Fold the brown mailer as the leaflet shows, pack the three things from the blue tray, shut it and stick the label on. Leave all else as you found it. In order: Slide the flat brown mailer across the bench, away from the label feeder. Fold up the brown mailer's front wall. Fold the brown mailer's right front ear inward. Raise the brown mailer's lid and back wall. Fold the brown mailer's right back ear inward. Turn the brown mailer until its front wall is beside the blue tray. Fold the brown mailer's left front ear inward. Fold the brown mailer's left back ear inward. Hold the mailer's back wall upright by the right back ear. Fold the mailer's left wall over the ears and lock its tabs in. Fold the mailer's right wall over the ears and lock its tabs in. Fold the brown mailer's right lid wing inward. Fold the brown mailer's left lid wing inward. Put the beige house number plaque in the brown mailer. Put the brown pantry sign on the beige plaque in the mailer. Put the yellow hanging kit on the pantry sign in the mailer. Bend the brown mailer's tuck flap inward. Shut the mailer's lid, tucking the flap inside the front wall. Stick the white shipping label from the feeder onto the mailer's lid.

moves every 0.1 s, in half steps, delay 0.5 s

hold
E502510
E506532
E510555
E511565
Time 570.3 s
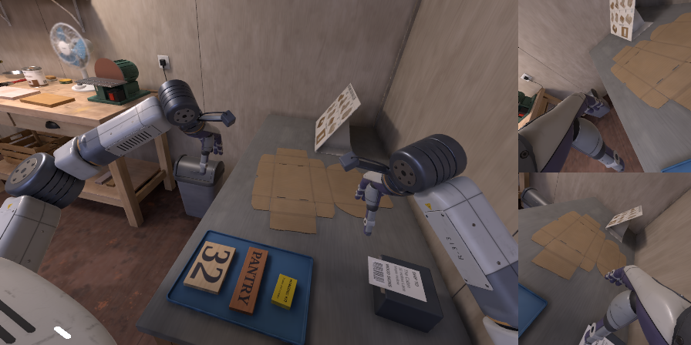C534 R566591348500600500523500597096t515488623i521606624m504606625r487607622l472604602e593590265 L470589393500600500477500403096t515512623i521394624m504394625r487393622l472396602e393578347

E509552
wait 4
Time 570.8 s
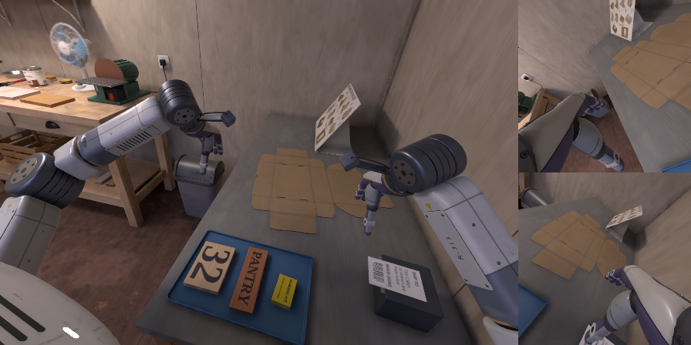C534 R566591348500600500523500597096t515488623i521606624m504606625r487607622l472604602e593590265 L470589393500600500477500403096t515512623i521394624m504394625r487393622l472396602e393578347

hold
hold
hold
R500496500 L500496500
R500486500e500486500 L500486500e500486500
R500474500e500474500 L500474500e500474500
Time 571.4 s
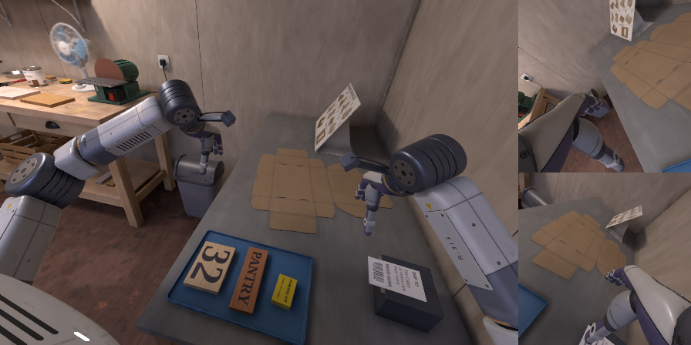C534 R566591348500600500523500597096t515488623i521606624m504606625r487607622l472604602e593590265 L470589393500600500477500403096t515512623i521394624m504394625r487393622l472396602e393578347

R500462500e500462500 L500462500e498462501
R499456498e500456500 L499456498e500456500
R500446500e499450503 L500444500e502448499
R500442500e497448503 L500442500e504446499
R500446500e499450503 L500446500e502450499
R500450500e498450501 L500452500e502452499
R500456500e500454500 L500456500e500456500
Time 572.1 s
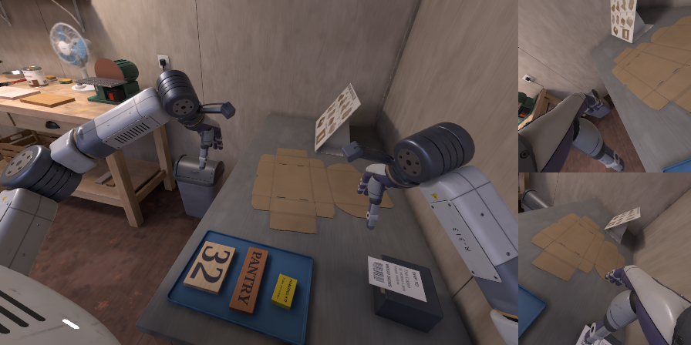C534 R566586348500600500523500597096t515488623i521606624m504606625r487607622l472604602e593586265 L470584394500600500477500403096t515512623i521394624m504394625r487393622l472396602e393574347

R500458500e500456500 L500458500e500456500
R500458500e500456500 L500456500e500456500
R500458500e500458500 L500456500e500458500
R500456500e500458500 L500456500e500458500
R500460500e500458500 L500460500e500460500
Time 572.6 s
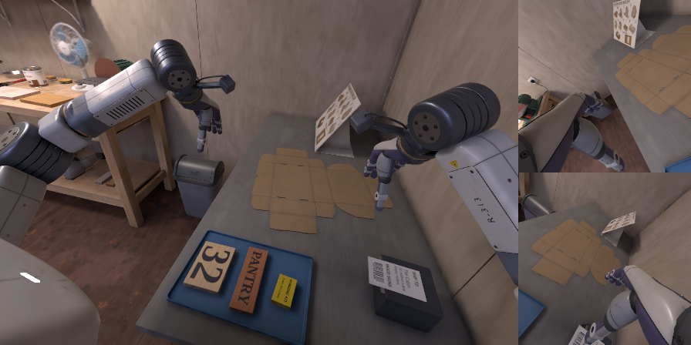C534 R566572348500600500523500597096t515488623i521606624m504606625r487607622l472604602e593574266 L470570394500600500477500403096t515512623i521394624m504394625r487393622l472396602e394561347

R500460500e500460500 L500462500e500460500
R500462500e500460500 L500462500e500460500
R500462500e500460500 L500462500e498460501
R500458500e500458500 L500456500e500456500
R500456500e500456500 L500456500e500456500
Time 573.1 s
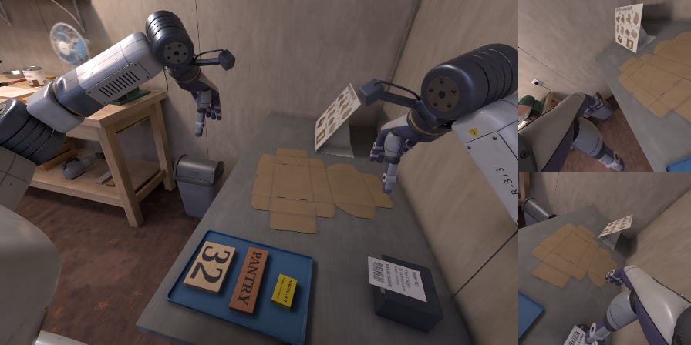C534 R566561348500600500523500597096t515488623i521606624m504606625r487607622l472604602e593563266 L470559393500600500477500403096t515512623i521394624m504394625r487393622l472396602e394551347

R500456500e500456500 L500456500e500456500
R500456500e500456500 L500458500e500456500
R500458500e500458500 L500458500e500458500
R500460500e500460500 L500460500e500460500
R500466500e501462497 L500466500e499464503
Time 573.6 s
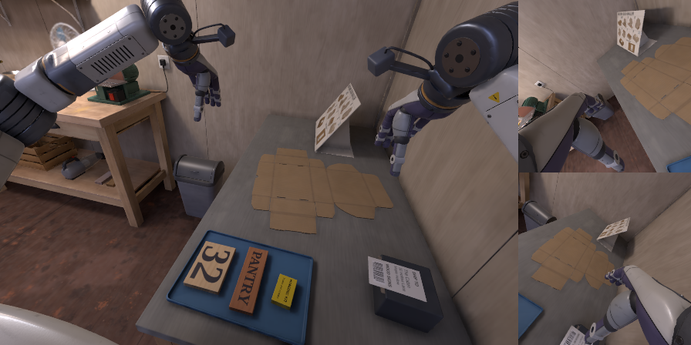C534 R566552348500600500523500597096t515488623i521606624m504606625r487607622l472604602e593553265 L470549394500600500477500403096t515512623i521394624m504394625r487393622l472396602e394541347

R500476500e503468497 L500476500e497470503
R501488502e503482497 L500488500e496482501
hold
hold
hold
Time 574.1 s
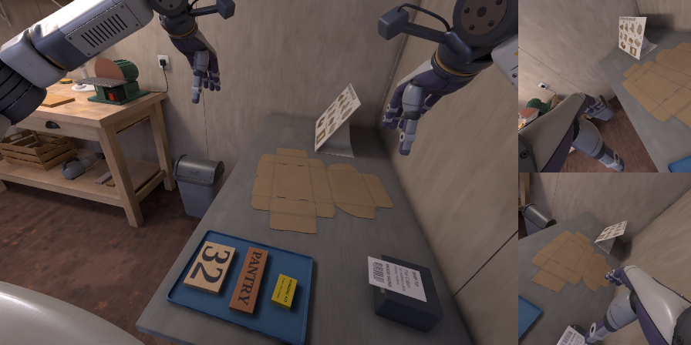C534 R566541348500600500523500597096t515488623i521606624m504606625r487607622l472604602e593543265 L470539393500600500477500403096t515512623i521394624m504394625r487393622l472396602e394530347

hold
hold
B500507500
B500520500
B500530500
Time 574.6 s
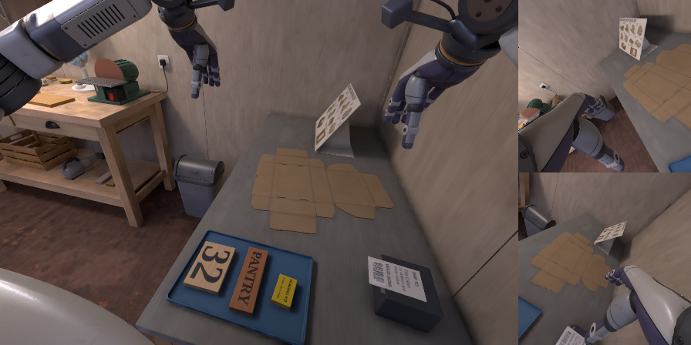C534 R566539348500600500523500597096t515488623i521606624m504606625r487607622l472604602e593539265 L470537394500600500477500403096t515512623i521394624m504394625r487393622l472396602e393526347

B501530500
B501517500
hold
hold
hold
hold
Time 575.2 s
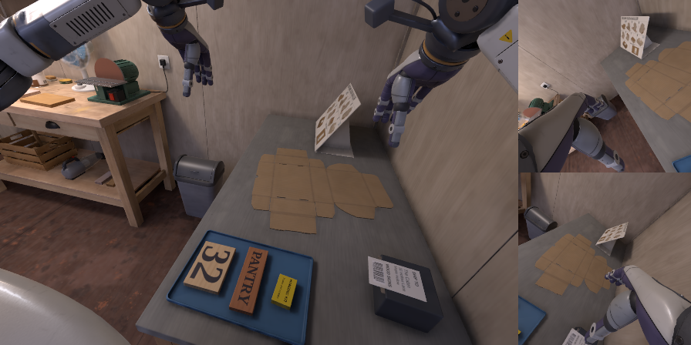C534 R561539349499600500523500597096t515488623i521606624m504606625r487607622l472604602e587539266 L465537395499600500477500403096t515512623i521394624m504394625r487393622l472396602e387526349

hold
hold
hold
hold
hold
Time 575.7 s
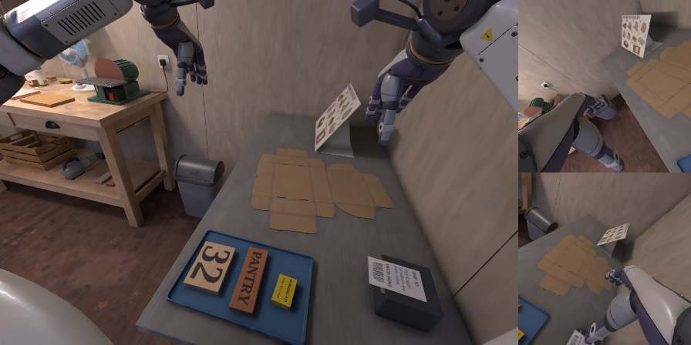C534 R557539350499600500523500597096t515488623i521606624m504606625r487607622l472604602e583539267 L461537395499600500477500403096t515512623i521394624m504394625r487393622l472396602e383526350

hold
hold
Lt514491502i501494498m500497500
Lt545465498i502482491m500486497r499494498l499499499
Lt559435481i504473484m500477494r498484493l497496498
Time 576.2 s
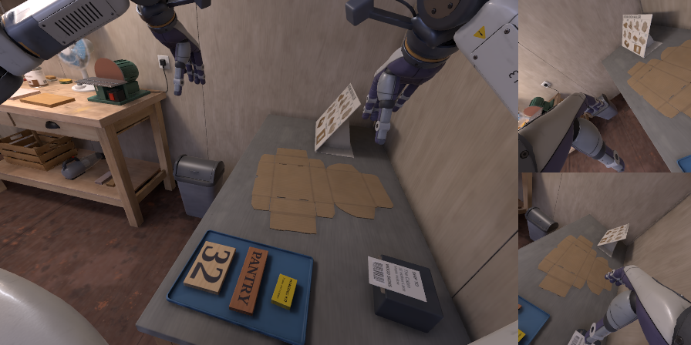C534 R556539350500600500523500597096t515488623i521606624m504606625r487607622l472604602e583539268 L460537396500600500477500403096t515512623i521394624m504394625r487393622l472396602e383526350

Lt540415461i504470477m500466485r496470483l493489492
Lt500419454i503481484m500472484l490481483
Lt479448469m500480484r497481485l492487488
Lt481478488i501499498m501491492r498491491
Lt493498501i497510509m500502502r499495495l498500499
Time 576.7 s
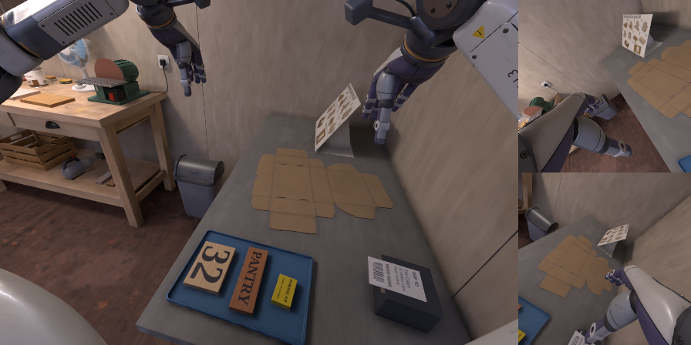C534 R555539350500600500523500597096t515488623i521606624m504606625r487607622l472604602e583539268 L460537396500600500477500403093t548492624i522383619m504384624r487389620l472396603e383526350

Lt496512509i491536524m499538521r500517512l500506505
Lt489526513i490567526m500587510r504569519l504538516
Lt478537508i495577514m502594472r507597486l513571500
Lt468543495i500552502m503562453r507576451l515570468
Lt476529492r504533455l506539458
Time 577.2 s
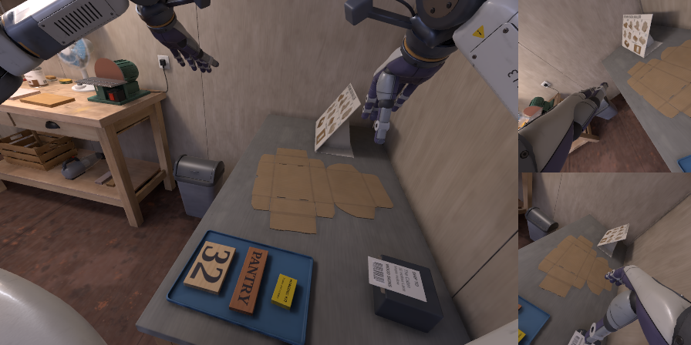C534 R555539350500600500523500597096t515488623i521606624m504606625r487607622l472604602e583539268 L459537396500600500477500403030t561399576i526359601m504349604r483357600l462380589e383526350

Lt485518494i500505499l505509474
Lt495506498i500503499m500501494r500501494l503500493
Lt498502499i500503499m500500495r500499495l501500496
Rt514509502i501506498m500502500 Lt498502499i500504499l501500496
Rt545536498i502518491m500514497r499507498l499501499 Lm500500499
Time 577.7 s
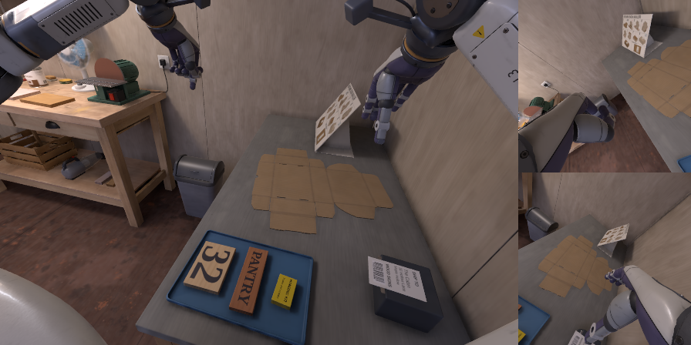C534 R555539350500600500523500597096t515488623i521606624m504606625r487607622l472604602e583539268 L459537396500600500477500403000t532444585i517445627m506455584r490459579l473460578e383526350

Rt559565481i504527484m500523494r498516493l497504498 Lt499501500
Rt540585461i504530477m500534485r496530483l492511492
Rt500580454i503519484m500528484l489519483 Li500501500
Rt479552469m501521484r497519484l492513488
Rt482523487i501501498r499508492
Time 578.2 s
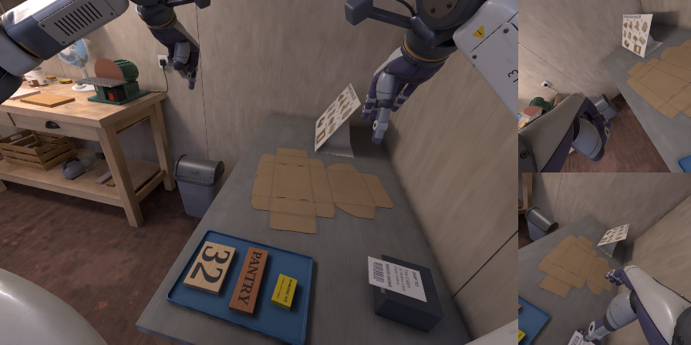C534 R555539350500600500523500597096t524493625i522609623m504608625r487607622l472604602e583539268 L459537396500600500477500403000t521455580i517450625m506456574r490460566l478461560e383526350

Rt491504500i497491509m500498501l499500499
Rt496489509i491464524m499464521r500481514l500494505
Rt490474512i490433526m499414511r503435519l505462517
Rt480462508i495423514m501406474r506405488l513428500
Rt469457496i499449501m503436454r507424453l515430468
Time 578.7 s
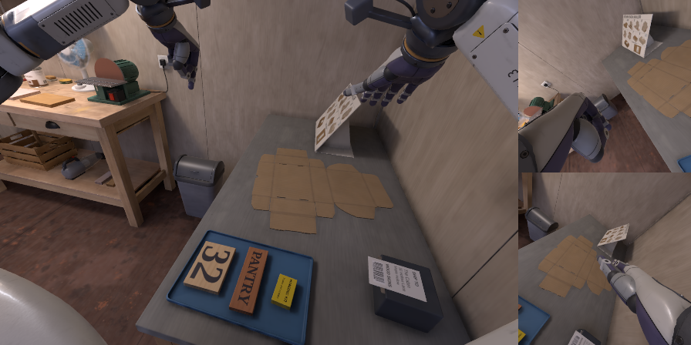C534 R555539350500600500523500597032t563599577i526641600m504650605r483641601l461620589e583539268 L459537396500600500477500403000t521456580i517453624m506456574r490460566l478462560e383526350

Rt476469493i501480497m502478465l506460457
Rt486484494i500496499l505492474
Rt492493499i500498499m500498493r500499493l503500493
Rt497498499i501496499m500500495r500500496l501501496
R498502501501500502500t498498499i500498500
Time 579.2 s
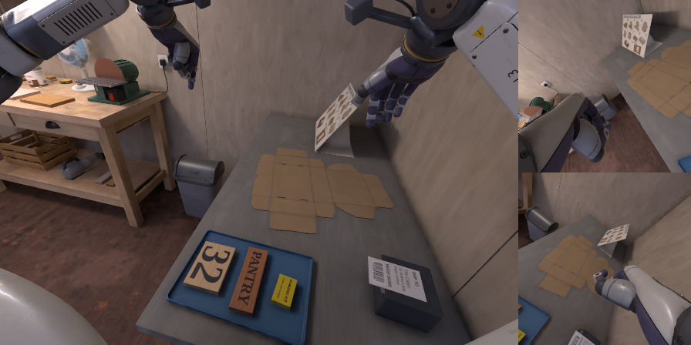C534 R555539350500600500523500597000t542571588i516562628m505554601r488556606l473560600e583539268 L459537396500600500477500403000t521456580i517453624m506456574r490460566l478462560e383526350

R491504506500500506500i500499500
R483510511499500513500t499499499l500500499
R473514518498500522500
R461520522497502531500
R451522528497504542500
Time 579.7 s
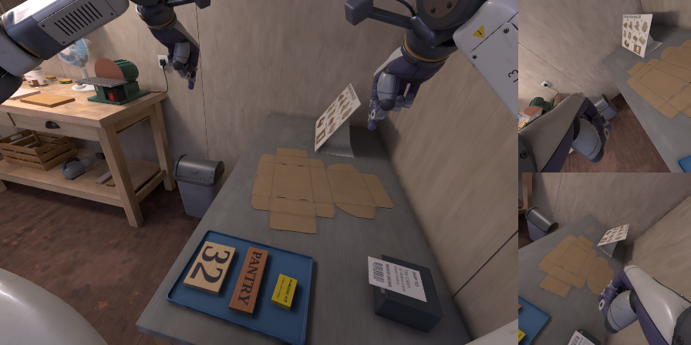C534 R555539350500600500523500597000t522545582i517549625m506544575r490540567l478539561e583539268 L460537396500600500477500403000t521456580i517453624m506456574r490460566l478462560e383526350

R440522533495506552500
R432520536492508559500e497516519
R427518538488512567500e497520519
R421514540484516578500e497526519
R423506544477520587500e494532524
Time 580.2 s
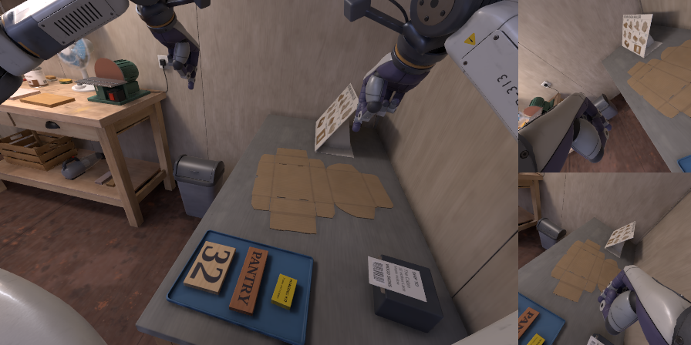C534 R548542354483599499523505597000t521544580i517548625m506544575r490540567l478539560e583540269 L459537396500600500477500403000t521456580i517453624m506456574r490460566l478462560e383526350

R427498549470524596500
R438490555464528603500
R452484562455532609500
R472480574445536615500e490548528
R496484586434538621500
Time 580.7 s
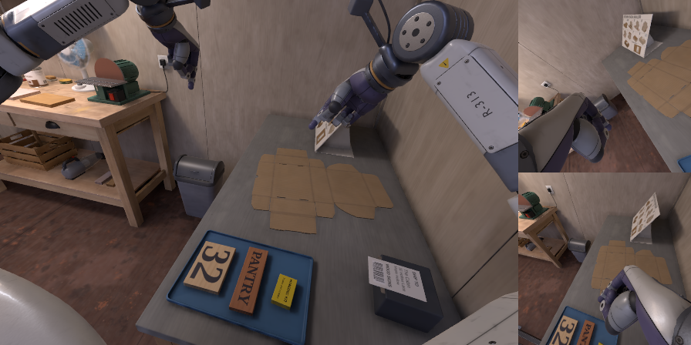C534 R529545363433574495524528593000t521544580i517548625m506544575r490540567l478539560e582545275 L459537396500600500477500403000t521456580i517453624m506456574r490460566l478462560e383526350

R524496596428540626500
R552514602420540629500
R577528605419538630500e484562515
R597540601422536628500e486552508
R606548591431534623500e488542507
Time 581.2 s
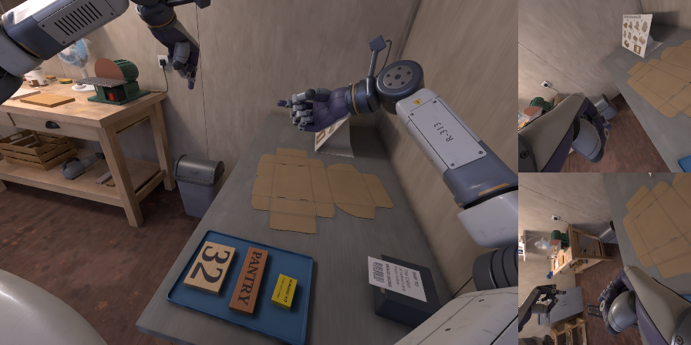C534 R515540376400503503504568573000t521544580i517548625m506544575r490540567l478539560e579556282 L460537396500600500477500403000t521456580i517453624m506456574r490460566l478462560e383526350

R611546578439532615500e489534504
R610542566446530608500e490524508
R610544555450528602500e491518506
R605554546452528601500e493512509
R596568539453526599500e492512507
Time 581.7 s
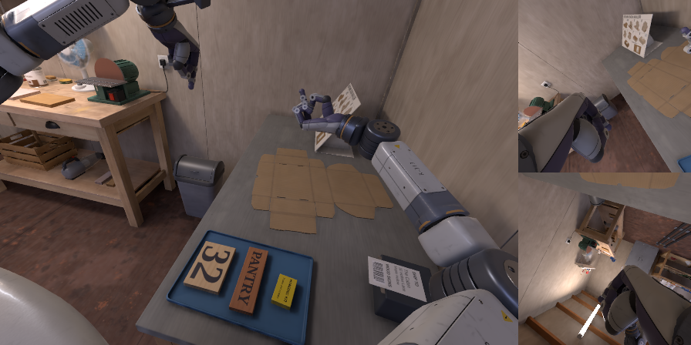C534 R534541405461431561431566529000t521544580i517548625m506544575r490540567l478539559e576570286 L460537396500600500477500403000t521456580i517453624m506456574r490460566l478462560e383526350

R584582531454524596500e493508509
R572592523456522593500e492510507
R557600514456520593500e494508507
R540600508456518589500
R524598501457516586500
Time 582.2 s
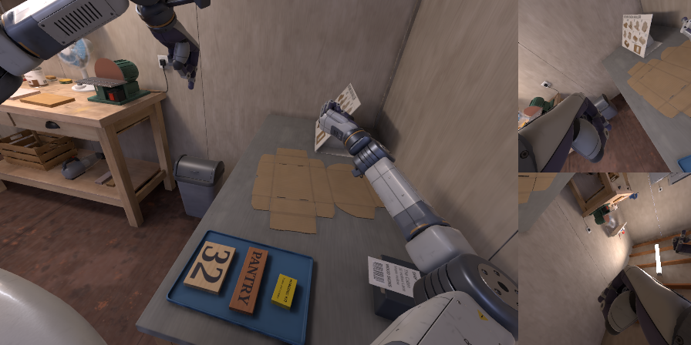C534 R563555421532465588406500534000t521544580i517548625m506544575r490540567l478539559e573575288 L460537396500600500477500403000t521456580i517453624m506456574r490460566l478462560e383526350

R510588494459516585500
R499582487456516584500
R489562483457514580500
R482542481459514575500
R477522479463512564500e499482507
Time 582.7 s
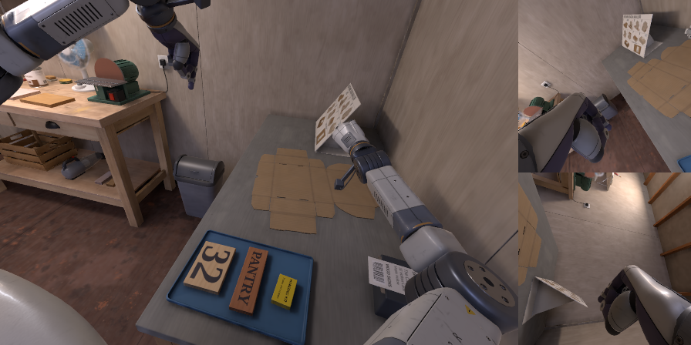C534 R578581425548533581434452558000t521544580i517548625m506544575r490540567l478539559e572577290 L460537396500600500477500403000t521456580i517453624m506456574r490460566l478462560e383526350

R477510479467512552500e501476508
R480500478470510542500e502474506
R483498479474510536500e501480508
R484494483478508530500e500482504
R488496486483506522500
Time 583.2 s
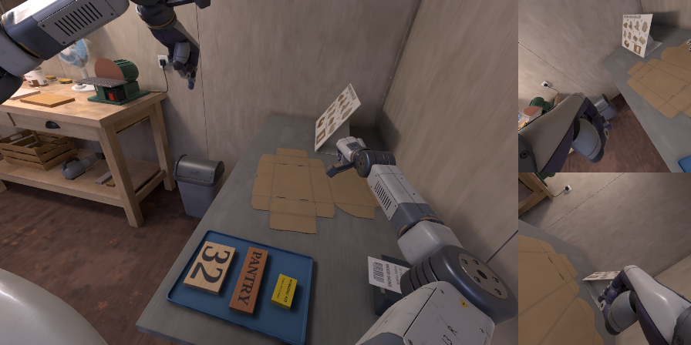C534 R575600421516581556480447582000t521544580i517548625m506544575r490540567l478539559e571576292 L460537396500600500477500403000t521456580i517453624m506456574r490460566l478462560e383526350

R489494489487504516500
R493496492492504512500
hold
hold
hold
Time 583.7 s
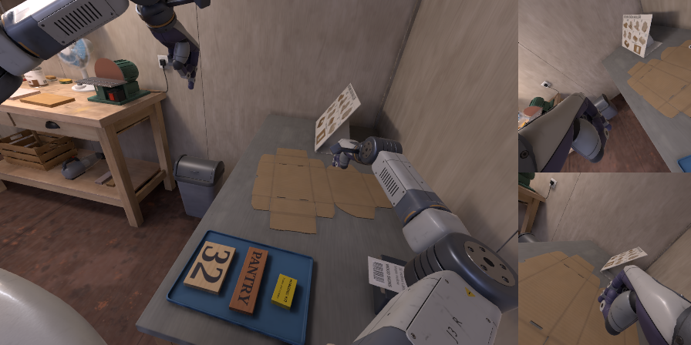C534 R570600415490593536503464593000t521544580i517548625m506544575r490540567l478539559e571571294 L460537396500600500477500403000t521456580i517453624m506456574r490460566l478462560e383526350

R500508500 L509512501502502499500
R500520500 L522528500503504497500
R500538500 L539554501507506495500
R500554500 L557574503508510493500
R500562500498500501500 L568588503510512492500
R500566500 L572594503511512489500
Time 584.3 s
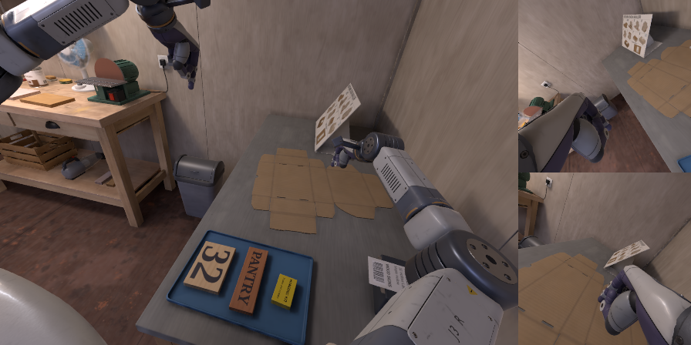C534 R568600414484594532507469595000t521544580i517548625m506544575r490540567l478539559e571570294 L460537396500600500477500403000t521456580i517453624m506456574r490460566l478462560e383526350

R500566500 L574596501513514488500e516554513
R500568500 L572596501513514488500
R500562500e491522504 L572596501513514488500
R500552500 L572596503511512489500
R502538499 L572596503511512489500
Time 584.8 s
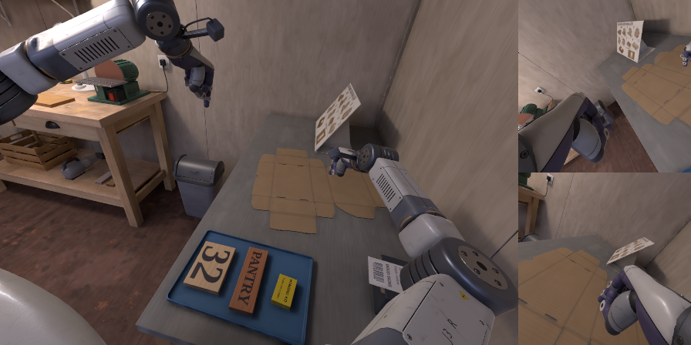C534 R568608414484594531507469595000t521544580i517548625m506544575r490540567l478539559e570574294 L468548397504600504472505404000t521456580i517453624m506456574r490460566l478462560e385534353

R500522500 L572594503513512488500
R500508500 L572596501513512488500e537558500
L572598501513514488500
R500500500 L571594504513512488500
L572596503513512488500
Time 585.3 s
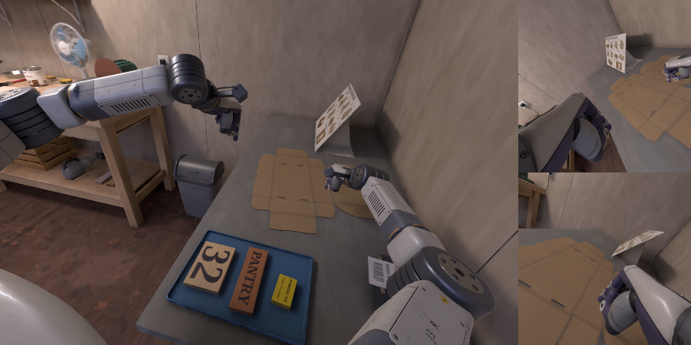C534 R568624414484594531507470595000t521544580i517548625m506544575r490540567l478539559e567580295 L488574398514598514462518409000t521456580i517453624m506456574r490460566l478462560e391548355

L571596504513512488500e548564485
L568598503511512489500e548564481
L557598503510510492500e545562478
L544596502508508493500e538564476
L525576503e524548480
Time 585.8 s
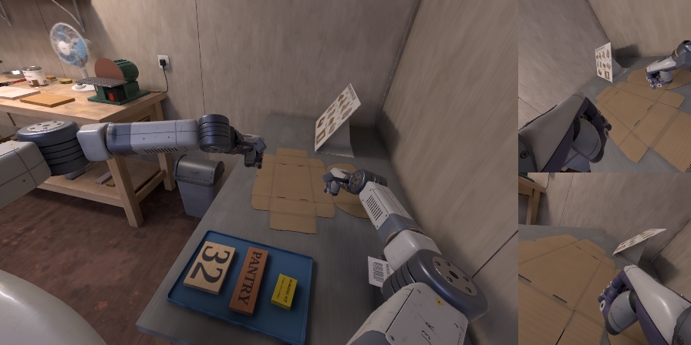C534 R568627414484594531507470595000t521544580i517548625m506544575r490540567l478539559e567582295 L506597399525595521454531416000t521456580i517453624m506456574r490460566l478462560e400563355

L510552503503502497500
L501524502
L498510501
hold
hold
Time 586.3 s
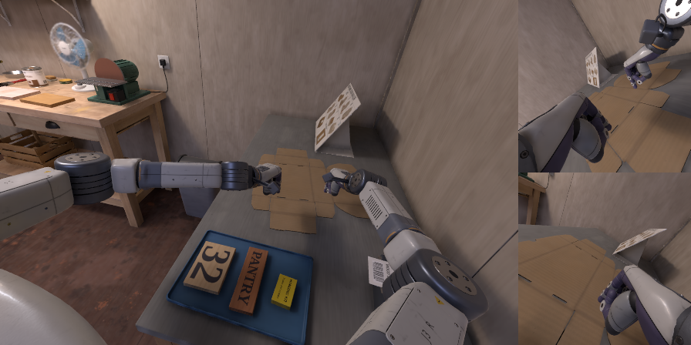C534 R568627414484594531507470595000t521544580i517548625m506544575r490540567l478539559e567582295 L521618399533591526450540423000t521456580i517453624m506456574r490460566l478462560e412579351

Le499512496
Le499536487
L500500500e502556478
Le505562470
Le510562466
Le515560462
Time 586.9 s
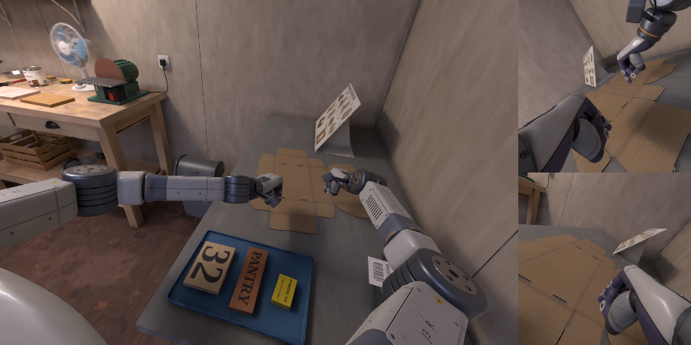C534 R568627414484594531507470595000t521544580i517548625m506544575r490540567l478539559e567581295 L523627400535590527449542425000t521456580i517453624m506456574r490460566l478462560e413583349

Le518558460
Le521554457
Le527550455
Le530546451
Le534542450
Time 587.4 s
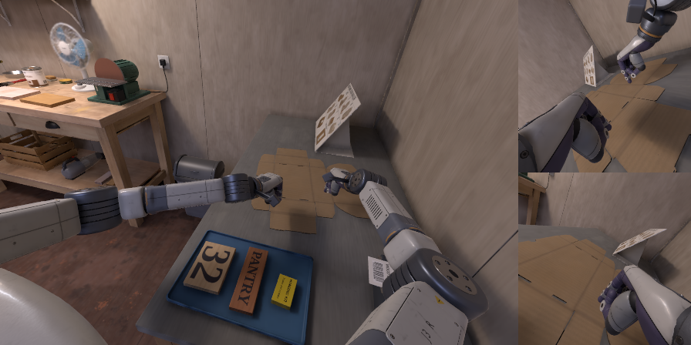C534 R568627414484594531507470595000t521544580i517548625m506544575r490540567l478539559e567581295 L523627400535590526449542425000t521456580i517453624m506456574r490460566l478462560e414595343

Le535534454
hold
hold
hold
R501508502 L500510500
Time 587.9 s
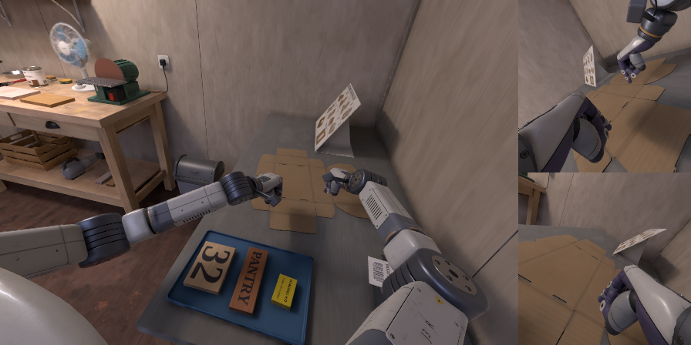C534 R568627414484594531507470595000t521544580i517548625m506544575r490540567l478539559e567581295 L523627400535590526449542425000t521456580i517453624m506456574r490460566l478462560e420608333

R501520502 L501520502e496500501
R501534502 L501534502e490498508
R501542504 L501540504e488494513
R503544501 L501544502e488494513
R500540500 L501538502e488492513
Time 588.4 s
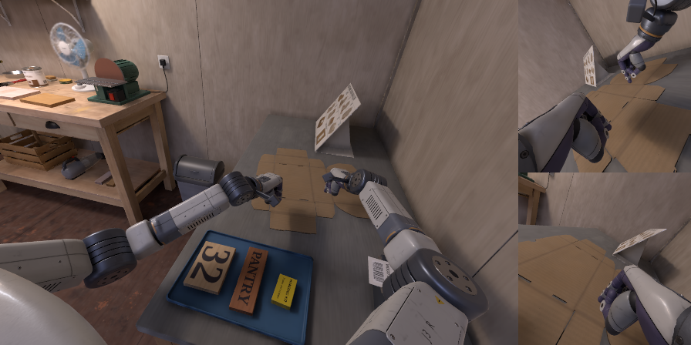C534 R568627414484594531507470595000t521544580i517548625m506544575r490540567l478539559e567581295 L523627400535590527449542425000t521456580i517453624m506456574r490460566l478462560e424612327

R500530500 L500528500e489494511
R497530499 L496528500e490498508
R489532500497498499500 L488528503e483502507
R478532498 L478528504i500501500e471504509
R460532497 L462528507e454506514
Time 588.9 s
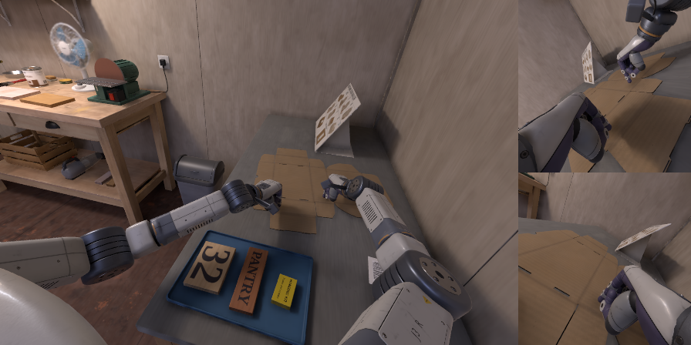C534 R568635414484594531507470595000t521544580i517548625m506544575r490540567l478539559e564585296 L523635400535590527449542425000t521456580i517453624m506456574r490460566l478462560e422611329

R444532495i500497499 L445528509i501505499e444510512
R437532493i501496499 L437526508i501505499e440514507
R439532492i501494498 L438526506i501507498e444516501
R441532492 L441526504i501511497e445516498
R442532491i501493498 L441526504i501514496e445512498
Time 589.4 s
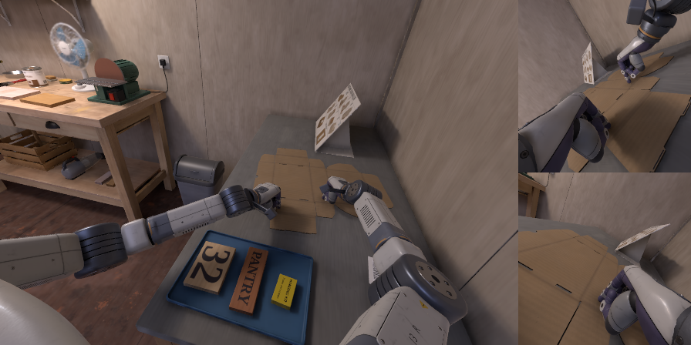C534 R568636414485593533507468594000t521544580i517549625m506544575r490540567l478539559e563586296 L523636399537589528449544426000t521456580i517449625m506456574r490460566l478462560e418610331

R441532492i501494498 L441524504i502515495
R441532492i501494498 L439526503i502514495
R441532492i501493497 L439526503i502515495
R442532491i501493498 L439526505i502515495
R442532491 L440526507i503516494e452514487
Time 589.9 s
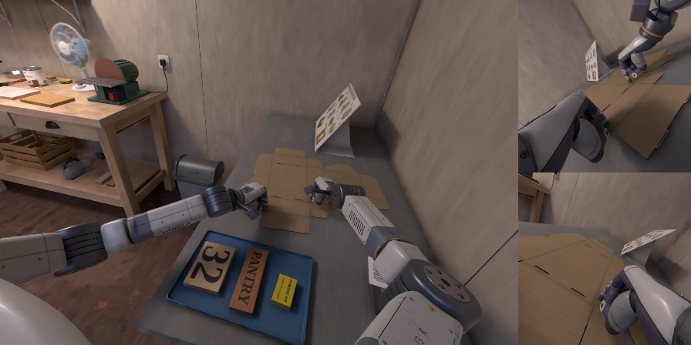C534 R556636412485593534506467594000t521544580i517551626m506544575r490540567l478539559e566586293 L510637399537589528450545426000t521456580i517443627m506456574r490460566l478462560e405613333

R442534491i501493497 L438526506e451512485
R440532490i501493498 L437528504i502515494e447508487
R441534492 L437528504
R441534492i501493497 L439528505
R445534492 L444528505
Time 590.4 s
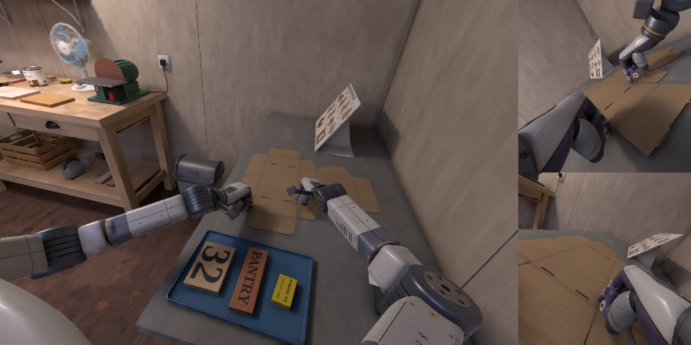C534 R544636410485593533506467594000t521544580i517549625m506544575r490540567l478539559e566588292 L498637398537588528450545426000t521456580i516446626m506456574r490460566l478462560e392614332

R457534494i501495498 L455528505i500516494
R468534496 L467528505
R480534497 L480528504i499516493
Li498518492
R489534500 Li498517492
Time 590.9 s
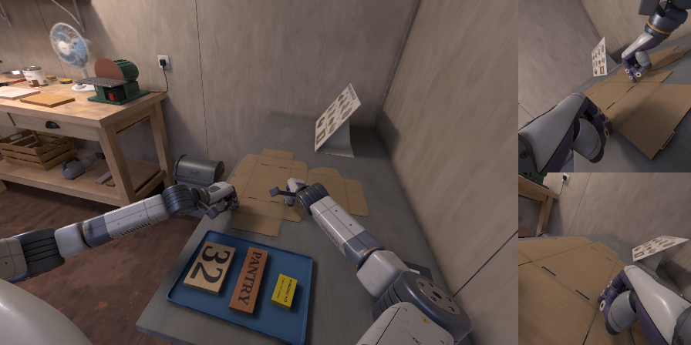C534 R532636408485593533506467594000t521544580i517547624m506544575r490540567l478539559e564592292 L486636398537588528450545426000t521456580i519448626m506456574r490460566l478462560e380616330

Li499518492
Li503517492
hold
R496534501 L486530508
R490534502 L480530508i505516493
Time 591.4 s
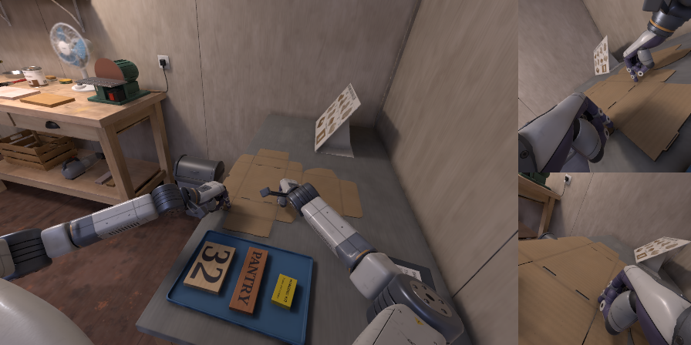C534 R525636407485593533506467594000t521544580i517547624m506544575r490540567l478539559e563593292 L479636398537588528450545426000t521456580i522450626m506456574r490460566l478462560e375615329

R482534503i501497499e491506506 L471530509i505517492
R469534504e487508510 L460530512
R463534504i500499499 L453530512i504516493
R465534505 L455530512
R474534504i499502500 L463530510i504514494
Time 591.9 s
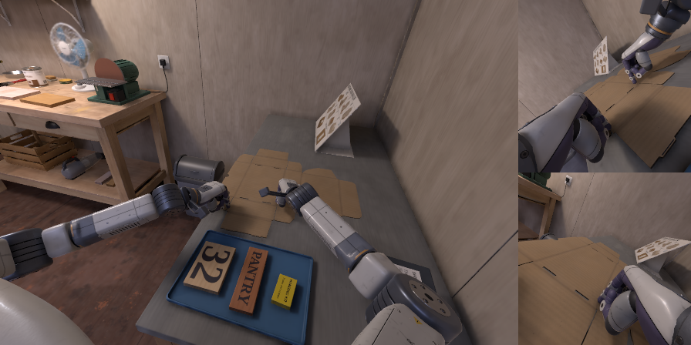C534 R524636407484593533506467594000t521544580i518546624m506544575r490540567l478539559e562594293 L479636398538588528450545426000t521456580i517452625m506456574r490460566l478462560e375615329

hold
Ri499505502 Li503511495
hold
Ri499504502 Li502510496
hold
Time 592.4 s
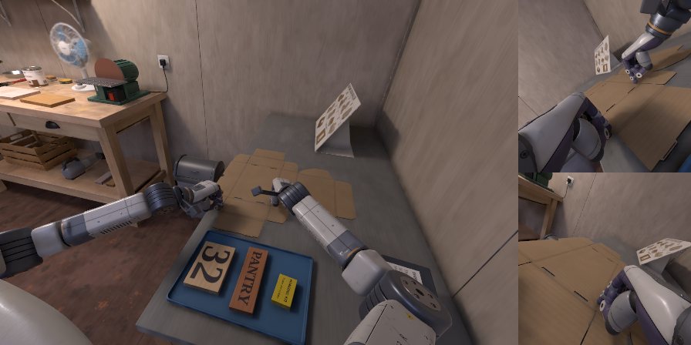C534 R518636408484593533506468594000t521544580i518542622m506544575r490540567l478539559e560594295 L473636399537588528450545426000t521456580i518455624m506456574r490460566l478462560e370614329

R499526503i499503502 L489520509
R499514503i500502501 L487508510i503512495
R511494500496502500500i500501500 L481488516496498500500i503511495
R530470494 L473466524494498491500i503511495
R545464488500504500500 L464458529494498479500
R550478484502504499500i499504502 L457468537494498470500i499499500
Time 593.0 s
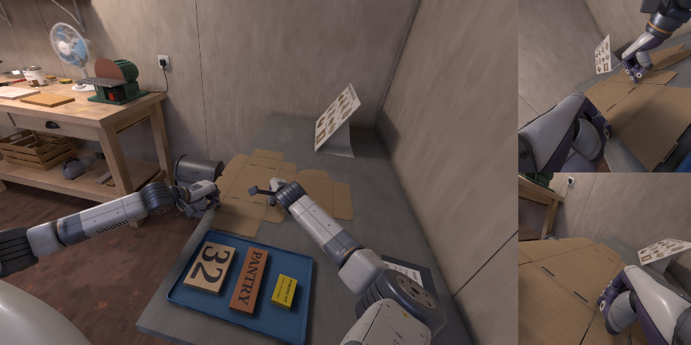C534 R517636408484593533506468595000t521544580i518542622m506544575r490540567l478539559e559595295 L472636399537589528450545426000t521456580i518455624m506456574r490460566l478462560e369613329

R536514488500504500500i499505503 L447490545491496462500i499495502
R516534498 L442502554491496461500i499494502e455474496
R503540501 L442508554490498459500i499493503
R498530501 L445508550492498458500i499496502
R499520498 L457518548491496461500
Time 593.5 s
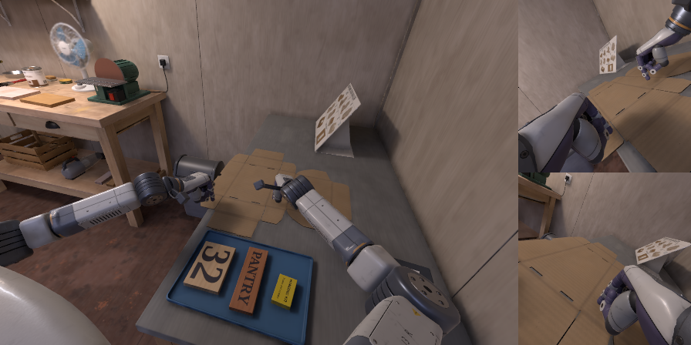C534 R521631407485594531507470595000t521544580i518543622m506544575r490540567l478539559e563592294 L467631403542587525453544424000t521457581i519461621m506456574r490460566l478462560e365610330

L470536549491496467500e500428549
L491552547493498473500e531448550
L512558536495500478500i500499500
L533550519496500484500
R499520498 L545528505497500493500
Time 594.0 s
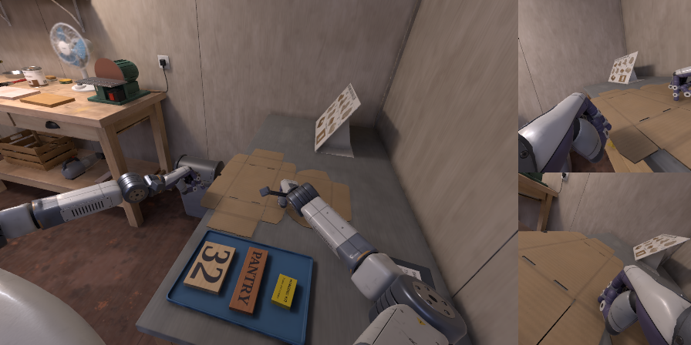C534 R526636406485594532509469595000t521544580i517548624m506544575r490540567l478539559e564593291 L455630414567571520470551419000t521456580i517452624m506456574r490460566l478462560e354603330

L546498497
L538462493501500502500i499497501
L536432492501500504500
L537408491501500508500
L544398491502502510500i500498501
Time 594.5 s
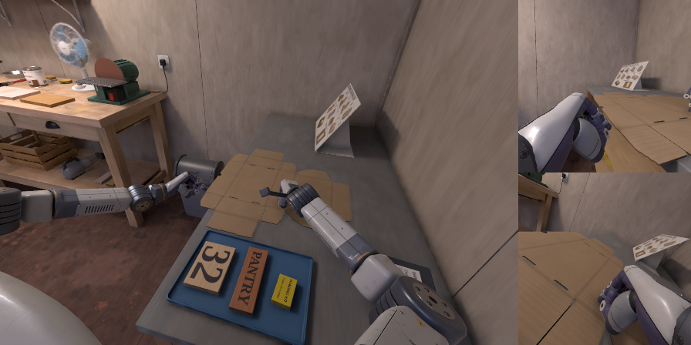C534 R526636406485593532509469595000t521544580i517548625m506544575r490540567l478539559e563594291 L455640423582554518484552416000t521456580i517452624m506456574r490460566l478462560e361594340

L551398488503502512500
L563402485503500514500i500501500
L571408484504498516500i501504499
L579414483505500517500i501505498
L587422480506500519500i501505498
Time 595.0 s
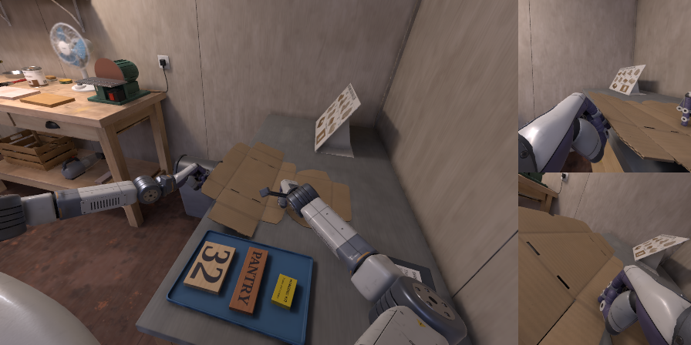C534 R526636406485593533509468594000t521544580i517548625m506544575r490540567l478539559e563594291 L464626421580557518483552416000t521456580i517450625m506456574r490460566l478462560e363597338

L591434479506500519500i500504499
L585446481505498517500i500503499
L560468489
L514496498501500502500e507492506
L466526512497500493500
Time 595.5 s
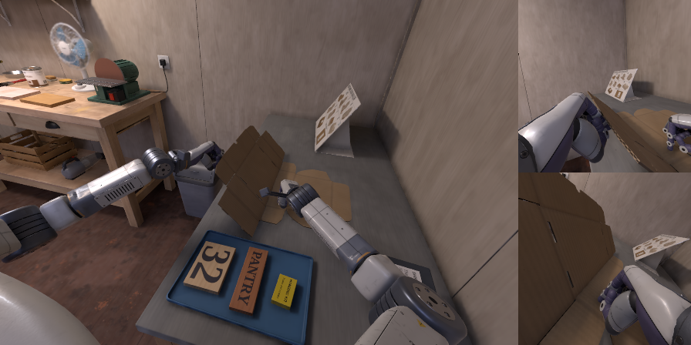C534 R526636406485593533509468594000t521544580i517548625m506544575r490540567l478539559e563594291 L480604417573565520476552418000t521456580i518453624m506456574r490460566l478462560e375606337

L427550523496500484500i500499500
L412570527494500481500
L410582528494500481500i500498501
R500518500i499499499 L419590524495502483500i499498501
R500512500 L427596523496502484500
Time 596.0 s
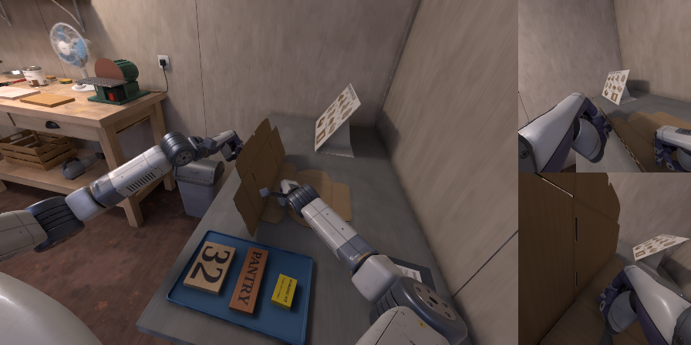C534 R526636406485593533509468594000t521544580i517548625m506544575r490540567l478539559e563594291 L492595414567571522472552419000t521456580i518456623m506456574r490460566l478462560e389603341

R500498500 L441598519497500486500i500499500
R497470499i499502501 L453598517496498489500i499498500
R488444503501498502500i499503501e512470508 L463590510497498493500i500498501
R472428505504494505500i500498500e509468511 L471584507498500494500
R451444507506488509500i501496499 L484574502
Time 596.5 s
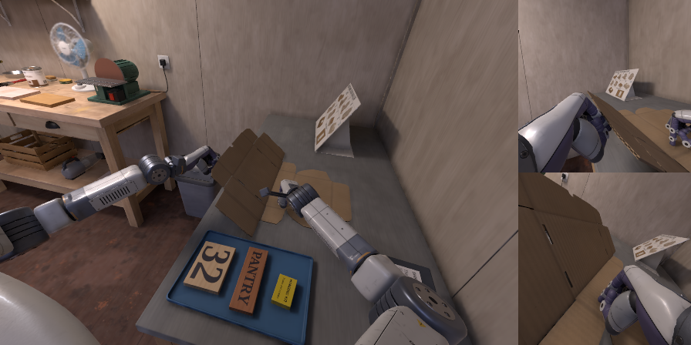C534 R526636406485593533509468594000t521544580i517549625m506544575r490540567l478539559e563594291 L472613419577561519479552417000t521456580i518454624m506456574r490460566l478462560e371606336

R429468511507482512500 L494554500
R424498514508480514500 L500532500500500500500
R427522512508482514500 L502516499
R447542506506486510500
R468554502
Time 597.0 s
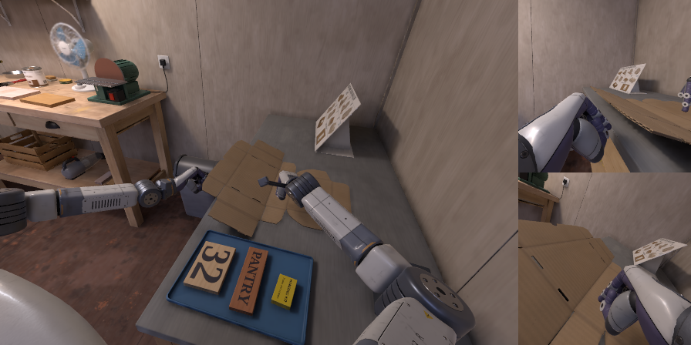C534 R524627406484593532508469595000t521544580i517549625m506544575r490540567l478539559e565589292 L463633422581555518484552416000t521456580i517452625m506456574r490460566l478462560e363595340

R487556501
R496550500
R497540499
R499530498
R499532498498500501500i499501500 L500500500
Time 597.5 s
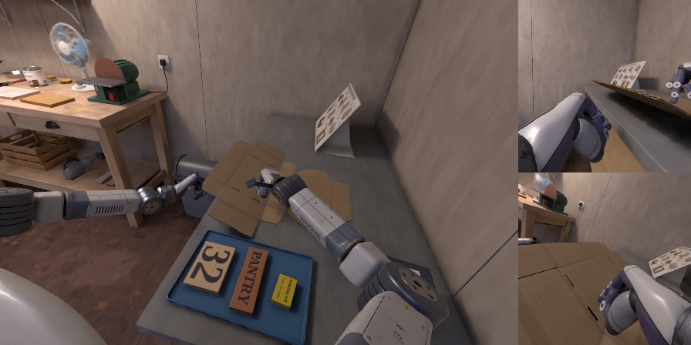C534 R506627409470589534498463593000t521544580i518548624m506544575r490540567l478539559e560592296 L462640422582554518484552416000t521456580i518452625m506456574r490460566l478462560e366595341

hold
R500530500 Li499500500
Ri499502501
hold
Li500499500
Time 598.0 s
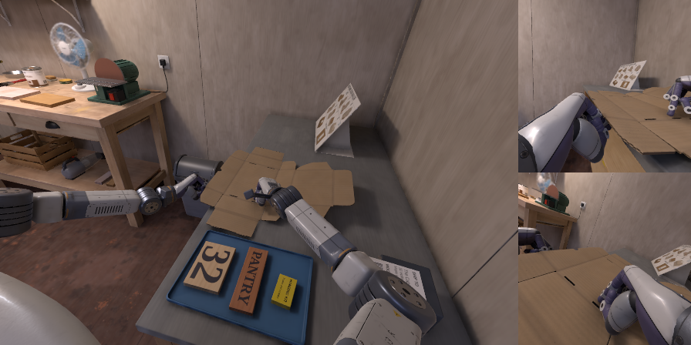C534 R505635409468588536497461592000t521544580i518548625m506544575r490540567l478539559e557597295 L462640422582555518484552416000t521456580i518452624m506456574r490460566l478462560e366595341

hold
L501500504
L497496503i499498501
Ri499502501 L493490503498500501500
L491474504499500503500i499497501
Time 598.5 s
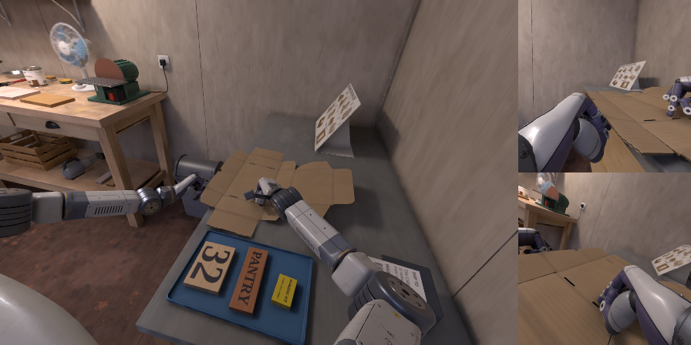C534 R505635409468587536497461592000t521544580i517547624m506544575r490540567l478539559e557597295 L462640422582554518484552416000t521456580i517452625m506456574r490460566l478462560e366595341

L497460503500500504500
L513448499501500508500
Ri500501500 L530446494501502513500
L544452491503502518500e518570465
Ri500499500 L548464490506502519500e541586462
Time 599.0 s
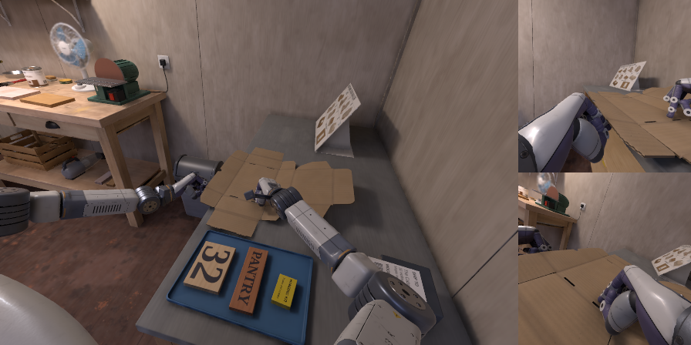C534 R505635409468587536497461592000t521544580i517548625m506544575r490540567l478539559e557597295 L460639422582555518484551416000t521456580i517453624m506456574r490460566l478462560e365594341

L550476491506500526500e556580467
Ri500501500 L556480488508500531500i500501500e563550485
L564490487510500537500e568530498
Ri500501500 L569502485511500539500e569518505
Ri499504502 L567512484510500537500e566510508
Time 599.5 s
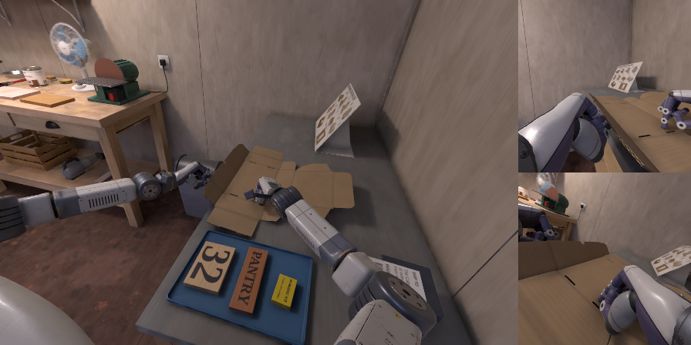C534 R505635409468587537497461592000t521544580i517548624m506544575r490540567l478539559e557597295 L465626420577562518478551417000t521456580i517451625m506456574r490460566l478462560e362598338

Ri499500500 L561520484509498533500i499500500e559506507
Ri499504501 L546524490505500524500e545504505
Ri499503501 L528522495502500514500e527502504
Ri499504501 L505512502500500504500
Ri500498500 L481498507497500493500i500499500
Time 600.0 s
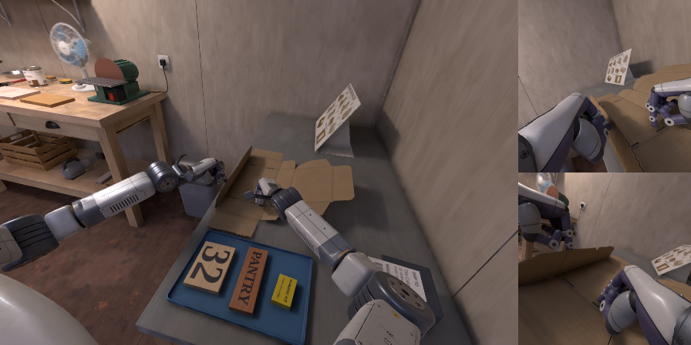C534 R505636409468588536497461592000t521544580i517548624m506544575r490540567l478539559e557597295 L477624417557579524464550421000t521456580i517453624m506456574r490460566l478462560e376610334

Ri499502501 L455494516493500483500
L430496524491500473500
Ri500498499 L419506519490504470500i499498501
L422518504491512471500
L436522487494516479500
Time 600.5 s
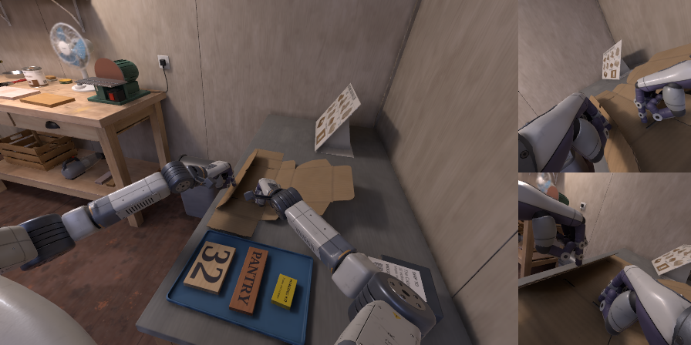C534 R505636409468588536497461592000t521544580i517549625m506544575r490540567l478539559e557598295 L483625415546584528458548423000t521456580i517452624m506456574r490460566l478462560e385611335

Ri500498499 L450520473498518490500i500499500
Ri500497499 L463518461501520497500
L471514460501518502500
L476512467501514504500
L486508476501510504500i500498501
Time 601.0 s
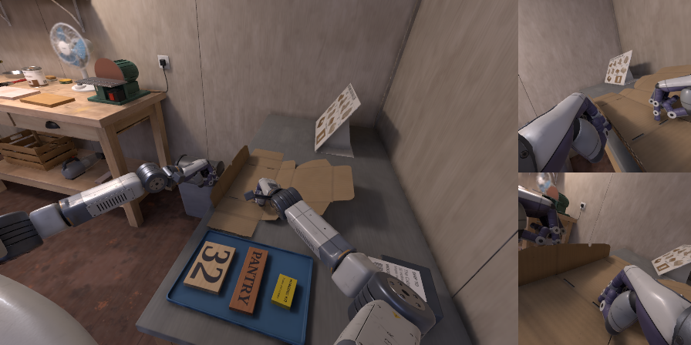C534 R505636409468587536497461592000t521544580i517548624m506544575r490540567l478539559e557598295 L467625417564574520465551421000t521456580i517453624m506456574r490460566l478462560e369608334

Ri501496498
Ri501495498 L501504497
hold
Ri501494498
hold
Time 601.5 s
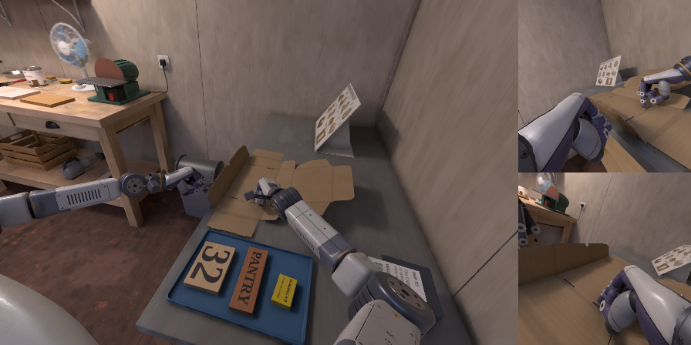C534 R505636409468587536497461592000t521544580i517548624m506544575r490540567l478539559e557598295 L459628408567573512457552427000t521456580i518454624m506456574r490460566l478462560e353596334

Ri501493497
L502504506
L502506506
Ri501494497 L502506506
hold
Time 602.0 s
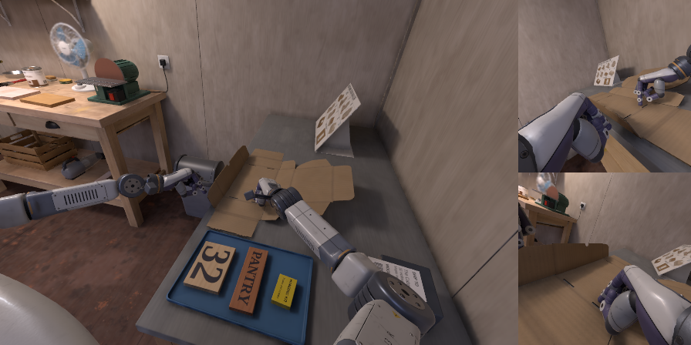C534 R505636409468587536497461592000t521544580i518547624m506544575r490540567l478539559e557598295 L458628406567573511454552428000t521456580i518452625m506456574r490460566l478462560e352596333

hold
Ri501495498 L508498499499502503500
Ri502491496 L516494491500504506500e505494507
Ri501494498 L535484484504508516500e515496511
Ri501493497 L550480480507510523500
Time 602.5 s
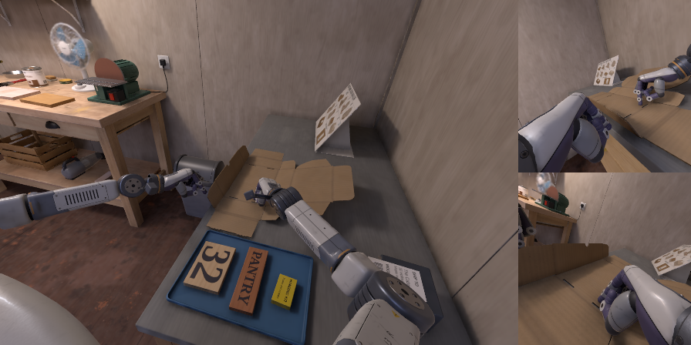C534 R505636409468587536497461592000t521544580i517547624m506544575r490540567l478539559e557598295 L458629407567574511454552428000t521456580i518452625m506456574r490460566l478462560e352596333

Ri501491496 L564474487509510529500
Ri502489495 L570476498509510533500
Ri502490495 L571482515510506535500i499499500
Ri501489495 L568486531510502535500
Ri499487494 L558492543511498532500
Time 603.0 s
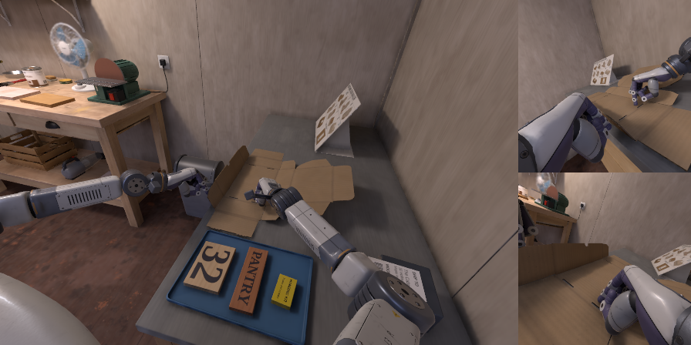C534 R505636409468587536498461592000t521544580i518547624m506544575r490540567l478539559e557597295 L462627404562578510448550431000t521456580i518452625m506456574r490460566l478462560e353596334

Ri500489495 L548498554509496529500
L536506563508494525500i499497501
Ri502489495 L526514569506492521500
L509524570507490517500i499496501
Ri502490495 L495530567505490513500i499496501
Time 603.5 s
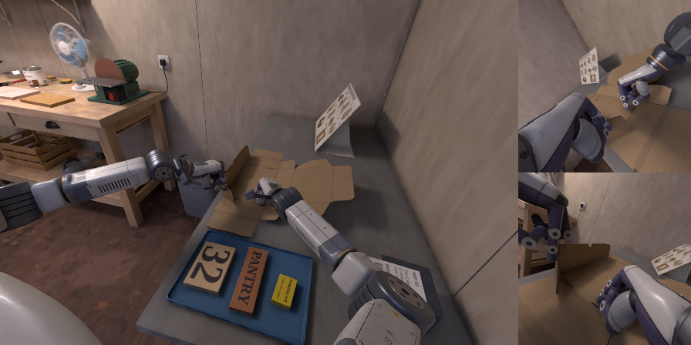C534 R505636409468587536498461592000t521544580i520545623m506544575r490540567l478539559e557597295 L476622405542590513433540437000t521456580i518455624m506456574r490460566l478462560e368593343

L478532558504492509500i499496501
Ri502491496 L470528549i499495501
R502528495496500501500i502490495 L474522532
R502528495498500505500 L484512519i499495502
R500528496499502513500i502491496 L498496501501500497500i499494502
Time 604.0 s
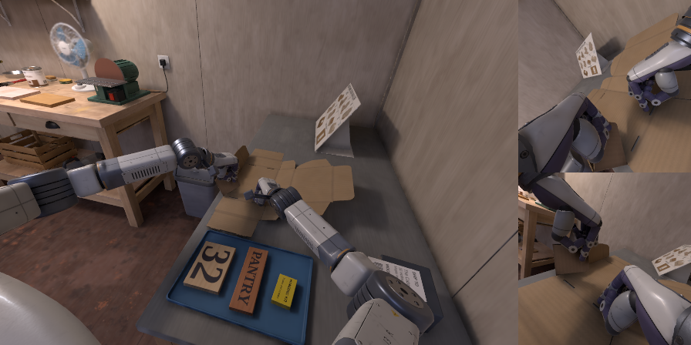C534 R504636409468587536497461592000t521544580i518544623m506544575r490540567l478539559e557597296 L483624420522595521429530436000t521456580i517454624m506456574r490460566l478462560e387587350

R498530494500502522500i502490495 L506478489502500495500i499496501e482494503
R493530494502502525500i502490495 L516448474503500492500
R490530496502500521500i501491495 L517424467504500490500i499498500
R490530496499500513500i502490495 L512414454503500486500i500502499
L501424444501500482500i501504499
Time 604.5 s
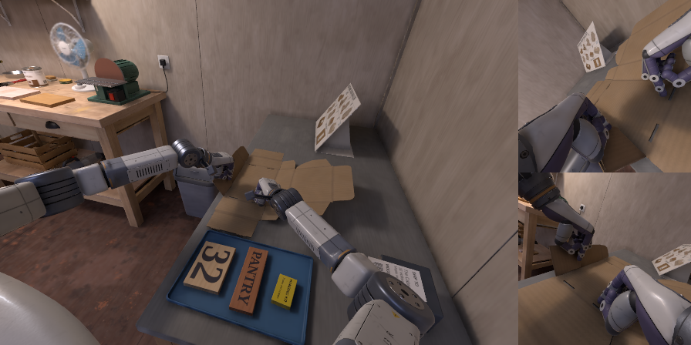C534 R504636409465586537498460592000t521544580i518545623m506544575r490540567l478539559e557598295 L478629430518596523431529434000t521456580i517451625m506456574r490460566l478462560e390587350

L492460426501500476500i500502500
Ri502492496 L483504416500498472500i500502500
L484552422499496470500
L489582435500494472500
L495602455502496478500
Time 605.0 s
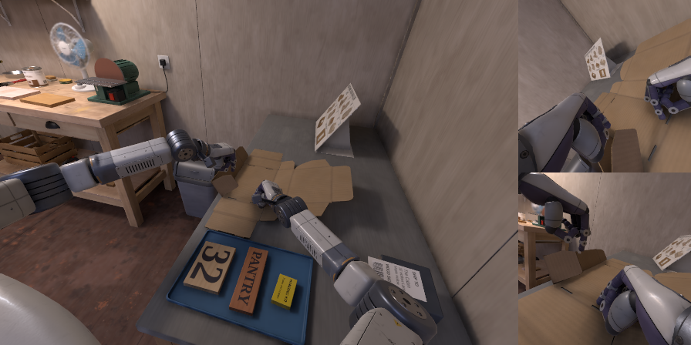C534 R504636409452577541507457590000t521544580i519542622m506544575r490540567l478539559e557600293 L481613421526593526433537435000t521456580i517449625m506456574r490460566l478462560e384585350

L495600472502496484500
L497586488501498491500
L500572496
L501554504
Ri502493497 L501544502e505510491
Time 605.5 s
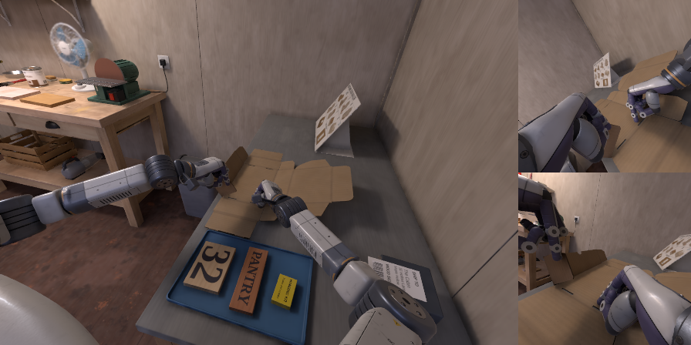C534 R503636409452577541507457590000t521544580i518541622m506544575r490540567l478539559e557600293 L478619403545585528446551434000t521456580i517451625m506456574r490460566l478462560e370600340

L500528504i500501500
L499528503
Ri501494497 L501528504
Ri501494497
Ri501495497 Li500502499
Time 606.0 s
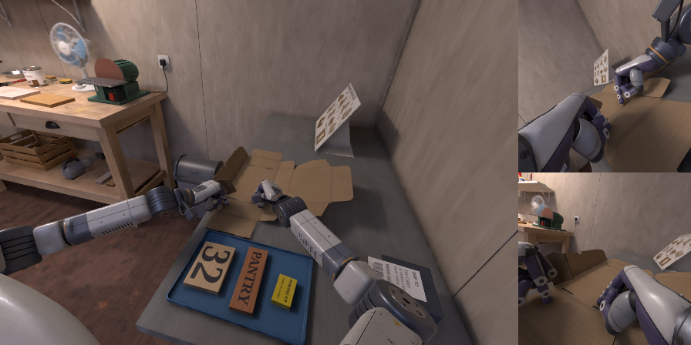C534 R503636409451577541507457590000t521544580i518541622m506544575r490540567l478539559e557600293 L478636400550581530449555434000t521456580i517452625m506456574r490460566l478461560e370613329

Ri500496498
Ri501495498
R499520498 Li500503499
R503506497494502500500
R513478488492506501500i500496498
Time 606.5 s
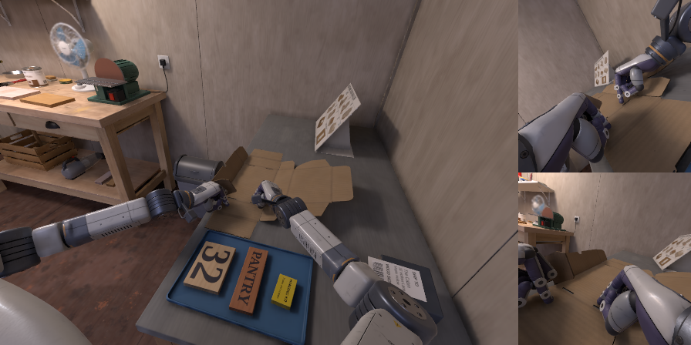C534 R503636409452577541507457590000t521544580i518543623m506544575r490540567l478539559e557600293 L478637400551581530450556434000t521456580i517451625m506456574r490460566l478461560e370613329

R525442477488510503500e531484475
R545418461489512504500i499501500 L499528503i500501500
R557420445485514506500i499504502
R570436433482516509500i499505502
R578448426483518511500i499505502 Li501503499
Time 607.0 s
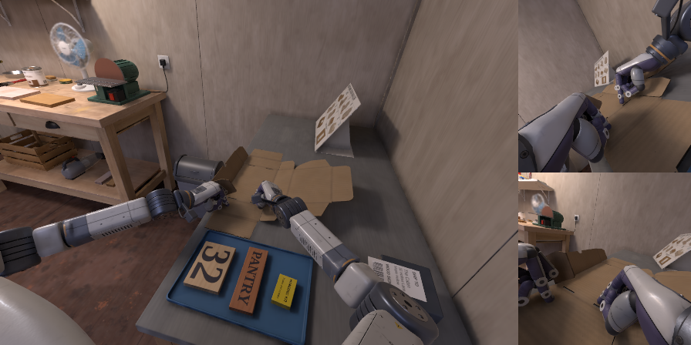C534 R503636408452578540507459591000t521544580i518543623m506544575r490540567l478539559e558600292 L478637400551581530450556434000t521456580i517452625m506456574r490460566l478461560e370614329

R585464423482520514500
R589476421482518514500i500502501
R593490426480518515500 Li500504499
R598504428479518517500i500501500
R600520432478518520500e536446419
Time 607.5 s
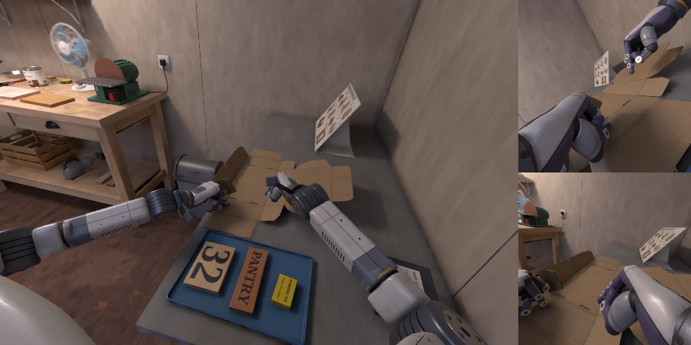C534 R516618395453580537520469593000t521544580i518545624m506544575r490540567l478539559e568595282 L478637400551581530450556434000t521456580i517451625m506456574r490460566l478461560e370613329

R600532438480518519500e528448426
R599548452480518519500
R595566473480518519500
R581576502481514516500
R562576536484512515500
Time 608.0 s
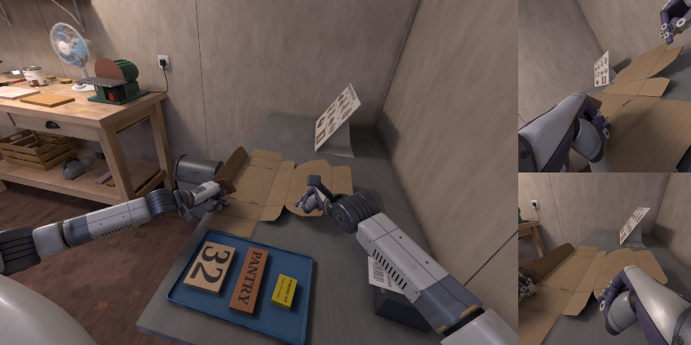C534 R538614375448579532538487592000t521544580i518547624m506544575r490540567l478539559e581585261 L478637400551580530450556434000t521456580i517452625m506456574r490460566l478462560e370613329

R528548558490508513500
R496512566497506510500
R469470558502504506500
R454442542506502504500 Li500502499
R444428533510502503500
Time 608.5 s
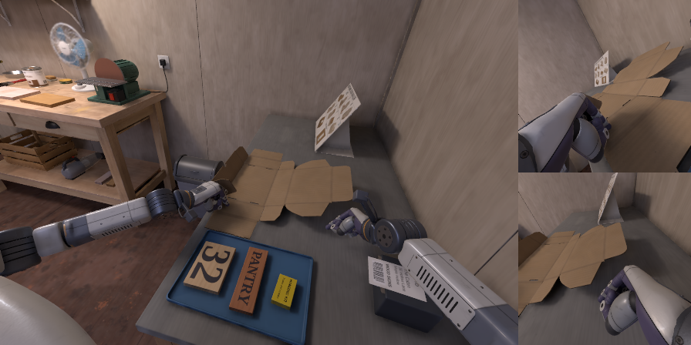C534 R558625366441576528551507586000t521544580i517548624m506544575r490540567l478539559e585578250 L478637400551581530450556434000t521456580i517452625m506456574r490460566l478461560e370613329

R440428533512500502500i499503501
R431442538515500500500 Li500501500
R426456547516498498500
R417482555517496495500e477520550
R409512563516494491500 Li501504498
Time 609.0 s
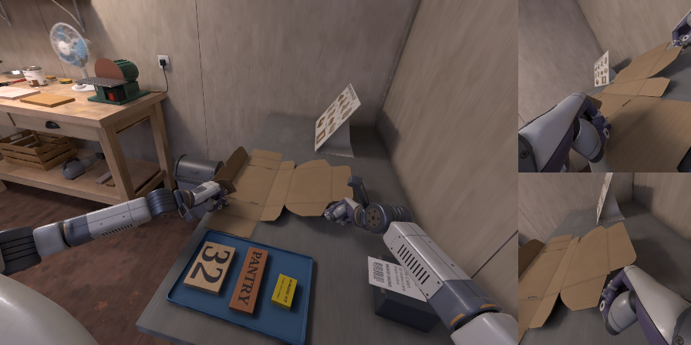C534 R555623379436571530553512584000t521544580i517548624m506544575r490540567l478539559e581584261 L478637400551581530450556434000t521456580i517452624m506456574r490460566l478461560e370613329

R406544566514492488500i500499500
R420544564514490488500i501496499
R429546554514488486500i500498499 Li500504498
R432548547514484481500i501497499
R434542539512482476500i500498499
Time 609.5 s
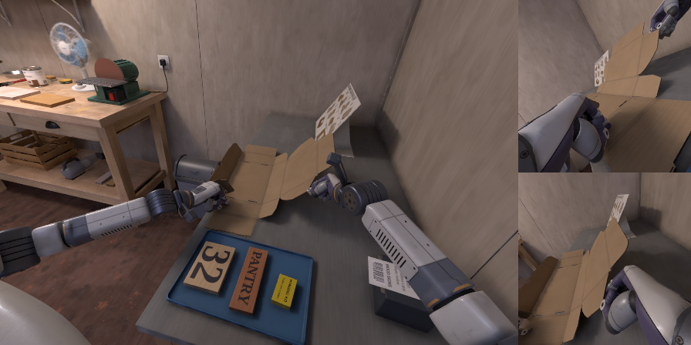C534 R539609389437567539552500585000t521545580i517551625m506544575r490540567l478539559e579585268 L478637400550581531450556434000t521456580i517449625m506456574r490460566l478461560e370613329

R434532533510480470500i500501501 Li500503498
R431528528505482465500i500501501 Li500502499
R427546523498486462500
R437558521490494465500i499505502e460510544 Li500502499
R452534519494498474500i499502501
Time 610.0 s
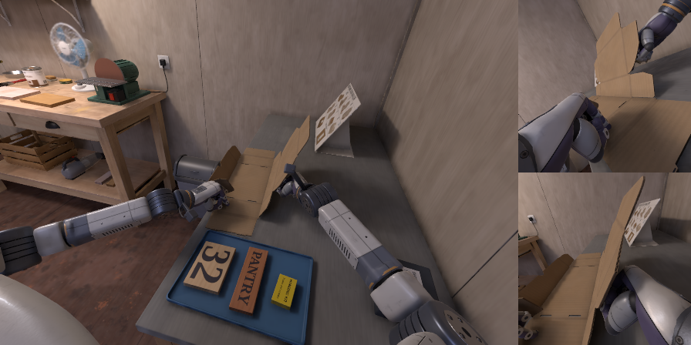C534 R520620402442571540542483589000t521544580i517548624m506544575r490540567l478539559e568595282 L478637401551581530450556434000t521456580i517452625m506456574r490460566l478462560e370613329

hold
R499508503497504499500i499503501 Li500501499
R520496496499512509500i499503501 Li500501499
R539488489501520519500 Li500500499
R555490480501528523500i499503501
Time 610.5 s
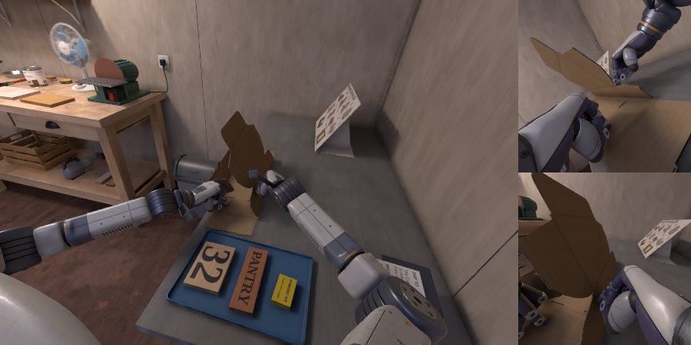C534 R505626407458583536525472593000t521544580i518546624m506544575r490540567l478539559e560597293 L478637401551581530450556434000t521456580i517452625m506456574r490460566l478461560e370613329

R560498474499532524500 Li500499500
R552512464498534522500
R542526453498538516500i500499500
R526534440497538508500i500498499e497542445 Li499499500
R514538428497538499500i500498499e494542442 Li499498500
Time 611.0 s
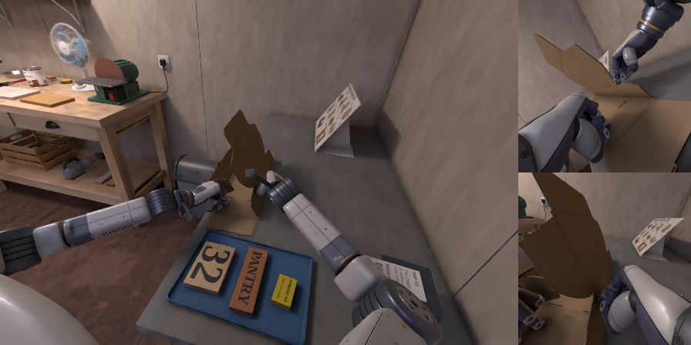C534 R508625406458581540535474590000t521544580i517549625m506544575r490540567l478539559e559599293 L478637401551581530450556434000t521456580i517451625m506456574r490460566l478462560e370614329

R508534428500530494500e494536448
R505528444501520491500i500498500e496528458
R506518467501512491500i500498499
Ri500499500 Li499498500
R502506499
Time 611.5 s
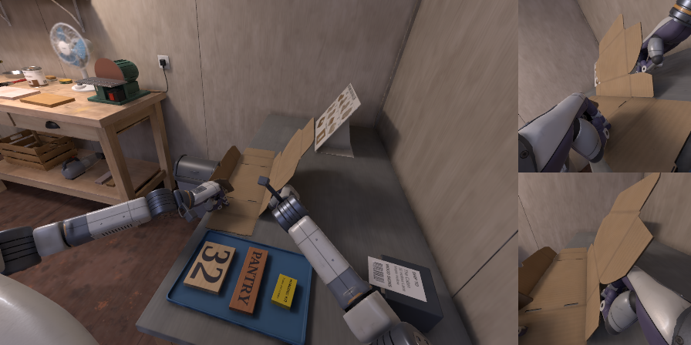C534 R518627396460576550561481577000t521544580i517549625m506544575r490540567l478539559e561607280 L478637400551581530450556434000t521456580i517451625m506456574r490460566l478461560e370613329

Ri500501501
hold
hold
hold
R502506506
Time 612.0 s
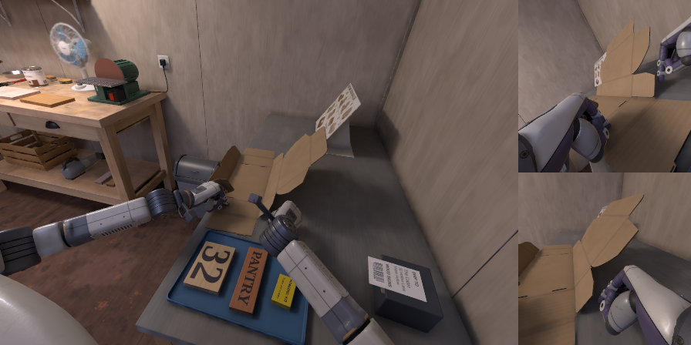C534 R520632384473578557572477566000t521544580i517547624m506544575r490540567l478539559e560613271 L478637400551581530450556434000t521456580i517450625m506456574r490460566l478461560e370613329

R503508507 Li499497500
hold
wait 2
R500502511500496500500
R496500517500492500500
R484494519505488496500
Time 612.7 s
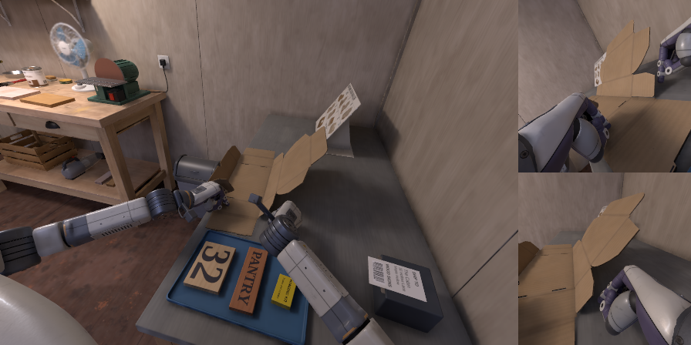C534 R520633384473578557571477566000t521544580i518547624m506544575r490540567l478539559e560613271 L478637400551581530450556434000t521456580i517450625m506456574r490460566l478462560e370613329

R471484518509486490500
R458474515511488480500 Li499497500
R455464516513488473500
R457464522513486469500
R465468531510484466500i499502501e492486538
R474478538507480465500e499476539
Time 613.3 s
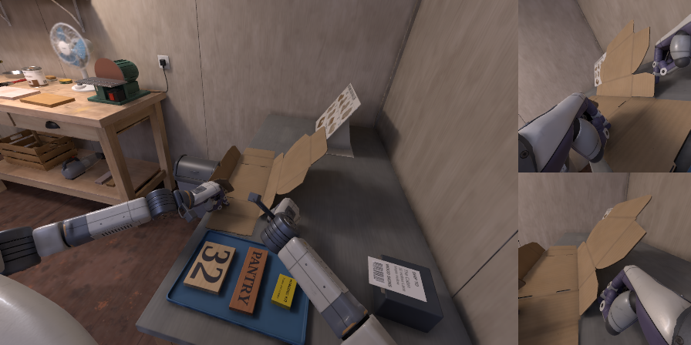C534 R518632387471577557567474570000t521544580i518547624m506544575r490540567l478539559e560613272 L478637400551581530450556434000t521456580i517450625m506456574r490460566l478462560e370613329

R482482542504478466500e505468539
R489490541501474470500
R492492540498470473500
R497496540494470474500 Li499497500
R497496542490470476500
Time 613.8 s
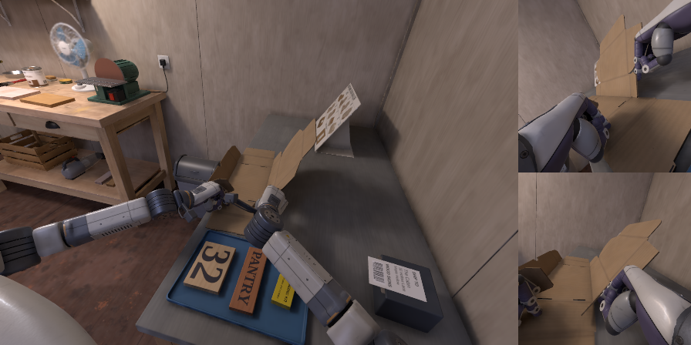C534 R508623392483577561549453573000t521544580i517547624m506544575r490540567l478539559e556613279 L478637400551581530450556434000t521456580i517449625m506456574r490460566l478461560e370613329

R497500542486470476500
R498502544484470476500
R502506547482470477500
R504510548481472475500
R510516552481474473500
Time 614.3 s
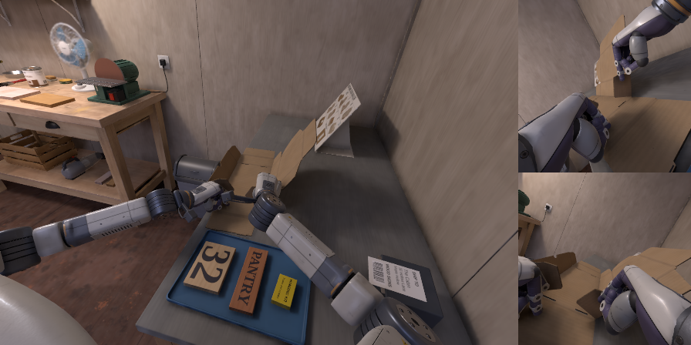C534 R506620401489581557518445581000t521544580i517547624m506544575r490540567l478539559e559604287 L478637400551581530450556434000t521456580i517449625m506456574r490460566l478461560e370613329

R515522552481474473500
R525528552482478477500e476434548
R535534549486484482500
R541534537490490487500
R538532526
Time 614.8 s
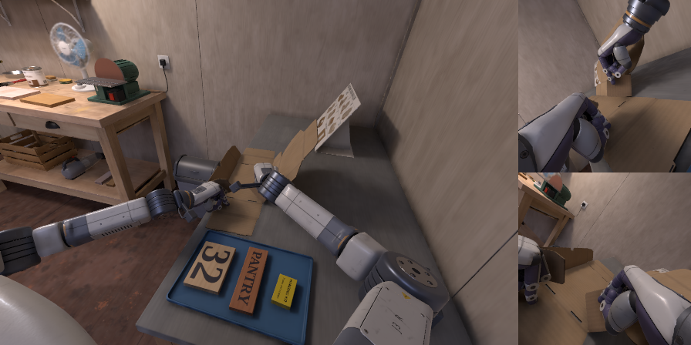C534 R506621410495590543486456589000t521544580i517547624m506544575r490540567l478539559e560588299 L478637400551581530450556434000t521456580i517449625m506456574r490460566l478461560e370613329

R527520513
R512510504i500499500
R496482495501500504500
R484456487501502508500i500500499
R479424480503504514500
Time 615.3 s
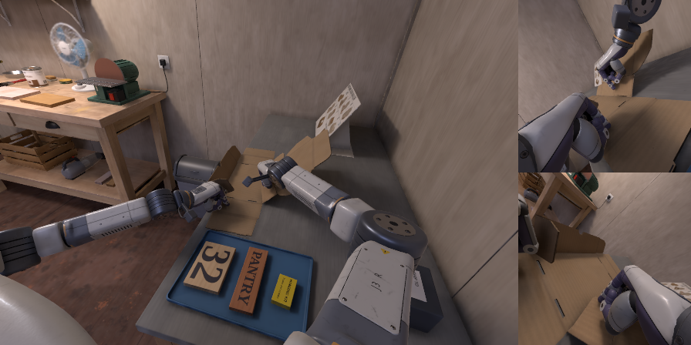C534 R513628420504594533467471590000t521544580i517548625m506544575r490540567l478539559e554575310 L478637400551581530450556434000t521456580i517449625m506456574r490460566l478461560e370613329

R479406474502504516500e533466480 L501522502
R490404463500508517500i500502501 L499506503497496503500
R503418449497510519500i500502501 L496484501497494503500
R520442425495516519500 L490446502497492503500
R532456407493518520500 L481408506499494503500i499498500
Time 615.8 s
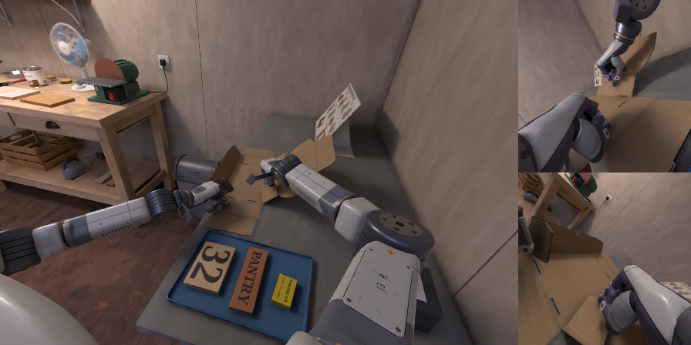C534 R513623419502594533468469590000t521544580i517546624m506544575r490540567l478539559e556574309 L478637400551581530450556434000t521456580i517449625m506456574r490460566l478461560e370613329

R538468392491520521500 L470390510500502504500i500501500
R540472391489520522500e559490411 L459396516499514509500i500501500
R545480398489518522500e554484409 L450408525499526513500
R548482410490514519500 L447418528500532515500
R557486427492502512500 L447428530499530513500
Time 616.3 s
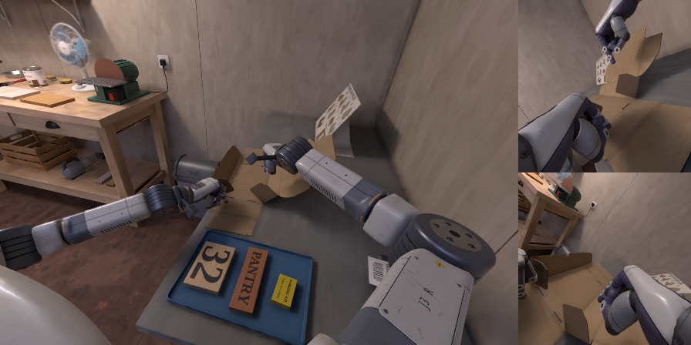C534 R512604409491594534480465592000t521544580i518548625m506544575r490540567l478539559e566568300 L477633401549582530451554432000t521456580i517450625m506456574r490460566l478462560e369613329

R563490449493488505500 L457438526500526511500
R571498473496474500500 L473462518499516507500
R578502490498466494500 L487482510499508503500
R582504501499460492500 L496496501
R582502506501460491500
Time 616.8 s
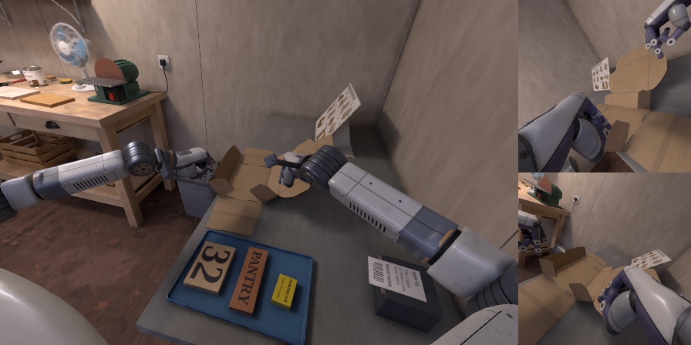C534 R523597382480593529501470596000t521544580i518548625m506544575r490540567l478539559e580566278 L466608405545586523437549441000t521456580i517452625m506456574r490460566l478462560e357590340

R578502505501460491500 L500500500
R573502505501462493500
R558502505501468493500
R543502504500478496500
R520502501501488497500
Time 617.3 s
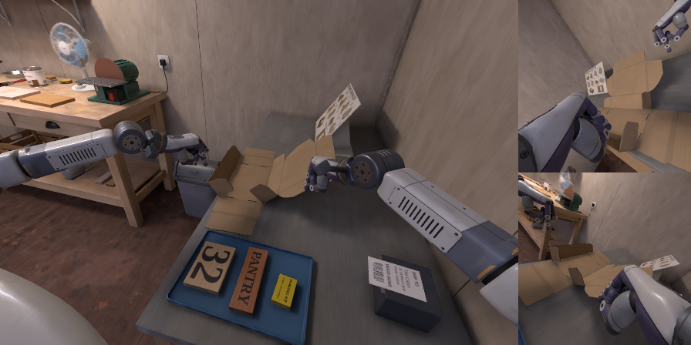C534 R541597376476595521477473594000t521544580i518548625m506544575r490540567l478539559e585563266 L461601408544588519429547447000t521456580i517452625m506456574r490460566l478461560e353578343

hold
hold
hold
hold
hold
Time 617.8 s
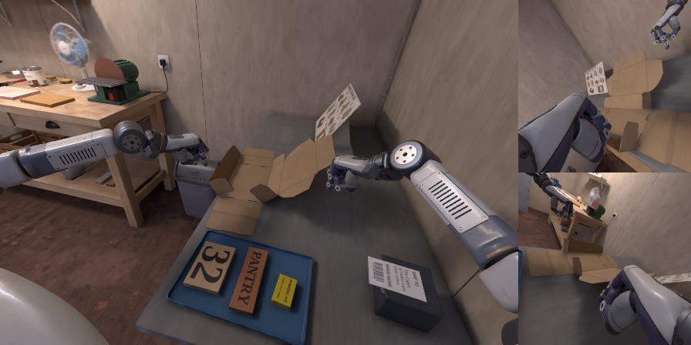C534 R556597377476596516453474584000t521544580i518548625m506544575r490540567l478539559e584565269 L461601408544588519429546447000t521456580i517452625m506456574r490460566l478462560e353578343

R499498498 L499498498
R499496496
hold
hold
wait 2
Lt500500508i499492502m500500504r500500501
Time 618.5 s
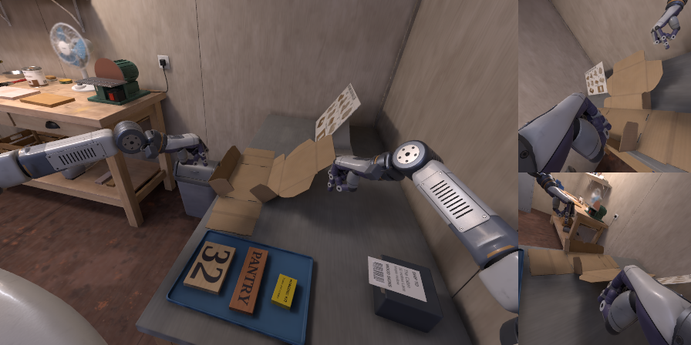C534 R556597377476596516452474584000t521544580i518548625m506544575r490540567l478539559e584566270 L461600408544588519429547447000t521456580i517452625m506456574r490460566l478461560e353578343

R500500500 L499500498t498507527i499476504m499497520r500502513l501502505
Lt496530542i500457503m498477542r498490539l500499527
Lt495549533i503455499m498446543r497453553l497475546
Lt496547514m499449527r496436539l493445539
Lt498528501m500467508r500454515l494441515
Li502488497m500484500r501479500l498460495
Lt500505499m500491499r501489498l501486495
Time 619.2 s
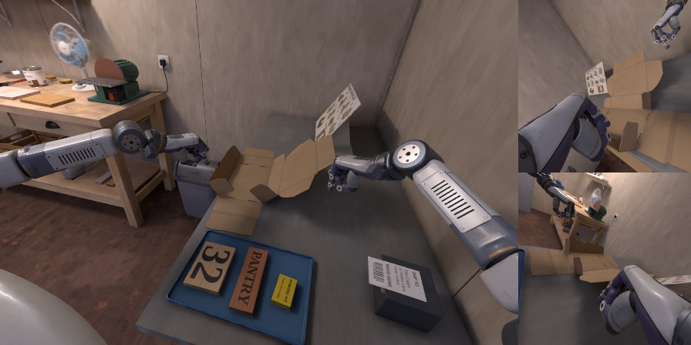C534 R556597377476596516452474584000t521544580i518548625m506544575r490540567l478539559e584565269 L461600408544588519429547447000t520458599i516439628m506456589r490462575l479463563e353578343

Lm500494500l501494497
L499502503501502502500t500486501i501509500m500512500r500509499l500505503
L500504506502506506500t500489501i501512500m500512500r500511500
L499510513506510510500t500486501i500512500m500511500r500511500l500508504
L499516520509518516500t500489500i500511500m500512500r500511500l500510503
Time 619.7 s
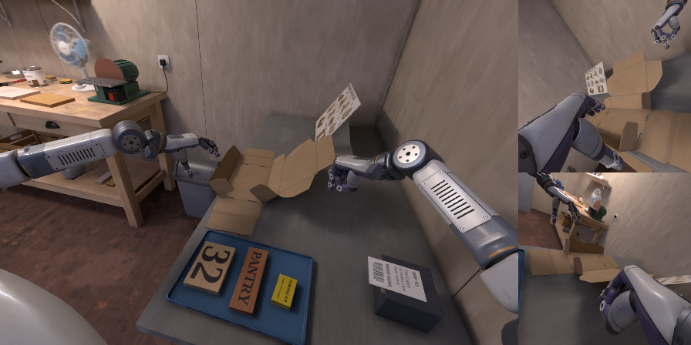C534 R556597377476596516452474584000t521544580i518548625m506544575r490540567l478539559e584565269 L461600408544588519429547447096t515511623i520399626m504397625r488400623l472400605e353578343

L499520529513522521500t500488500i500513500m500512500r500511500l500511502
L499522530513526523500t500494500i500501500m500507500l500506501
L500524532514528524500t500490500i500505500r500507500l500505500
L498524533514528524500t500499500i500503500m500504500r500503500
L498524533515528526500t500498500r500503500
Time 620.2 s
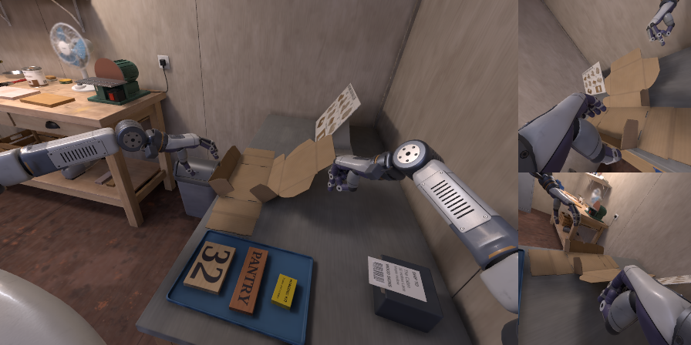C534 R556597377476596516452474584000t521544580i518548625m506544575r490540567l478539559e584565269 L460602409540589519425544451074t515498625i521409625m504408625r488407622l472406607e354577343

L497524531517528526500t501486498i500507499m500506499
L499524530517528526500t500499500i500501500m500501500
L499524530514528524500i500499500
L500522526513524523500e545484516
L498518522511520517500
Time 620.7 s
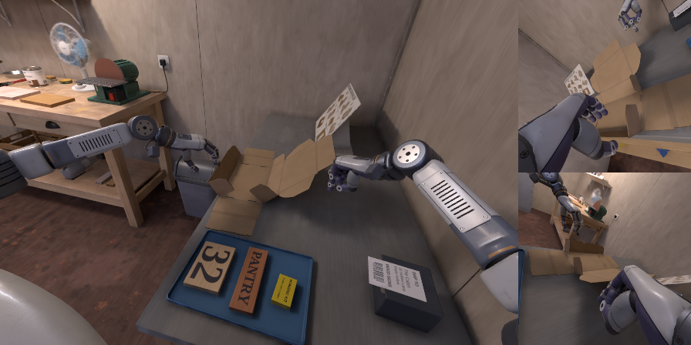C534 R556597377476596516452474584000t521544580i518548625m506544575r490540567l478539559e584565269 L459608417527594522409532475052t515486625i521420625m504419625r488419622l472418609e363577348

L497512514507512512500
L499506507502506506500
L501502502501502504500
hold
hold
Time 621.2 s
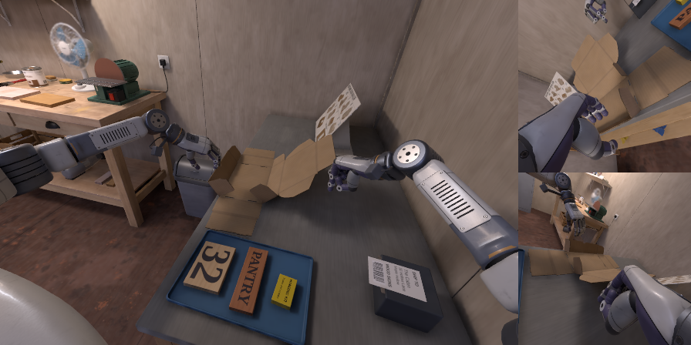C534 R556597377476596516452474584000t521544580i518548625m506544575r490540567l478539559e584565269 L459613424513595529401514499049t515485625i521421625m504421625r488420622l472418609e375575352

hold
hold
hold
L503510501t500495500i500505500m500505500r500505500l500505500
L508520499
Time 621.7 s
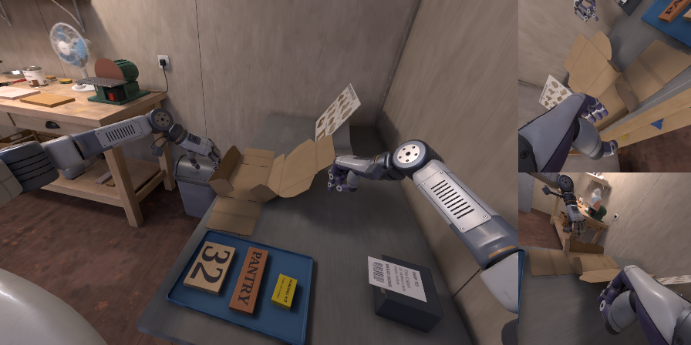C534 R556597377476596516452474584000t521544580i518548625m506544575r490540567l478539559e584565269 L458615426510595530401510504049t515485625i521421625m504421625r488420622l472418609e378573353

L516538496t500495500i500505500m500505500r500506500l500505500
L522548496t500495500i500505500m500505500r500506500l500505500
L526552496t500496500i500505500m500505500r500506500l500505500
L526544496t500495500i500505500m500505500r500506500l500505500
L520530496t500495500i500505500m500505500r500506500l500505500
L514518497t500495500i500505500m500505500r500506500l500505500
Lt500494500i500505500m500505500r500506500l500505500
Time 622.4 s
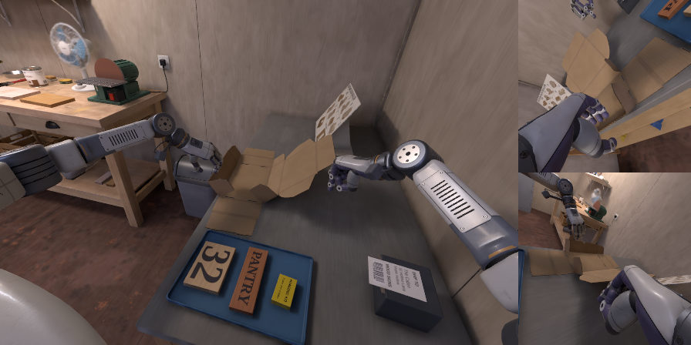C534 R556597377476596516452474584000t521544580i518548625m506544575r490540567l478539559e584565269 L460619425510595530401510504039t515480625i521426625m504427625r488426622l472424609e379575352

L502502499t500494500i500505500m500505500r500506499l500505500
Lt500495500i500505500m500505500r500506499l501505500
Lt500494500i500505500m500505500r500506500l501505500
Lt500494500i500505500m500506500l500505500
Lt500494500i500505500m500506500r500505500l500505500
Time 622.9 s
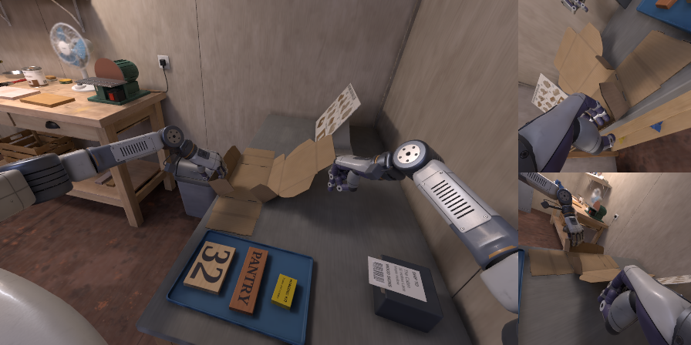C534 R556597377476596516452474584000t521544580i518548625m506544575r490540567l478539559e584565269 L465628425510595530401510504023t515473625i521435625m504435625r488436622l472432609e384580352

Lt500498499i500501499m500501499l500506500
Lt502482493i499509497m500505497
L502502499500498500500t504466483i499516493m500509495r500504498
L507500495500496500500t505460476i499522489m501512493r501507497
L524500480496488501500t505465479m501512493
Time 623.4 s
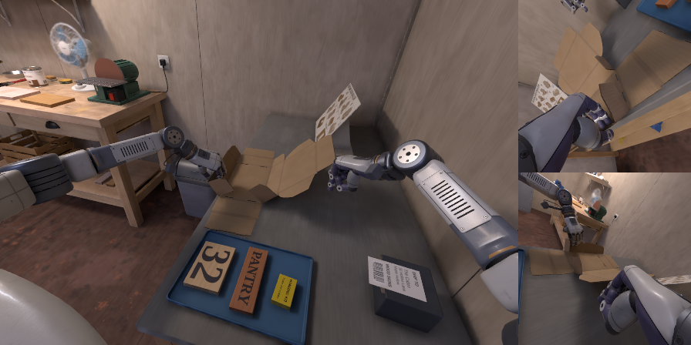C534 R556597377476596516452474584000t521544580i518548625m506544575r490540567l478539559e584565269 L465628425510595530401510504008t515465625i521441626m504442626r488444622l472440609e384580352

L546500464494478500500m501512494r501507497l500501500e497486503
L565498452491468499500t505466480
L573496447491462499500i500521489
L571496446493458499500
L563498447493458499500
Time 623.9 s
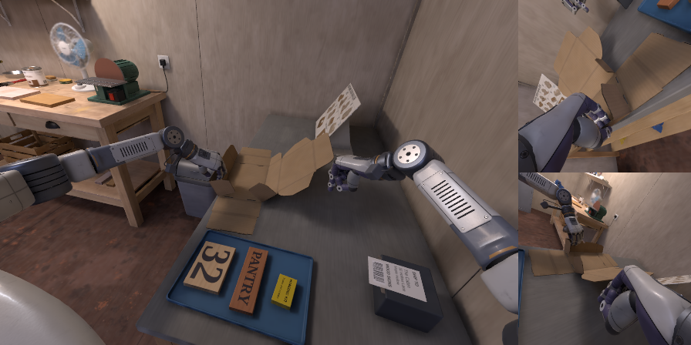C534 R556596377476596516452474584000t521544580i518548625m506544575r490540567l478539559e584565269 L466627424511594531401510503000t516458622i520445624m504444624r488446622l472445609e384580352

L554500448493458499500
L551500445493456499500
L552500442495456498500
L550500441494456496500
L551500439496456495500
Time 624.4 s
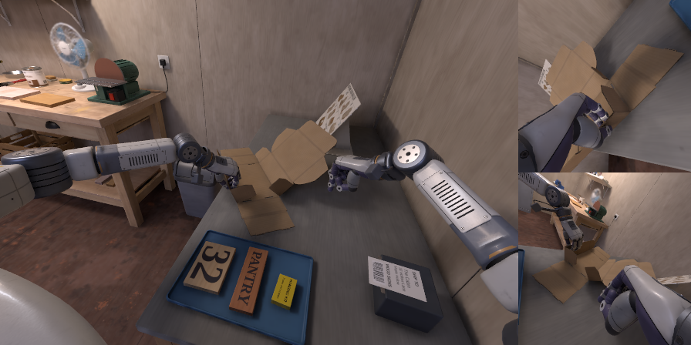C534 R556597377476596516452474584000t521544580i518548625m506544575r490540567l478539559e584565269 L481627412503596528404510474000t517457622i522444625m504446624r488449620l472446609e385576353

L550500437496456495500
L549500433494458496500t502466480m500508496r500503499e563510492
L547506425492458497500t504466479i497520491m500509496r500501500l500501500
L545502424495458498500
L544502417496456495500i497522489r501503499
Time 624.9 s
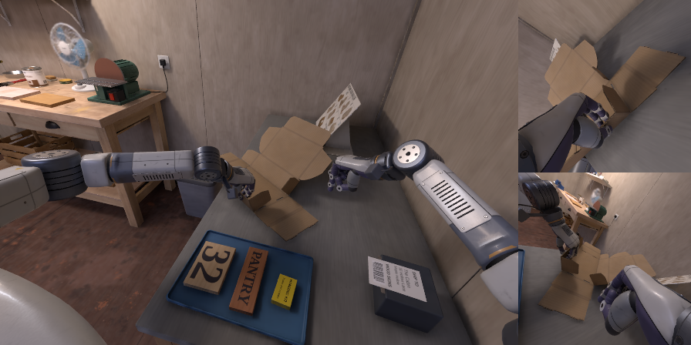C534 R556597377476596516452474584000t521544580i518548625m506544575r490540567l478539559e584565269 L494626398496597523419510442000t517458622i523445624m504446624r488449620l472446609e394577353

L539502415496458495500
L533502416496462495500
L524500432497472497500e554508478
L516502453499480498500
L506500478
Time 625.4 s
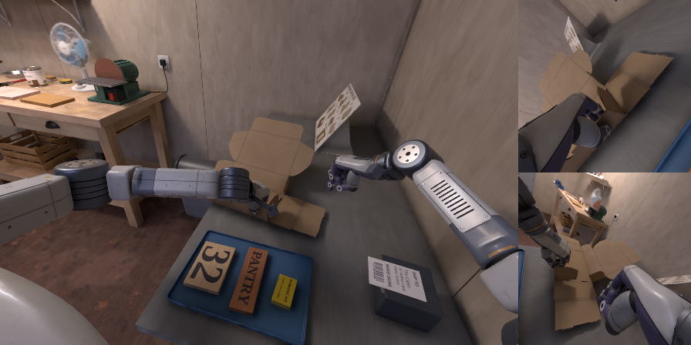C534 R556597377476596516452474584000t521544580i518548625m506544575r490540567l478539559e584565269 L505626381491598518445511417000t517456622i521444625m503447623r488449620l472447609e410581350

hold
L500500500
hold
hold
L501502502497502499500
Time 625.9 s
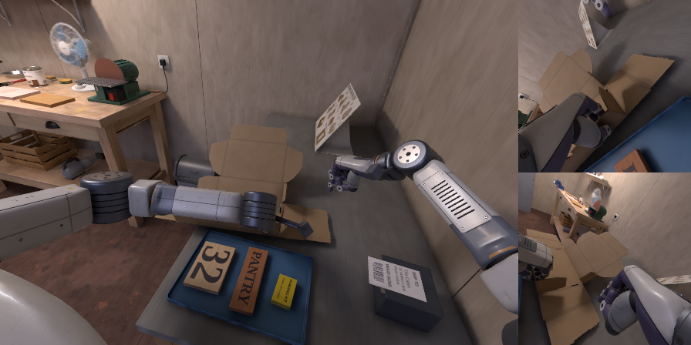C534 R556597377476596516452474584000t521544580i518548625m506544575r490540567l478539559e584565269 L511627364490598515469511406000t518456622i522444625m503447623r488449620l472447609e424584345

L502502506497506499500
L504504509499510498500
L504504511500514500500t502466479
L503506512500514500500
L504504509499512498500
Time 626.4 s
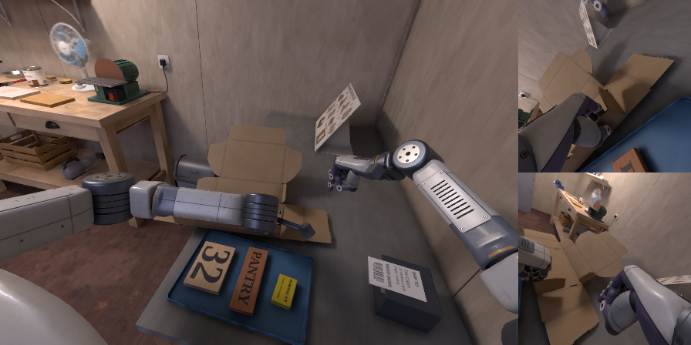C534 R556597377476596516452474584000t521544580i518548625m506544575r490540567l478539559e584565269 L511627364490598515469511406000t518456622i522444625m503447623r488449620l472447609e425584344

hold
hold
Li498525487m502507497
hold
Lt501466479m501507497r499500500
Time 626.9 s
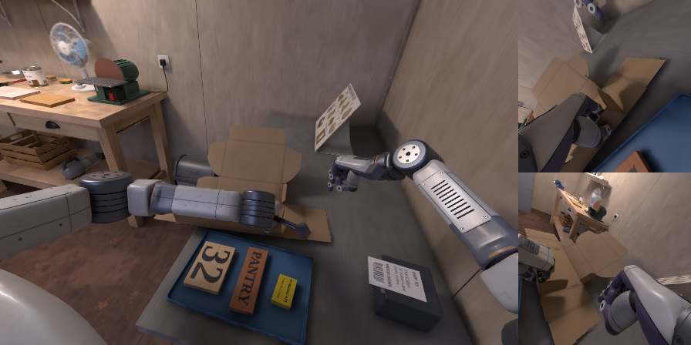C534 R556597377476596516452474584000t521544580i518548625m506544575r490540567l478539559e584565269 L512628366490598515461510408000t518456622i522443625m503448623r488451620l472447609e424584345

Lt500482492i500513495m500504499r499500500
L500500500500500500500t501500500i501500500m499501500r501500500
Lt500502500i501498500m499498500r500498500l500498500
Lt500504500i501496500m499496500r500496500l500495500
Lt499512500i500490500m500490500r500488501l500489500
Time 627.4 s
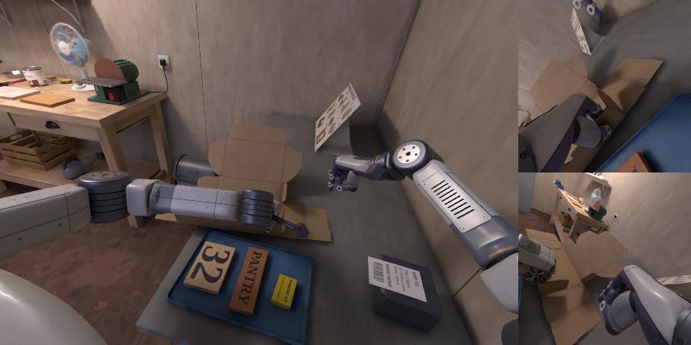C534 R556597377476596516452474584000t521544580i518548625m506544575r490540567l478539559e584565269 L513628366492598515459510410000t518456622i520443625m505447623r488451620l472447609e423584345

Lt497521501i500483500m500484501r500484501l500484500
Lt498517501i500490500m500486501
Lt498509501r500488501l500490500
Ll500494500
hold
Lm501499500
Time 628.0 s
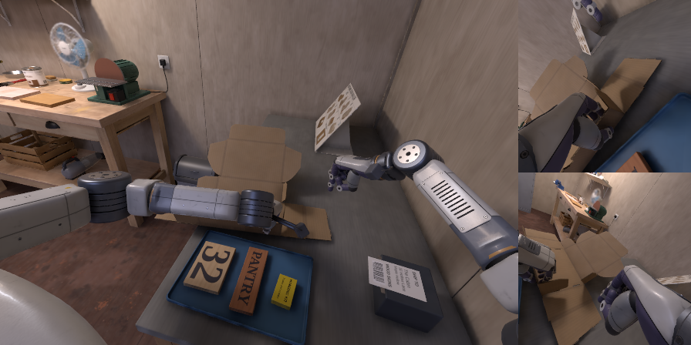C534 R556597377476596516452474584000t521544580i518548625m506544575r490540567l478539559e584565269 L513628366492598515459510410008t518462623i521438625m503442624r488446620l472441609e423584345

L500496500
L498482501r499499500
L496456500e497460514
L482436499500500496500e480442525
R498500501 L459424499503500490500
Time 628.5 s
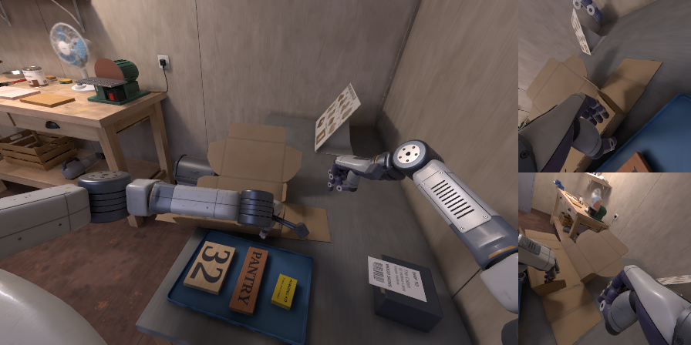C534 R556597377476596516452474584000t521544580i518548625m506544575r490540567l478539559e584565269 L513628366492598515459510410036t515479624i521427625m503428625r488428621l472425609e423584345

R484504504497504499500 L430436498502502484500
R463510510497512499500 L403452500504502477500
R435516520499520496500e499490507 L386472501505502474500
R412524527499528496500e495486519 L377482500506502472500
R396526531499530496500 L378484497506502472500e341530486
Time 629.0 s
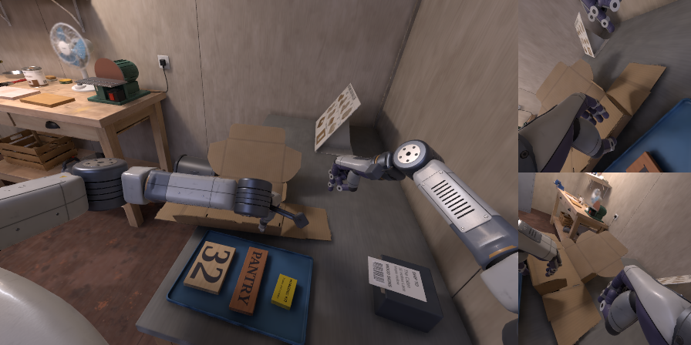C534 R556597377476596516452474584000t521544580i518548625m506544575r490540567l478539559e584565269 L511619366494599516459512410036t515479624i521427625m504428625r487427621l472425609e421578348

R390530533497532497500 L378486497506502472500e337528471
R390528533499532496500 L383486499506502472500e340520456
R395526534499534496500 L392488498507502474500e349506446
R412524527499528496500 L413492498504500479500e380500449
R437516521499522498500 L443494497503500486500
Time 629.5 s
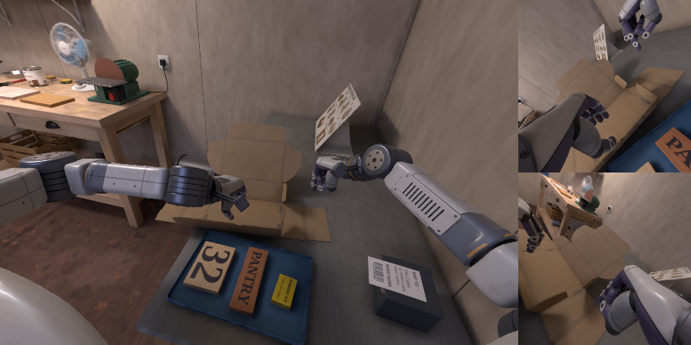C534 R543600381481597517464477590000t521544580i518548625m506544575r490540567l478539559e583564271 L486609366514597520461524411036t515479624i521427625m504428625r487427621l472425609e393578353

R468510513499512498500 L472496500
R490506506500506500500
L500500500
hold
hold
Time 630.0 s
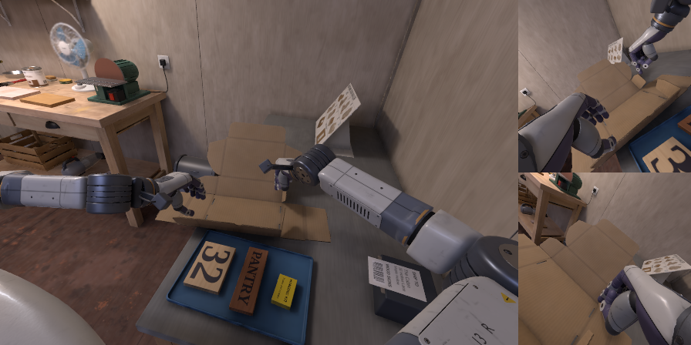C534 R518607388488597519487479597000t521544580i518548625m506544575r490540567l478539559e577564286 L461606366535590525466537413036t515479624i521427625m504428625r487427621l472425609e356582343

hold
Lt515495500i500489501m500495502r500499500
Lt540474492i502467496m499475504r500487502l499496500
Lt550453477i504448486m500453499r498462499l496487498
Lt535440461i505446474m500439485r496445487l490466488
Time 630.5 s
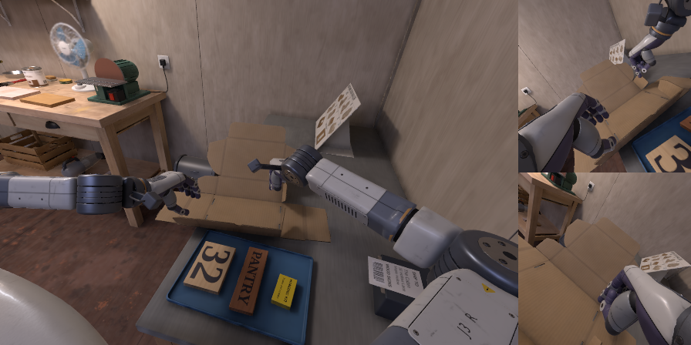C534 R516608390489597520491479597000t521544580i518548625m506544575r490540567l478539559e574566290 L459605366536590525467537413036t515479624i521427625m504428625r487427621l472425609e351582340

Lt500440457i503467480m501452479r496447476l490464483
Lt488462470r498468479l494473483
Lt492486489i500495495m500489491r500491492l498489491
Lt501503502i497507507m500501501r500502502l499495495
Lt498515511i491536523m499538517r501522514l500506504
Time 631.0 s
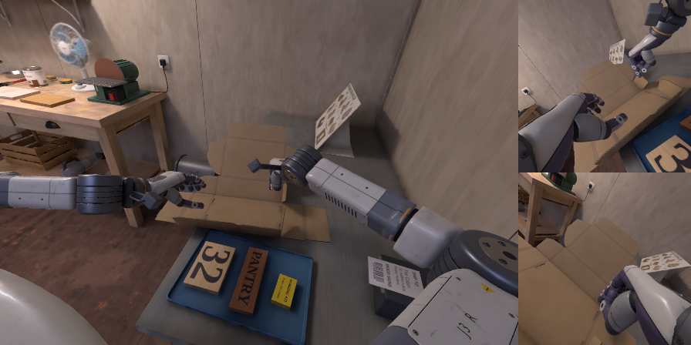C534 R516608390489597520491479597000t521544580i518548625m506544575r490540567l478539559e574566290 L459606366536590525467537413043t555456617i523394622m504401629r487410624l471420609e351582340

Lt487528514i490570527m500586505r504572512l505541514
Lt474539508i495577514m502592468r506593477l514573496
Lt467540495i500551501m502558450r505569450l514566468
Lt475529492i501520497r503526455l505536461
Lt487515494i500504499
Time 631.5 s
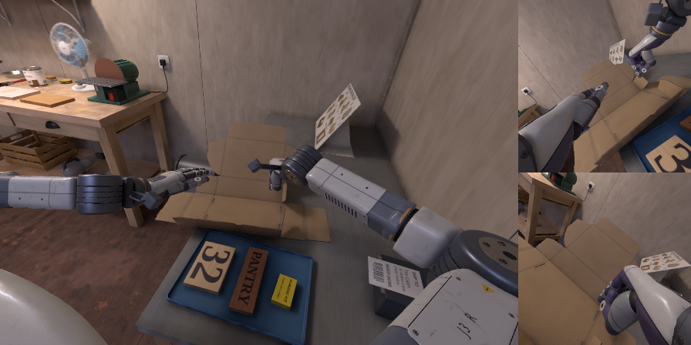C534 R516608390489597520491479597000t521544580i518548625m506544575r490540567l478539559e574566290 L459605366536590525467537413026t562401577i524365606m504355611r483362604l461382590e351582340

Lt494505497i500501500m500501496r500500494
R500502500 L497502499t498502498i500503499l501500495
R498514501 L489510494503498497500t498502499r500500499
R498532501500498500500 L476522488508494493500t498501498
R498562501 L457546479515488490500
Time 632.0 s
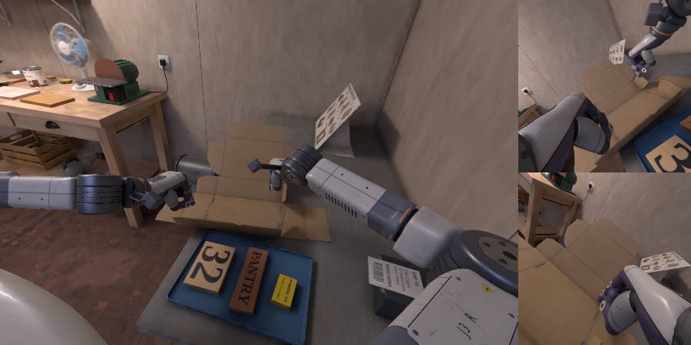C534 R516608390489597520491479597000t521544580i518548625m506544575r490540567l478539559e574566290 L459606366536590525467537413000t530449585i517450625m506456578r490460572l474461570e351582340

R499586503 L446566472520486485500
R498600501500498500500 L454586476523486487500
R498600501 L471592486522488491500e480558445
R500586500 L491580495518492497500e500546468
R503566501 L503552501513496499500e509530485
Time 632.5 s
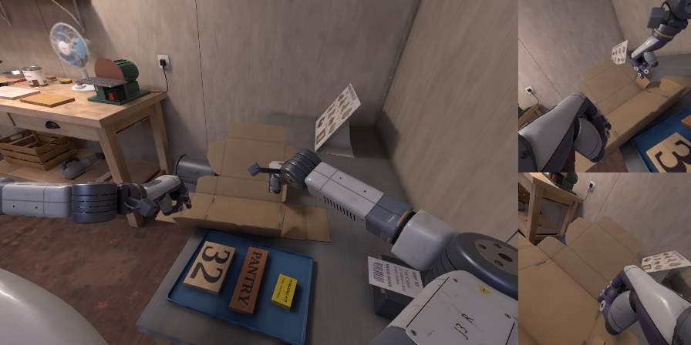C534 R516612390489597520490479597000t521544580i518548625m506544575r490540567l478539559e574567290 L456608364538588529470541414000t522456581i517452625m506456574r490460566l478462560e348584338

R500544500 L502526510
R500530500 L496504521
R499528496 L493486542499506503500
R499530498 L493480559494512507500
Ri499502501 L501478571490516513500
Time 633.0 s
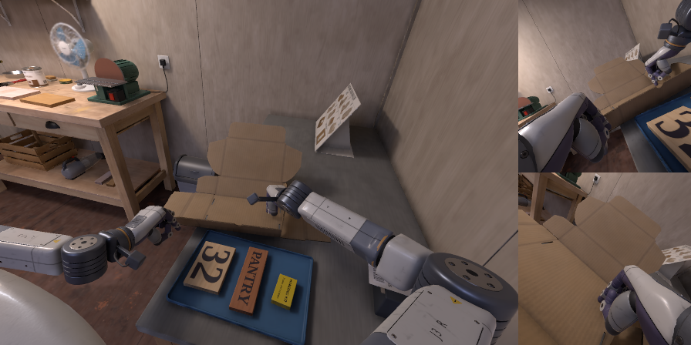C534 R515634390489597520489479597000t521544580i518548625m506544575r490540567l478539559e572577290 L449627361540579546481557420000t521456580i517452625m506457574r490460566l478462560e341596324

L512478573486518514500e502440538
L528480571486516514500
Ri499503501 L543484565485512517500
L560490547487506520500
Ri499504501 L570494534491500525500
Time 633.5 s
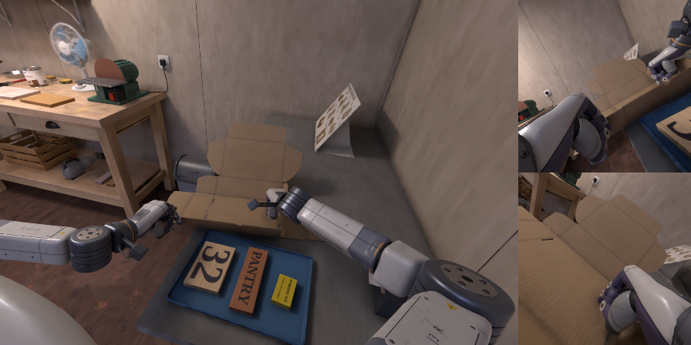C534 R515636390489597522489477597000t521544580i518546624m506544575r490540567l478539559e571580290 L448626369540580544476556421000t521456580i517452625m506457574r490460566l478462560e340594325

L577502519490494528500e602486565
L578508507488492529500e613484560
L577514493483490526500
Ri499505502 L570522481478490522500
L556528469478492515500
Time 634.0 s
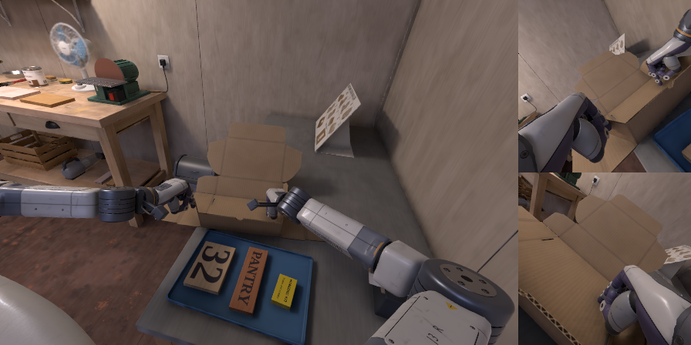C534 R515636390489597522489477597000t521544580i517546624m506544575r490540567l478539559e571580290 L457622382532590531461542418000t521456580i517453624m506457574r490460566l478462560e347583337

L543532461483494511500
Ri499505502 L528528463488496507500
Ri499506502 L517520472493498503500
L506506493496500501500
L498490512e500486504
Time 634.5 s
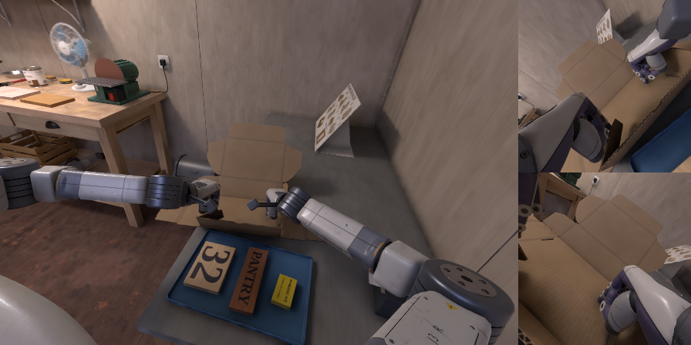C534 R515636390488597522489477597000t521544580i517546624m506544575r490540567l478539559e571580290 L473625380510597520460523411000t521456580i517452625m506457574r490460566l478462560e372581349

L489462532t499500500e489468509
Ri499506502 L483438543e480456510
L480414541i500502500e476450510
L480406530e482446509
L486422519t501500500i500501500
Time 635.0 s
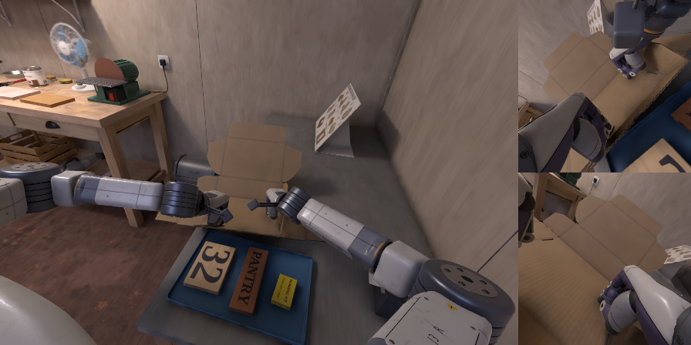C534 R515636390488597522489477597000t521544580i517547624m506544575r490540567l478539559e571580290 L478629373506599513461514409000t521456580i517452625m506457574r490460566l478462560e382584350

Ri498507502 L493448514
L497478508
Li500499500
hold
hold
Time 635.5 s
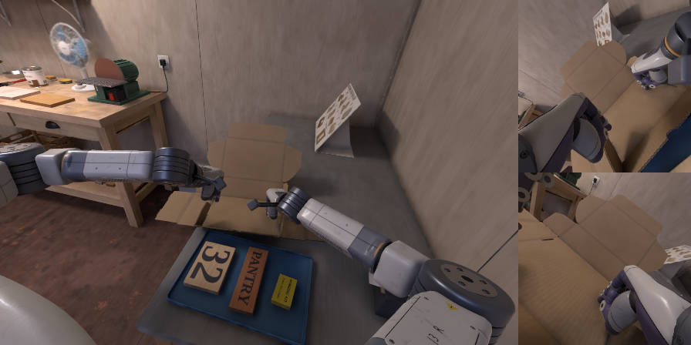C534 R515636390489597522489477597000t521544580i517547624m506544575r490540567l478539559e571580290 L474613380506599513461514409000t520456580i517453624m506457574r490460566l478462560e378574352

Ri498507502 Li500501500
Li500502500
Ri498508502 L504506509i500501500
L504506511i500499500
L502506510
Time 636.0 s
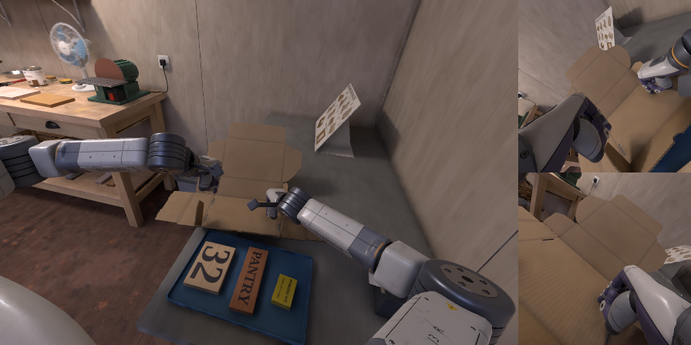C534 R515636390488597522489477597000t521544580i517547624m506544575r490540567l478539559e571580290 L473606381506599513461514409000t521456580i517453624m506457574r490460566l478462560e377570353

hold
Ri498509502
hold
Ri498510503 Li500498501
L494504511499498496500
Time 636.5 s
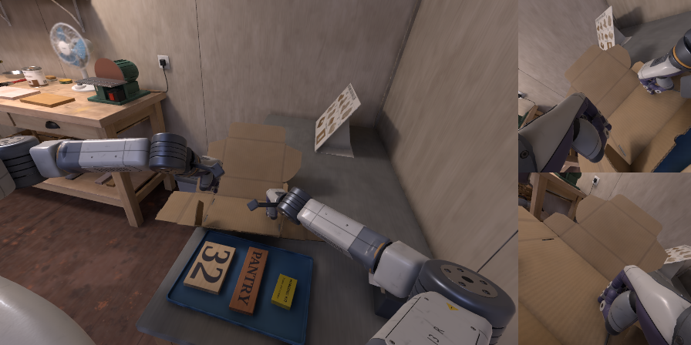C534 R515636390488597522489477597000t521544580i517547624m506544575r490540567l478539559e571580290 L473606381506599513461514409000t521456580i517453624m506457574r490460566l478462560e377570353

L484504519500496489500
L466504533500492478500
L450504546499490470500
L436504556498488464500
L434506557500486461500e410522459
L434512561500486461500e413518455
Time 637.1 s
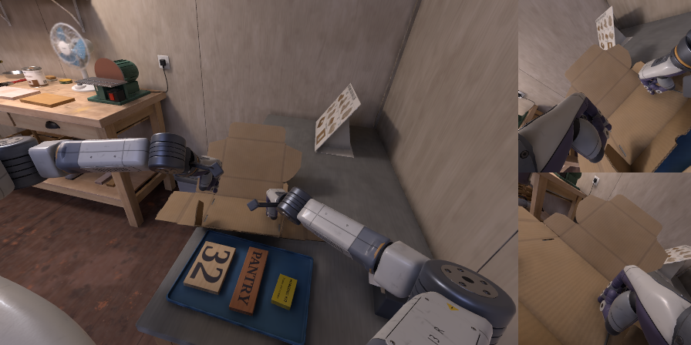C534 R515636390488597522489477597000t521544580i517548624m506544575r490540567l478539559e571580290 L473606382506599513461514409000t521456580i518453624m506457574r490460566l478462560e377571353

L437518564498488462500
L436530576495490461500
L436544582493492462500
L439558589492494464500
L445570593491494467500
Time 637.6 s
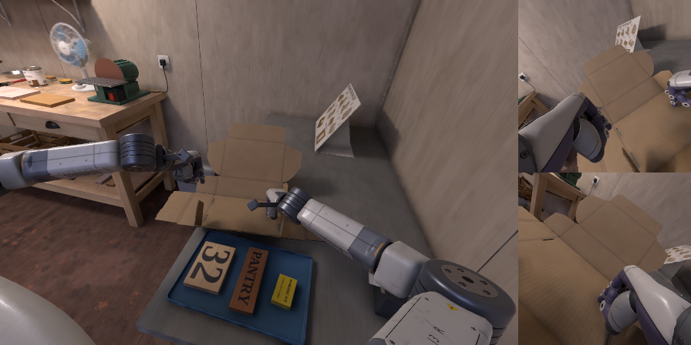C534 R515636390489597522489477597000t521544580i517548624m506544575r490540567l478539559e571580290 L460606393532594515476523406000t521456580i518452625m506457574r490460566l478462560e359576346

L464578592493496471500
L484588588492496475500
L509588576495498483500
L526584565497498488500
L539556538499500492500
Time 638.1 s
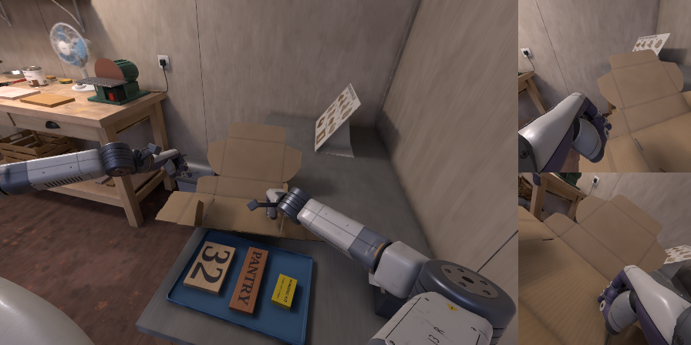C534 R515636390489597522489477597000t521544580i517548625m506544575r490540567l478539559e571580290 L445614411558580514490524403000t521456580i518452625m506457574r490460566l478462560e345582336

L543526511499500492500
L534492482499500492500
L519472467495500493500e482518481
L517456461496500500500e476508484
L525454460499498507500i499500500e485504491
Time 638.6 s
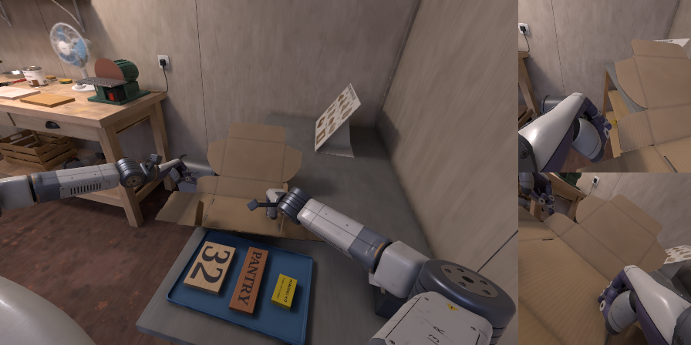C534 R515636390489597522489477597000t521544580i517548624m506544575r490540567l478539559e571580290 L444631427570570512496521402000t521456580i518452625m506457574r490460566l478462560e354587339

L541458462503498518500e504506499
L547466468507498527500
L550474475510500535500
L550482480511502539500
L547490483512504540500
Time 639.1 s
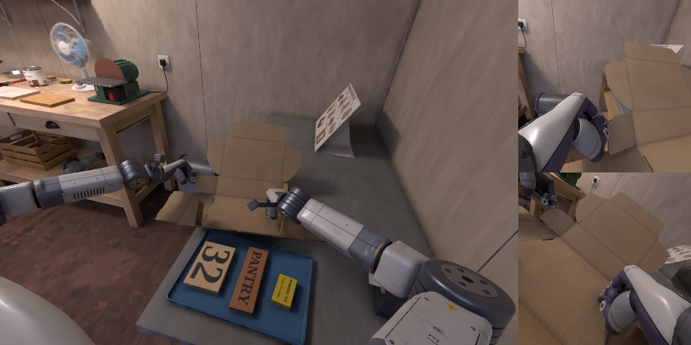C534 R515636390489597522489477597000t521544580i517548624m506544575r490540567l478539559e571580290 L450628423574566511497519402000t521456580i518452625m506457574r490460566l478462560e355591338

Ri498510502 L546496486514504540500
L544502487514504540500
L545508488514506540500e554482528
Ri498511503 L545512495514508540500i500501500e556478527
Ri498512503 L546516497514510540500
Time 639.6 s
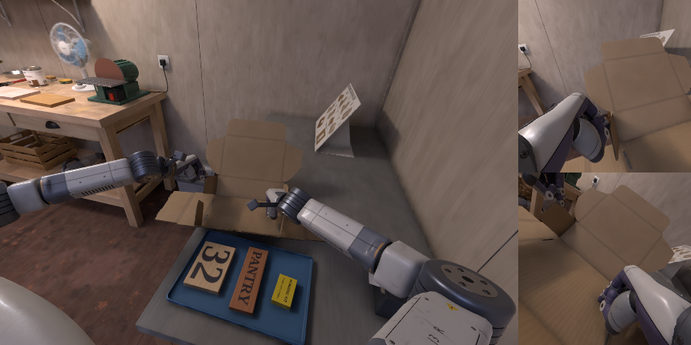C534 R515636390489597522489477597000t521544580i517548624m506544575r490540567l478539559e571580290 L461620414554582517492525404000t521456580i517452625m506457574r490460566l478462560e359592340

Ri498511503 L552522501513510538500i500501500
L554530506512510536500
L554538517508508531500
L549544526505506524500
Ri498510502 L537540528502504516500
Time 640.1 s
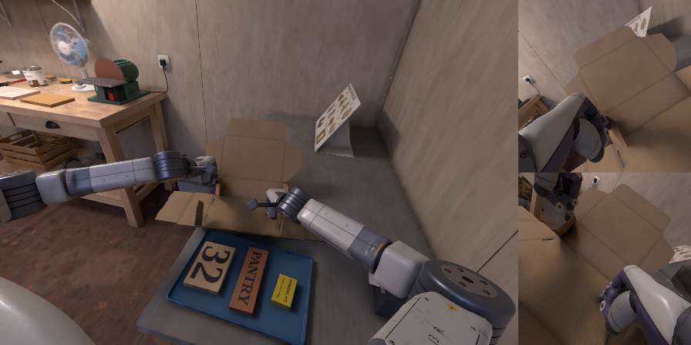C534 R515636390489597522489477597000t521544580i517548625m506544575r490540567l478539559e571580290 L470620411526593526478532408000t521456580i517452624m506457574r490460566l478462560e372588347

L523532525i499498501
Ri498511503 L508512514501500504500
Ri497514504 L496494501i499497501
Ri498509503 L484460493e475476508
Ri498510503 L477430490e464462512
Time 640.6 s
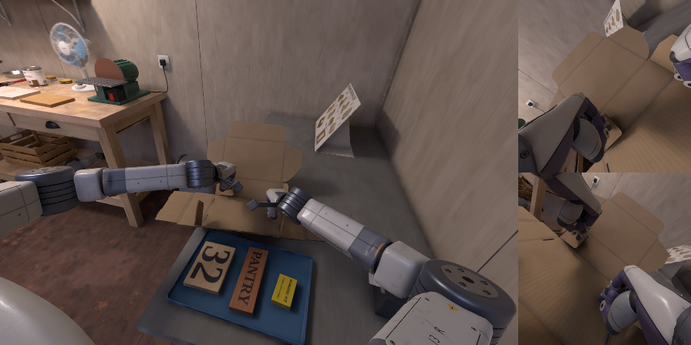C534 R515636390488597522489477597000t521544580i517548625m506544575r490540567l478539559e571580290 L481628413504594533463532413000t521456580i517454624m506457574r490460566l478462560e389586350

R501530502i499508502 L474410493e465452514
L478404500e473452513
L485418506i500501500
L492446507
L496476506
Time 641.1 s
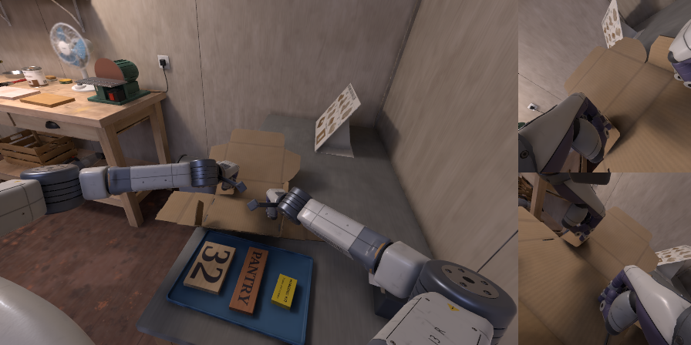C534 R515636390488597522489477597000t521544580i517549625m506544575r490540567l478539559e571580290 L481624414501594534462532413000t521456580i517452625m506457574r490460566l478462560e392585351

L499494507
Ri498510503
hold
hold
Ri498508502 L506510493494500496500
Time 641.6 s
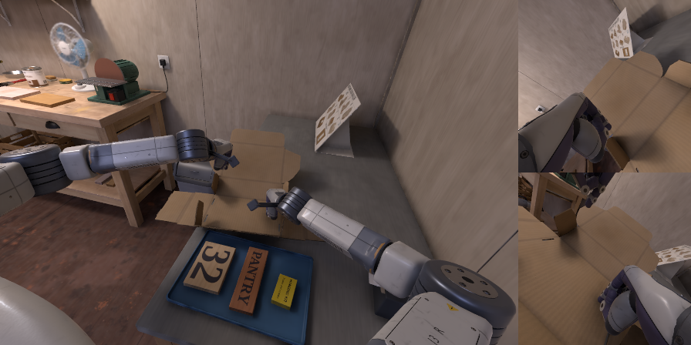C534 R515636390488597522489477597000t521544580i517548624m506544575r490540567l478539559e571580290 L477605412501594534462532413000t521456580i517452624m506457574r490460566l478462560e386575353

L512516476491500493500
Ri498509502 L520528449484500487500
Ri498508502 L528542430478500483500
L528562430477500481500e497540488
Ri498509503 L523578445481500486500
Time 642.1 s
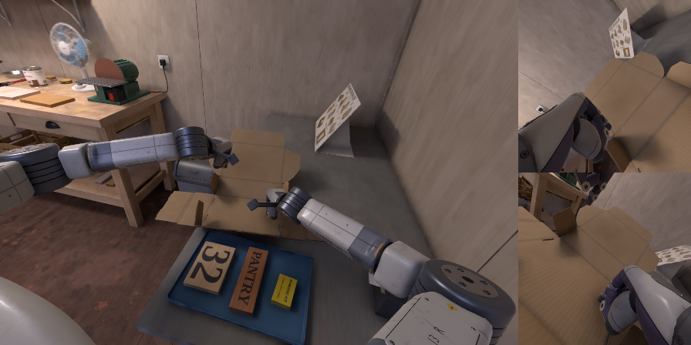C534 R515636390488597522489477597000t521544580i517548625m506544575r490540567l478539559e571580290 L477604412501594534462532413000t521456580i517452624m506457574r490460566l478462560e386574354

Ri498507503 L513596469488500492500
L507604486
L503598501e500542483
Ri499505502 L501584504e503532486
R502524499i499506502 L500560506e503522490
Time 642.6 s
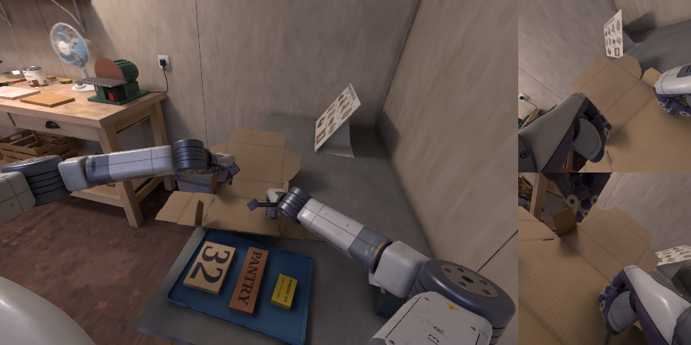C534 R515636390488597522489477597000t521544580i517549624m506544575r490540567l478539559e571580290 L482613398513597520465523409000t521456580i517452624m506457574r490460566l478462560e385581352

R502514499 L501542504
R500482500i499508502e504480505 L501528502
R501448504e509462505 L501528502
R504410509499498498500i500501500
R507404508499494498500i500497499
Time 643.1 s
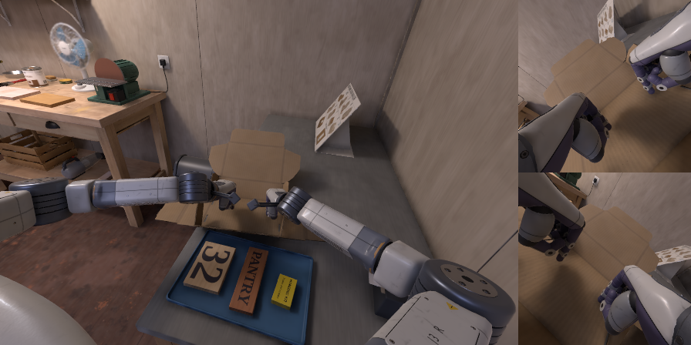C534 R515636390488597522489477597000t521544580i517548624m506544575r490540567l478539559e571580290 L483635394515597517466521408000t521456580i517452624m506457574r490460566l478462560e385591348

R510414509500484496500i500497499 L499528498
R513438512501474493500 Li499496502
R514456514504466490500 Li499495502
R514466514506462489500 Li499494502
R514470514506460489500
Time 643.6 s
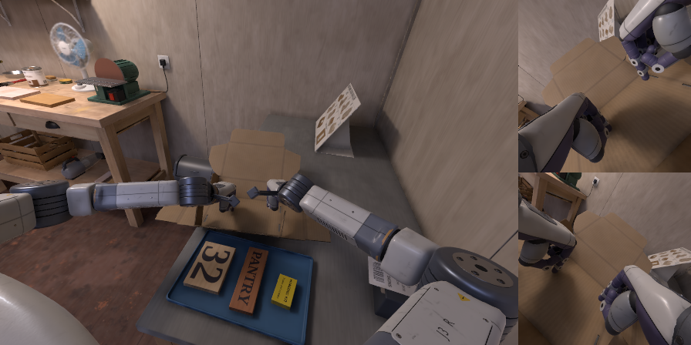C534 R515624390490597520488479597000t521544580i517550625m506544575r490540567l478539559e572574290 L484636395517597518466523409000t521456580i518456623m506457574r490460566l478462560e385593347

R517474515504460490500 Li499493502
R517472517504460490500 Li499492502
R517474517504460488500 Li499493502
R517474517506460487500
R517474517506458489500 Li499493503
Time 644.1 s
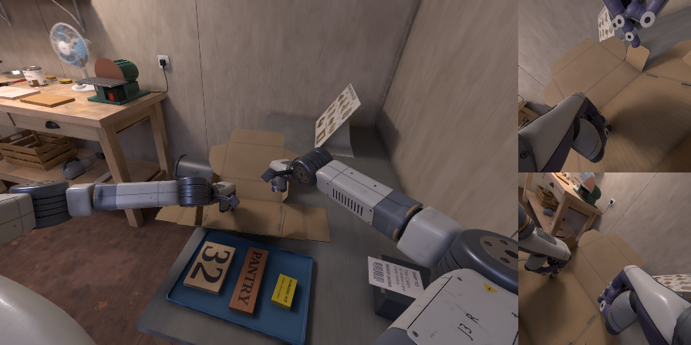C534 R518610392492597521463477590000t521544580i517547624m506544575r490540567l478539559e574565290 L484636395517597518466523409000t521456580i518455624m506457574r490460566l478462560e385593347

R517474515506458489500
R517474517506458489500
R517474517506460487500 Li499493502
R519474516506460487500e478486530 Li499492502
R517472517506460487500e474480536 Li499493502
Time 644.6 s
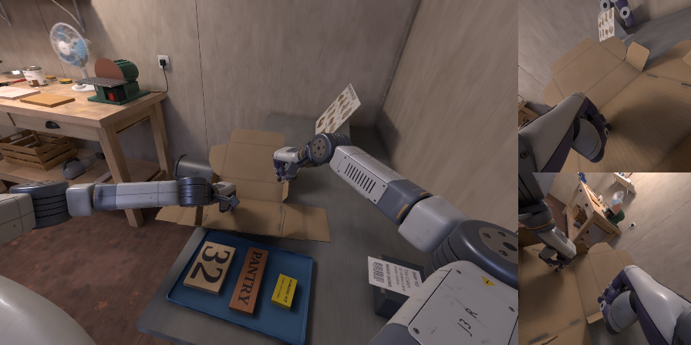C534 R522602395494597523433479572000t521544580i517547624m506544575r490540567l478539559e573563292 L484636395517597518466523409000t521456580i518454623m506457574r490460566l478462560e385593347

R517474517504460488500e469480536 Li499492503
R517474517504462490500e467482537 Li498491503
R517478517504464490500 Li499492502
R514484514503472492500
R509492511501482493500
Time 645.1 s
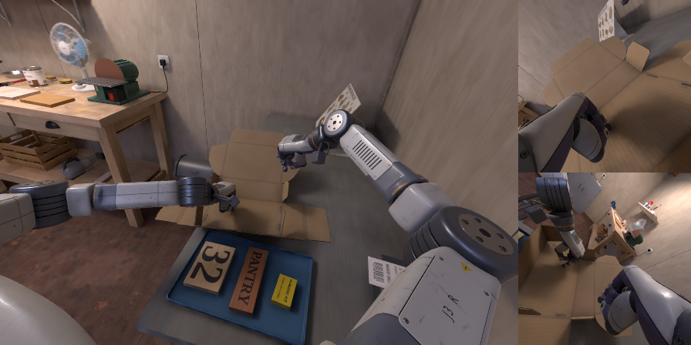C534 R526594397495596527411484543000t521544580i517547624m506544575r490540567l478539559e569562298 L484636395517597518466523409000t521456580i518454623m506457574r490460566l478462560e385593347

R506498509501492497500
hold
hold
Li498491502
hold
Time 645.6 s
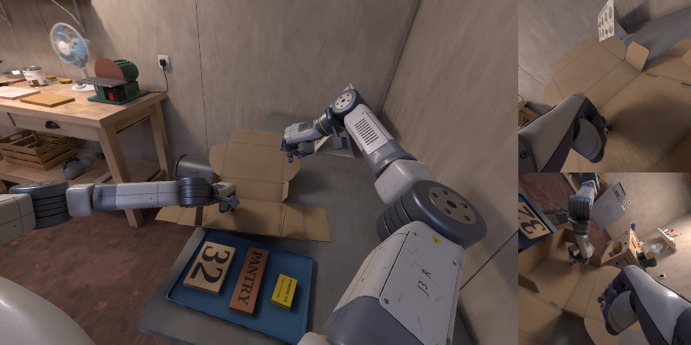C534 R529588400495595529402490515000t521544580i517547624m506544575r490540567l478539559e561558307 L484636394517597518466522409000t521456580i518455624m506457574r490460566l478462560e385593347

Li498490502
hold
R505506507 Li498490503
R506508510 Li498489503
L501528502
R503508507 Li498488503
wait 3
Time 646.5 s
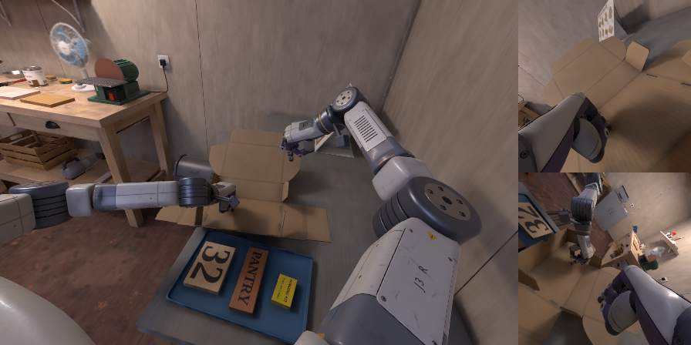C534 R529587400495595530401491513000t521544580i517547624m506544575r490540567l478539559e560557308 L484636394517597518466523409000t521456580i518454624m506457574r490460566l478462560e385593347

Rt500500502i499505501 Li498487503
Rt499498517i498519504m500501511r500499504l500499501
Rt497482538i499533505m499509532r499501524l501497515
Rt495454540i501548501m498538546r497527549l499510539 Li498486503
Rt495450524i502541497m498559536r497555549l495544546
Rt497463505i502524496m499551516r498563527l494565525
Rt499483498i504512497m500526502r500535506l496549504 Li497485504
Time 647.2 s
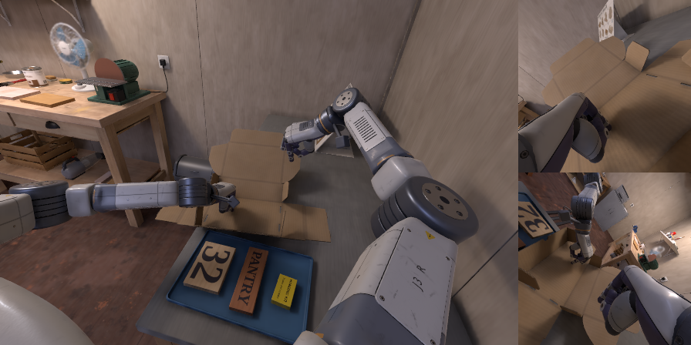C534 R529588401495595530401491513000t521544580i517547624m506544575r490540567l478539559e560558308 L484636394517597518466523409000t521456580i517454624m506457574r490460566l478462560e385593347

Rm500509499r500517498l499525493
Ri502503499m500503500r500507498l500509496
Rt500510501i500494501m500493500r500498499l500496502
R503510507t500511501i500489501m500487500r500490499l500490505
R504514509t500514501i500486501m500488500r500489500l500490504
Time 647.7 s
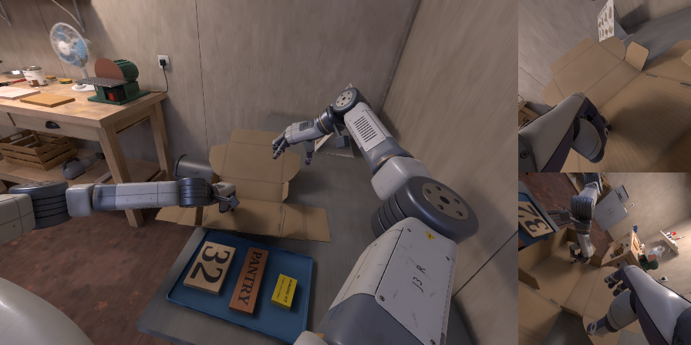C534 R529588401495595530401491513089t515494624i518600626m504598626r487589624l473578610e560558308 L484636394517597518466522409000t521456580i517454624m506457574r490460566l478462560e385593347

R502522510t500512500i500489500m500488500r500489500l500489503 Li497485503
R503528512t500512500i500489500m500488500r500488500l500492501
R503534512t500511500i500489500m500488500r500488500l500493501
R503538512t500511500i500495500m500498500r500494500l500498500
R503538512t500503500i500497500m500496500r500496500l500497500 Li497484504
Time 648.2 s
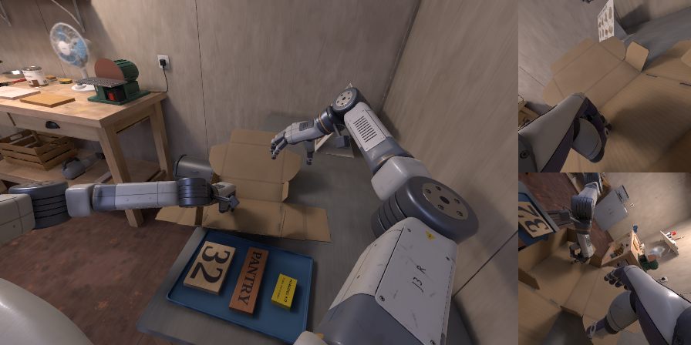C534 R529588401495595530401491513087t515496624i521598626m504598625r487599622l472597606e560558308 L484636394517597518466523409000t521456580i517453624m506457574r490460566l478462560e385593347

R503536512t500510498i500493499m500495499
R501534513t502524495i500485498m500490499
R501536513t500497500i500501500m500499500 Li498486503
R503536512i500506501m500503501
R503536512 Li498485504
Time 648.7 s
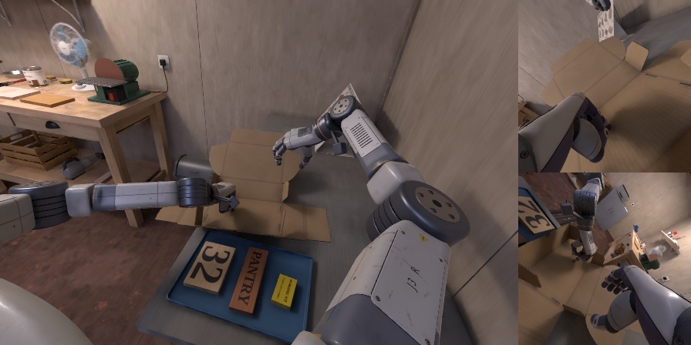C534 R529594402495595530401491513052t515514625i521581626m504582625r487582622l472584609e559560309 L484636394517597518466522409000t521456580i517453624m506457574r490460566l478462560e385593347

R503532512i500502500 Li498486504
R502526510 Li498487504
R504520509
Li498488503
hold
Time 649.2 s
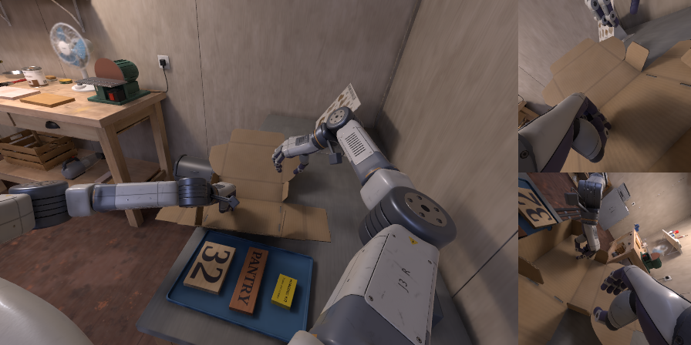C534 R529601403495595530401491513042t516520624i521577625m504578625r487580622l472581609e557564310 L484636394517597518466523409000t521456580i517452624m506457574r490460566l478462560e385593347

Li498487503
Li498488503
R502506506
Li498490503
R503510507t500506500i500495500m500495500r500495500l500495500 Li498492503
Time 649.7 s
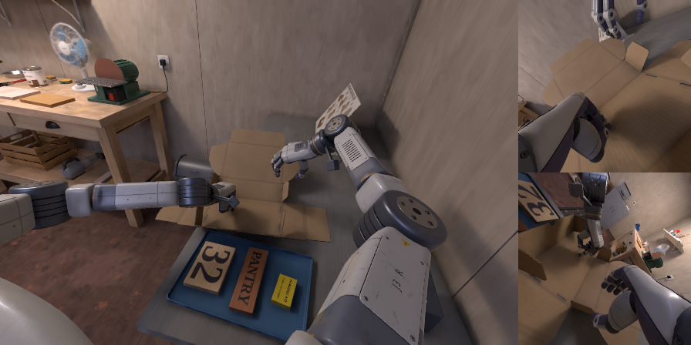C534 R529606404495595530401491513050t515514624i521579625m504579625r487580622l472581609e556566311 L484636394517597518466523409000t521456580i517452624m506457574r490460566l478462560e385593347

R504516509e496494506 Li499493503
R503530512i500495500m500495500r500495500l500495500e491500510 Li499494502
R506544515t500504500i500495500m500495500r500495500l500495500 Li499495502
R506558519t500503500i500495500m500495500r500495500l500495500 Li499496501
R508560520t500503500i500495500m500495500r500495500l500495500 Li499497501
R506554519t500504500i500495500m500495500r500495500l500495500 Li500498501
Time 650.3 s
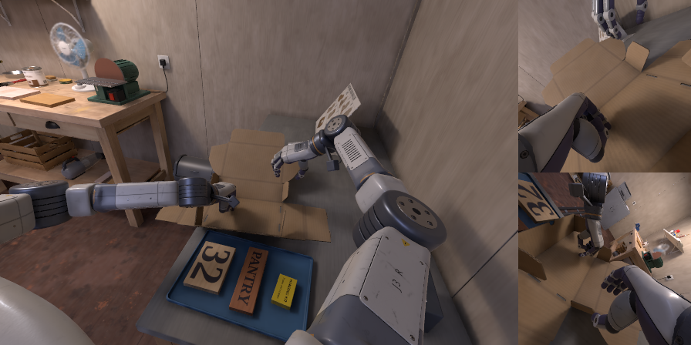C534 R529606404495595530401491513048t515515624i521578625m504578625r487579622l472580609e556566311 L484636394517597518466523409000t521456580i517452624m506457574r490460566l478462560e385593347

R506542515t500504500i500495500m500495500r500495500l500495500
R504526509t500504500i500495500m500495500r500495500l501495500 Li500498501
Rt500504500i500495500m500495500r500495500l501495500 Li499496501
Rt500504500i500494500m500495500r500495500l500495500 Li499495501
Rt499504500i500494500m500494500r500494500l500495500
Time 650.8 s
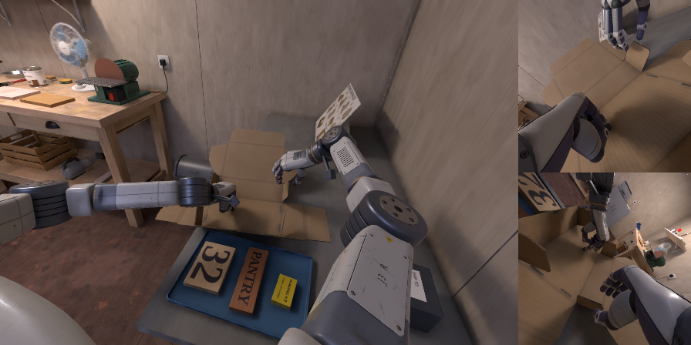C534 R530616407495595530401491513032t515522624i521569625m504570625r487571622l472572609e551569314 L484636395517597518466523409000t521456580i518454623m506457574r490460566l478462560e385593347

Rt499504500i500494500m500494500r500494500l500495500 Li499495502
Rt500505500i500494500m500494500r500494500l500495500 Li499497501
Rt500505500i500494500m500494500r500494500l500495500 Li499495502
Rt500505500i500494500m500494500r500494500l500495500 Li499497501
Rt500505500l500496500
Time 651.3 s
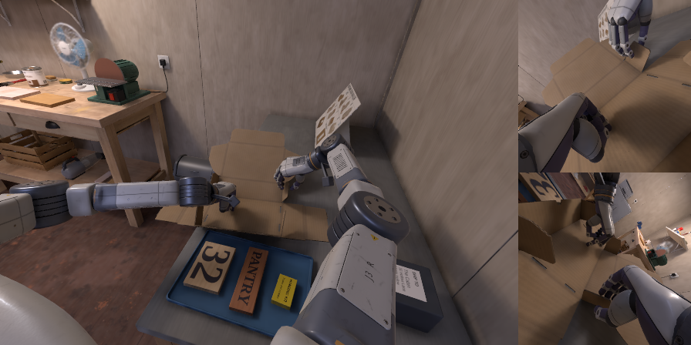C534 R530621408495595530401491513018t516528624i521561626m504562626r487563622l473563609e547571316 L484636395517597518466523409000t521456580i518455623m506457574r490460566l478462560e385593347

R501504502t500501499m500498499r500495500l500495500 Li500498501
R499506496497500499500t502517494i499491496m500495497r500495499l500495500 Li500499500
R498508484496500500500t504532484i498483491m501491494r501495498 Li500499500
R494512470t505539479i498480489m501489493r502494497 Li499500500
R494518459503500501500t506540476i498479488m501488493r502493497 Li500503499
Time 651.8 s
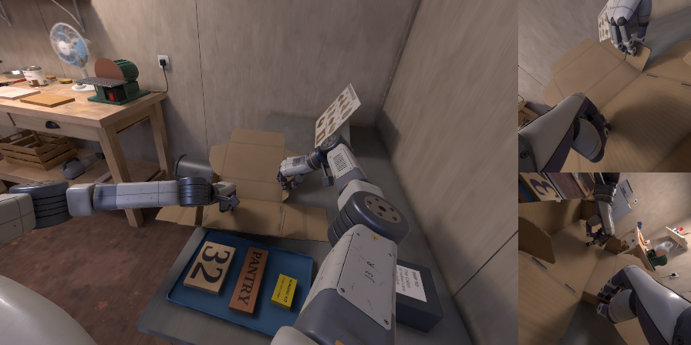C534 R530621408495595530401491513003t515535625i521552626m504553626r487553622l472555609e548571316 L484636395517597518466523409000t521456580i518454623m506457574r490460566l478462560e385593347

R493528451513500499500t506540477m501489494r501494497 Li500499500
R495540450523500497500m502490495e575530418 Li500502499
R494546453526500496500t507539477r502492496 Li500501500
R495552461525502497500 Li501505498
R498552473519502499500 Li501503499
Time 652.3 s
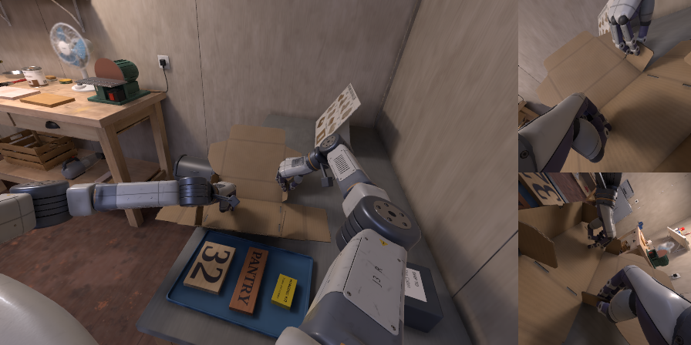C534 R529621406495596529401491513000t515537624i522549625m504551625r487550622l472549609e552572312 L484636395517597518466523409000t521456580i518455623m506457574r490460566l478462560e385593347

R502544488511502500500 Li501505498
R506534500
Rt508537478i498476487m503489494 Li501506497
Li501508496
R507524508
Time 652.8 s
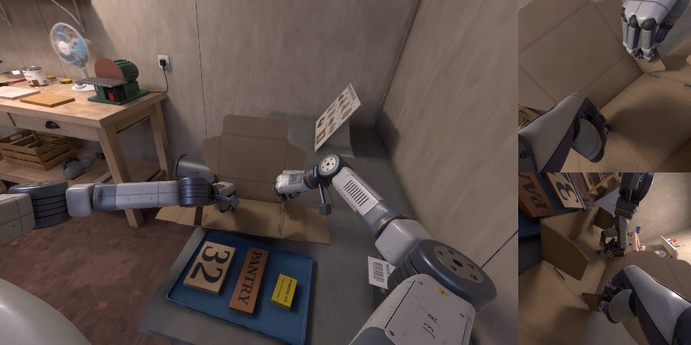C534 R526624395498588548401492511000t513539623i520550625m502551624r487551622l472549609e568578294 L484636395517597518466523409000t521456580i518456623m506457574r490460566l478462560e385593347

Rt507536479
Rt506533482i498478489m500490496r501493497 Li502508496
Rt505527488i498482492m500493497r501494497 Li502509496
R507522508492502501500t504520492i499486494m500494498
R509522507484502502500t504516494i499487494r501495497
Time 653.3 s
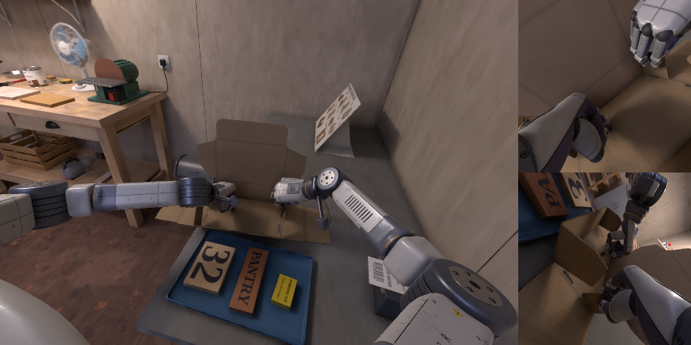C534 R526627393498584554401492510000t515540623i521551625m504551625r488551622l472549609e571580290 L484636395517597518466523409000t521456580i518456623m506457574r490460566l478462560e386593347

R509524507474504504500t503514495i498489495m501495498 L499526498
R509532505467504505500t502513496i497490496m501496498r500496498 L499512496496498501500
R509540505465506503500t503512496r500497499l502499500 L498490494
R510552504471504503500t502512496i499493497r500499500l502499500 L497450493496494500500
R508554503477502503500m500497498l502497499 L498408494495492498500i500499500e494460517
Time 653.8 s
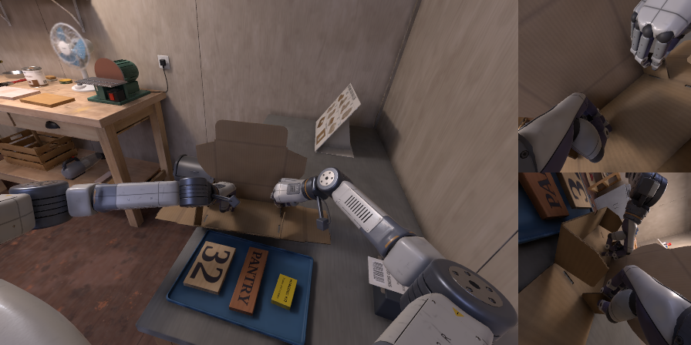C534 R525627392498585553401491510000t515539623i522551626m504551625r488551622l472549609e570580290 L484636395517597518466523409000t521456580i518457623m506457574r490460566l478462560e386593347

R506546500t502511496l500498499 L487388490495490493500i499493503e484452519
R506542498494502500500m500497499r500498499 L468392489494490491500i498491504e469454515
R504534499t502511497i499494498 L438418495493490488500i498492504
R506538498t502511497l502498499 L408446502490492485500
L389476508489492483500
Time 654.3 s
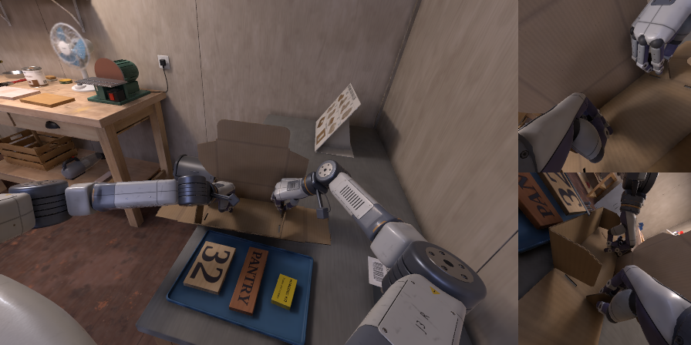C534 R526630392497593535401491514000t514537624i522550625m504551625r487551621l471551610e566579297 L483634394517597517467521408000t521456580i519463620m506457574r490460566l478462560e385592347

L379490510491492482500e373492456
L374502510491492482500
L374506508492494480500
L379522504492494480500
L383538499492494480500
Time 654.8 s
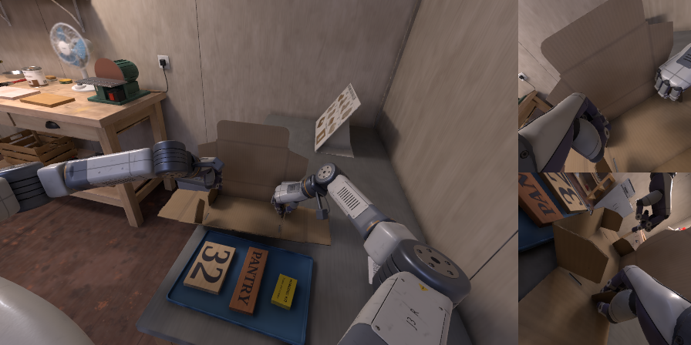C534 R526635392495595530402490515000t514536624i521549625m504550625r487551621l471551610e564581299 L472610391524596513478519404000t521456580i517453624m506457574r490460566l478462560e374584349

L388556495491496478500
L394564493493498477500
L397570492495498476500e424466412
L406568492496496478500
L427554495495498483500
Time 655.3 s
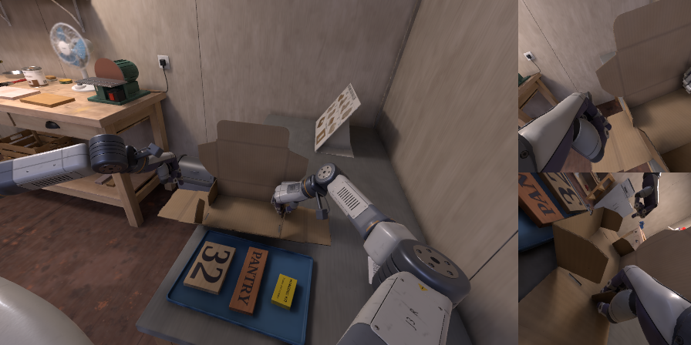C534 R526635392495595530402490515000t513536624i521549625m504550625r487551621l471551610e564581299 L445608391538592510486516402000t521456580i517452624m506457574r490460566l478462560e343582334

L456536498496498489500
L479520502
hold
hold
hold
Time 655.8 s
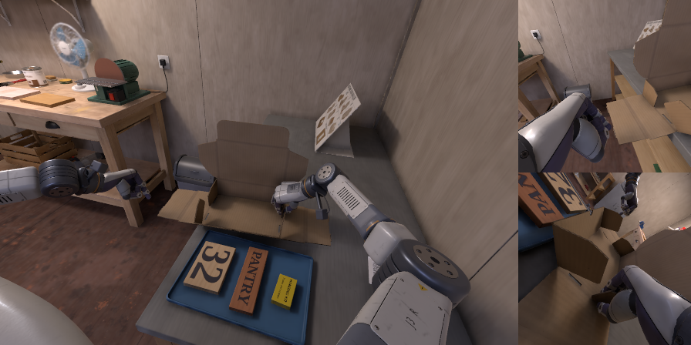C534 R526635392495595530402490515000t513536624i521549625m504550625r487551621l471551610e564581299 L418621389554584506491513401000t521456580i517452624m506457574r490460566l478462560e322576312

hold
hold
L504502505
L506502504
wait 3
Li500499500
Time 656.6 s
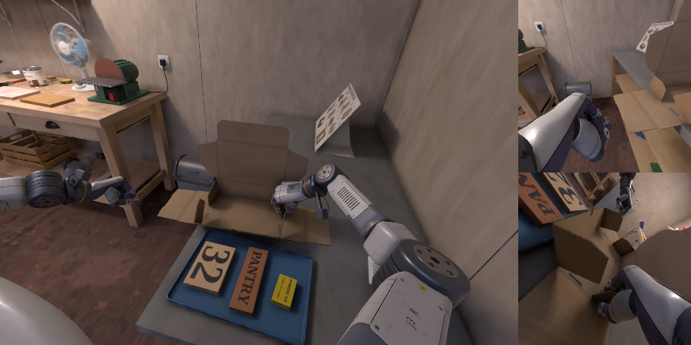C534 R526635392495595530402490515000t513536624i521549625m504550625r487551621l471551610e564581299 L410627387560580506494512401000t521456580i517452624m506457574r490460566l478462560e319574308

Lt499500508i499491502
Lt497509529i497472504
Lt495533542i497455502
Lt495551533i498454497l501499500
Lt497544514i501469495
Lt499526499
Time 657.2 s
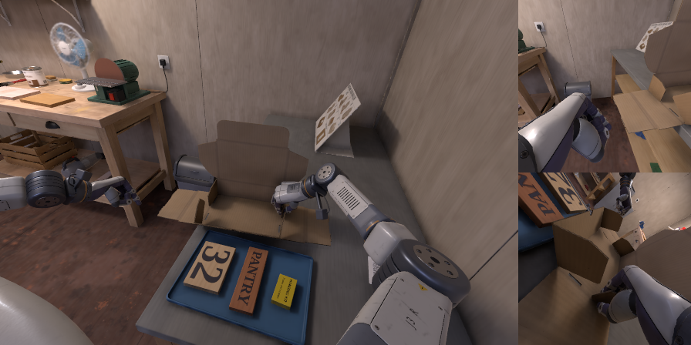C534 R526635392495595530402490515000t513536624i521549625m504550625r487551621l471551610e564581299 L410627387560580506494512401000t521456580i517452624m506457574r490460566l478462560e319574308

Lt500511498i501496499
hold
hold
L507514506499502498500
L513528506497504497500
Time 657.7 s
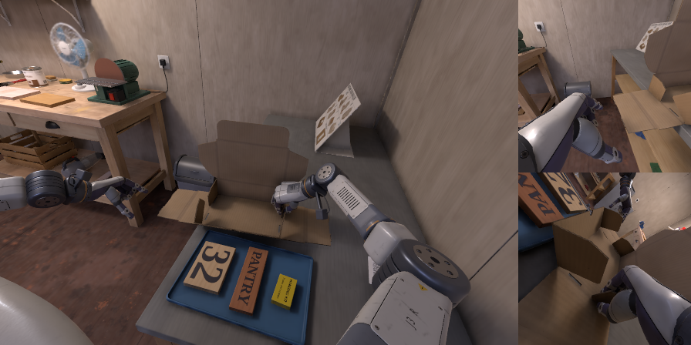C534 R526635392495595530402490515000t513536624i521549625m504550625r487551621l471551610e564581299 L410627387560580506494512401064t515505625i515396624m506457574r490460566l478461560e319574308

L526552505493506494500
L536568505493508492500
L546572501493508492500
L549560500493506494500
L553534498495502493500
L552510496498500494500
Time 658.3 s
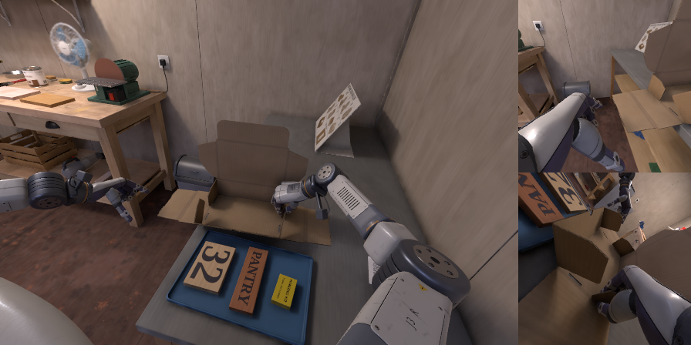C534 R526635392495595530402490515000t513536624i521549625m504550625r487551621l471551610e564581299 L411629387561579504493511401072t515513623i515394624m506457574r490460566l479461560e320575309

L545480495501498497500
L536460494505496502500
L540442488512492504500
L549438482522490506500e510530492
L559442476527486509500i505503501e521546494
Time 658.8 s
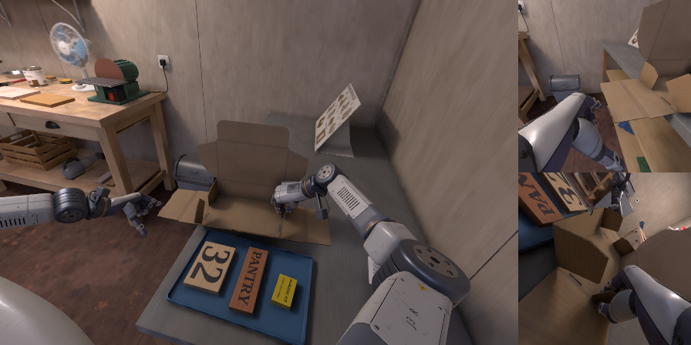C534 R526635392495595530402490515000t513536624i521549625m504550625r487551621l471551610e564581299 L421642386566575497488506401072t515513623i515394624m506457574r490460566l479461560e326585314

L561448475532484509500i504503501
L571458473531482507500i503503501
L576466476526482507500
L584476477523480508500i501501501
L586482478521480509500e603580519
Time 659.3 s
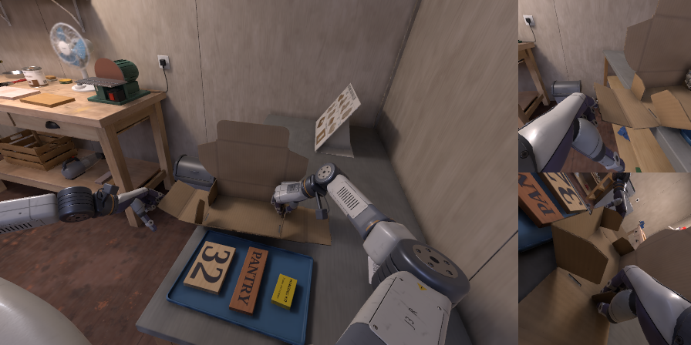C534 R526635392496595530402491515000t513536624i521548625m504550625r487551621l471551610e564581299 L429634384566575504493512401073t515513623i513392623m506457574r490460566l479461560e328591313

L586488483520484507500e602568517
L579492492517490506500i500501500e593550517
L563496507512496504500e571532515
L546496523507500501500e546512518
L528496538503500501500i500501500e530498522
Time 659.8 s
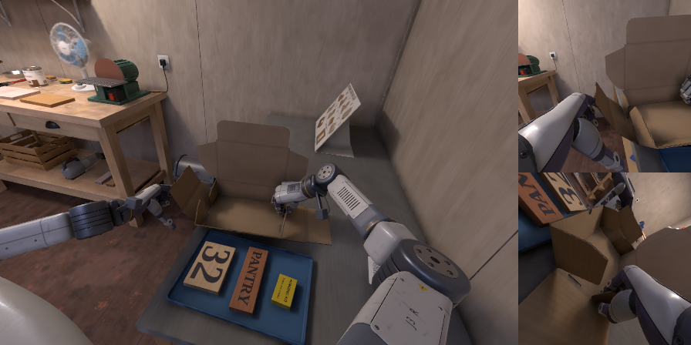C534 R526635392495595530402491515000t513536624i521548625m504550625r487551621l471551610e564581299 L446622378557575534507536407072t516513623i517395624m506457574r490460566l479461560e342609313

L521494546496500501500i500502500e523490525
L514494546492498501500i500503501e520486529
L513490544490500502500t500498500i501504501
L510494535490500502500t500498501i501504502
L507496527490500502500t501497501i501505501
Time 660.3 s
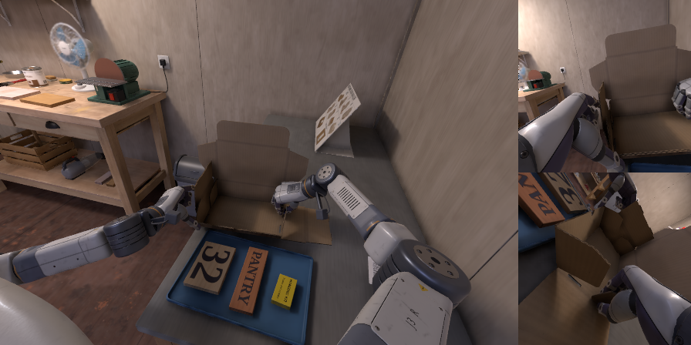C534 R526635392496595530402491515000t513536624i521548625m504550625r487551621l471551610e564581299 L461619377551572548513548413072t515513623i516395624m506457574r490460566l479461560e361620317

Lt501496501i501505501
L504502509t501495502i501504501
Lt501495502i501503501
hold
Li501503501
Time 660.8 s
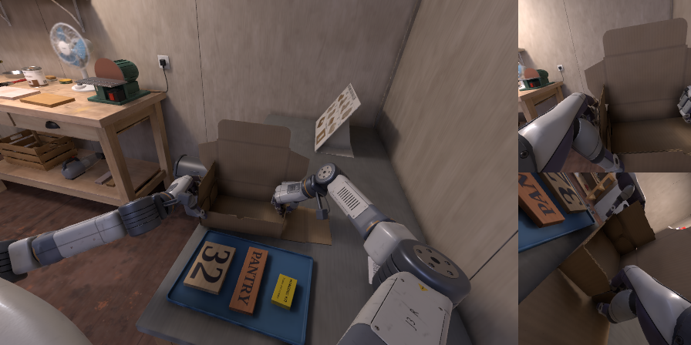C534 R526635392495595530402490515000t513536624i521548625m504550625r487551621l471551610e564581299 L464616386550574544513544411072t514515622i515399625m506457574r490460566l479461560e366617324

Lt502495501
hold
hold
L509504505501504502500
L512504504501508502500
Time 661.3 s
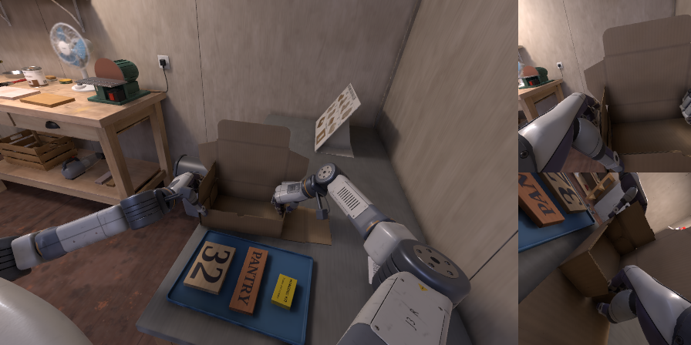C534 R526635392495595530402490515000t513536624i521548625m504550625r487551621l471551610e564581299 L464616387550576543513542410069t514513623i515403626m506457574r490460566l479461560e367616325

L519504505500516506500t501495501i502502500
L524504506499524509500i502502501
L529506508495528515500
L530510511489528520500i502503501
L532512511483526526500
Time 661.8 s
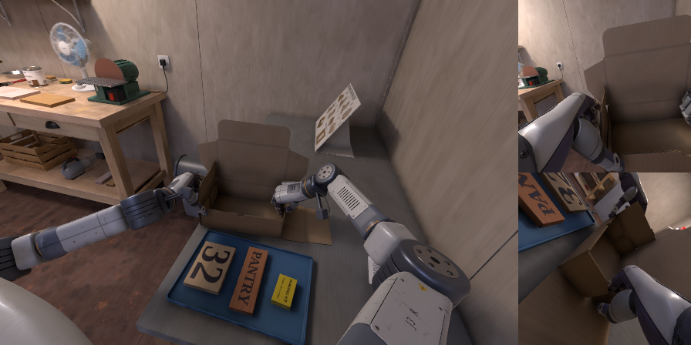C534 R526635392495595530402490515000t513536624i521548625m504550625r487551621l471551610e564581299 L464616387550576542513542410068t515513622i515403626m506457574r490460566l479461560e367616325

L530514510480522530500
L525516509479518532500i503502500
L521518509477514533500t502499500i503501500
L516520509478510537500e543456543
L516520507481510538500t501499500i501501501e546458540
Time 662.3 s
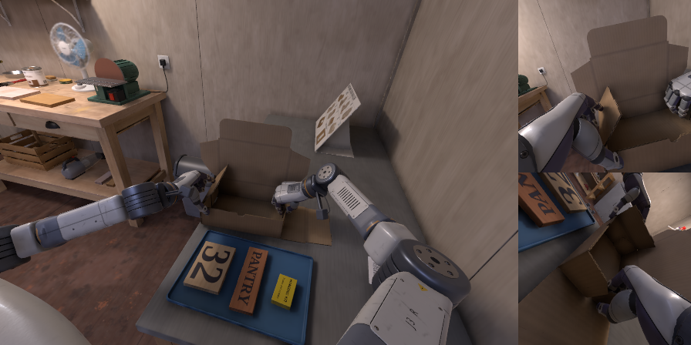C534 R526635392496595530402491516000t513535624i521548625m504550625r487550621l472550609e564581299 L468616387549581532493540409065t515509623i514403626m506457574r490460566l479461560e366611330

L510520503484512536500i500502501e539462532
L506520498486516534500i500503501
L497520493490524528500t499500500
L491520489491532521500t498503500i500504501
L485518489495536515500t498504500
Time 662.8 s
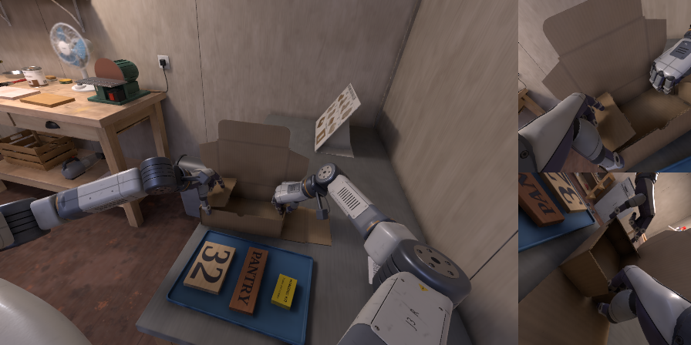C534 R526635392496595530402491516000t513536624i521548625m504550625r487550621l472550609e564581299 L472618388529595512473520406064t517509623i517403626m506457574r490460566l479461560e374600341

L483516494497538510500i499505501
L481514501499540507500i499505501
L481514507500540504500i499505501
L484512513500538504500
L487514516499536503500
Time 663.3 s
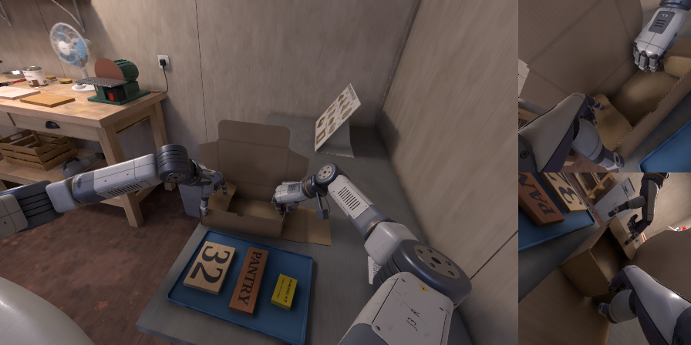C534 R526635392496595530402491515000t513536624i521548625m504550625r487550621l472550609e564581299 L472621386506600501455504411066t516509623i517401626m506457574r490460566l479461560e379593346

L490512517499528503500i499504501
L492512512498518501500
L495508509498510501500
Li499503500
Li499503500
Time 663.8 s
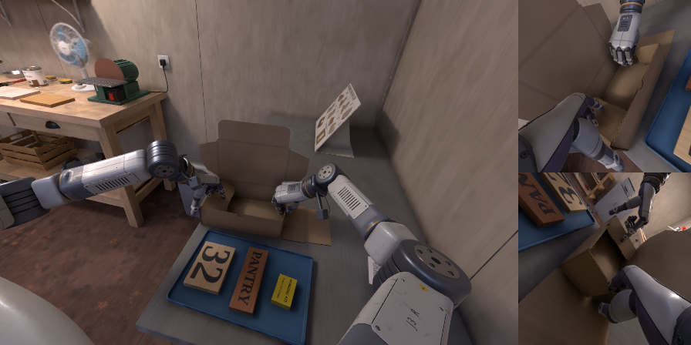C534 R526635392496595530402491515000t513536624i521548625m504550625r487550621l472550609e564581299 L468623385501600501429502430069t515512623i516401626m506457574r490460566l479461560e372591345

Li499502500
hold
Li499503501
L502506506
hold
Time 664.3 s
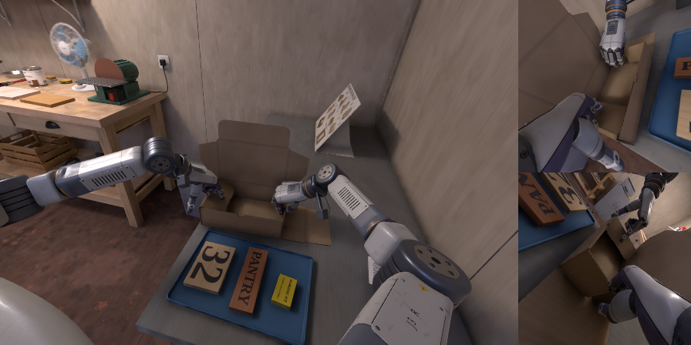C534 R526635392496595530402491515000t513536624i521548625m504550625r487550621l472550609e564581299 L466623387501600501419501442068t515512623i515401626m506457574r490460566l479461560e370590345

hold
Li500503500
hold
Li500502500
hold
Li500503501
hold
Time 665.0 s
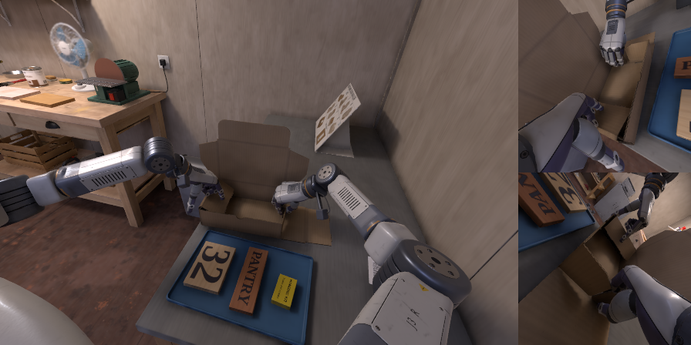C534 R526635392496595530402491515000t513536624i521548625m504550625r487550621l472550609e564581299 L466623387501600501419501442068t515512623i515402626m506457574r490460566l479461560e370590345

Li500504501
Li500504501
Li500504501
Li500504501
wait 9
Li500503500
hold
Lt500497501i499503501
L502506506499502503500t500491501i499508501
L501506508501506502500i499506500
L503506512503516503500t500494500i500503499
L502506516508526503500t500495500i500504500
L503504518510536503500t500494500i500506500
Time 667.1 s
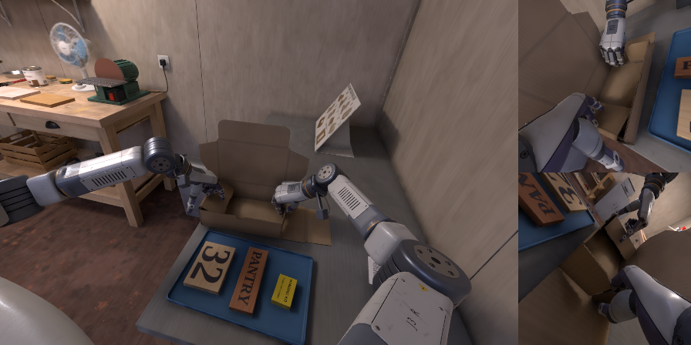C534 R526635392496595530402491515000t513536624i521548625m504550625r487550621l472550609e564581299 L466623387501600501419501442068t515512623i516402625m506457574r490460566l479461560e370590345

L502504521510538503500t500494500i500507500
L502504521510540504500t500494500i500506500
L502504521512540504500t500494500i500507500
L502504521512538504500t500494500i500507500
L502506521512538502500t500495500i500507500
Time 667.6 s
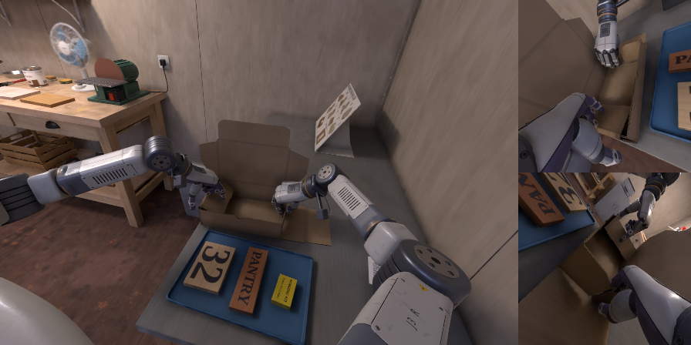C534 R526635392496595530402491515000t513536624i521548625m504550625r487550621l472550609e564581299 L466623388500600505412502452055t515501624i515406625m506457574r490460566l479461560e370589345

L502506521512540502500t500495500i500501500
L502506521512540504500t500496500e512488508
L502504521510536504500t500496500
L503504518508530503500t500497500
L503508514505522502500t500497500
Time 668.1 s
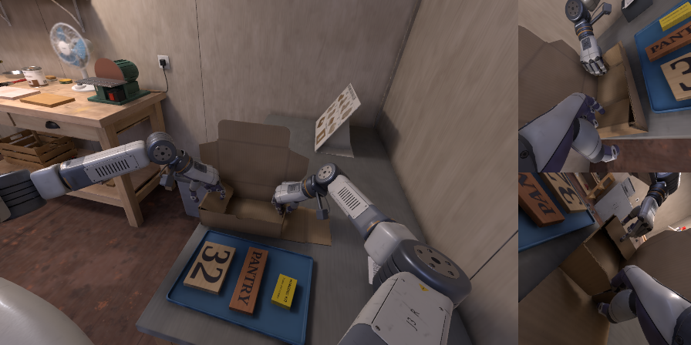C534 R526635392496595530402491515000t513536624i521548625m504550625r487550621l472550609e564581299 L466623392500599514402503481043t515492624i515413625m506457574r490460566l479461560e371587347

L504508511503512501500t500497500
L505508507500504500500t500497500
L505508507t500497500
L504508505
L506508504500500500500t500497500i500509501r500500499l500500499
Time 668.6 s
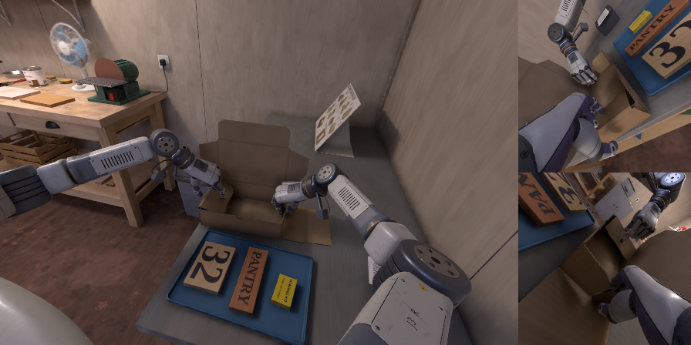C534 R526635392496595530402491515000t513536624i521548625m504550625r487550621l472550609e564581299 L466623396504597522401501513037t515486624i515413625m506457574r490460566l479461560e373585348

L506510504t500496500i500510501m500500498r500500498l500500498
L506510504499500498500t501495499i501510500r500500498
Lt501495499i501508499m500500498r500500498l501500498
L502508506t501496499i501508499
L503508507t500497500i500508500m500500499
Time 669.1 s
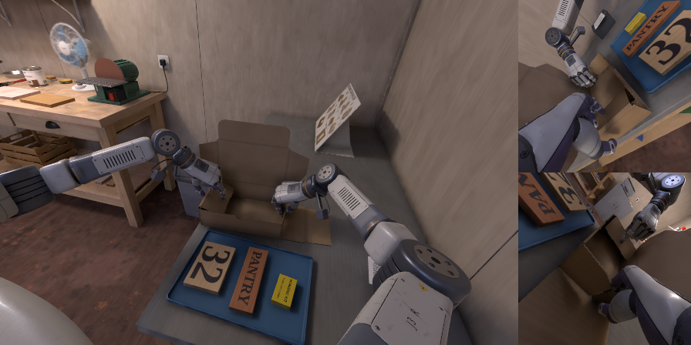C534 R526635392496595530402491515000t513536624i521548625m504550625r487550621l472550609e564581299 L467623396505597524402501518032t515482624i515413625m506457574r490460566l479461560e375586348

L505508507t500497500
L504508505t500496500
L504508505499500498500t500495499i501507499
L504510505t500494499
hold
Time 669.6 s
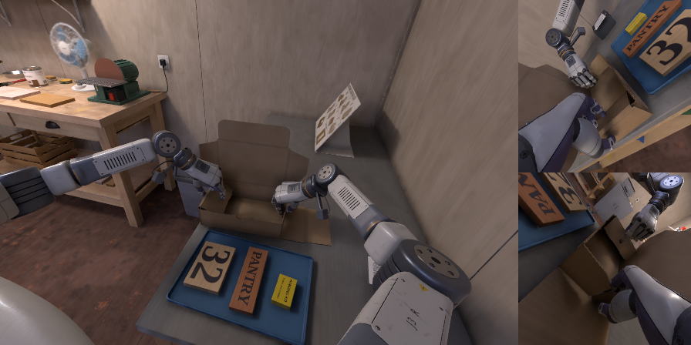C534 R526635392496595530402491515000t513536624i521548625m504550625r487550621l472550609e564581299 L468624396507597524402502518022t516476623i515421625m506456572r490460564l479461557e375586348

L504508505497502499500t501492499i501507499
L502508506499502496500t501491499i501508499m500500499r500499499
L500508506t501490498i501509499l500500499
L499508507499500496500t501489498i501510499
L498508505497502497500t501488497i501511498m500500499r500500499
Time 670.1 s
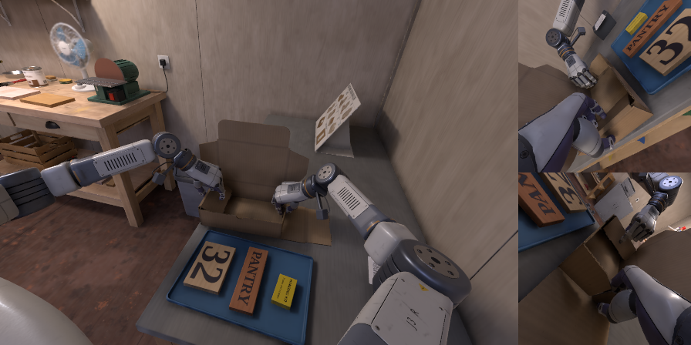C534 R526635392496595530402491515000t513536624i521548625m504550625r487550621l472550609e564581299 L468625396508597524402503518020t515475624i515425625m506456571r490460563l479461557e375587348

L498508505499502496500t501487497i501511498l500499499
L500508504499502496500t501486496i501512497r500500499
L500508504t501486496i501513497m500500499
Lt501486496i501513497r500500499
Lt502486496i501513497
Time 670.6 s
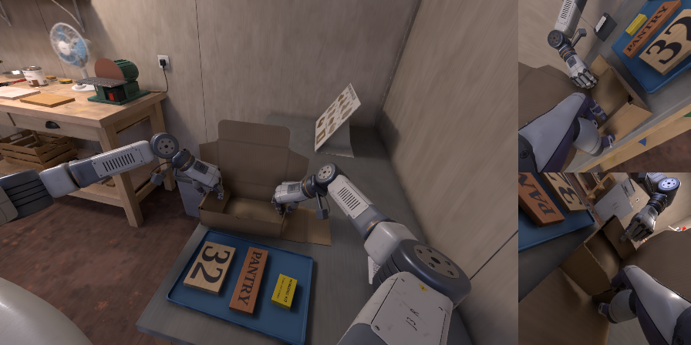C534 R526635392496595530402491515000t513536624i521548625m504550625r487550621l472550609e564581299 L467625396510597523402506519015t516472624i516428625m506457570r490459563l479461556e374588347

Lt503485496i502513497m500500499l500500499
L506506504t503483495i502514496r500499499
Lt503482494i502515496
Lt503481493i502515495
Lt503480493i502515495m500499499r500500499
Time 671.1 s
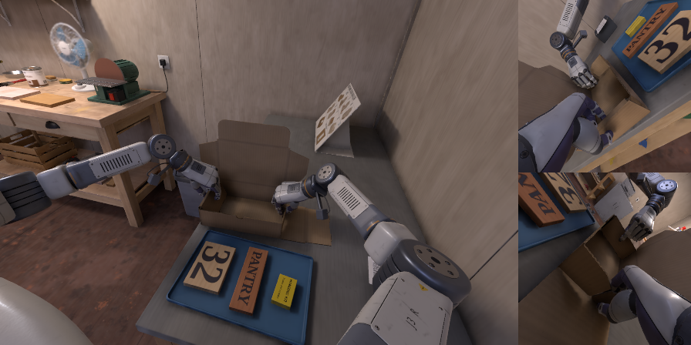C534 R526635392496595530402491515000t513536624i521548625m504550625r487550621l472550609e564581299 L466625397512597522402508520006t515466622i516434624m506457569r490459561l478460556e373589347

R504506505500500500500 L508506503499500498500t503479492i501515494l501500499
Lt504479491i502516494
R502506506 Lt504479491
L504502500t504478491i503521492m500500499
Lt504477490i503522491r499500499
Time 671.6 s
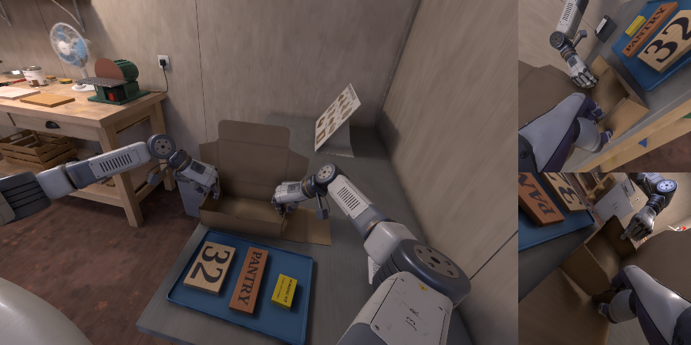C534 R526635392496595530402491515000t513536624i521548625m504550625r487550621l472550609e564581299 L466626397512597523402508520001t516464622i517439624m506457568r490458560l478460555e373589347

R501502502 Lt504476489i504523490l500499499
Rt501510497i499494497 Lt505475488i505524489r500499499
Lt503475488i500526488
Lt501473487i497527487m500500499
Ri500492497 Lt506473486r500500499
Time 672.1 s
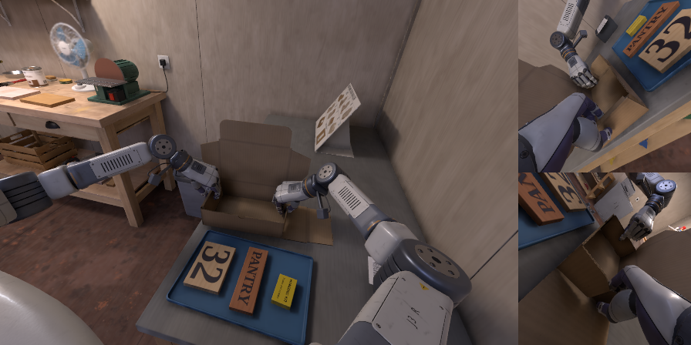C534 R527634393496595530402491516000t514536624i521550625m504550625r487550621l472549609e564580299 L466626397513597522402508520000t515461622i516439624m506456566r490458559l479460554e373589346

Lt507472486i505527487l500500499
R499510498t501505498i500496498m500499499 Lt506471485i504528486
R500526494497500499500t500501500i499500500m500501500 Lt506471484i504529485m500499499
R500528494t500498500i499502500m500502500r500502500l500502500 Lt507470483i506530484
R501516493497500499500t500497500i500505500m500505500r500505500l500504500 Lt507471484i506529485r499499499
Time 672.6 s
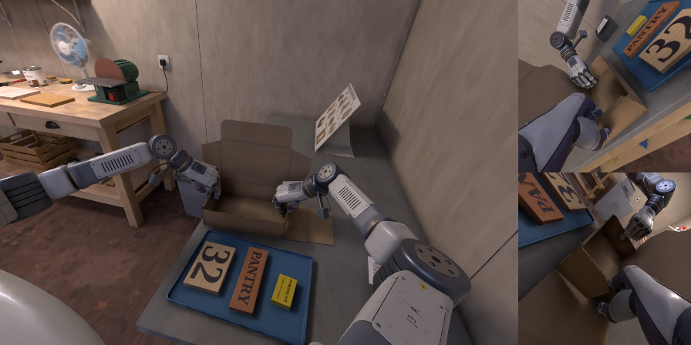C534 R527634393496595530402491516000t514536624i520551625m504550625r487550621l473549609e564580299 L467626397513597522402509520000t515458622i517441624m506456565r490458558l479459553e373589346

R506494493502502499500t501492500i500513501m500513501r500508500l500511500 Lt506477489i504523490m500500498r499499498l500499499
R508466493506502498500t502488500i500518501m500514501r500513500l499516501 Lt505484493i502516494l500499498
R508434493512504497500t503487500i501517500r500510501l500511500 Lt506481491i504520492
R499412487514504498500t501498500i501506500r500508501l500508500e536464471 Lt506476488i504524489
R493412483512506502500t500503500i501500500l500505500e535462469 Lt507473486i505528487
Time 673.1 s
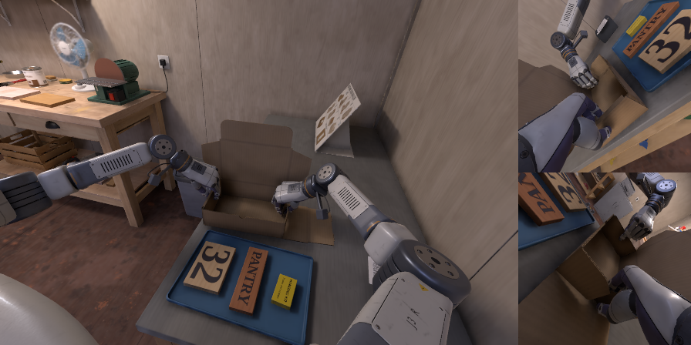C534 R527635393496595531402491516001t513534624i520550624m504551625r487551621l473550609e564581299 L467626397513597522402509520000t515458622i516440624m506455564r490458557l478459552e373589346

R485424484502512506500 Lt505470483i503532482l500500501
R481442490494518511500r500501500 Lt506467480i505535479
R477464496485524517500 Li506534480
R475478502480528519500
R471486503478530520500
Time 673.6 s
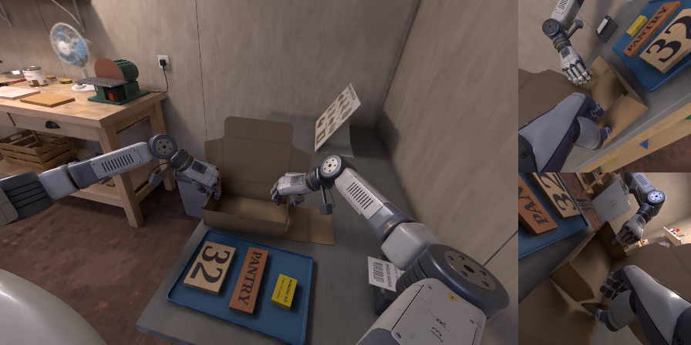C534 R527622391498593538402491518029t515524624i521568625m504566626r487565622l472566609e569577293 L467626397513597522402509520000t517458622i520440624m506455562r490457556l478458550e373589346

R471486503478530520500
R474486504478530520500
R472484505478530522500
R471486503478530522500
R471486503480530519500e500484504
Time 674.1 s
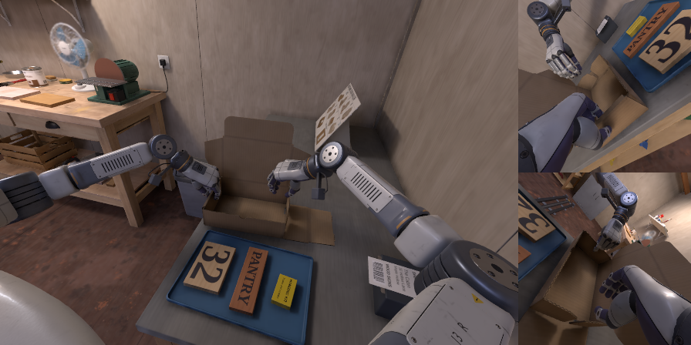C534 R522611388494595530408483536025t515527624i521567625m504566626r487567622l472569610e573571291 L467626397513597522402509520000t516458622i516441624m506455562r489457556l477458551e373589346

R474486504480530519500e500482504
R477488503483526516500
R484492502486518512500
R490496502492510507500
R496500501
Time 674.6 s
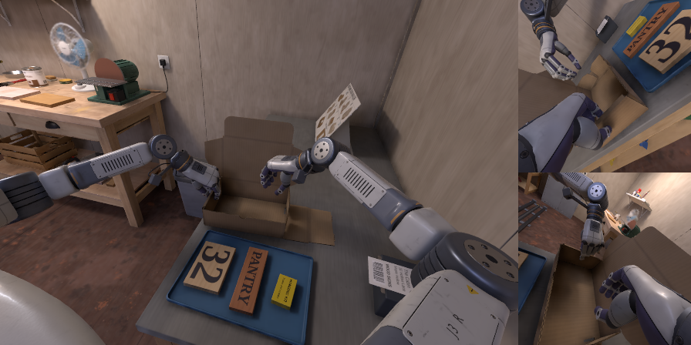C534 R515607388484597516423478559025t515527624i521567625m504566626r487567622l472569610e572570293 L467626397513597522402509520000t516458622i516440624m506455562r489457556l477458551e373589346

hold
R502502499500502500500
hold
R501500502
hold
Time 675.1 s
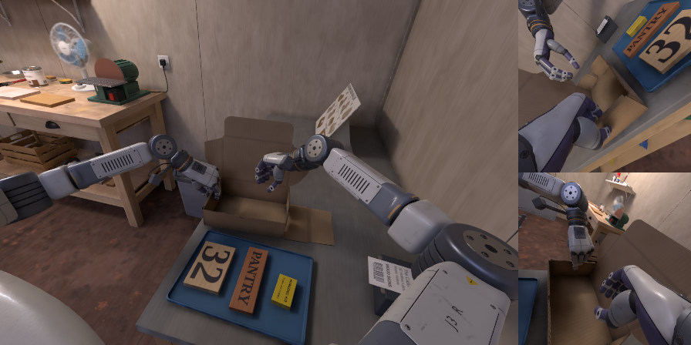C534 R510605389475597507438479575025t515527624i521567625m504566626r487567622l472569610e571567294 L467626397513597522402509520000t516458622i516440624m506455562r489457556l477458551e373589346

Rt500497501i499504502m500498498
Rt500486503i498517503m501486487r501491495l501496499
Rt500473502i496529501m501481471r502475476l505480489
Rt501468498i495531497m502482457r502475459l507470471
Rt501476496i496521495m501494468r502486456l505477456
Rm501498481r501497474l501492466
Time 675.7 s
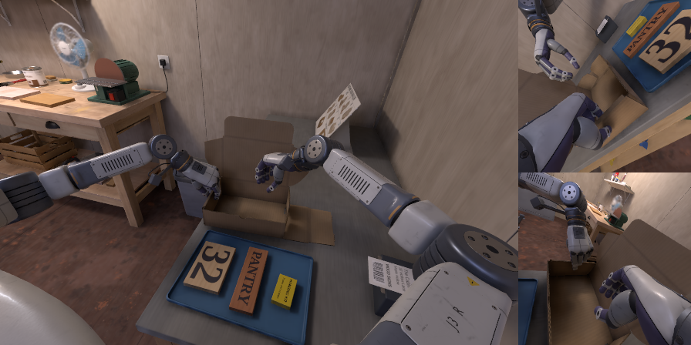C534 R510605389474596507439478576025t515527624i521567625m504566626r487567622l472569610e572567294 L467626397513597522402509520000t516458622i517440624m506455562r489457556l477458551e373589346

Rr500501487l500500484 Lt509467480i507534480
Rm500499496l500502495
Rr500500498l501500498
Rr500500499l500500498
Rr500500499l500500498
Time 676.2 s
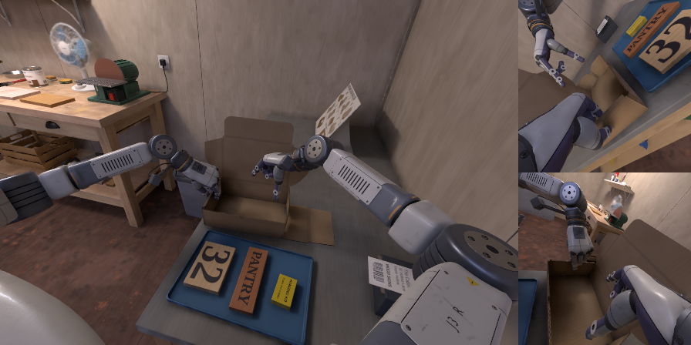C534 R510605389474596507439478576065t515493625i516602625m506544582r490539580l479538579e572567294 L467626397513597522402509520000t516458622i517440624m506455562r489457556l477458551e373589346

hold
hold
hold
hold
hold
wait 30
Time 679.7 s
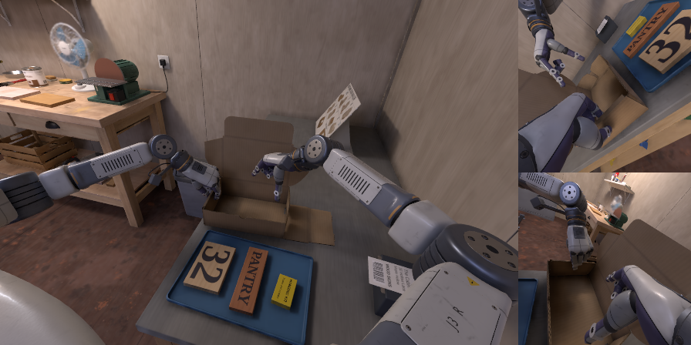C534 R510605389474596507439478576069t515488623i515602625m506543574r490540566l479539560e572567294 L467626397513597522402509520000t516458622i516441624m506455562r489457556l477458551e373589346

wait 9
Rt500502501i500499500
R498502501498504501500t500516501i500489500 L503504501500502500500
R494504502497510503500t500511501 L504502500500506500500
R490506502493520505500t500512500i500492499 L509502501500508500500
R486506503490530508500t500510500i500491500 L509502501498508501500
R484508504489536509500t500510500i500495500 L508502499498506501500
R482508503489538509500t500504500i500495500
R482510503489538509500t500503500
R480508504487540510500t500508500i500491500m500500499r500500499l500500499e497478508
R482510503487540512500t500502500i500499500m501500500r500501500l501500500
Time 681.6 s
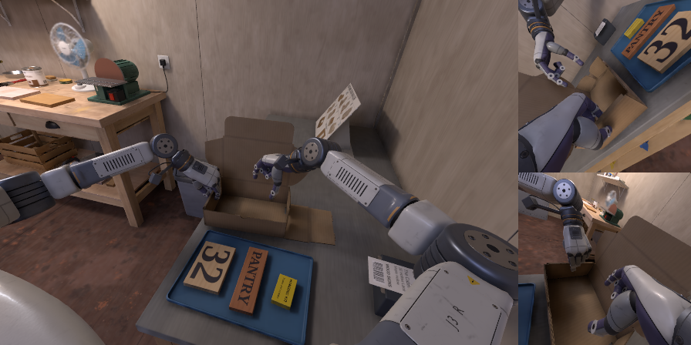C534 R508605389473596506447479582049t515503625i515589625m506543574r490540566l479539560e572566293 L468626397514597522403509524000t517458622i516441624m506455562r489457556l477458551e374589347

R482508503489540509500t500510499i500490499m500500499r500500499l500500499
R484510502487540510500t500497500i500504500m500500501r500500501l500500501
R482508503487540510500
R480510504487538512500
R478514504489536511500
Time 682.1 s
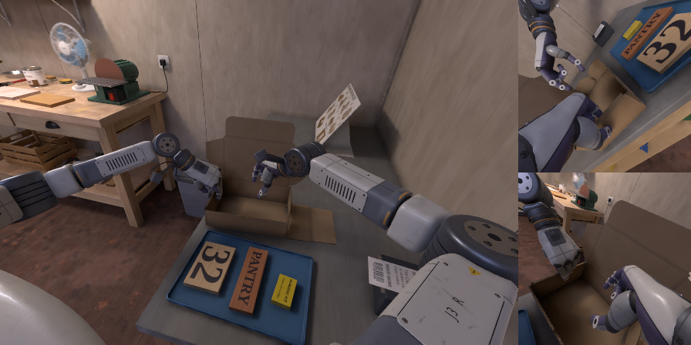C534 R504607390467594506477486596032t515514625i515579626m506543574r490540566l479539559e572563294 L468626397514597521404509526000t517458622i516441624m506455562r489457556l477458551e375589347

R476530505492530512500
R468548506494522513500
R463568509500512515500
R457578511503504518500e478554511
R453580512504500520500e476558510
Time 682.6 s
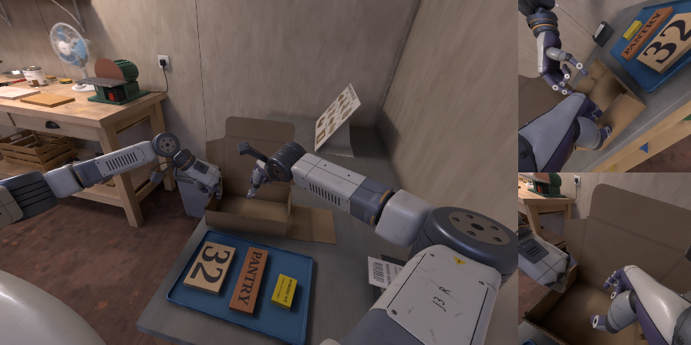C534 R499609390461592508511495599036t515512625i515582626m506543574r490540567l478539560e569562297 L468626397514597521404509526000t517458622i516441624m506455562r489457556l477458551e375589347

R447572513504500522500e471560509
R443556514506500521500e470558510
R441538515506500521500e468550511
R443520514505500517500e468538513
R449512512503500512500e469528515
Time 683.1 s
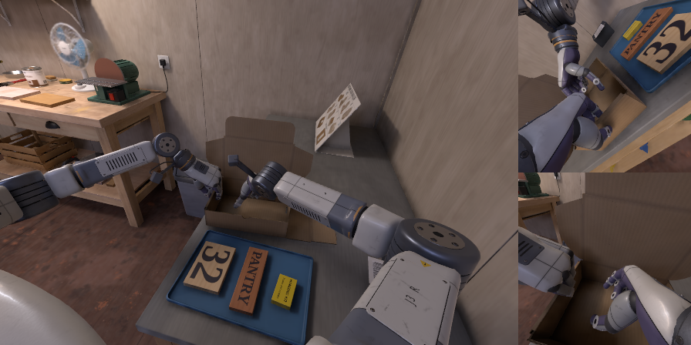C534 R490623392451586512524500597036t515512625i515582626m506543574r490540567l478539560e565571301 L469626397514597521404509526000t517458622i516441624m506455562r489457556l477458551e375589347

R461504511e475518512
R471500507501500504500e480512510
R476500505t504500500e486508508
R479502502t506501500 L504504500
Rt508501500i501500500 L506510500
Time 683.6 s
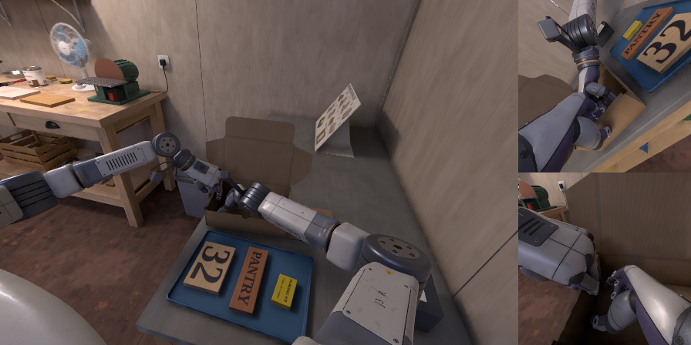C534 R477633395438577515523500597036t515512625i515582626m506543574r490540567l478539560e557584304 L469626397514597521404509526000t517458622i516441624m506455562r489457556l477458551e375589347

Rt509501501 L508516499
R486502502t510501501 L507526497
Rt512501501 L507536497500500500500t507466480i507531482
Rt513501501i502499500 L507544497t504465479i507532481
Rt514501501 L506548500
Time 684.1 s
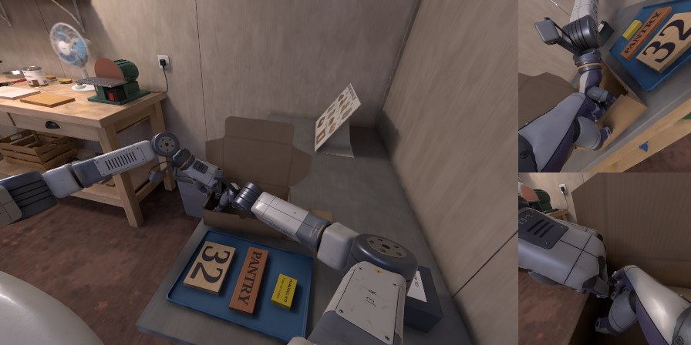C534 R472633397436575516524500597037t509510624i514582625m506543574r490540567l478539560e553586306 L468626397514597521404508526000t517459622i516442623m506455562r489457556l477458551e375589347

Rt515501500 L506548500
R484502504t516500500i502498500 L504546500
Rt516500500
Rt517500501i502497501
Rt518500501
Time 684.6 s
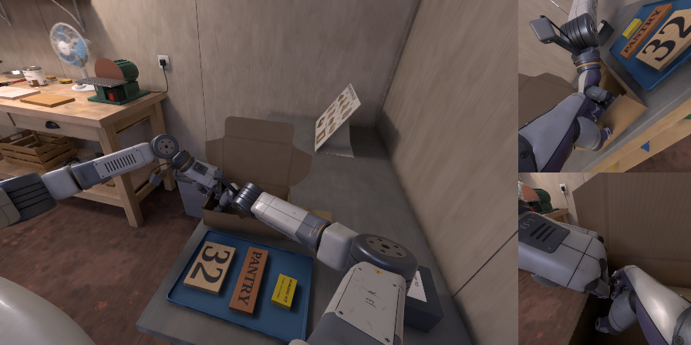C534 R472633397437576515523500597037t510512624i514584625m506543574r490540567l478539560e553586306 L468627397515596522404509525000t516461622i516444623m506455562r489457556l477458551e375590347

Rt519500500i502496500
Rt519500500
Rt508505500i500495500m500500499r500500499l500500499 Lt502480492i503516493
Rt505511499i500489499m500500497r500500497l500500497 Lt500499500i500501500m500500501
Rl501500497 Lt500501500i500499500
Rt506508500i502492500m500500497r500500497 Lm500500502
Rt506502501i502497500m500500497r500500497l501501498 Lm500500502
Rt506500501i502499500m500500497r500500497l500500498 Li500502500m500500503
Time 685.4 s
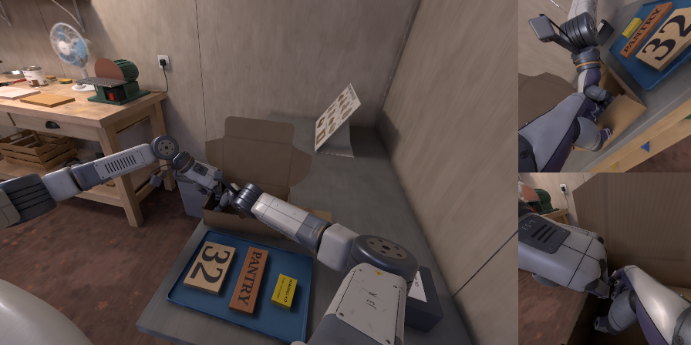C534 R472634397437576516523499597036t511512624i516583625m506543574r490540567l478539560e553586306 L468627397515596523404509525000t516461623i517444622m506455561r489457556l477458551e375590347

Rt506499501i502500500m500500497r500501498l500500498 Lt500494498i500503500m500500504
Rt506498501i502501501m500500499l500500499 Lt500493498
Rt506497501i501502501m500500501r500501501 Lt501492498i500502500m500500505
Rm500500502l500500501 Lt501491498m500500506
Rm500500502r500500502l500500502 Lt501490497
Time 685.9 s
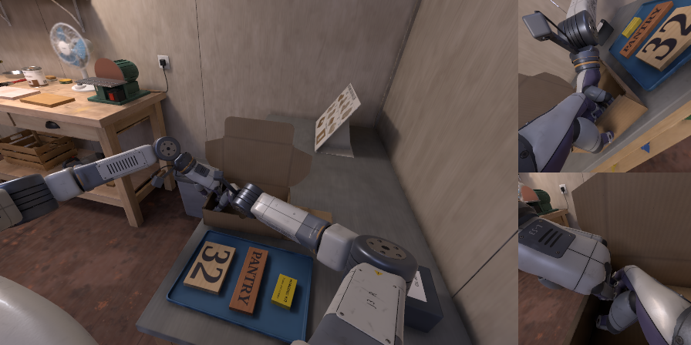C534 R472634397437576516524500597029t509517624i514578625m506544570r490540563l479540557e553586306 L469628397515596522404509525004t515468624i516443622m506455558r489457556l477458551e376590347

Rt506496500m500500502 Lt501489497m500499507
Rm500500502r500500502l501500502 Lt501488496
Lt501488496i500502499m500500506
Ri502503500m500500501 Lt501487495m501500507
Rm500500501 Lt502486495
Lt502485494
Lt502484494i501503498m500499508
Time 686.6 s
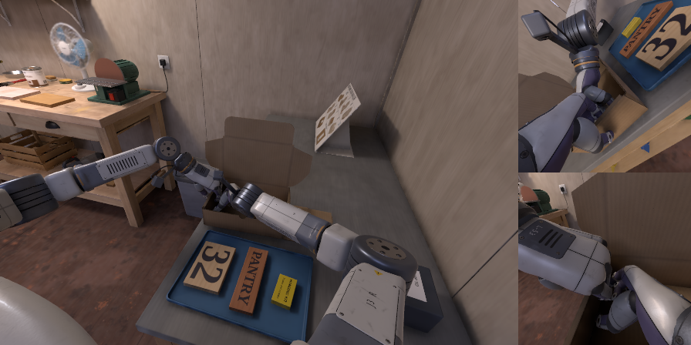C534 R472633397437576516524500597029t509517624i514578625m506543570r490541563l478540557e553586306 L469628397515596522404509526002t515467624i517446623m506455558r489457556l477458551e376590347

Rt506496501r500499501 Lt502484494m499499508
Lt502484494i501504498m499499508
Rl500499501 Lt502483494
Lt501494499i499495502m500501518r501503510l501503508
Re492518497 Li499498501m500502514r501503509l502503507
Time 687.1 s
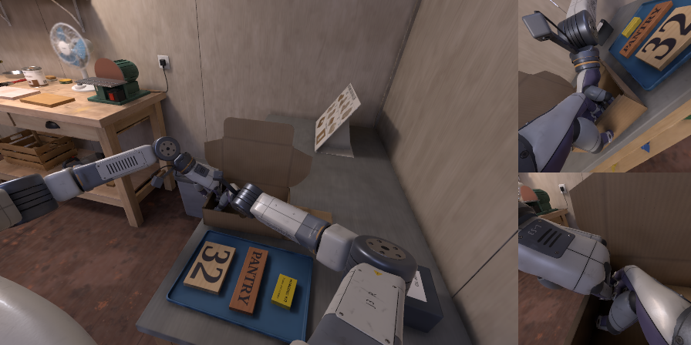C534 R472634397437576516524500597030t509516623i514578625m506543572r490541564l479540558e553586306 L469628397515596523404509526001t515466623i517445623m507455559r489457556l477458551e376590347

Re488536492 Lt501491498i500503499m500501508r500501503l501501503
Re484546487 Lt499503501i499496502m500499508r500500502l500500502
Re485540489 Lt499504501i499495502m500499510r500500502l500500502
Lm500500511r500500502
Lt500502500m499499513r500500502
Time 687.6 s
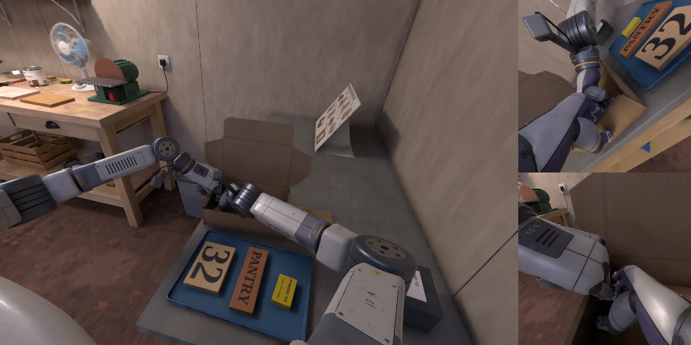C534 R472634397437576516524500597030t509516623i514579625m506543572r490540565l479539559e553586306 L469628397515596523404509525000t515465623i517443623m506456561r490458558l478459553e375591346

Lt500501500m499499514r500500501
Lm499498515
Lt500499500m500498515
Lm500497516
R491500504 Lm500496517
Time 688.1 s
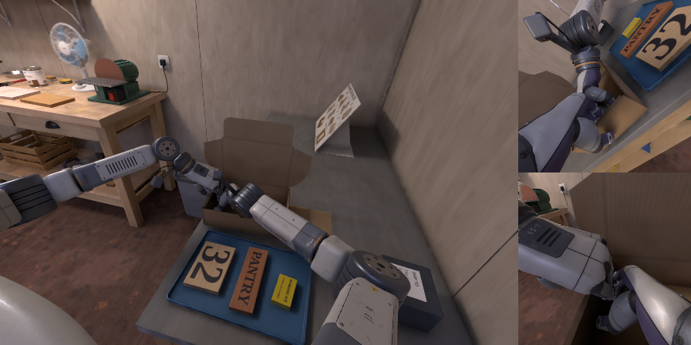C534 R472634397437576516524500597031t509516623i514579625m506543572r490540565l479539559e551594304 L469628397516596522404510526006t515469624i515438625m507457563r490460565l478461559e375591346

R493500505501496502500 Lt500499500m499496517
R498502505501492502500 Lm499495518
R502502506501490502500 Lm499495518
R504502505m500500501 Lm499494518
R504502505500496500500 Lm498493519
R516500502499496496500 L503542501m498493520
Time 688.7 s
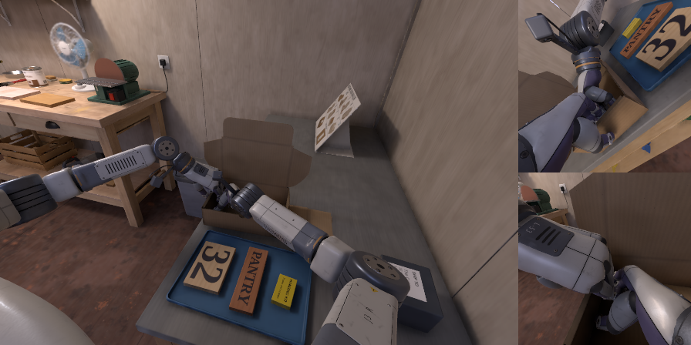C534 R471634397437576516524500597031t509515623i514580625m506543572r490540565l479539559e551594304 L469627397516596523404510525007t515470625i515437625m507458567r490460566l479461559e375591346

R537494500497498493500 Lm499492520
R563478496497500486500 L503536501496498506500m500491520
R581460491494500479500t500499500i499501500m500500501r500500501l500500501 L503530503496496506500m500490520
R582436491494500474500e548430490 L505524502496494506500m499490520
R572416492495500476500i500501500 L505522502
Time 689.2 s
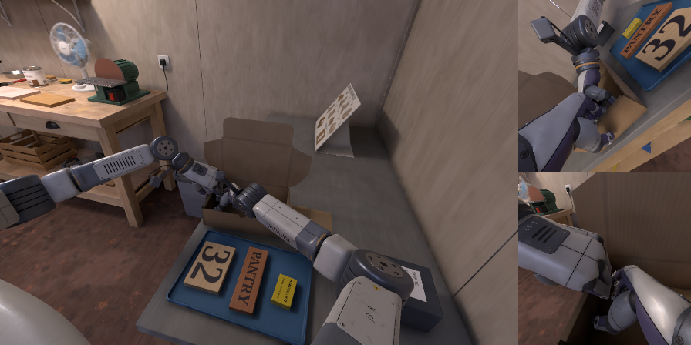C534 R472634396436576513519499598035t514513624i515581625m506543573r490540565l479539559e552593303 L468627397516596523404510525006t515469625i515437625m506459570r490460566l479461559e375591346

R563410492494498481500 L503522503497496503500
R566416488497498486500 Lm501499504
R579434483499496492500 L497510503t500497499m501501505
R599460479502496499500 Lt500496499m500501502
R614480478501496504500e550482432 Lm501503502
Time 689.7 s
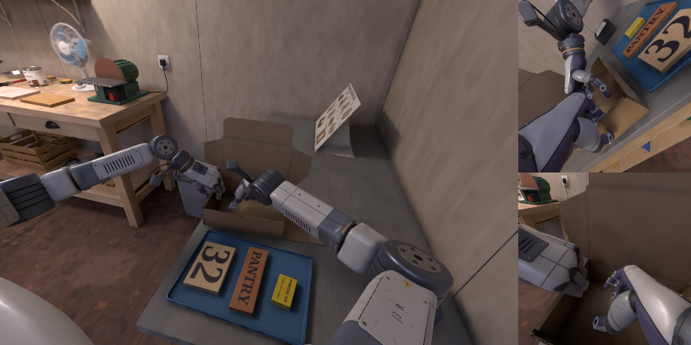C534 R488624394448585511519499598036t515512624i515582625m506543574r490540566l479539559e561583301 L468626397515596522403509523009t515469625i515438625m505453582r490460566l479461559e374590347

R617490474502496506500e548486427 L498510501t500496499m501502499
R617492474502494506500e542488427 Lm501503498
R617494475503494507500e536492429 Lt500495499m501503498
R619496474505494507500 Lt500495499m501503497
R617498475505496507500 Lt500494499m501503497
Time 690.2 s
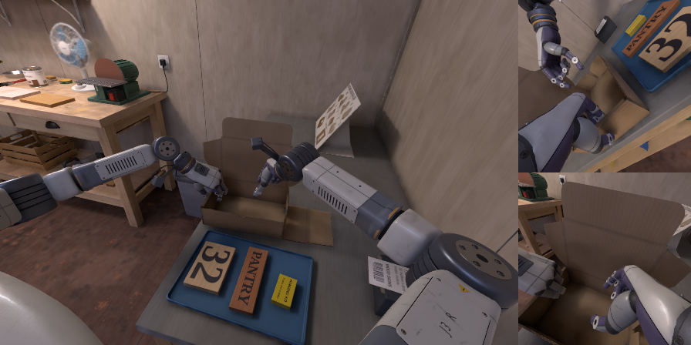C534 R508607390455589509517498599036t515512624i515582625m506543574r490540566l479539560e571571293 L469627397514597522403509521011t515471625i515438625m505451585r490460566l479461559e375590347

R618508472503496507500 Lm501503497
R615522471502498510500 Lt501493499m500503496
R610536469502498510500
R608548469503500512500 Lt501492498m500503496
R604552469503500512500 Lm500502497
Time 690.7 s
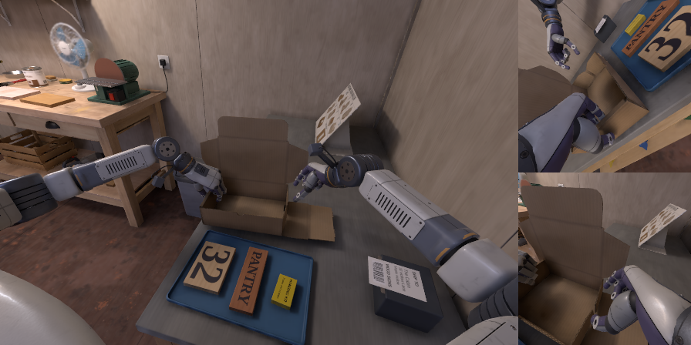C534 R536605383450586510513496599036t515512624i515582625m506543574r490540566l479539560e581569276 L468628397513597522403508521010t515471625i515438625m507453581r490460566l479461559e375590347

R598552469503500512500 Lt501491498m499502497
R581542476502500510500e497516497 Lm499502496
R558532483501500508500
R531516492 Lt502490498
Lm500502498
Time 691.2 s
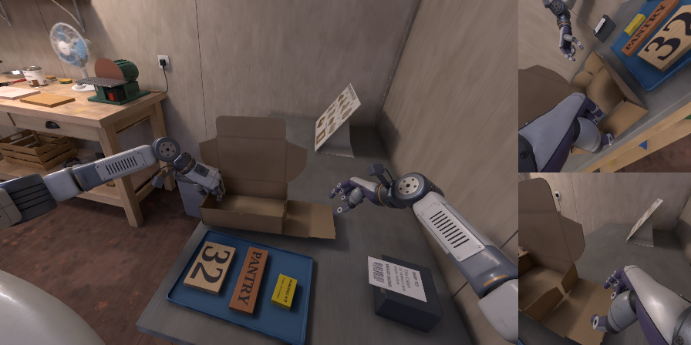C534 R564612376442581511512495599036t515512624i515582625m506543574r490540566l479539560e584572265 L468628397513597522403508521009t514471625i515438625m507456577r490460566l479461559e375590346

hold
Lt501492498
hold
R500502500
Lt501495498
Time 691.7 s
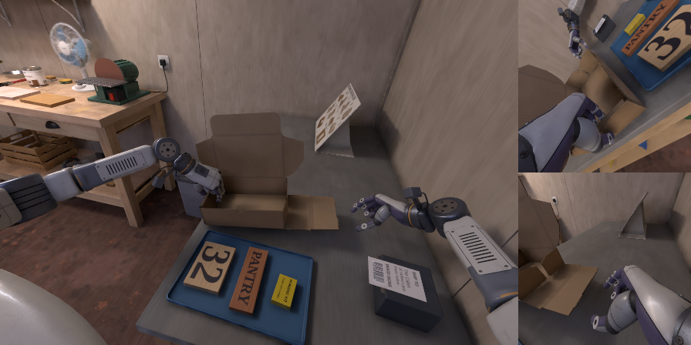C534 R579619371437576512512494599036t515512624i515582625m506543574r490540566l479539560e583576264 L468628397513597522403508521007t515469625i515438625m506457574r490460566l479461559e375590346

R499500498 L497498499
R497498497 L497498497t500496498m500501500
R498496494 L497498497t500496499m501500500
R499498496 L499498496
hold
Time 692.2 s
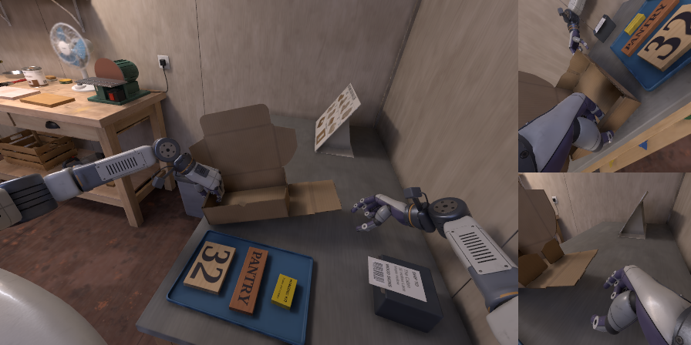C534 R579620371437577512512495599036t515512624i515582625m506543574r490540566l479539560e583577264 L469629397513597522403508521004t515467624i515438625m506457573r490460566l479461559e375590346

Lm499500500
hold
hold
Lm500501500
hold
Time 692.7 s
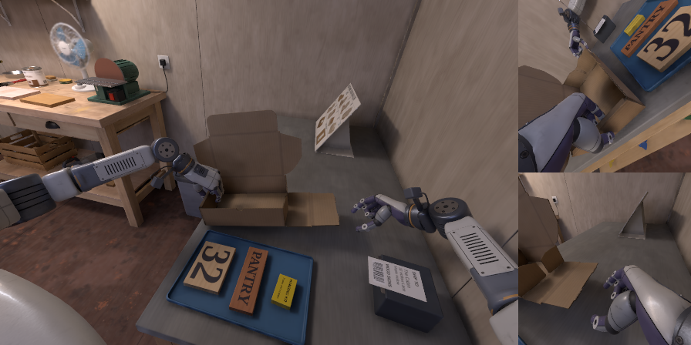C534 R578619370437577512512495599036t515512624i515582625m506543574r490540566l479539560e583576263 L468628397513597522403508521007t516469624i515438625m507457574r490460566l479461559e374590346

hold
R496510501 Lt500493499
R493524505500498500500
R485544506
R476556510 Lt500493498
R465556510500498500500
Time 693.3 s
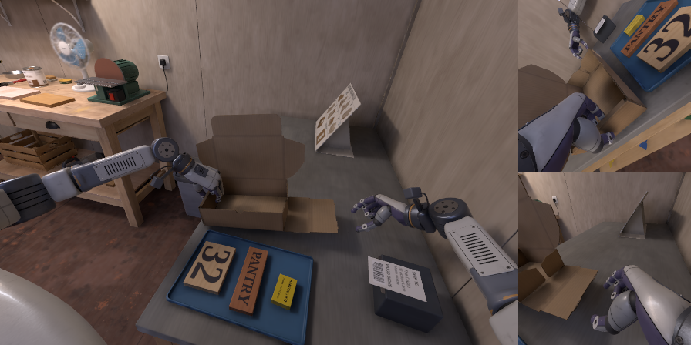C534 R578619370437577512512495599036t515512624i515582625m506543574r490540566l479539560e583576263 L468628397513597522403508521007t515469624i515438625m506456574r490460566l479461559e374590346

R455546512
R448530510
R449514508
R461502505 Lm500502499
R475500503
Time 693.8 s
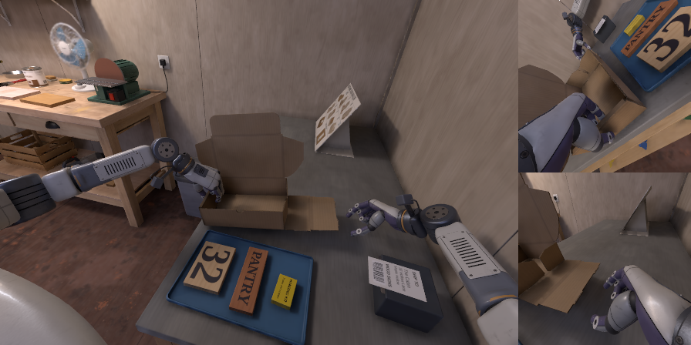C534 R576625371437577511511495599036t515512624i515582625m506543574r490540566l479539560e582580265 L468628397513597522403508521007t515469625i515438625m506456575r490460566l479461559e374590346

R488500503
hold
Lt500494498
hold
Lm500501500
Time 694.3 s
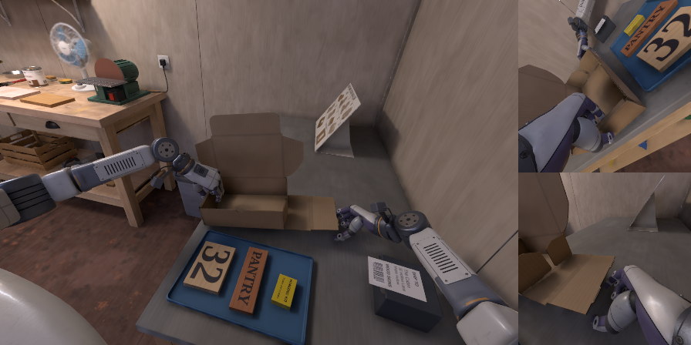C534 R565633374437577511510495599036t515512624i515582625m506543574r490540566l479539560e581583265 L468628397513597522403508521007t515469625i515438625m506456574r490460566l479461559e374590346

hold
Lt500493498
R500498500 Lm500500499
hold
hold
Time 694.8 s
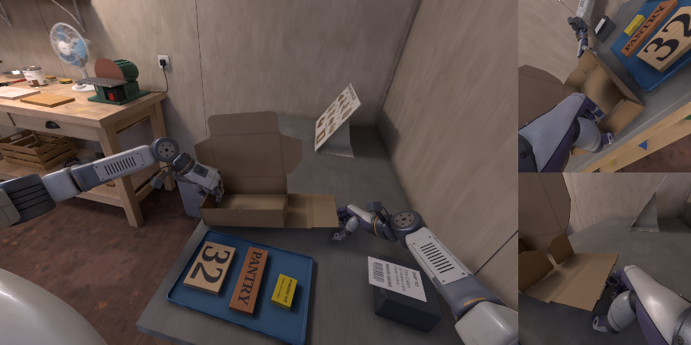C534 R563633374437577511511494599036t515512624i515582625m506543574r490540566l479539560e581583265 L468628397513597522403508521007t515469624i515438625m506457574r490460566l479461559e374590346

hold
Lt500499498i500494500m500501500
Lt500514499i500482500
Lt500519499i500481500
Lt500518499
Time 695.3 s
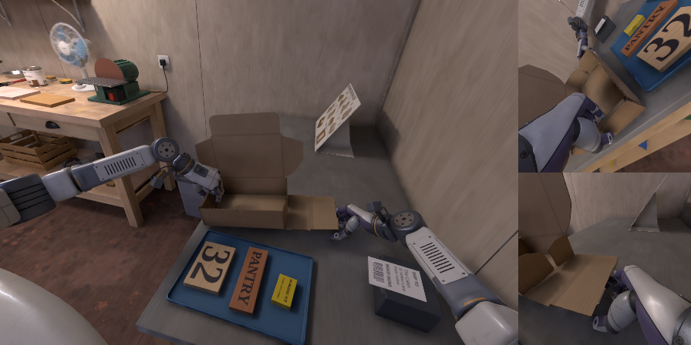C534 R563633374437577511510494599036t515512624i515582625m506543574r490540566l479539560e581583265 L468628397513597522403508521007t515469624i515438625m506456574r490460566l479461559e374590346

Lt500509501
Lm500499500
hold
hold
hold
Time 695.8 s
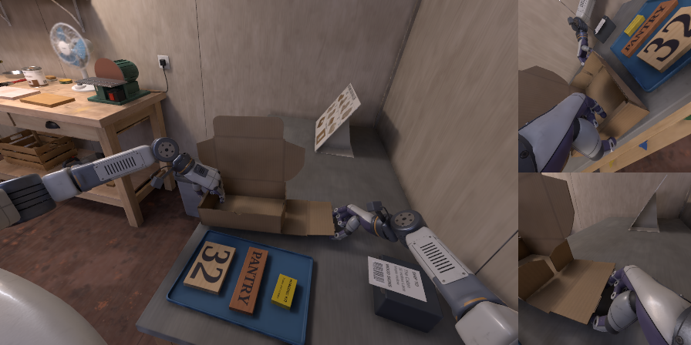C534 R563633374437577511511494599036t515512624i515582625m506543574r490540566l479539560e581583265 L468628397513597522403509521030t515483623i515420626m506457574r490460566l479461559e374590346

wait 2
L498498501
L500494500500498500500
Ri499500500 L500490500
L500488500499498498500
L499484503
Ri501500500 L501478502500498496500
L498466501
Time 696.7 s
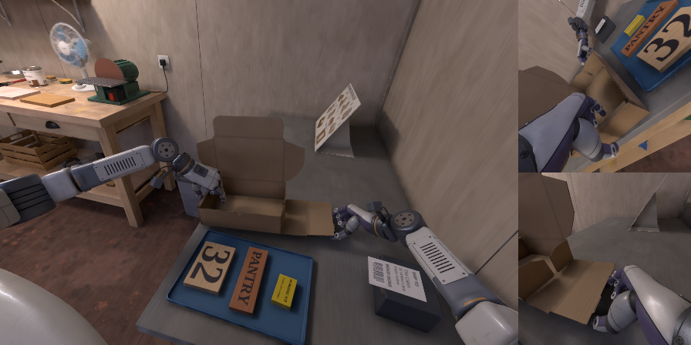C534 R563633374437577511511495599036t515512624i515582625m506543574r490540566l479539560e581583265 L468628397513597522403509521037t515489624i515418625m506456574r490460566l479461559e374590346

L497454499500500496500
L500440500499500496500
L506436500498498494500
L514442498494490496500e503472512
Re503494501 L520456496490482496500
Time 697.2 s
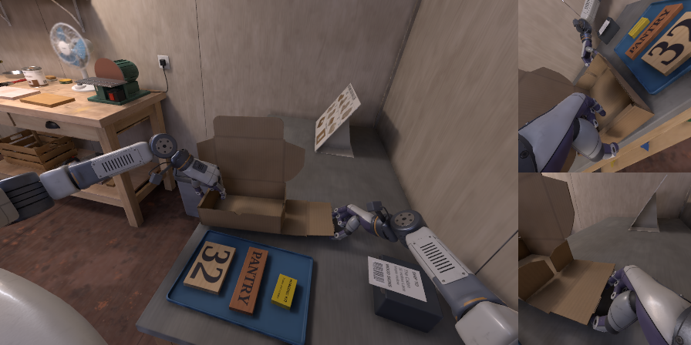C534 R563633374437577511511495599036t515512624i515582625m506543574r490540566l479539560e581583265 L468624397515596522402511519037t515489624i515418625m506456574r490460566l479461559e373589346

L525474497486474497500
L526488496481466497500
L527496498481462495500
L527498498481462495500
L526500496483464494500
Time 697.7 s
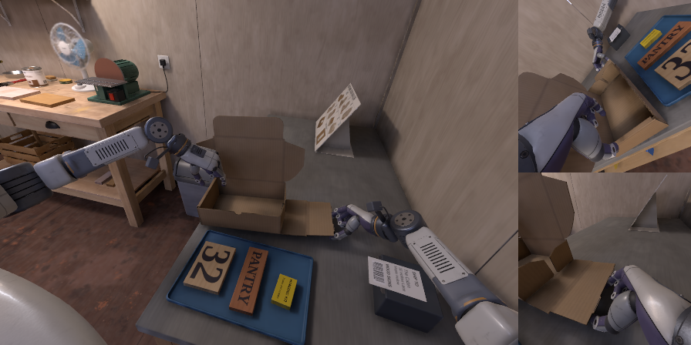C534 R563633374437577511511495599036t515512624i515582625m506543574r490540566l479539560e581583265 L470610397517596520402514515037t515489624i515418625m506456574r490460566l479461559e373585348

L526500496481462495500
L526500496481462495500
L527500498481462495500
L527498498483464496500
L525500497483466496500
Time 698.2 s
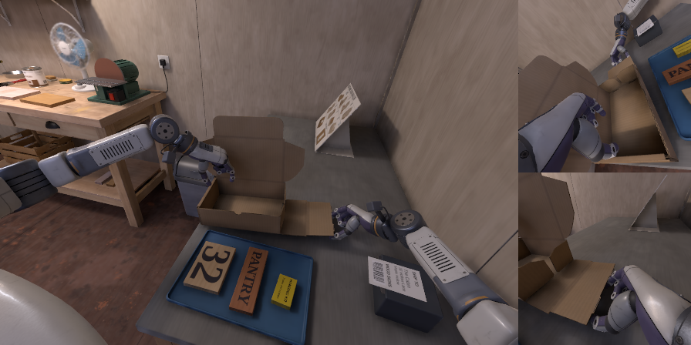C534 R563633374437577511511495599036t515512624i515582625m506543574r490540566l479539560e581582265 L476608395516598510403518484037t515489624i515418625m506456574r490460566l479461559e375583349

L520498496486474497500
L512500497490482497500
L506500500496490500500
hold
hold
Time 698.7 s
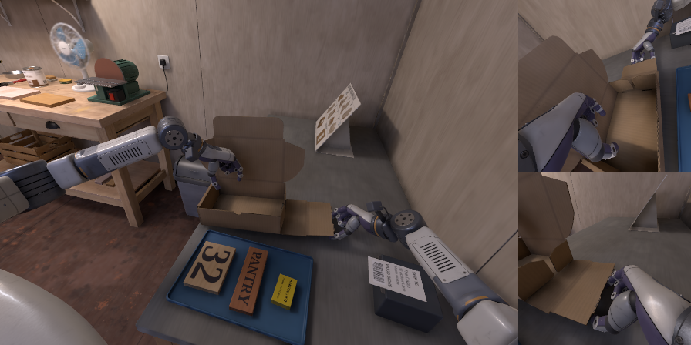C534 R563633374437577511511495599036t515512624i515582625m506543574r490540566l479539560e581582265 L482608394519598500414517452037t515489624i515418625m506456574r490460566l479461559e379584350

hold
L502506499500496500500
L506514498497488499500
L511530496496478500500
Ri499500500 L515546494494470500500
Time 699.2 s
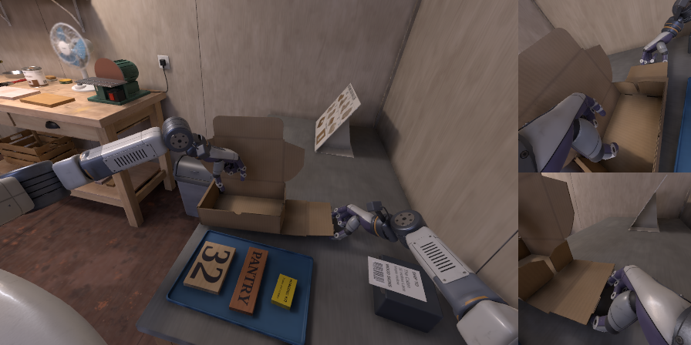C534 R563633374437577511511495599036t515512624i515582625m506543574r490540566l479539560e581582265 L485608394520598496420514442037t515489624i515418625m506456574r490460566l479461559e382584350

L515568494493470503500e515528490
L513582495494476502500e514532488
L507588497498486501500
Ri501500500 L502582499
R496500501 L500568500
R494498502 L500552500500500500500
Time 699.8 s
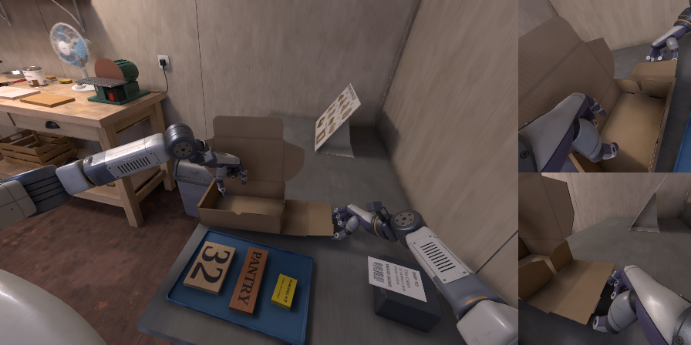C534 R563633374437577511511495599036t515512624i515582625m506543574r490540566l479539560e581582265 L487613393521598497428513432037t515489624i515418625m506456574r490460566l479461559e383587349

R491498504 L502538499
R487492505502500499500 L497534499
R480480508507498497500 L497538499
R474464510511494496500 L498538501
R462452513519488493500 Lt501500501
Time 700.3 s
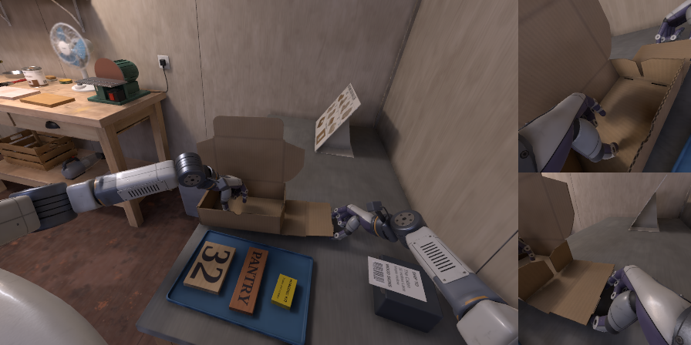C534 R563633374437577511511495599036t515512624i515582625m506543574r490540566l479539560e581582265 L488631392520598496436511424037t515489624i515418625m506456574r490460566l479461559e385595346

R452448515524482490500
R445456518525476488500i501500500 L498538501
R445468518525472488500
R442478521524470486500
R442484521524468484500e489510526
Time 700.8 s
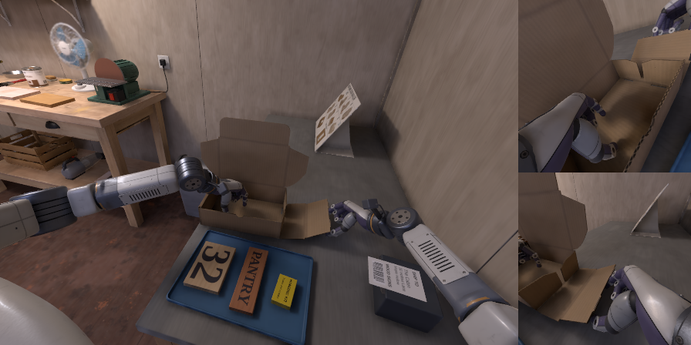C534 R559628375438577514509490599036t515512624i515582625m506543574r490540566l479539560e582581265 L488634392520598496436510424037t514488624i515418625m506456574r490460566l479461559e386596345

R436484524522468485500
R436484524518468486500
R441486524515468483500 Lt502500502
R449486523512468482500
R458492519508468477500
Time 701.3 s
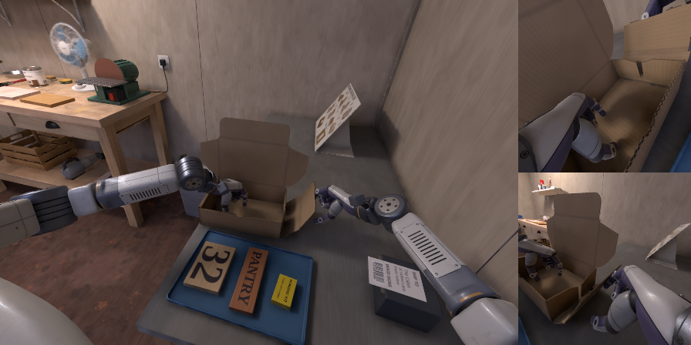C534 R548618377442579518491471595036t515512624i515582625m506543574r490540566l479539560e581582266 L488634392520598496436509424036t515488624i515418625m506456574r490460566l479461559e387596345

R468500517505470474500 Lt502501501
R474508515503468471500
R479512513501468471500i501503501 Lt502501500
R483516511500468472500i501504501
R486520512500468472500e479480545
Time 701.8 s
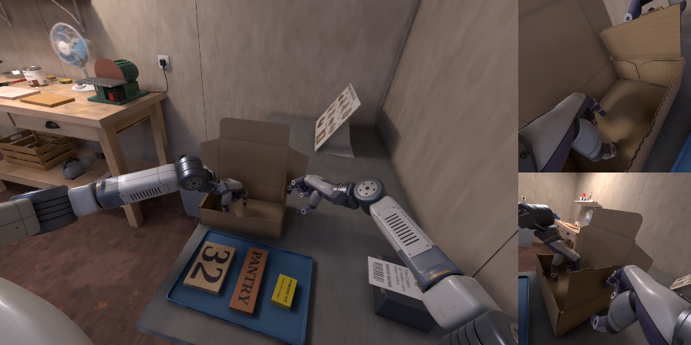C534 R532613382450585517459459581036t515512624i515581625m506543574r490540566l479539560e577584275 L488634392520598496436509424036t515488625i515418625m506456574r490460566l479461559e387596346

R487522512499466470500 Lt502501500
R488520513497466471500i500502500
R490522513497468471500
R492522512496468474500
R495526509497466475500 Lt502501501
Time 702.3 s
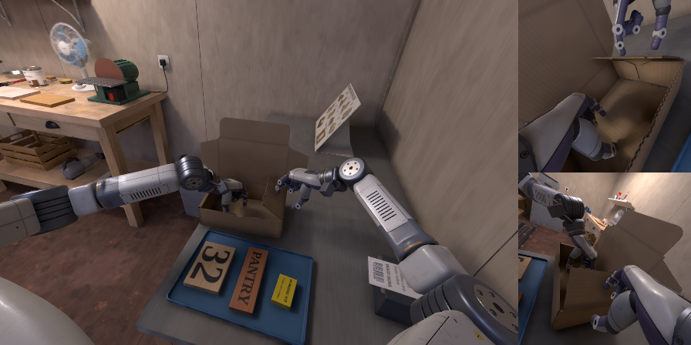C534 R526614384467594509431469566036t515512624i515581626m506543574r490540566l479539560e572581286 L488634392520598496436509424037t515489625i515418625m506456574r490460566l479461559e387596346

R497526508496466480500
R499524507498474484500i500499499
R501518508498482490500
Ri500498500
R504508505
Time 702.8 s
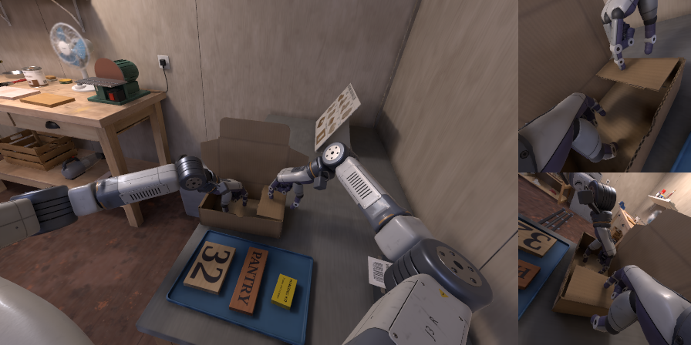C534 R524618385488599503411488543037t515512624i515584626m506543574r490540566l479539560e566577298 L488634392520598496436509424037t515488624i515418625m506456574r490460566l479461559e387596346

hold
Ri501497500
hold
Rt500505500i501494500 Lt501502501
R502508506502498499500
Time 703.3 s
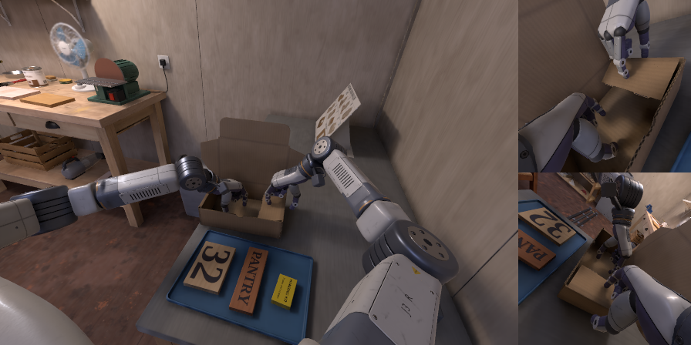C534 R523621386500600500403500525037t515511624i515584625m506543574r490540566l479539560e560576304 L488634392520598496436509424036t515488624i515418625m506456574r490460566l479461559e387596346

R503510503506498498500
R503510503508498499500t500504500i500495500
R503512503510498498500i500495500
R503514503513496499500t500503500i500499500 Lt501502501
R503514503514496498500t500503500
R503514503514496498500t500503500i500501500
R501514504513496499500t500503500
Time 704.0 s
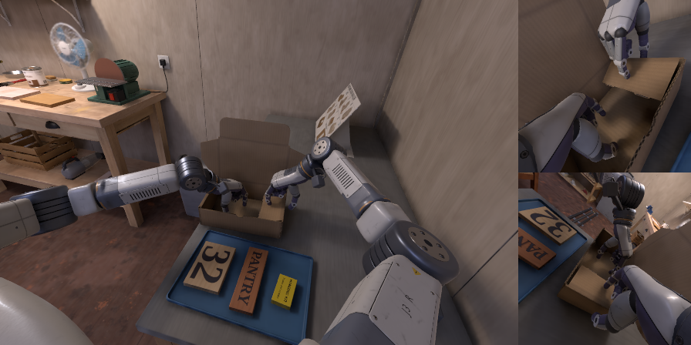C534 R523622386500600502403500524032t515516624i515582625m506543574r490540566l479539560e561576304 L488634392520598496436509424036t515488624i515418625m506456574r490460566l479461559e387596346

R501516504513496499500t500503500e513504484
R502516506513496499500t500503500
R503514503510496498500t500503500
R504514505508496499500i501495500 Lt502503501
R506512504505498502500t500504499i501492500m500500499r500500499l500500499
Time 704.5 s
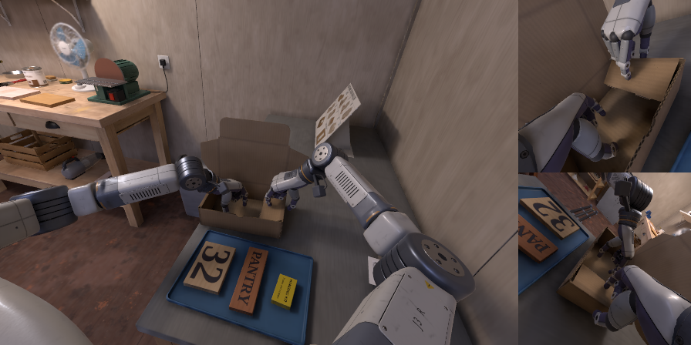C534 R524623386501599513402498521027t515520624i514582625m506543574r490540566l479539560e564578299 L488634392520598496436510424036t515488624i515418625m506456574r490460566l479461559e387596346

R508512503503498503500t500505499i501491500m500500498r500501498l500501498
R510510504501498504500i501492500m500500498
R510508504m500500498
R510508504500500504500r500500499
R510508504 L500532500
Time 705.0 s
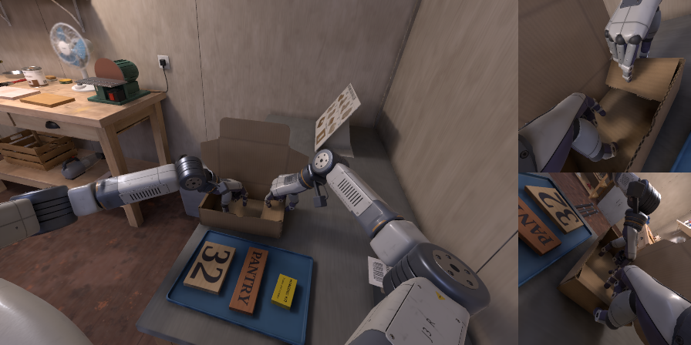C534 R524624386501597523402497518024t515524624i514582625m506543574r490540566l479539560e567579296 L488634392520598496436510424036t515488624i515418625m506456574r490460566l479461559e387596346

R510508504499500503500 L499522498
R510506504499500503500 L504510499499494496500t501503500
R508506503 L508498499498486494500
L514492498494480491500t501504500
Rt500503500i500493499 L510490498497482493500
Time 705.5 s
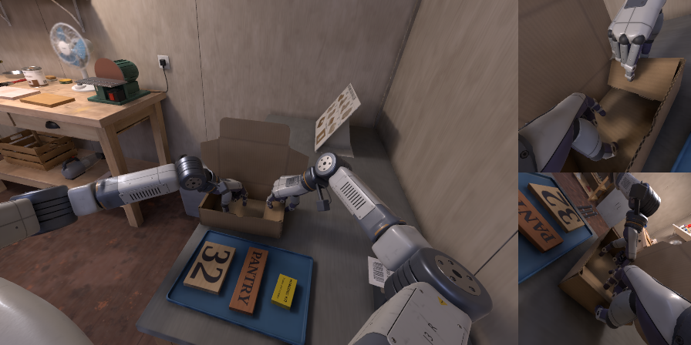C534 R524625386498597525401494516018t515528623i515580626m506543571r491541564l479540558e567581295 L488634392520598496436510424036t515488625i515418625m506456574r490460566l479461559e387596346

Rt501504499 Lt499499500
Rt501505499 L500500500
Ri501494499 Lt499498500
R500500500
Rt501506499i501493499l500500499 L504500500497492499500
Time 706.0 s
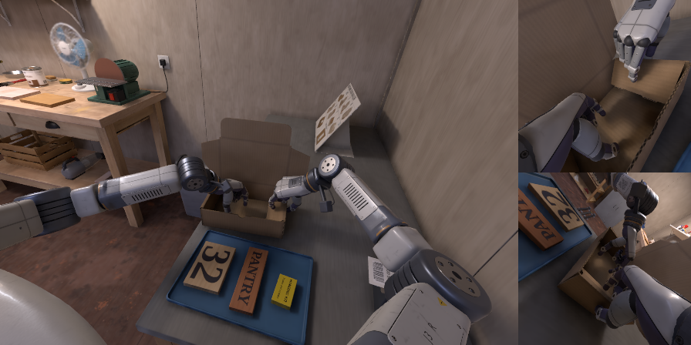C534 R526626386496597525402491516017t515528623i515577625m506543571r491541563l479540558e567581294 L490633392522597494442509419039t516490625i515418625m506456574r490460566l479461559e387597345

R499500498t501507499m500500499r499500499 L511500500494484496500
Rt501508498i501492499 L519500499490474491500
Rt501510498i501491499m500500498r500501498l501500498 L523500499487466490500
Rt501511497i501489499m500500497r500501498 L523498499487462490500
Rt501512497i501489499r500501497l500501498 L523498499487464490500
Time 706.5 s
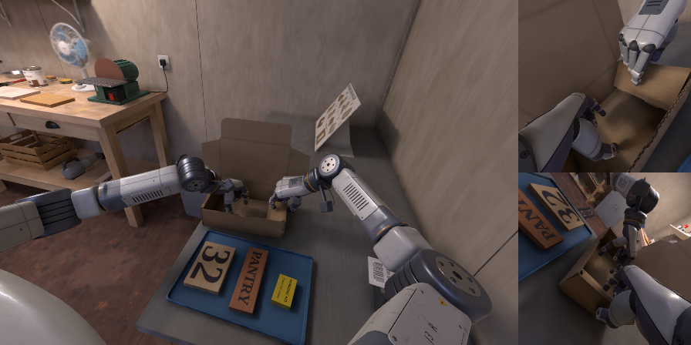C534 R526626386496597525402492516016t515529623i515575625m506543571r491541563l479540558e567581294 L490633392524597495446509416037t515489625i515418625m506456574r490460566l479461559e388598345

Rt501513496i502488498m500500498l500501498 L519500499488470492500
Rt501514496i502487497m500501498r500501498 L513500501491478495500
Rt501514496i502486497m500501498r500501498l500500498 L507500501
Rt500513496i501486497m500501498
Rt500513496i501486497m500500498r500500498 L500502500500500500500
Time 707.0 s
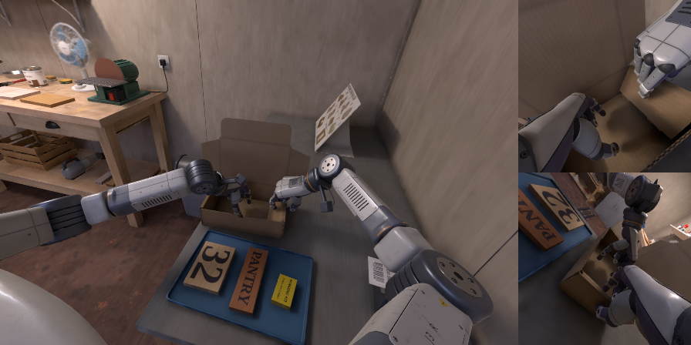C534 R526626386496597525402492516012t515531623i515572625m506543568r490541561l479540555e568581294 L495632392533594493469504405037t515489625i515418625m506456574r490460566l479461559e393601343

Rt501514495i501485496m500500498l500501499
Rt502516494i502485495r500501498
Ri502484495
Rm500501499
R498500501500502500500 L507502497499500496500
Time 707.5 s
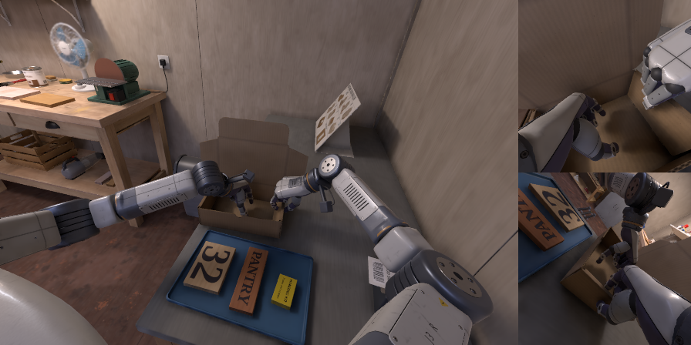C534 R526626386496597525402492516003t516537622i516567625m506545565r490542558l478541552e567581294 L498632392537593493481500402037t515489625i515418625m506456574r490460566l479461559e398603342

R498500501500506500500 L518502497498502490500
R498500501500508500500 L536504494497504482500
R498500501500510500500 L555506493495506472500e519514488
L572508491493506466500
L575508489492506464500
L570508487493504471500
L560504489496502480500
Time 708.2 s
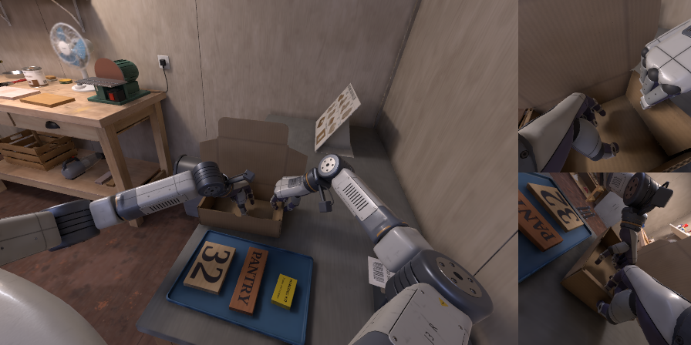C534 R525626386496597525402492518003t515538623i515566625m506545563r490543556l478542551e568581294 L499632392539592492481500402037t515489625i515418625m506456574r490460566l479461559e399603341

Rt503518493l500500499 L548500490497500488500
R492498501501500502500t503525489i503484494 L540500486t502499500i501502500
Rt504532485i503484494 L532502487t504493500i502508500m500500499r500500498l500500499
Rt504536482i503483493 L524502490t504487499i502513499m500500497r500500497l501500497
R492504501t504533482i503482492l501500500 L513502495i502511499r500500497
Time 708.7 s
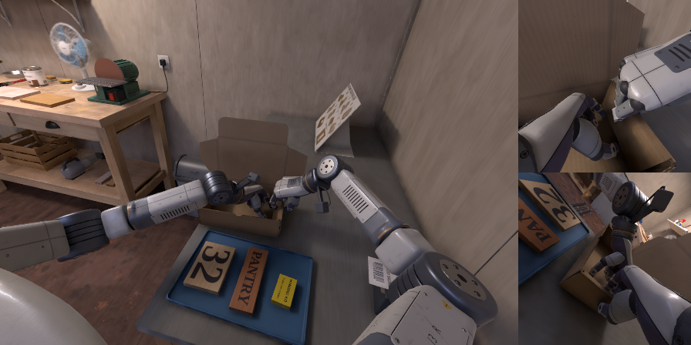C534 R525626386498597525403492522003t515537623i515565624m506545563r490543556l478542551e568581293 L516634389560579485476500403037t515489625i515418625m506456574r490460566l479461559e406607337

R490508502i503480491 Lt505492500i502506500m500500497r500500497l501499497
R490518502t503534481i500479490l501500501 Lt505499500i502501500m500500497r500500497
R490528502t502534480i499478489 Lt505502500i502499500m500500497r500500497l500500498
R491536504t506535479 Lt505505500i502499500m500500497r500499498l500500498
R491542504t505533481i506473485 Lt505506501i502499501m500500499l500500499
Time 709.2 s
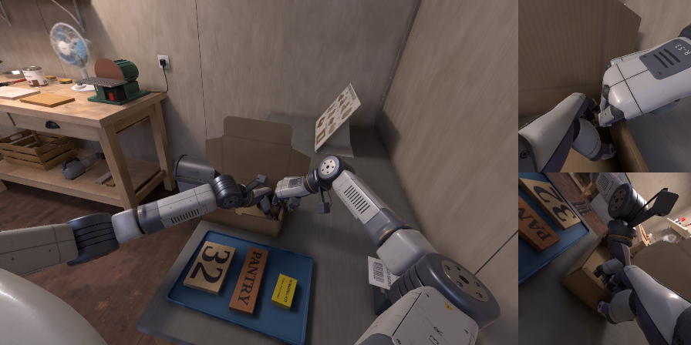C534 R526626386498597525403492523000t517539622i517557622m506545563r490543556l478542551e569581293 L523634388563576484477499403033t511487624i514421625m506456573r490460564l479461558e412608336

R491544504t505533481i505472484 Li502499501m500500501r499499501l500500501
Lt505506501m500500502r499500502l500500502
Lt505506501i502499500m500500503r500500503l500500502
R493542503 Ll500501502
Lm500500502r500500502
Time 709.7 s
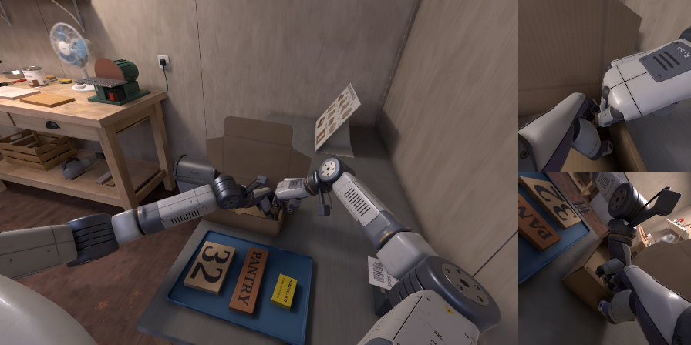C534 R526627386497596526403491523000t515540622i516558623m506545563r490543556l478542551e568582292 L523634388563576485477500403026t510480623i514421625m506456568r490460560l479460554e412608335

L513500499m500500502l501500501
Lr500500501l501500501
Rt504531484i503477488l500500499 Li502499500
Rt503524489i502484493 Lr500500501l500500501
Rt502518493i501489496
Rt502515495i501493498
Rt501512496i500496499 Lm500500501
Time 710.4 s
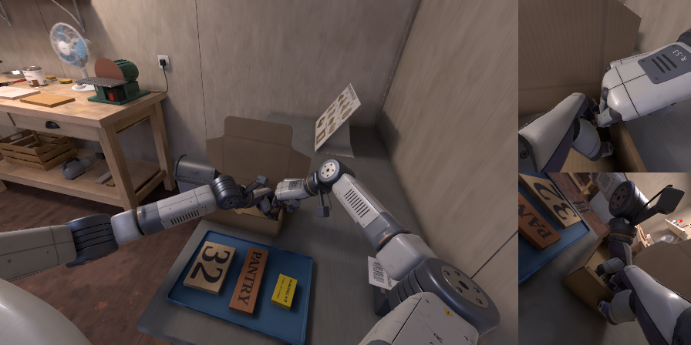C534 R526627386497596527403491523000t515539622i517556622m506546562r490543556l478542551e568582292 L523634387563576485477500403029t510483623i513420625m506456572r490459563l479461557e412608336

Rt501511497i500498500
Rt501511497i499500500
Rt501510497
Ri500501500
Rt501510497
Rt501511497
Rt501513496i500498499
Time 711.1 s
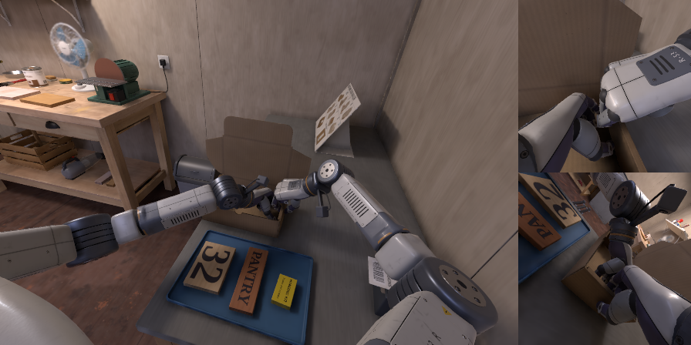C534 R526628386497596527403491523000t515536623i517556622m506546560r490543556l478542550e568583292 L523634387563576485477500403030t510483624i513420625m506456573r490459565l479461558e412608336

Rt502515495i501496499
hold
hold
Rt502514495i500498499 L508498499
L506498500
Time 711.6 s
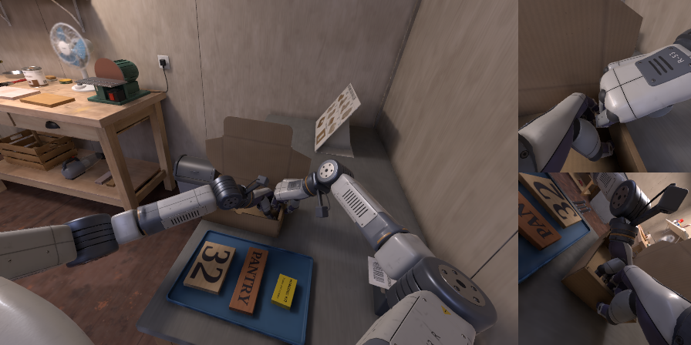C534 R525628386497596527403491523001t515535623i517557622m506546560r490543556l478542550e568583292 L523634387563576485477500403030t510483624i513420625m506456573r490459565l479461558e412608335

Rt502513496i500499500 L501500502
L497502503
L497502503
Ri500498499 L495502504500502500500
Rt501512496i500499499 L483500507501502504500
R498532501t501511497i500500499 L468498513503504507500e469492515
R498526501 L451496518507508512500t501502500i500499500m500500501r500500502l500500501e455484522
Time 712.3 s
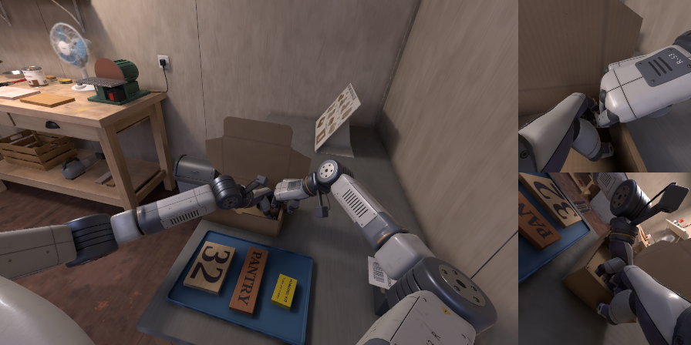C534 R525628386498596527403491523001t515535623i517556622m506546560r490543556l478542550e568583292 L522634387564576485477500403032t510485624i514419625m506456573r490459565l479461558e412608336

R498520501t502513496i500497499 L441496519511514517500
R498514501t502517494i501493498 L440496518515522522500m500500501
R498508501t502519493i501491497 L444496516518526523500
R498506501i501490497 L448496515518528523500
Rt502516494i501492497 L447496513518528523500
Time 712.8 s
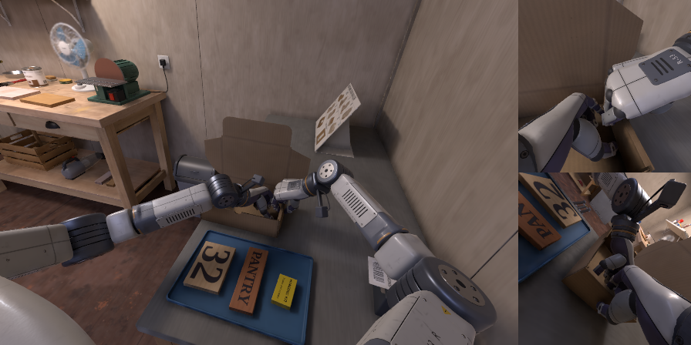C534 R525628386497596527403491522001t515536623i517557622m506546560r490543556l478542550e568583293 L519633388562577485475501403034t515487624i515419625m506456573r490459565l479461558e408608337

Rt502513496i501495499 L446494511518528523500
Rt502509497i501498499 L448496510518528523500
Rt501507498i500501500 L452496510520528522500
Rt501504499i500502501m500499501l500500501 L454498510517526521500
Rt500502500i499503501m500499502r500499501 L464500508513520516500
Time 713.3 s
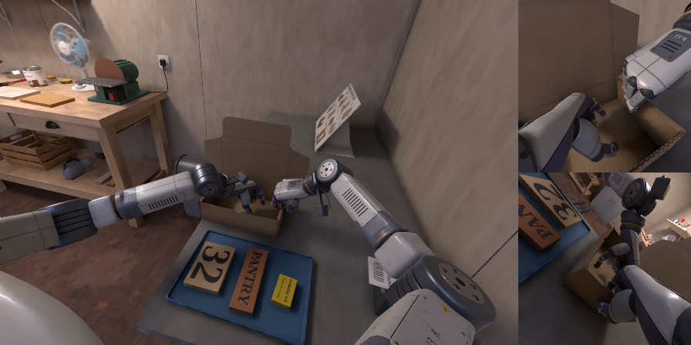C534 R525628386498597526403492522000t515538623i516557623m506546561r490543556l478542550e568582293 L504632391546588486458508410036t515488624i515418625m506456574r490459566l478461559e396602342

Rt501503499i499503501m500499503r500499502l501499502 L476500505508512510500
Rt501494501i499502502m500498510r500498507l501498506 L488502503504506505500
R498508501t500493500m500499511
Rt500493501m500500511l500499504
Rt500498500m500501509r500500502
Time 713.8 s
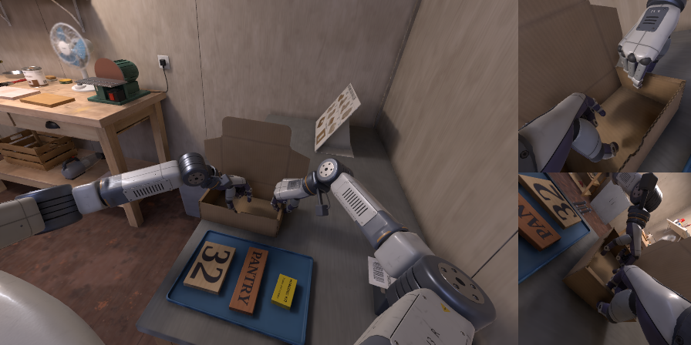C534 R525628386497597526403491522001t515537624i517559623m506546562r490543556l478542551e568582293 L491631394525597493436511424036t515488624i515418625m506456574r490459566l478461559e388595346

Rt500501500m500501509r500500502l500500502
R501502502500500500500m499501509
Rm499502510r500500502
Rm499503509r500499501l501500501
Rr500499501
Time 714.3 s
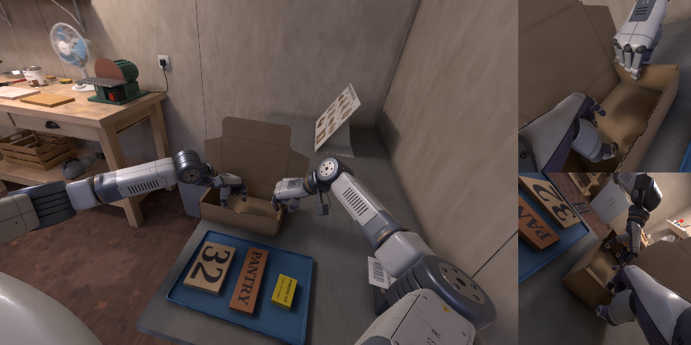C534 R525627386497596526403491522007t515531624i515563626m507543568r490541563l479540557e568582293 L488631394520598495432511428036t515488624i515418625m506456574r490459566l478461559e385594347

hold
hold
R496518500497498499500i500500499
R495528498495498498500m500502504
R495532498m500502504
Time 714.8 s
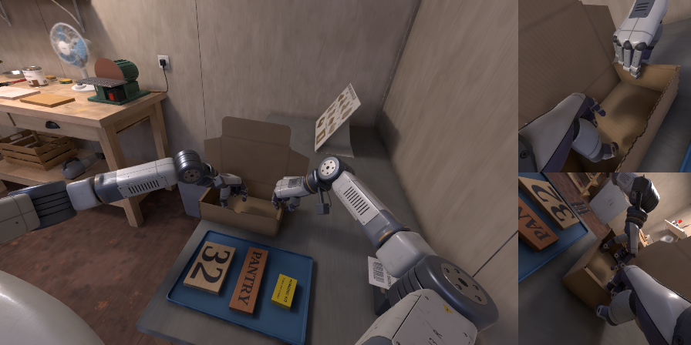C534 R525626386497596527403490523006t515531624i516562626m506543576r490541565l479540559e568582292 L488631395520598495432511428036t515488624i515418625m506456574r490459566l478461559e385594347

Rm500502504
Rm500501505
hold
hold
hold
hold
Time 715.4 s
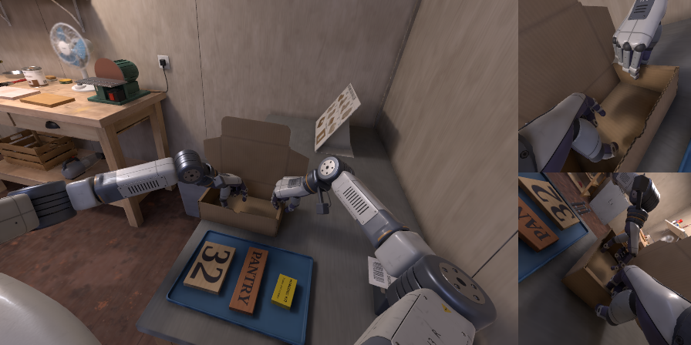C534 R525626387497596527403490522007t515531624i516562625m506543575r490540566l479539559e568582293 L488631394520598495432511428036t515488624i515418625m506456574r490459566l478461559e385594347

L501504504
L504504505
Rm499501507
hold
L501502502
hold
Rt500505500i500497501m500500504
Rm500500502
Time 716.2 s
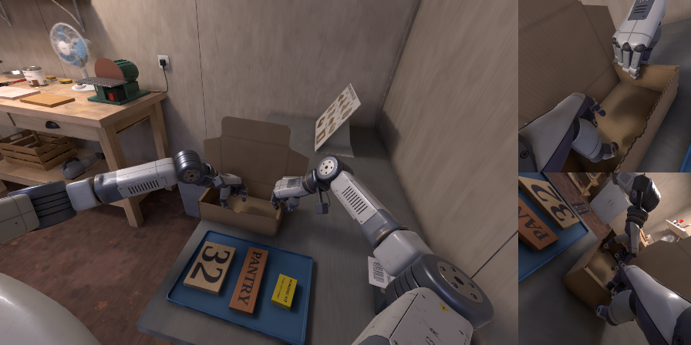C534 R525626387497596526403491522007t515531624i516562625m507543573r490540566l479539559e568582293 L488631395520598495432511428036t515488624i515418625m506456574r490459566l478461559e386594347

Rt500505500i500495500
Rt500505500i501493500
Rt500499500i501494500
Rt501510497i502490497m500500503
Rt503526488i505475487m500500501r500500498l500500498
Rt506540478i508464476m501501498r500500497
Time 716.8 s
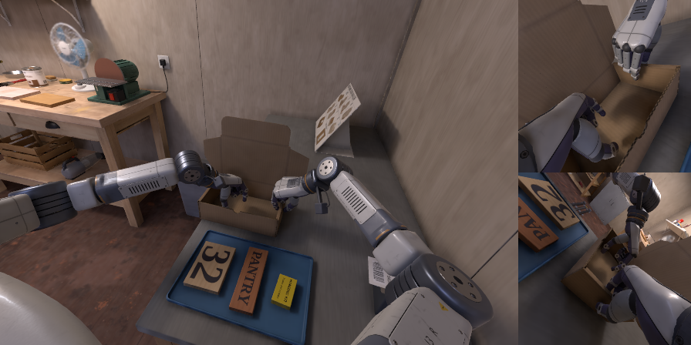C534 R525626387497596526403491522002t515535624i516561626m506543571r490540566l479539559e567582293 L488631395520598495432511428036t515488624i515418625m506456574r490459566l478461559e386594347

Rt506542475i509462474m501500498l500500497
Rm500500498r500500497
R505520496t506540476m500500497r500500497l501500498
R511518496r500500497l501501498
R517516495497500499500t506539477m500500498r500500497l500501498
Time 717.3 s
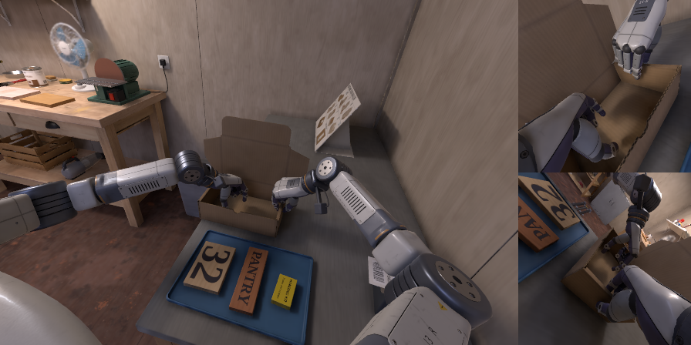C534 R525627387497597526403491522000t515537624i516555625m506544569r490540565l479540558e567582293 L488631395520598495432511428036t515488624i515418625m506456574r490459566l478461559e386594347

R526516494
R529516493497500499500t506537478i509460473m500500498r500501497l500500498
R526518494
R518518497l500501498
R512518497
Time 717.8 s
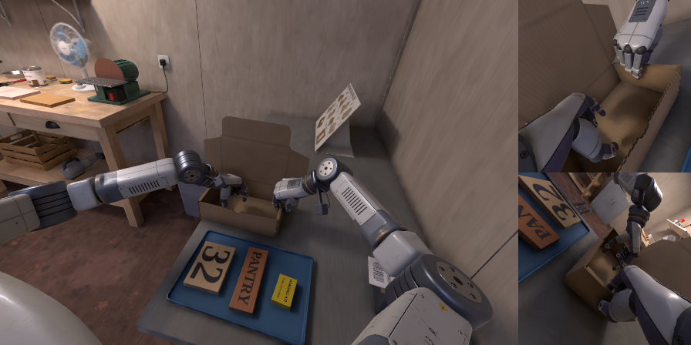C534 R525627386497597526403491522000t515540623i516557625m507546565r491540560l479540555e568583293 L488631395520598495432511428036t515488624i515418625m506456574r490459566l478461559e386594347

Rt507536479i509460474r499501499l500501499
hold
hold
R503502501500500500500r500502499
hold
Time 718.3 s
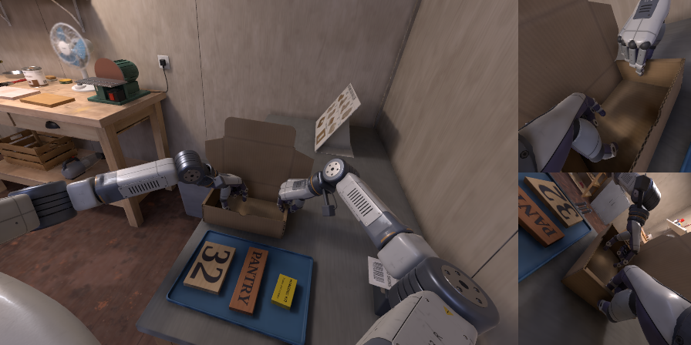C534 R529627386497597525403491522000t514540623i516557625m507546563r491541557l479541552e568582292 L488631395520598495432511428036t515488624i515418625m506456574r490459566l478461559e386594347

hold
hold
hold
Rt504524489i505473487 L505506496500498500500
R500504500t501504499i501495499 L512516493500496500500
R502510499t500498500i500502500 L517528489500496500500
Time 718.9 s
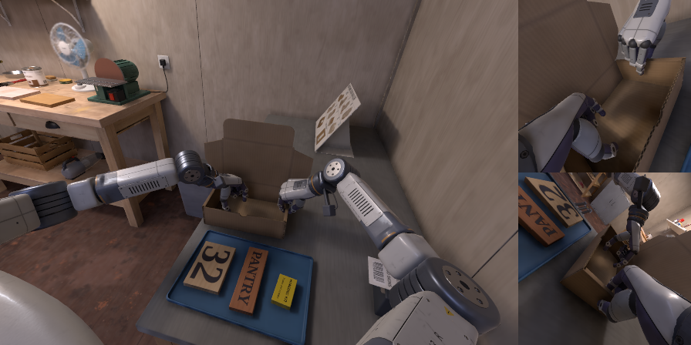C534 R529627386497597526403491522000t515540623i516557625m507546563r490543556l478542551e569583292 L488631395520598495432511428036t515488624i515418625m506456574r490459566l478461559e386594347

R504514499497498499500t500497500i499504500 L514534492500496500500
R499502498498496501500t500491500i499507500m500500502r500499501l500499501 L509536494
R496482500499494503500t501484500i499515499m500498507r500499502l500498504 L503542497
R497448503503492512500t501487501i500510500r500498506l500499503 L502546499499498503500
R504422505504492520500i500505500m500499507r500499504l501499505
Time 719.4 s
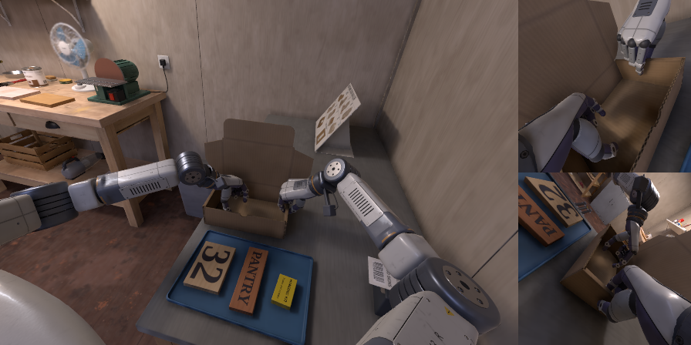C534 R529627386497597526403491522000t514539623i516557625m507546563r490543556l478542551e569582292 L489632394520598495433511427036t515488624i515418625m506456574r490459566l478461559e386595346

R514424507502500525500t500498501m500500505r500499506l501499504 L500546500t504499502
R519438510498510527500m500500504r500499505l501499504 Lt505499502
R522462511493520526500r500499503l500500502e512492487
R524484512489528526500r500500502l500500501 Lt506499502
R525496514486532525500l500500501
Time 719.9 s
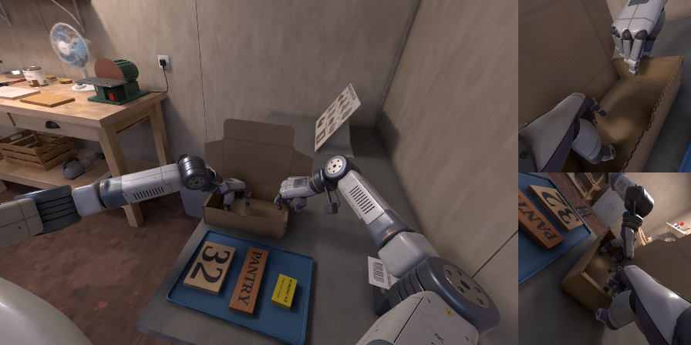C534 R528623385494596526402489518019t515524624i515571625m507544568r490542559l478540554e568582292 L491634393520598496434510426037t512489623i515418625m506456574r490459566l478461559e389596346

R527502513486534525500 Lt507500501
R527502513487534522500
R528504510487534522500 Lt508500501
R526502511489532522500
R528504510488534524500
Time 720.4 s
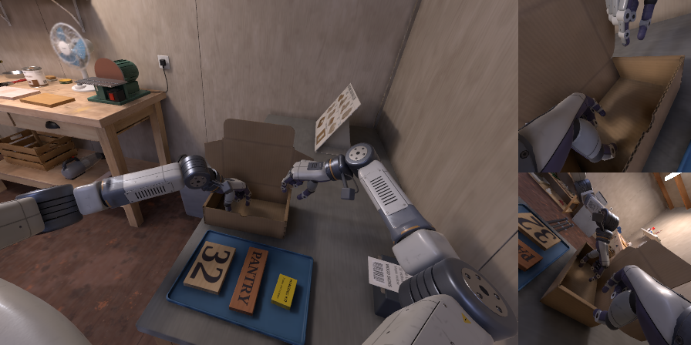C534 R531609385476594526409469528021t515522625i515572625m507544574r490540565l479539559e571580290 L491634393519598495434509426037t512489624i515418625m506456574r490459566l478461559e390595346

R527504513488534524500 Lt508499501
R529504512488532524500
R527502513487532522500 Lt509499501
R528504510487534522500e515496472
R528504510487534522500e515494472
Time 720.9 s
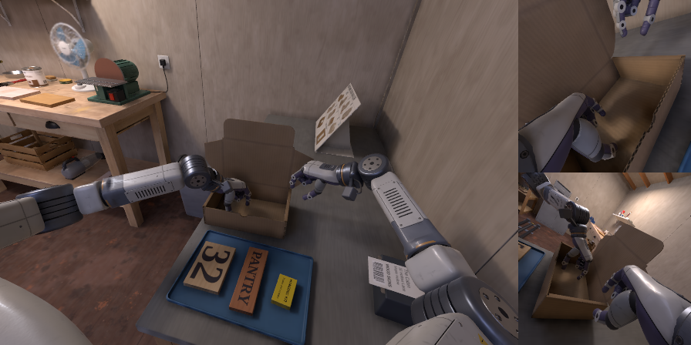C534 R537608387465591524429458556021t515522625i515572625m507544574r490540566l479539560e573582284 L491634393518598495434509426037t513489624i515418625m506456574r490459566l478461559e390595346

R528504510488534524500e514494475
R528504510488532524500
R528504510488532524500 Lt509500501
R528504510487534522500
R526504511487534522500
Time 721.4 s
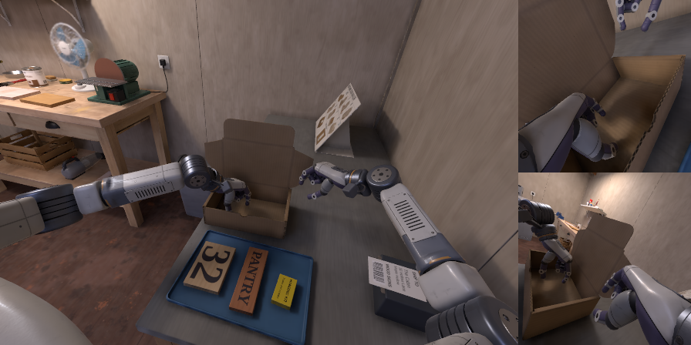C534 R542607388455585527456453577021t515522625i515572625m507544574r490540566l479539560e576583278 L491634393518598495434509426037t514489624i515418625m506456574r490459566l478461559e390595346

R526504511487534522500
R526504511488532524500 Lt510499500
R528504510488534524500
R526504511487534522500
R525504509489532522500
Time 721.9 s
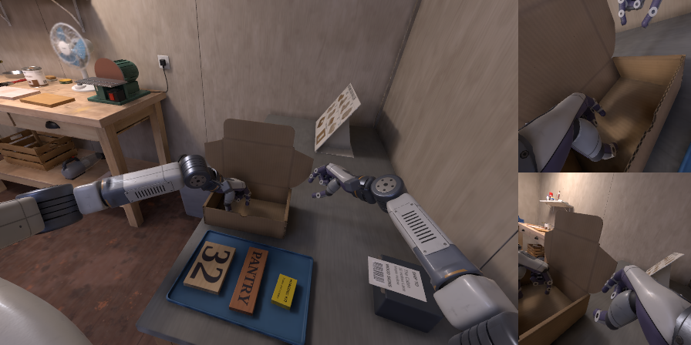C534 R548606390447578533489456589021t515522625i515572625m507544574r490540566l479539560e579582272 L491634393518598495434509426037t514489624i515418625m506456574r490459566l478461559e389595346

R523504510489530522500e511458496
R520504507491524516500 Lt510499501
R514502507494516511500
R509506507 Lt510500502
hold
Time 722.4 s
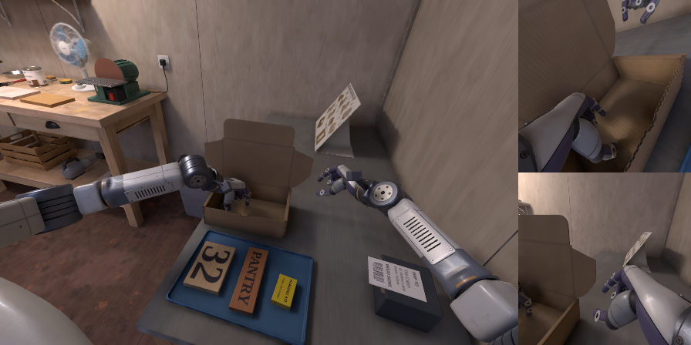C534 R554606391443571541523466591021t515522625i515572625m507544574r490540566l479539560e582577269 L490634393518598495434509426037t515489624i515418625m506456574r490459566l478461559e389595346

hold
hold
hold
R504506505
Rt504502500i499504500m500500502
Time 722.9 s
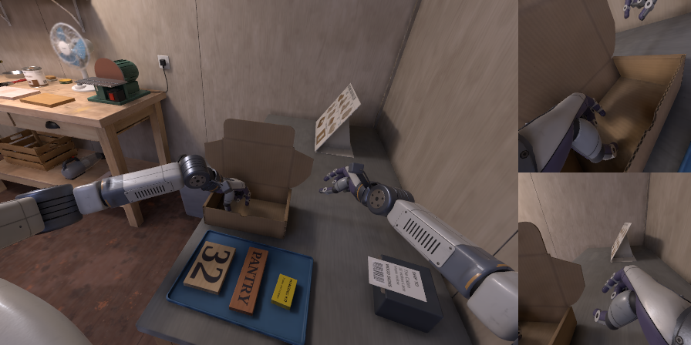C534 R557605392443567547542475587021t515522625i515572625m507544574r490540566l479539560e584570268 L490634393518598495434509426036t515489624i515418625m506456574r490459566l478461559e389595346

Rt528514498i500521500m499500515r500499505l500500501
Rt547535485i501547490m497529546r498509534l500500514
Rt546553469i506557479m497582543r494551553l493522540
Rt520561457i509544477m499601512r493595530l481565536
Rt495549462i509524482m501573484r495587500l479576512
Rt485528479i506509491r498548482l485557485 Lt509500500
Rt491509494i502500500m500506495
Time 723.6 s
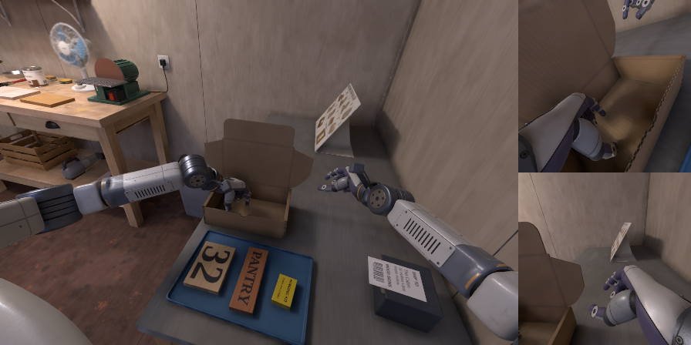C534 R557605392443567547542475587020t533529625i515586626m506543585r490539570l479539561e584570268 L490634394518598495434509426036t515489625i515418625m506456574r490459566l478461559e389595346

Rt497494506i495478518m499484510r500495504l499506495
Rt494480512i491445529m499430515r502457516l503481512
Rt484466512i492421521m501403482r506414497l513439511
Rt473458502i498432506m503424453r507416460l519423480
Rt471462494i501461497m502468456r504452451l515445461
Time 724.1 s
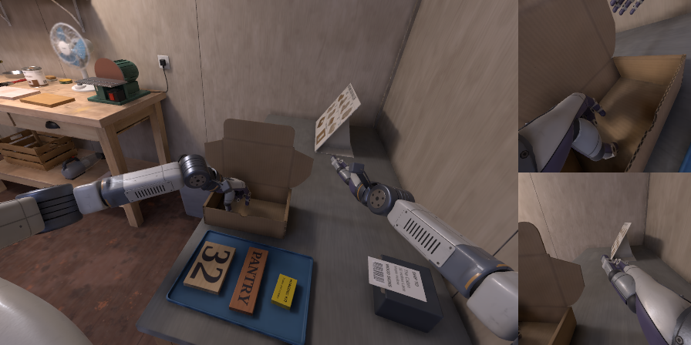C534 R557605392443567547542475587027t560602575i526641600m504647607r483637605l457617591e584570268 L490634394518598495434509426037t515489624i515418625m506456574r490459566l478461559e389595346

Rt482477494i501487497r502488469l509481466
Rt490488498i500496499m500499495l503498487
Rt496498498r500500494l501500495 Lt509499501
Rt497499498i500498499l500501496
Re497518499
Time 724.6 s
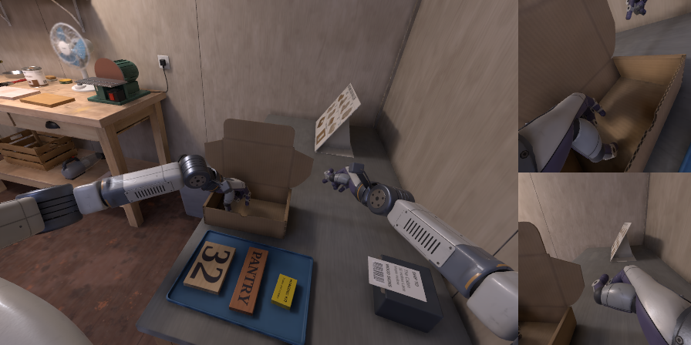C534 R557605392443567547542475587000t536563587i517556627m505546585r489544588l472545586e584570268 L490634394518598495434509426037t515489624i515418625m506456574r490459566l478461559e389595346

Re495532498
R502508506i500499500e493538494
Ri500498500e492536497
Ri500499500e492534497
Ri500501500e490538497
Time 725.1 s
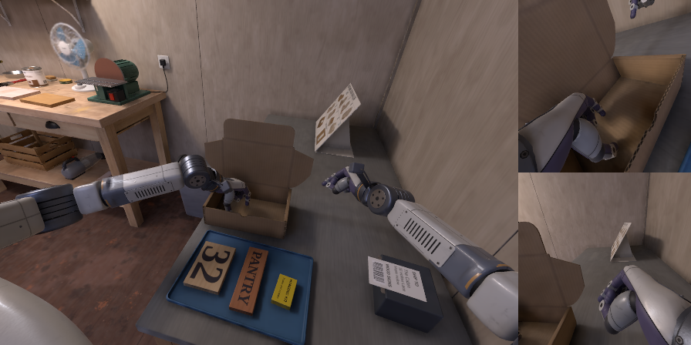C534 R557605392443567547542475587000t522545581i517548624m506544575r490540567l478538561e584570268 L490634394518598495434509426037t515489624i515418625m506456574r490459566l478461559e389595346

Re490534497 Lt510498501
hold
R505506507
Ri500502501
Lt509498501
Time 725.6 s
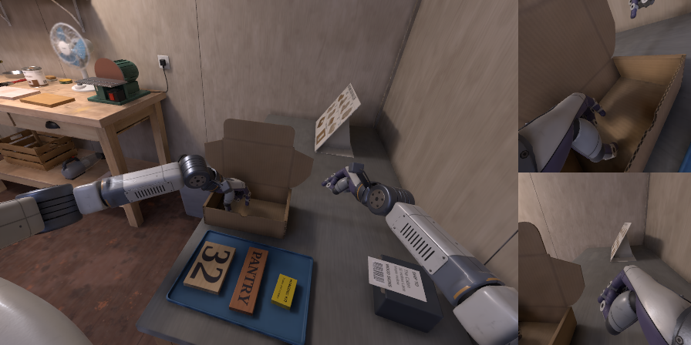C534 R557605392443567547542475587000t521545581i517547624m506543575r490540566l477539560e582578267 L490634394518598495434509426037t515489624i515418625m506456574r490459566l478461559e389595346

hold
hold
R502508516500500504500
R499512530501502508500
R492516555504502516500 L505546496
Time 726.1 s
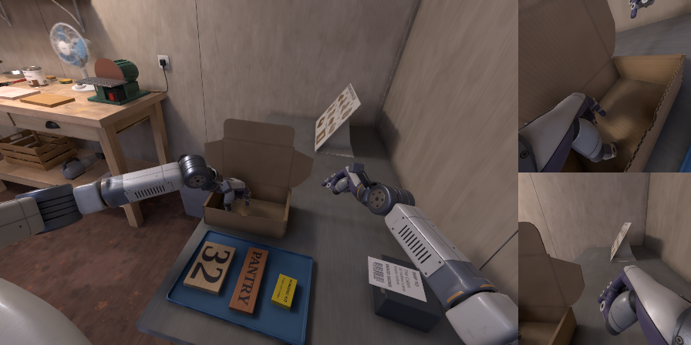C534 R557605392443567547542475587000t521544581i518547624m506543575r490540566l478539560e581582267 L490634394518598495434509426036t515488624i515418625m506456574r490459566l478461559e389595346

R482520574506504519500 Lt508498501
R464520572506502519500
R446518554505502513500
R445510529503502507500
R452506509
R470504490497500499500
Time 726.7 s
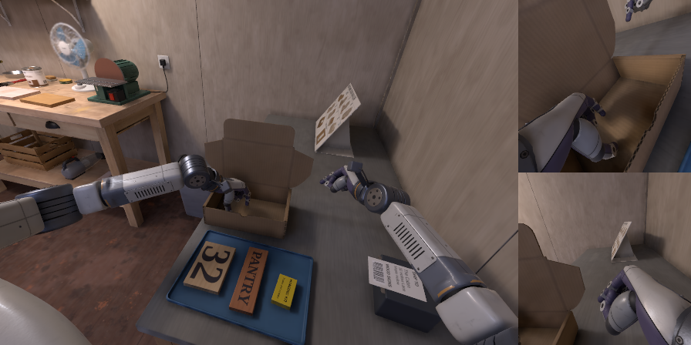C534 R556606397440563548544476587000t521544581i518548625m506543575r490540566l478539560e579585271 L490634393518598495434509426036t515488624i515418625m506456574r490459566l478461559e389595346

R482506473496496495500 Lt508497501
R479506459495496493500
R466506453497500493500t501499501
R448504461503504490500
R434502475507510486500i500496499e474568478
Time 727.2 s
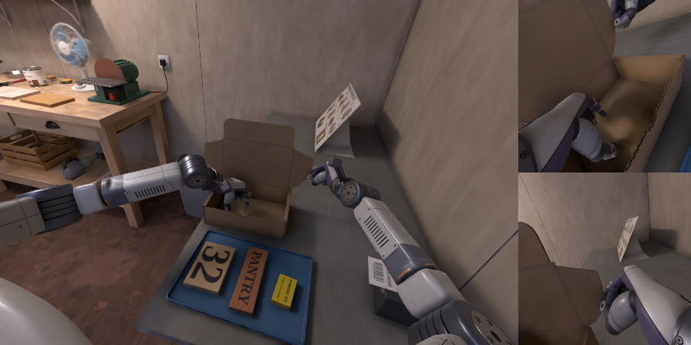C534 R544607407434555551547477585000t521544581i518548625m506543575r490540566l478539560e573589280 L490634393518598495434509426036t515488624i515418625m506456574r490459566l478461559e389595346

R429500494510514483500i500495498e451590496
R435500511513518478500i500494498
R447498523514520471500i500496499
R455500533514520466500i500497499
R466504544514516466500i501496498
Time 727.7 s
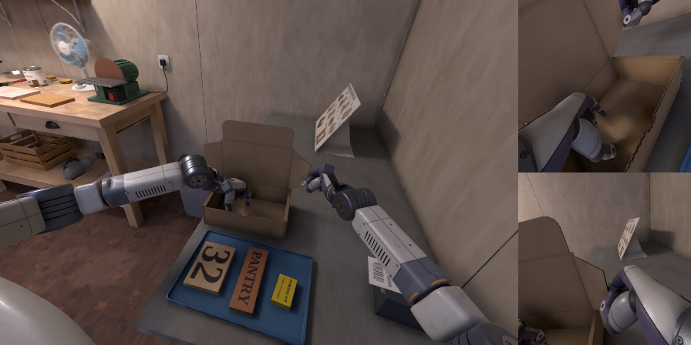C534 R538607397438560551547475585000t521544580i517554626m506543575r490540566l478539560e576590272 L491634393518598495433508426037t514489624i515418625m506456574r490459566l478461559e390595346

R472508554513514467500
R483512554508510471500i500499499
R492514549504508479500i500499500
R499514535502504488500i500501500
Ri500501500 Lt508498500
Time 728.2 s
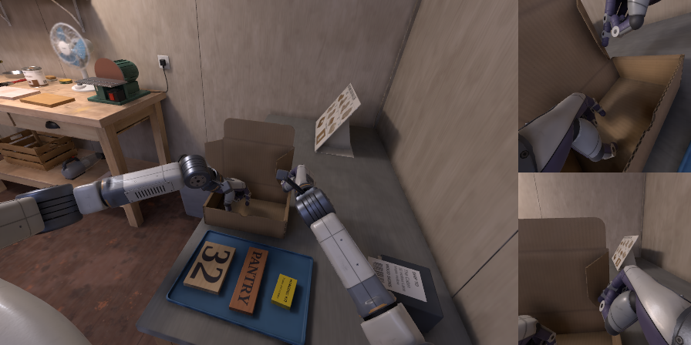C534 R524606398459564565551456574000t521544581i517547624m506543575r490540566l478539560e563608275 L491634393518598495434509426036t514488624i515418625m506456574r490459566l478461559e389595346

R501506504i499506502
R497504488496498501500i498509504
R495502465489496500500i498509504e531486481
R494498442482492499500e551472471
R498498425474490495500i499504501e563462464
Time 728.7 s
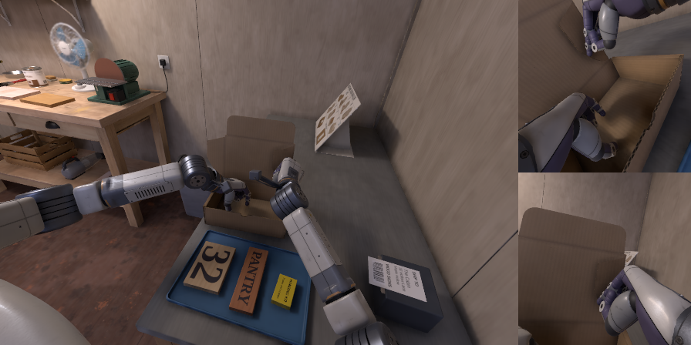C534 R520607408478565572545441567000t521543581i518541622m506543575r490540566l478539560e552614284 L490634393518598495434509426035t514488624i515418625m506456574r490459566l478461559e389595346

R503502421472488494500e562454462
R507506432473488492500i499502501e556456467 Lt507498502
R509506453481490495500i500501500
R509506475488494496500i500499500
hold
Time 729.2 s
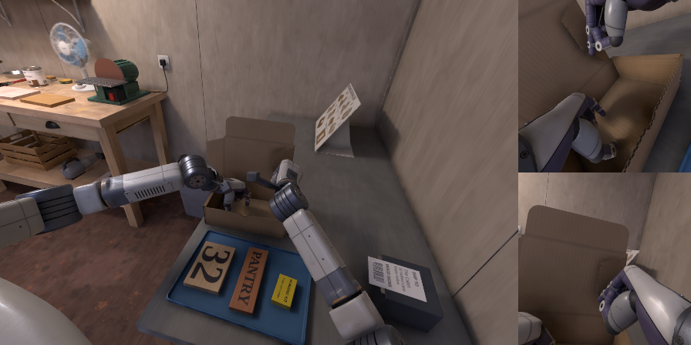C534 R519606401477569568543445571000t522544581i517548625m506543575r490540566l478539560e556612281 L490634393519598495434509426035t515488623i515418625m506456574r490459566l478461559e389595346

hold
R503506507498500501500 Lt507499501
hold
hold
R504506505 L503534497
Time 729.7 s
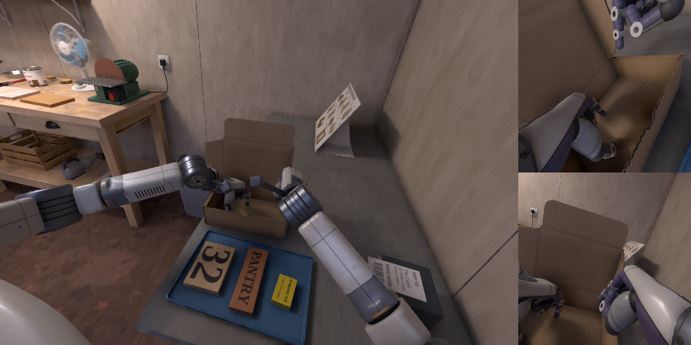C534 R519606385476581554535456583000t522544581i517549625m506543575r490540566l478539560e567603273 L491634393519598495434509426035t515487624i515418625m506456574r490459566l478461559e389595346

L503516497
L506482498502496495500t507500500
L506444498501494493500
L498410501501490487500t500501500e480476510
R497498499499498498500 L487406499500484483500t495502500e473476509
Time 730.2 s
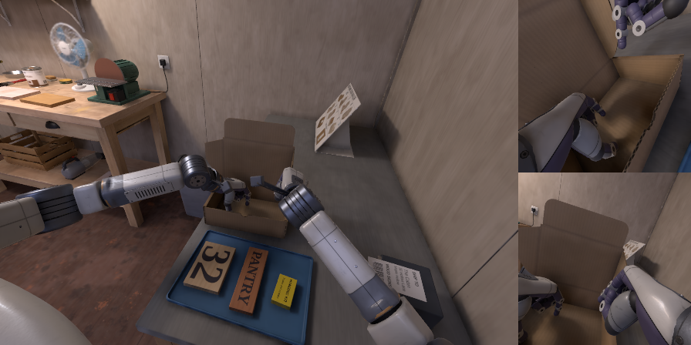C534 R519606385476581553535456583000t522544581i517548624m506543575r490540566l478539560e568603273 L491634393518598495434509426035t515488625i515418625m506456574r490459566l478461559e389595346

R491504504496494495500 L477416501497478477500
R487508512490490491500 L469430504496476474500t496501499
R480512515483484485500 L454448514497474471500
R474512517480480482500 L439462525497472471500t499500500
R471516518478476478500 L422478538497472471500
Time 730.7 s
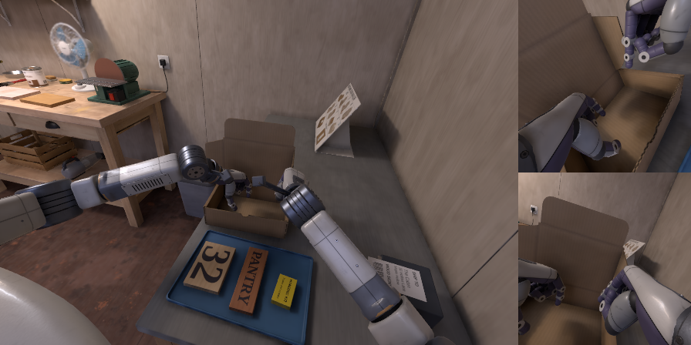C534 R520607386476582553535457583000t522544581i517548624m506543575r490540566l478539560e568603273 L491623393523597496438512423035t520487625i515418625m506456574r490459566l478461559e388593347

R471518520478476478500 L413488546497472471500
R475522519478476478500 L404496551498472473500
R476528516479478480500 L402498552498472473500e429516462
R479546513483484485500 L404498551498472473500e436512463
R483566511489490489500 L406498551498472473500
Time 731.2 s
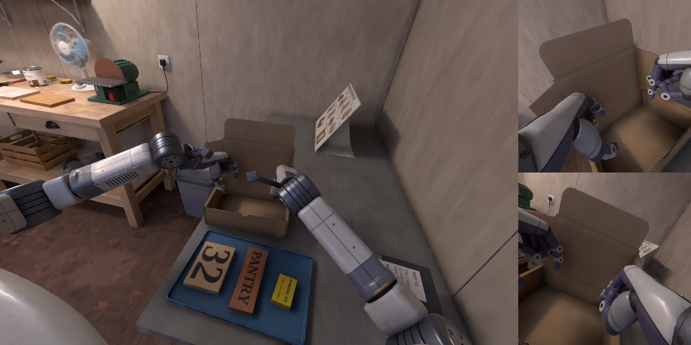C534 R516609388479589540520464591000t522544581i517548624m506543575r490540566l478539560e567599279 L481608396545589501460521411037t515489624i515418625m506456574r490459566l478461559e377594345

R490586506494494496500 L415498545497474475500
R497592503 L428500540498478479500
R500582500e491526484 L452500526498484486500
R500566500 L474500515499492492500
R500546500
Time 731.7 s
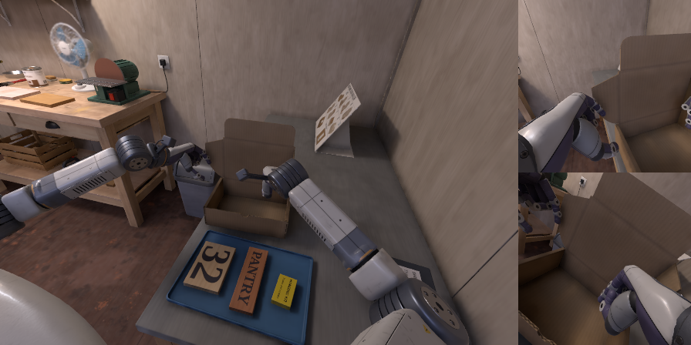C534 R510617391489597522499478598000t522544581i517548624m506543575r490540566l478539560e564594290 L459606409563576513488526404036t515489625i515418625m506456574r490459566l478461559e360599336

R499538498
R500538496
R501540497
R501542497
hold
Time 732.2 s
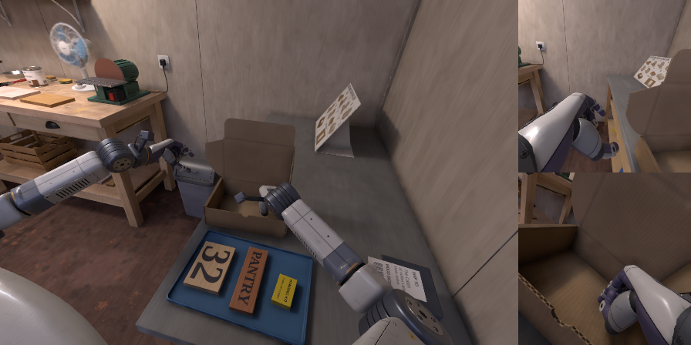C534 R509636392489597521497479598000t522544581i517547624m506543575r490540566l478539560e561600289 L446605416571568521504525403036t515489625i515418625m506456574r490459566l478461559e352601330

Ri500502501
Ri500503501
hold
Ri499503501
R499540498i499504501
L502506510
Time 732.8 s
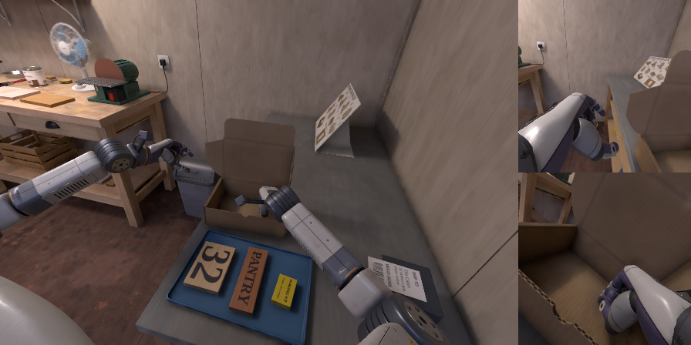C534 R509636393489597523497476597000t522544581i517546624m506543575r490540566l478539560e560601288 L446604416571568521504525403036t515489625i515418625m506456574r490459566l478461559e352601330

hold
hold
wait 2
Ri499505502 Lt509495501i500492500m500500504
Lt538475495i502480498m499495525r500502510l501501503
Lt553452480i506458487m497457550r497482543l498496525
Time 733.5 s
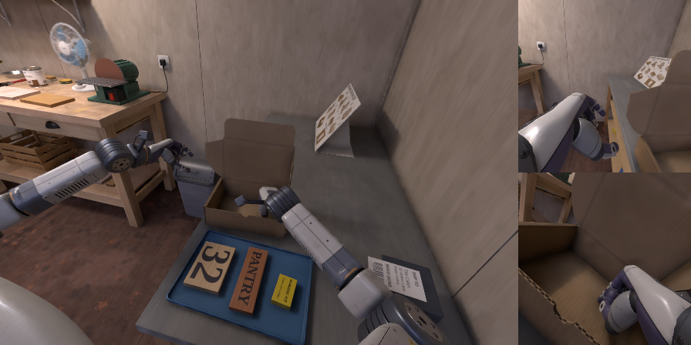C534 R509636392489597523497476597000t522543581i518546624m506543575r490540566l478539560e560601288 L446605416571568521504525403036t515489625i515418625m506456574r490459566l478461559e352601330

Ri499506502 L500506506t542434463i508451475m497404531r492432550l490467544
Lt504432454i509466480m497400499r493400519l485428530
Ri499506502 Lt486454468m502437477l483422498
Lt488481486i503494493m502488492l489459488
Ri499507502 Lt494496498i498504504m502503502r500490491l498489492
Lt497510508i492530521m500532517r500512508l500503502
Lt490524512i491563528m500580506r503558517l502526511
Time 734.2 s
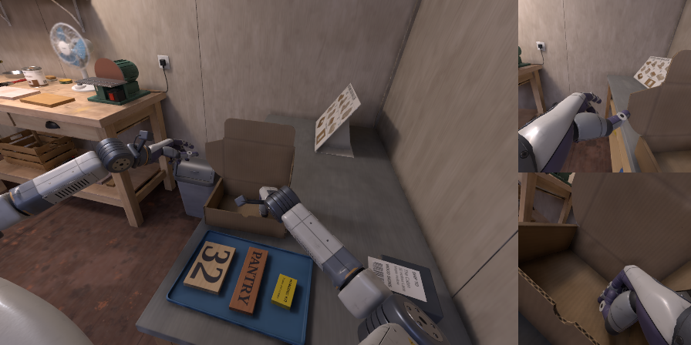C534 R509636392489597523497476597000t522544581i517546624m506543575r490540566l478539560e560601288 L446605416571568521504525403031t564455614i519385618m503433619r489454598l476462577e352601330

Lt480537510i494578517m502592473r506592490l511565501
Ri499508502 Lt469544497i499561502m503564455r507578457l515571471
Lt476532493i501532496m502523465r503538452l509544458
Lt484520496m501504487l506511470
Ri499507502 Lt493507497m500502493l503500489
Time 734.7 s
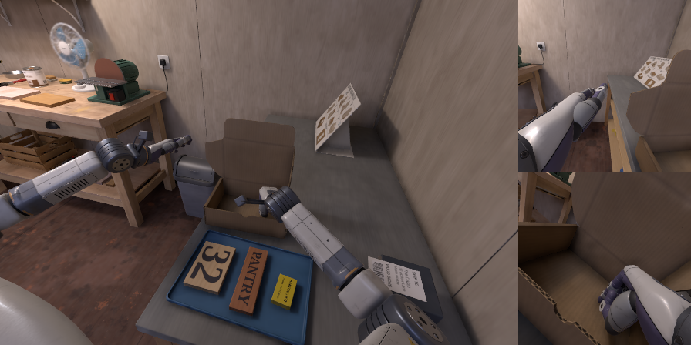C534 R509636392489597523497477597000t522544581i517547624m506543575r490540566l478539560e560601288 L446605416571568521504525403021t558401579i523369609m504362615r483363604l462384592e352601330

L503506507t498502498i500502500m500500494r500500495l502500496
Ri499508502 L509508518499498496500t499501498m500500496
L518510529499498492500t499501499
L535516549498496484500
L551520562498496479500
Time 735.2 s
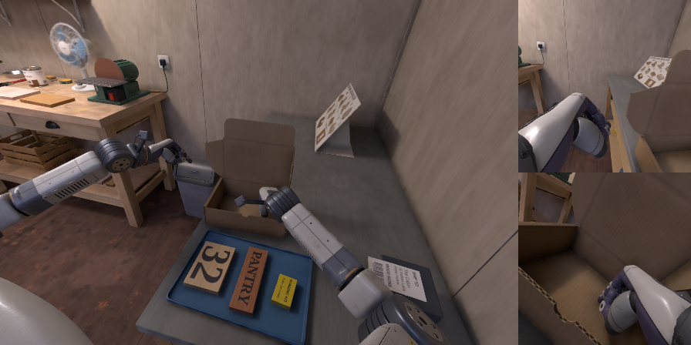C534 R509636392489597523497477597000t522544581i517546624m506543575r490540566l478539560e560601288 L446605416571568521504525403000t525453582i517450625m506456580r490460571l476461564e352601330

Ri498508502 L568520550499496481500
L572514525499498487500
L566508499499498492500
L549506487
Ri498509502 L525504477499500503500e507510495
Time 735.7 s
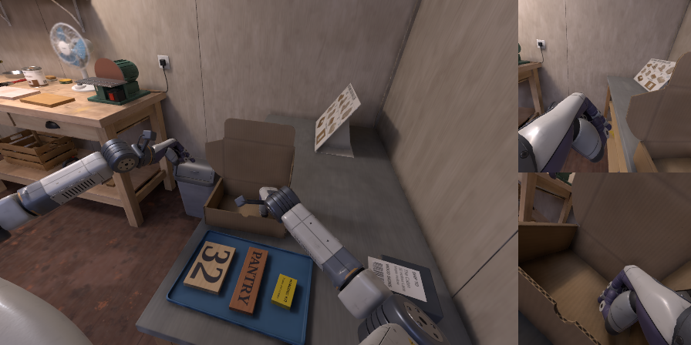C534 R509636392489597523497477597000t522544581i517547624m506543575r490540566l478539560e560601288 L449605420574564521507524403000t521456580i517453624m506456574r490460566l478461560e357603332

L506504467499504507500
L505504455499504509500
Ri498510502 L514504445501500508500
L535502443506494509500
Ri498511502 L555500450513490510500
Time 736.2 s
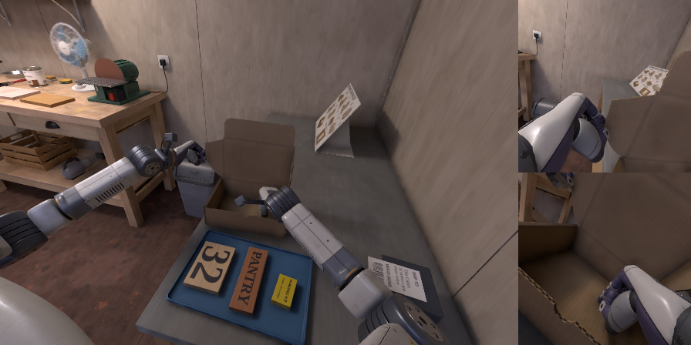C534 R509636392489597523497477597000t522544581i517546624m506543575r490540566l478539560e560601288 L463607425580556522511523403000t521456580i517453624m506456574r490460566l478461560e371608334

Ri498512503 L568500466519486514500
L571500484523482519500i501505499
Ri498513503 L565498502524480523500e582518501
L561498512526482526500i501503499e577504508
Ri498514503 L552504528526484526500i500502499e568494514
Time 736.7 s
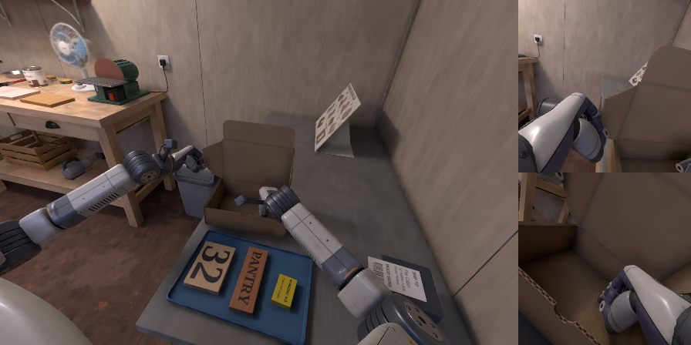C534 R509636392489597523497477597000t522544581i517546624m506543575r490540566l478539560e560601288 L465607413576560524511525404000t521456580i516447626m506456574r490460566l478461560e369612330

Ri498515503 L548510539524488527500
L537514543517490521500i500501500
L528514538510494515500i500499501
L516512528506496509500i500498501
Li499495502
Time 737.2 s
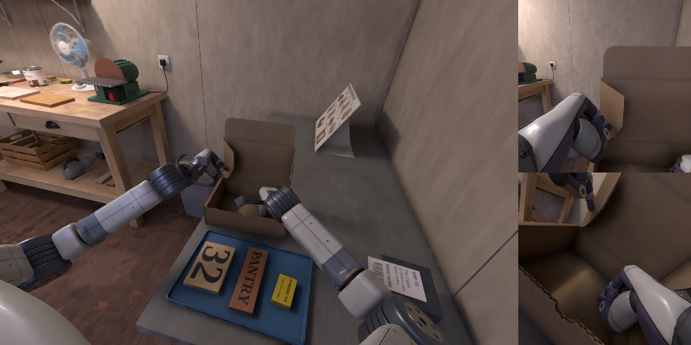C534 R509636392489597523497477597000t522544581i517548624m506543575r490540566l478539560e560602288 L479605409561564546519545412000t521456580i518454624m506456574r490460566l478461560e387619328

Ri498512502 L503506501498502501500i499496501
Ri498512502 L501504487494502500500
Ri498512502 L494502464489506504500i499494502
L487500441482508509500i499493502e467504498
L475500428478512515500i499494502e456498503
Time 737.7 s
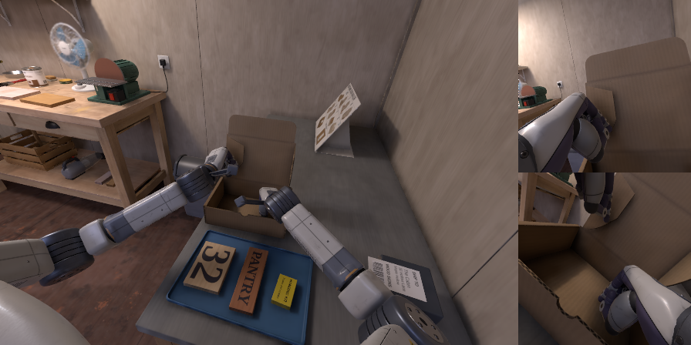C534 R509636392489597523497477597000t522544581i517550625m506543575r490540566l478539560e560602288 L486606416547566559516559421000t521456580i518457623m506456574r490460566l478461560e398616331

L469502428477512518500i499497501e457494505
Ri498512502 L469504445479512517500i500499500
L476504467486508512500i500502500
Ri498512502 L486504486492504507500i500502500
Li500502500
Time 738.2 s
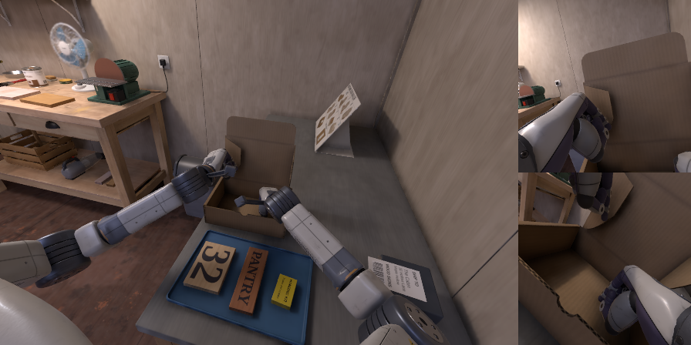C534 R509636392489597523497476597000t522544581i517550625m506543575r490540566l478539560e560602288 L485606411547569555513556418000t521456580i517453624m506456574r490460566l478461560e394617330

Li500503499
hold
L503506507498500501500
hold
R503536501 L502506506498502501500
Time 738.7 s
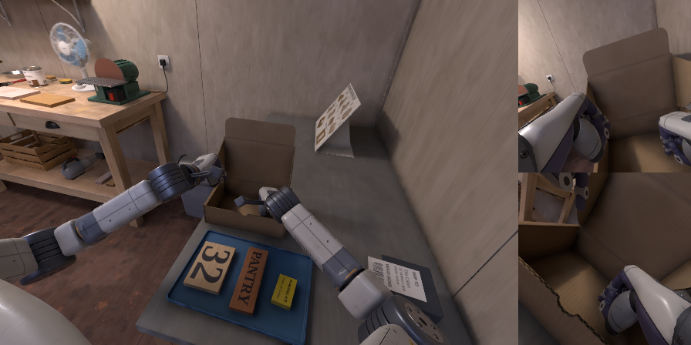C534 R509636392489597523497476597000t522544581i517550625m506543575r490540566l478539560e560602288 L478605395542581541501545411000t521456580i517449625m506456574r490460566l478461560e387616331

R501524502 L501504502499506503500
R501502502493502499500i498512502 L500504496500512504500
R501462502495504498500 L503502486499522509500
R502420499i498512502 L501500476501530513500
R500386485503502501500i500499500e523456510 L500496468502536514500
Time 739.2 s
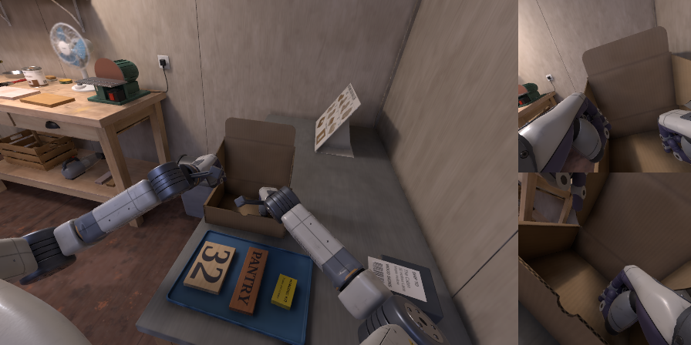C534 R509636392489597523497476597000t522544581i517550625m506543575r490540566l478539560e560602288 L478606395542582540500544410000t521456580i517452624m506456574r490460566l478461560e387616331

R504384466504502500500i501493498e532454498 L500496461502538516500
R515390451506502500500i501491498 L502496462502540516500
R529404449i501494498 L503498464502540516500
R557416453501500497500 L501500465500540517500
R578426464499500496500 L500500461500540517500
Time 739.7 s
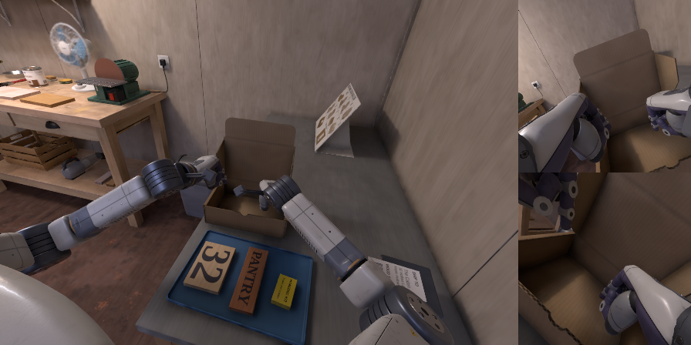C534 R510626392490597521498479598000t522544581i516558627m506543575r490540566l478539560e561599290 L478606391542585533483543412000t521456580i517452624m506456574r490460566l478461560e382614332

R597438472496498495500 L500500457500540515500
R606444479493498494500 L500500452502538514500
R609448482493498494500 L499502449502538514500e476466514
R609446482493498494500 L498504447500540517500
R607446481 L498502447500540517500
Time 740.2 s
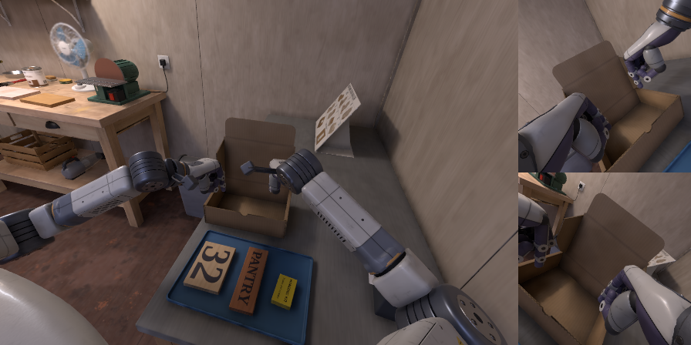C534 R517602381492597524499475597000t522544581i517548624m506543575r490540566l478539560e570589285 L478606382538590521449540424000t521456580i517452624m506456574r490460566l478461560e373607336

R605446482496500495500 L497502445500540515500
R588458484496500495500 L499504444500538515500
R568466488496500495500e510474483 L499504444500538517500
R538482493e506480493 L499504444502540516500
R516492498 L497504445502540516500
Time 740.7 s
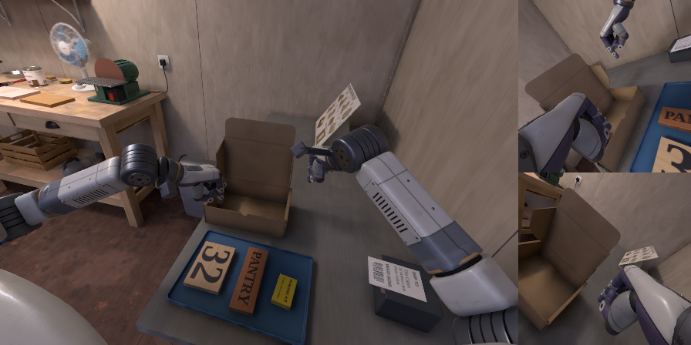C534 R543588376496598520497480598000t522544581i517548624m506543575r490540566l478539560e580578274 L478606369531594511422532446000t521456580i517452624m506456574r490460566l478461560e367599339

R503500501 L497506445500538515500
L498506447500538517500
L501510448500540517500
R500502500 L500518452500540517500
L500536463500538515500
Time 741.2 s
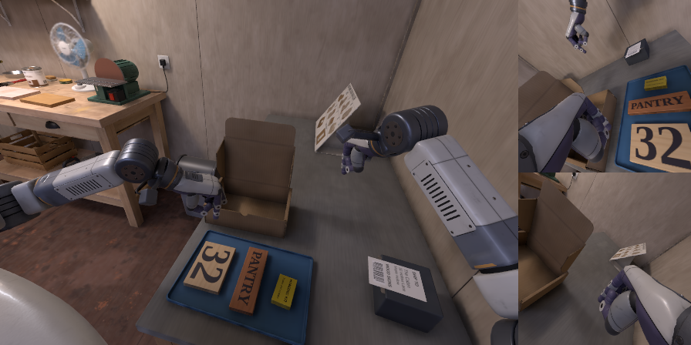C534 R560579372498599517496483598000t522544581i517548624m506543575r490540566l478539560e583571269 L477607355520598504405521475000t521456580i517452624m506456574r490460566l478461560e367593343

L500550474502534514500
L501550487500526511500
L501538493500516506500
L500520500
L500508500501502502500
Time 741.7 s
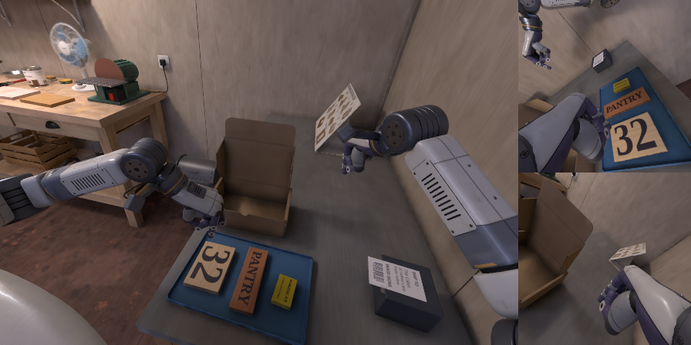C534 R560579373498598517496483598000t522544581i517548624m506543575r490540566l478539560e583571269 L476610342507600500401507508000t521456580i517452624m506456574r490460566l478461560e371590346

hold
L500500500
hold
hold
hold
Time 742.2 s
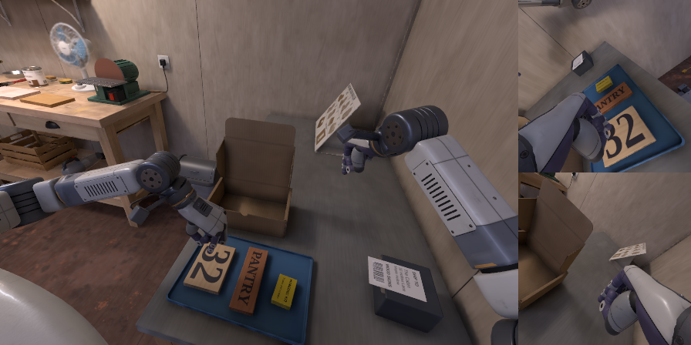C534 R560579373498598517496483598000t522544581i517548624m506543575r490540566l478539560e583571269 L476619340500600500403500524000t521456580i517452624m506456574r490460566l478461560e374592346

L499498496
L498496494
hold
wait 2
Li500499501
Lt499500510i499490503m500500505r500500501
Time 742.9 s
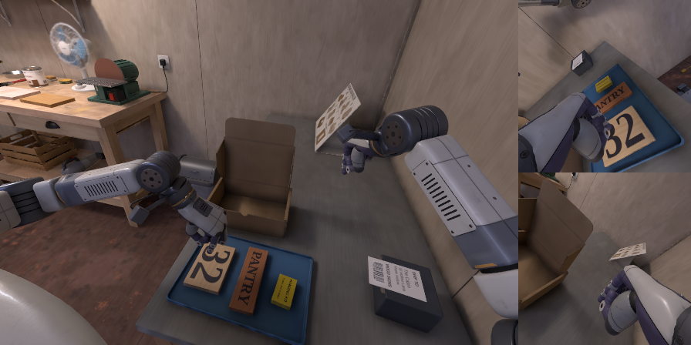C534 R560580373498598517496483598000t522544581i517548624m506543575r490540566l478539560e583571268 L476619339500600500403500524000t521456580i517452624m506456574r490460566l478461560e375592346

Lt498510531i499471504m499496522r500502515l500502507
Lt495536542i501455502m498474543r499490540l500498529
Lt495553530i503458498m498449543r497450552l496472546
Lt497541513i505472497m499443525r498434537l491444536
Lt499523500i503483496m500468506r499447512l495439511
Lt500509498m500484499r500480499l500467497
Lr500493498l501485494
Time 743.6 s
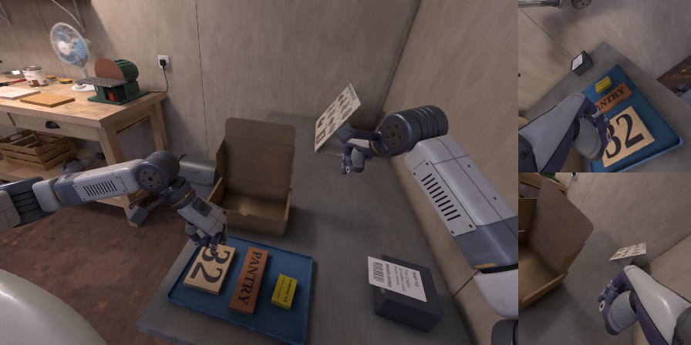C534 R560579373498598517496483598000t522544581i517548624m506543575r490540566l478539560e583571268 L476618339500600500403500524000t520456593i516441627m506457583r490461570l478462562e374591346

Ri500498500
Rt499501503i500502501m500500501 Lr500497500
Rt498497520i499518504m500501513r500499506l500499501
Rt496479539i500537504m499513534r499503528l501497516
Rt495455538i502547500m498544546r498531551l499513540
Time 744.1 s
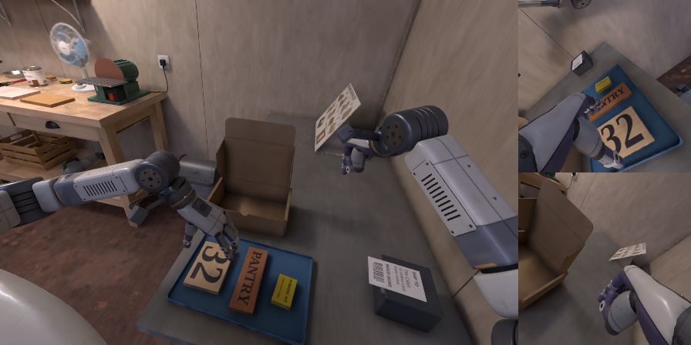C534 R560579373498598517496483598000t522544581i517548624m506543575r490540566l478539560e583571268 L476618339500600500403500524096t515510623i521394624m504396625r488397622l471401605e374592346

Rt496452521i505539496m499553534r498559546l495548545
Rt498465504m500545515r499556524l494562525
Rt499483498m500524501r500532505l496550500
Rm500511499r500516498l499520494
Rl500508496
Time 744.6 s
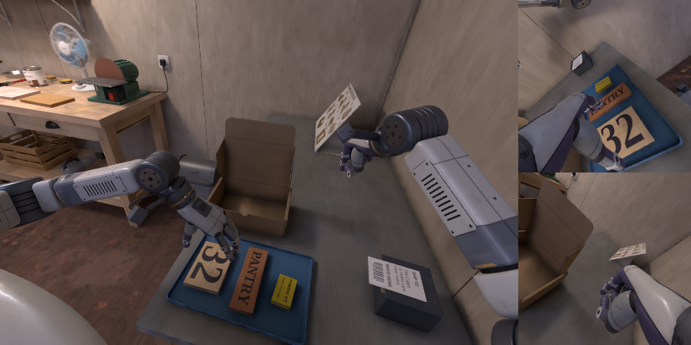C534 R560580373498598517496483598014t518534612i516575629m505549601r489539586l478535571e583571268 L476618339500600500403500524096t515512623i521394624m504394625r488393622l472396602e374592346

hold
hold
Rl500501499
Rt500510501i500490501m500489500r500489500l500494503 L500502500t500499501i500502501m500502501r500502500l500501500
Rt500511501i500488501m500487500r500488500l500493504 L500508500
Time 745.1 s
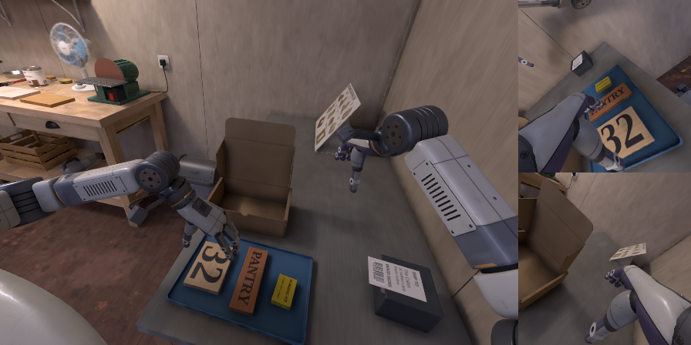C534 R560580373498598517496483598096t515489623i521605624m504604625r488602623l472600604e583571268 L476618339500600500403500524096t515512623i521394624m504394625r488393622l472396602e374592346

Rt500514501i500487500m500488500r500488500 L498518501m500501500
Rt500512500i500489500m500488500r500488500l500495502 L498530501
Rt500512500i500489500m500488500r500488500l501491503 L499532503
Rt500512500i500488500m500488500r500488500l500492502 L499526503
Rt500511500i500489500m500488500r500488500l500484502 L499516503
Rt500510500i500488500m500488500r500488500l500486501 L500508500
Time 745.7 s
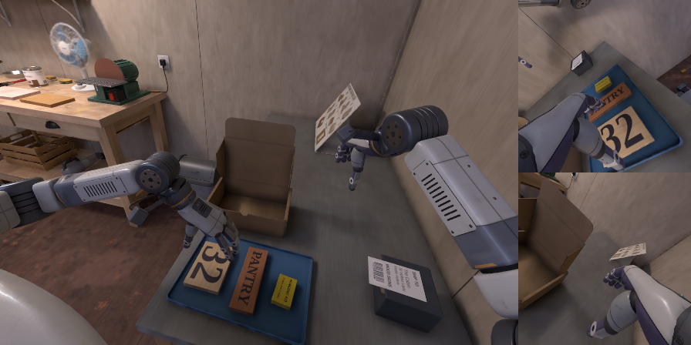C534 R560579373498598517496483598081t515498624i521594626m504595625r488596621l472598606e583571268 L476619339500600500403500524096t515511623i521396625m504396626r488395622l472397603e374592346

Rt500509500i500493500m500489500r500489500l500488500
Rt500508500i500494500m500495500r500495500l500491500
Rt500503500i500496500m500497500r500497500l500496500
Rt500503500l500497500
Rt501507498i500495499m500497499 L500502500t500498500i500501500m500502500r500501500l500500501
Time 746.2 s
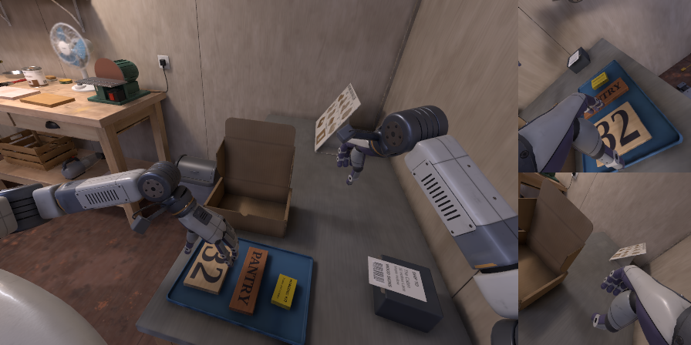C534 R560580373498598517496483598045t515516625i521576626m504576625r488577622l472581610e583571268 L475625340500600500403500524096t516511623i521396625m504395625r488395622l472397602e373595344

Rt500503499i500498499m500499500r500499500 L500506500
Rt499500500i500501500 L500514500i500501500r500501500l500501501
Rt499498501 L498526501
L498532501
L500532500
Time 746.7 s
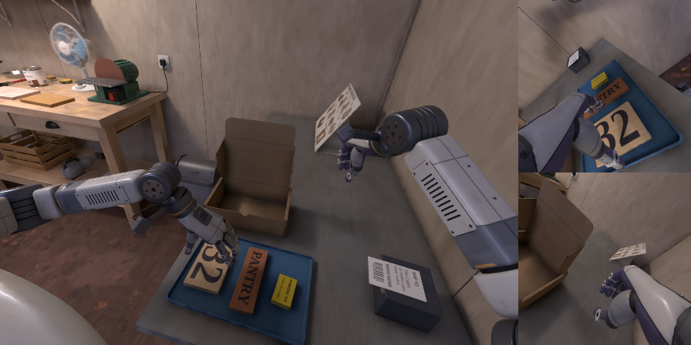C534 R560580373498598517496483598028t515525625i521567626m504568625r488569622l472570610e583571268 L475625339500600500403500524096t516511624i521396625m504395625r488395622l472397602e373595344

L500526500
L500520500
hold
L500504500
hold
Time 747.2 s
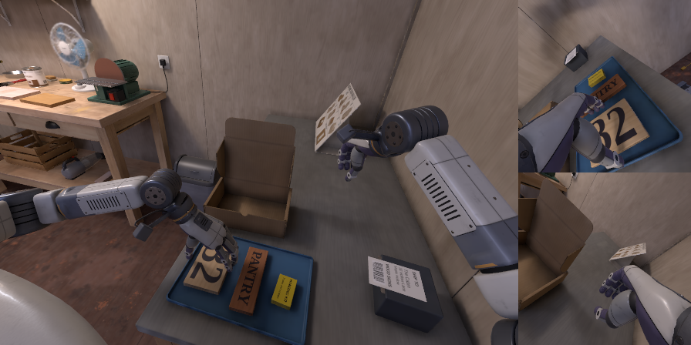C534 R560580373498598517496483598026t515527624i521567625m504567625r488568622l472570609e583571268 L475630340500600500403500524096t515509624i521398625m504397625r488397622l472398603e373597343

hold
Lt499496501i500503500m500504500r500503500l501502501
Lt500491501i500507500m500511500r500511500l501509504
Lm500505500
R500500500 Li500506500m500505500r500504500l500502501
Lt500484502i500507501r500501500l500502501
Lt501466501i500516502m500509500r500503500
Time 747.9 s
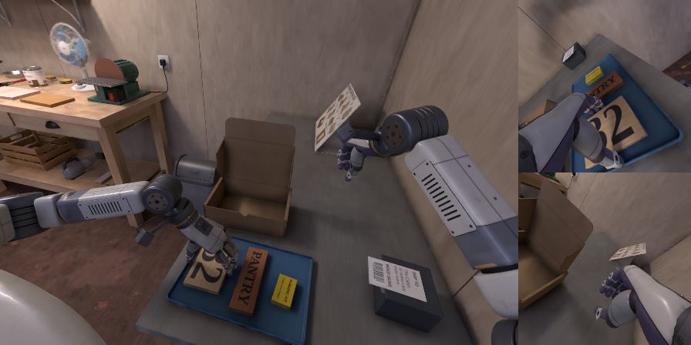C534 R560579373498598517496483598026t515527624i521567625m504567625r488568622l472570609e583571268 L475634339500600500403500524096t515509623i521398625m504397625r488397622l472398603e372598342

Lt502449496i500524501m500513500r500506500
Lt502449495i500524500r500506500
Lt502449494i500526500m500515499r500507501l500502501
hold
Li499527500l500501500
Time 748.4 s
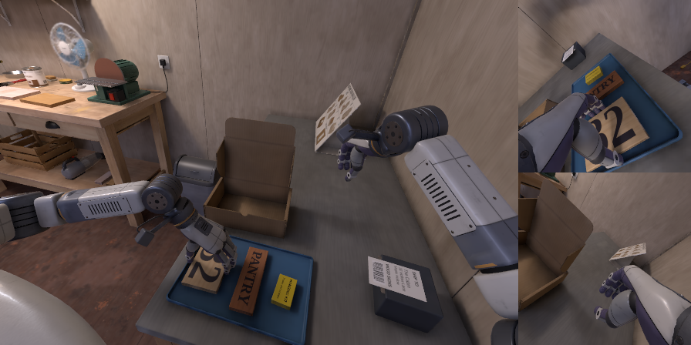C534 R560579373498598517496483598026t515527624i521567625m504567625r488568622l472570609e583571268 L475634340499600501403499524087t515506624i521405625m504404625r488405622l472405607e372598342

Lm501515499
hold
L500498500
L500490500
L502468499499496498500
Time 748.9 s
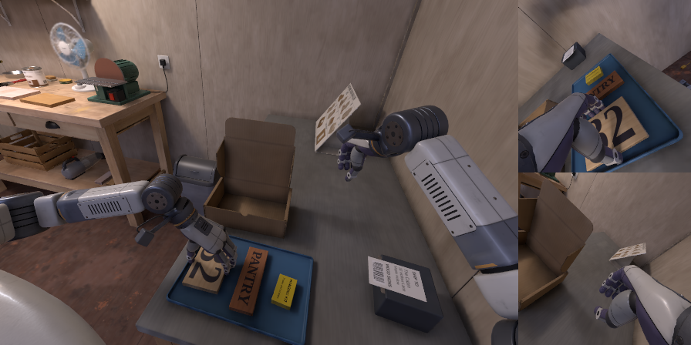C534 R560579372498598517496483598026t515527624i521567625m504567625r488568622l472570609e583571268 L475633340499600501403499524084t516503624i521405625m504404625r487405622l472409608e372598342

L500448500499492498500
L501426504499480498500t499524502i501492500m499499501r500506500l499498499
L503416507500470500500t498537505i501482500m499494501r500501499l499499500
L506426510500468500500t498537503i501480499m500490500r500495499l499494498
L506460509500480500500
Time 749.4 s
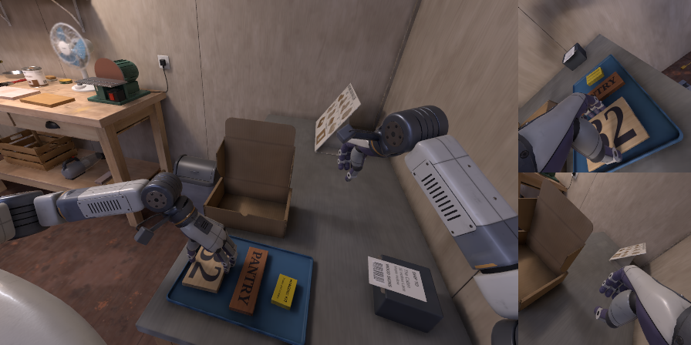C534 R560579373498598517496483598026t515527624i521567625m504567625r488568622l472570609e583571268 L475632340500600501403499524080t515501625i520406626m504405625r487406622l473412609e373598342

L502488506r500495500
hold
hold
L497508499500504500500t500510500i500490500m500490500r500490500l500492496
L494516500500508500500t500513499i500488500m500487500
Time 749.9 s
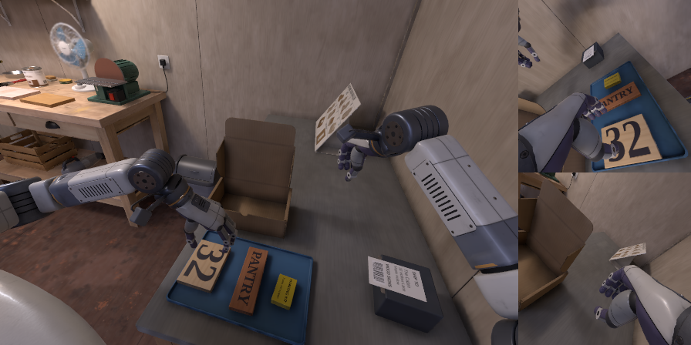C534 R560579372498598517496483598026t515527624i521567625m504567625r488568622l472570609e583571268 L476615341500600501400500505068t515494625i521411625m504411625r488411622l472410609e374592346

L490530502500516500500r500491500l500493497
L486540503500524500500m500496500r500495500l499493497
L484548502500528500500l499494497
L484544502500524500500
L487534501500518500500
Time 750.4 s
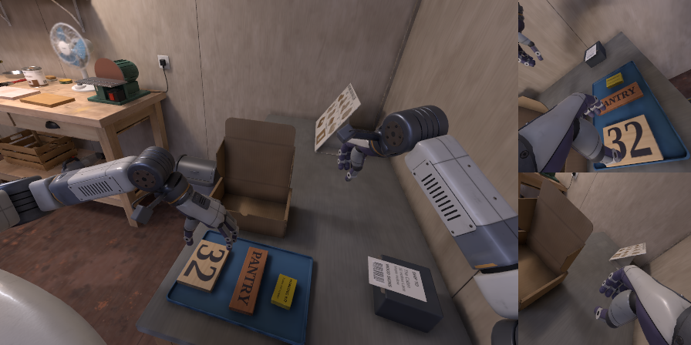C534 R560579373498598517496483598026t515527624i521567625m504567625r488568622l472570609e583571268 L476615341500600500400500505087t514504625i521402625m504403625r487402622l473405607e374591346

L492520501500512500500
L497510499
L500506500
L500512500
L500520500
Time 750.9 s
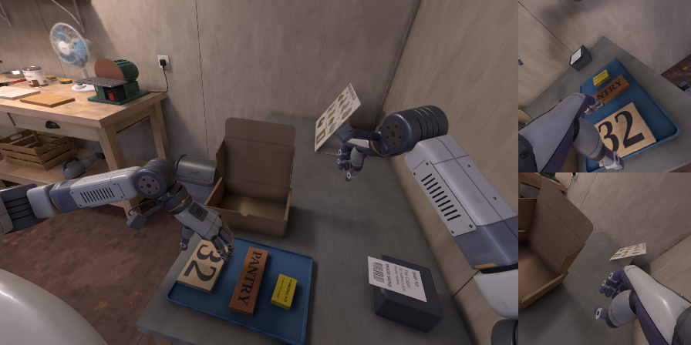C534 R560579373498598517496483598026t515527624i521567625m504567625r488568622l472570609e583571268 L472625342500600501403500524096t515511623i521396625m504396625r487395622l472397603e371594343

L504524499
L510522498
L517516495
L523508493
L527502491
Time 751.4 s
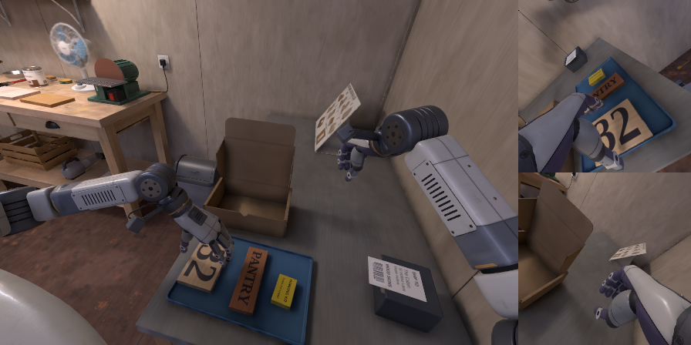C534 R560579373498598517496483598026t515527624i521567625m504567625r488568622l472570609e583571268 L472628342500600500404500527096t515511623i521396625m504396625r487395622l472397603e370596343

L525500492
L517500495
Lt501499501
L498500501
L494500502
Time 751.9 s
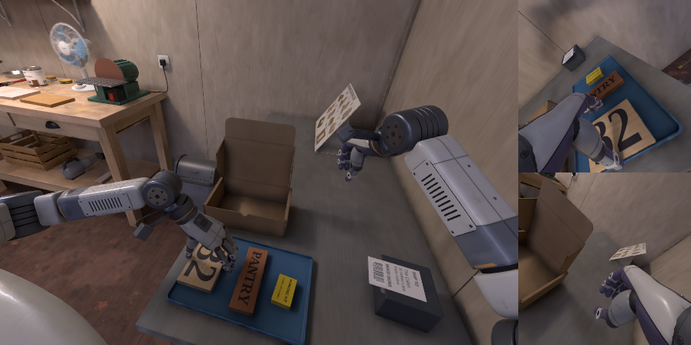C534 R560579373498598517496483598026t515527624i521567625m504567625r488568622l472570609e583571268 L475632341500600500404500527096t515511623i521396625m504396625r487395622l472397603e372598342

hold
hold
hold
L500502500
L499504498
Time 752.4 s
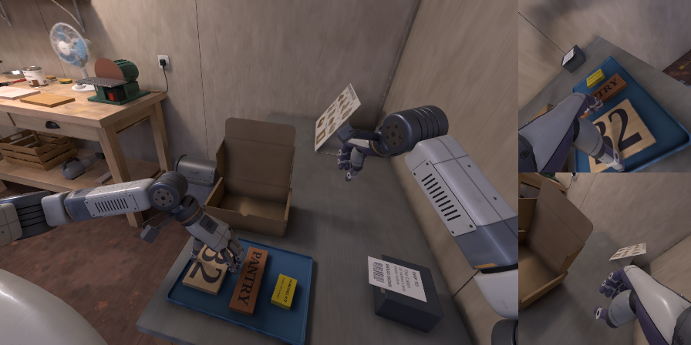C534 R560579373498598517496483598026t515527624i521567625m504567625r488568622l472570609e583571268 L478632340500600501404500527096t515511623i521396625m504396625r487395622l472397603e376598343

L499510496
L500514494500502500500
L500514496t499500500
L501508497
hold
hold
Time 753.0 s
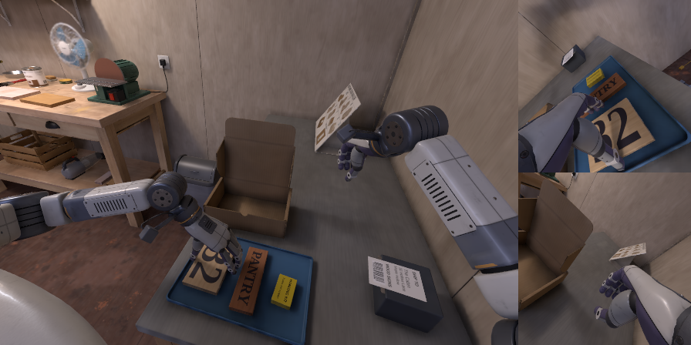C534 R560579373498598517496483598026t515527624i521567625m504567625r488568622l472570609e583571268 L477633340500600501404500527096t515511624i521396625m504396625r487395622l472397603e375598342

Lt501499500
hold
hold
Lt500492501i500512500m500512500r500511500l500509504
Lt500491501
Lt500492501i500504500m500505500r500510500
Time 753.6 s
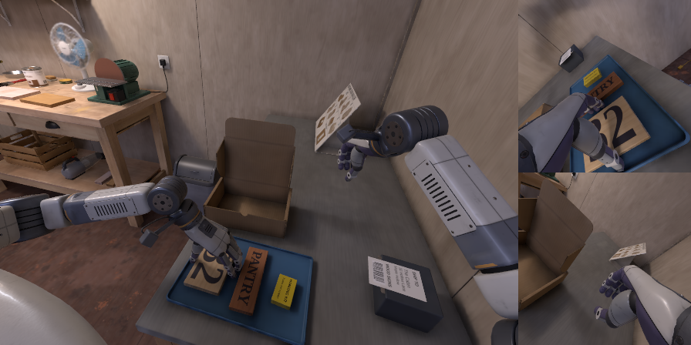C534 R560579373498598517496483598026t515527624i521567625m504567625r488568622l472570609e583571268 L477635339500600501404500528096t514511623i521396625m504396625r487395622l472397603e375600342

Lt500496501r500506500l500504502
Lt500479502i500510501m500504500r500501500
Lt501461500i499521501m500511500r500503500
Lt502448495i499527500m500515500r501506500
Lt502450495
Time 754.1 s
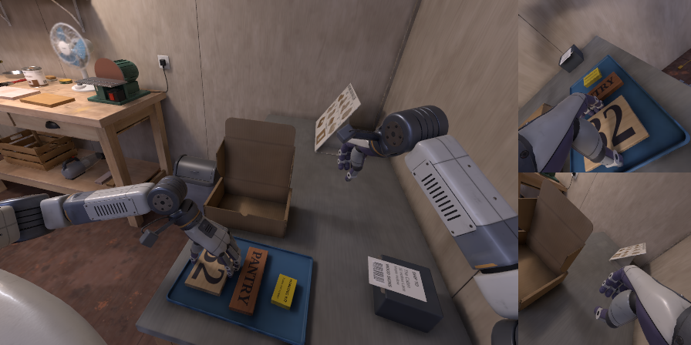C534 R560579373498598517496483598026t515527624i521567625m504567625r488568622l472570609e583571268 L477635339500600501404500528087t515506624i521405625m504404625r487404622l472404606e375600342

Li500528499m500515499r501507501
Lt501451494
hold
hold
hold
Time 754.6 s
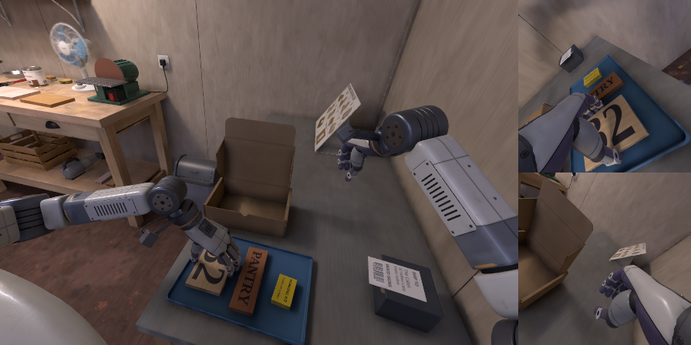C534 R560579373498598517496483598026t515527624i521567625m504567625r488568622l472570609e583571268 L477635339500600501404500528084t516503624i521404625m504404625r487404622l472408608e375600342

hold
L500498500
L500494500
L500478500498498501500
L500458500500496500500t500451494
L501434502500488500500
L501416502500476500500
L504412509500466500500
L509424518500460500500
L514442529500458500500
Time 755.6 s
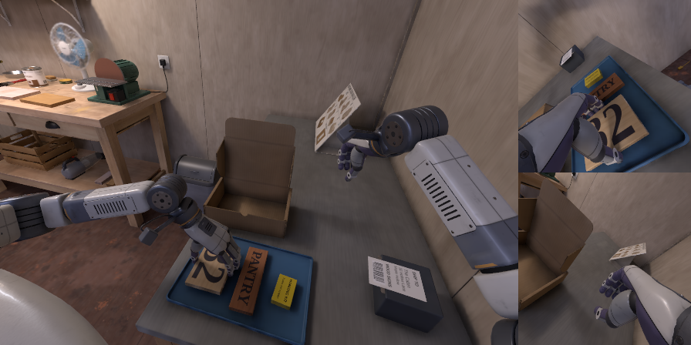C534 R560580373498598517496483598026t515527624i521567625m504567625r488568622l472570609e583571268 L477632339500600500404500527084t516503625i521404625m504404625r487404622l472408608e375599342

L518462538500458500500
L520480544500458500500
L522492549500458500500t499452494
L523496553500456500500
L524498555500458500500
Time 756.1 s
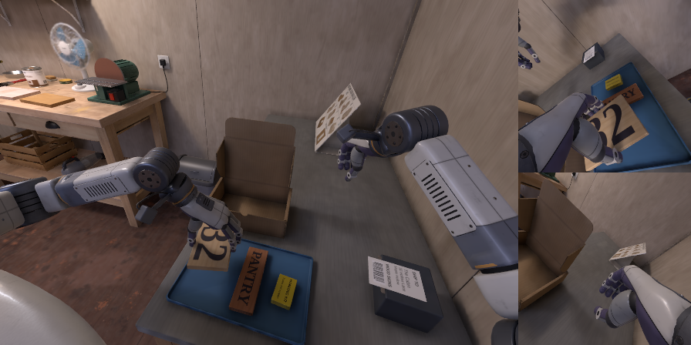C534 R560579373498598517496483598026t515527624i521567625m504567625r488568622l472570609e583571268 L479614342500600500400500503084t516503625i521404625m504404625r487404622l472408608e376592346

L525498557500458500500
L525498557502458499500
L524498555502458499500e535488507
L524498555502458499500
L524498555500458500500
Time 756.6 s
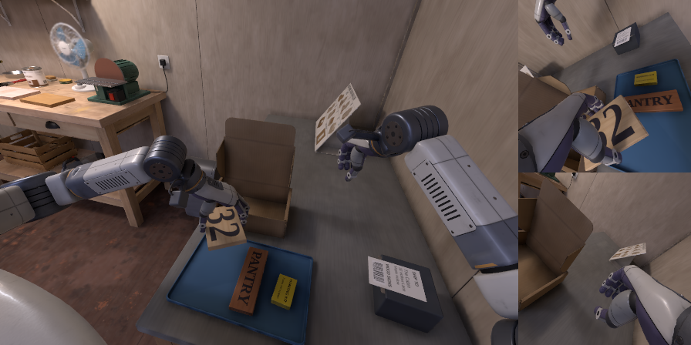C534 R560579373498598517496483598026t515527624i521567625m504567625r488568622l472570609e583571268 L484610353500600500405500467084t514503624i521404625m504404625r487404622l472408608e382589348

L526498554500458500500
L526498554500458500500
L525498557503458501500t502451495i499528500r500507500
L525498557503458501500
L525496557502458499500
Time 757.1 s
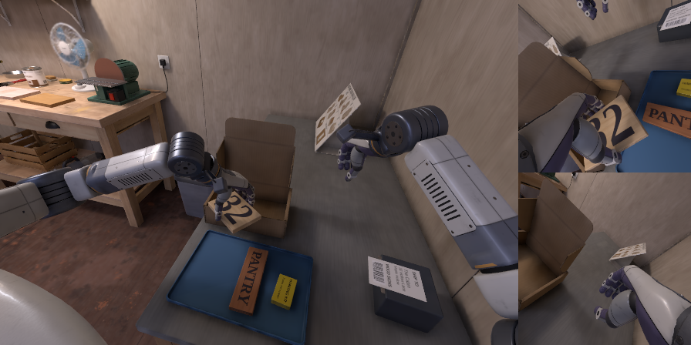C534 R560579373498598517496483598026t515527624i521567625m504567625r488568622l472570609e583571268 L490610367500600500423500436084t514503624i521404625m504404625r488404622l472408608e390587350

L524498555500458500500
L523498553500460500500
L520498544500466500500
L515498531502474499500
L507498519503486501500
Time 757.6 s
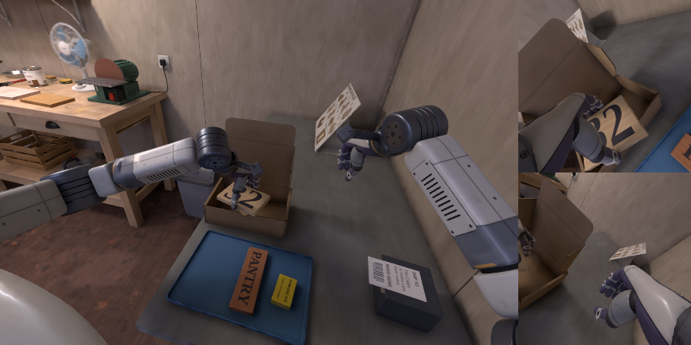C534 R560579373498598517496483598026t515527624i521567625m504567625r488568622l472570609e583571268 L496609381500600500451500413084t514503624i521404625m504404625r487404622l472408608e403585350

L503498507502494499500
hold
hold
hold
L500512500
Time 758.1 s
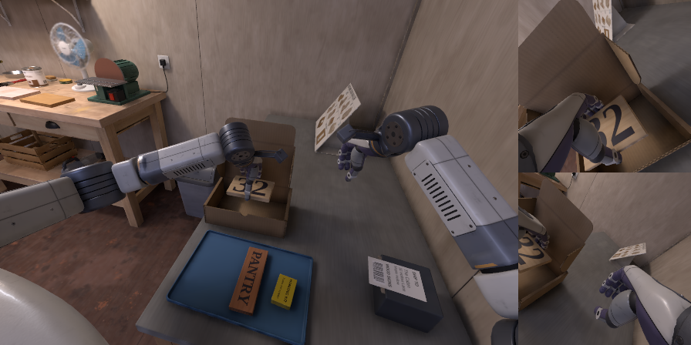C534 R560580373498598517496483598026t515527624i521567625m504567625r488568622l472570609e583571268 L501609391500600499477500403084t514503624i521404625m504404625r487404622l472408608e415581349

L500528500e497508499
L500556500e496520495
L500576500e494534490
L499590498e495542487
L498588501e497538486
L500572500
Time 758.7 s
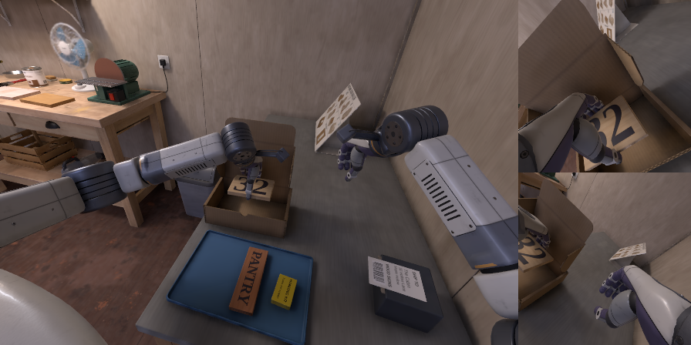C534 R560579373498598517496483598026t515527624i521567625m504567625r488568622l472570609e583571268 L501609392500600500478500402084t514503624i521404625m504404625r487404622l472408608e416581349

L500552500
L499530498t503452495i500529500r501508501
L500516500
L500506500
L500502500
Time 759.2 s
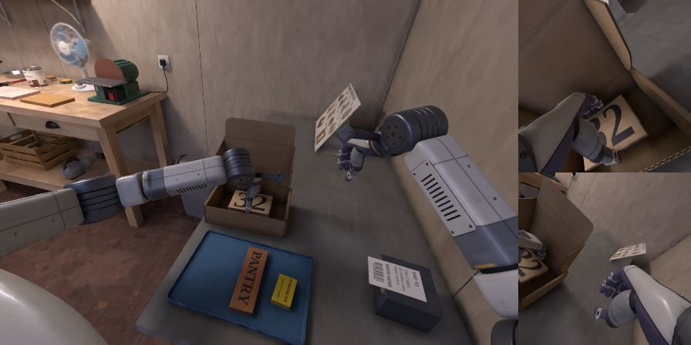C534 R560580373498598517496483598026t515527624i521567625m504567625r488568622l472570609e583571268 L501627392500600500478500402084t514503624i521404625m504404625r487404622l472408608e415589346

hold
hold
Lt500475501i500514501m500508500r500503500
Lt499500500i500501500m500501500r500500501
Lt500502500i500498500m500498500r500498500l500498499
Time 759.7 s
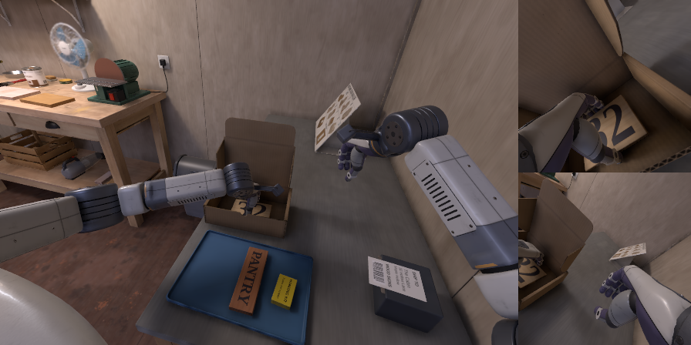C534 R560580373498598517496483598026t515527624i521567625m504567625r488568622l472570609e583571268 L501635392500600500478500402084t516503624i521404625m504404625r487404622l472408608e415592345

Lt500503500i500496500m500495500r500496500l500496498
Lt500506499i500491499m500489500r500491500l500492496
Lt500507499i500492499r500492500l500492496
Lt500504499m500495500r500494499l500493497
Lt500501500l500493497
Ll499493496
Ll499494497
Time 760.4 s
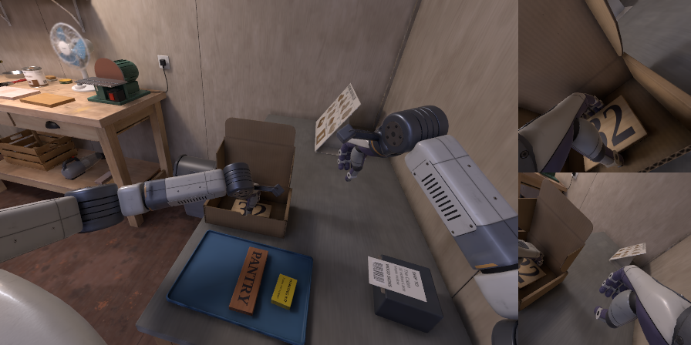C534 R560579373498598517496483598026t515527624i521567625m504567625r488568622l472570609e583571268 L501635392500600500478500402092t515508624i521400625m504400625r487401622l473408608e415592345

hold
hold
hold
hold
L500496500
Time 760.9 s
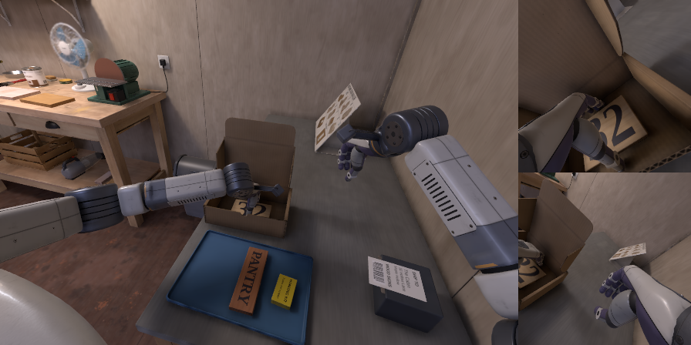C534 R560579373498598517496483598026t515527624i521567625m504567625r488568622l472570609e583571268 L501635392500600500478500402096t515513623i521395624m504393625r487393621l473400604e415592345

L500488500
L500464500
L500434500
L500406496
L499396487501502502500e503454518
L499406477501510502500e497456519
L500426468500520500500
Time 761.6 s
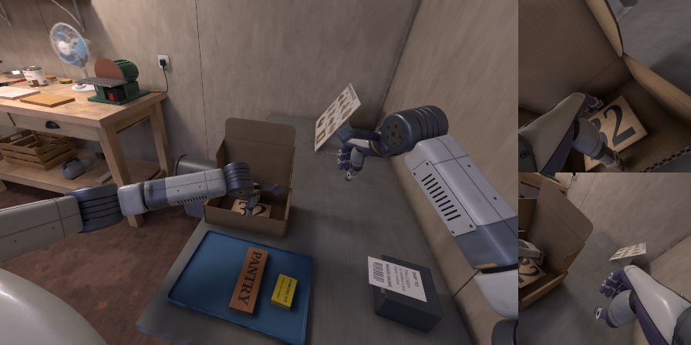C534 R560579373498598517496483598026t515527624i521567625m504567625r488568622l472570609e583571268 L501634392500600500478500402096t515512623i521395624m504393625r487393621l472395602e415592345

L500454457498530501500
L501476450498536501500
L501490444498540501500
L500498440500542500500
L501500437500542500500
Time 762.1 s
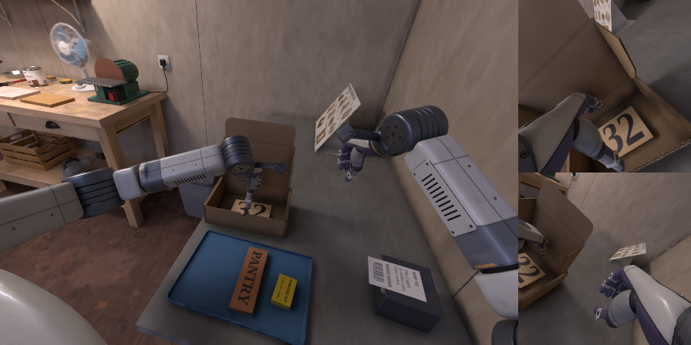C534 R560580373498598517496483598026t515527624i521567625m504567625r488568622l472570609e583571268 L501614390500600501476501403096t515512623i521395625m504393625r487393621l472395602e415584348

L501500437500542500500
L502500435498542501500
L502502435498542501500e477502503
L502502435498542501500e479504502
L501500437499542498500
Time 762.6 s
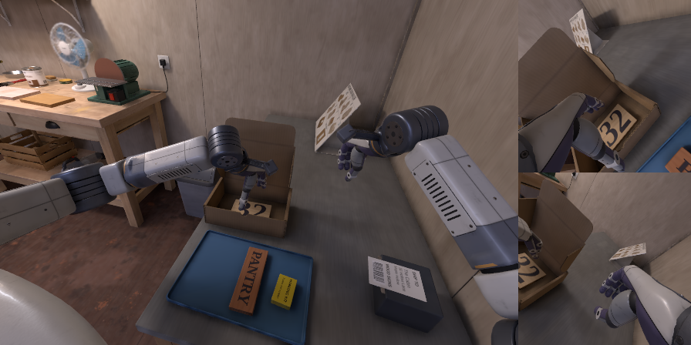C534 R560579373498598517496483598026t515527624i521567625m504567625r488568622l472570609e583571268 L501607379500600500451500413096t515512623i521395625m504393625r487393621l472395602e408584350

L500500435497542499500
L500500435498542501500
L500500435500542500500
L502500435500544500500
L501504439500542500500
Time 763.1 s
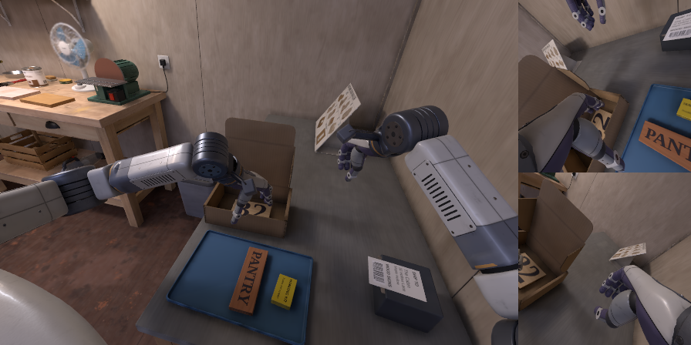C534 R560580373498598517496483598026t515527624i521567625m504567625r488568622l472570609e583571268 L501607363500600500424500435096t515512623i521395625m504393625r487393621l472395602e403585350

L500506442498542501500
L501518448498542501500
L501532454498542501500
L501554465500542500500
L500572478499540498500
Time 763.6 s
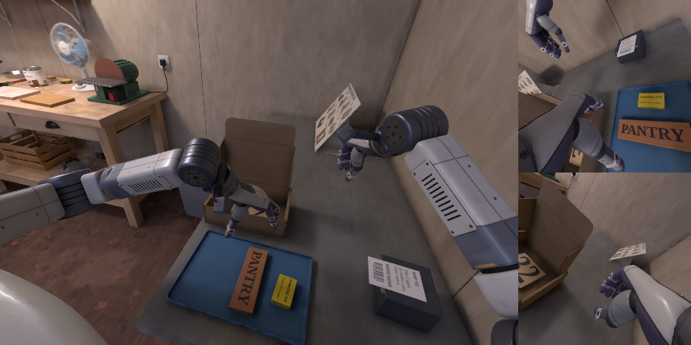C534 R560579373498598517496483598026t515527624i521567625m504567625r488568622l472570609e583571268 L501607346500600501405500470096t515512623i521395625m504393625r487393621l472395602e401587350

L498574490499532498500
L499560496498524501500
L500534500500514500500
hold
L500504500
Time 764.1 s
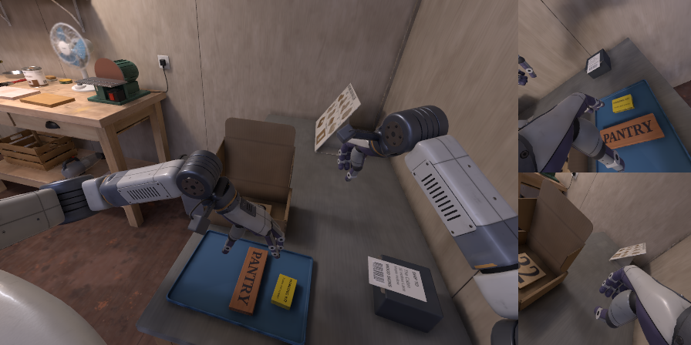C534 R560579373498598517496483598026t515527624i521567625m504567625r488568622l472570609e583571268 L501613333500600500400500506096t515512623i521395625m504393625r487393621l472395602e401591348

hold
hold
Lt500489501i500512501m500512500r500513500l500509505
hold
Lt500486501i500512500m500512500r500512500l501509504
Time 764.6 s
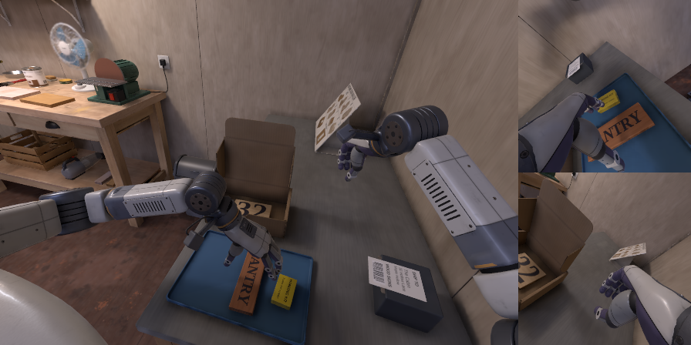C534 R560580373498598517496483598026t515527624i521567625m504567625r488568622l472570609e583571268 L501626332500600500403500524096t515512623i521395625m504393625r487393621l472395602e399596346

Lt499488500i500510499m500512500r500513500l501511503
Lt500488500i500511500m500512500r500513500l500512502
Lt500489500i500512500m500512500r500512500l499511500
Lt500489500i500511500m500512500r500505500l499507499
Lt500492500i500505500m500505500r500505500l500502499
Lt500498500i500503500m500505500r500505500l500502500
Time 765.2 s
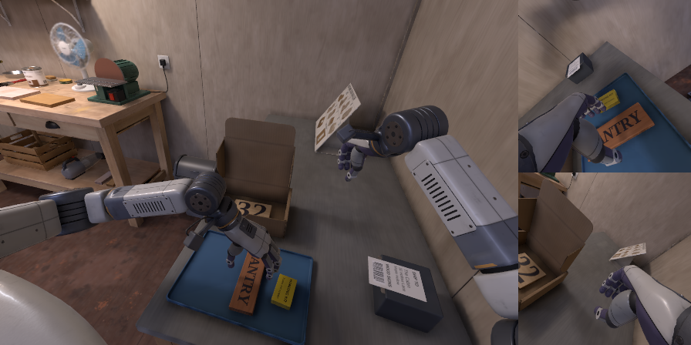C534 R560579373498598517496483598026t515527624i521567625m504567625r488568622l472570609e583571268 L501626332500600500403500524079t515500624i521408626m504405625r487406621l472405607e399596346

Lt500502500i500501500m500501500r500504500
Lt500494499i500505499m500503499
Lt500497500i500501500m500501500
L500506500t500491499i500504500m500503500
L499518498t500501500i500498500m500500501
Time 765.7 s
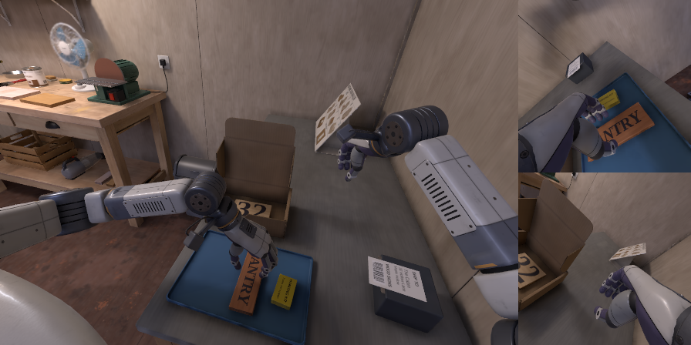C534 R560579373498598517496483598026t515527624i521567625m504567625r488568622l472570609e583571268 L501626332500600500403500524044t515483625i521424625m504423625r487421621l472421609e399596346

L499532498i500498500
L499540498m500499500
L499538498
L499528498
L497522499
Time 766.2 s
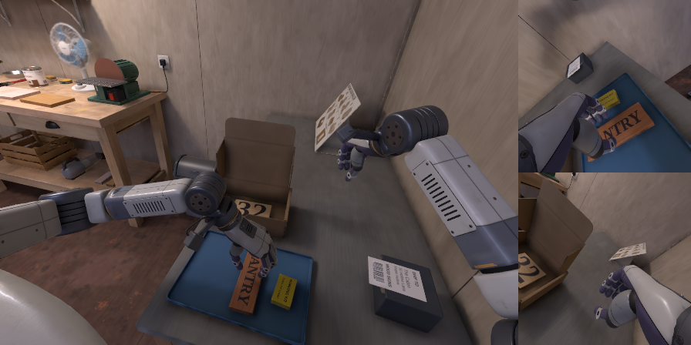C534 R560579373498598517496483598026t515527624i521567625m504567625r488568622l472570609e583571268 L501626332500600500403500524037t515479624i521428625m504426625r487425621l472423609e399597346

Lm500498501
Lm500497502
Lt500500501
Lm500497503
Lm500496503
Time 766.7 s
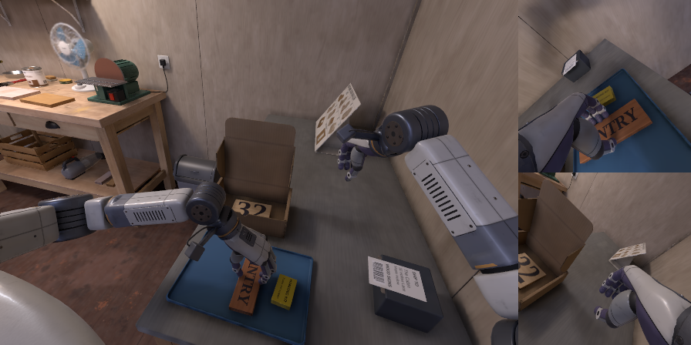C534 R560579372498598517496483598026t515527624i521567625m504567625r488568622l472570609e583571268 L502632332501600500403501524039t515481624i521426625m504427624r487425621l472423609e398600344

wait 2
Lm500495503
hold
Lt501501500m500494503
hold
Lm501493503
hold
Lm500492504
Lt500501501m500492504
L497512499
L497496499m500491504
L498470501498494505500
L500438500499484503500
L500412506500472500500t500500499m500501499e508458520
L500412511500464500500t500499499m500506497
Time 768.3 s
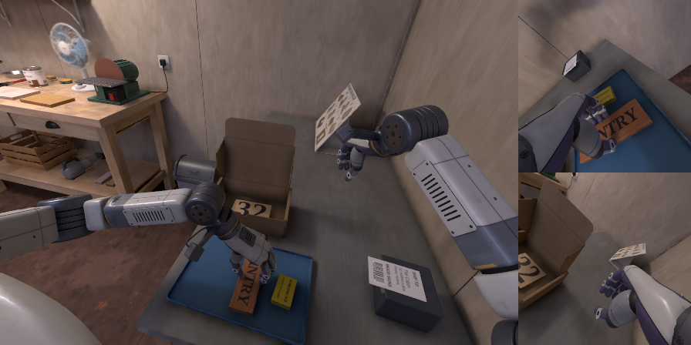C534 R560579372498598517496483598026t515527624i521567625m504567625r488568622l472570609e583571268 L502632332502600501403502524039t515481624i521426625m504427625r487425621l472423609e398600344

L500428526500460500500
L500450539500458500500m500504498
L500472549500458500500
L499486556500456500500
L499494561500456500500
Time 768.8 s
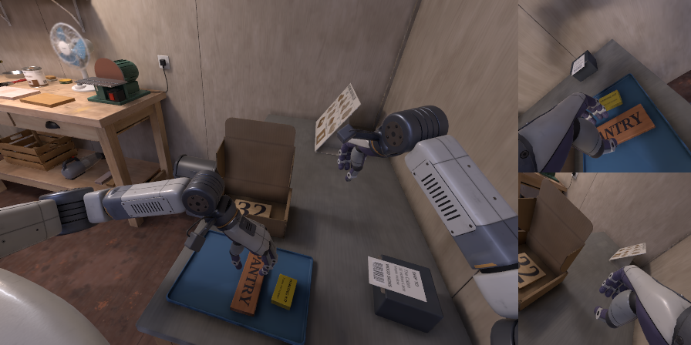C534 R560580373498598517496483598026t515527624i521567625m504567625r488568622l472570609e583571269 L501624332500600500401500517044t515481625i521426625m504419628r487425621l472423609e399595346

L499498563500458500500
L500498565501458502500
L501500566501458502500
L499498567500458500500
L498500565500458500500
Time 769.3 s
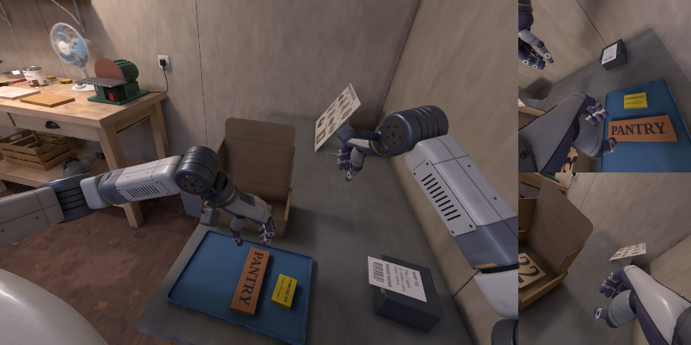C534 R560579373498598517496483598026t515527624i521567625m504567625r488568622l472570609e583571268 L501610342500600500402500479040t515480624i521426625m504426625r487425621l472423609e400589349

L498498565502456499500
L500500565503456501500
L500500565500458500500e520486503
L501500566500458500500e523482504
L499498567500458500500
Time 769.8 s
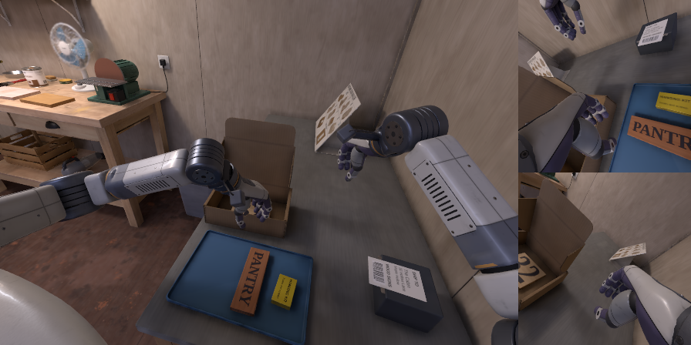C534 R560579373498598517496483598026t515527624i521567625m504567625r488568622l472570609e583571268 L501609357500600499416500445040t515480624i521426625m504426625r487425621l472423609e402588349

L499498567503458501500
L500498565502458499500
L501500562502458499500
L499500552500464500500
L498500538501476502500
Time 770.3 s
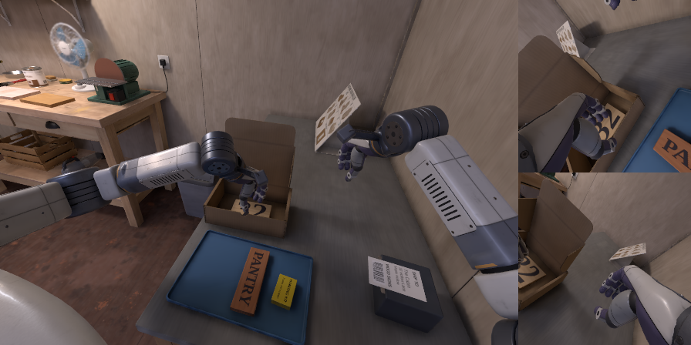C534 R560579373498598517496483598026t515527624i521567625m504567625r488568622l472570609e583571268 L501609374500600499441499419040t515480624i521426625m504426625r487425621l472423609e406585350

L500498522500486500500
hold
hold
L500500500
hold
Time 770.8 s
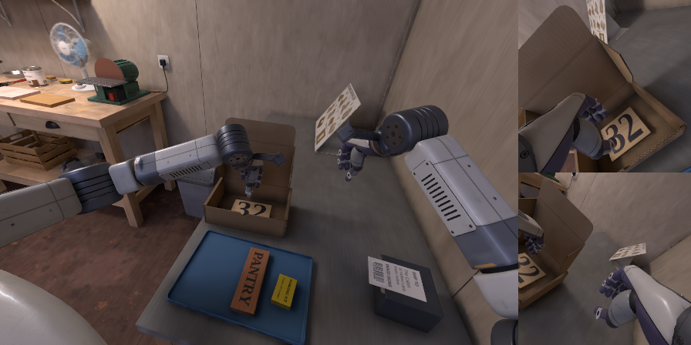C534 R560579373498598517496483598026t515527624i521567625m504567625r488568622l472570609e583571269 L501609389500600500473500404040t515480624i521426625m504426625r487425621l472423609e414582349

Lt500507500i500494500m500493500r500494500l500494500
L501500491500506500500t500519500i500482500m500482500r500483500l501486499
L501500482500512500500i500482500m500482500r500483500l501486499
L501500465500522500500m500489500r500488500
L500500452500530500500l500496499
L500500442500538500500
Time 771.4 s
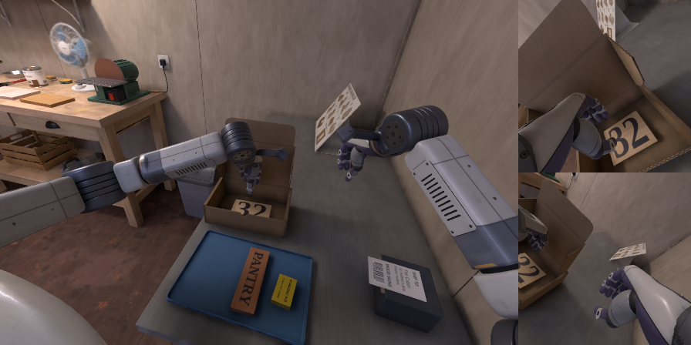C534 R560579373498598517496483598026t515527624i521567625m504567625r488568622l472570609e583571269 L501609392500600500479500402040t515480624i521426625m504426625r487425621l472423609e416581349

L501498439500540500500e467508505
L501498437500542500500
L502498436500542500500
L502500436500542500500
L502500436500542500500
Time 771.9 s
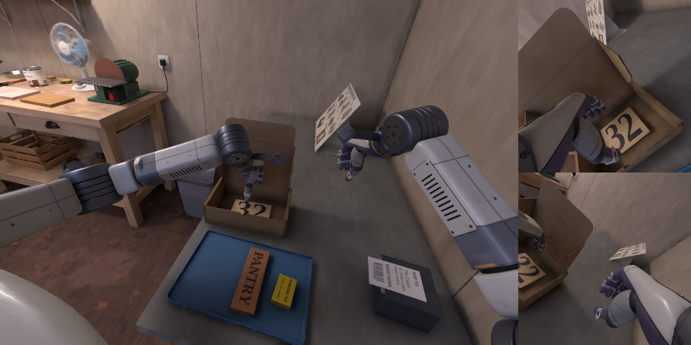C534 R560580373498598517496483598026t515527624i521567625m504567625r488568622l472570609e583571268 L501609386500600500466500406077t515499624i521407625m504407625r487406622l473408608e413583349

L501500437498540501500
L501498437498540501500
L501498437498542501500
L503498438500542500500
L502500436500542500500
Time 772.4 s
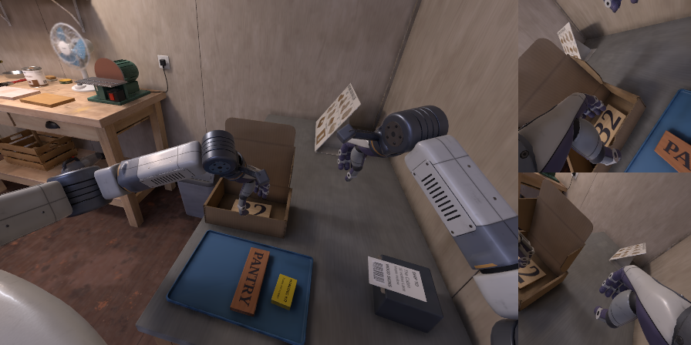C534 R560579373498598517496483598026t515527624i521567625m504567625r488568622l472570609e583571268 L501608371500600501436501423078t515500624i521406625m504407625r487406622l472405607e406586350

L503500438500540500500
L501500437498540501500
L501500439498540501500
L501504444498542501500e498498501
L503510447499542498500
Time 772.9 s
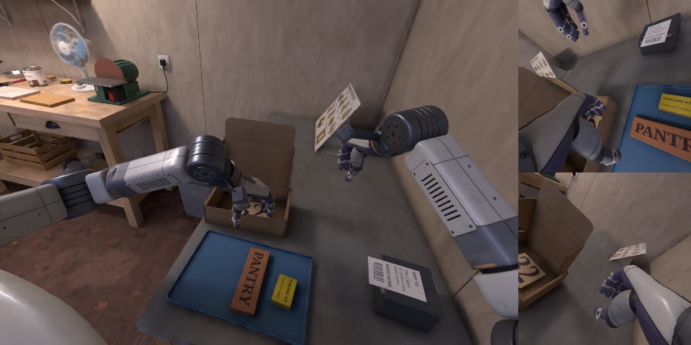C534 R560579373498598517496483598026t515527624i521567625m504567625r488568622l472570609e583571268 L502608357500600500415500447078t515500624i521406625m504407625r487406622l472405607e402588349

L502526456499540498500
L500546463500540500500
L500568474498540501500
L500580485498538501500
L500572494500528500500
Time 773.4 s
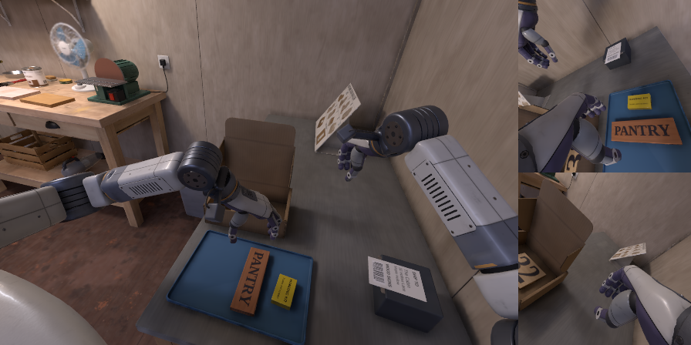C534 R560579373498598517496483598026t515527624i521567625m504567625r488568622l472570609e583571269 L502608340500600500401500483078t515500624i521406625m504407625r487406622l473405607e402589349

L499550498500518500500
L500526500
hold
L500500500
hold
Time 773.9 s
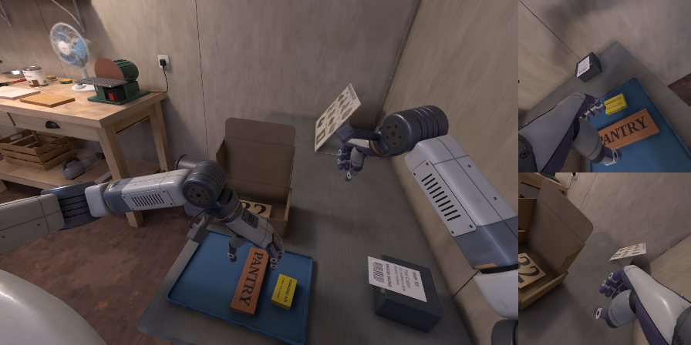C534 R560579373498598517496483598026t515527624i521567625m504567625r488568622l472570609e583571268 L502620332500600500401500517078t515500624i521406625m504407625r487406622l473405607e401594347

L500500500
L500504500t500487500i500512500m500512500r500511500l500508502
L500512500i500513500l500509502
L499522498t500488500i500512500m500512500r500511500l500513501
L499534498t500489500i500511500m500511500r500512500l500512500
L499536498t500491500i500505500m500502500r500507500l500506500
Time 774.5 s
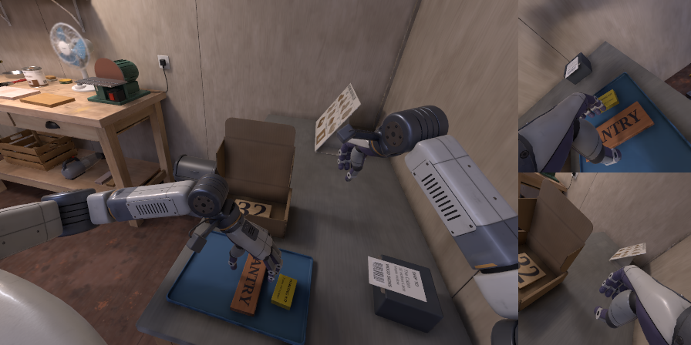C534 R560579373498598517496483598026t515527624i521567625m504567625r488568622l472570609e583571268 L502627332500600500403500525078t515500624i521406625m504407625r487406622l472405607e400597345

L499528498t500499500i500504500m500504500l500503500
L497524499t500498500i500503500m500503501r500503500l500502500
Lt501490498i500506499m500502500
L496522501499502503500t502472493i500515497m500507499
Lt504457485i500522494m500511498
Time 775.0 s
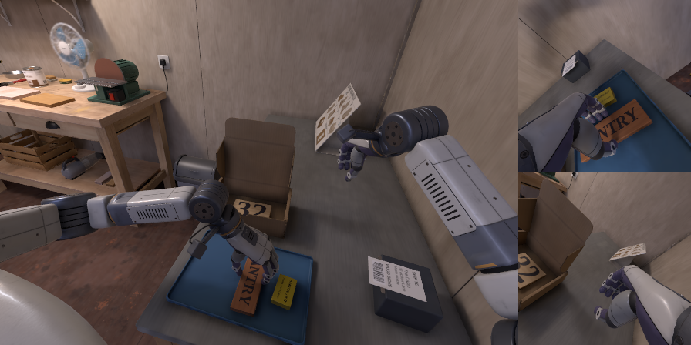C534 R560579373498598517496483598026t515527624i521567625m504567625r488568622l472570609e583571268 L502632331500600500403500525044t515483624i521424625m504424625r487423622l473422609e400599344

Lt504461487i500519495r500504500l500504500
Lt503466489i500518496m500510498
Lt502473492i500515497m500509498
Lt502481495i500510498m500506499
Lt501487497i500507498m500505499
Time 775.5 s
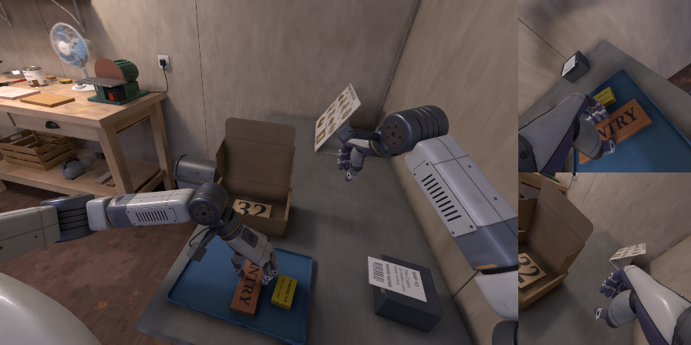C534 R560579372498598517496483598026t515527624i521567625m504567625r488568622l472570609e583571268 L503632331501600500403501525039t515481624i521428625m504425624r487427622l472425609e399599344

Lt501491499i500505499m500503500
Lt500494499i500503499
Lt501492499i500504500
Lt501488498i500506499m500504500
Lt501482497i500509499m500505500
Lt501481496
Lm500505499
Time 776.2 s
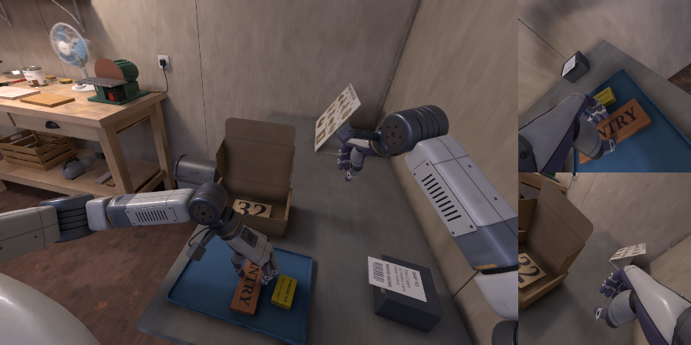C534 R560579372498598517496483598026t515527624i521567625m504567625r488568622l472570609e583571268 L502632331501600500403501525039t515480624i521428625m504425625r487431622l472428609e399600344

L498516501t501491499i500502500m500499500r500494500l500494501
L498508501t500508501i500489501m500489501r500485501l500484500
L498496501t500520501i500480500m500484501r500478500l500478498
L500486500t500523500i500478500m500484500r500481499
L502482499t500518499i500485499
Lt500506499i500496499l500497499
Lt500501500
Lt500499500i500501500
L500500500t500499500
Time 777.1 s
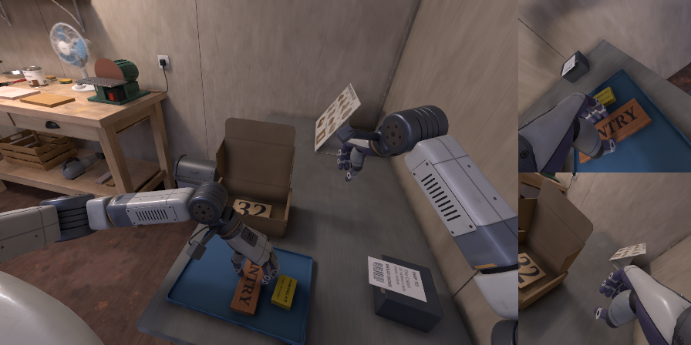C534 R560579372498598517496483598026t515527624i521567625m504567625r488568622l472570609e583571268 L502632331500600500403500525054t515486625i521418626m504415626r487416623l472412609e399599344

hold
hold
hold
hold
hold
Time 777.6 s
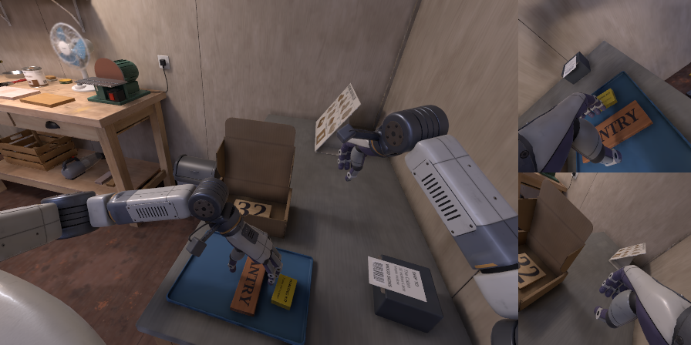C534 R560579373498598517496483598026t515527624i521567625m504567625r488568622l472570609e583571269 L502629331500600500403500525081t515502624i521405625m504406625r487405621l472404607e400598345

hold
L498506501
L498512501
L498522501
L500526500
L500524500
L500516500
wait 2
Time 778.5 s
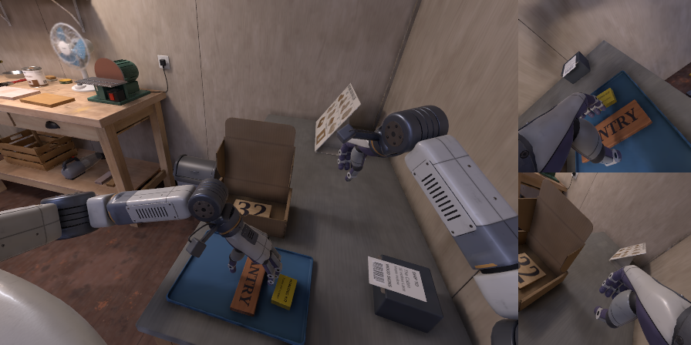C534 R560579373498598517496483598026t515527624i521567625m504567625r488568622l472570609e583571268 L502630331500600500403500525080t515501624i521406625m504406625r487405621l472404607e400599344

hold
Lt500487500i500513500m500512500r500513500l501510503
Ll501511503
Lt500488500i500512500m500512500r500512500l500510502
Lt500489500i500506500m500511500r500506500l500511500
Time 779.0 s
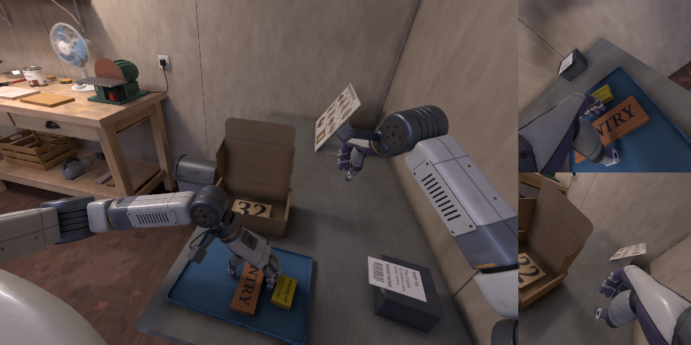C534 R560579373498598517496483598026t515527624i521567625m504567625r488568622l472570609e583571268 L502635331500600500403500525080t515501624i521406625m504406625r487405621l472404607e399601343

Lt500497500i500505500m500505500r500505500l500503500
Lt500495500m500501500r500505500l500504499
Lt501477496i500512499m500505499r500503500
Lt503460489i500519497m500509498r501504499
Lt504455485i499522495m500511497r501506499l500501500
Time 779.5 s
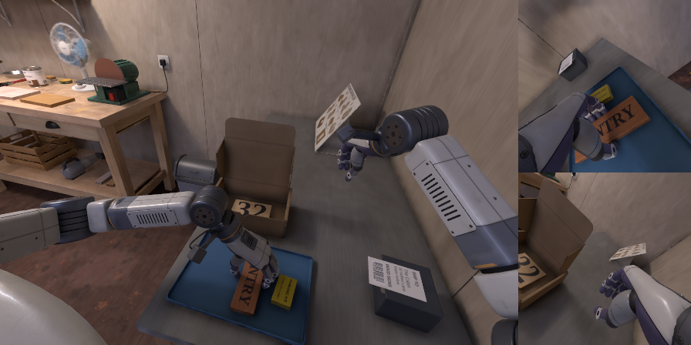C534 R560579373498598517496483598026t515527624i521567625m504567625r488568622l472570609e583571268 L502635331500600500403500525054t515488624i521419625m504419625r487419621l473416610e399601343

Lt503455484i499526493m501515496l500502500
Li499527493l500504500
Lt502458486i500526494
Lt501463488i500523495m500513497r500505499
Lt500468491i500520496m500511497
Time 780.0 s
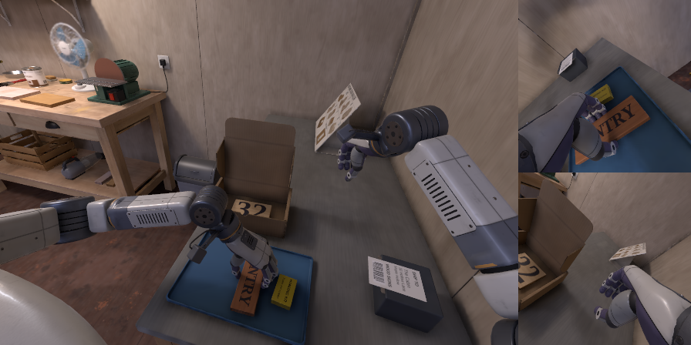C534 R560579373498598517496483598026t515527624i521567625m504567625r488568622l472570609e583571268 L502635331500600500403500525049t516485624i521421626m504421625r487421622l473422609e399601343

Lt500472493i500517497m500510498r500504500
Lt499476495i500515498m501509499r500503500
Lt499478496i500514498m501508499
Li500513498
Li500513498
Lt500472494i499516497m500509498
L500498500t501465491i499519496m500510497r501504499
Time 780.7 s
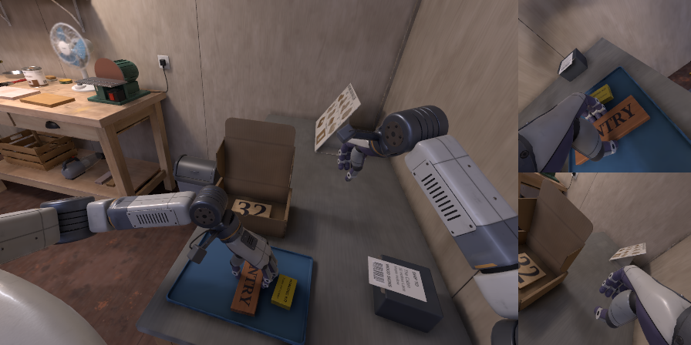C534 R560579373498598517496483598026t515527624i521567625m504567625r488568622l472570609e583571268 L502635331500600500403500525049t516485624i521421625m504421625r487421621l473426609e399601343

L500490500t502462490i499520496m500511497r501505499
L500470500500496500500t502462489i500521496
L502446499500492500500
L501426502500484500500t502463490i500520496
L500414506500474500500t501465490
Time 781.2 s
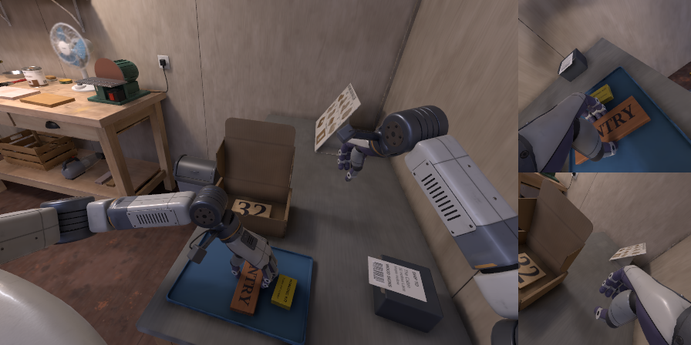C534 R560579373498598517496483598026t515527624i521567625m504567625r488568622l472570609e583571268 L502635331500600500403500525049t515486624i521422625m504421625r487421622l473426609e399601343

L499418513500464500500t501467492i499518497m500510498r500504500
L501430523500460500500t501470493i499517497
L499452535500458500500t501471493i499516497m500509498
L499470546500460500500t500473494
L497486553501460502500i500515497
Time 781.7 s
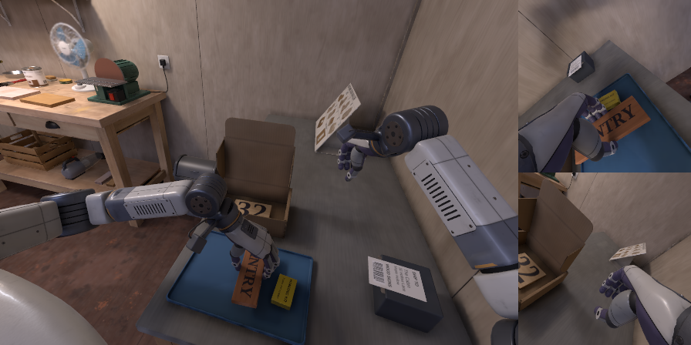C534 R560579373498598517496483598026t515527624i521567625m504567625r488568622l472570609e583571268 L502624332500600500402500518049t515486624i521422625m504422625r488421621l473426609e400597345

L498494559501460502500
L499496563500458500500
L499498563500458500500i500516498
L499498563502458499500t501471494e504488505
L499498563502458499500t501470493i500517497m501510498
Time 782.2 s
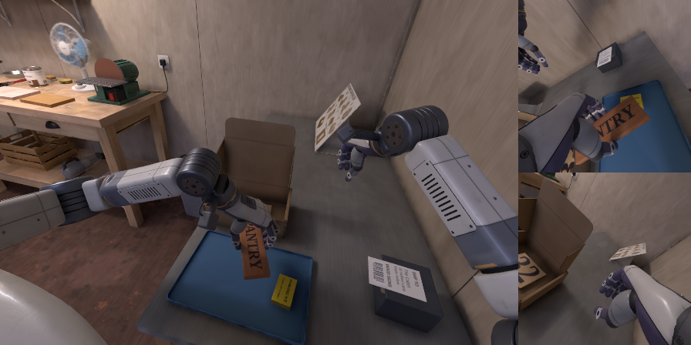C534 R560579373498598517496483598026t515527624i521567625m504567625r488568622l472570609e583571268 L502610339500600500401500485049t515486624i521422625m504421625r487421622l473426609e401591348

L498498564502460499500
L499498563500460500500
L499498563501460502500
L499498563501458502500
L498498564500458500500
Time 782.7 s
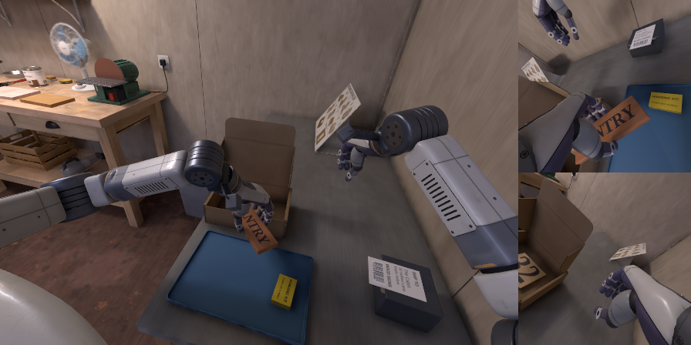C534 R560580373498598517496483598026t515527624i521567625m504567625r488568622l472570609e583571268 L502610355500600500413500451049t515486624i521422626m504421625r487421622l473426609e402589349

L499498563500458500500
L499498563502460499500
L499498563503460501500
L499498561502460499500
L498498559500460500500
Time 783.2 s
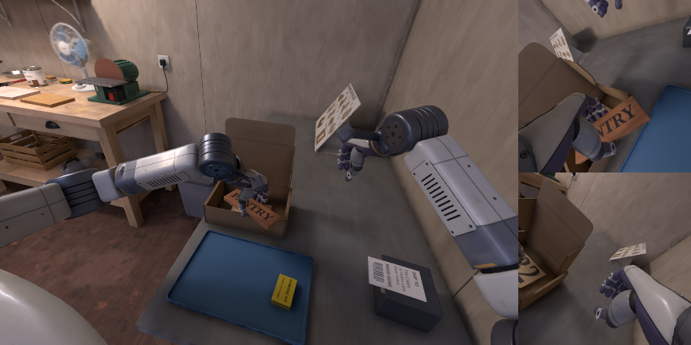C534 R560579373498598517496483598026t515527624i521567625m504567625r488568622l472570609e583571269 L501609370500600499435499424049t515486624i521422625m504421625r487421622l473426609e405587349

L498498548500468500500
L499498535501476502500
L499498520503486501500e511488500
L499500509e503492501
Le498498501
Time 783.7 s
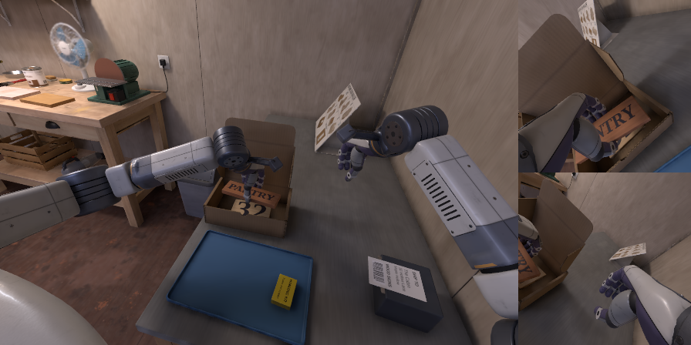C534 R560579373498598517496483598026t515527624i521567625m504567625r488568622l472570609e583571269 L501609385500600500464500407049t515486624i521422625m504421625r487421622l473426609e412584349

L500500500
hold
hold
hold
L500510500
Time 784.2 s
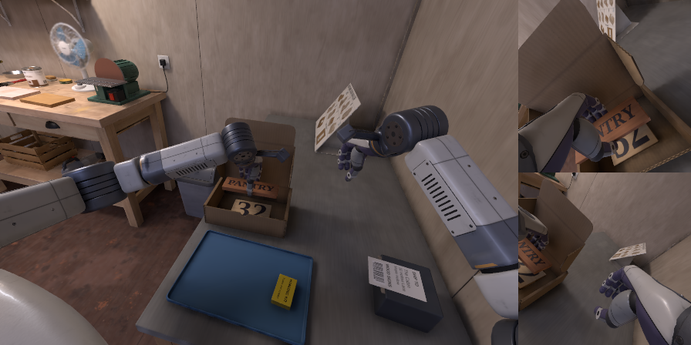C534 R560579373498598517496483598026t515527624i521567625m504567625r488568622l472570609e583571268 L501609392500600500479500402049t515486624i521422625m504421625r487421622l473426609e416581349

L500524500
L500550500t502471494m500509498r500504499
L500568500
L500580500
L500576500e494530490
L500560500t501470493i499516497
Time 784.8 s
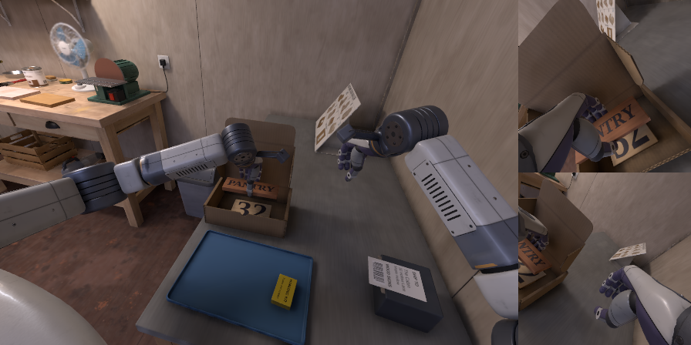C534 R560579373498598517496483598026t515527624i521567625m504567625r488568622l472570609e583571268 L501610392500600500479500402049t515486624i521422625m504421625r487421622l473426609e417581349

L500542500
L500524500499500498500
L500514500t501468493i499517497m500510498
L500506500
hold
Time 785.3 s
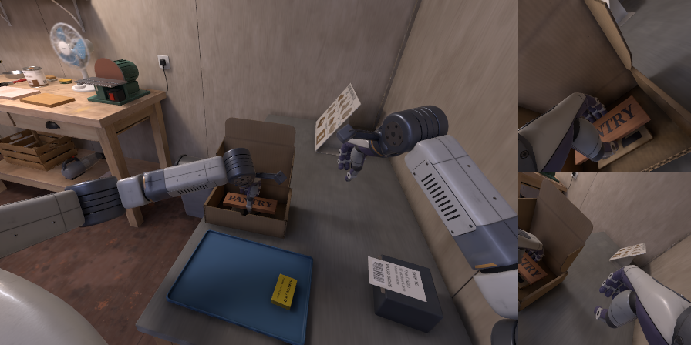C534 R560580373498598517496483598026t515527624i521567625m504567625r488568622l472570609e583571268 L501627392499600500479500402049t516486624i521422625m504422625r487422621l473426609e416589346

hold
Lt501476495i500513498m500507498r500503500
Lt500492499i500504499m500503499r500501500
Lt500501500i500499500m500499500r500499500l500499500
Lt500503500i500497500m500497500r500497500l500496500
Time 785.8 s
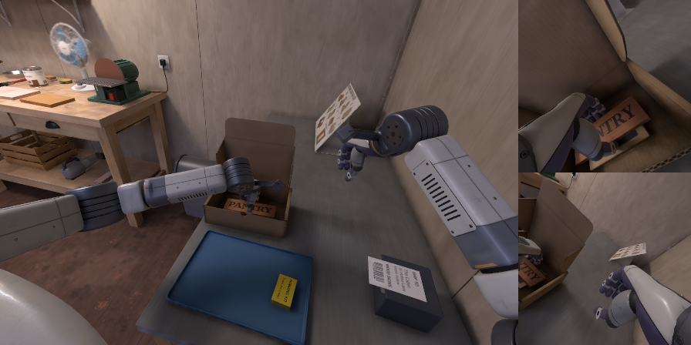C534 R560579373498598517496483598026t515527624i521567625m504567625r488568622l472570609e583571268 L501631392500600500479500402049t516486624i520422625m504422625r487422621l473426609e415592345

Lt500504500i500495500m500495500r500495500l500494500
Lt500512500i500487500m500486500r500488500l501484500
Lt499509500i500491500m500489500r500490500l501487500
Lt499505500
Ll500497499
Lt500499500m501501500
hold
L500494500m500502500
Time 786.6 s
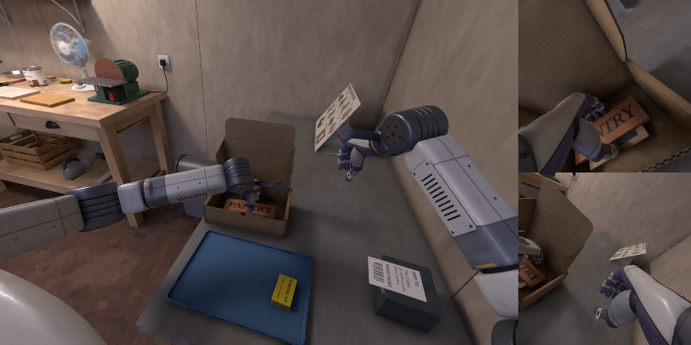C534 R560579373498598517496483598026t515527624i521567625m504567625r488568622l472570609e583571268 L501631392500600500479500402063t516493625i520414625m504415625r487415622l472417610e415592345

L500482500
L500454500
L499428498
L503408490500504500500
L507408480500508500500e504456516
L511424468500518500500
L513452456501528502500
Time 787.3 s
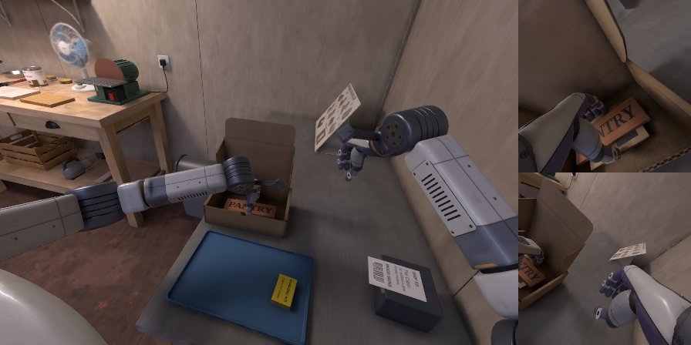C534 R560579373498598517496483598026t515527624i521567625m504567625r488568622l472570609e583571268 L501630392500600500479500402073t515497625i520409625m504410625r487409622l473408608e415591345

L515474446499536503500
L517488441498540501500
L518496439499540498500
L519500434499540498500
L521500433500540500500
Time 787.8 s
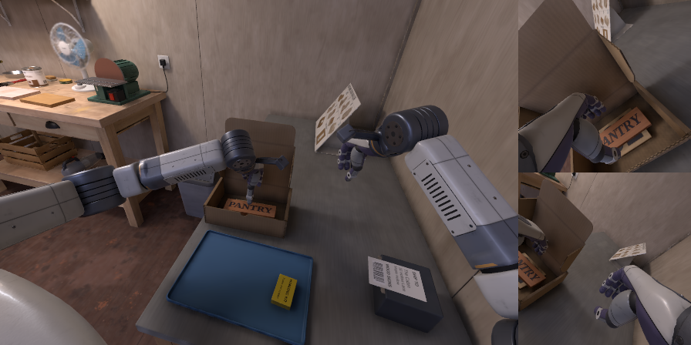C534 R560579373498598517496483598026t515527624i521567625m504567625r488568622l472570609e583570268 L502611389501600500473500404073t515497625i520409625m504410625r487409622l473408608e415583348

L521502433500542500500
L521502433500542500500
L521502433498542501500
L520500432498542501500e504498500
L520500432498540501500
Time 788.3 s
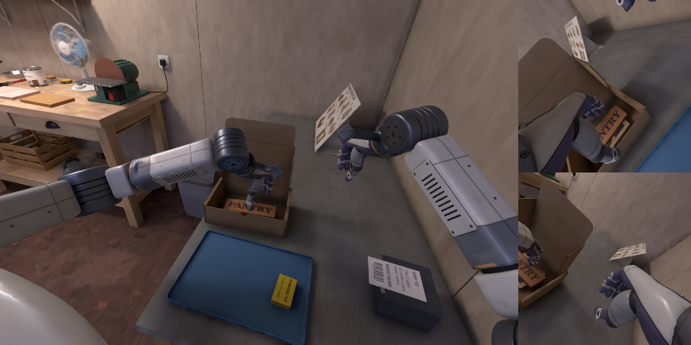C534 R560580373498598517496483598026t515527624i521567625m504567625r488568622l472570609e583571268 L506607374500600500444500417073t515497625i520409625m504410625r487409622l473408608e413584349

L521500433500540500500
L523500433500542500500
L521500433499542498500
L521500433499540498500
L520502432500540500500
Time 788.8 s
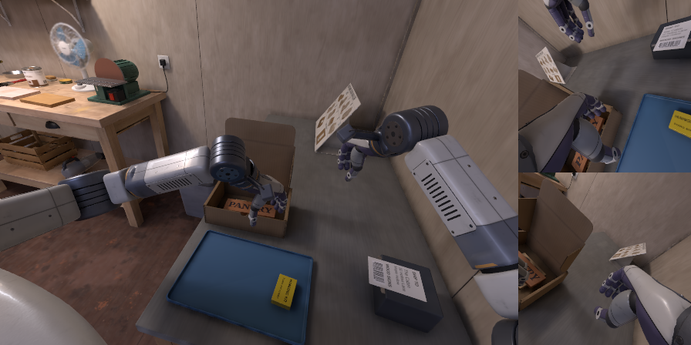C534 R560579373498598517496483598026t515527624i521567625m504567625r488568622l472570609e583571268 L511607358500600500419500442073t515497625i520409625m504410625r487409622l473408608e413586348

L521502433500540500500
L520506438498542501500e516480502
L517514446498542501500e509462511
L513528456500540500500e504464511
L509546464499540498500e502482506
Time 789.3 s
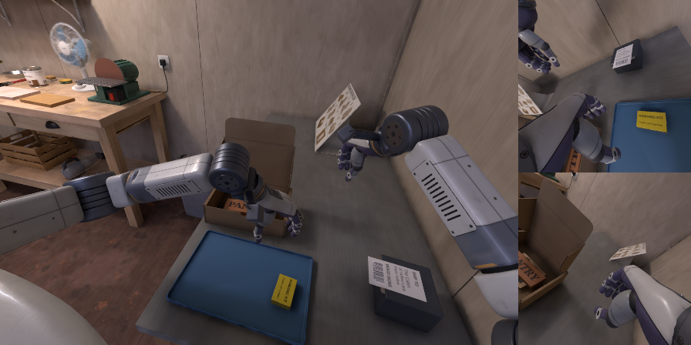C534 R560579373498598517496483598026t515527624i521567625m504567625r488568622l472570609e583571268 L516607341500600500404500473073t515497625i520409625m504410625r487409622l473408608e415587347

L506562478499538498500e501494502
L504572488498536501500e500500500
L500562496498528501500e500498500
L501544497500520500500e502500499
L500522500e500502500
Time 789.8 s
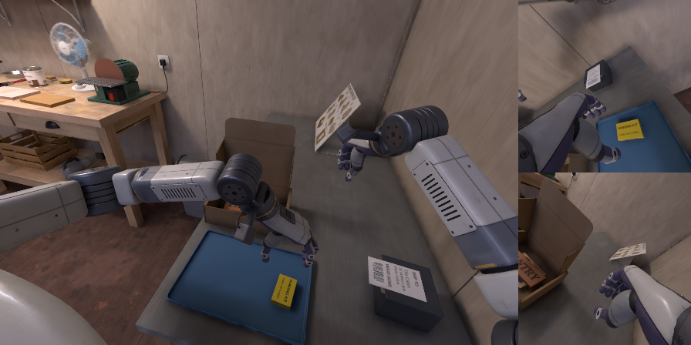C534 R560580373498598517496483598026t515527624i521567625m504567625r488568622l472570609e583571268 L521610327500600501400500508073t515497625i520409625m504410625r487409622l473407608e419582348

Le500502500
hold
hold
hold
L500506500
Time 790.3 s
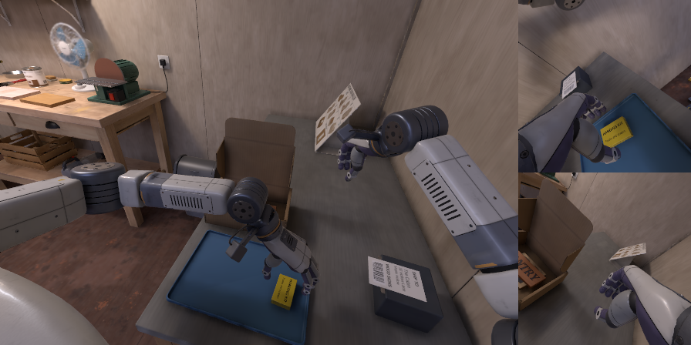C534 R560580373498598517496483598026t515527624i521567625m504567625r488568622l472570609e583570268 L522624323500600500406500534073t515497625i520409625m504410625r487409622l473407608e419581348

L500512500
L500524500
L500532500
L500534500
L500530500
L500522500
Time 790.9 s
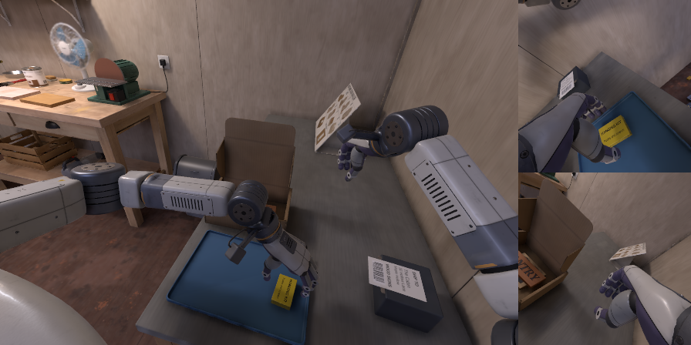C534 R560579373498598517496483598026t515527624i521567625m504567625r488568622l472570609e583571268 L522626323500600500406500535073t515497625i520409625m504410625r487409622l473407608e419581348

L500514500
hold
hold
hold
Lt500489500i501512500m500512500r501512500l500511501
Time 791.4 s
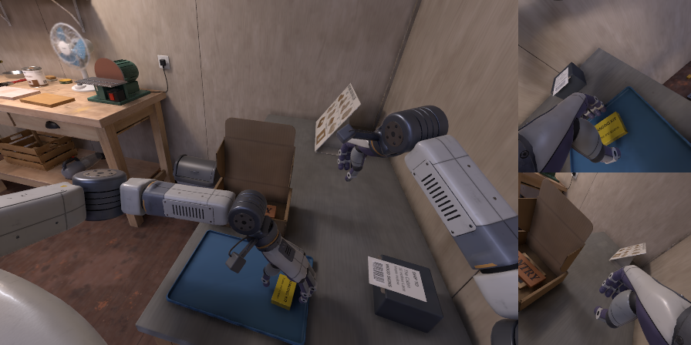C534 R560579373498598517496483598026t515527624i521567625m504567625r488568622l472570609e583571268 L522633323500600500406500535073t515497625i520409625m504410625r487409622l473407608e419585347

hold
Lt500489500i500512500m500512500r500512500l500512500
Lt500490500i500512500m500512500r500512500l499511500
Lt500491500i500511500m500510500r500511500l500510500
Lt500495500i500505500m500505500r500505500l500505500
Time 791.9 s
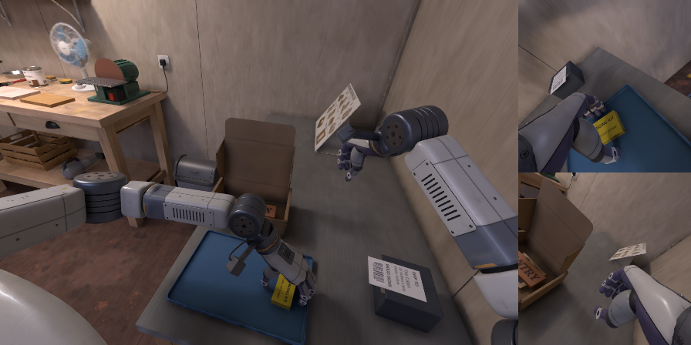C534 R560579373498598517496483598026t515527624i521567625m504567625r488568622l472570609e583571268 L522635323500600500406500535072t515497625i521410625m504410625r487409622l473408608e419586346

Lt501485497i500506498m500502498l500503500
Lt502467491i499514496m501506497r500504499l500501500
Lt504455483i499522493m501511496r500506498
Lt503458484i499523493
Lt503457483i499527492m500515496l500504500
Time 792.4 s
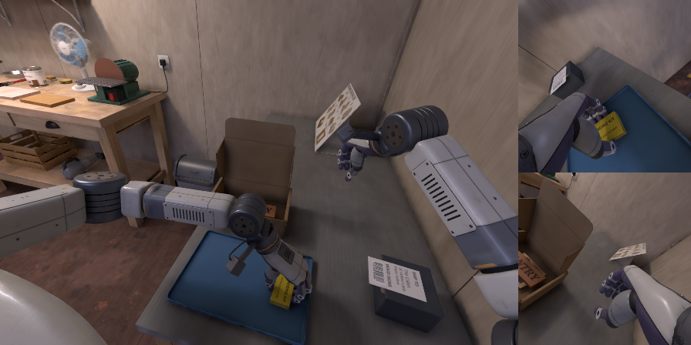C534 R560579373498598517496483598026t515527624i521567625m504567625r488568622l472570609e583571268 L522634323500600500406500535041t515484625i521428626m504428626r488429622l473428609e419586346

Lt502457483
hold
Lt501460485i500525493m501514496r501505499
Lt500463487i501523493m501513496
Lt499466489i501521494m501512497r501504499
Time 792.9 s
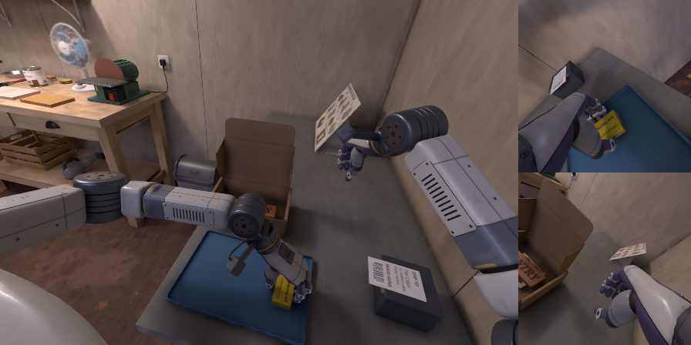C534 R560579373498598517496483598026t515527624i521567625m504567625r488568622l472570609e583571268 L522635323500600500406500535038t517480624i521427625m504428625r487429622l472430609e419586346

Lt499469490i500520495m501511497
Lt499470491i499518495m501510497
Lt499471492r500504499
Lt499472492i500517496
Lt499470492
Lt500469491i500518496
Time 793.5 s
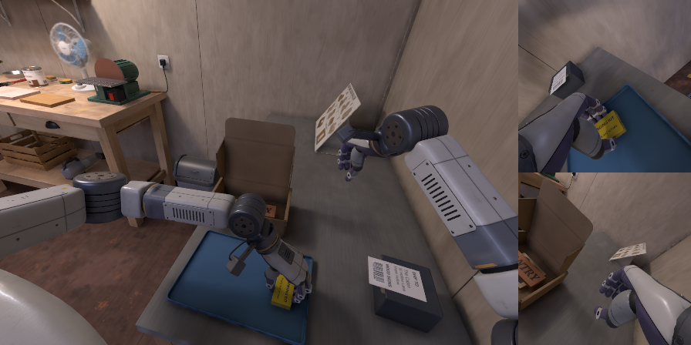C534 R560579373498598517496483598026t515527624i521567625m504567625r488568622l472570609e583571268 L522634323500600500406500535038t517481625i521427626m504428626r487429622l472433609e419586346

Lt501466490i499519495m500511497
hold
L500492500
L500482500
L500460500500494500500
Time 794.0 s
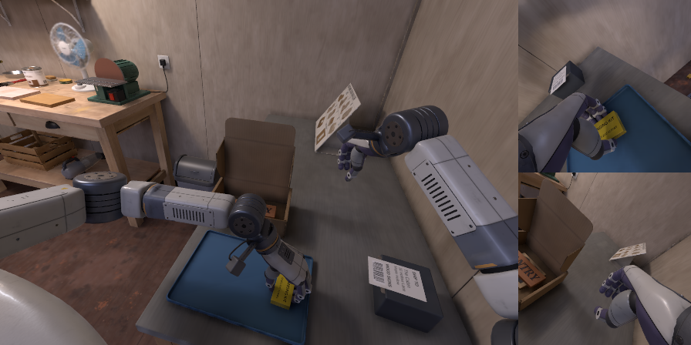C534 R560579373498598517496483598026t515527624i521567625m504567625r488568622l472570609e583571268 L522635323500600500406500535039t515482624i521428625m504428626r487428622l472433609e419586346

L500438500500486500500
L499420503500476500500t501467490
L497414508500468500500
L494422517500462500500e491450516
L491438532500458500500
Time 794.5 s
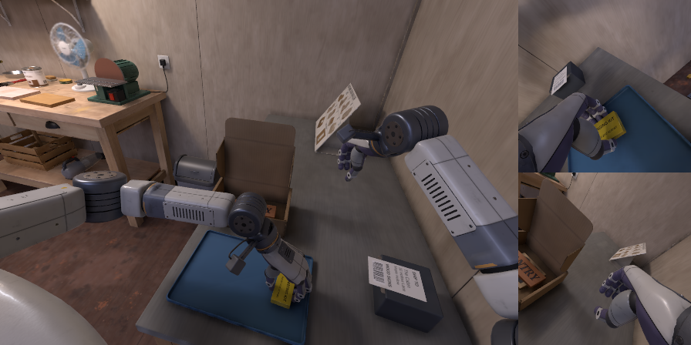C534 R560580373498598517496483598026t515527624i521567625m504567625r488568622l472570609e583571268 L522633323500600500406500535038t515482624i521428626m504428626r487428622l472433609e419585347

L487460544498456501500
L484478556498456501500
L480492562500458500500
L480496568502458499500
L480498568500458500500
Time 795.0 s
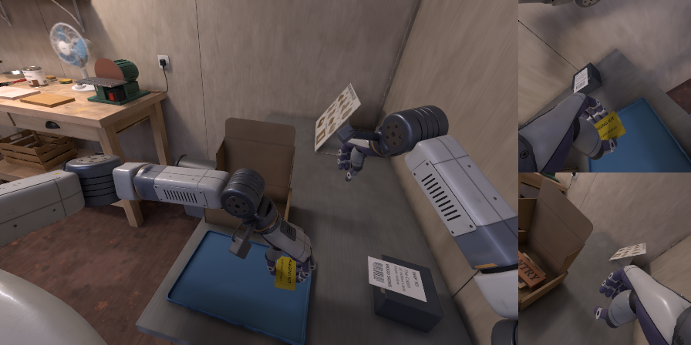C534 R560579373498598517496483598026t515527624i521567625m504567625r488568622l472570609e583571268 L521615325500600500401500515039t515482624i521428626m504428626r487428622l472433609e418576350

L479498571500458500500
L478500569500458500500
L478500569500458500500e484492504
L479500571501456502500e491488504
L479498571501456502500
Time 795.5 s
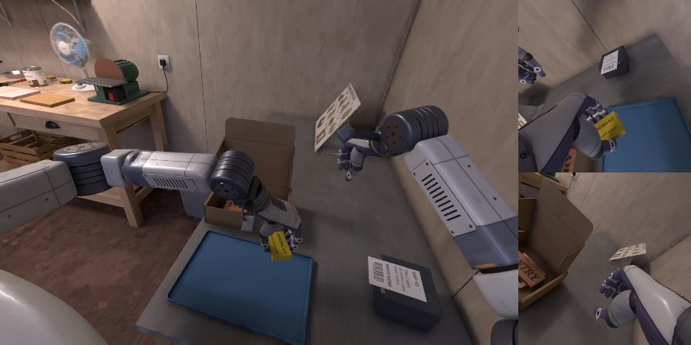C534 R560579373498598517496483598026t515527624i521567625m504567625r488568622l472570609e583571269 L517610338500600500402500479039t515482624i521428626m504428626r487428622l472433609e413572352

L480498568500458500500
L478498569500458500500
L477498572502458499500
L479498571503458501500
L479498571501456502500
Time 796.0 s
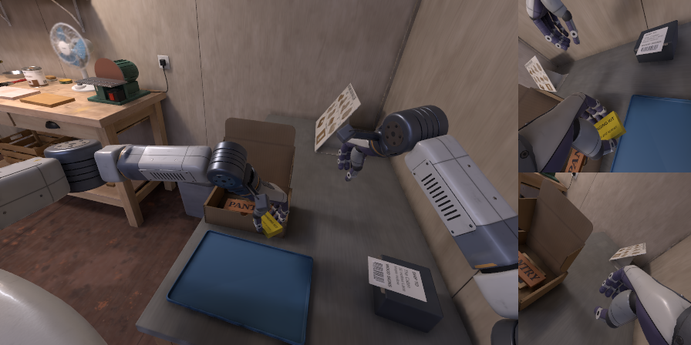C534 R560579373498598517496483598026t515527624i521567625m504567625r488568622l472570609e583571268 L512609356500600500416500445039t515482624i521428626m504428626r487428622l472433609e409570353

L480500568501456502500e514490498
L480500568500458500500e513486499
L481498566502460499500
L484498556500466500500
L488498539500476500500
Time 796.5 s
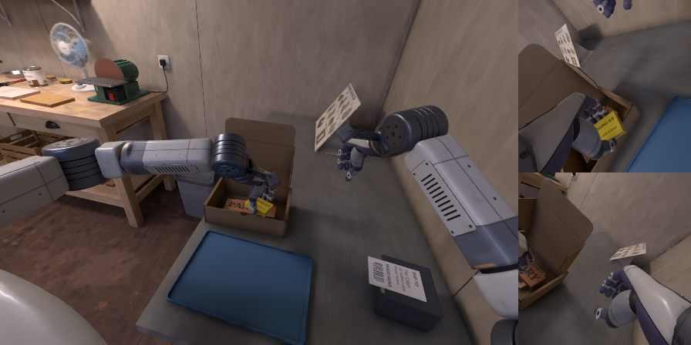C534 R560579373498598517496483598026t515527624i521567625m504567625r488568622l472570609e583571269 L506609373500600500441500419039t515482624i521428626m504428626r487428622l472433609e408569353

L492500523500486500500
L497500510
L499500503503498501500
hold
hold
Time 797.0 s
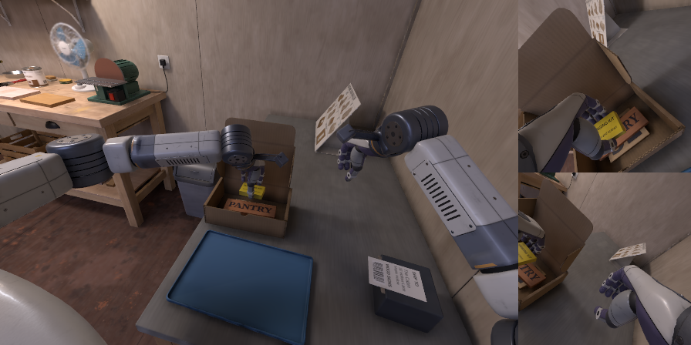C534 R560579373498598517496483598026t515527624i521567625m504567625r488568622l472570609e583571268 L502609389500600500472500404039t515482624i521428626m504428626r487428622l472433609e412567353

L500508500
L500520500
L500542500
L500560500
L500568500
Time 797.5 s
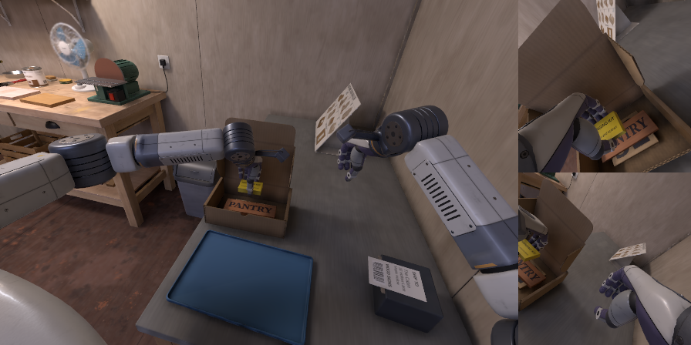C534 R560579373498598517496483598026t515527624i521567625m504567625r488568622l472570609e583571268 L501609392500600500479500402039t515482624i521428626m504428626r487428622l472433609e413567353

L500564500
L500550500
L500536500
L500518500e499506498
L500512500e497502499
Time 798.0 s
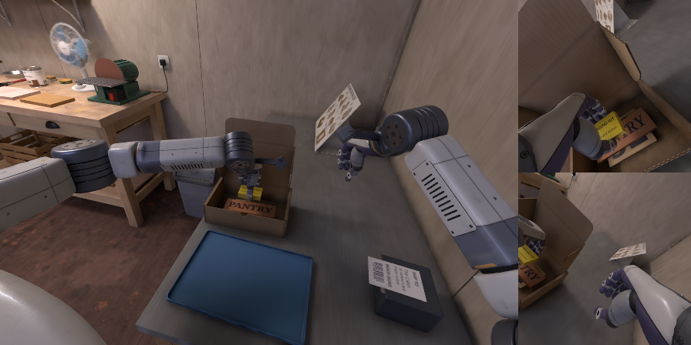C534 R560579373498598517496483598026t515527624i521567625m504567625r488568622l472570609e583571268 L501616392500600500479500402039t515482624i521428626m504428626r487428622l472433609e413571352

Le498496501
hold
L500500500
hold
hold
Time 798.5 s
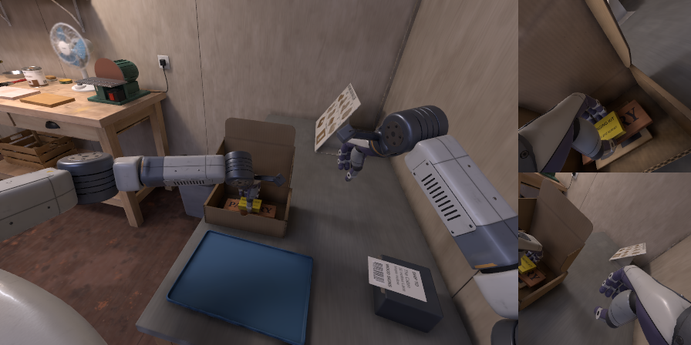C534 R560579373498598517496483598026t515527624i521567625m504567625r488568622l472570609e583571268 L501627392500600500479500402039t515482624i521428626m504428626r487428622l472433609e413577351

Rt500488500i500512500m500512500r500512500l501512500 Lt500483497i500509498m500506499r500502500
Rt500486500i500514500m500514500r500513500l501514500 Lt499500500i500501500m500501500r500501500
Rr500511500 Lt500502500i500498500m500498500r500498500l500498500
Lt500503500i500496500m500496500r500496500l500495500
Lt500507499i500490499m500490499r500489500l500484500
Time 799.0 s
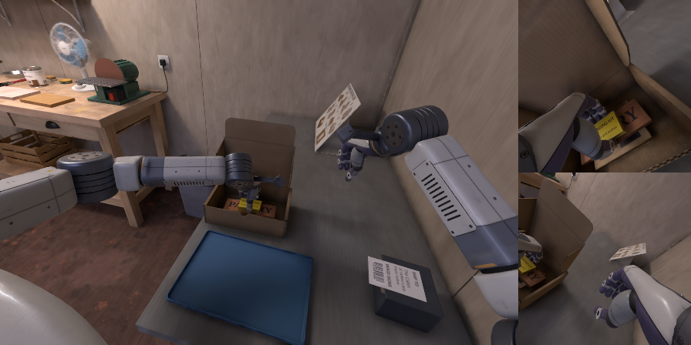C534 R560580373498598517496483598026t515527624i521567625m504567625r488568622l472570609e583571268 L501628392500600500479500402039t515482624i521428626m504428626r487428622l472433609e413576351

Lt500507499i500491499m500491499
Lt500504500i500494500r500494500
Lt500499500i500499500m500499500l500496500
hold
hold
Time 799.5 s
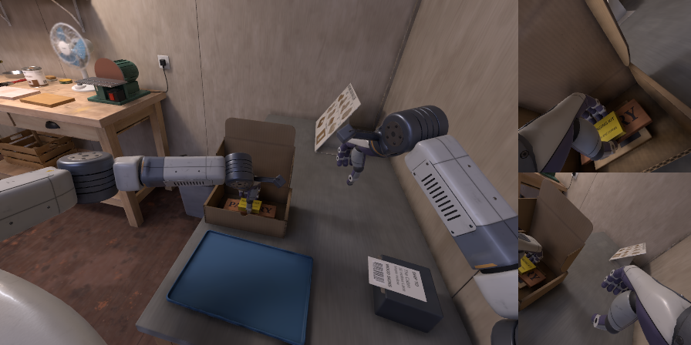C534 R560579373498598517496483598053t515513624i521581625m504581625r488581622l473584610e583571268 L501628392500600500479500402046t515485625i521425626m504425626r487425622l472430609e413576351

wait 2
R495496504 L500488500
R486492512498502501500 L500466500
R466482529496506500500 L496440500499502498500
R446472548492510501500 L488418498499504498500
R427460564491512499500 L479420496501510497500
R417456572489512500500 L472436494502520495500e448470515
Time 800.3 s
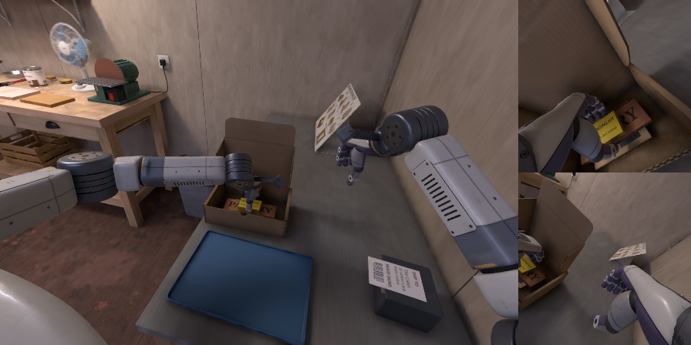C534 R560579373498598517496483598053t515513624i521581625m504581625r488581622l473584610e583571268 L501628392500600500479500402056t515489624i521418625m504418625r487417622l472416610e413576351

R414452576489512500500 L467460492501530493500
R412452576489514500500 L465474493503536490500
R412452576489514500500 L462486492503540490500
R414454576489514500500 L460492490503540490500
R416456575491514499500 L457492489503540490500
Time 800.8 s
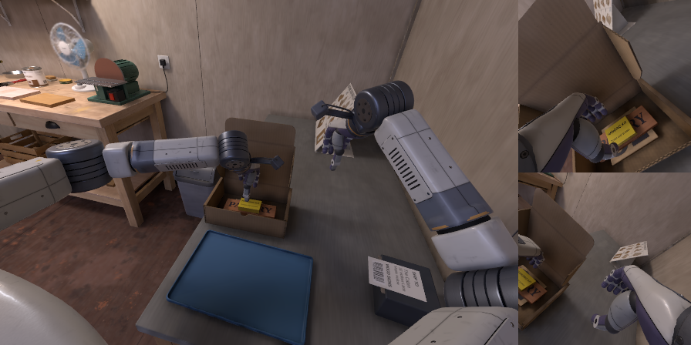C534 R551574381498599513501487599053t515513624i521581625m504581625r488581622l473584610e578569283 L499613392501600501476501403056t515489624i521418625m504418625r487417622l472416610e410570353

R415460573490514497500 L456494487503542490500
R426472562491512499500 L455494490503540490500
R442490549494508500500 L455494490504540488500
R467504531497506499500 L455496490504540488500
R488508513500502500500 L457496489503542490500e432502482
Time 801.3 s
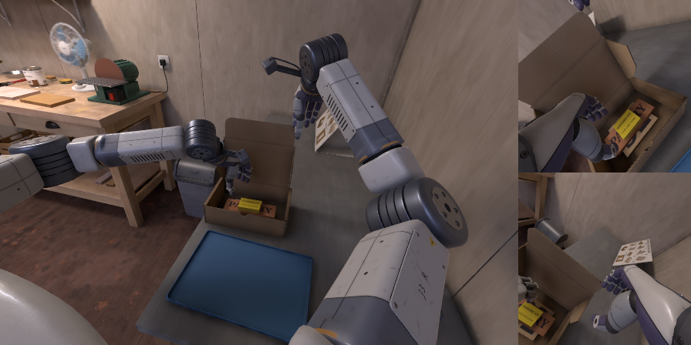C534 R530563399499600503513497599053t515513624i521581625m504581625r488581622l473584610e558558309 L490607390508600502449506414056t515489624i521418625m504418625r487417622l472416610e392570355

R499506503 L458494491503540490500
L458494491503540490500
L455496490503540490500
L456494492503540490500
L463496493503532492500
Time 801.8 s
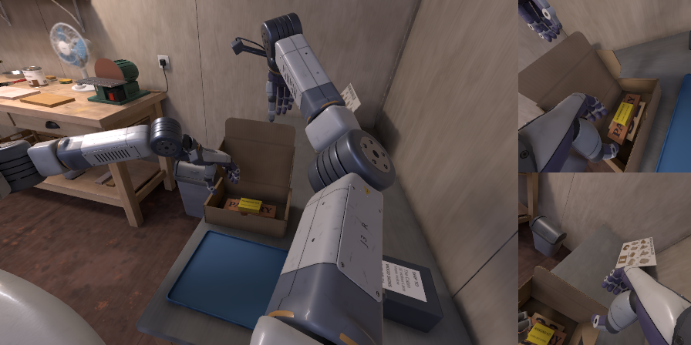C534 R513558413500600496522504598053t515513624i521581625m504581625r488581622l473584610e537547322 L479605387518598500422515440056t515489624i521418625m504418625r487417622l472416610e373573352

L474498495502524495500
L486498497501514497500
L495500498
hold
hold
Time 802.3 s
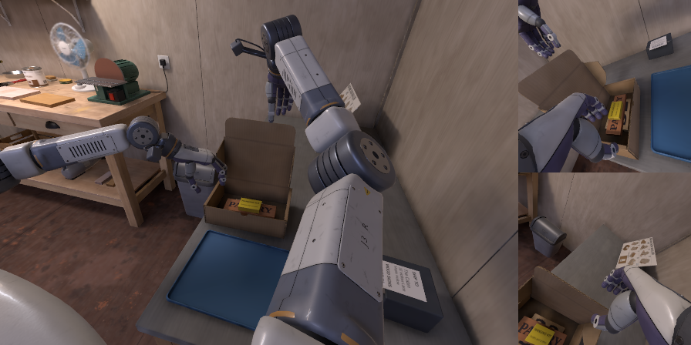C534 R513558413499600497521503598053t515513624i521581625m504581625r488581622l473584610e537548322 L469604384525597496408522466056t515489624i521418625m504418625r487417622l472416610e361574347

R501506502498500501500t500506500i500495500m500495500r500495500l500497500 Lt500494500i500505500m500505500r500505500l500504500
R501512502
R501524502496500500500t500506500i500495500m500495500r500495500l500497500e502502499 Lt500495500i500505500m500505500r500505500l500503500
R501534502t500504500i500495500m500495500r500495500l500497500 Lt500496500i500505500m500505500r500506500l500503500
R500538500t500504500i500495500m500495500r500495500l500497500 Lt500496500m500505500l500504500
R499540498t500504500i500495500m500495500r500495500l500497500 Li500504500m500505500r500506500
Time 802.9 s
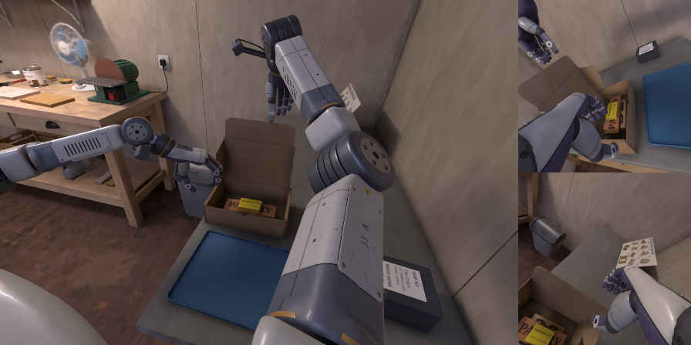C534 R513559413499600497521503598053t515513624i521581625m504581625r488581622l473584610e537548322 L466604384527596494406525477056t515489624i521418625m504418625r487417622l472416610e358576346

R499528498t500504500i500495500m500495500r500495500l500497500 L500508500t500496500i500504500m500505500r500506500l500504500
R499518498t500504500i500495500m500495500r500495500l500497500 L500518500i500504500m500505500r500506500l500504500
Rt500504500i500495500m500495500r500495500l500497500 L500536500t500496500i500504500m500505500r500506500l500504500
R500502500t500505500i500495500m500495500r500495500l500497500 L500546500t500496500i500504500m500505500r500506500l500504500
Rt500505500i500495500m500495500r500495500l500496500 L500552500t500496500i500504500m500505500r500506500l501505500e500520494
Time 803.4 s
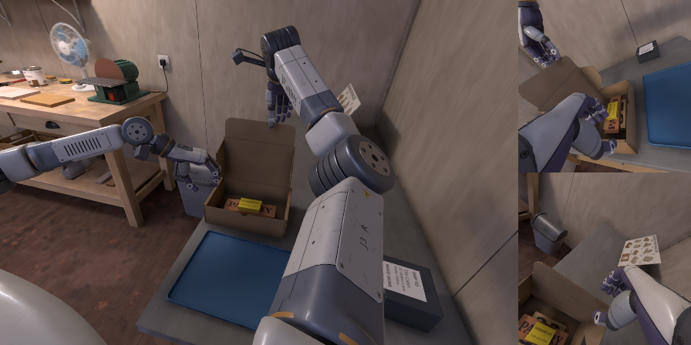C534 R514564413499600495521506598039t515520624i521574625m504574625r488574622l473579610e538550322 L466604384527596494406525477042t515482624i521425625m504425625r487425622l472421610e358576346

Rt500505500i500495500m500495500r500495500l500496500 L501548502t500496500i500504500m500505500r500506500l501505500e500516496
Rt500505500i500495500m500495500r500495500l500496500 L500544500t500496500i500504500m500505500r500506500l500505500e500514496
Rt500505500i500495500m500495500r500495500l500495500 L500538500t500496500i500504500m500505500r500506500l500505500
Rt500505500i500495500m500495500r500495500l500495500 L500528500t500496500i500504500m500505500r500506499l500506500
Rt500505500i500494500m500495500r500495500l500495500 L497528499t500496500i500504500m500505500r500506500l500506500
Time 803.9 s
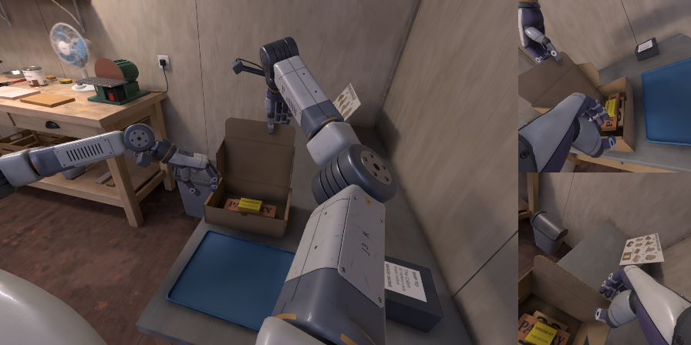C534 R513569413499600495521505598023t515527625i521565625m504565625r488565622l473574610e539553322 L466609383527596494406525477029t515476624i521432625m504434625r487435622l472428610e358579345

Rt500505500i500494500m500495500r500494500l500494500 L497528499t500496500i500504500m500505500l500506500
Rt500505500i500495500m500495500r500495500l500494500 Lt500501500i500504500m500505500l500506500
Rt500502500m500498500r500496500l500493500 Li500504500m500505500l500506500
Rt502517493i499491496m500497498r500497499l500488500 Li500505500m500500499l500505499
Rt504533483i498483491m500493495r500495498 Li500505500
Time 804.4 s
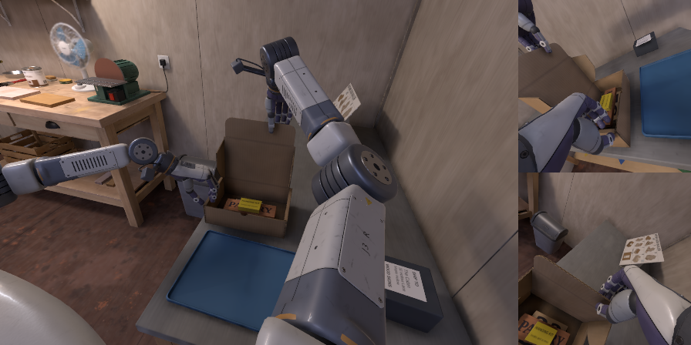C534 R513569412499600495521505598008t515534625i521557626m504557625r488557622l473567610e539553322 L466617384528596495406526477016t515471624i521438625m504442625r487443622l472436610e359582344

R500504504t506542473i498478487m500489493r501493497 L494530500493500503500t500499500i500505500
R498502501504500500500t506541475l501496499 Lt501490498i500503498m500503499r501506500l500503500
R497502493512502497500i496478488
R496502480522502496500r501493497l502496498 Li500500499m500504500r501507499
R494504470532502494500m503490495 Lt501493498
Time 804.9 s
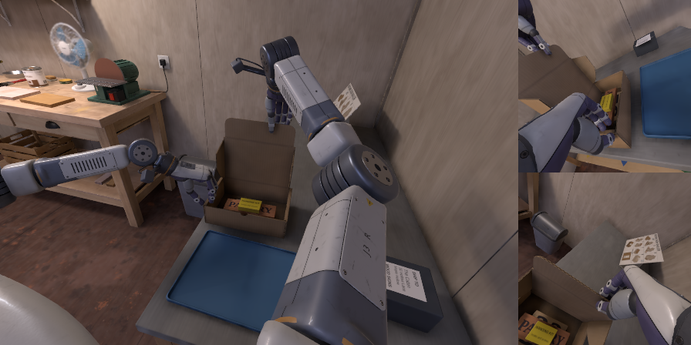C534 R514568412499600495521505598000t515538625i521552626m504552626r488552622l472556610e539553322 L467617384528596497406527478011t515472625i521444625m504447626r487445622l472446609e358582344

R492506464538502493500 Lt501494498i500501500
R491508463540502493500 Lt501493498m501504498
R490510463539502491500 Lt501492498i500502499
R490514465541502490500 Lt501491497
R491516467542502492500 Lt502490497i500502499m500504498
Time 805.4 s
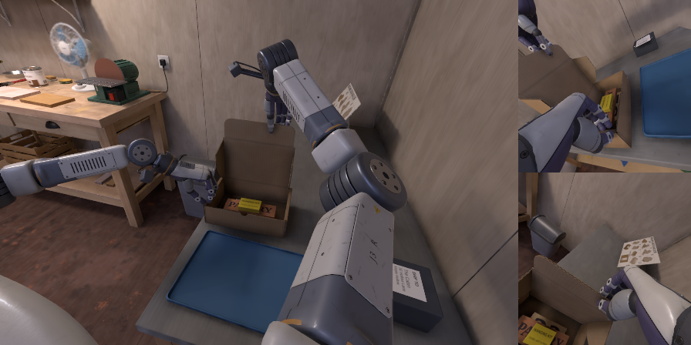C534 R513568410501600502521497598000t515539624i521551625m502551624r487551622l471551610e544556319 L467617384529596497406528479003t515466624i521449624m503447625r487446623l472450609e358582344

R492520469540502492500 Lt502489497m500505498
R493522471540502492500e529542460 Lt502488497i500502500
R494526474540502492500r502492496l503495498e522542463 Lt502487496
R493528477540502492500e519548462 Lt502486495i499502499
R494530481543504494500e512552465 Lt502485495i499503499m501506497
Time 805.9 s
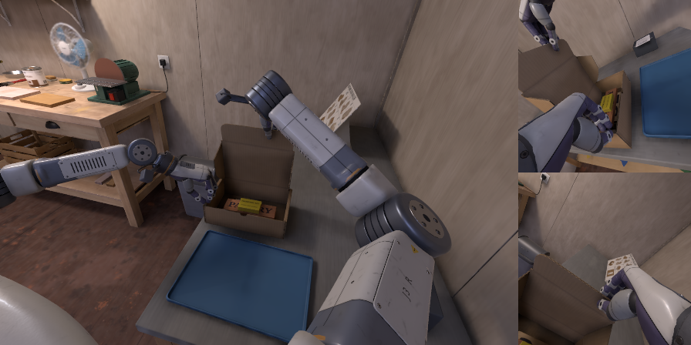C534 R511569402508594532519467592000t515540624i521551625m503551625r487551622l471551610e558567309 L467617384529596497406527479001t515465623i521451623m504448625r487446623l472450609e358582344

R497532486543504494500 Lt503484494i500503498
R498534494541502494500 Lt503483494m500507497
R500534500540502492500 Lt503482493i500503498
R500536504542502492500 Lt503481492i499504498m500507496
R500538506543504494500t506539476e487552479 Lt504480492m501508496r501507498
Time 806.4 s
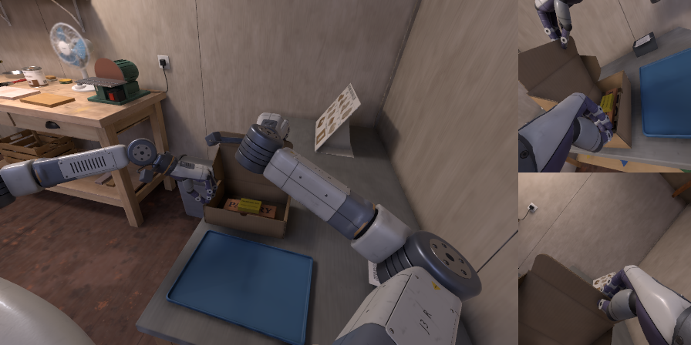C534 R509572393514574566514433573000t515540624i521551625m503552625r487552622l471553610e565577299 L466617384529596497406527479000t514465623i521453623m504447626r487445623l472450609e358582344

R502538510541502494500 Lt504480492i500505498
R503538514541502494500
R504538520541502494500 Lt504479491i500506497
R504540526537502496500 Lt504478491i499507497m500511496
R507542534533502495500 Lt504477490
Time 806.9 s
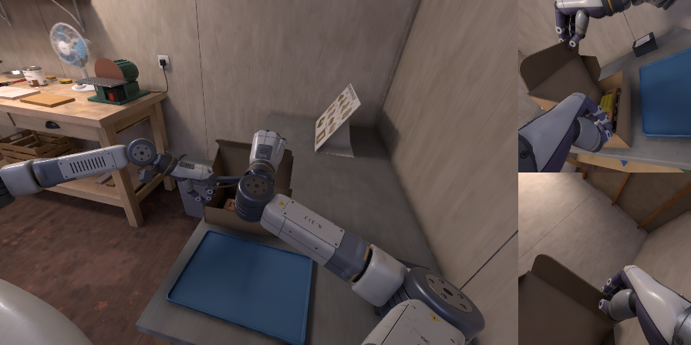C534 R508574390518549585509413548000t515540624i521552625m503552625r487552622l471554611e566589291 L466617383529596497406527479000t514464623i521454622m504447626r487446623l472450609e358582344

R509542539523500497500
R510546541513500499500e476510520 Lt505476488i499508495m501512495
R509538537
R508532531 Lt506474487i500509495
Rt505540477l500499500
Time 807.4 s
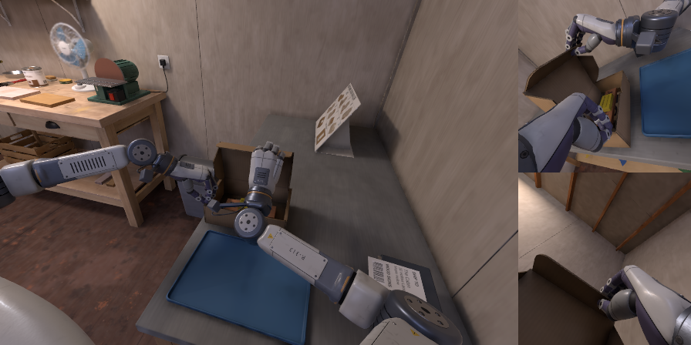C534 R509580391521511597501401511000t515540624i521552625m503552625r487552622l471552610e562599288 L466617384529596496406527478000t514462622i521454622m504446625r488452621l472450609e358582344

Lt506474487i499510495m500513495
Lt506473486
R504518511496502501500
Rt506540476m502488494l499500500 Lt507472485i496506497m499514494
hold
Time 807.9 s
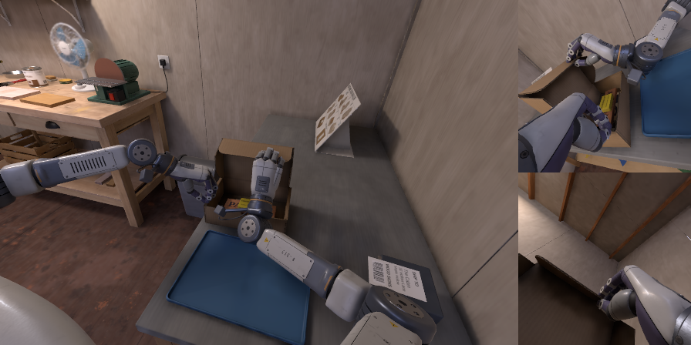C534 R510585397521498598499400499000t515540624i521552625m503553625r487551622l473548609e558601292 L466618384529596496406527478000t513460622i521453622m505445625r488452621l472450609e358582344

Rt502522491i499488495m500494497r501496498 Lt508471483i497508495m500515493
R503518512t499500500i499500500m497499500r499500500l501500500 Lt510470483i500511493
R502520510t500498500i500502500m497502500r500502500l500502500
R501520508493500503500t500496500i500504500m499504500r500504500l500504500
R500518504t500490500i501510499m499509499r500509500l499514501
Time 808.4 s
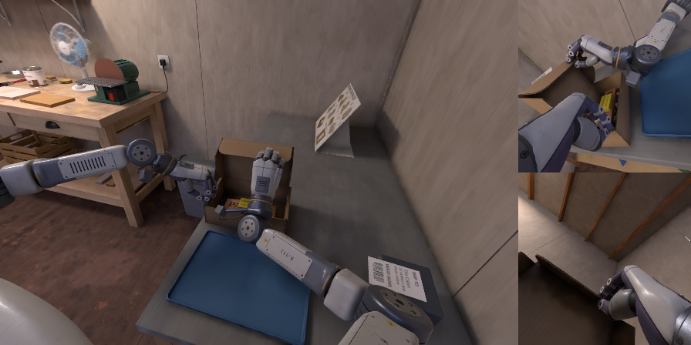C534 R510585398521497598499400498000t515540624i521552625m506553625r487551622l472548609e557601292 L466617383529596496406527478000t510458621i520456621m504445626r488452621l472450609e358582344

R498516505494500502500t500489500i500514499m500512499r500513499l499517501
R497516503i500513498m501512498r501511499l500512500
R498516505496498500500i500508499m501508499r501510498l501507499
R497514503496498500500i501502500m501504499r501506498l500503499
R498512505i500497501m501501500l501503499
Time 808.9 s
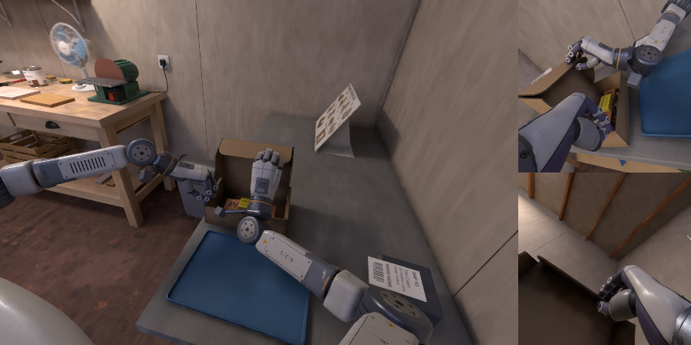C534 R509587397521500598500400500007t515536624i520558626m503558626r487556623l472552609e557602292 L466618383529596496406527478000t510458621i520458620m504444625r488452621l472450609e358582344

R498512505492500501500i500494501m501498500r500498500l501502500
R500514511484500504500i500493500m500497500r500495501
R504516516476500505500i500492499m500496500
R505518524466500507500i500492499m499495500r500497501l500499500
R506518532460500508500r500498501e510480509
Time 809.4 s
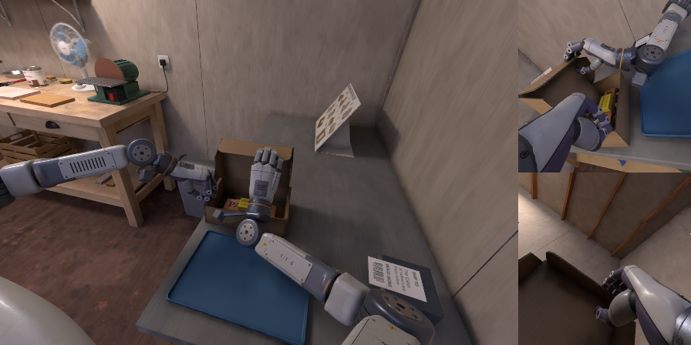C534 R508589396519502598500400502032t515526624i521573625m504573624r488573620l471569609e557602291 L466618383529596496406527478000t510458621i520458620m504444625r488452621l472450609e358582344

R508520542455500507500i500493499m500496500
R509524544459500506500i500494499m500495500
R509522544465500505500i500494499
R505516528476500505500
R502506506486502503500i500497499m500496499 L500528504
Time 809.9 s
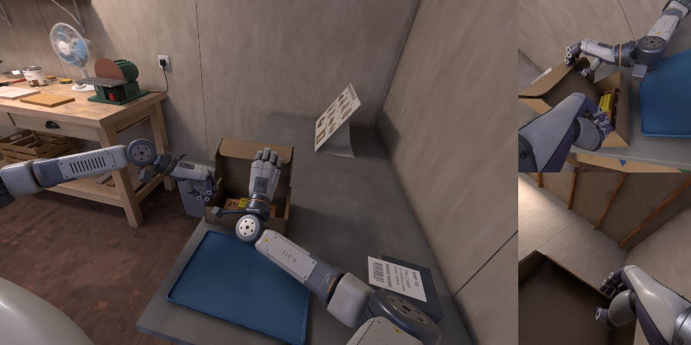C534 R508591398518519597504402518029t515526624i521569626m504570625r488569622l472570609e558602290 L466618383529596496406527478000t510458621i520458620m504444625r488452621l472450609e358582344

R497494477492502501500i500498499 L499516503495498504500
R492480454492500501500i500500499e524486484 L498494501495496504500
R491468441490498502500i500501500m500499500e529478482 L496472495496490501500
R490456437486498502500i500503501m500500501e530470484 L492450486500484496500t509478486m502515493
R493448445479496502500i500503501e527460491 L488448475505478491500t509476485i499511495m502516492r500497500l500497500
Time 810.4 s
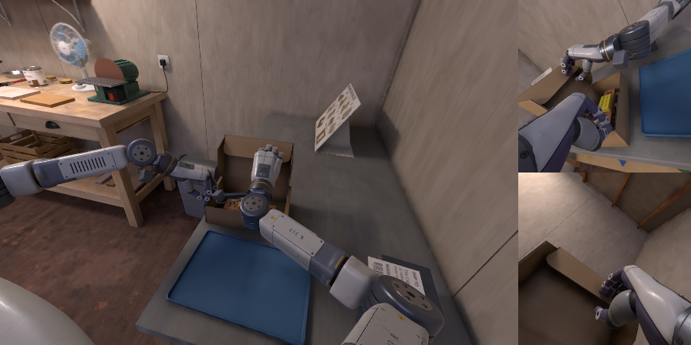C534 R509594404516544588508410543024t515526624i521564625m504567625r488568622l472570609e559597294 L466618383529596496406527478000t510458621i520458620m504444625r488452621l472450609e358583344

R495462465484496502500m500501500 L489468478505482491500m499516492
Rm500500499 Lm498516492
R501502502i500501500m500501499 Lt509475485i499511494
Rm500501500 Lt509476486
Lt507482490i500507497m502513493
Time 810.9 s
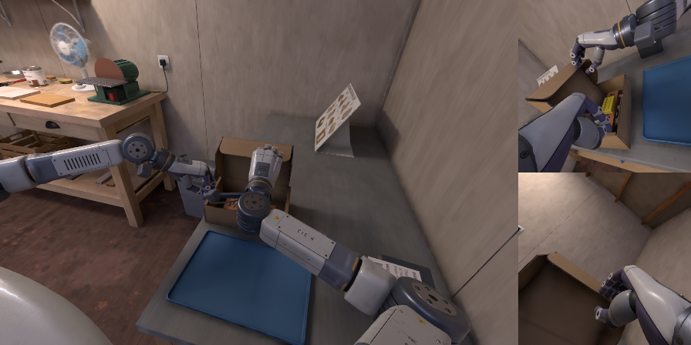C534 R507588392515552584509414551024t515526624i521565625m504566626r488568622l472570609e565593290 L465611382530595497408528471000t511451618i520459620m508446626r488452621l472450609e356580343

L499498498t506489495i501503499m503510495
R500494496498498501500 L499498496502496499500t504497498i502500501m503508496
R500480489490494502500 L496496489504488494500t503504502i502495503m503506498
R502462484479490502500 L490496476506480489500t501510503i500492503m502504498
R502448484470484501500 L484494465507470486500t501508503
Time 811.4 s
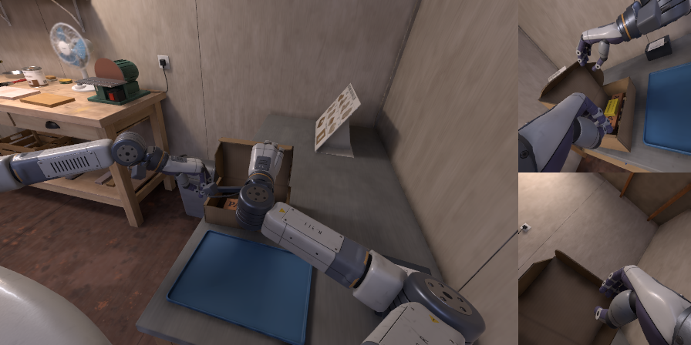C534 R507585389514556581509417556026t515526624i521567625m504567625r488568622l472570609e567589290 L464609380532595501411531466000t511450618i520460621m501446626r488449621l472447609e351578342

R504444494466480501500 L484496461509466484500
R506450510466476501500 L487498462510464481500i502495502
R507456527465474499500 L493504466510464481500
R508462540467474498500e503426518 L500506468510462483500
R506464547467474498500 L512510471514462486500
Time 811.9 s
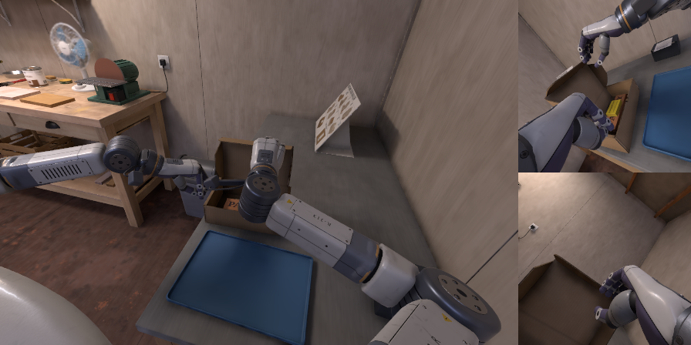C534 R507580387509564577507423563026t515526624i521567625m504567625r488568622l472570609e569586289 L463608377536593507416536459000t511454620i522456623m504448626r488449621l472447609e348579339

R506470552466474496500 L530516473515462490500m500502499
R501472556466472496500 L551524477517462493500
R498478559468472496500 L571532484518462497500t500499500i499501500m500502500
R492484566470472495500 L584538488519460499500t501483492i498509496m500506497
R482490574471472492500 L589540490519460499500t504469482i497517491m501511494e647584473
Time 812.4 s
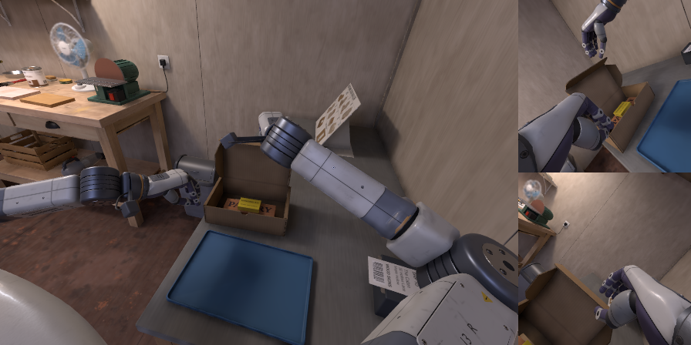C534 R508569391497583556492444582026t515526624i521567625m504567625r488568622l472570609e573568291 L462608369544586526438550440000t512457621i523452625m504448626r488449621l472447609e343592330

R474496580472472490500 L591542489517462500500t504470483i497516492e645564470
R470502575477474490500 L588540493518464501500t503481490i498510495m500509495e638548468
R475506562482480492500 L581536491517466500500t503490495i503505498m497507496e625534467
R485506538490488496500 L560526493513474499500t503498499i505500501m498505498e593518473
R495504519497494497500 L541514494509484501500t502507502i504495502m500502499
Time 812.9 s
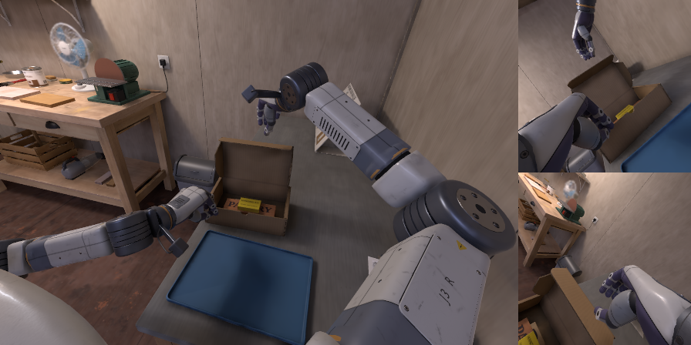C534 R507564405490595530469469590026t515526624i521567625m504567625r488568622l472570609e565555303 L476614366536578551462562432000t512455620i523455624m504450625r488449621l472447609e366617324

L518506497t500508502
hold
L498502501500500500500
Lt501492497i499505498m500504498
Rt500502500i500498500m500498500r500496499l500498500 Lt501507502i500498501m499500500
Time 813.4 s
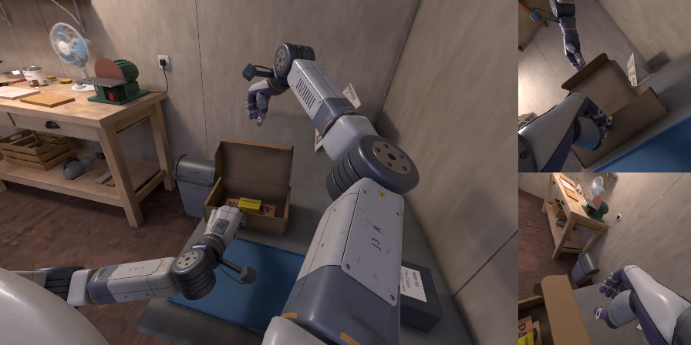C534 R501565418492599512453485587026t515526624i521567625m504567625r488568622l472570609e543548319 L493622365521571568480571432000t511453619i523457623m504447626r488449621l472447609e397628317

R501508502t500505500i500495500m500495500r500494499l500495500 L501502504t500505502i499497501m500499500
R500520504m500495500r500494500l500495500 L502506510t500505502m501500500
R497544510t500504500i500495500m500495500r500495500l500495500 L502510521t501500501
R496566512500498500500t500504500i500495500m500495500r500495500l500495500 L502512527500498500500
R497578503t500504500i500495500m500495500r500495500l500495500 L501510523t502499501m499500500
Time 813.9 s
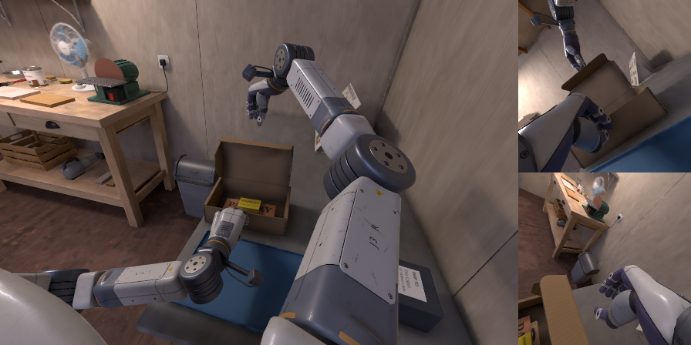C534 R501565419493599513452485587026t515526624i521567625m504567625r488568622l472570609e542548320 L495622365518569570482572433000t511458620i523453624m504449625r488449621l472447609e400628316

R496572489t500504500i500495500m500495500r500495500l500495500 L502506514t502495499i499505499m499502499
R494552468t500504500i500495500m500495500r500495500l501495500 L500502506t504479491i498513494m500507496
R490532454500500500500t500504500i500495500m500495500r500495500l501495500e546518471 Lt506466481i497521489m501510494
R491518445t500504500i500494500m500495500l500495500 Li498517490
R491516445t500504501 L500500500t504479489i498510494m501506497
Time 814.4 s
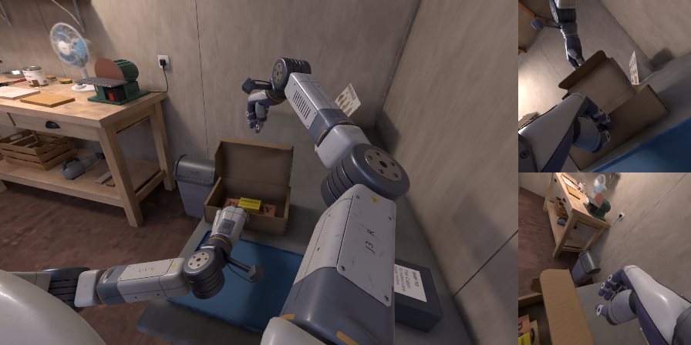C534 R501574421493599513451485586011t515533624i521560625m504559625r488559622l472562609e542552320 L495624369518569570482572433000t512463623i522449626m505449625r488449621l472447609e400628316

R488520444t501504500 Lt503488495i500507497m500504499
R489526446t502506498i499495498m500498499 Lt503497498i502503499m500502499
R489532451t502510496i499493497m500497498 Lt501505501i502499501m499500500
R490538454t502505498i500495498m500498499 Lt500507501i500497501m500499500
R492540460t502503499i500497499 Lt500506502m500499501
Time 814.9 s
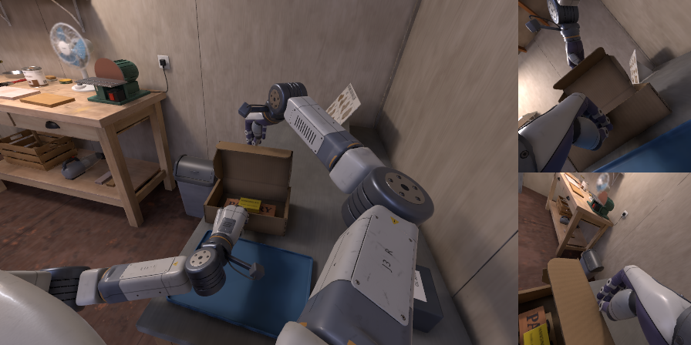C534 R499584412493599513451485586000t514540624i521552626m504551626r488552622l472554609e551559315 L495625370518569570482572433000t512455620i520454624m504451624r488449621l472447609e400628317

R494542464 Lt500503501
R495536472 Lt501491497i500503498m500502499
R498528484t502504499i499495498 Lt503475488i498511494m501506496
R500516494t503519491i499487494m501494497 Lt506465480i498517490m501510494
R499510498t505531482i498480490m501490494 Lt504476487i498509494m501507496
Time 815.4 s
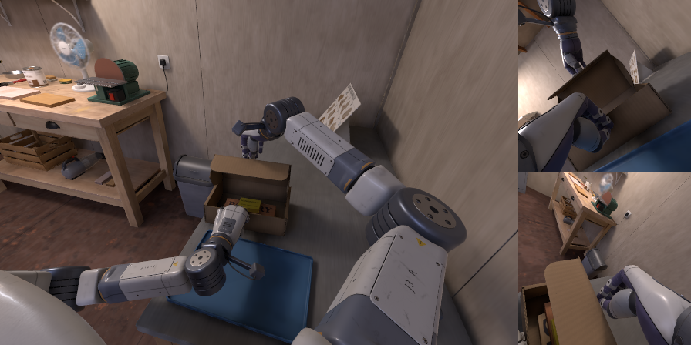C534 R497591399493599513451485586000t514543624i521551626m504550625r488551622l472553609e559563308 L495625370518569570482572433000t513460621i522452625m504451625r488449621l472447609e400628317

Rt504523488i498486493m501493496 Lt503487493i500502498m501505497
Rt503516493i498487495m501493497r500496500l500496500 Lt503496498i503499501m502503499
Rt503510496i498489496m501494498 Lt502504501i504494503m501502499
Rt502505499i497492498m500495499l501497500 Lt500510503i502492504m501501501
Rt502502500i497495498m500497499 Lm501500500
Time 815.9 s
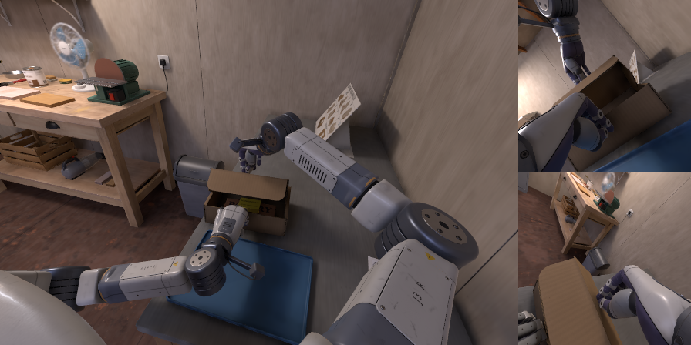C534 R496597394493599513451485586000t514545623i522550625m504550625r488551622l472553609e562567304 L495625370518569570482572433000t511453619i521459622m502451625r488449621l472447609e400628317

L500494494
Rt502499501i499500500m501500499r500503500l500504500 L498484486t501493497i499505498m501503498
L498462473t504475489i497514494m501507496
Rt502501500i499499499 L497438465t507465480i497520489m501511494e511494506
Rt503504498i499495498m500497498 L496416469t505474486i496512494m501509495e520488513
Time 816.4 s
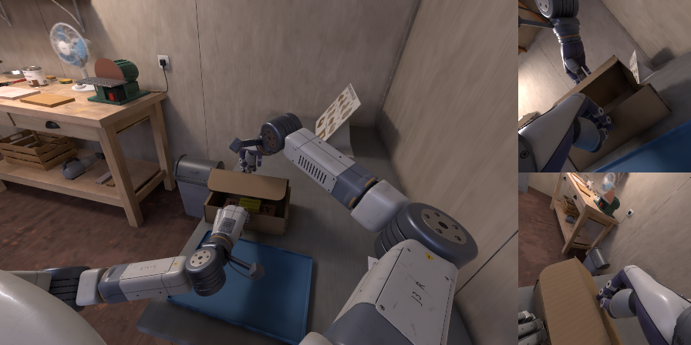C534 R496597394493599513451485586000t513545623i522550625m503550626r488548622l472549609e562567304 L495625370518569570482572433000t512458620i523452625m503450626r488449621l472447609e400628317

Rt503505498 L497402482502500499500t503485492i498505497m501508496e528482521
Rt503507497i500495498 L497406503504500499500t502495497i502504499m502506497e526478526
Rt504511496i500493497m501496498 L497418525507500497500t502503501i503499501m501507497e517474532
L497444536508500499500t498511504i500493503m501503499
Rt504513495i498490496m501493498r500496500l500498500 L497468536508500499500t498512503i500493502
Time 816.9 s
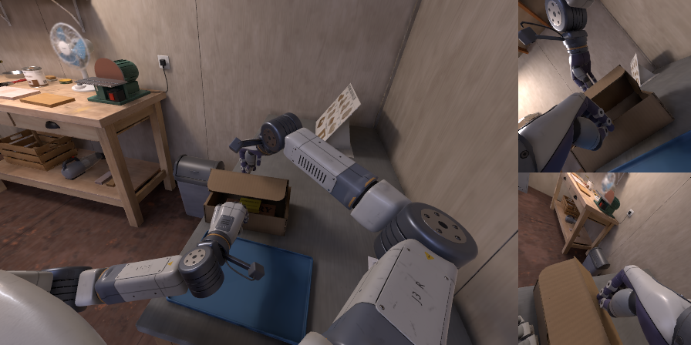C534 R496597394493599513451486586000t513545623i521551626m504551626r488550622l472553609e562567304 L494616364518569570482572433000t513450617i521457623m503450625r488449621l472447609e401628317

Rt503508497i498493497m500494498l500496500 L498486522506500500500
Rt503504499i499495498m500495498 L498496512504500499500
Rt503503499i500499499m500499498r500503500l500502500 Lt501500501i500498501m500501499
Rt503503500 Lt503482494i499507497m500505497
Rt503504499 Lt506468485i498515492m501509495
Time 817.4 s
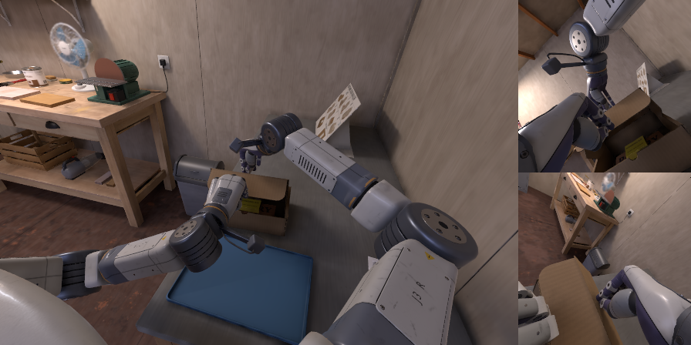C534 R496597394493599513451486586000t513545623i522548625m504551625r488550622l472553609e562567304 L494597368519566573483575436000t513454619i523454624m504448626r488449621l472447609e406622323

Rt503507498i500497499m500497499 Lt506467481i497517490m501510494
Rt503506498 Lt504478488i499512494m501509495
L501500497t505487493i503507497m500508496
Rt503504499i499498499m501498499 Lt504495497i505501500m499506497
Lt502503500i504497501m499503498
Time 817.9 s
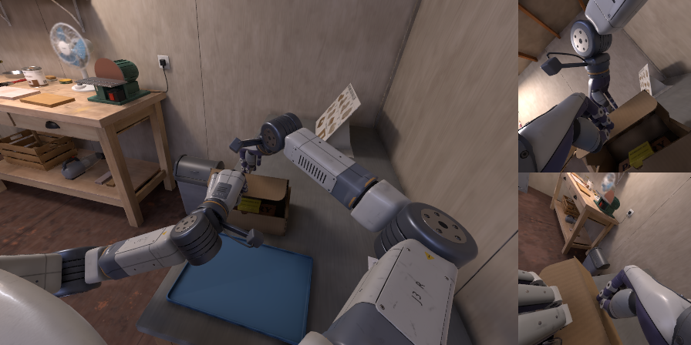C534 R496597394493599513451485586000t512544623i521549625m504551625r488550622l472553609e562567304 L493596370519564574484577438000t513457620i523455624m504451625r488449621l472447609e405621324

Ri499497499 L500502500t500509502i500492503m499501499
Rt504508497i499495498m500496498 Lm500501500
Rt504510496i499494497 Lt500506502
Rt504512496i499493497m500495498 Lt502491497i499506498m501504498
Rt504512495m501495497 L501500502t505474489i497515493m501508496
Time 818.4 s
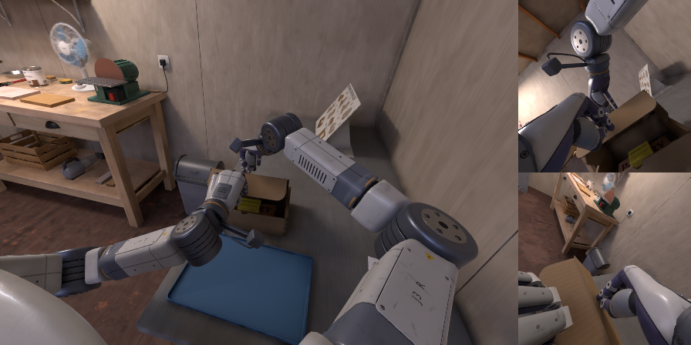C534 R496597394493599513451486586000t512545623i521549625m504551626r488550622l472553610e562567304 L494596370519564574484577438000t512454619i524457623m504448626r488449621l472447609e405621324

Rt505516494i499489496m501492497r500496500l500496500 L501506504t506466481i496520489m501511494
R502500499t504510497i499492497m501493498 L502514506t505476487i500515492m501509495
R501502497t504504499i500495498m500495498 L503528512t505484492i504510496m501507496
R502504495 L503538518t504493496i504504499m501505498
R501508491t503498501i500501500m500499498r500504500l501503500 L504546522t502501500i502499501m500503499
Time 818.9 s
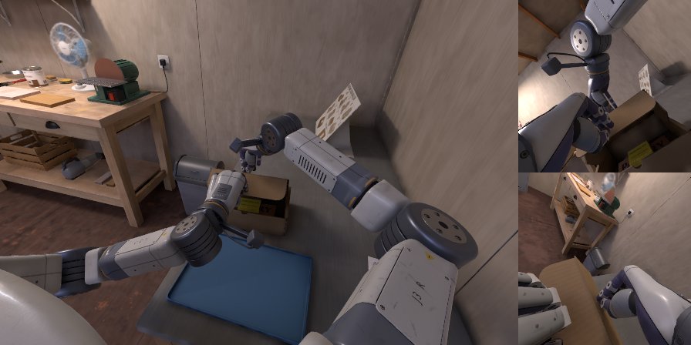C534 R496597394493599513451486586000t512545623i521548625m504551626r488550622l472553610e562567304 L494596370519564574484577438000t512458619i523453625m504450625r488449621l472447609e405622324

R500514489m501500499 L503548523t500509503i500491503m501501500e486504497
R498522484t503500500i499501500 L504548520m501500500e487504499
R496530480t503502500i500499500m500498499 L502546514e488504496
R496536478t503505498i500498499 L501542502i500497501
R496538478t504506498i499497498m500497498 L500536494
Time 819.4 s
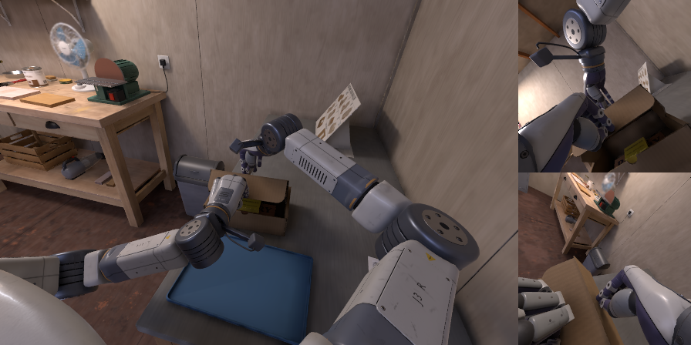C534 R496597394493599513451485586000t512544623i522548625m503550626r488547622l472549610e563567304 L494602372519564574484577438000t512454618i524457623m503449625r488449621l472447609e404622323

R495534483t504504499i499497499 L499528492m500498501
R496526489t504504499i499497499e504504494 L500518494i500498501m500498501
R498516494t504506498i500496498m501496498 Lm500498501
Rt504500501i500499500m501497499 L500502500i499499500
Rt503499500m500498499 Lt500499500i499500500
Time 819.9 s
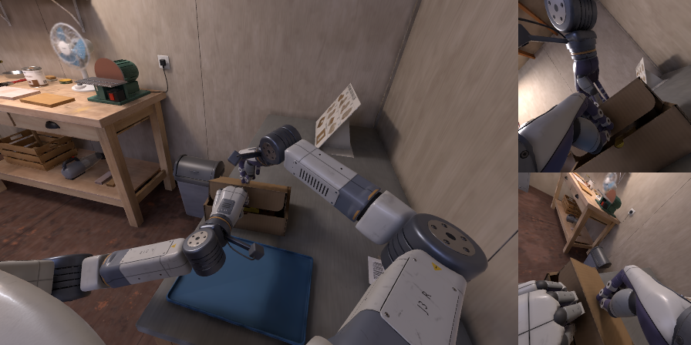C534 R495603389493599513451485586000t512545623i521549625m503552626r488551622l473552610e565570301 L495613375519564574484577438000t512462621i522453625m504452624r488449621l472447609e401624322

Rt504505498i500495498m500496498
Rt505513495i499490496m501493497 Li500501500
Rt505518492i498488494m501492496 Lm500498501
Rt505519492m501492496
Rt505516493 L495496498
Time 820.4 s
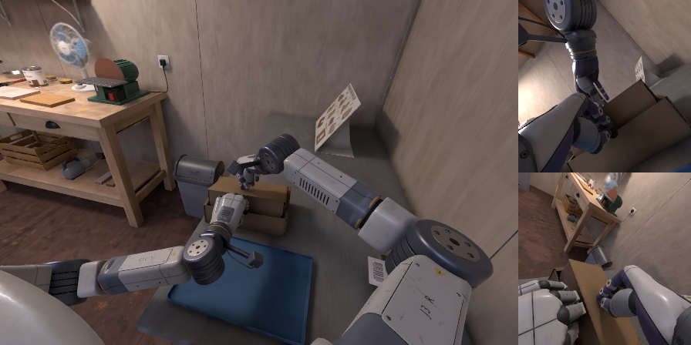C534 R495607387493599513451485586000t512546623i521550626m504553626r488551622l473552610e566571300 L495616373519564574484577438000t512463621i522451625m504453624r488449621l472447609e400626319

R500506500t506518491i499487494m501491495 L490494491500502500500
R499514496t506519491i500486494 L480490476500506500500
R499522492t507520490 L469484461500508500500t500490497i499506498m500503499
R497530488i499486494 L461478456500514500500t503475489i498514493m501507496e444502501
R497538488t504515492i495493496 L457474463498520501500t505465481i497520489m501510494e431492511
R499542492t501506497i496497499m501495498 L457470483498528501500t504475487i498514492m500508495e416478523
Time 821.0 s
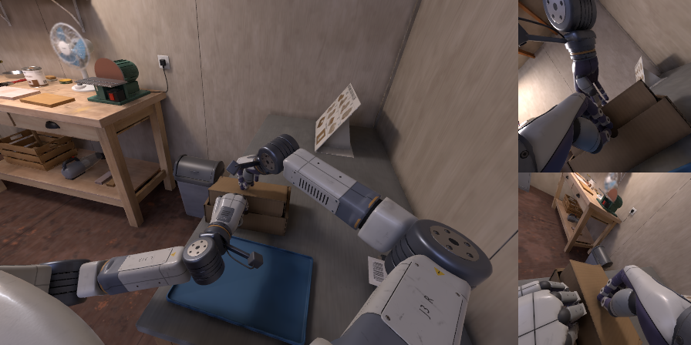C534 R495607387493599513451485586000t512548622i520550625m503552626r488551622l473552610e566571300 L494616373519564574484577438000t512462622i521452625m504452624r488449621l472447609e400626319

R500538496t500499500i498499500m501497499 L458468497498536501500t503485492i500509495m498507496e403464528
R501530497t500491503i501502501m501499500 L460466508498540501500t502495497i500502499m498505497e395450534
R502516499499498498500 L461464509496542501500t502504501i500494503m501504499e393436534
R507498506497492497500t499492502i501502501m500499500 L463466509496540501500t501509503i499491504m501502499e400432530
R514482514494484496500t498492501 L467470509498536501500e412434522
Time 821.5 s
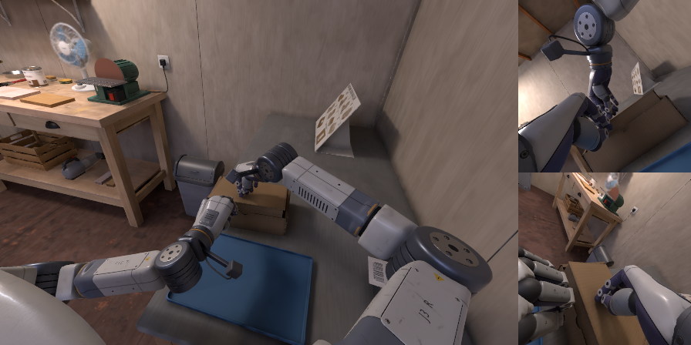C534 R494612385493599513451485586000t515554620i524545623m503550625r488551622l473552610e566574298 L487612365526564572478577440000t511456620i520455624m506450626r488449621l472447609e389626319

R525464524493474494500i501502501 L477480507498524501500i501496502
R532446530493466492500i501502501 L487488505498514501500
R534440532493462492500t497493501i502503501 L496496500t502491497i500506497m500503498
R533436534493460492500 L498498501500502500500t504475489i498514493m501508496
R534438532492460490500i502504501 Lt506466480i497519489m501511494
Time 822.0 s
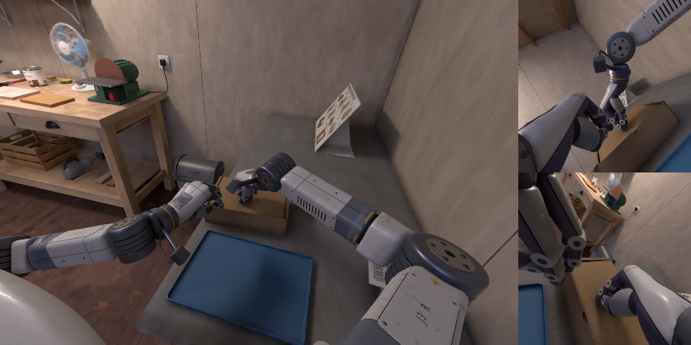C534 R495617385493599512450486585000t514553620i523548625m504550625r488551622l473552610e566576298 L478604365546566559459575448000t511456619i521455623m504449626r488449621l472447609e365614327

R534438532492460490500t496494501 Lt505476487i500514493m501508496
R539430527493466492500t496494501i502505502 Lt505485493i503510496m500506497
R546422524493474494500i503506502m500502501 Lt504494497i503504499m501504498
R555412519497484497500t495494501 Lt502502500i502499500m500502499
R560404515e480438515 Lt501508502i499494502m500501500
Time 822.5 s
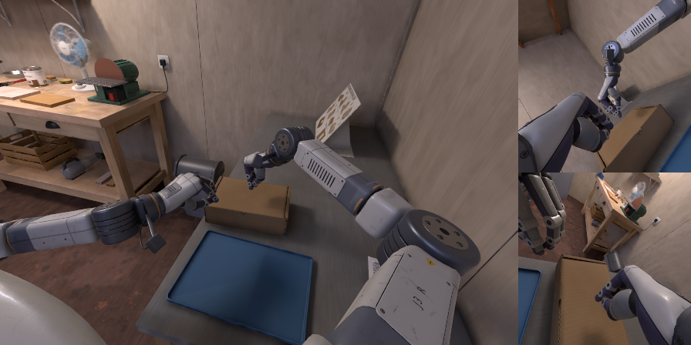C534 R502606391497600504428495569000t514550618i524546624m503549625r488551622l473552610e563568304 L475601366553567552452574453000t512457620i520453624m504450625r488449621l472447609e356607329

R563402511e482436514
R563404511e476434514
R551422508499500498500 Lt502492498i499505499m501503499
R535444506t495494502 Lt504475490i498514494m501507496
R519470503 Lt506465480i498520489m501510494
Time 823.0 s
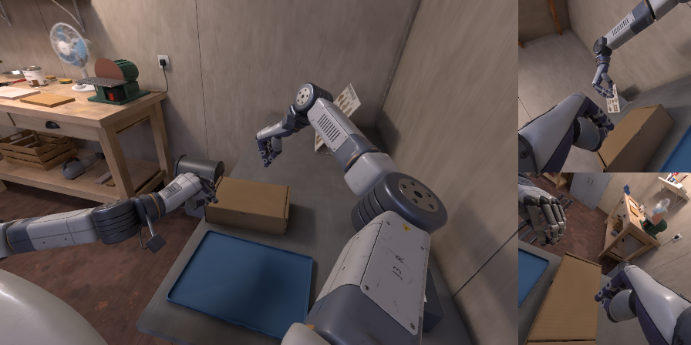C534 R513588398502600498413503548000t514550617i524546624m504548625r488551622l473552610e553558313 L475601366553567552452574453000t512456619i523455624m504449626r488449621l472447609e356607328

Rm500502501 Lt505473484i500518490m501509494
Lt505481490i503513494m502507496
Lt504490495i503507498m502504498
Lt503498498i505502500m500503499
Lt502507501i505499501m499500500 B500500497
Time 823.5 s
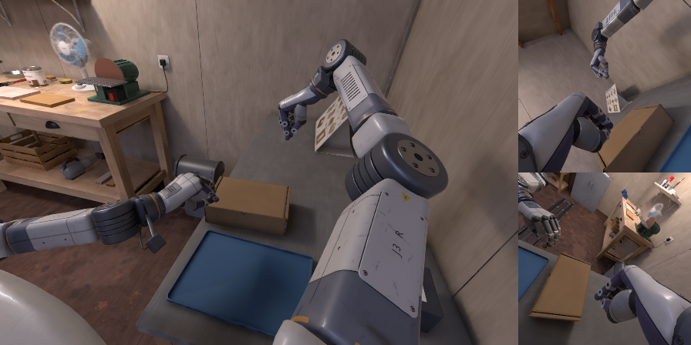C534 R526567400502600498412503547000t514549617i526549625m504548625r488551622l473552610e548544316 L475601366553567552452574453000t512457620i520452625m504451625r488449621l472447609e356607328

Lt500509502i500496501 B500500486
Lt500507502m501499500 B500500470
Lt502493498i499504498m501503499 B500500458
Lt505475489i499511494m501507496 B500500458
Lt506465481i498516491m501510494 B500500471
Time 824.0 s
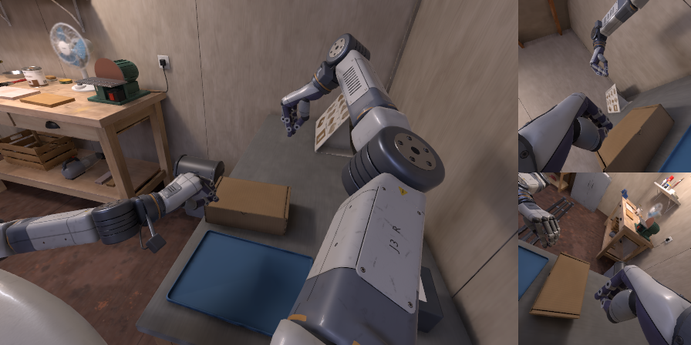C534 R527566400503600498412503548000t514549617i526550626m504548625r488551622l473552610e547543316 L475601366553567552452574453000t511455619i521452625m504449626r488449621l472447609e356607328

Lt505476488i498509495m501507496
Lt503488494i499501499m502506497
Rm500502500 Lt502498498i502500500m502504498
Lt503506502i505495503m502505498
Lt500512503i503492503m501503499
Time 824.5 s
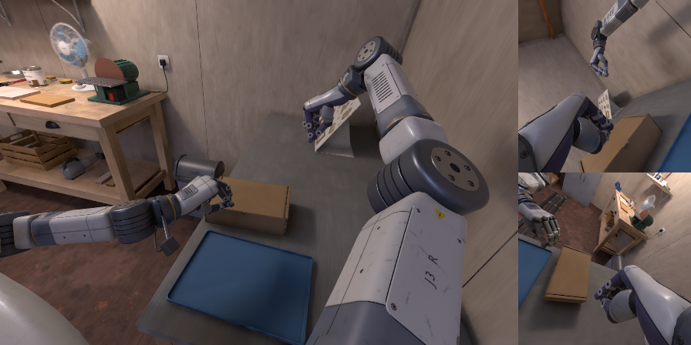C534 R540566392503600498417503555000t515549617i526550626m504548624r488551622l473552610e554543305 L486601363557567547448574457000t512460620i522455624m504451625r488449621l472447609e366607337

hold
hold
Rm500501501 Lt501496499i499502499m500503498
Lt504478491i498512495m501507496
Lt507465482i497520490m501510494
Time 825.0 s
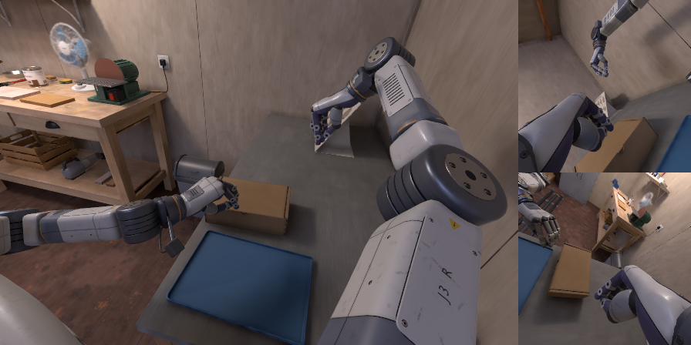C534 R545566389503600498418503558000t515549617i526550626m504548624r488551622l473552610e555543303 L489601361559567546447574459000t512453618i522456623m503448626r488449621l472447609e367607338

Lt505472485i496515493
R492500502500498500500 L506500499500502500500t504480488i497509495m501507495r500498501l500498501
R478500505500496500500 L518502495500508500500t503500498i503490503m501497499r500490501l498491501
R451500511500492500500 L538504486500518500500t502523504i505474505m501484500r500482501l500480501
R424502519500486500500 L561506478499528503500t501531505i504472505m500483501r500479500l500483500
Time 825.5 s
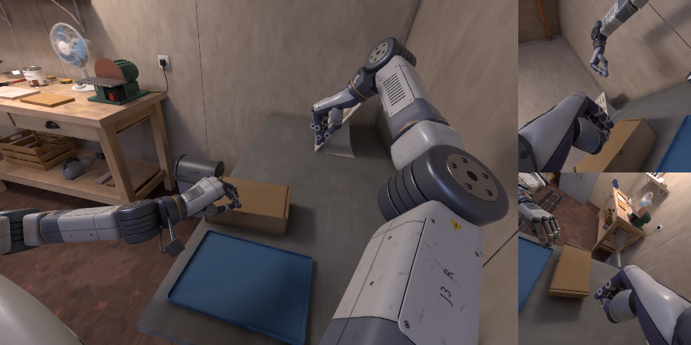C534 R545566389503600498418503558000t515549617i526550626m504548624r488551622l473552610e555543303 L490601361559567546447574459000t513457619i524454624m504451625r488449621l472447609e367607338

R414502522500484500500 L580506472499536503500t501527504m500485500r500486499l501489499
R427502517500486500500 L589508471499540503500t501512501i500490499m500490500r500493499l501493499e557468542
R456500511500492500500 L593510469499542503500t502503501e564460545
R480500504 L595508468499542503500m500497500e569452546
L595508466499542503500t501499501i499499499
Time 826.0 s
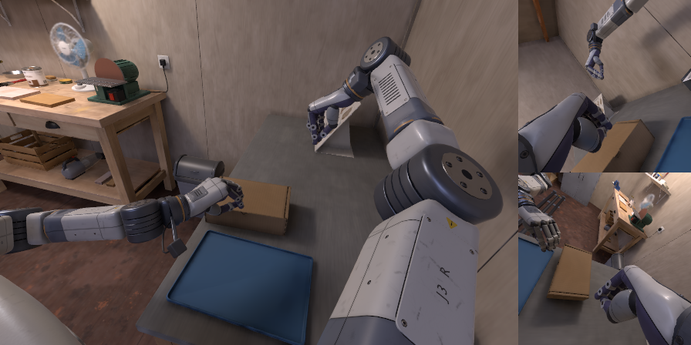C534 R541566390503600498417503556000t515548617i526550626m504548624r488551622l473552610e554543304 L493601360561567542445574462000t511456618i521446626m504443625r487439622l471437610e369607339

L595508468499542503500t501499501i499500499
L596508468499544503500i499501499
L595508468499542503500
L596508468499542503500t501499501
L596508468499542503500
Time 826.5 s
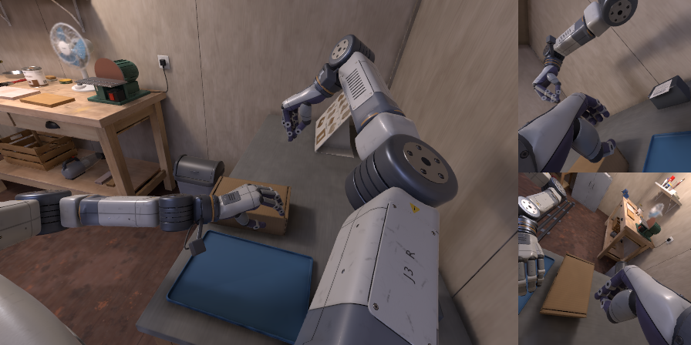C534 R526566393503600498412504548000t515548617i526550626m504548624r488551622l473552610e546543309 L515604352570569520434573482043t513482623i523425627m504425626r487425622l472423609e384599349

L595512468499540503500
L589520471499534503500
L583532473499526503500e609488461
L575544475501514502500e591526454
L558550477501506502500e565546457
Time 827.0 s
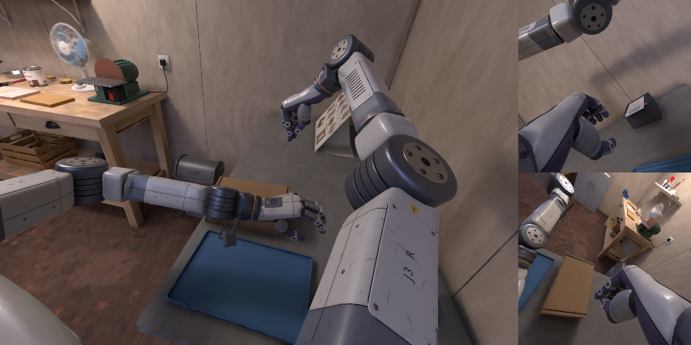C534 R526566393503600498412503548000t515548617i526550626m504548624r488551622l473552610e546543309 L536606344571570497430571504041t514481624i522426626m504425625r487425622l472423609e407581357

L540540485e541544466
L521524493
hold
hold
hold
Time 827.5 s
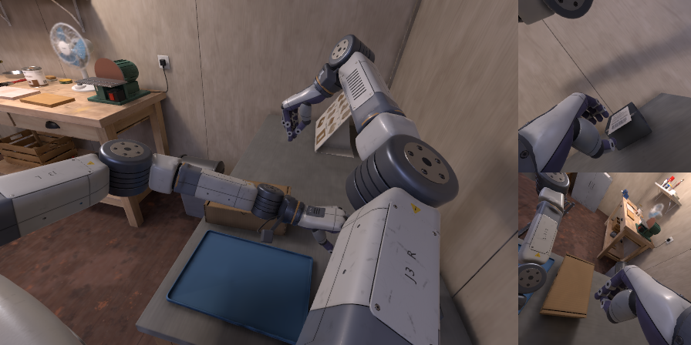C534 R527566393503600498412503548000t515548617i526550626m504548624r488551622l473552610e546543309 L560612335565572476432569524040t515481625i521426626m504425625r487425622l472423609e435572351

hold
Ri500501501
Ri500501500
hold
L499500503
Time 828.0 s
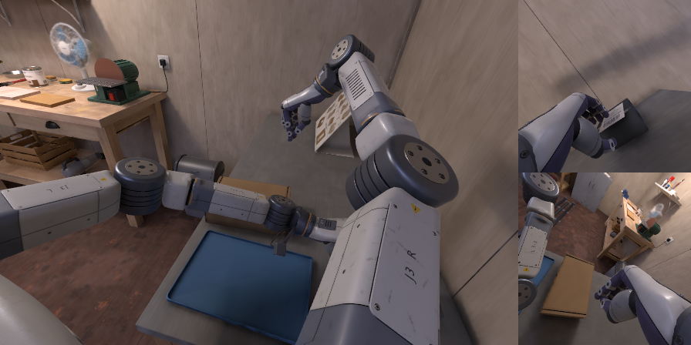C534 R526566393503600498412503548000t515548617i526550626m504548624r488551622l473552610e547543309 L565618333565572476432569525040t515481625i521426626m504425625r487425622l472423609e441578347

hold
Rt494487503i500502501m500503501
Ri499501501
Rt494487503i498500500
Rt496492502 L502500499t500494500i500506500m500505500r500505500l500505500
Rt500496501i498499500 L505502497
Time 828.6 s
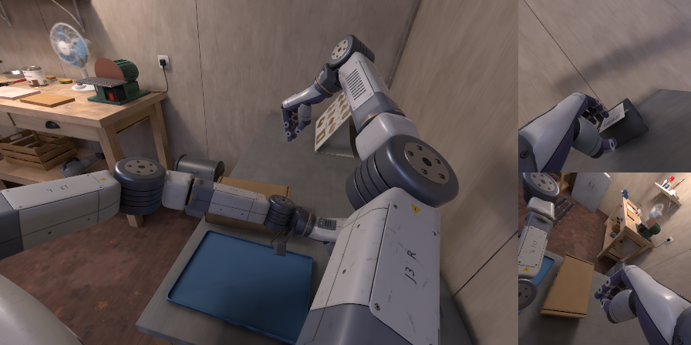C534 R526566393503600498412503548000t515548618i526551626m504548624r488551622l473552610e547543309 L565618333565572476432569525040t515481625i521426626m504425625r487425622l472423609e441578347

Rt502494501i498499500 L513506495t500494500i500506500m500505500r500505500l500505500e512514489
Rt504510497i497490497m501496498 L522510490t500499500i500501500m500501500r500504500l500504500e519522480
Rt506527489i497482492m501492496 L529510486t501491498i499505499m500503499e527522474
Rt507538481i497479488m501489494 L532506487t500498500i500502500m500503500e530516472
Rt505527486i500484491m500491495 L528504489t501492498i500505499m500502499e529508475
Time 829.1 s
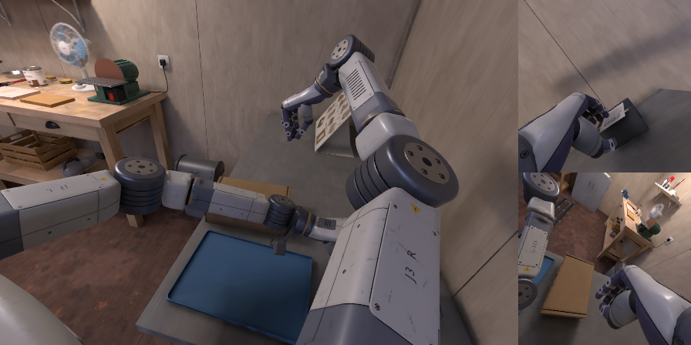C534 R526566393503600498412503548001t509535621i525552626m504550625r488551622l473552610e547543309 L565618333565572477432569525038t515479625i521427626m504426625r487426622l472424609e441578347

Rt505518492i503489495m500493497 L521504493t500503500i500499500m500501500
Rt504510495i502495498m502496498 L511502496
Rt504502499i504499500m502498499
Rt503494501i505503501m501500500
Rt501491502i501506502m500501500
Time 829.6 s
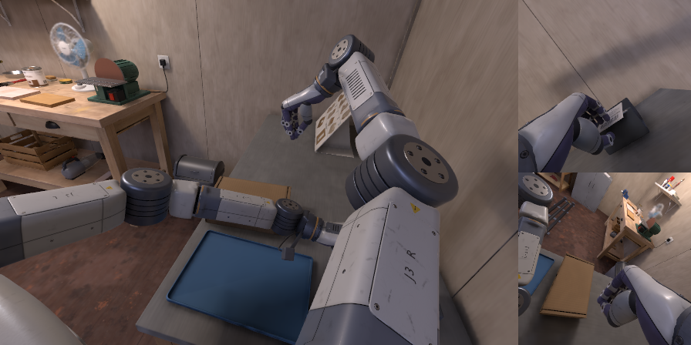C534 R526566393503600498412503548000t510542619i518545623m504549624r488551622l473552610e546543309 L570619331565572476432569525022t515470624i521435625m504432625r487433622l472430609e446581342

hold
Rt501504499i499498499m500498499 Lt500497500i500504500m500504500r500505500l500505500
Rt504523492i498487495m501493497
Rt506535482i497480489m501489494 Li500504500m500504500r500505500l500505500
Rt505527486i497485492m501492495 Lt500497500i500504500m500504500r500505500l501506500
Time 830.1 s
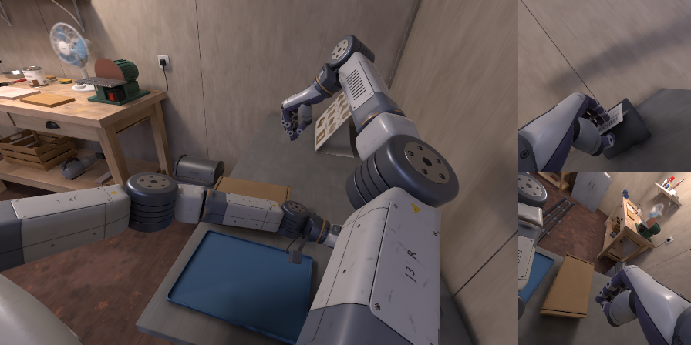C534 R526566393503600498412503548000t511542619i522545624m504550625r488551622l473552610e547543309 L573620330565572476432569525024t515472624i521434625m504433625r487433622l472430609e449582339

Rt503515492i497492496m502493496 Li500504500m500504500r500505500l501506500
Rt503506497i501495498m503495497 Lt500497500i500504500m500504500r500505500l500506500
Rt503499500i504500501m502494498 Lt500497500i500505500m500499500r500505500l500505500
Rt503491502i505505502m500496498 Li500505500r500505500l500505500
Rt501488503i502508503m500497499 Lt499497501i500499500r500505500l500504500
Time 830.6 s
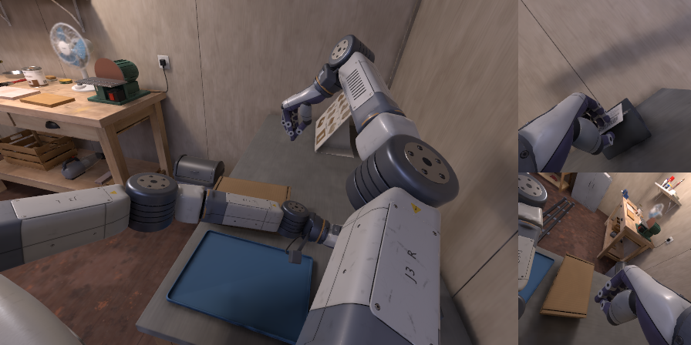C534 R527566393503600498412503548000t513544618i524544624m504549624r488551622l473552610e547543309 L573620330565572476432569525018t515470624i521437625m504437625r487437622l472435609e449582339

Lt500494498i500505498m500502499r500502499l500501500
Rt500493502i500503501 Lr500503499
Rt502513496i498492497m500496498 Lt501494498i500506499m500504500
Rt504529487i497483492m501492495 Lt500494499i499506499r501503499
Rt506534482i497481490m501490494 Lt501493498i499506498m500502500r501503499l500501500
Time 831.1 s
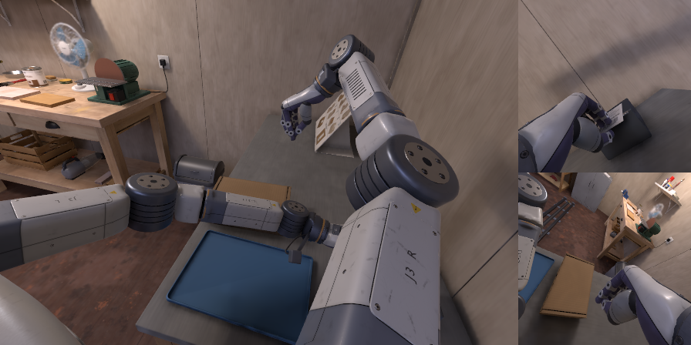C534 R526566393503600498412503548000t511545618i522544623m504551626r488551622l473552610e547543309 L573620330565572476432569525011t516467624i521442626m504439625r487445622l472444609e449582339

Rt505523488i500486492m501492495 Lt501492498i499506498r501503499
Rt505514493i504490496m500494496 Li500507498m500502499
Rt504506497i504496499m499496498 Lt501492497i500507497
Rt502497500i502501500m499498499 Lt501490497i500509497m501504499l500501500
Rt500489503i499508503m499500500 Lt501489497
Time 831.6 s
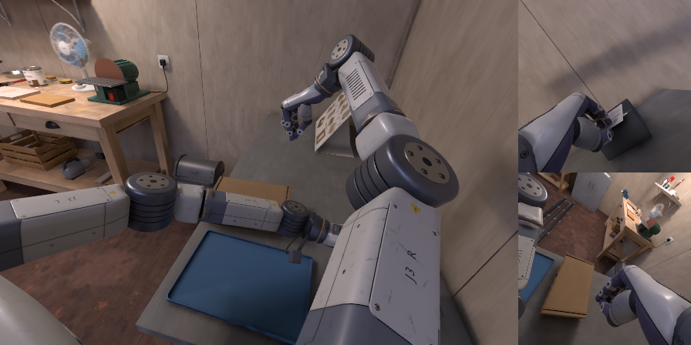C534 R526566393503600498412503548000t513541619i523546624m504548625r488551622l473552610e547543309 L573619330565572477433570525007t515465624i521444626m504441625r487445622l472445609e449582339

Lt501488496i499510496m500504498r500504498
L502506499i499511496m500505498
Rt502512496i499492497m501496498 L504502498t501488496
Rt505529487i497482491m501491495 L506498499t501487496i499512496m500505498
Rt506534482i497480489m501489494 L511486496t501486495i498513495m500505497
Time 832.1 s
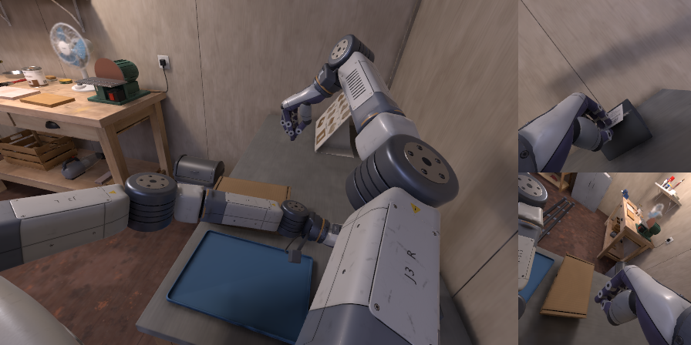C534 R526566393503600498412503548000t512544618i523544624m504550625r488551622l473552610e547543309 L573619330566572477433570525005t515463623i521444626m504442625r488446622l472447609e449582339

Rt505526486i499485491m501491495 L517474493
Rt505517491i501489494m501493496 L523460492t501486495i499514495m501504499l500501500
Rt504509495i503494498m500495497 L525450491t501486495i499513495r501503499
Rt504501499i505499501m501497499 L525442491t501485494i499513494m500504499r500502500e518468495
Rt502493502i504503502m501500501 L523438492t501483493i498515493m500505498l500501500
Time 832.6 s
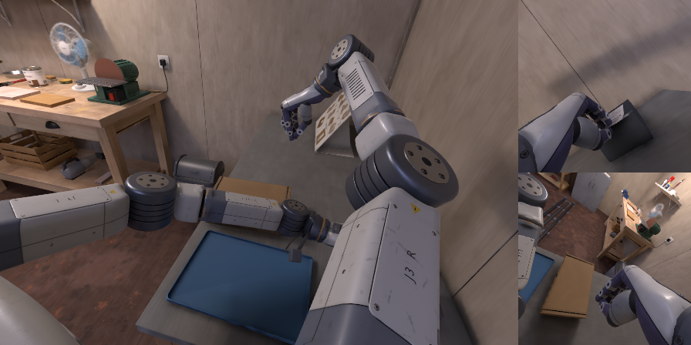C534 R526566393503600498412503548000t513543619i522546624m504549624r488551622l473552610e547543309 L573618330566572476433570525001t516460623i522445626m504444624r487447621l472447609e449581340

Rt500489503i500506502 L519436494t502483493m500506497r500501500
L513430495t503482492i500516493m500507497r500502499
Rt501502500i499498500m500498499 L496430500500494500500t504481492i502517493
Rt504521492i498489495m500494496 L478434505502488499500t505480491i503518492m501507497
Rt506535482i497481490m501490494 L458452514504476498500t505478490i502519491l500501500
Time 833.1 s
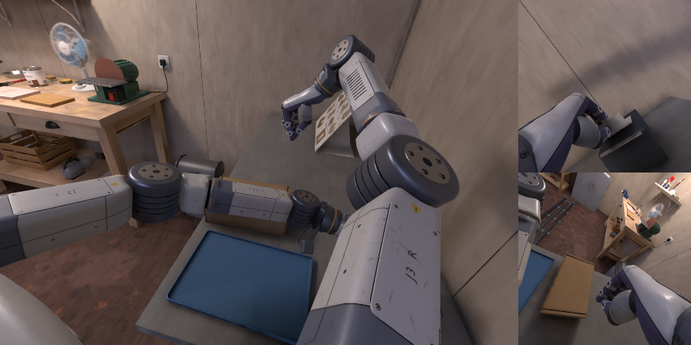C534 R527566393503600498412503548000t512544618i523546624m503550625r488551622l473552610e547543309 L578608328565572476432569525000t515457622i520448625m504446624r488450620l472448609e452574339

Rt505528485i498485492 L443470517503468496500
Rt504517492i498490495m501494497 L435486520504462498500t504477489i499520491m500509496r501501500
Rt503509495i502494497m501495497 L434488521504460498500t504476488i498520490m500509495
Rt504501499i505498500m501497499 L435492522504460500500
Rt503493501i505503501m501500500 L435494527506458499500t503474487i497520490m501510495r500501500
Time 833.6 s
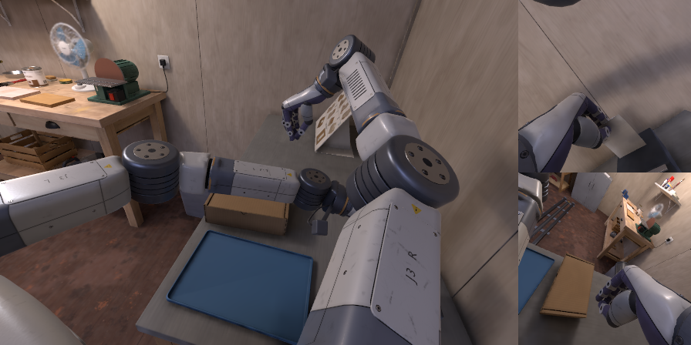C534 R527566393503600498412503548000t513541620i523546624m504548624r488551622l473552610e546543309 L579592328566572479431569523000t514457622i519448625m504446624r488452620l472449609e451563342

Rt500489503i501506502m500501501 L435498536506458499500t503473486i497520490
L434500546506460499500t504472485i497521489m500511494
Ri501505501 L434504555504460500500t504471484i498523488r500501499
Rt502513495i499495498m500496497 L434506562504458500500
Rt505530486i498486493m501491495 L434508566505458497500t505470483i498524487e465512510
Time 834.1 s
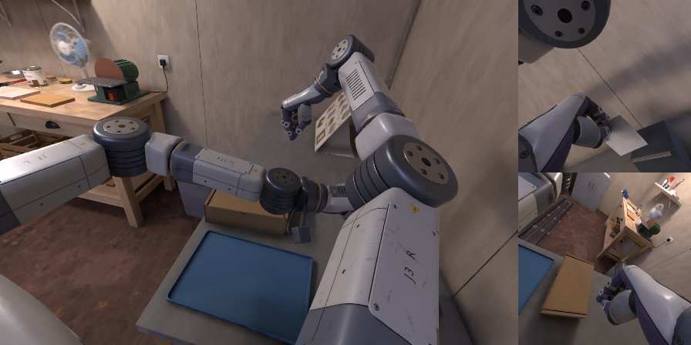C534 R526566393503600498412503548000t512545619i521546624m503550625r488551622l473552610e546543309 L566587333570571500429570505000t515457623i522449625m504446625r488453620l472450609e434558353

Rt506535481i498484491m501490494 L435508568505458497500
Rt505523488i501487493m501493496 L436510570506458499500t505469482i498525486m503512493
Rt505514493i504491496m501495497 L436510570504458500500e473514506
Rt504505497i505496499m502497499 L437510569504458500500e481510503
Rt503497500i503501501m501499500 L437510569506458499500e481510503
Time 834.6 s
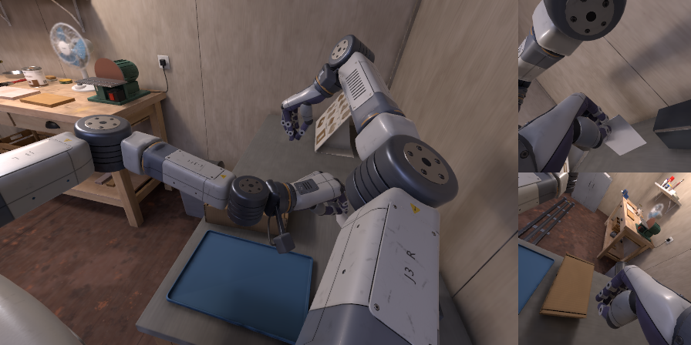C534 R526566393503600498412503548000t513537621i522546624m504549625r488551622l473552610e546543309 L548587346565570530432571481000t515457622i520449625m502447625r488454619l472450609e423560358

Rt500489503i499508503m501501501 L438510570506458499500e483514502
L437508571506458499500e485512501
Rt500493502 L438510570504458500500e489508501
Rt502513496i499492497m500496498 L437510569504458500500e491510500
Rt505529487i498483492m501492495 L439510568504460498500e491512500
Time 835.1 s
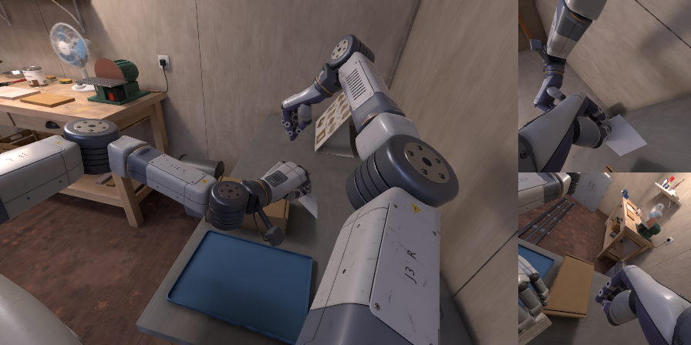C534 R526566393503600498412503548000t512544618i524544623m503549625r488551622l473552610e547543309 L531589363552567553444573462000t515456622i521449625m503447625r488454619l472450609e415562360

Rt506535482i497480489m501490494 L443506563505462497500e491512500
Rt505526486i500484491m501492495 L457506551504470500500i497526486m502513492e497510499
Rt505517491i503487494m501494497 L471504534503480501500e502504499
Rt504508495i503493497m502496498 L485502515
Rt503500499i505497500m502498499 L496500505502496499500
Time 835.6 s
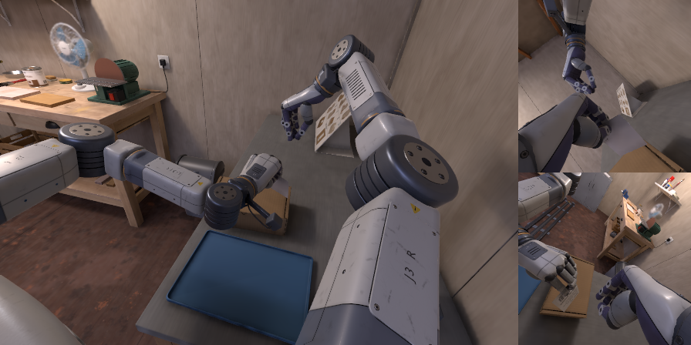C534 R526566393503600498412503548001t513535621i523551626m504550625r488551622l473552610e547543309 L516591379533564569459576449000t515456622i521449625m503447625r488454619l472450609e411565360

Rt502493501i505502501m501500500 L500500500
Rt500489503i501505502m500501501
hold
Rt501502500i499498499m500499499
R498502501t504522492i498487494m501494496
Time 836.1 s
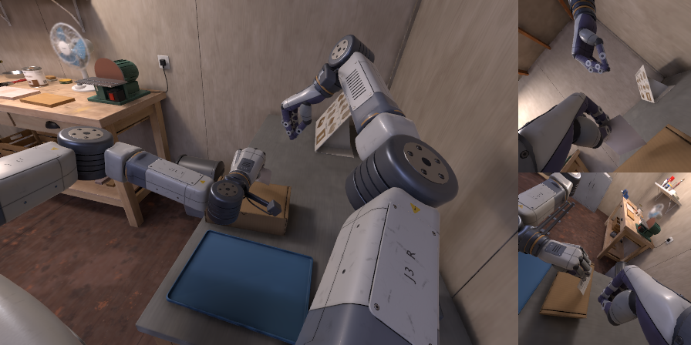C534 R526566393503600498412503548000t511544619i517548624m502549625r488551622l473552610e546543309 L504592392515562577473578443000t516457622i522449626m507447624r488454619l472450609e410567360

R496514505t506535482i497479489m501490494 L500498500499496498500t504470483i497526485m498514491
R491530509t505530483m501491495 L499498498498492492500
R485560518t504519490i498488494m502494497 L499498498496484484500
R478584526t503510495i501491497m502495498 L497502499497480479500
R471604530t503502498i504495499m502497499e484546513 L498508496497478479500
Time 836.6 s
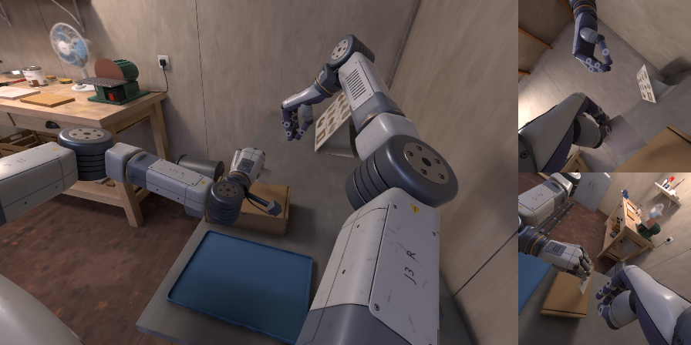C534 R526566393503600498412503548000t513535621i523551626m503549625r488551622l473552610e546543309 L504592392515561578474578443000t516457622i522449626m507447624r488454619l472450609e410567360

R464610529t501495501i504499500m501499500 L499518494498482483500
R459608520t499487503i499506502m501502501 L497530490499488489500
R452608513m500502501 L497540486
R452602508m500501500 L495548482e505524493
R453596505t501512496i499493498m500496498 L496548480500500500500e505522493
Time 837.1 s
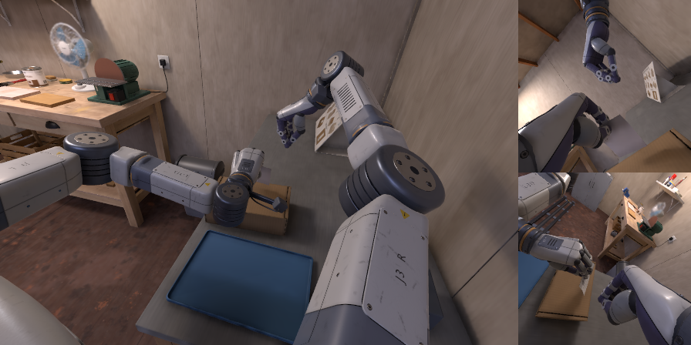C534 R524576396503600498412503548000t512546618i519548625m503549624r488551622l473552610e545549311 L504592392513562578486579440000t515457622i521449625m507447624r488454619l472450609e413570359

R462580505t504529487i497483492m501492495 L495550475t505469483m498515491e505524493
R471562502t506535482i497479489m501490494 L495548475e504528491
R485546501t505525486i500484491m501492495 L496546477t506469483m499514491e504526491
R493536499t505517491i503487494m500493496 L497542481m501512493
R498530501t503509495i504493497m499495498 L498532488
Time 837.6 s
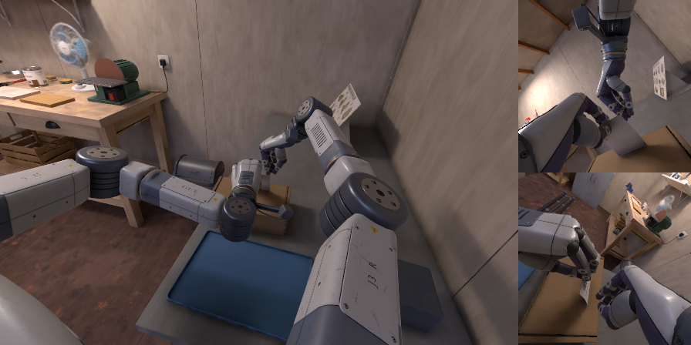C534 R513603401503600498412504548001t513534621i523552626m504549625r488551622l473552610e541562313 L503599389512561578498579439000t515457623i521449626m507447624r488454619l472450609e417577357

R500530500t503501498i505498500m499498499 L499520494
R502536499t502493502i505504502m499501501 Lm503510494
R504536498t500490502i502508503m499504502 Li497527484
R506536499 Lt504471484
R506536499
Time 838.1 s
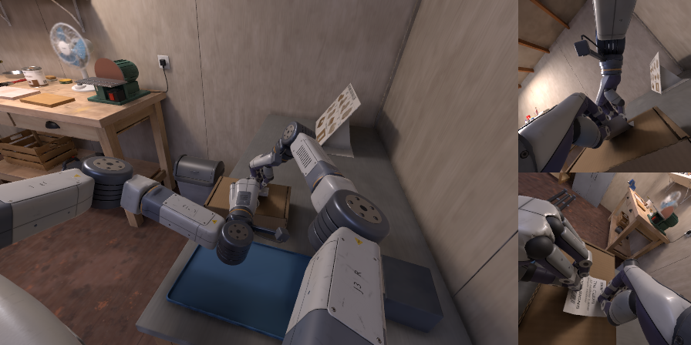C534 R507617402503600498412503548000t511544618i517547624m505549624r488551622l473552610e538569314 L502611384512561578498579438000t515457623i521449625m503448624r488454619l472450609e418583355

Rm500504503 L502504504
Rt502514496i501503502m500500501
Rt504529486i501495497m500496498
Rt506534480i500490494m501494496
Rt505524487i500496498m501496498
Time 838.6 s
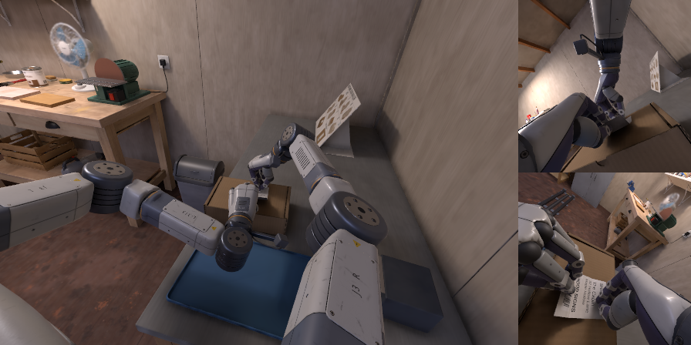C534 R506618402502600500412502548000t512535619i521543623m504546623r488551622l473552610e538570314 L501613382512561578498579439000t516457622i522449626m501448623r488454619l472450609e418585354

Rt503513493i501501501m500498500 Lt501484493i498515493m502506497
Rt502505498i502504503m499499502 Lt500499500i500501500m500501500
Rt500497501i502511505m499502503 Lt500502500i500498500m500498500r500498500l500498500
Rt500490503i503514506m499504504 Lt500504500i499496500m499496500r500495500l500495500
Rt500491502m499504504 Lt500509500i499489499m500491500r499487502l500486501
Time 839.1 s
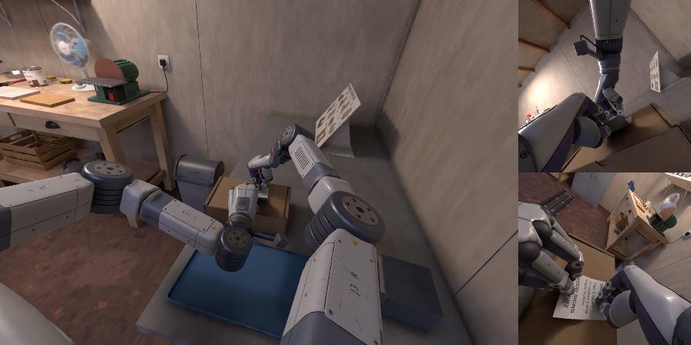C534 R506618402503600500412502548000t512542617i522541621m504546622r488550622l473552610e538570314 L501613382512561578498579439000t516457622i522449626m501448623r488454619l472450609e418585354

Lt499511501m501492501r499490501l500489500
Lt499511501i499494500r500494501l500494499
Rt501505498i503509503m500502502 Lt499509501m502498501r500494501l501497499
Rt504522492i502500500m500498500 Lm502499501
Rt506535482i501492495m501494497 Li500501500r500496501
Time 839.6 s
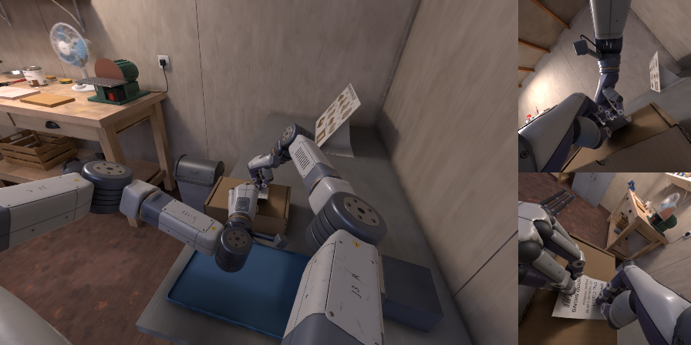C534 R506618402503600500412502548000t511538618i521541622m504547622r488551622l473552610e538570314 L501613382512561578498579439000t516459623i522446626m501446624r488452619l472448609e418585354

Rt506530484i500494496m500495498 L501504502t500501501l500499500
Rt504519491i502498499m500498500 L502504499t499499501
Rt504510495i505503502m501500502 L501504497
Rt503502499i505507503m500502503 L501504493t499498500
Rt502494501i504513505m500505504 L500504491t499498500
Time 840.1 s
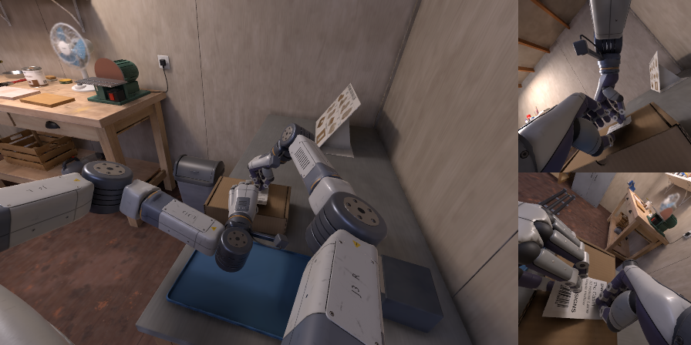C534 R506618402503600500412502548000t511536618i521540622m504546622r488550622l473552610e538570314 L501613382512561578498579439021t515473624i521437626m503438625r488439621l473436609e418585354

Rt502491502i504515505m499506504 L500504488t499498500
L501504493t500497500
L500506496
Rm499504504 L500504496
Rt502513495i503505502m500500502 L499504494t500499499
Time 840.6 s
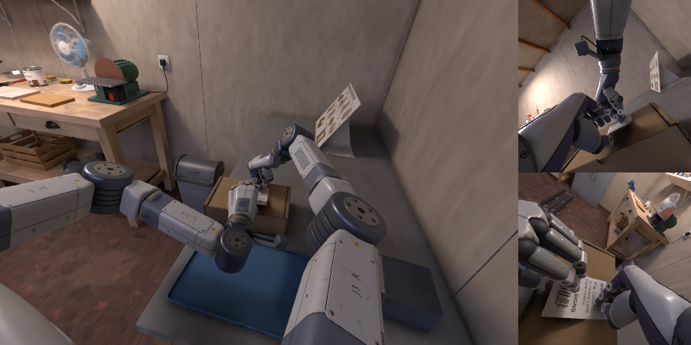C534 R506618402503600500412502548000t511540617i521539621m504546622r488550621l473552610e538570314 L501613381512561578498579439020t515472625i521438626m504437625r488438621l473435609e418585354

Rt504528486i502497498m500496499 L501504493e497514495
Rt505531483i500494496m501495498 L501506493e496520493
Rt504519491i502502501m500498500 L500504496e493522492
Rt503509496i503505502m500501502 Le494518494
Rt503502499i505508503m500503503 L501504502
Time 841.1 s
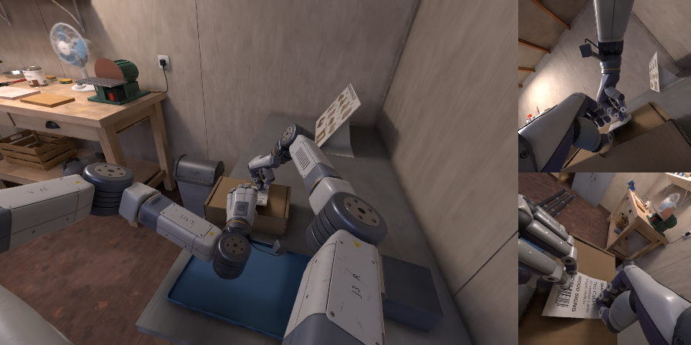C534 R506618402503600500412502548000t512532619i521541622m504547622r488551622l473552610e538570314 L501613378512561578498579439017t515469625i521438626m504437625r488438621l473435609e419586353

Rt501494502i504513505m500505504
Rt501492503i504515506m499506505
hold
Rm499505504
Rt501504498i503509503m500503502
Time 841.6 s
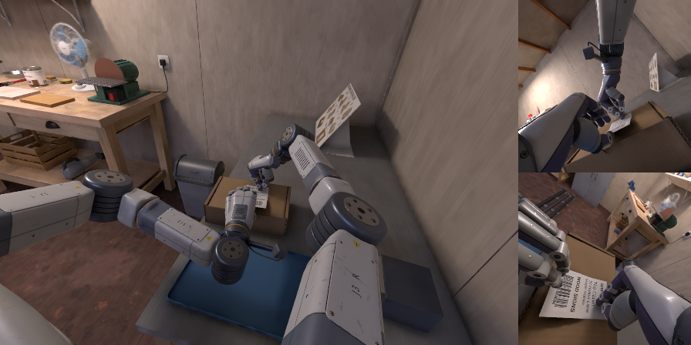C534 R506618402503600500412502548000t511540616i521539621m504546621r488550621l473552610e538570314 L500613375512561578498579439016t515468624i521438626m504437625r488438621l473435609e418590352

Rt504522492i502500500m500499500
Rt506534483i500492496m500495498 L502504508
Rt505529485 L503506510
Rt504518491i502497499m501498500 L504508511
Rt504510495i505502501m501500501 L505508509
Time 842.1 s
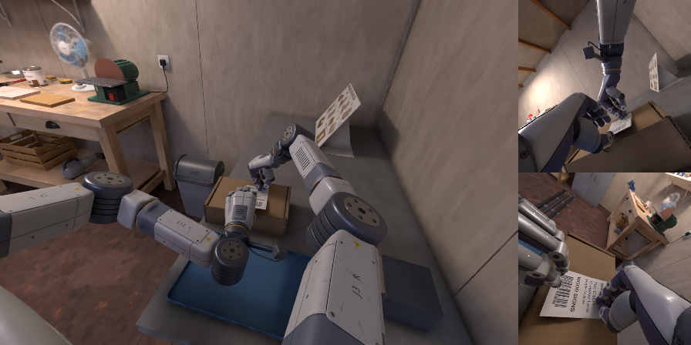C534 R506618402503600500412502548000t512532619i521542622m504546622r488551622l473552610e538570314 L500613375512561578498579439016t515468624i521438626m504437625r488438621l473435609e418591352

Rt503502499i506506503m500503503
Rt501493501i504513505m499505504
Rt501491503i504515506m499506505
Rt501492502
Ri504513505
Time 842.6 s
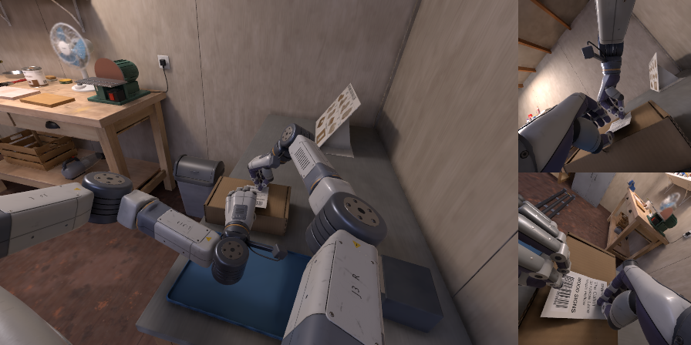C534 R506618402503600500412503548000t510541617i518541621m503546622r488550622l473552610e538570314 L500613376512561578498579439016t515468624i521438626m504437625r488438621l473435609e417591352

Rt501501500i504511504m499504503
R504530500t503518493i503502501m500499501 L498502505t500496500i500506500m500505500r500504500l500505500
R504520500t505532483i499493496m500495498 L490498503e484508500
R504504500t505530483 L478492505496504502500i500506500m500506500r500505500l500505500e462514502
R503484501497504499500t504518491i503498500m501498500 L465486510495512503500t500496501i500506500m500506500r500505500l500505500e437506510
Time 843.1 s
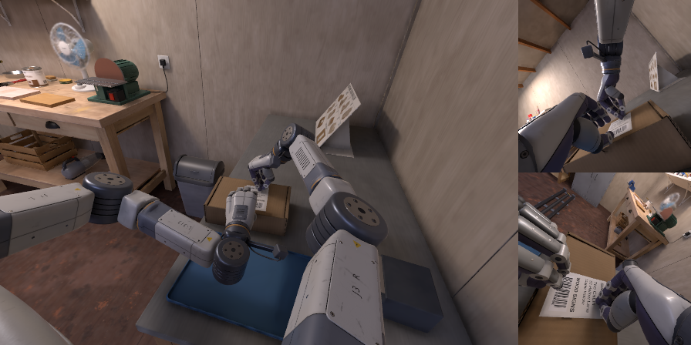C534 R506618402503600500412503548000t511534619i521541622m504547622r488551622l473552610e538570314 L501614376512561578498579439016t515468624i521438626m504437625r488438621l473435609e418591352

R499470503498510501500t504509496i506501501m501500501 L455486522491520505500i500506500m500506500r500505500l500505500e413486520
R496466500499520503500t502500500i506503502m501500501 L449490532489528509500t500495500m500505500r500505500l500505500e393466525
R495476498499530503500t500491503i502509503m500501501 L446494539485534510500t500495499m500501499r500504500l500504500e380454523
R495490498499538503500t500488504i502511504m500502501e538494481 L448496542485538510500t501487496i499507497m500504498e371448514
R496498500499540503500t501491504i500507503 L452502542484536509500t503474488i498515493m501507496e381452504
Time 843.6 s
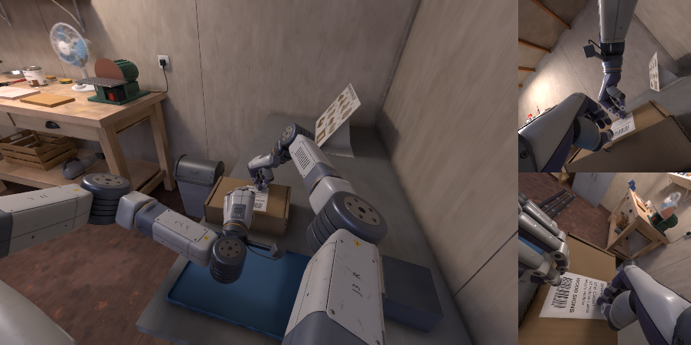C534 R506618402503600499412503548000t510541616i518542622m503546622r488551622l473552610e538570314 L499613376512562578497578438007t515465624i521444626m504442626r488442621l472440609e415592352

R498500501499542503500t502511498i498494498m501497498 L457508538486532508500t504470485i498517492m501509496e400456496
R496500500499542503500t505530488i495482492m501491495 L467516527489524506500t504480491i500513494m501505498
R496498500499542503500t506536482i496480489m501489494 L477530517493516504500t503490496i502508497m500502499
R496500500500540504500t505524487i500484491m501492495 L490536510496508502500t501500499i500503499m499500500
R497502499500540504500t505516492i503487494m502494497 L497538504t500501499i500502499m499500500
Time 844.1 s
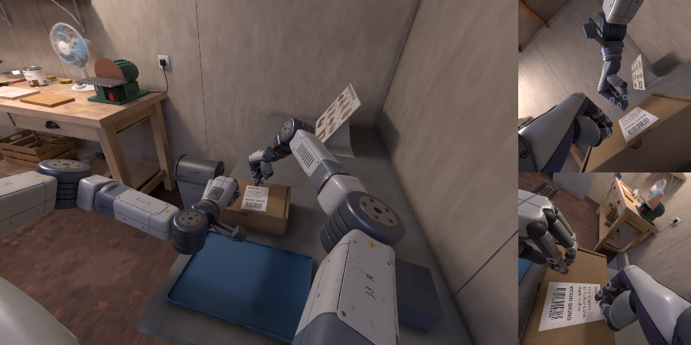C534 R506612402502600498420503561000t512538617i525548625m503549625r488551622l473552610e544568311 L488611382523569568480572434000t515460625i521449626m504448625r488448622l472447609e389585357

R497508499501536502500t504508496i505493498m502496498 L501530502
R496516497500530500500t503500499i506498500m502498499 L500520500
R495528498498520501500t501492502i505502501m501500500 Lt502487495i499511496m501505498
R497538499t500489503i500506502m500501501 L499514503t504474485i498519491m501509495
R500536500 Lt506468479i497524488m502512494
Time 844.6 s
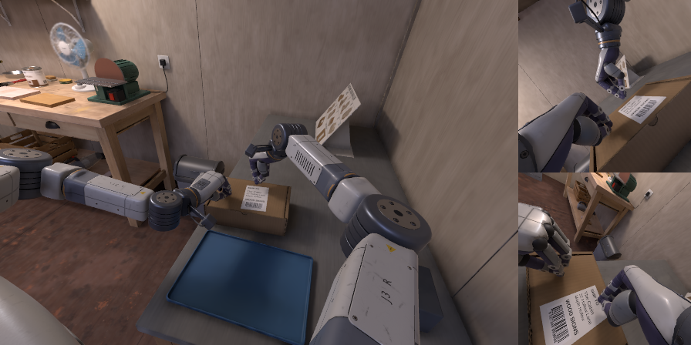C534 R504612402498600497449502586000t511545617i518548624m502548624r488551622l473552610e550566308 L480616389532577556461564434000t514456623i522448626m504450625r488449622l472447609e373579355

R500526496t502510497i499494498m500497498 Lt506473483i498522489m502510495r500504500l500504500
R498526485500500500500t504528487i498484492m501493495 L499512503t506478488i499519492m502509496
R495526471t506535482i497479489m501491494e523502483 Lt505483492i499516494m501508497
R499524457t504524487i500483491m501493496 Lt504487494i499514494m500506497
R499524448t504516492i503486494m501495498 Lt503492497i500511495m500505498
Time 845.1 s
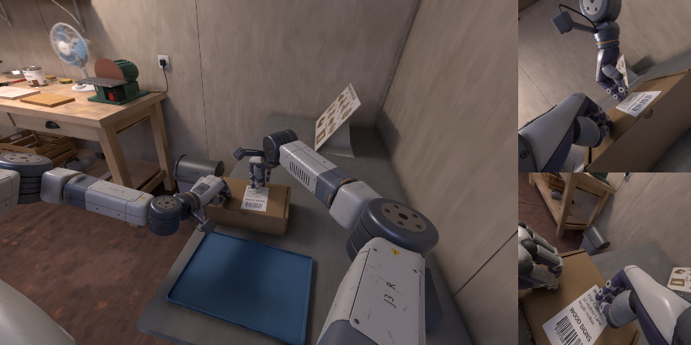C534 R503616401496600497469501595000t513538619i524550626m504549625r488551622l473552610e551567307 L480619389533576556461565435000t513452621i521448626m503449625r488449622l472447609e373581354

R493524442t503508496i504491497m502497499 Lt503496500i500508497m500503499
R493524442t502500499i505496499m501498500 Lt502500501i498505498m501502499
R490524441t501492501i505500500m501501500
R491522443t499489502i501504501m500502501
R493520447m500502501 Lm500503499
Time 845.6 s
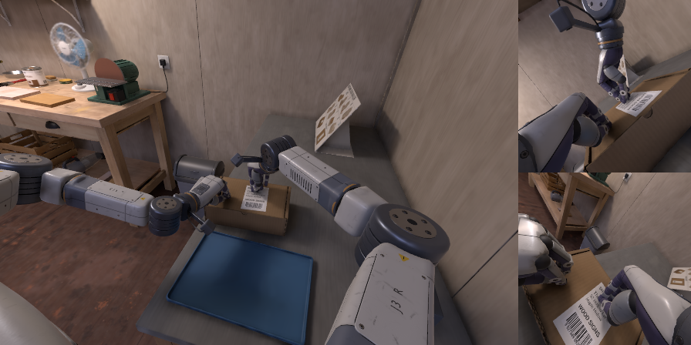C534 R502617398495600500469499595000t512545618i517549625m503547623r488551622l473552610e555568304 L480619389533576556461565435000t513452621i520448626m504449625r488453622l472451609e373582354

R496516455t500502500i500499500m500499500
R496504468t503521493i498488495m501494497
R499486482t506535483i497479489m501490494
R500472496t505530484i497482490e503478501
R500466500t504520490i498488494m500493496e503476501
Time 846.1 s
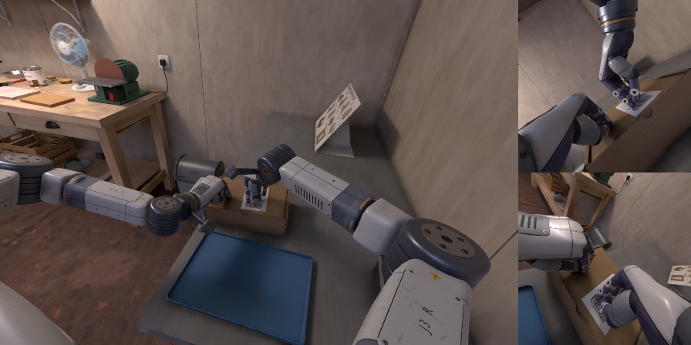C534 R500618384495600500469499595000t514538619i523550625m504549624r488551622l473552610e563568297 L480619389533576556461565435000t513451621i522448626m504448625r488453622l472451609e373582354

R500478500t503512494i501491496m500494497e501482502
Rt503504497i503495499m500496498
R502500504t502496500i503499500m501499499
Rt500488503i500505502m501501501
Rm500501501
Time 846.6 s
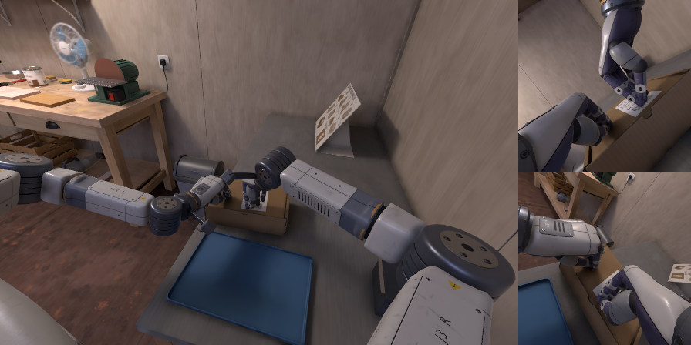C534 R499616377496600498469500595000t513545618i521547624m505548624r488551622l473552610e566567294 L480619389533576556461565435000t513452621i522448626m503448626r488453622l472451609e373581354

hold
Rt502512496i499493498m500496498
Rt504529487i498483492m501492495
R500504504t505535482i497479489m501490494
Rt505526486i501483491m501493496
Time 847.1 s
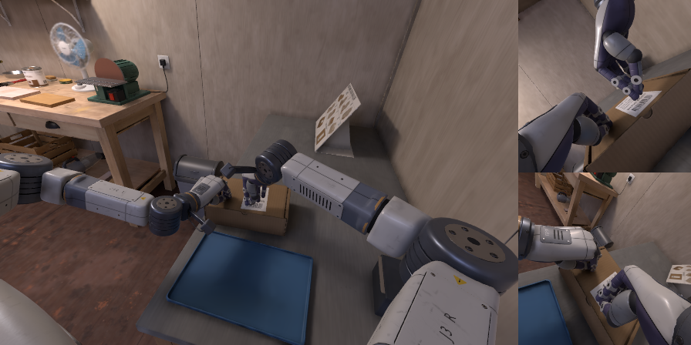C534 R499612377496600498469501595000t513540619i522548625m504549624r488551622l473552610e566564294 L480619389533576556461565435000t513452621i522448626m503448626r488453622l472451609e373581354

Rt504517491i503487494m500494497
Rt503509495i503492497m498496498
Rt502501498i505496499m499498499
R502500504t501496500i504499500m499500500l500501500 L500510504t502501501i499507498l500499500
R505490504t500488502i501509502m499509502r499508501l498508501 L500500504t502510502i500498500m500494500r499491502l498491502
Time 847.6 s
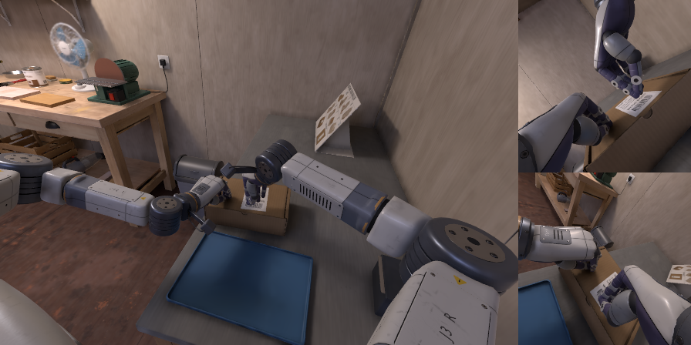C534 R499612377496600498469501595000t513543618i517549625m505548624r488551622l473552610e566564294 L480619389533576556461565435000t513452621i522448626m503448626r488453622l472451609e373581354

R508476507t500479503i502525505m499524504r499522501l498522502 L498484505498500501500t502526504i501481502m500484501r499479502l497476503e496482505
R524454510t499468504i502536503m500533502r500532500l499528500 L488456507498504501500t501537503i500470500m499471502r498463501l500468501e480462504
R542436509502498499500t500475503i500526500m501523499r501523499l501521499 L473432508498508501500t501536502i499477499m501480500r500473499
R568432504506494499500i498513498m501514498r501513498l501512498 L447424511498516501500t500529499i499485497m501485498r501486498
R584438499508492498500i498509498l501507499 L427424517498520501500t500510499m501492498r501495498l502493498
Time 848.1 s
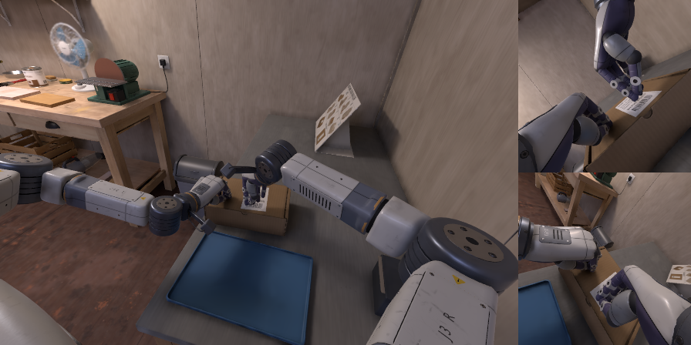C534 R499612377496600498469501595000t514542618i522549625m504548624r488551622l473553610e566564294 L480619389533576556461565435000t513452621i522447626m503448626r488453622l472451609e373581354

R597444497506490499500t501500501i499509498l501504499 L411432521496524502500t500501500e383432450
R597446497506490499500i500507498 L411438521496526502500t500496500i500499500m500498500e392436441
R597450497506490499500i500505498 L419448519498522501500e411448442
R588456495506492499500i500504497 L437458514498518501500t500498500
R566468496504494500500t500501500 L464478509
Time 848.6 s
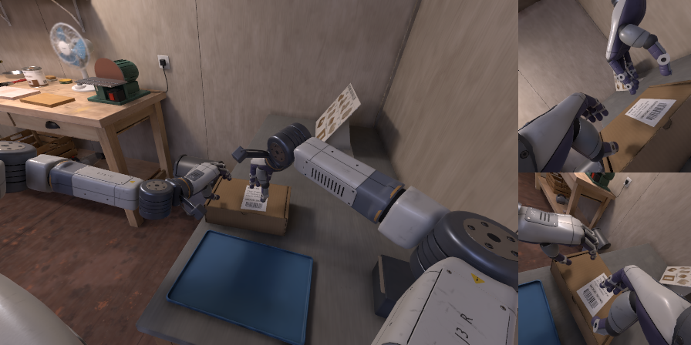C534 R506601379496600499467500595058t514508623i523580629m504581626r488583622l472583610e568560292 L475608390535577553457564436056t515491624i521419626m504421626r487417622l471418611e365573354

R545478498 L482490508498506501500
R522490502502498499500i500498498
L497500504500500500500
L500500500
hold
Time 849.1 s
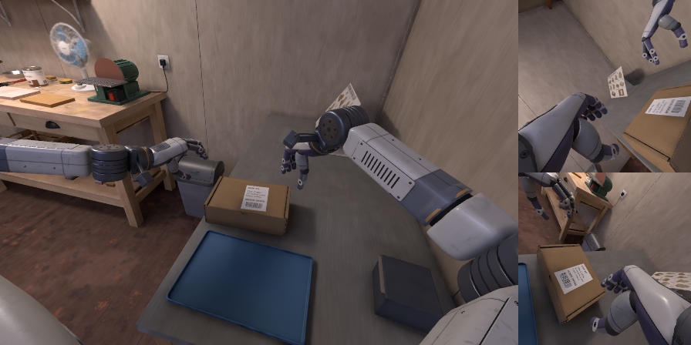C534 R529588378497600505460494591062t515508624i521585629m504584626r488585621l472587609e576557281 L456594394543578545445562444061t515491624i521416625m504416625r487415621l473413609e342559341

hold
hold
L500500500
R499500498 L498498496
L499496494
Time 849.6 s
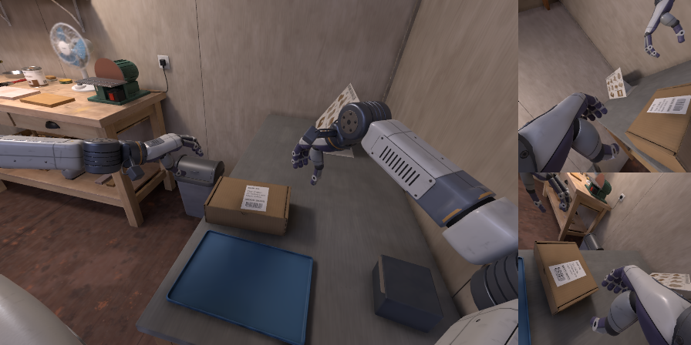C534 R535585378497600507458493591061t515509624i521584625m504584626r488585621l472587609e577556279 L454592395544579543444561445060t515491624i521416625m504416625r487415621l473413609e340558339

hold
hold
R500500500
hold
hold
hold
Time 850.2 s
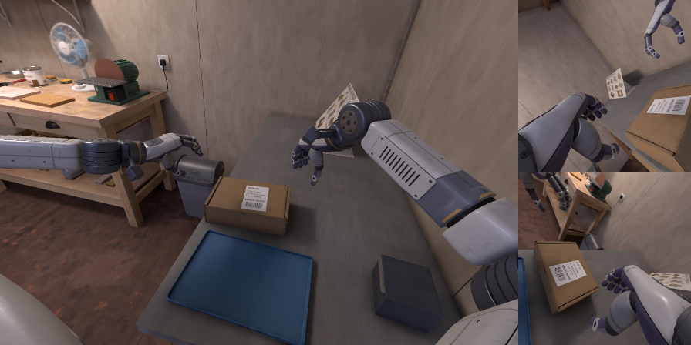C534 R535585378497600506458493591061t515509624i521584625m504584626r488585621l472587609e577556279 L454592395544579543444562445060t515491624i521416625m504416625r487415621l473413609e339558339

hold
hold
hold
hold
hold
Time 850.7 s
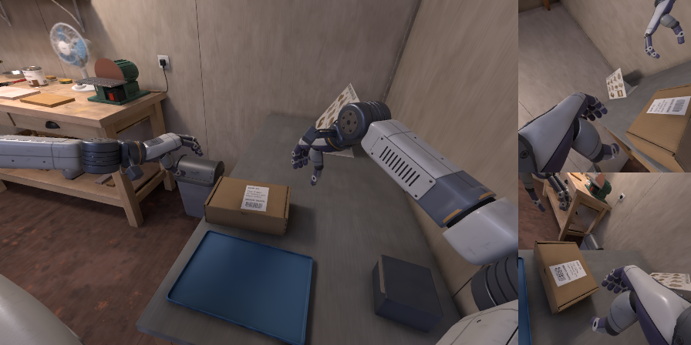C534 R535585378497600506458493591061t515509624i521584625m504584626r488585621l472587609e577556279 L454592395544579543444562445060t515491624i521416625m504416625r487415621l473413609e339558339

hold
hold
hold
hold
hold
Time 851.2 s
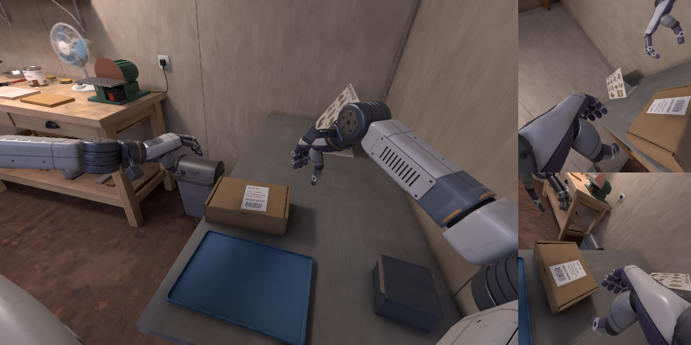C534 R535585378497600506458493591061t515509624i521584625m504584626r488585621l472587609e577556279 L454592395544579543444562445060t515491624i521416625m504416625r487415621l473413609e339558339

done
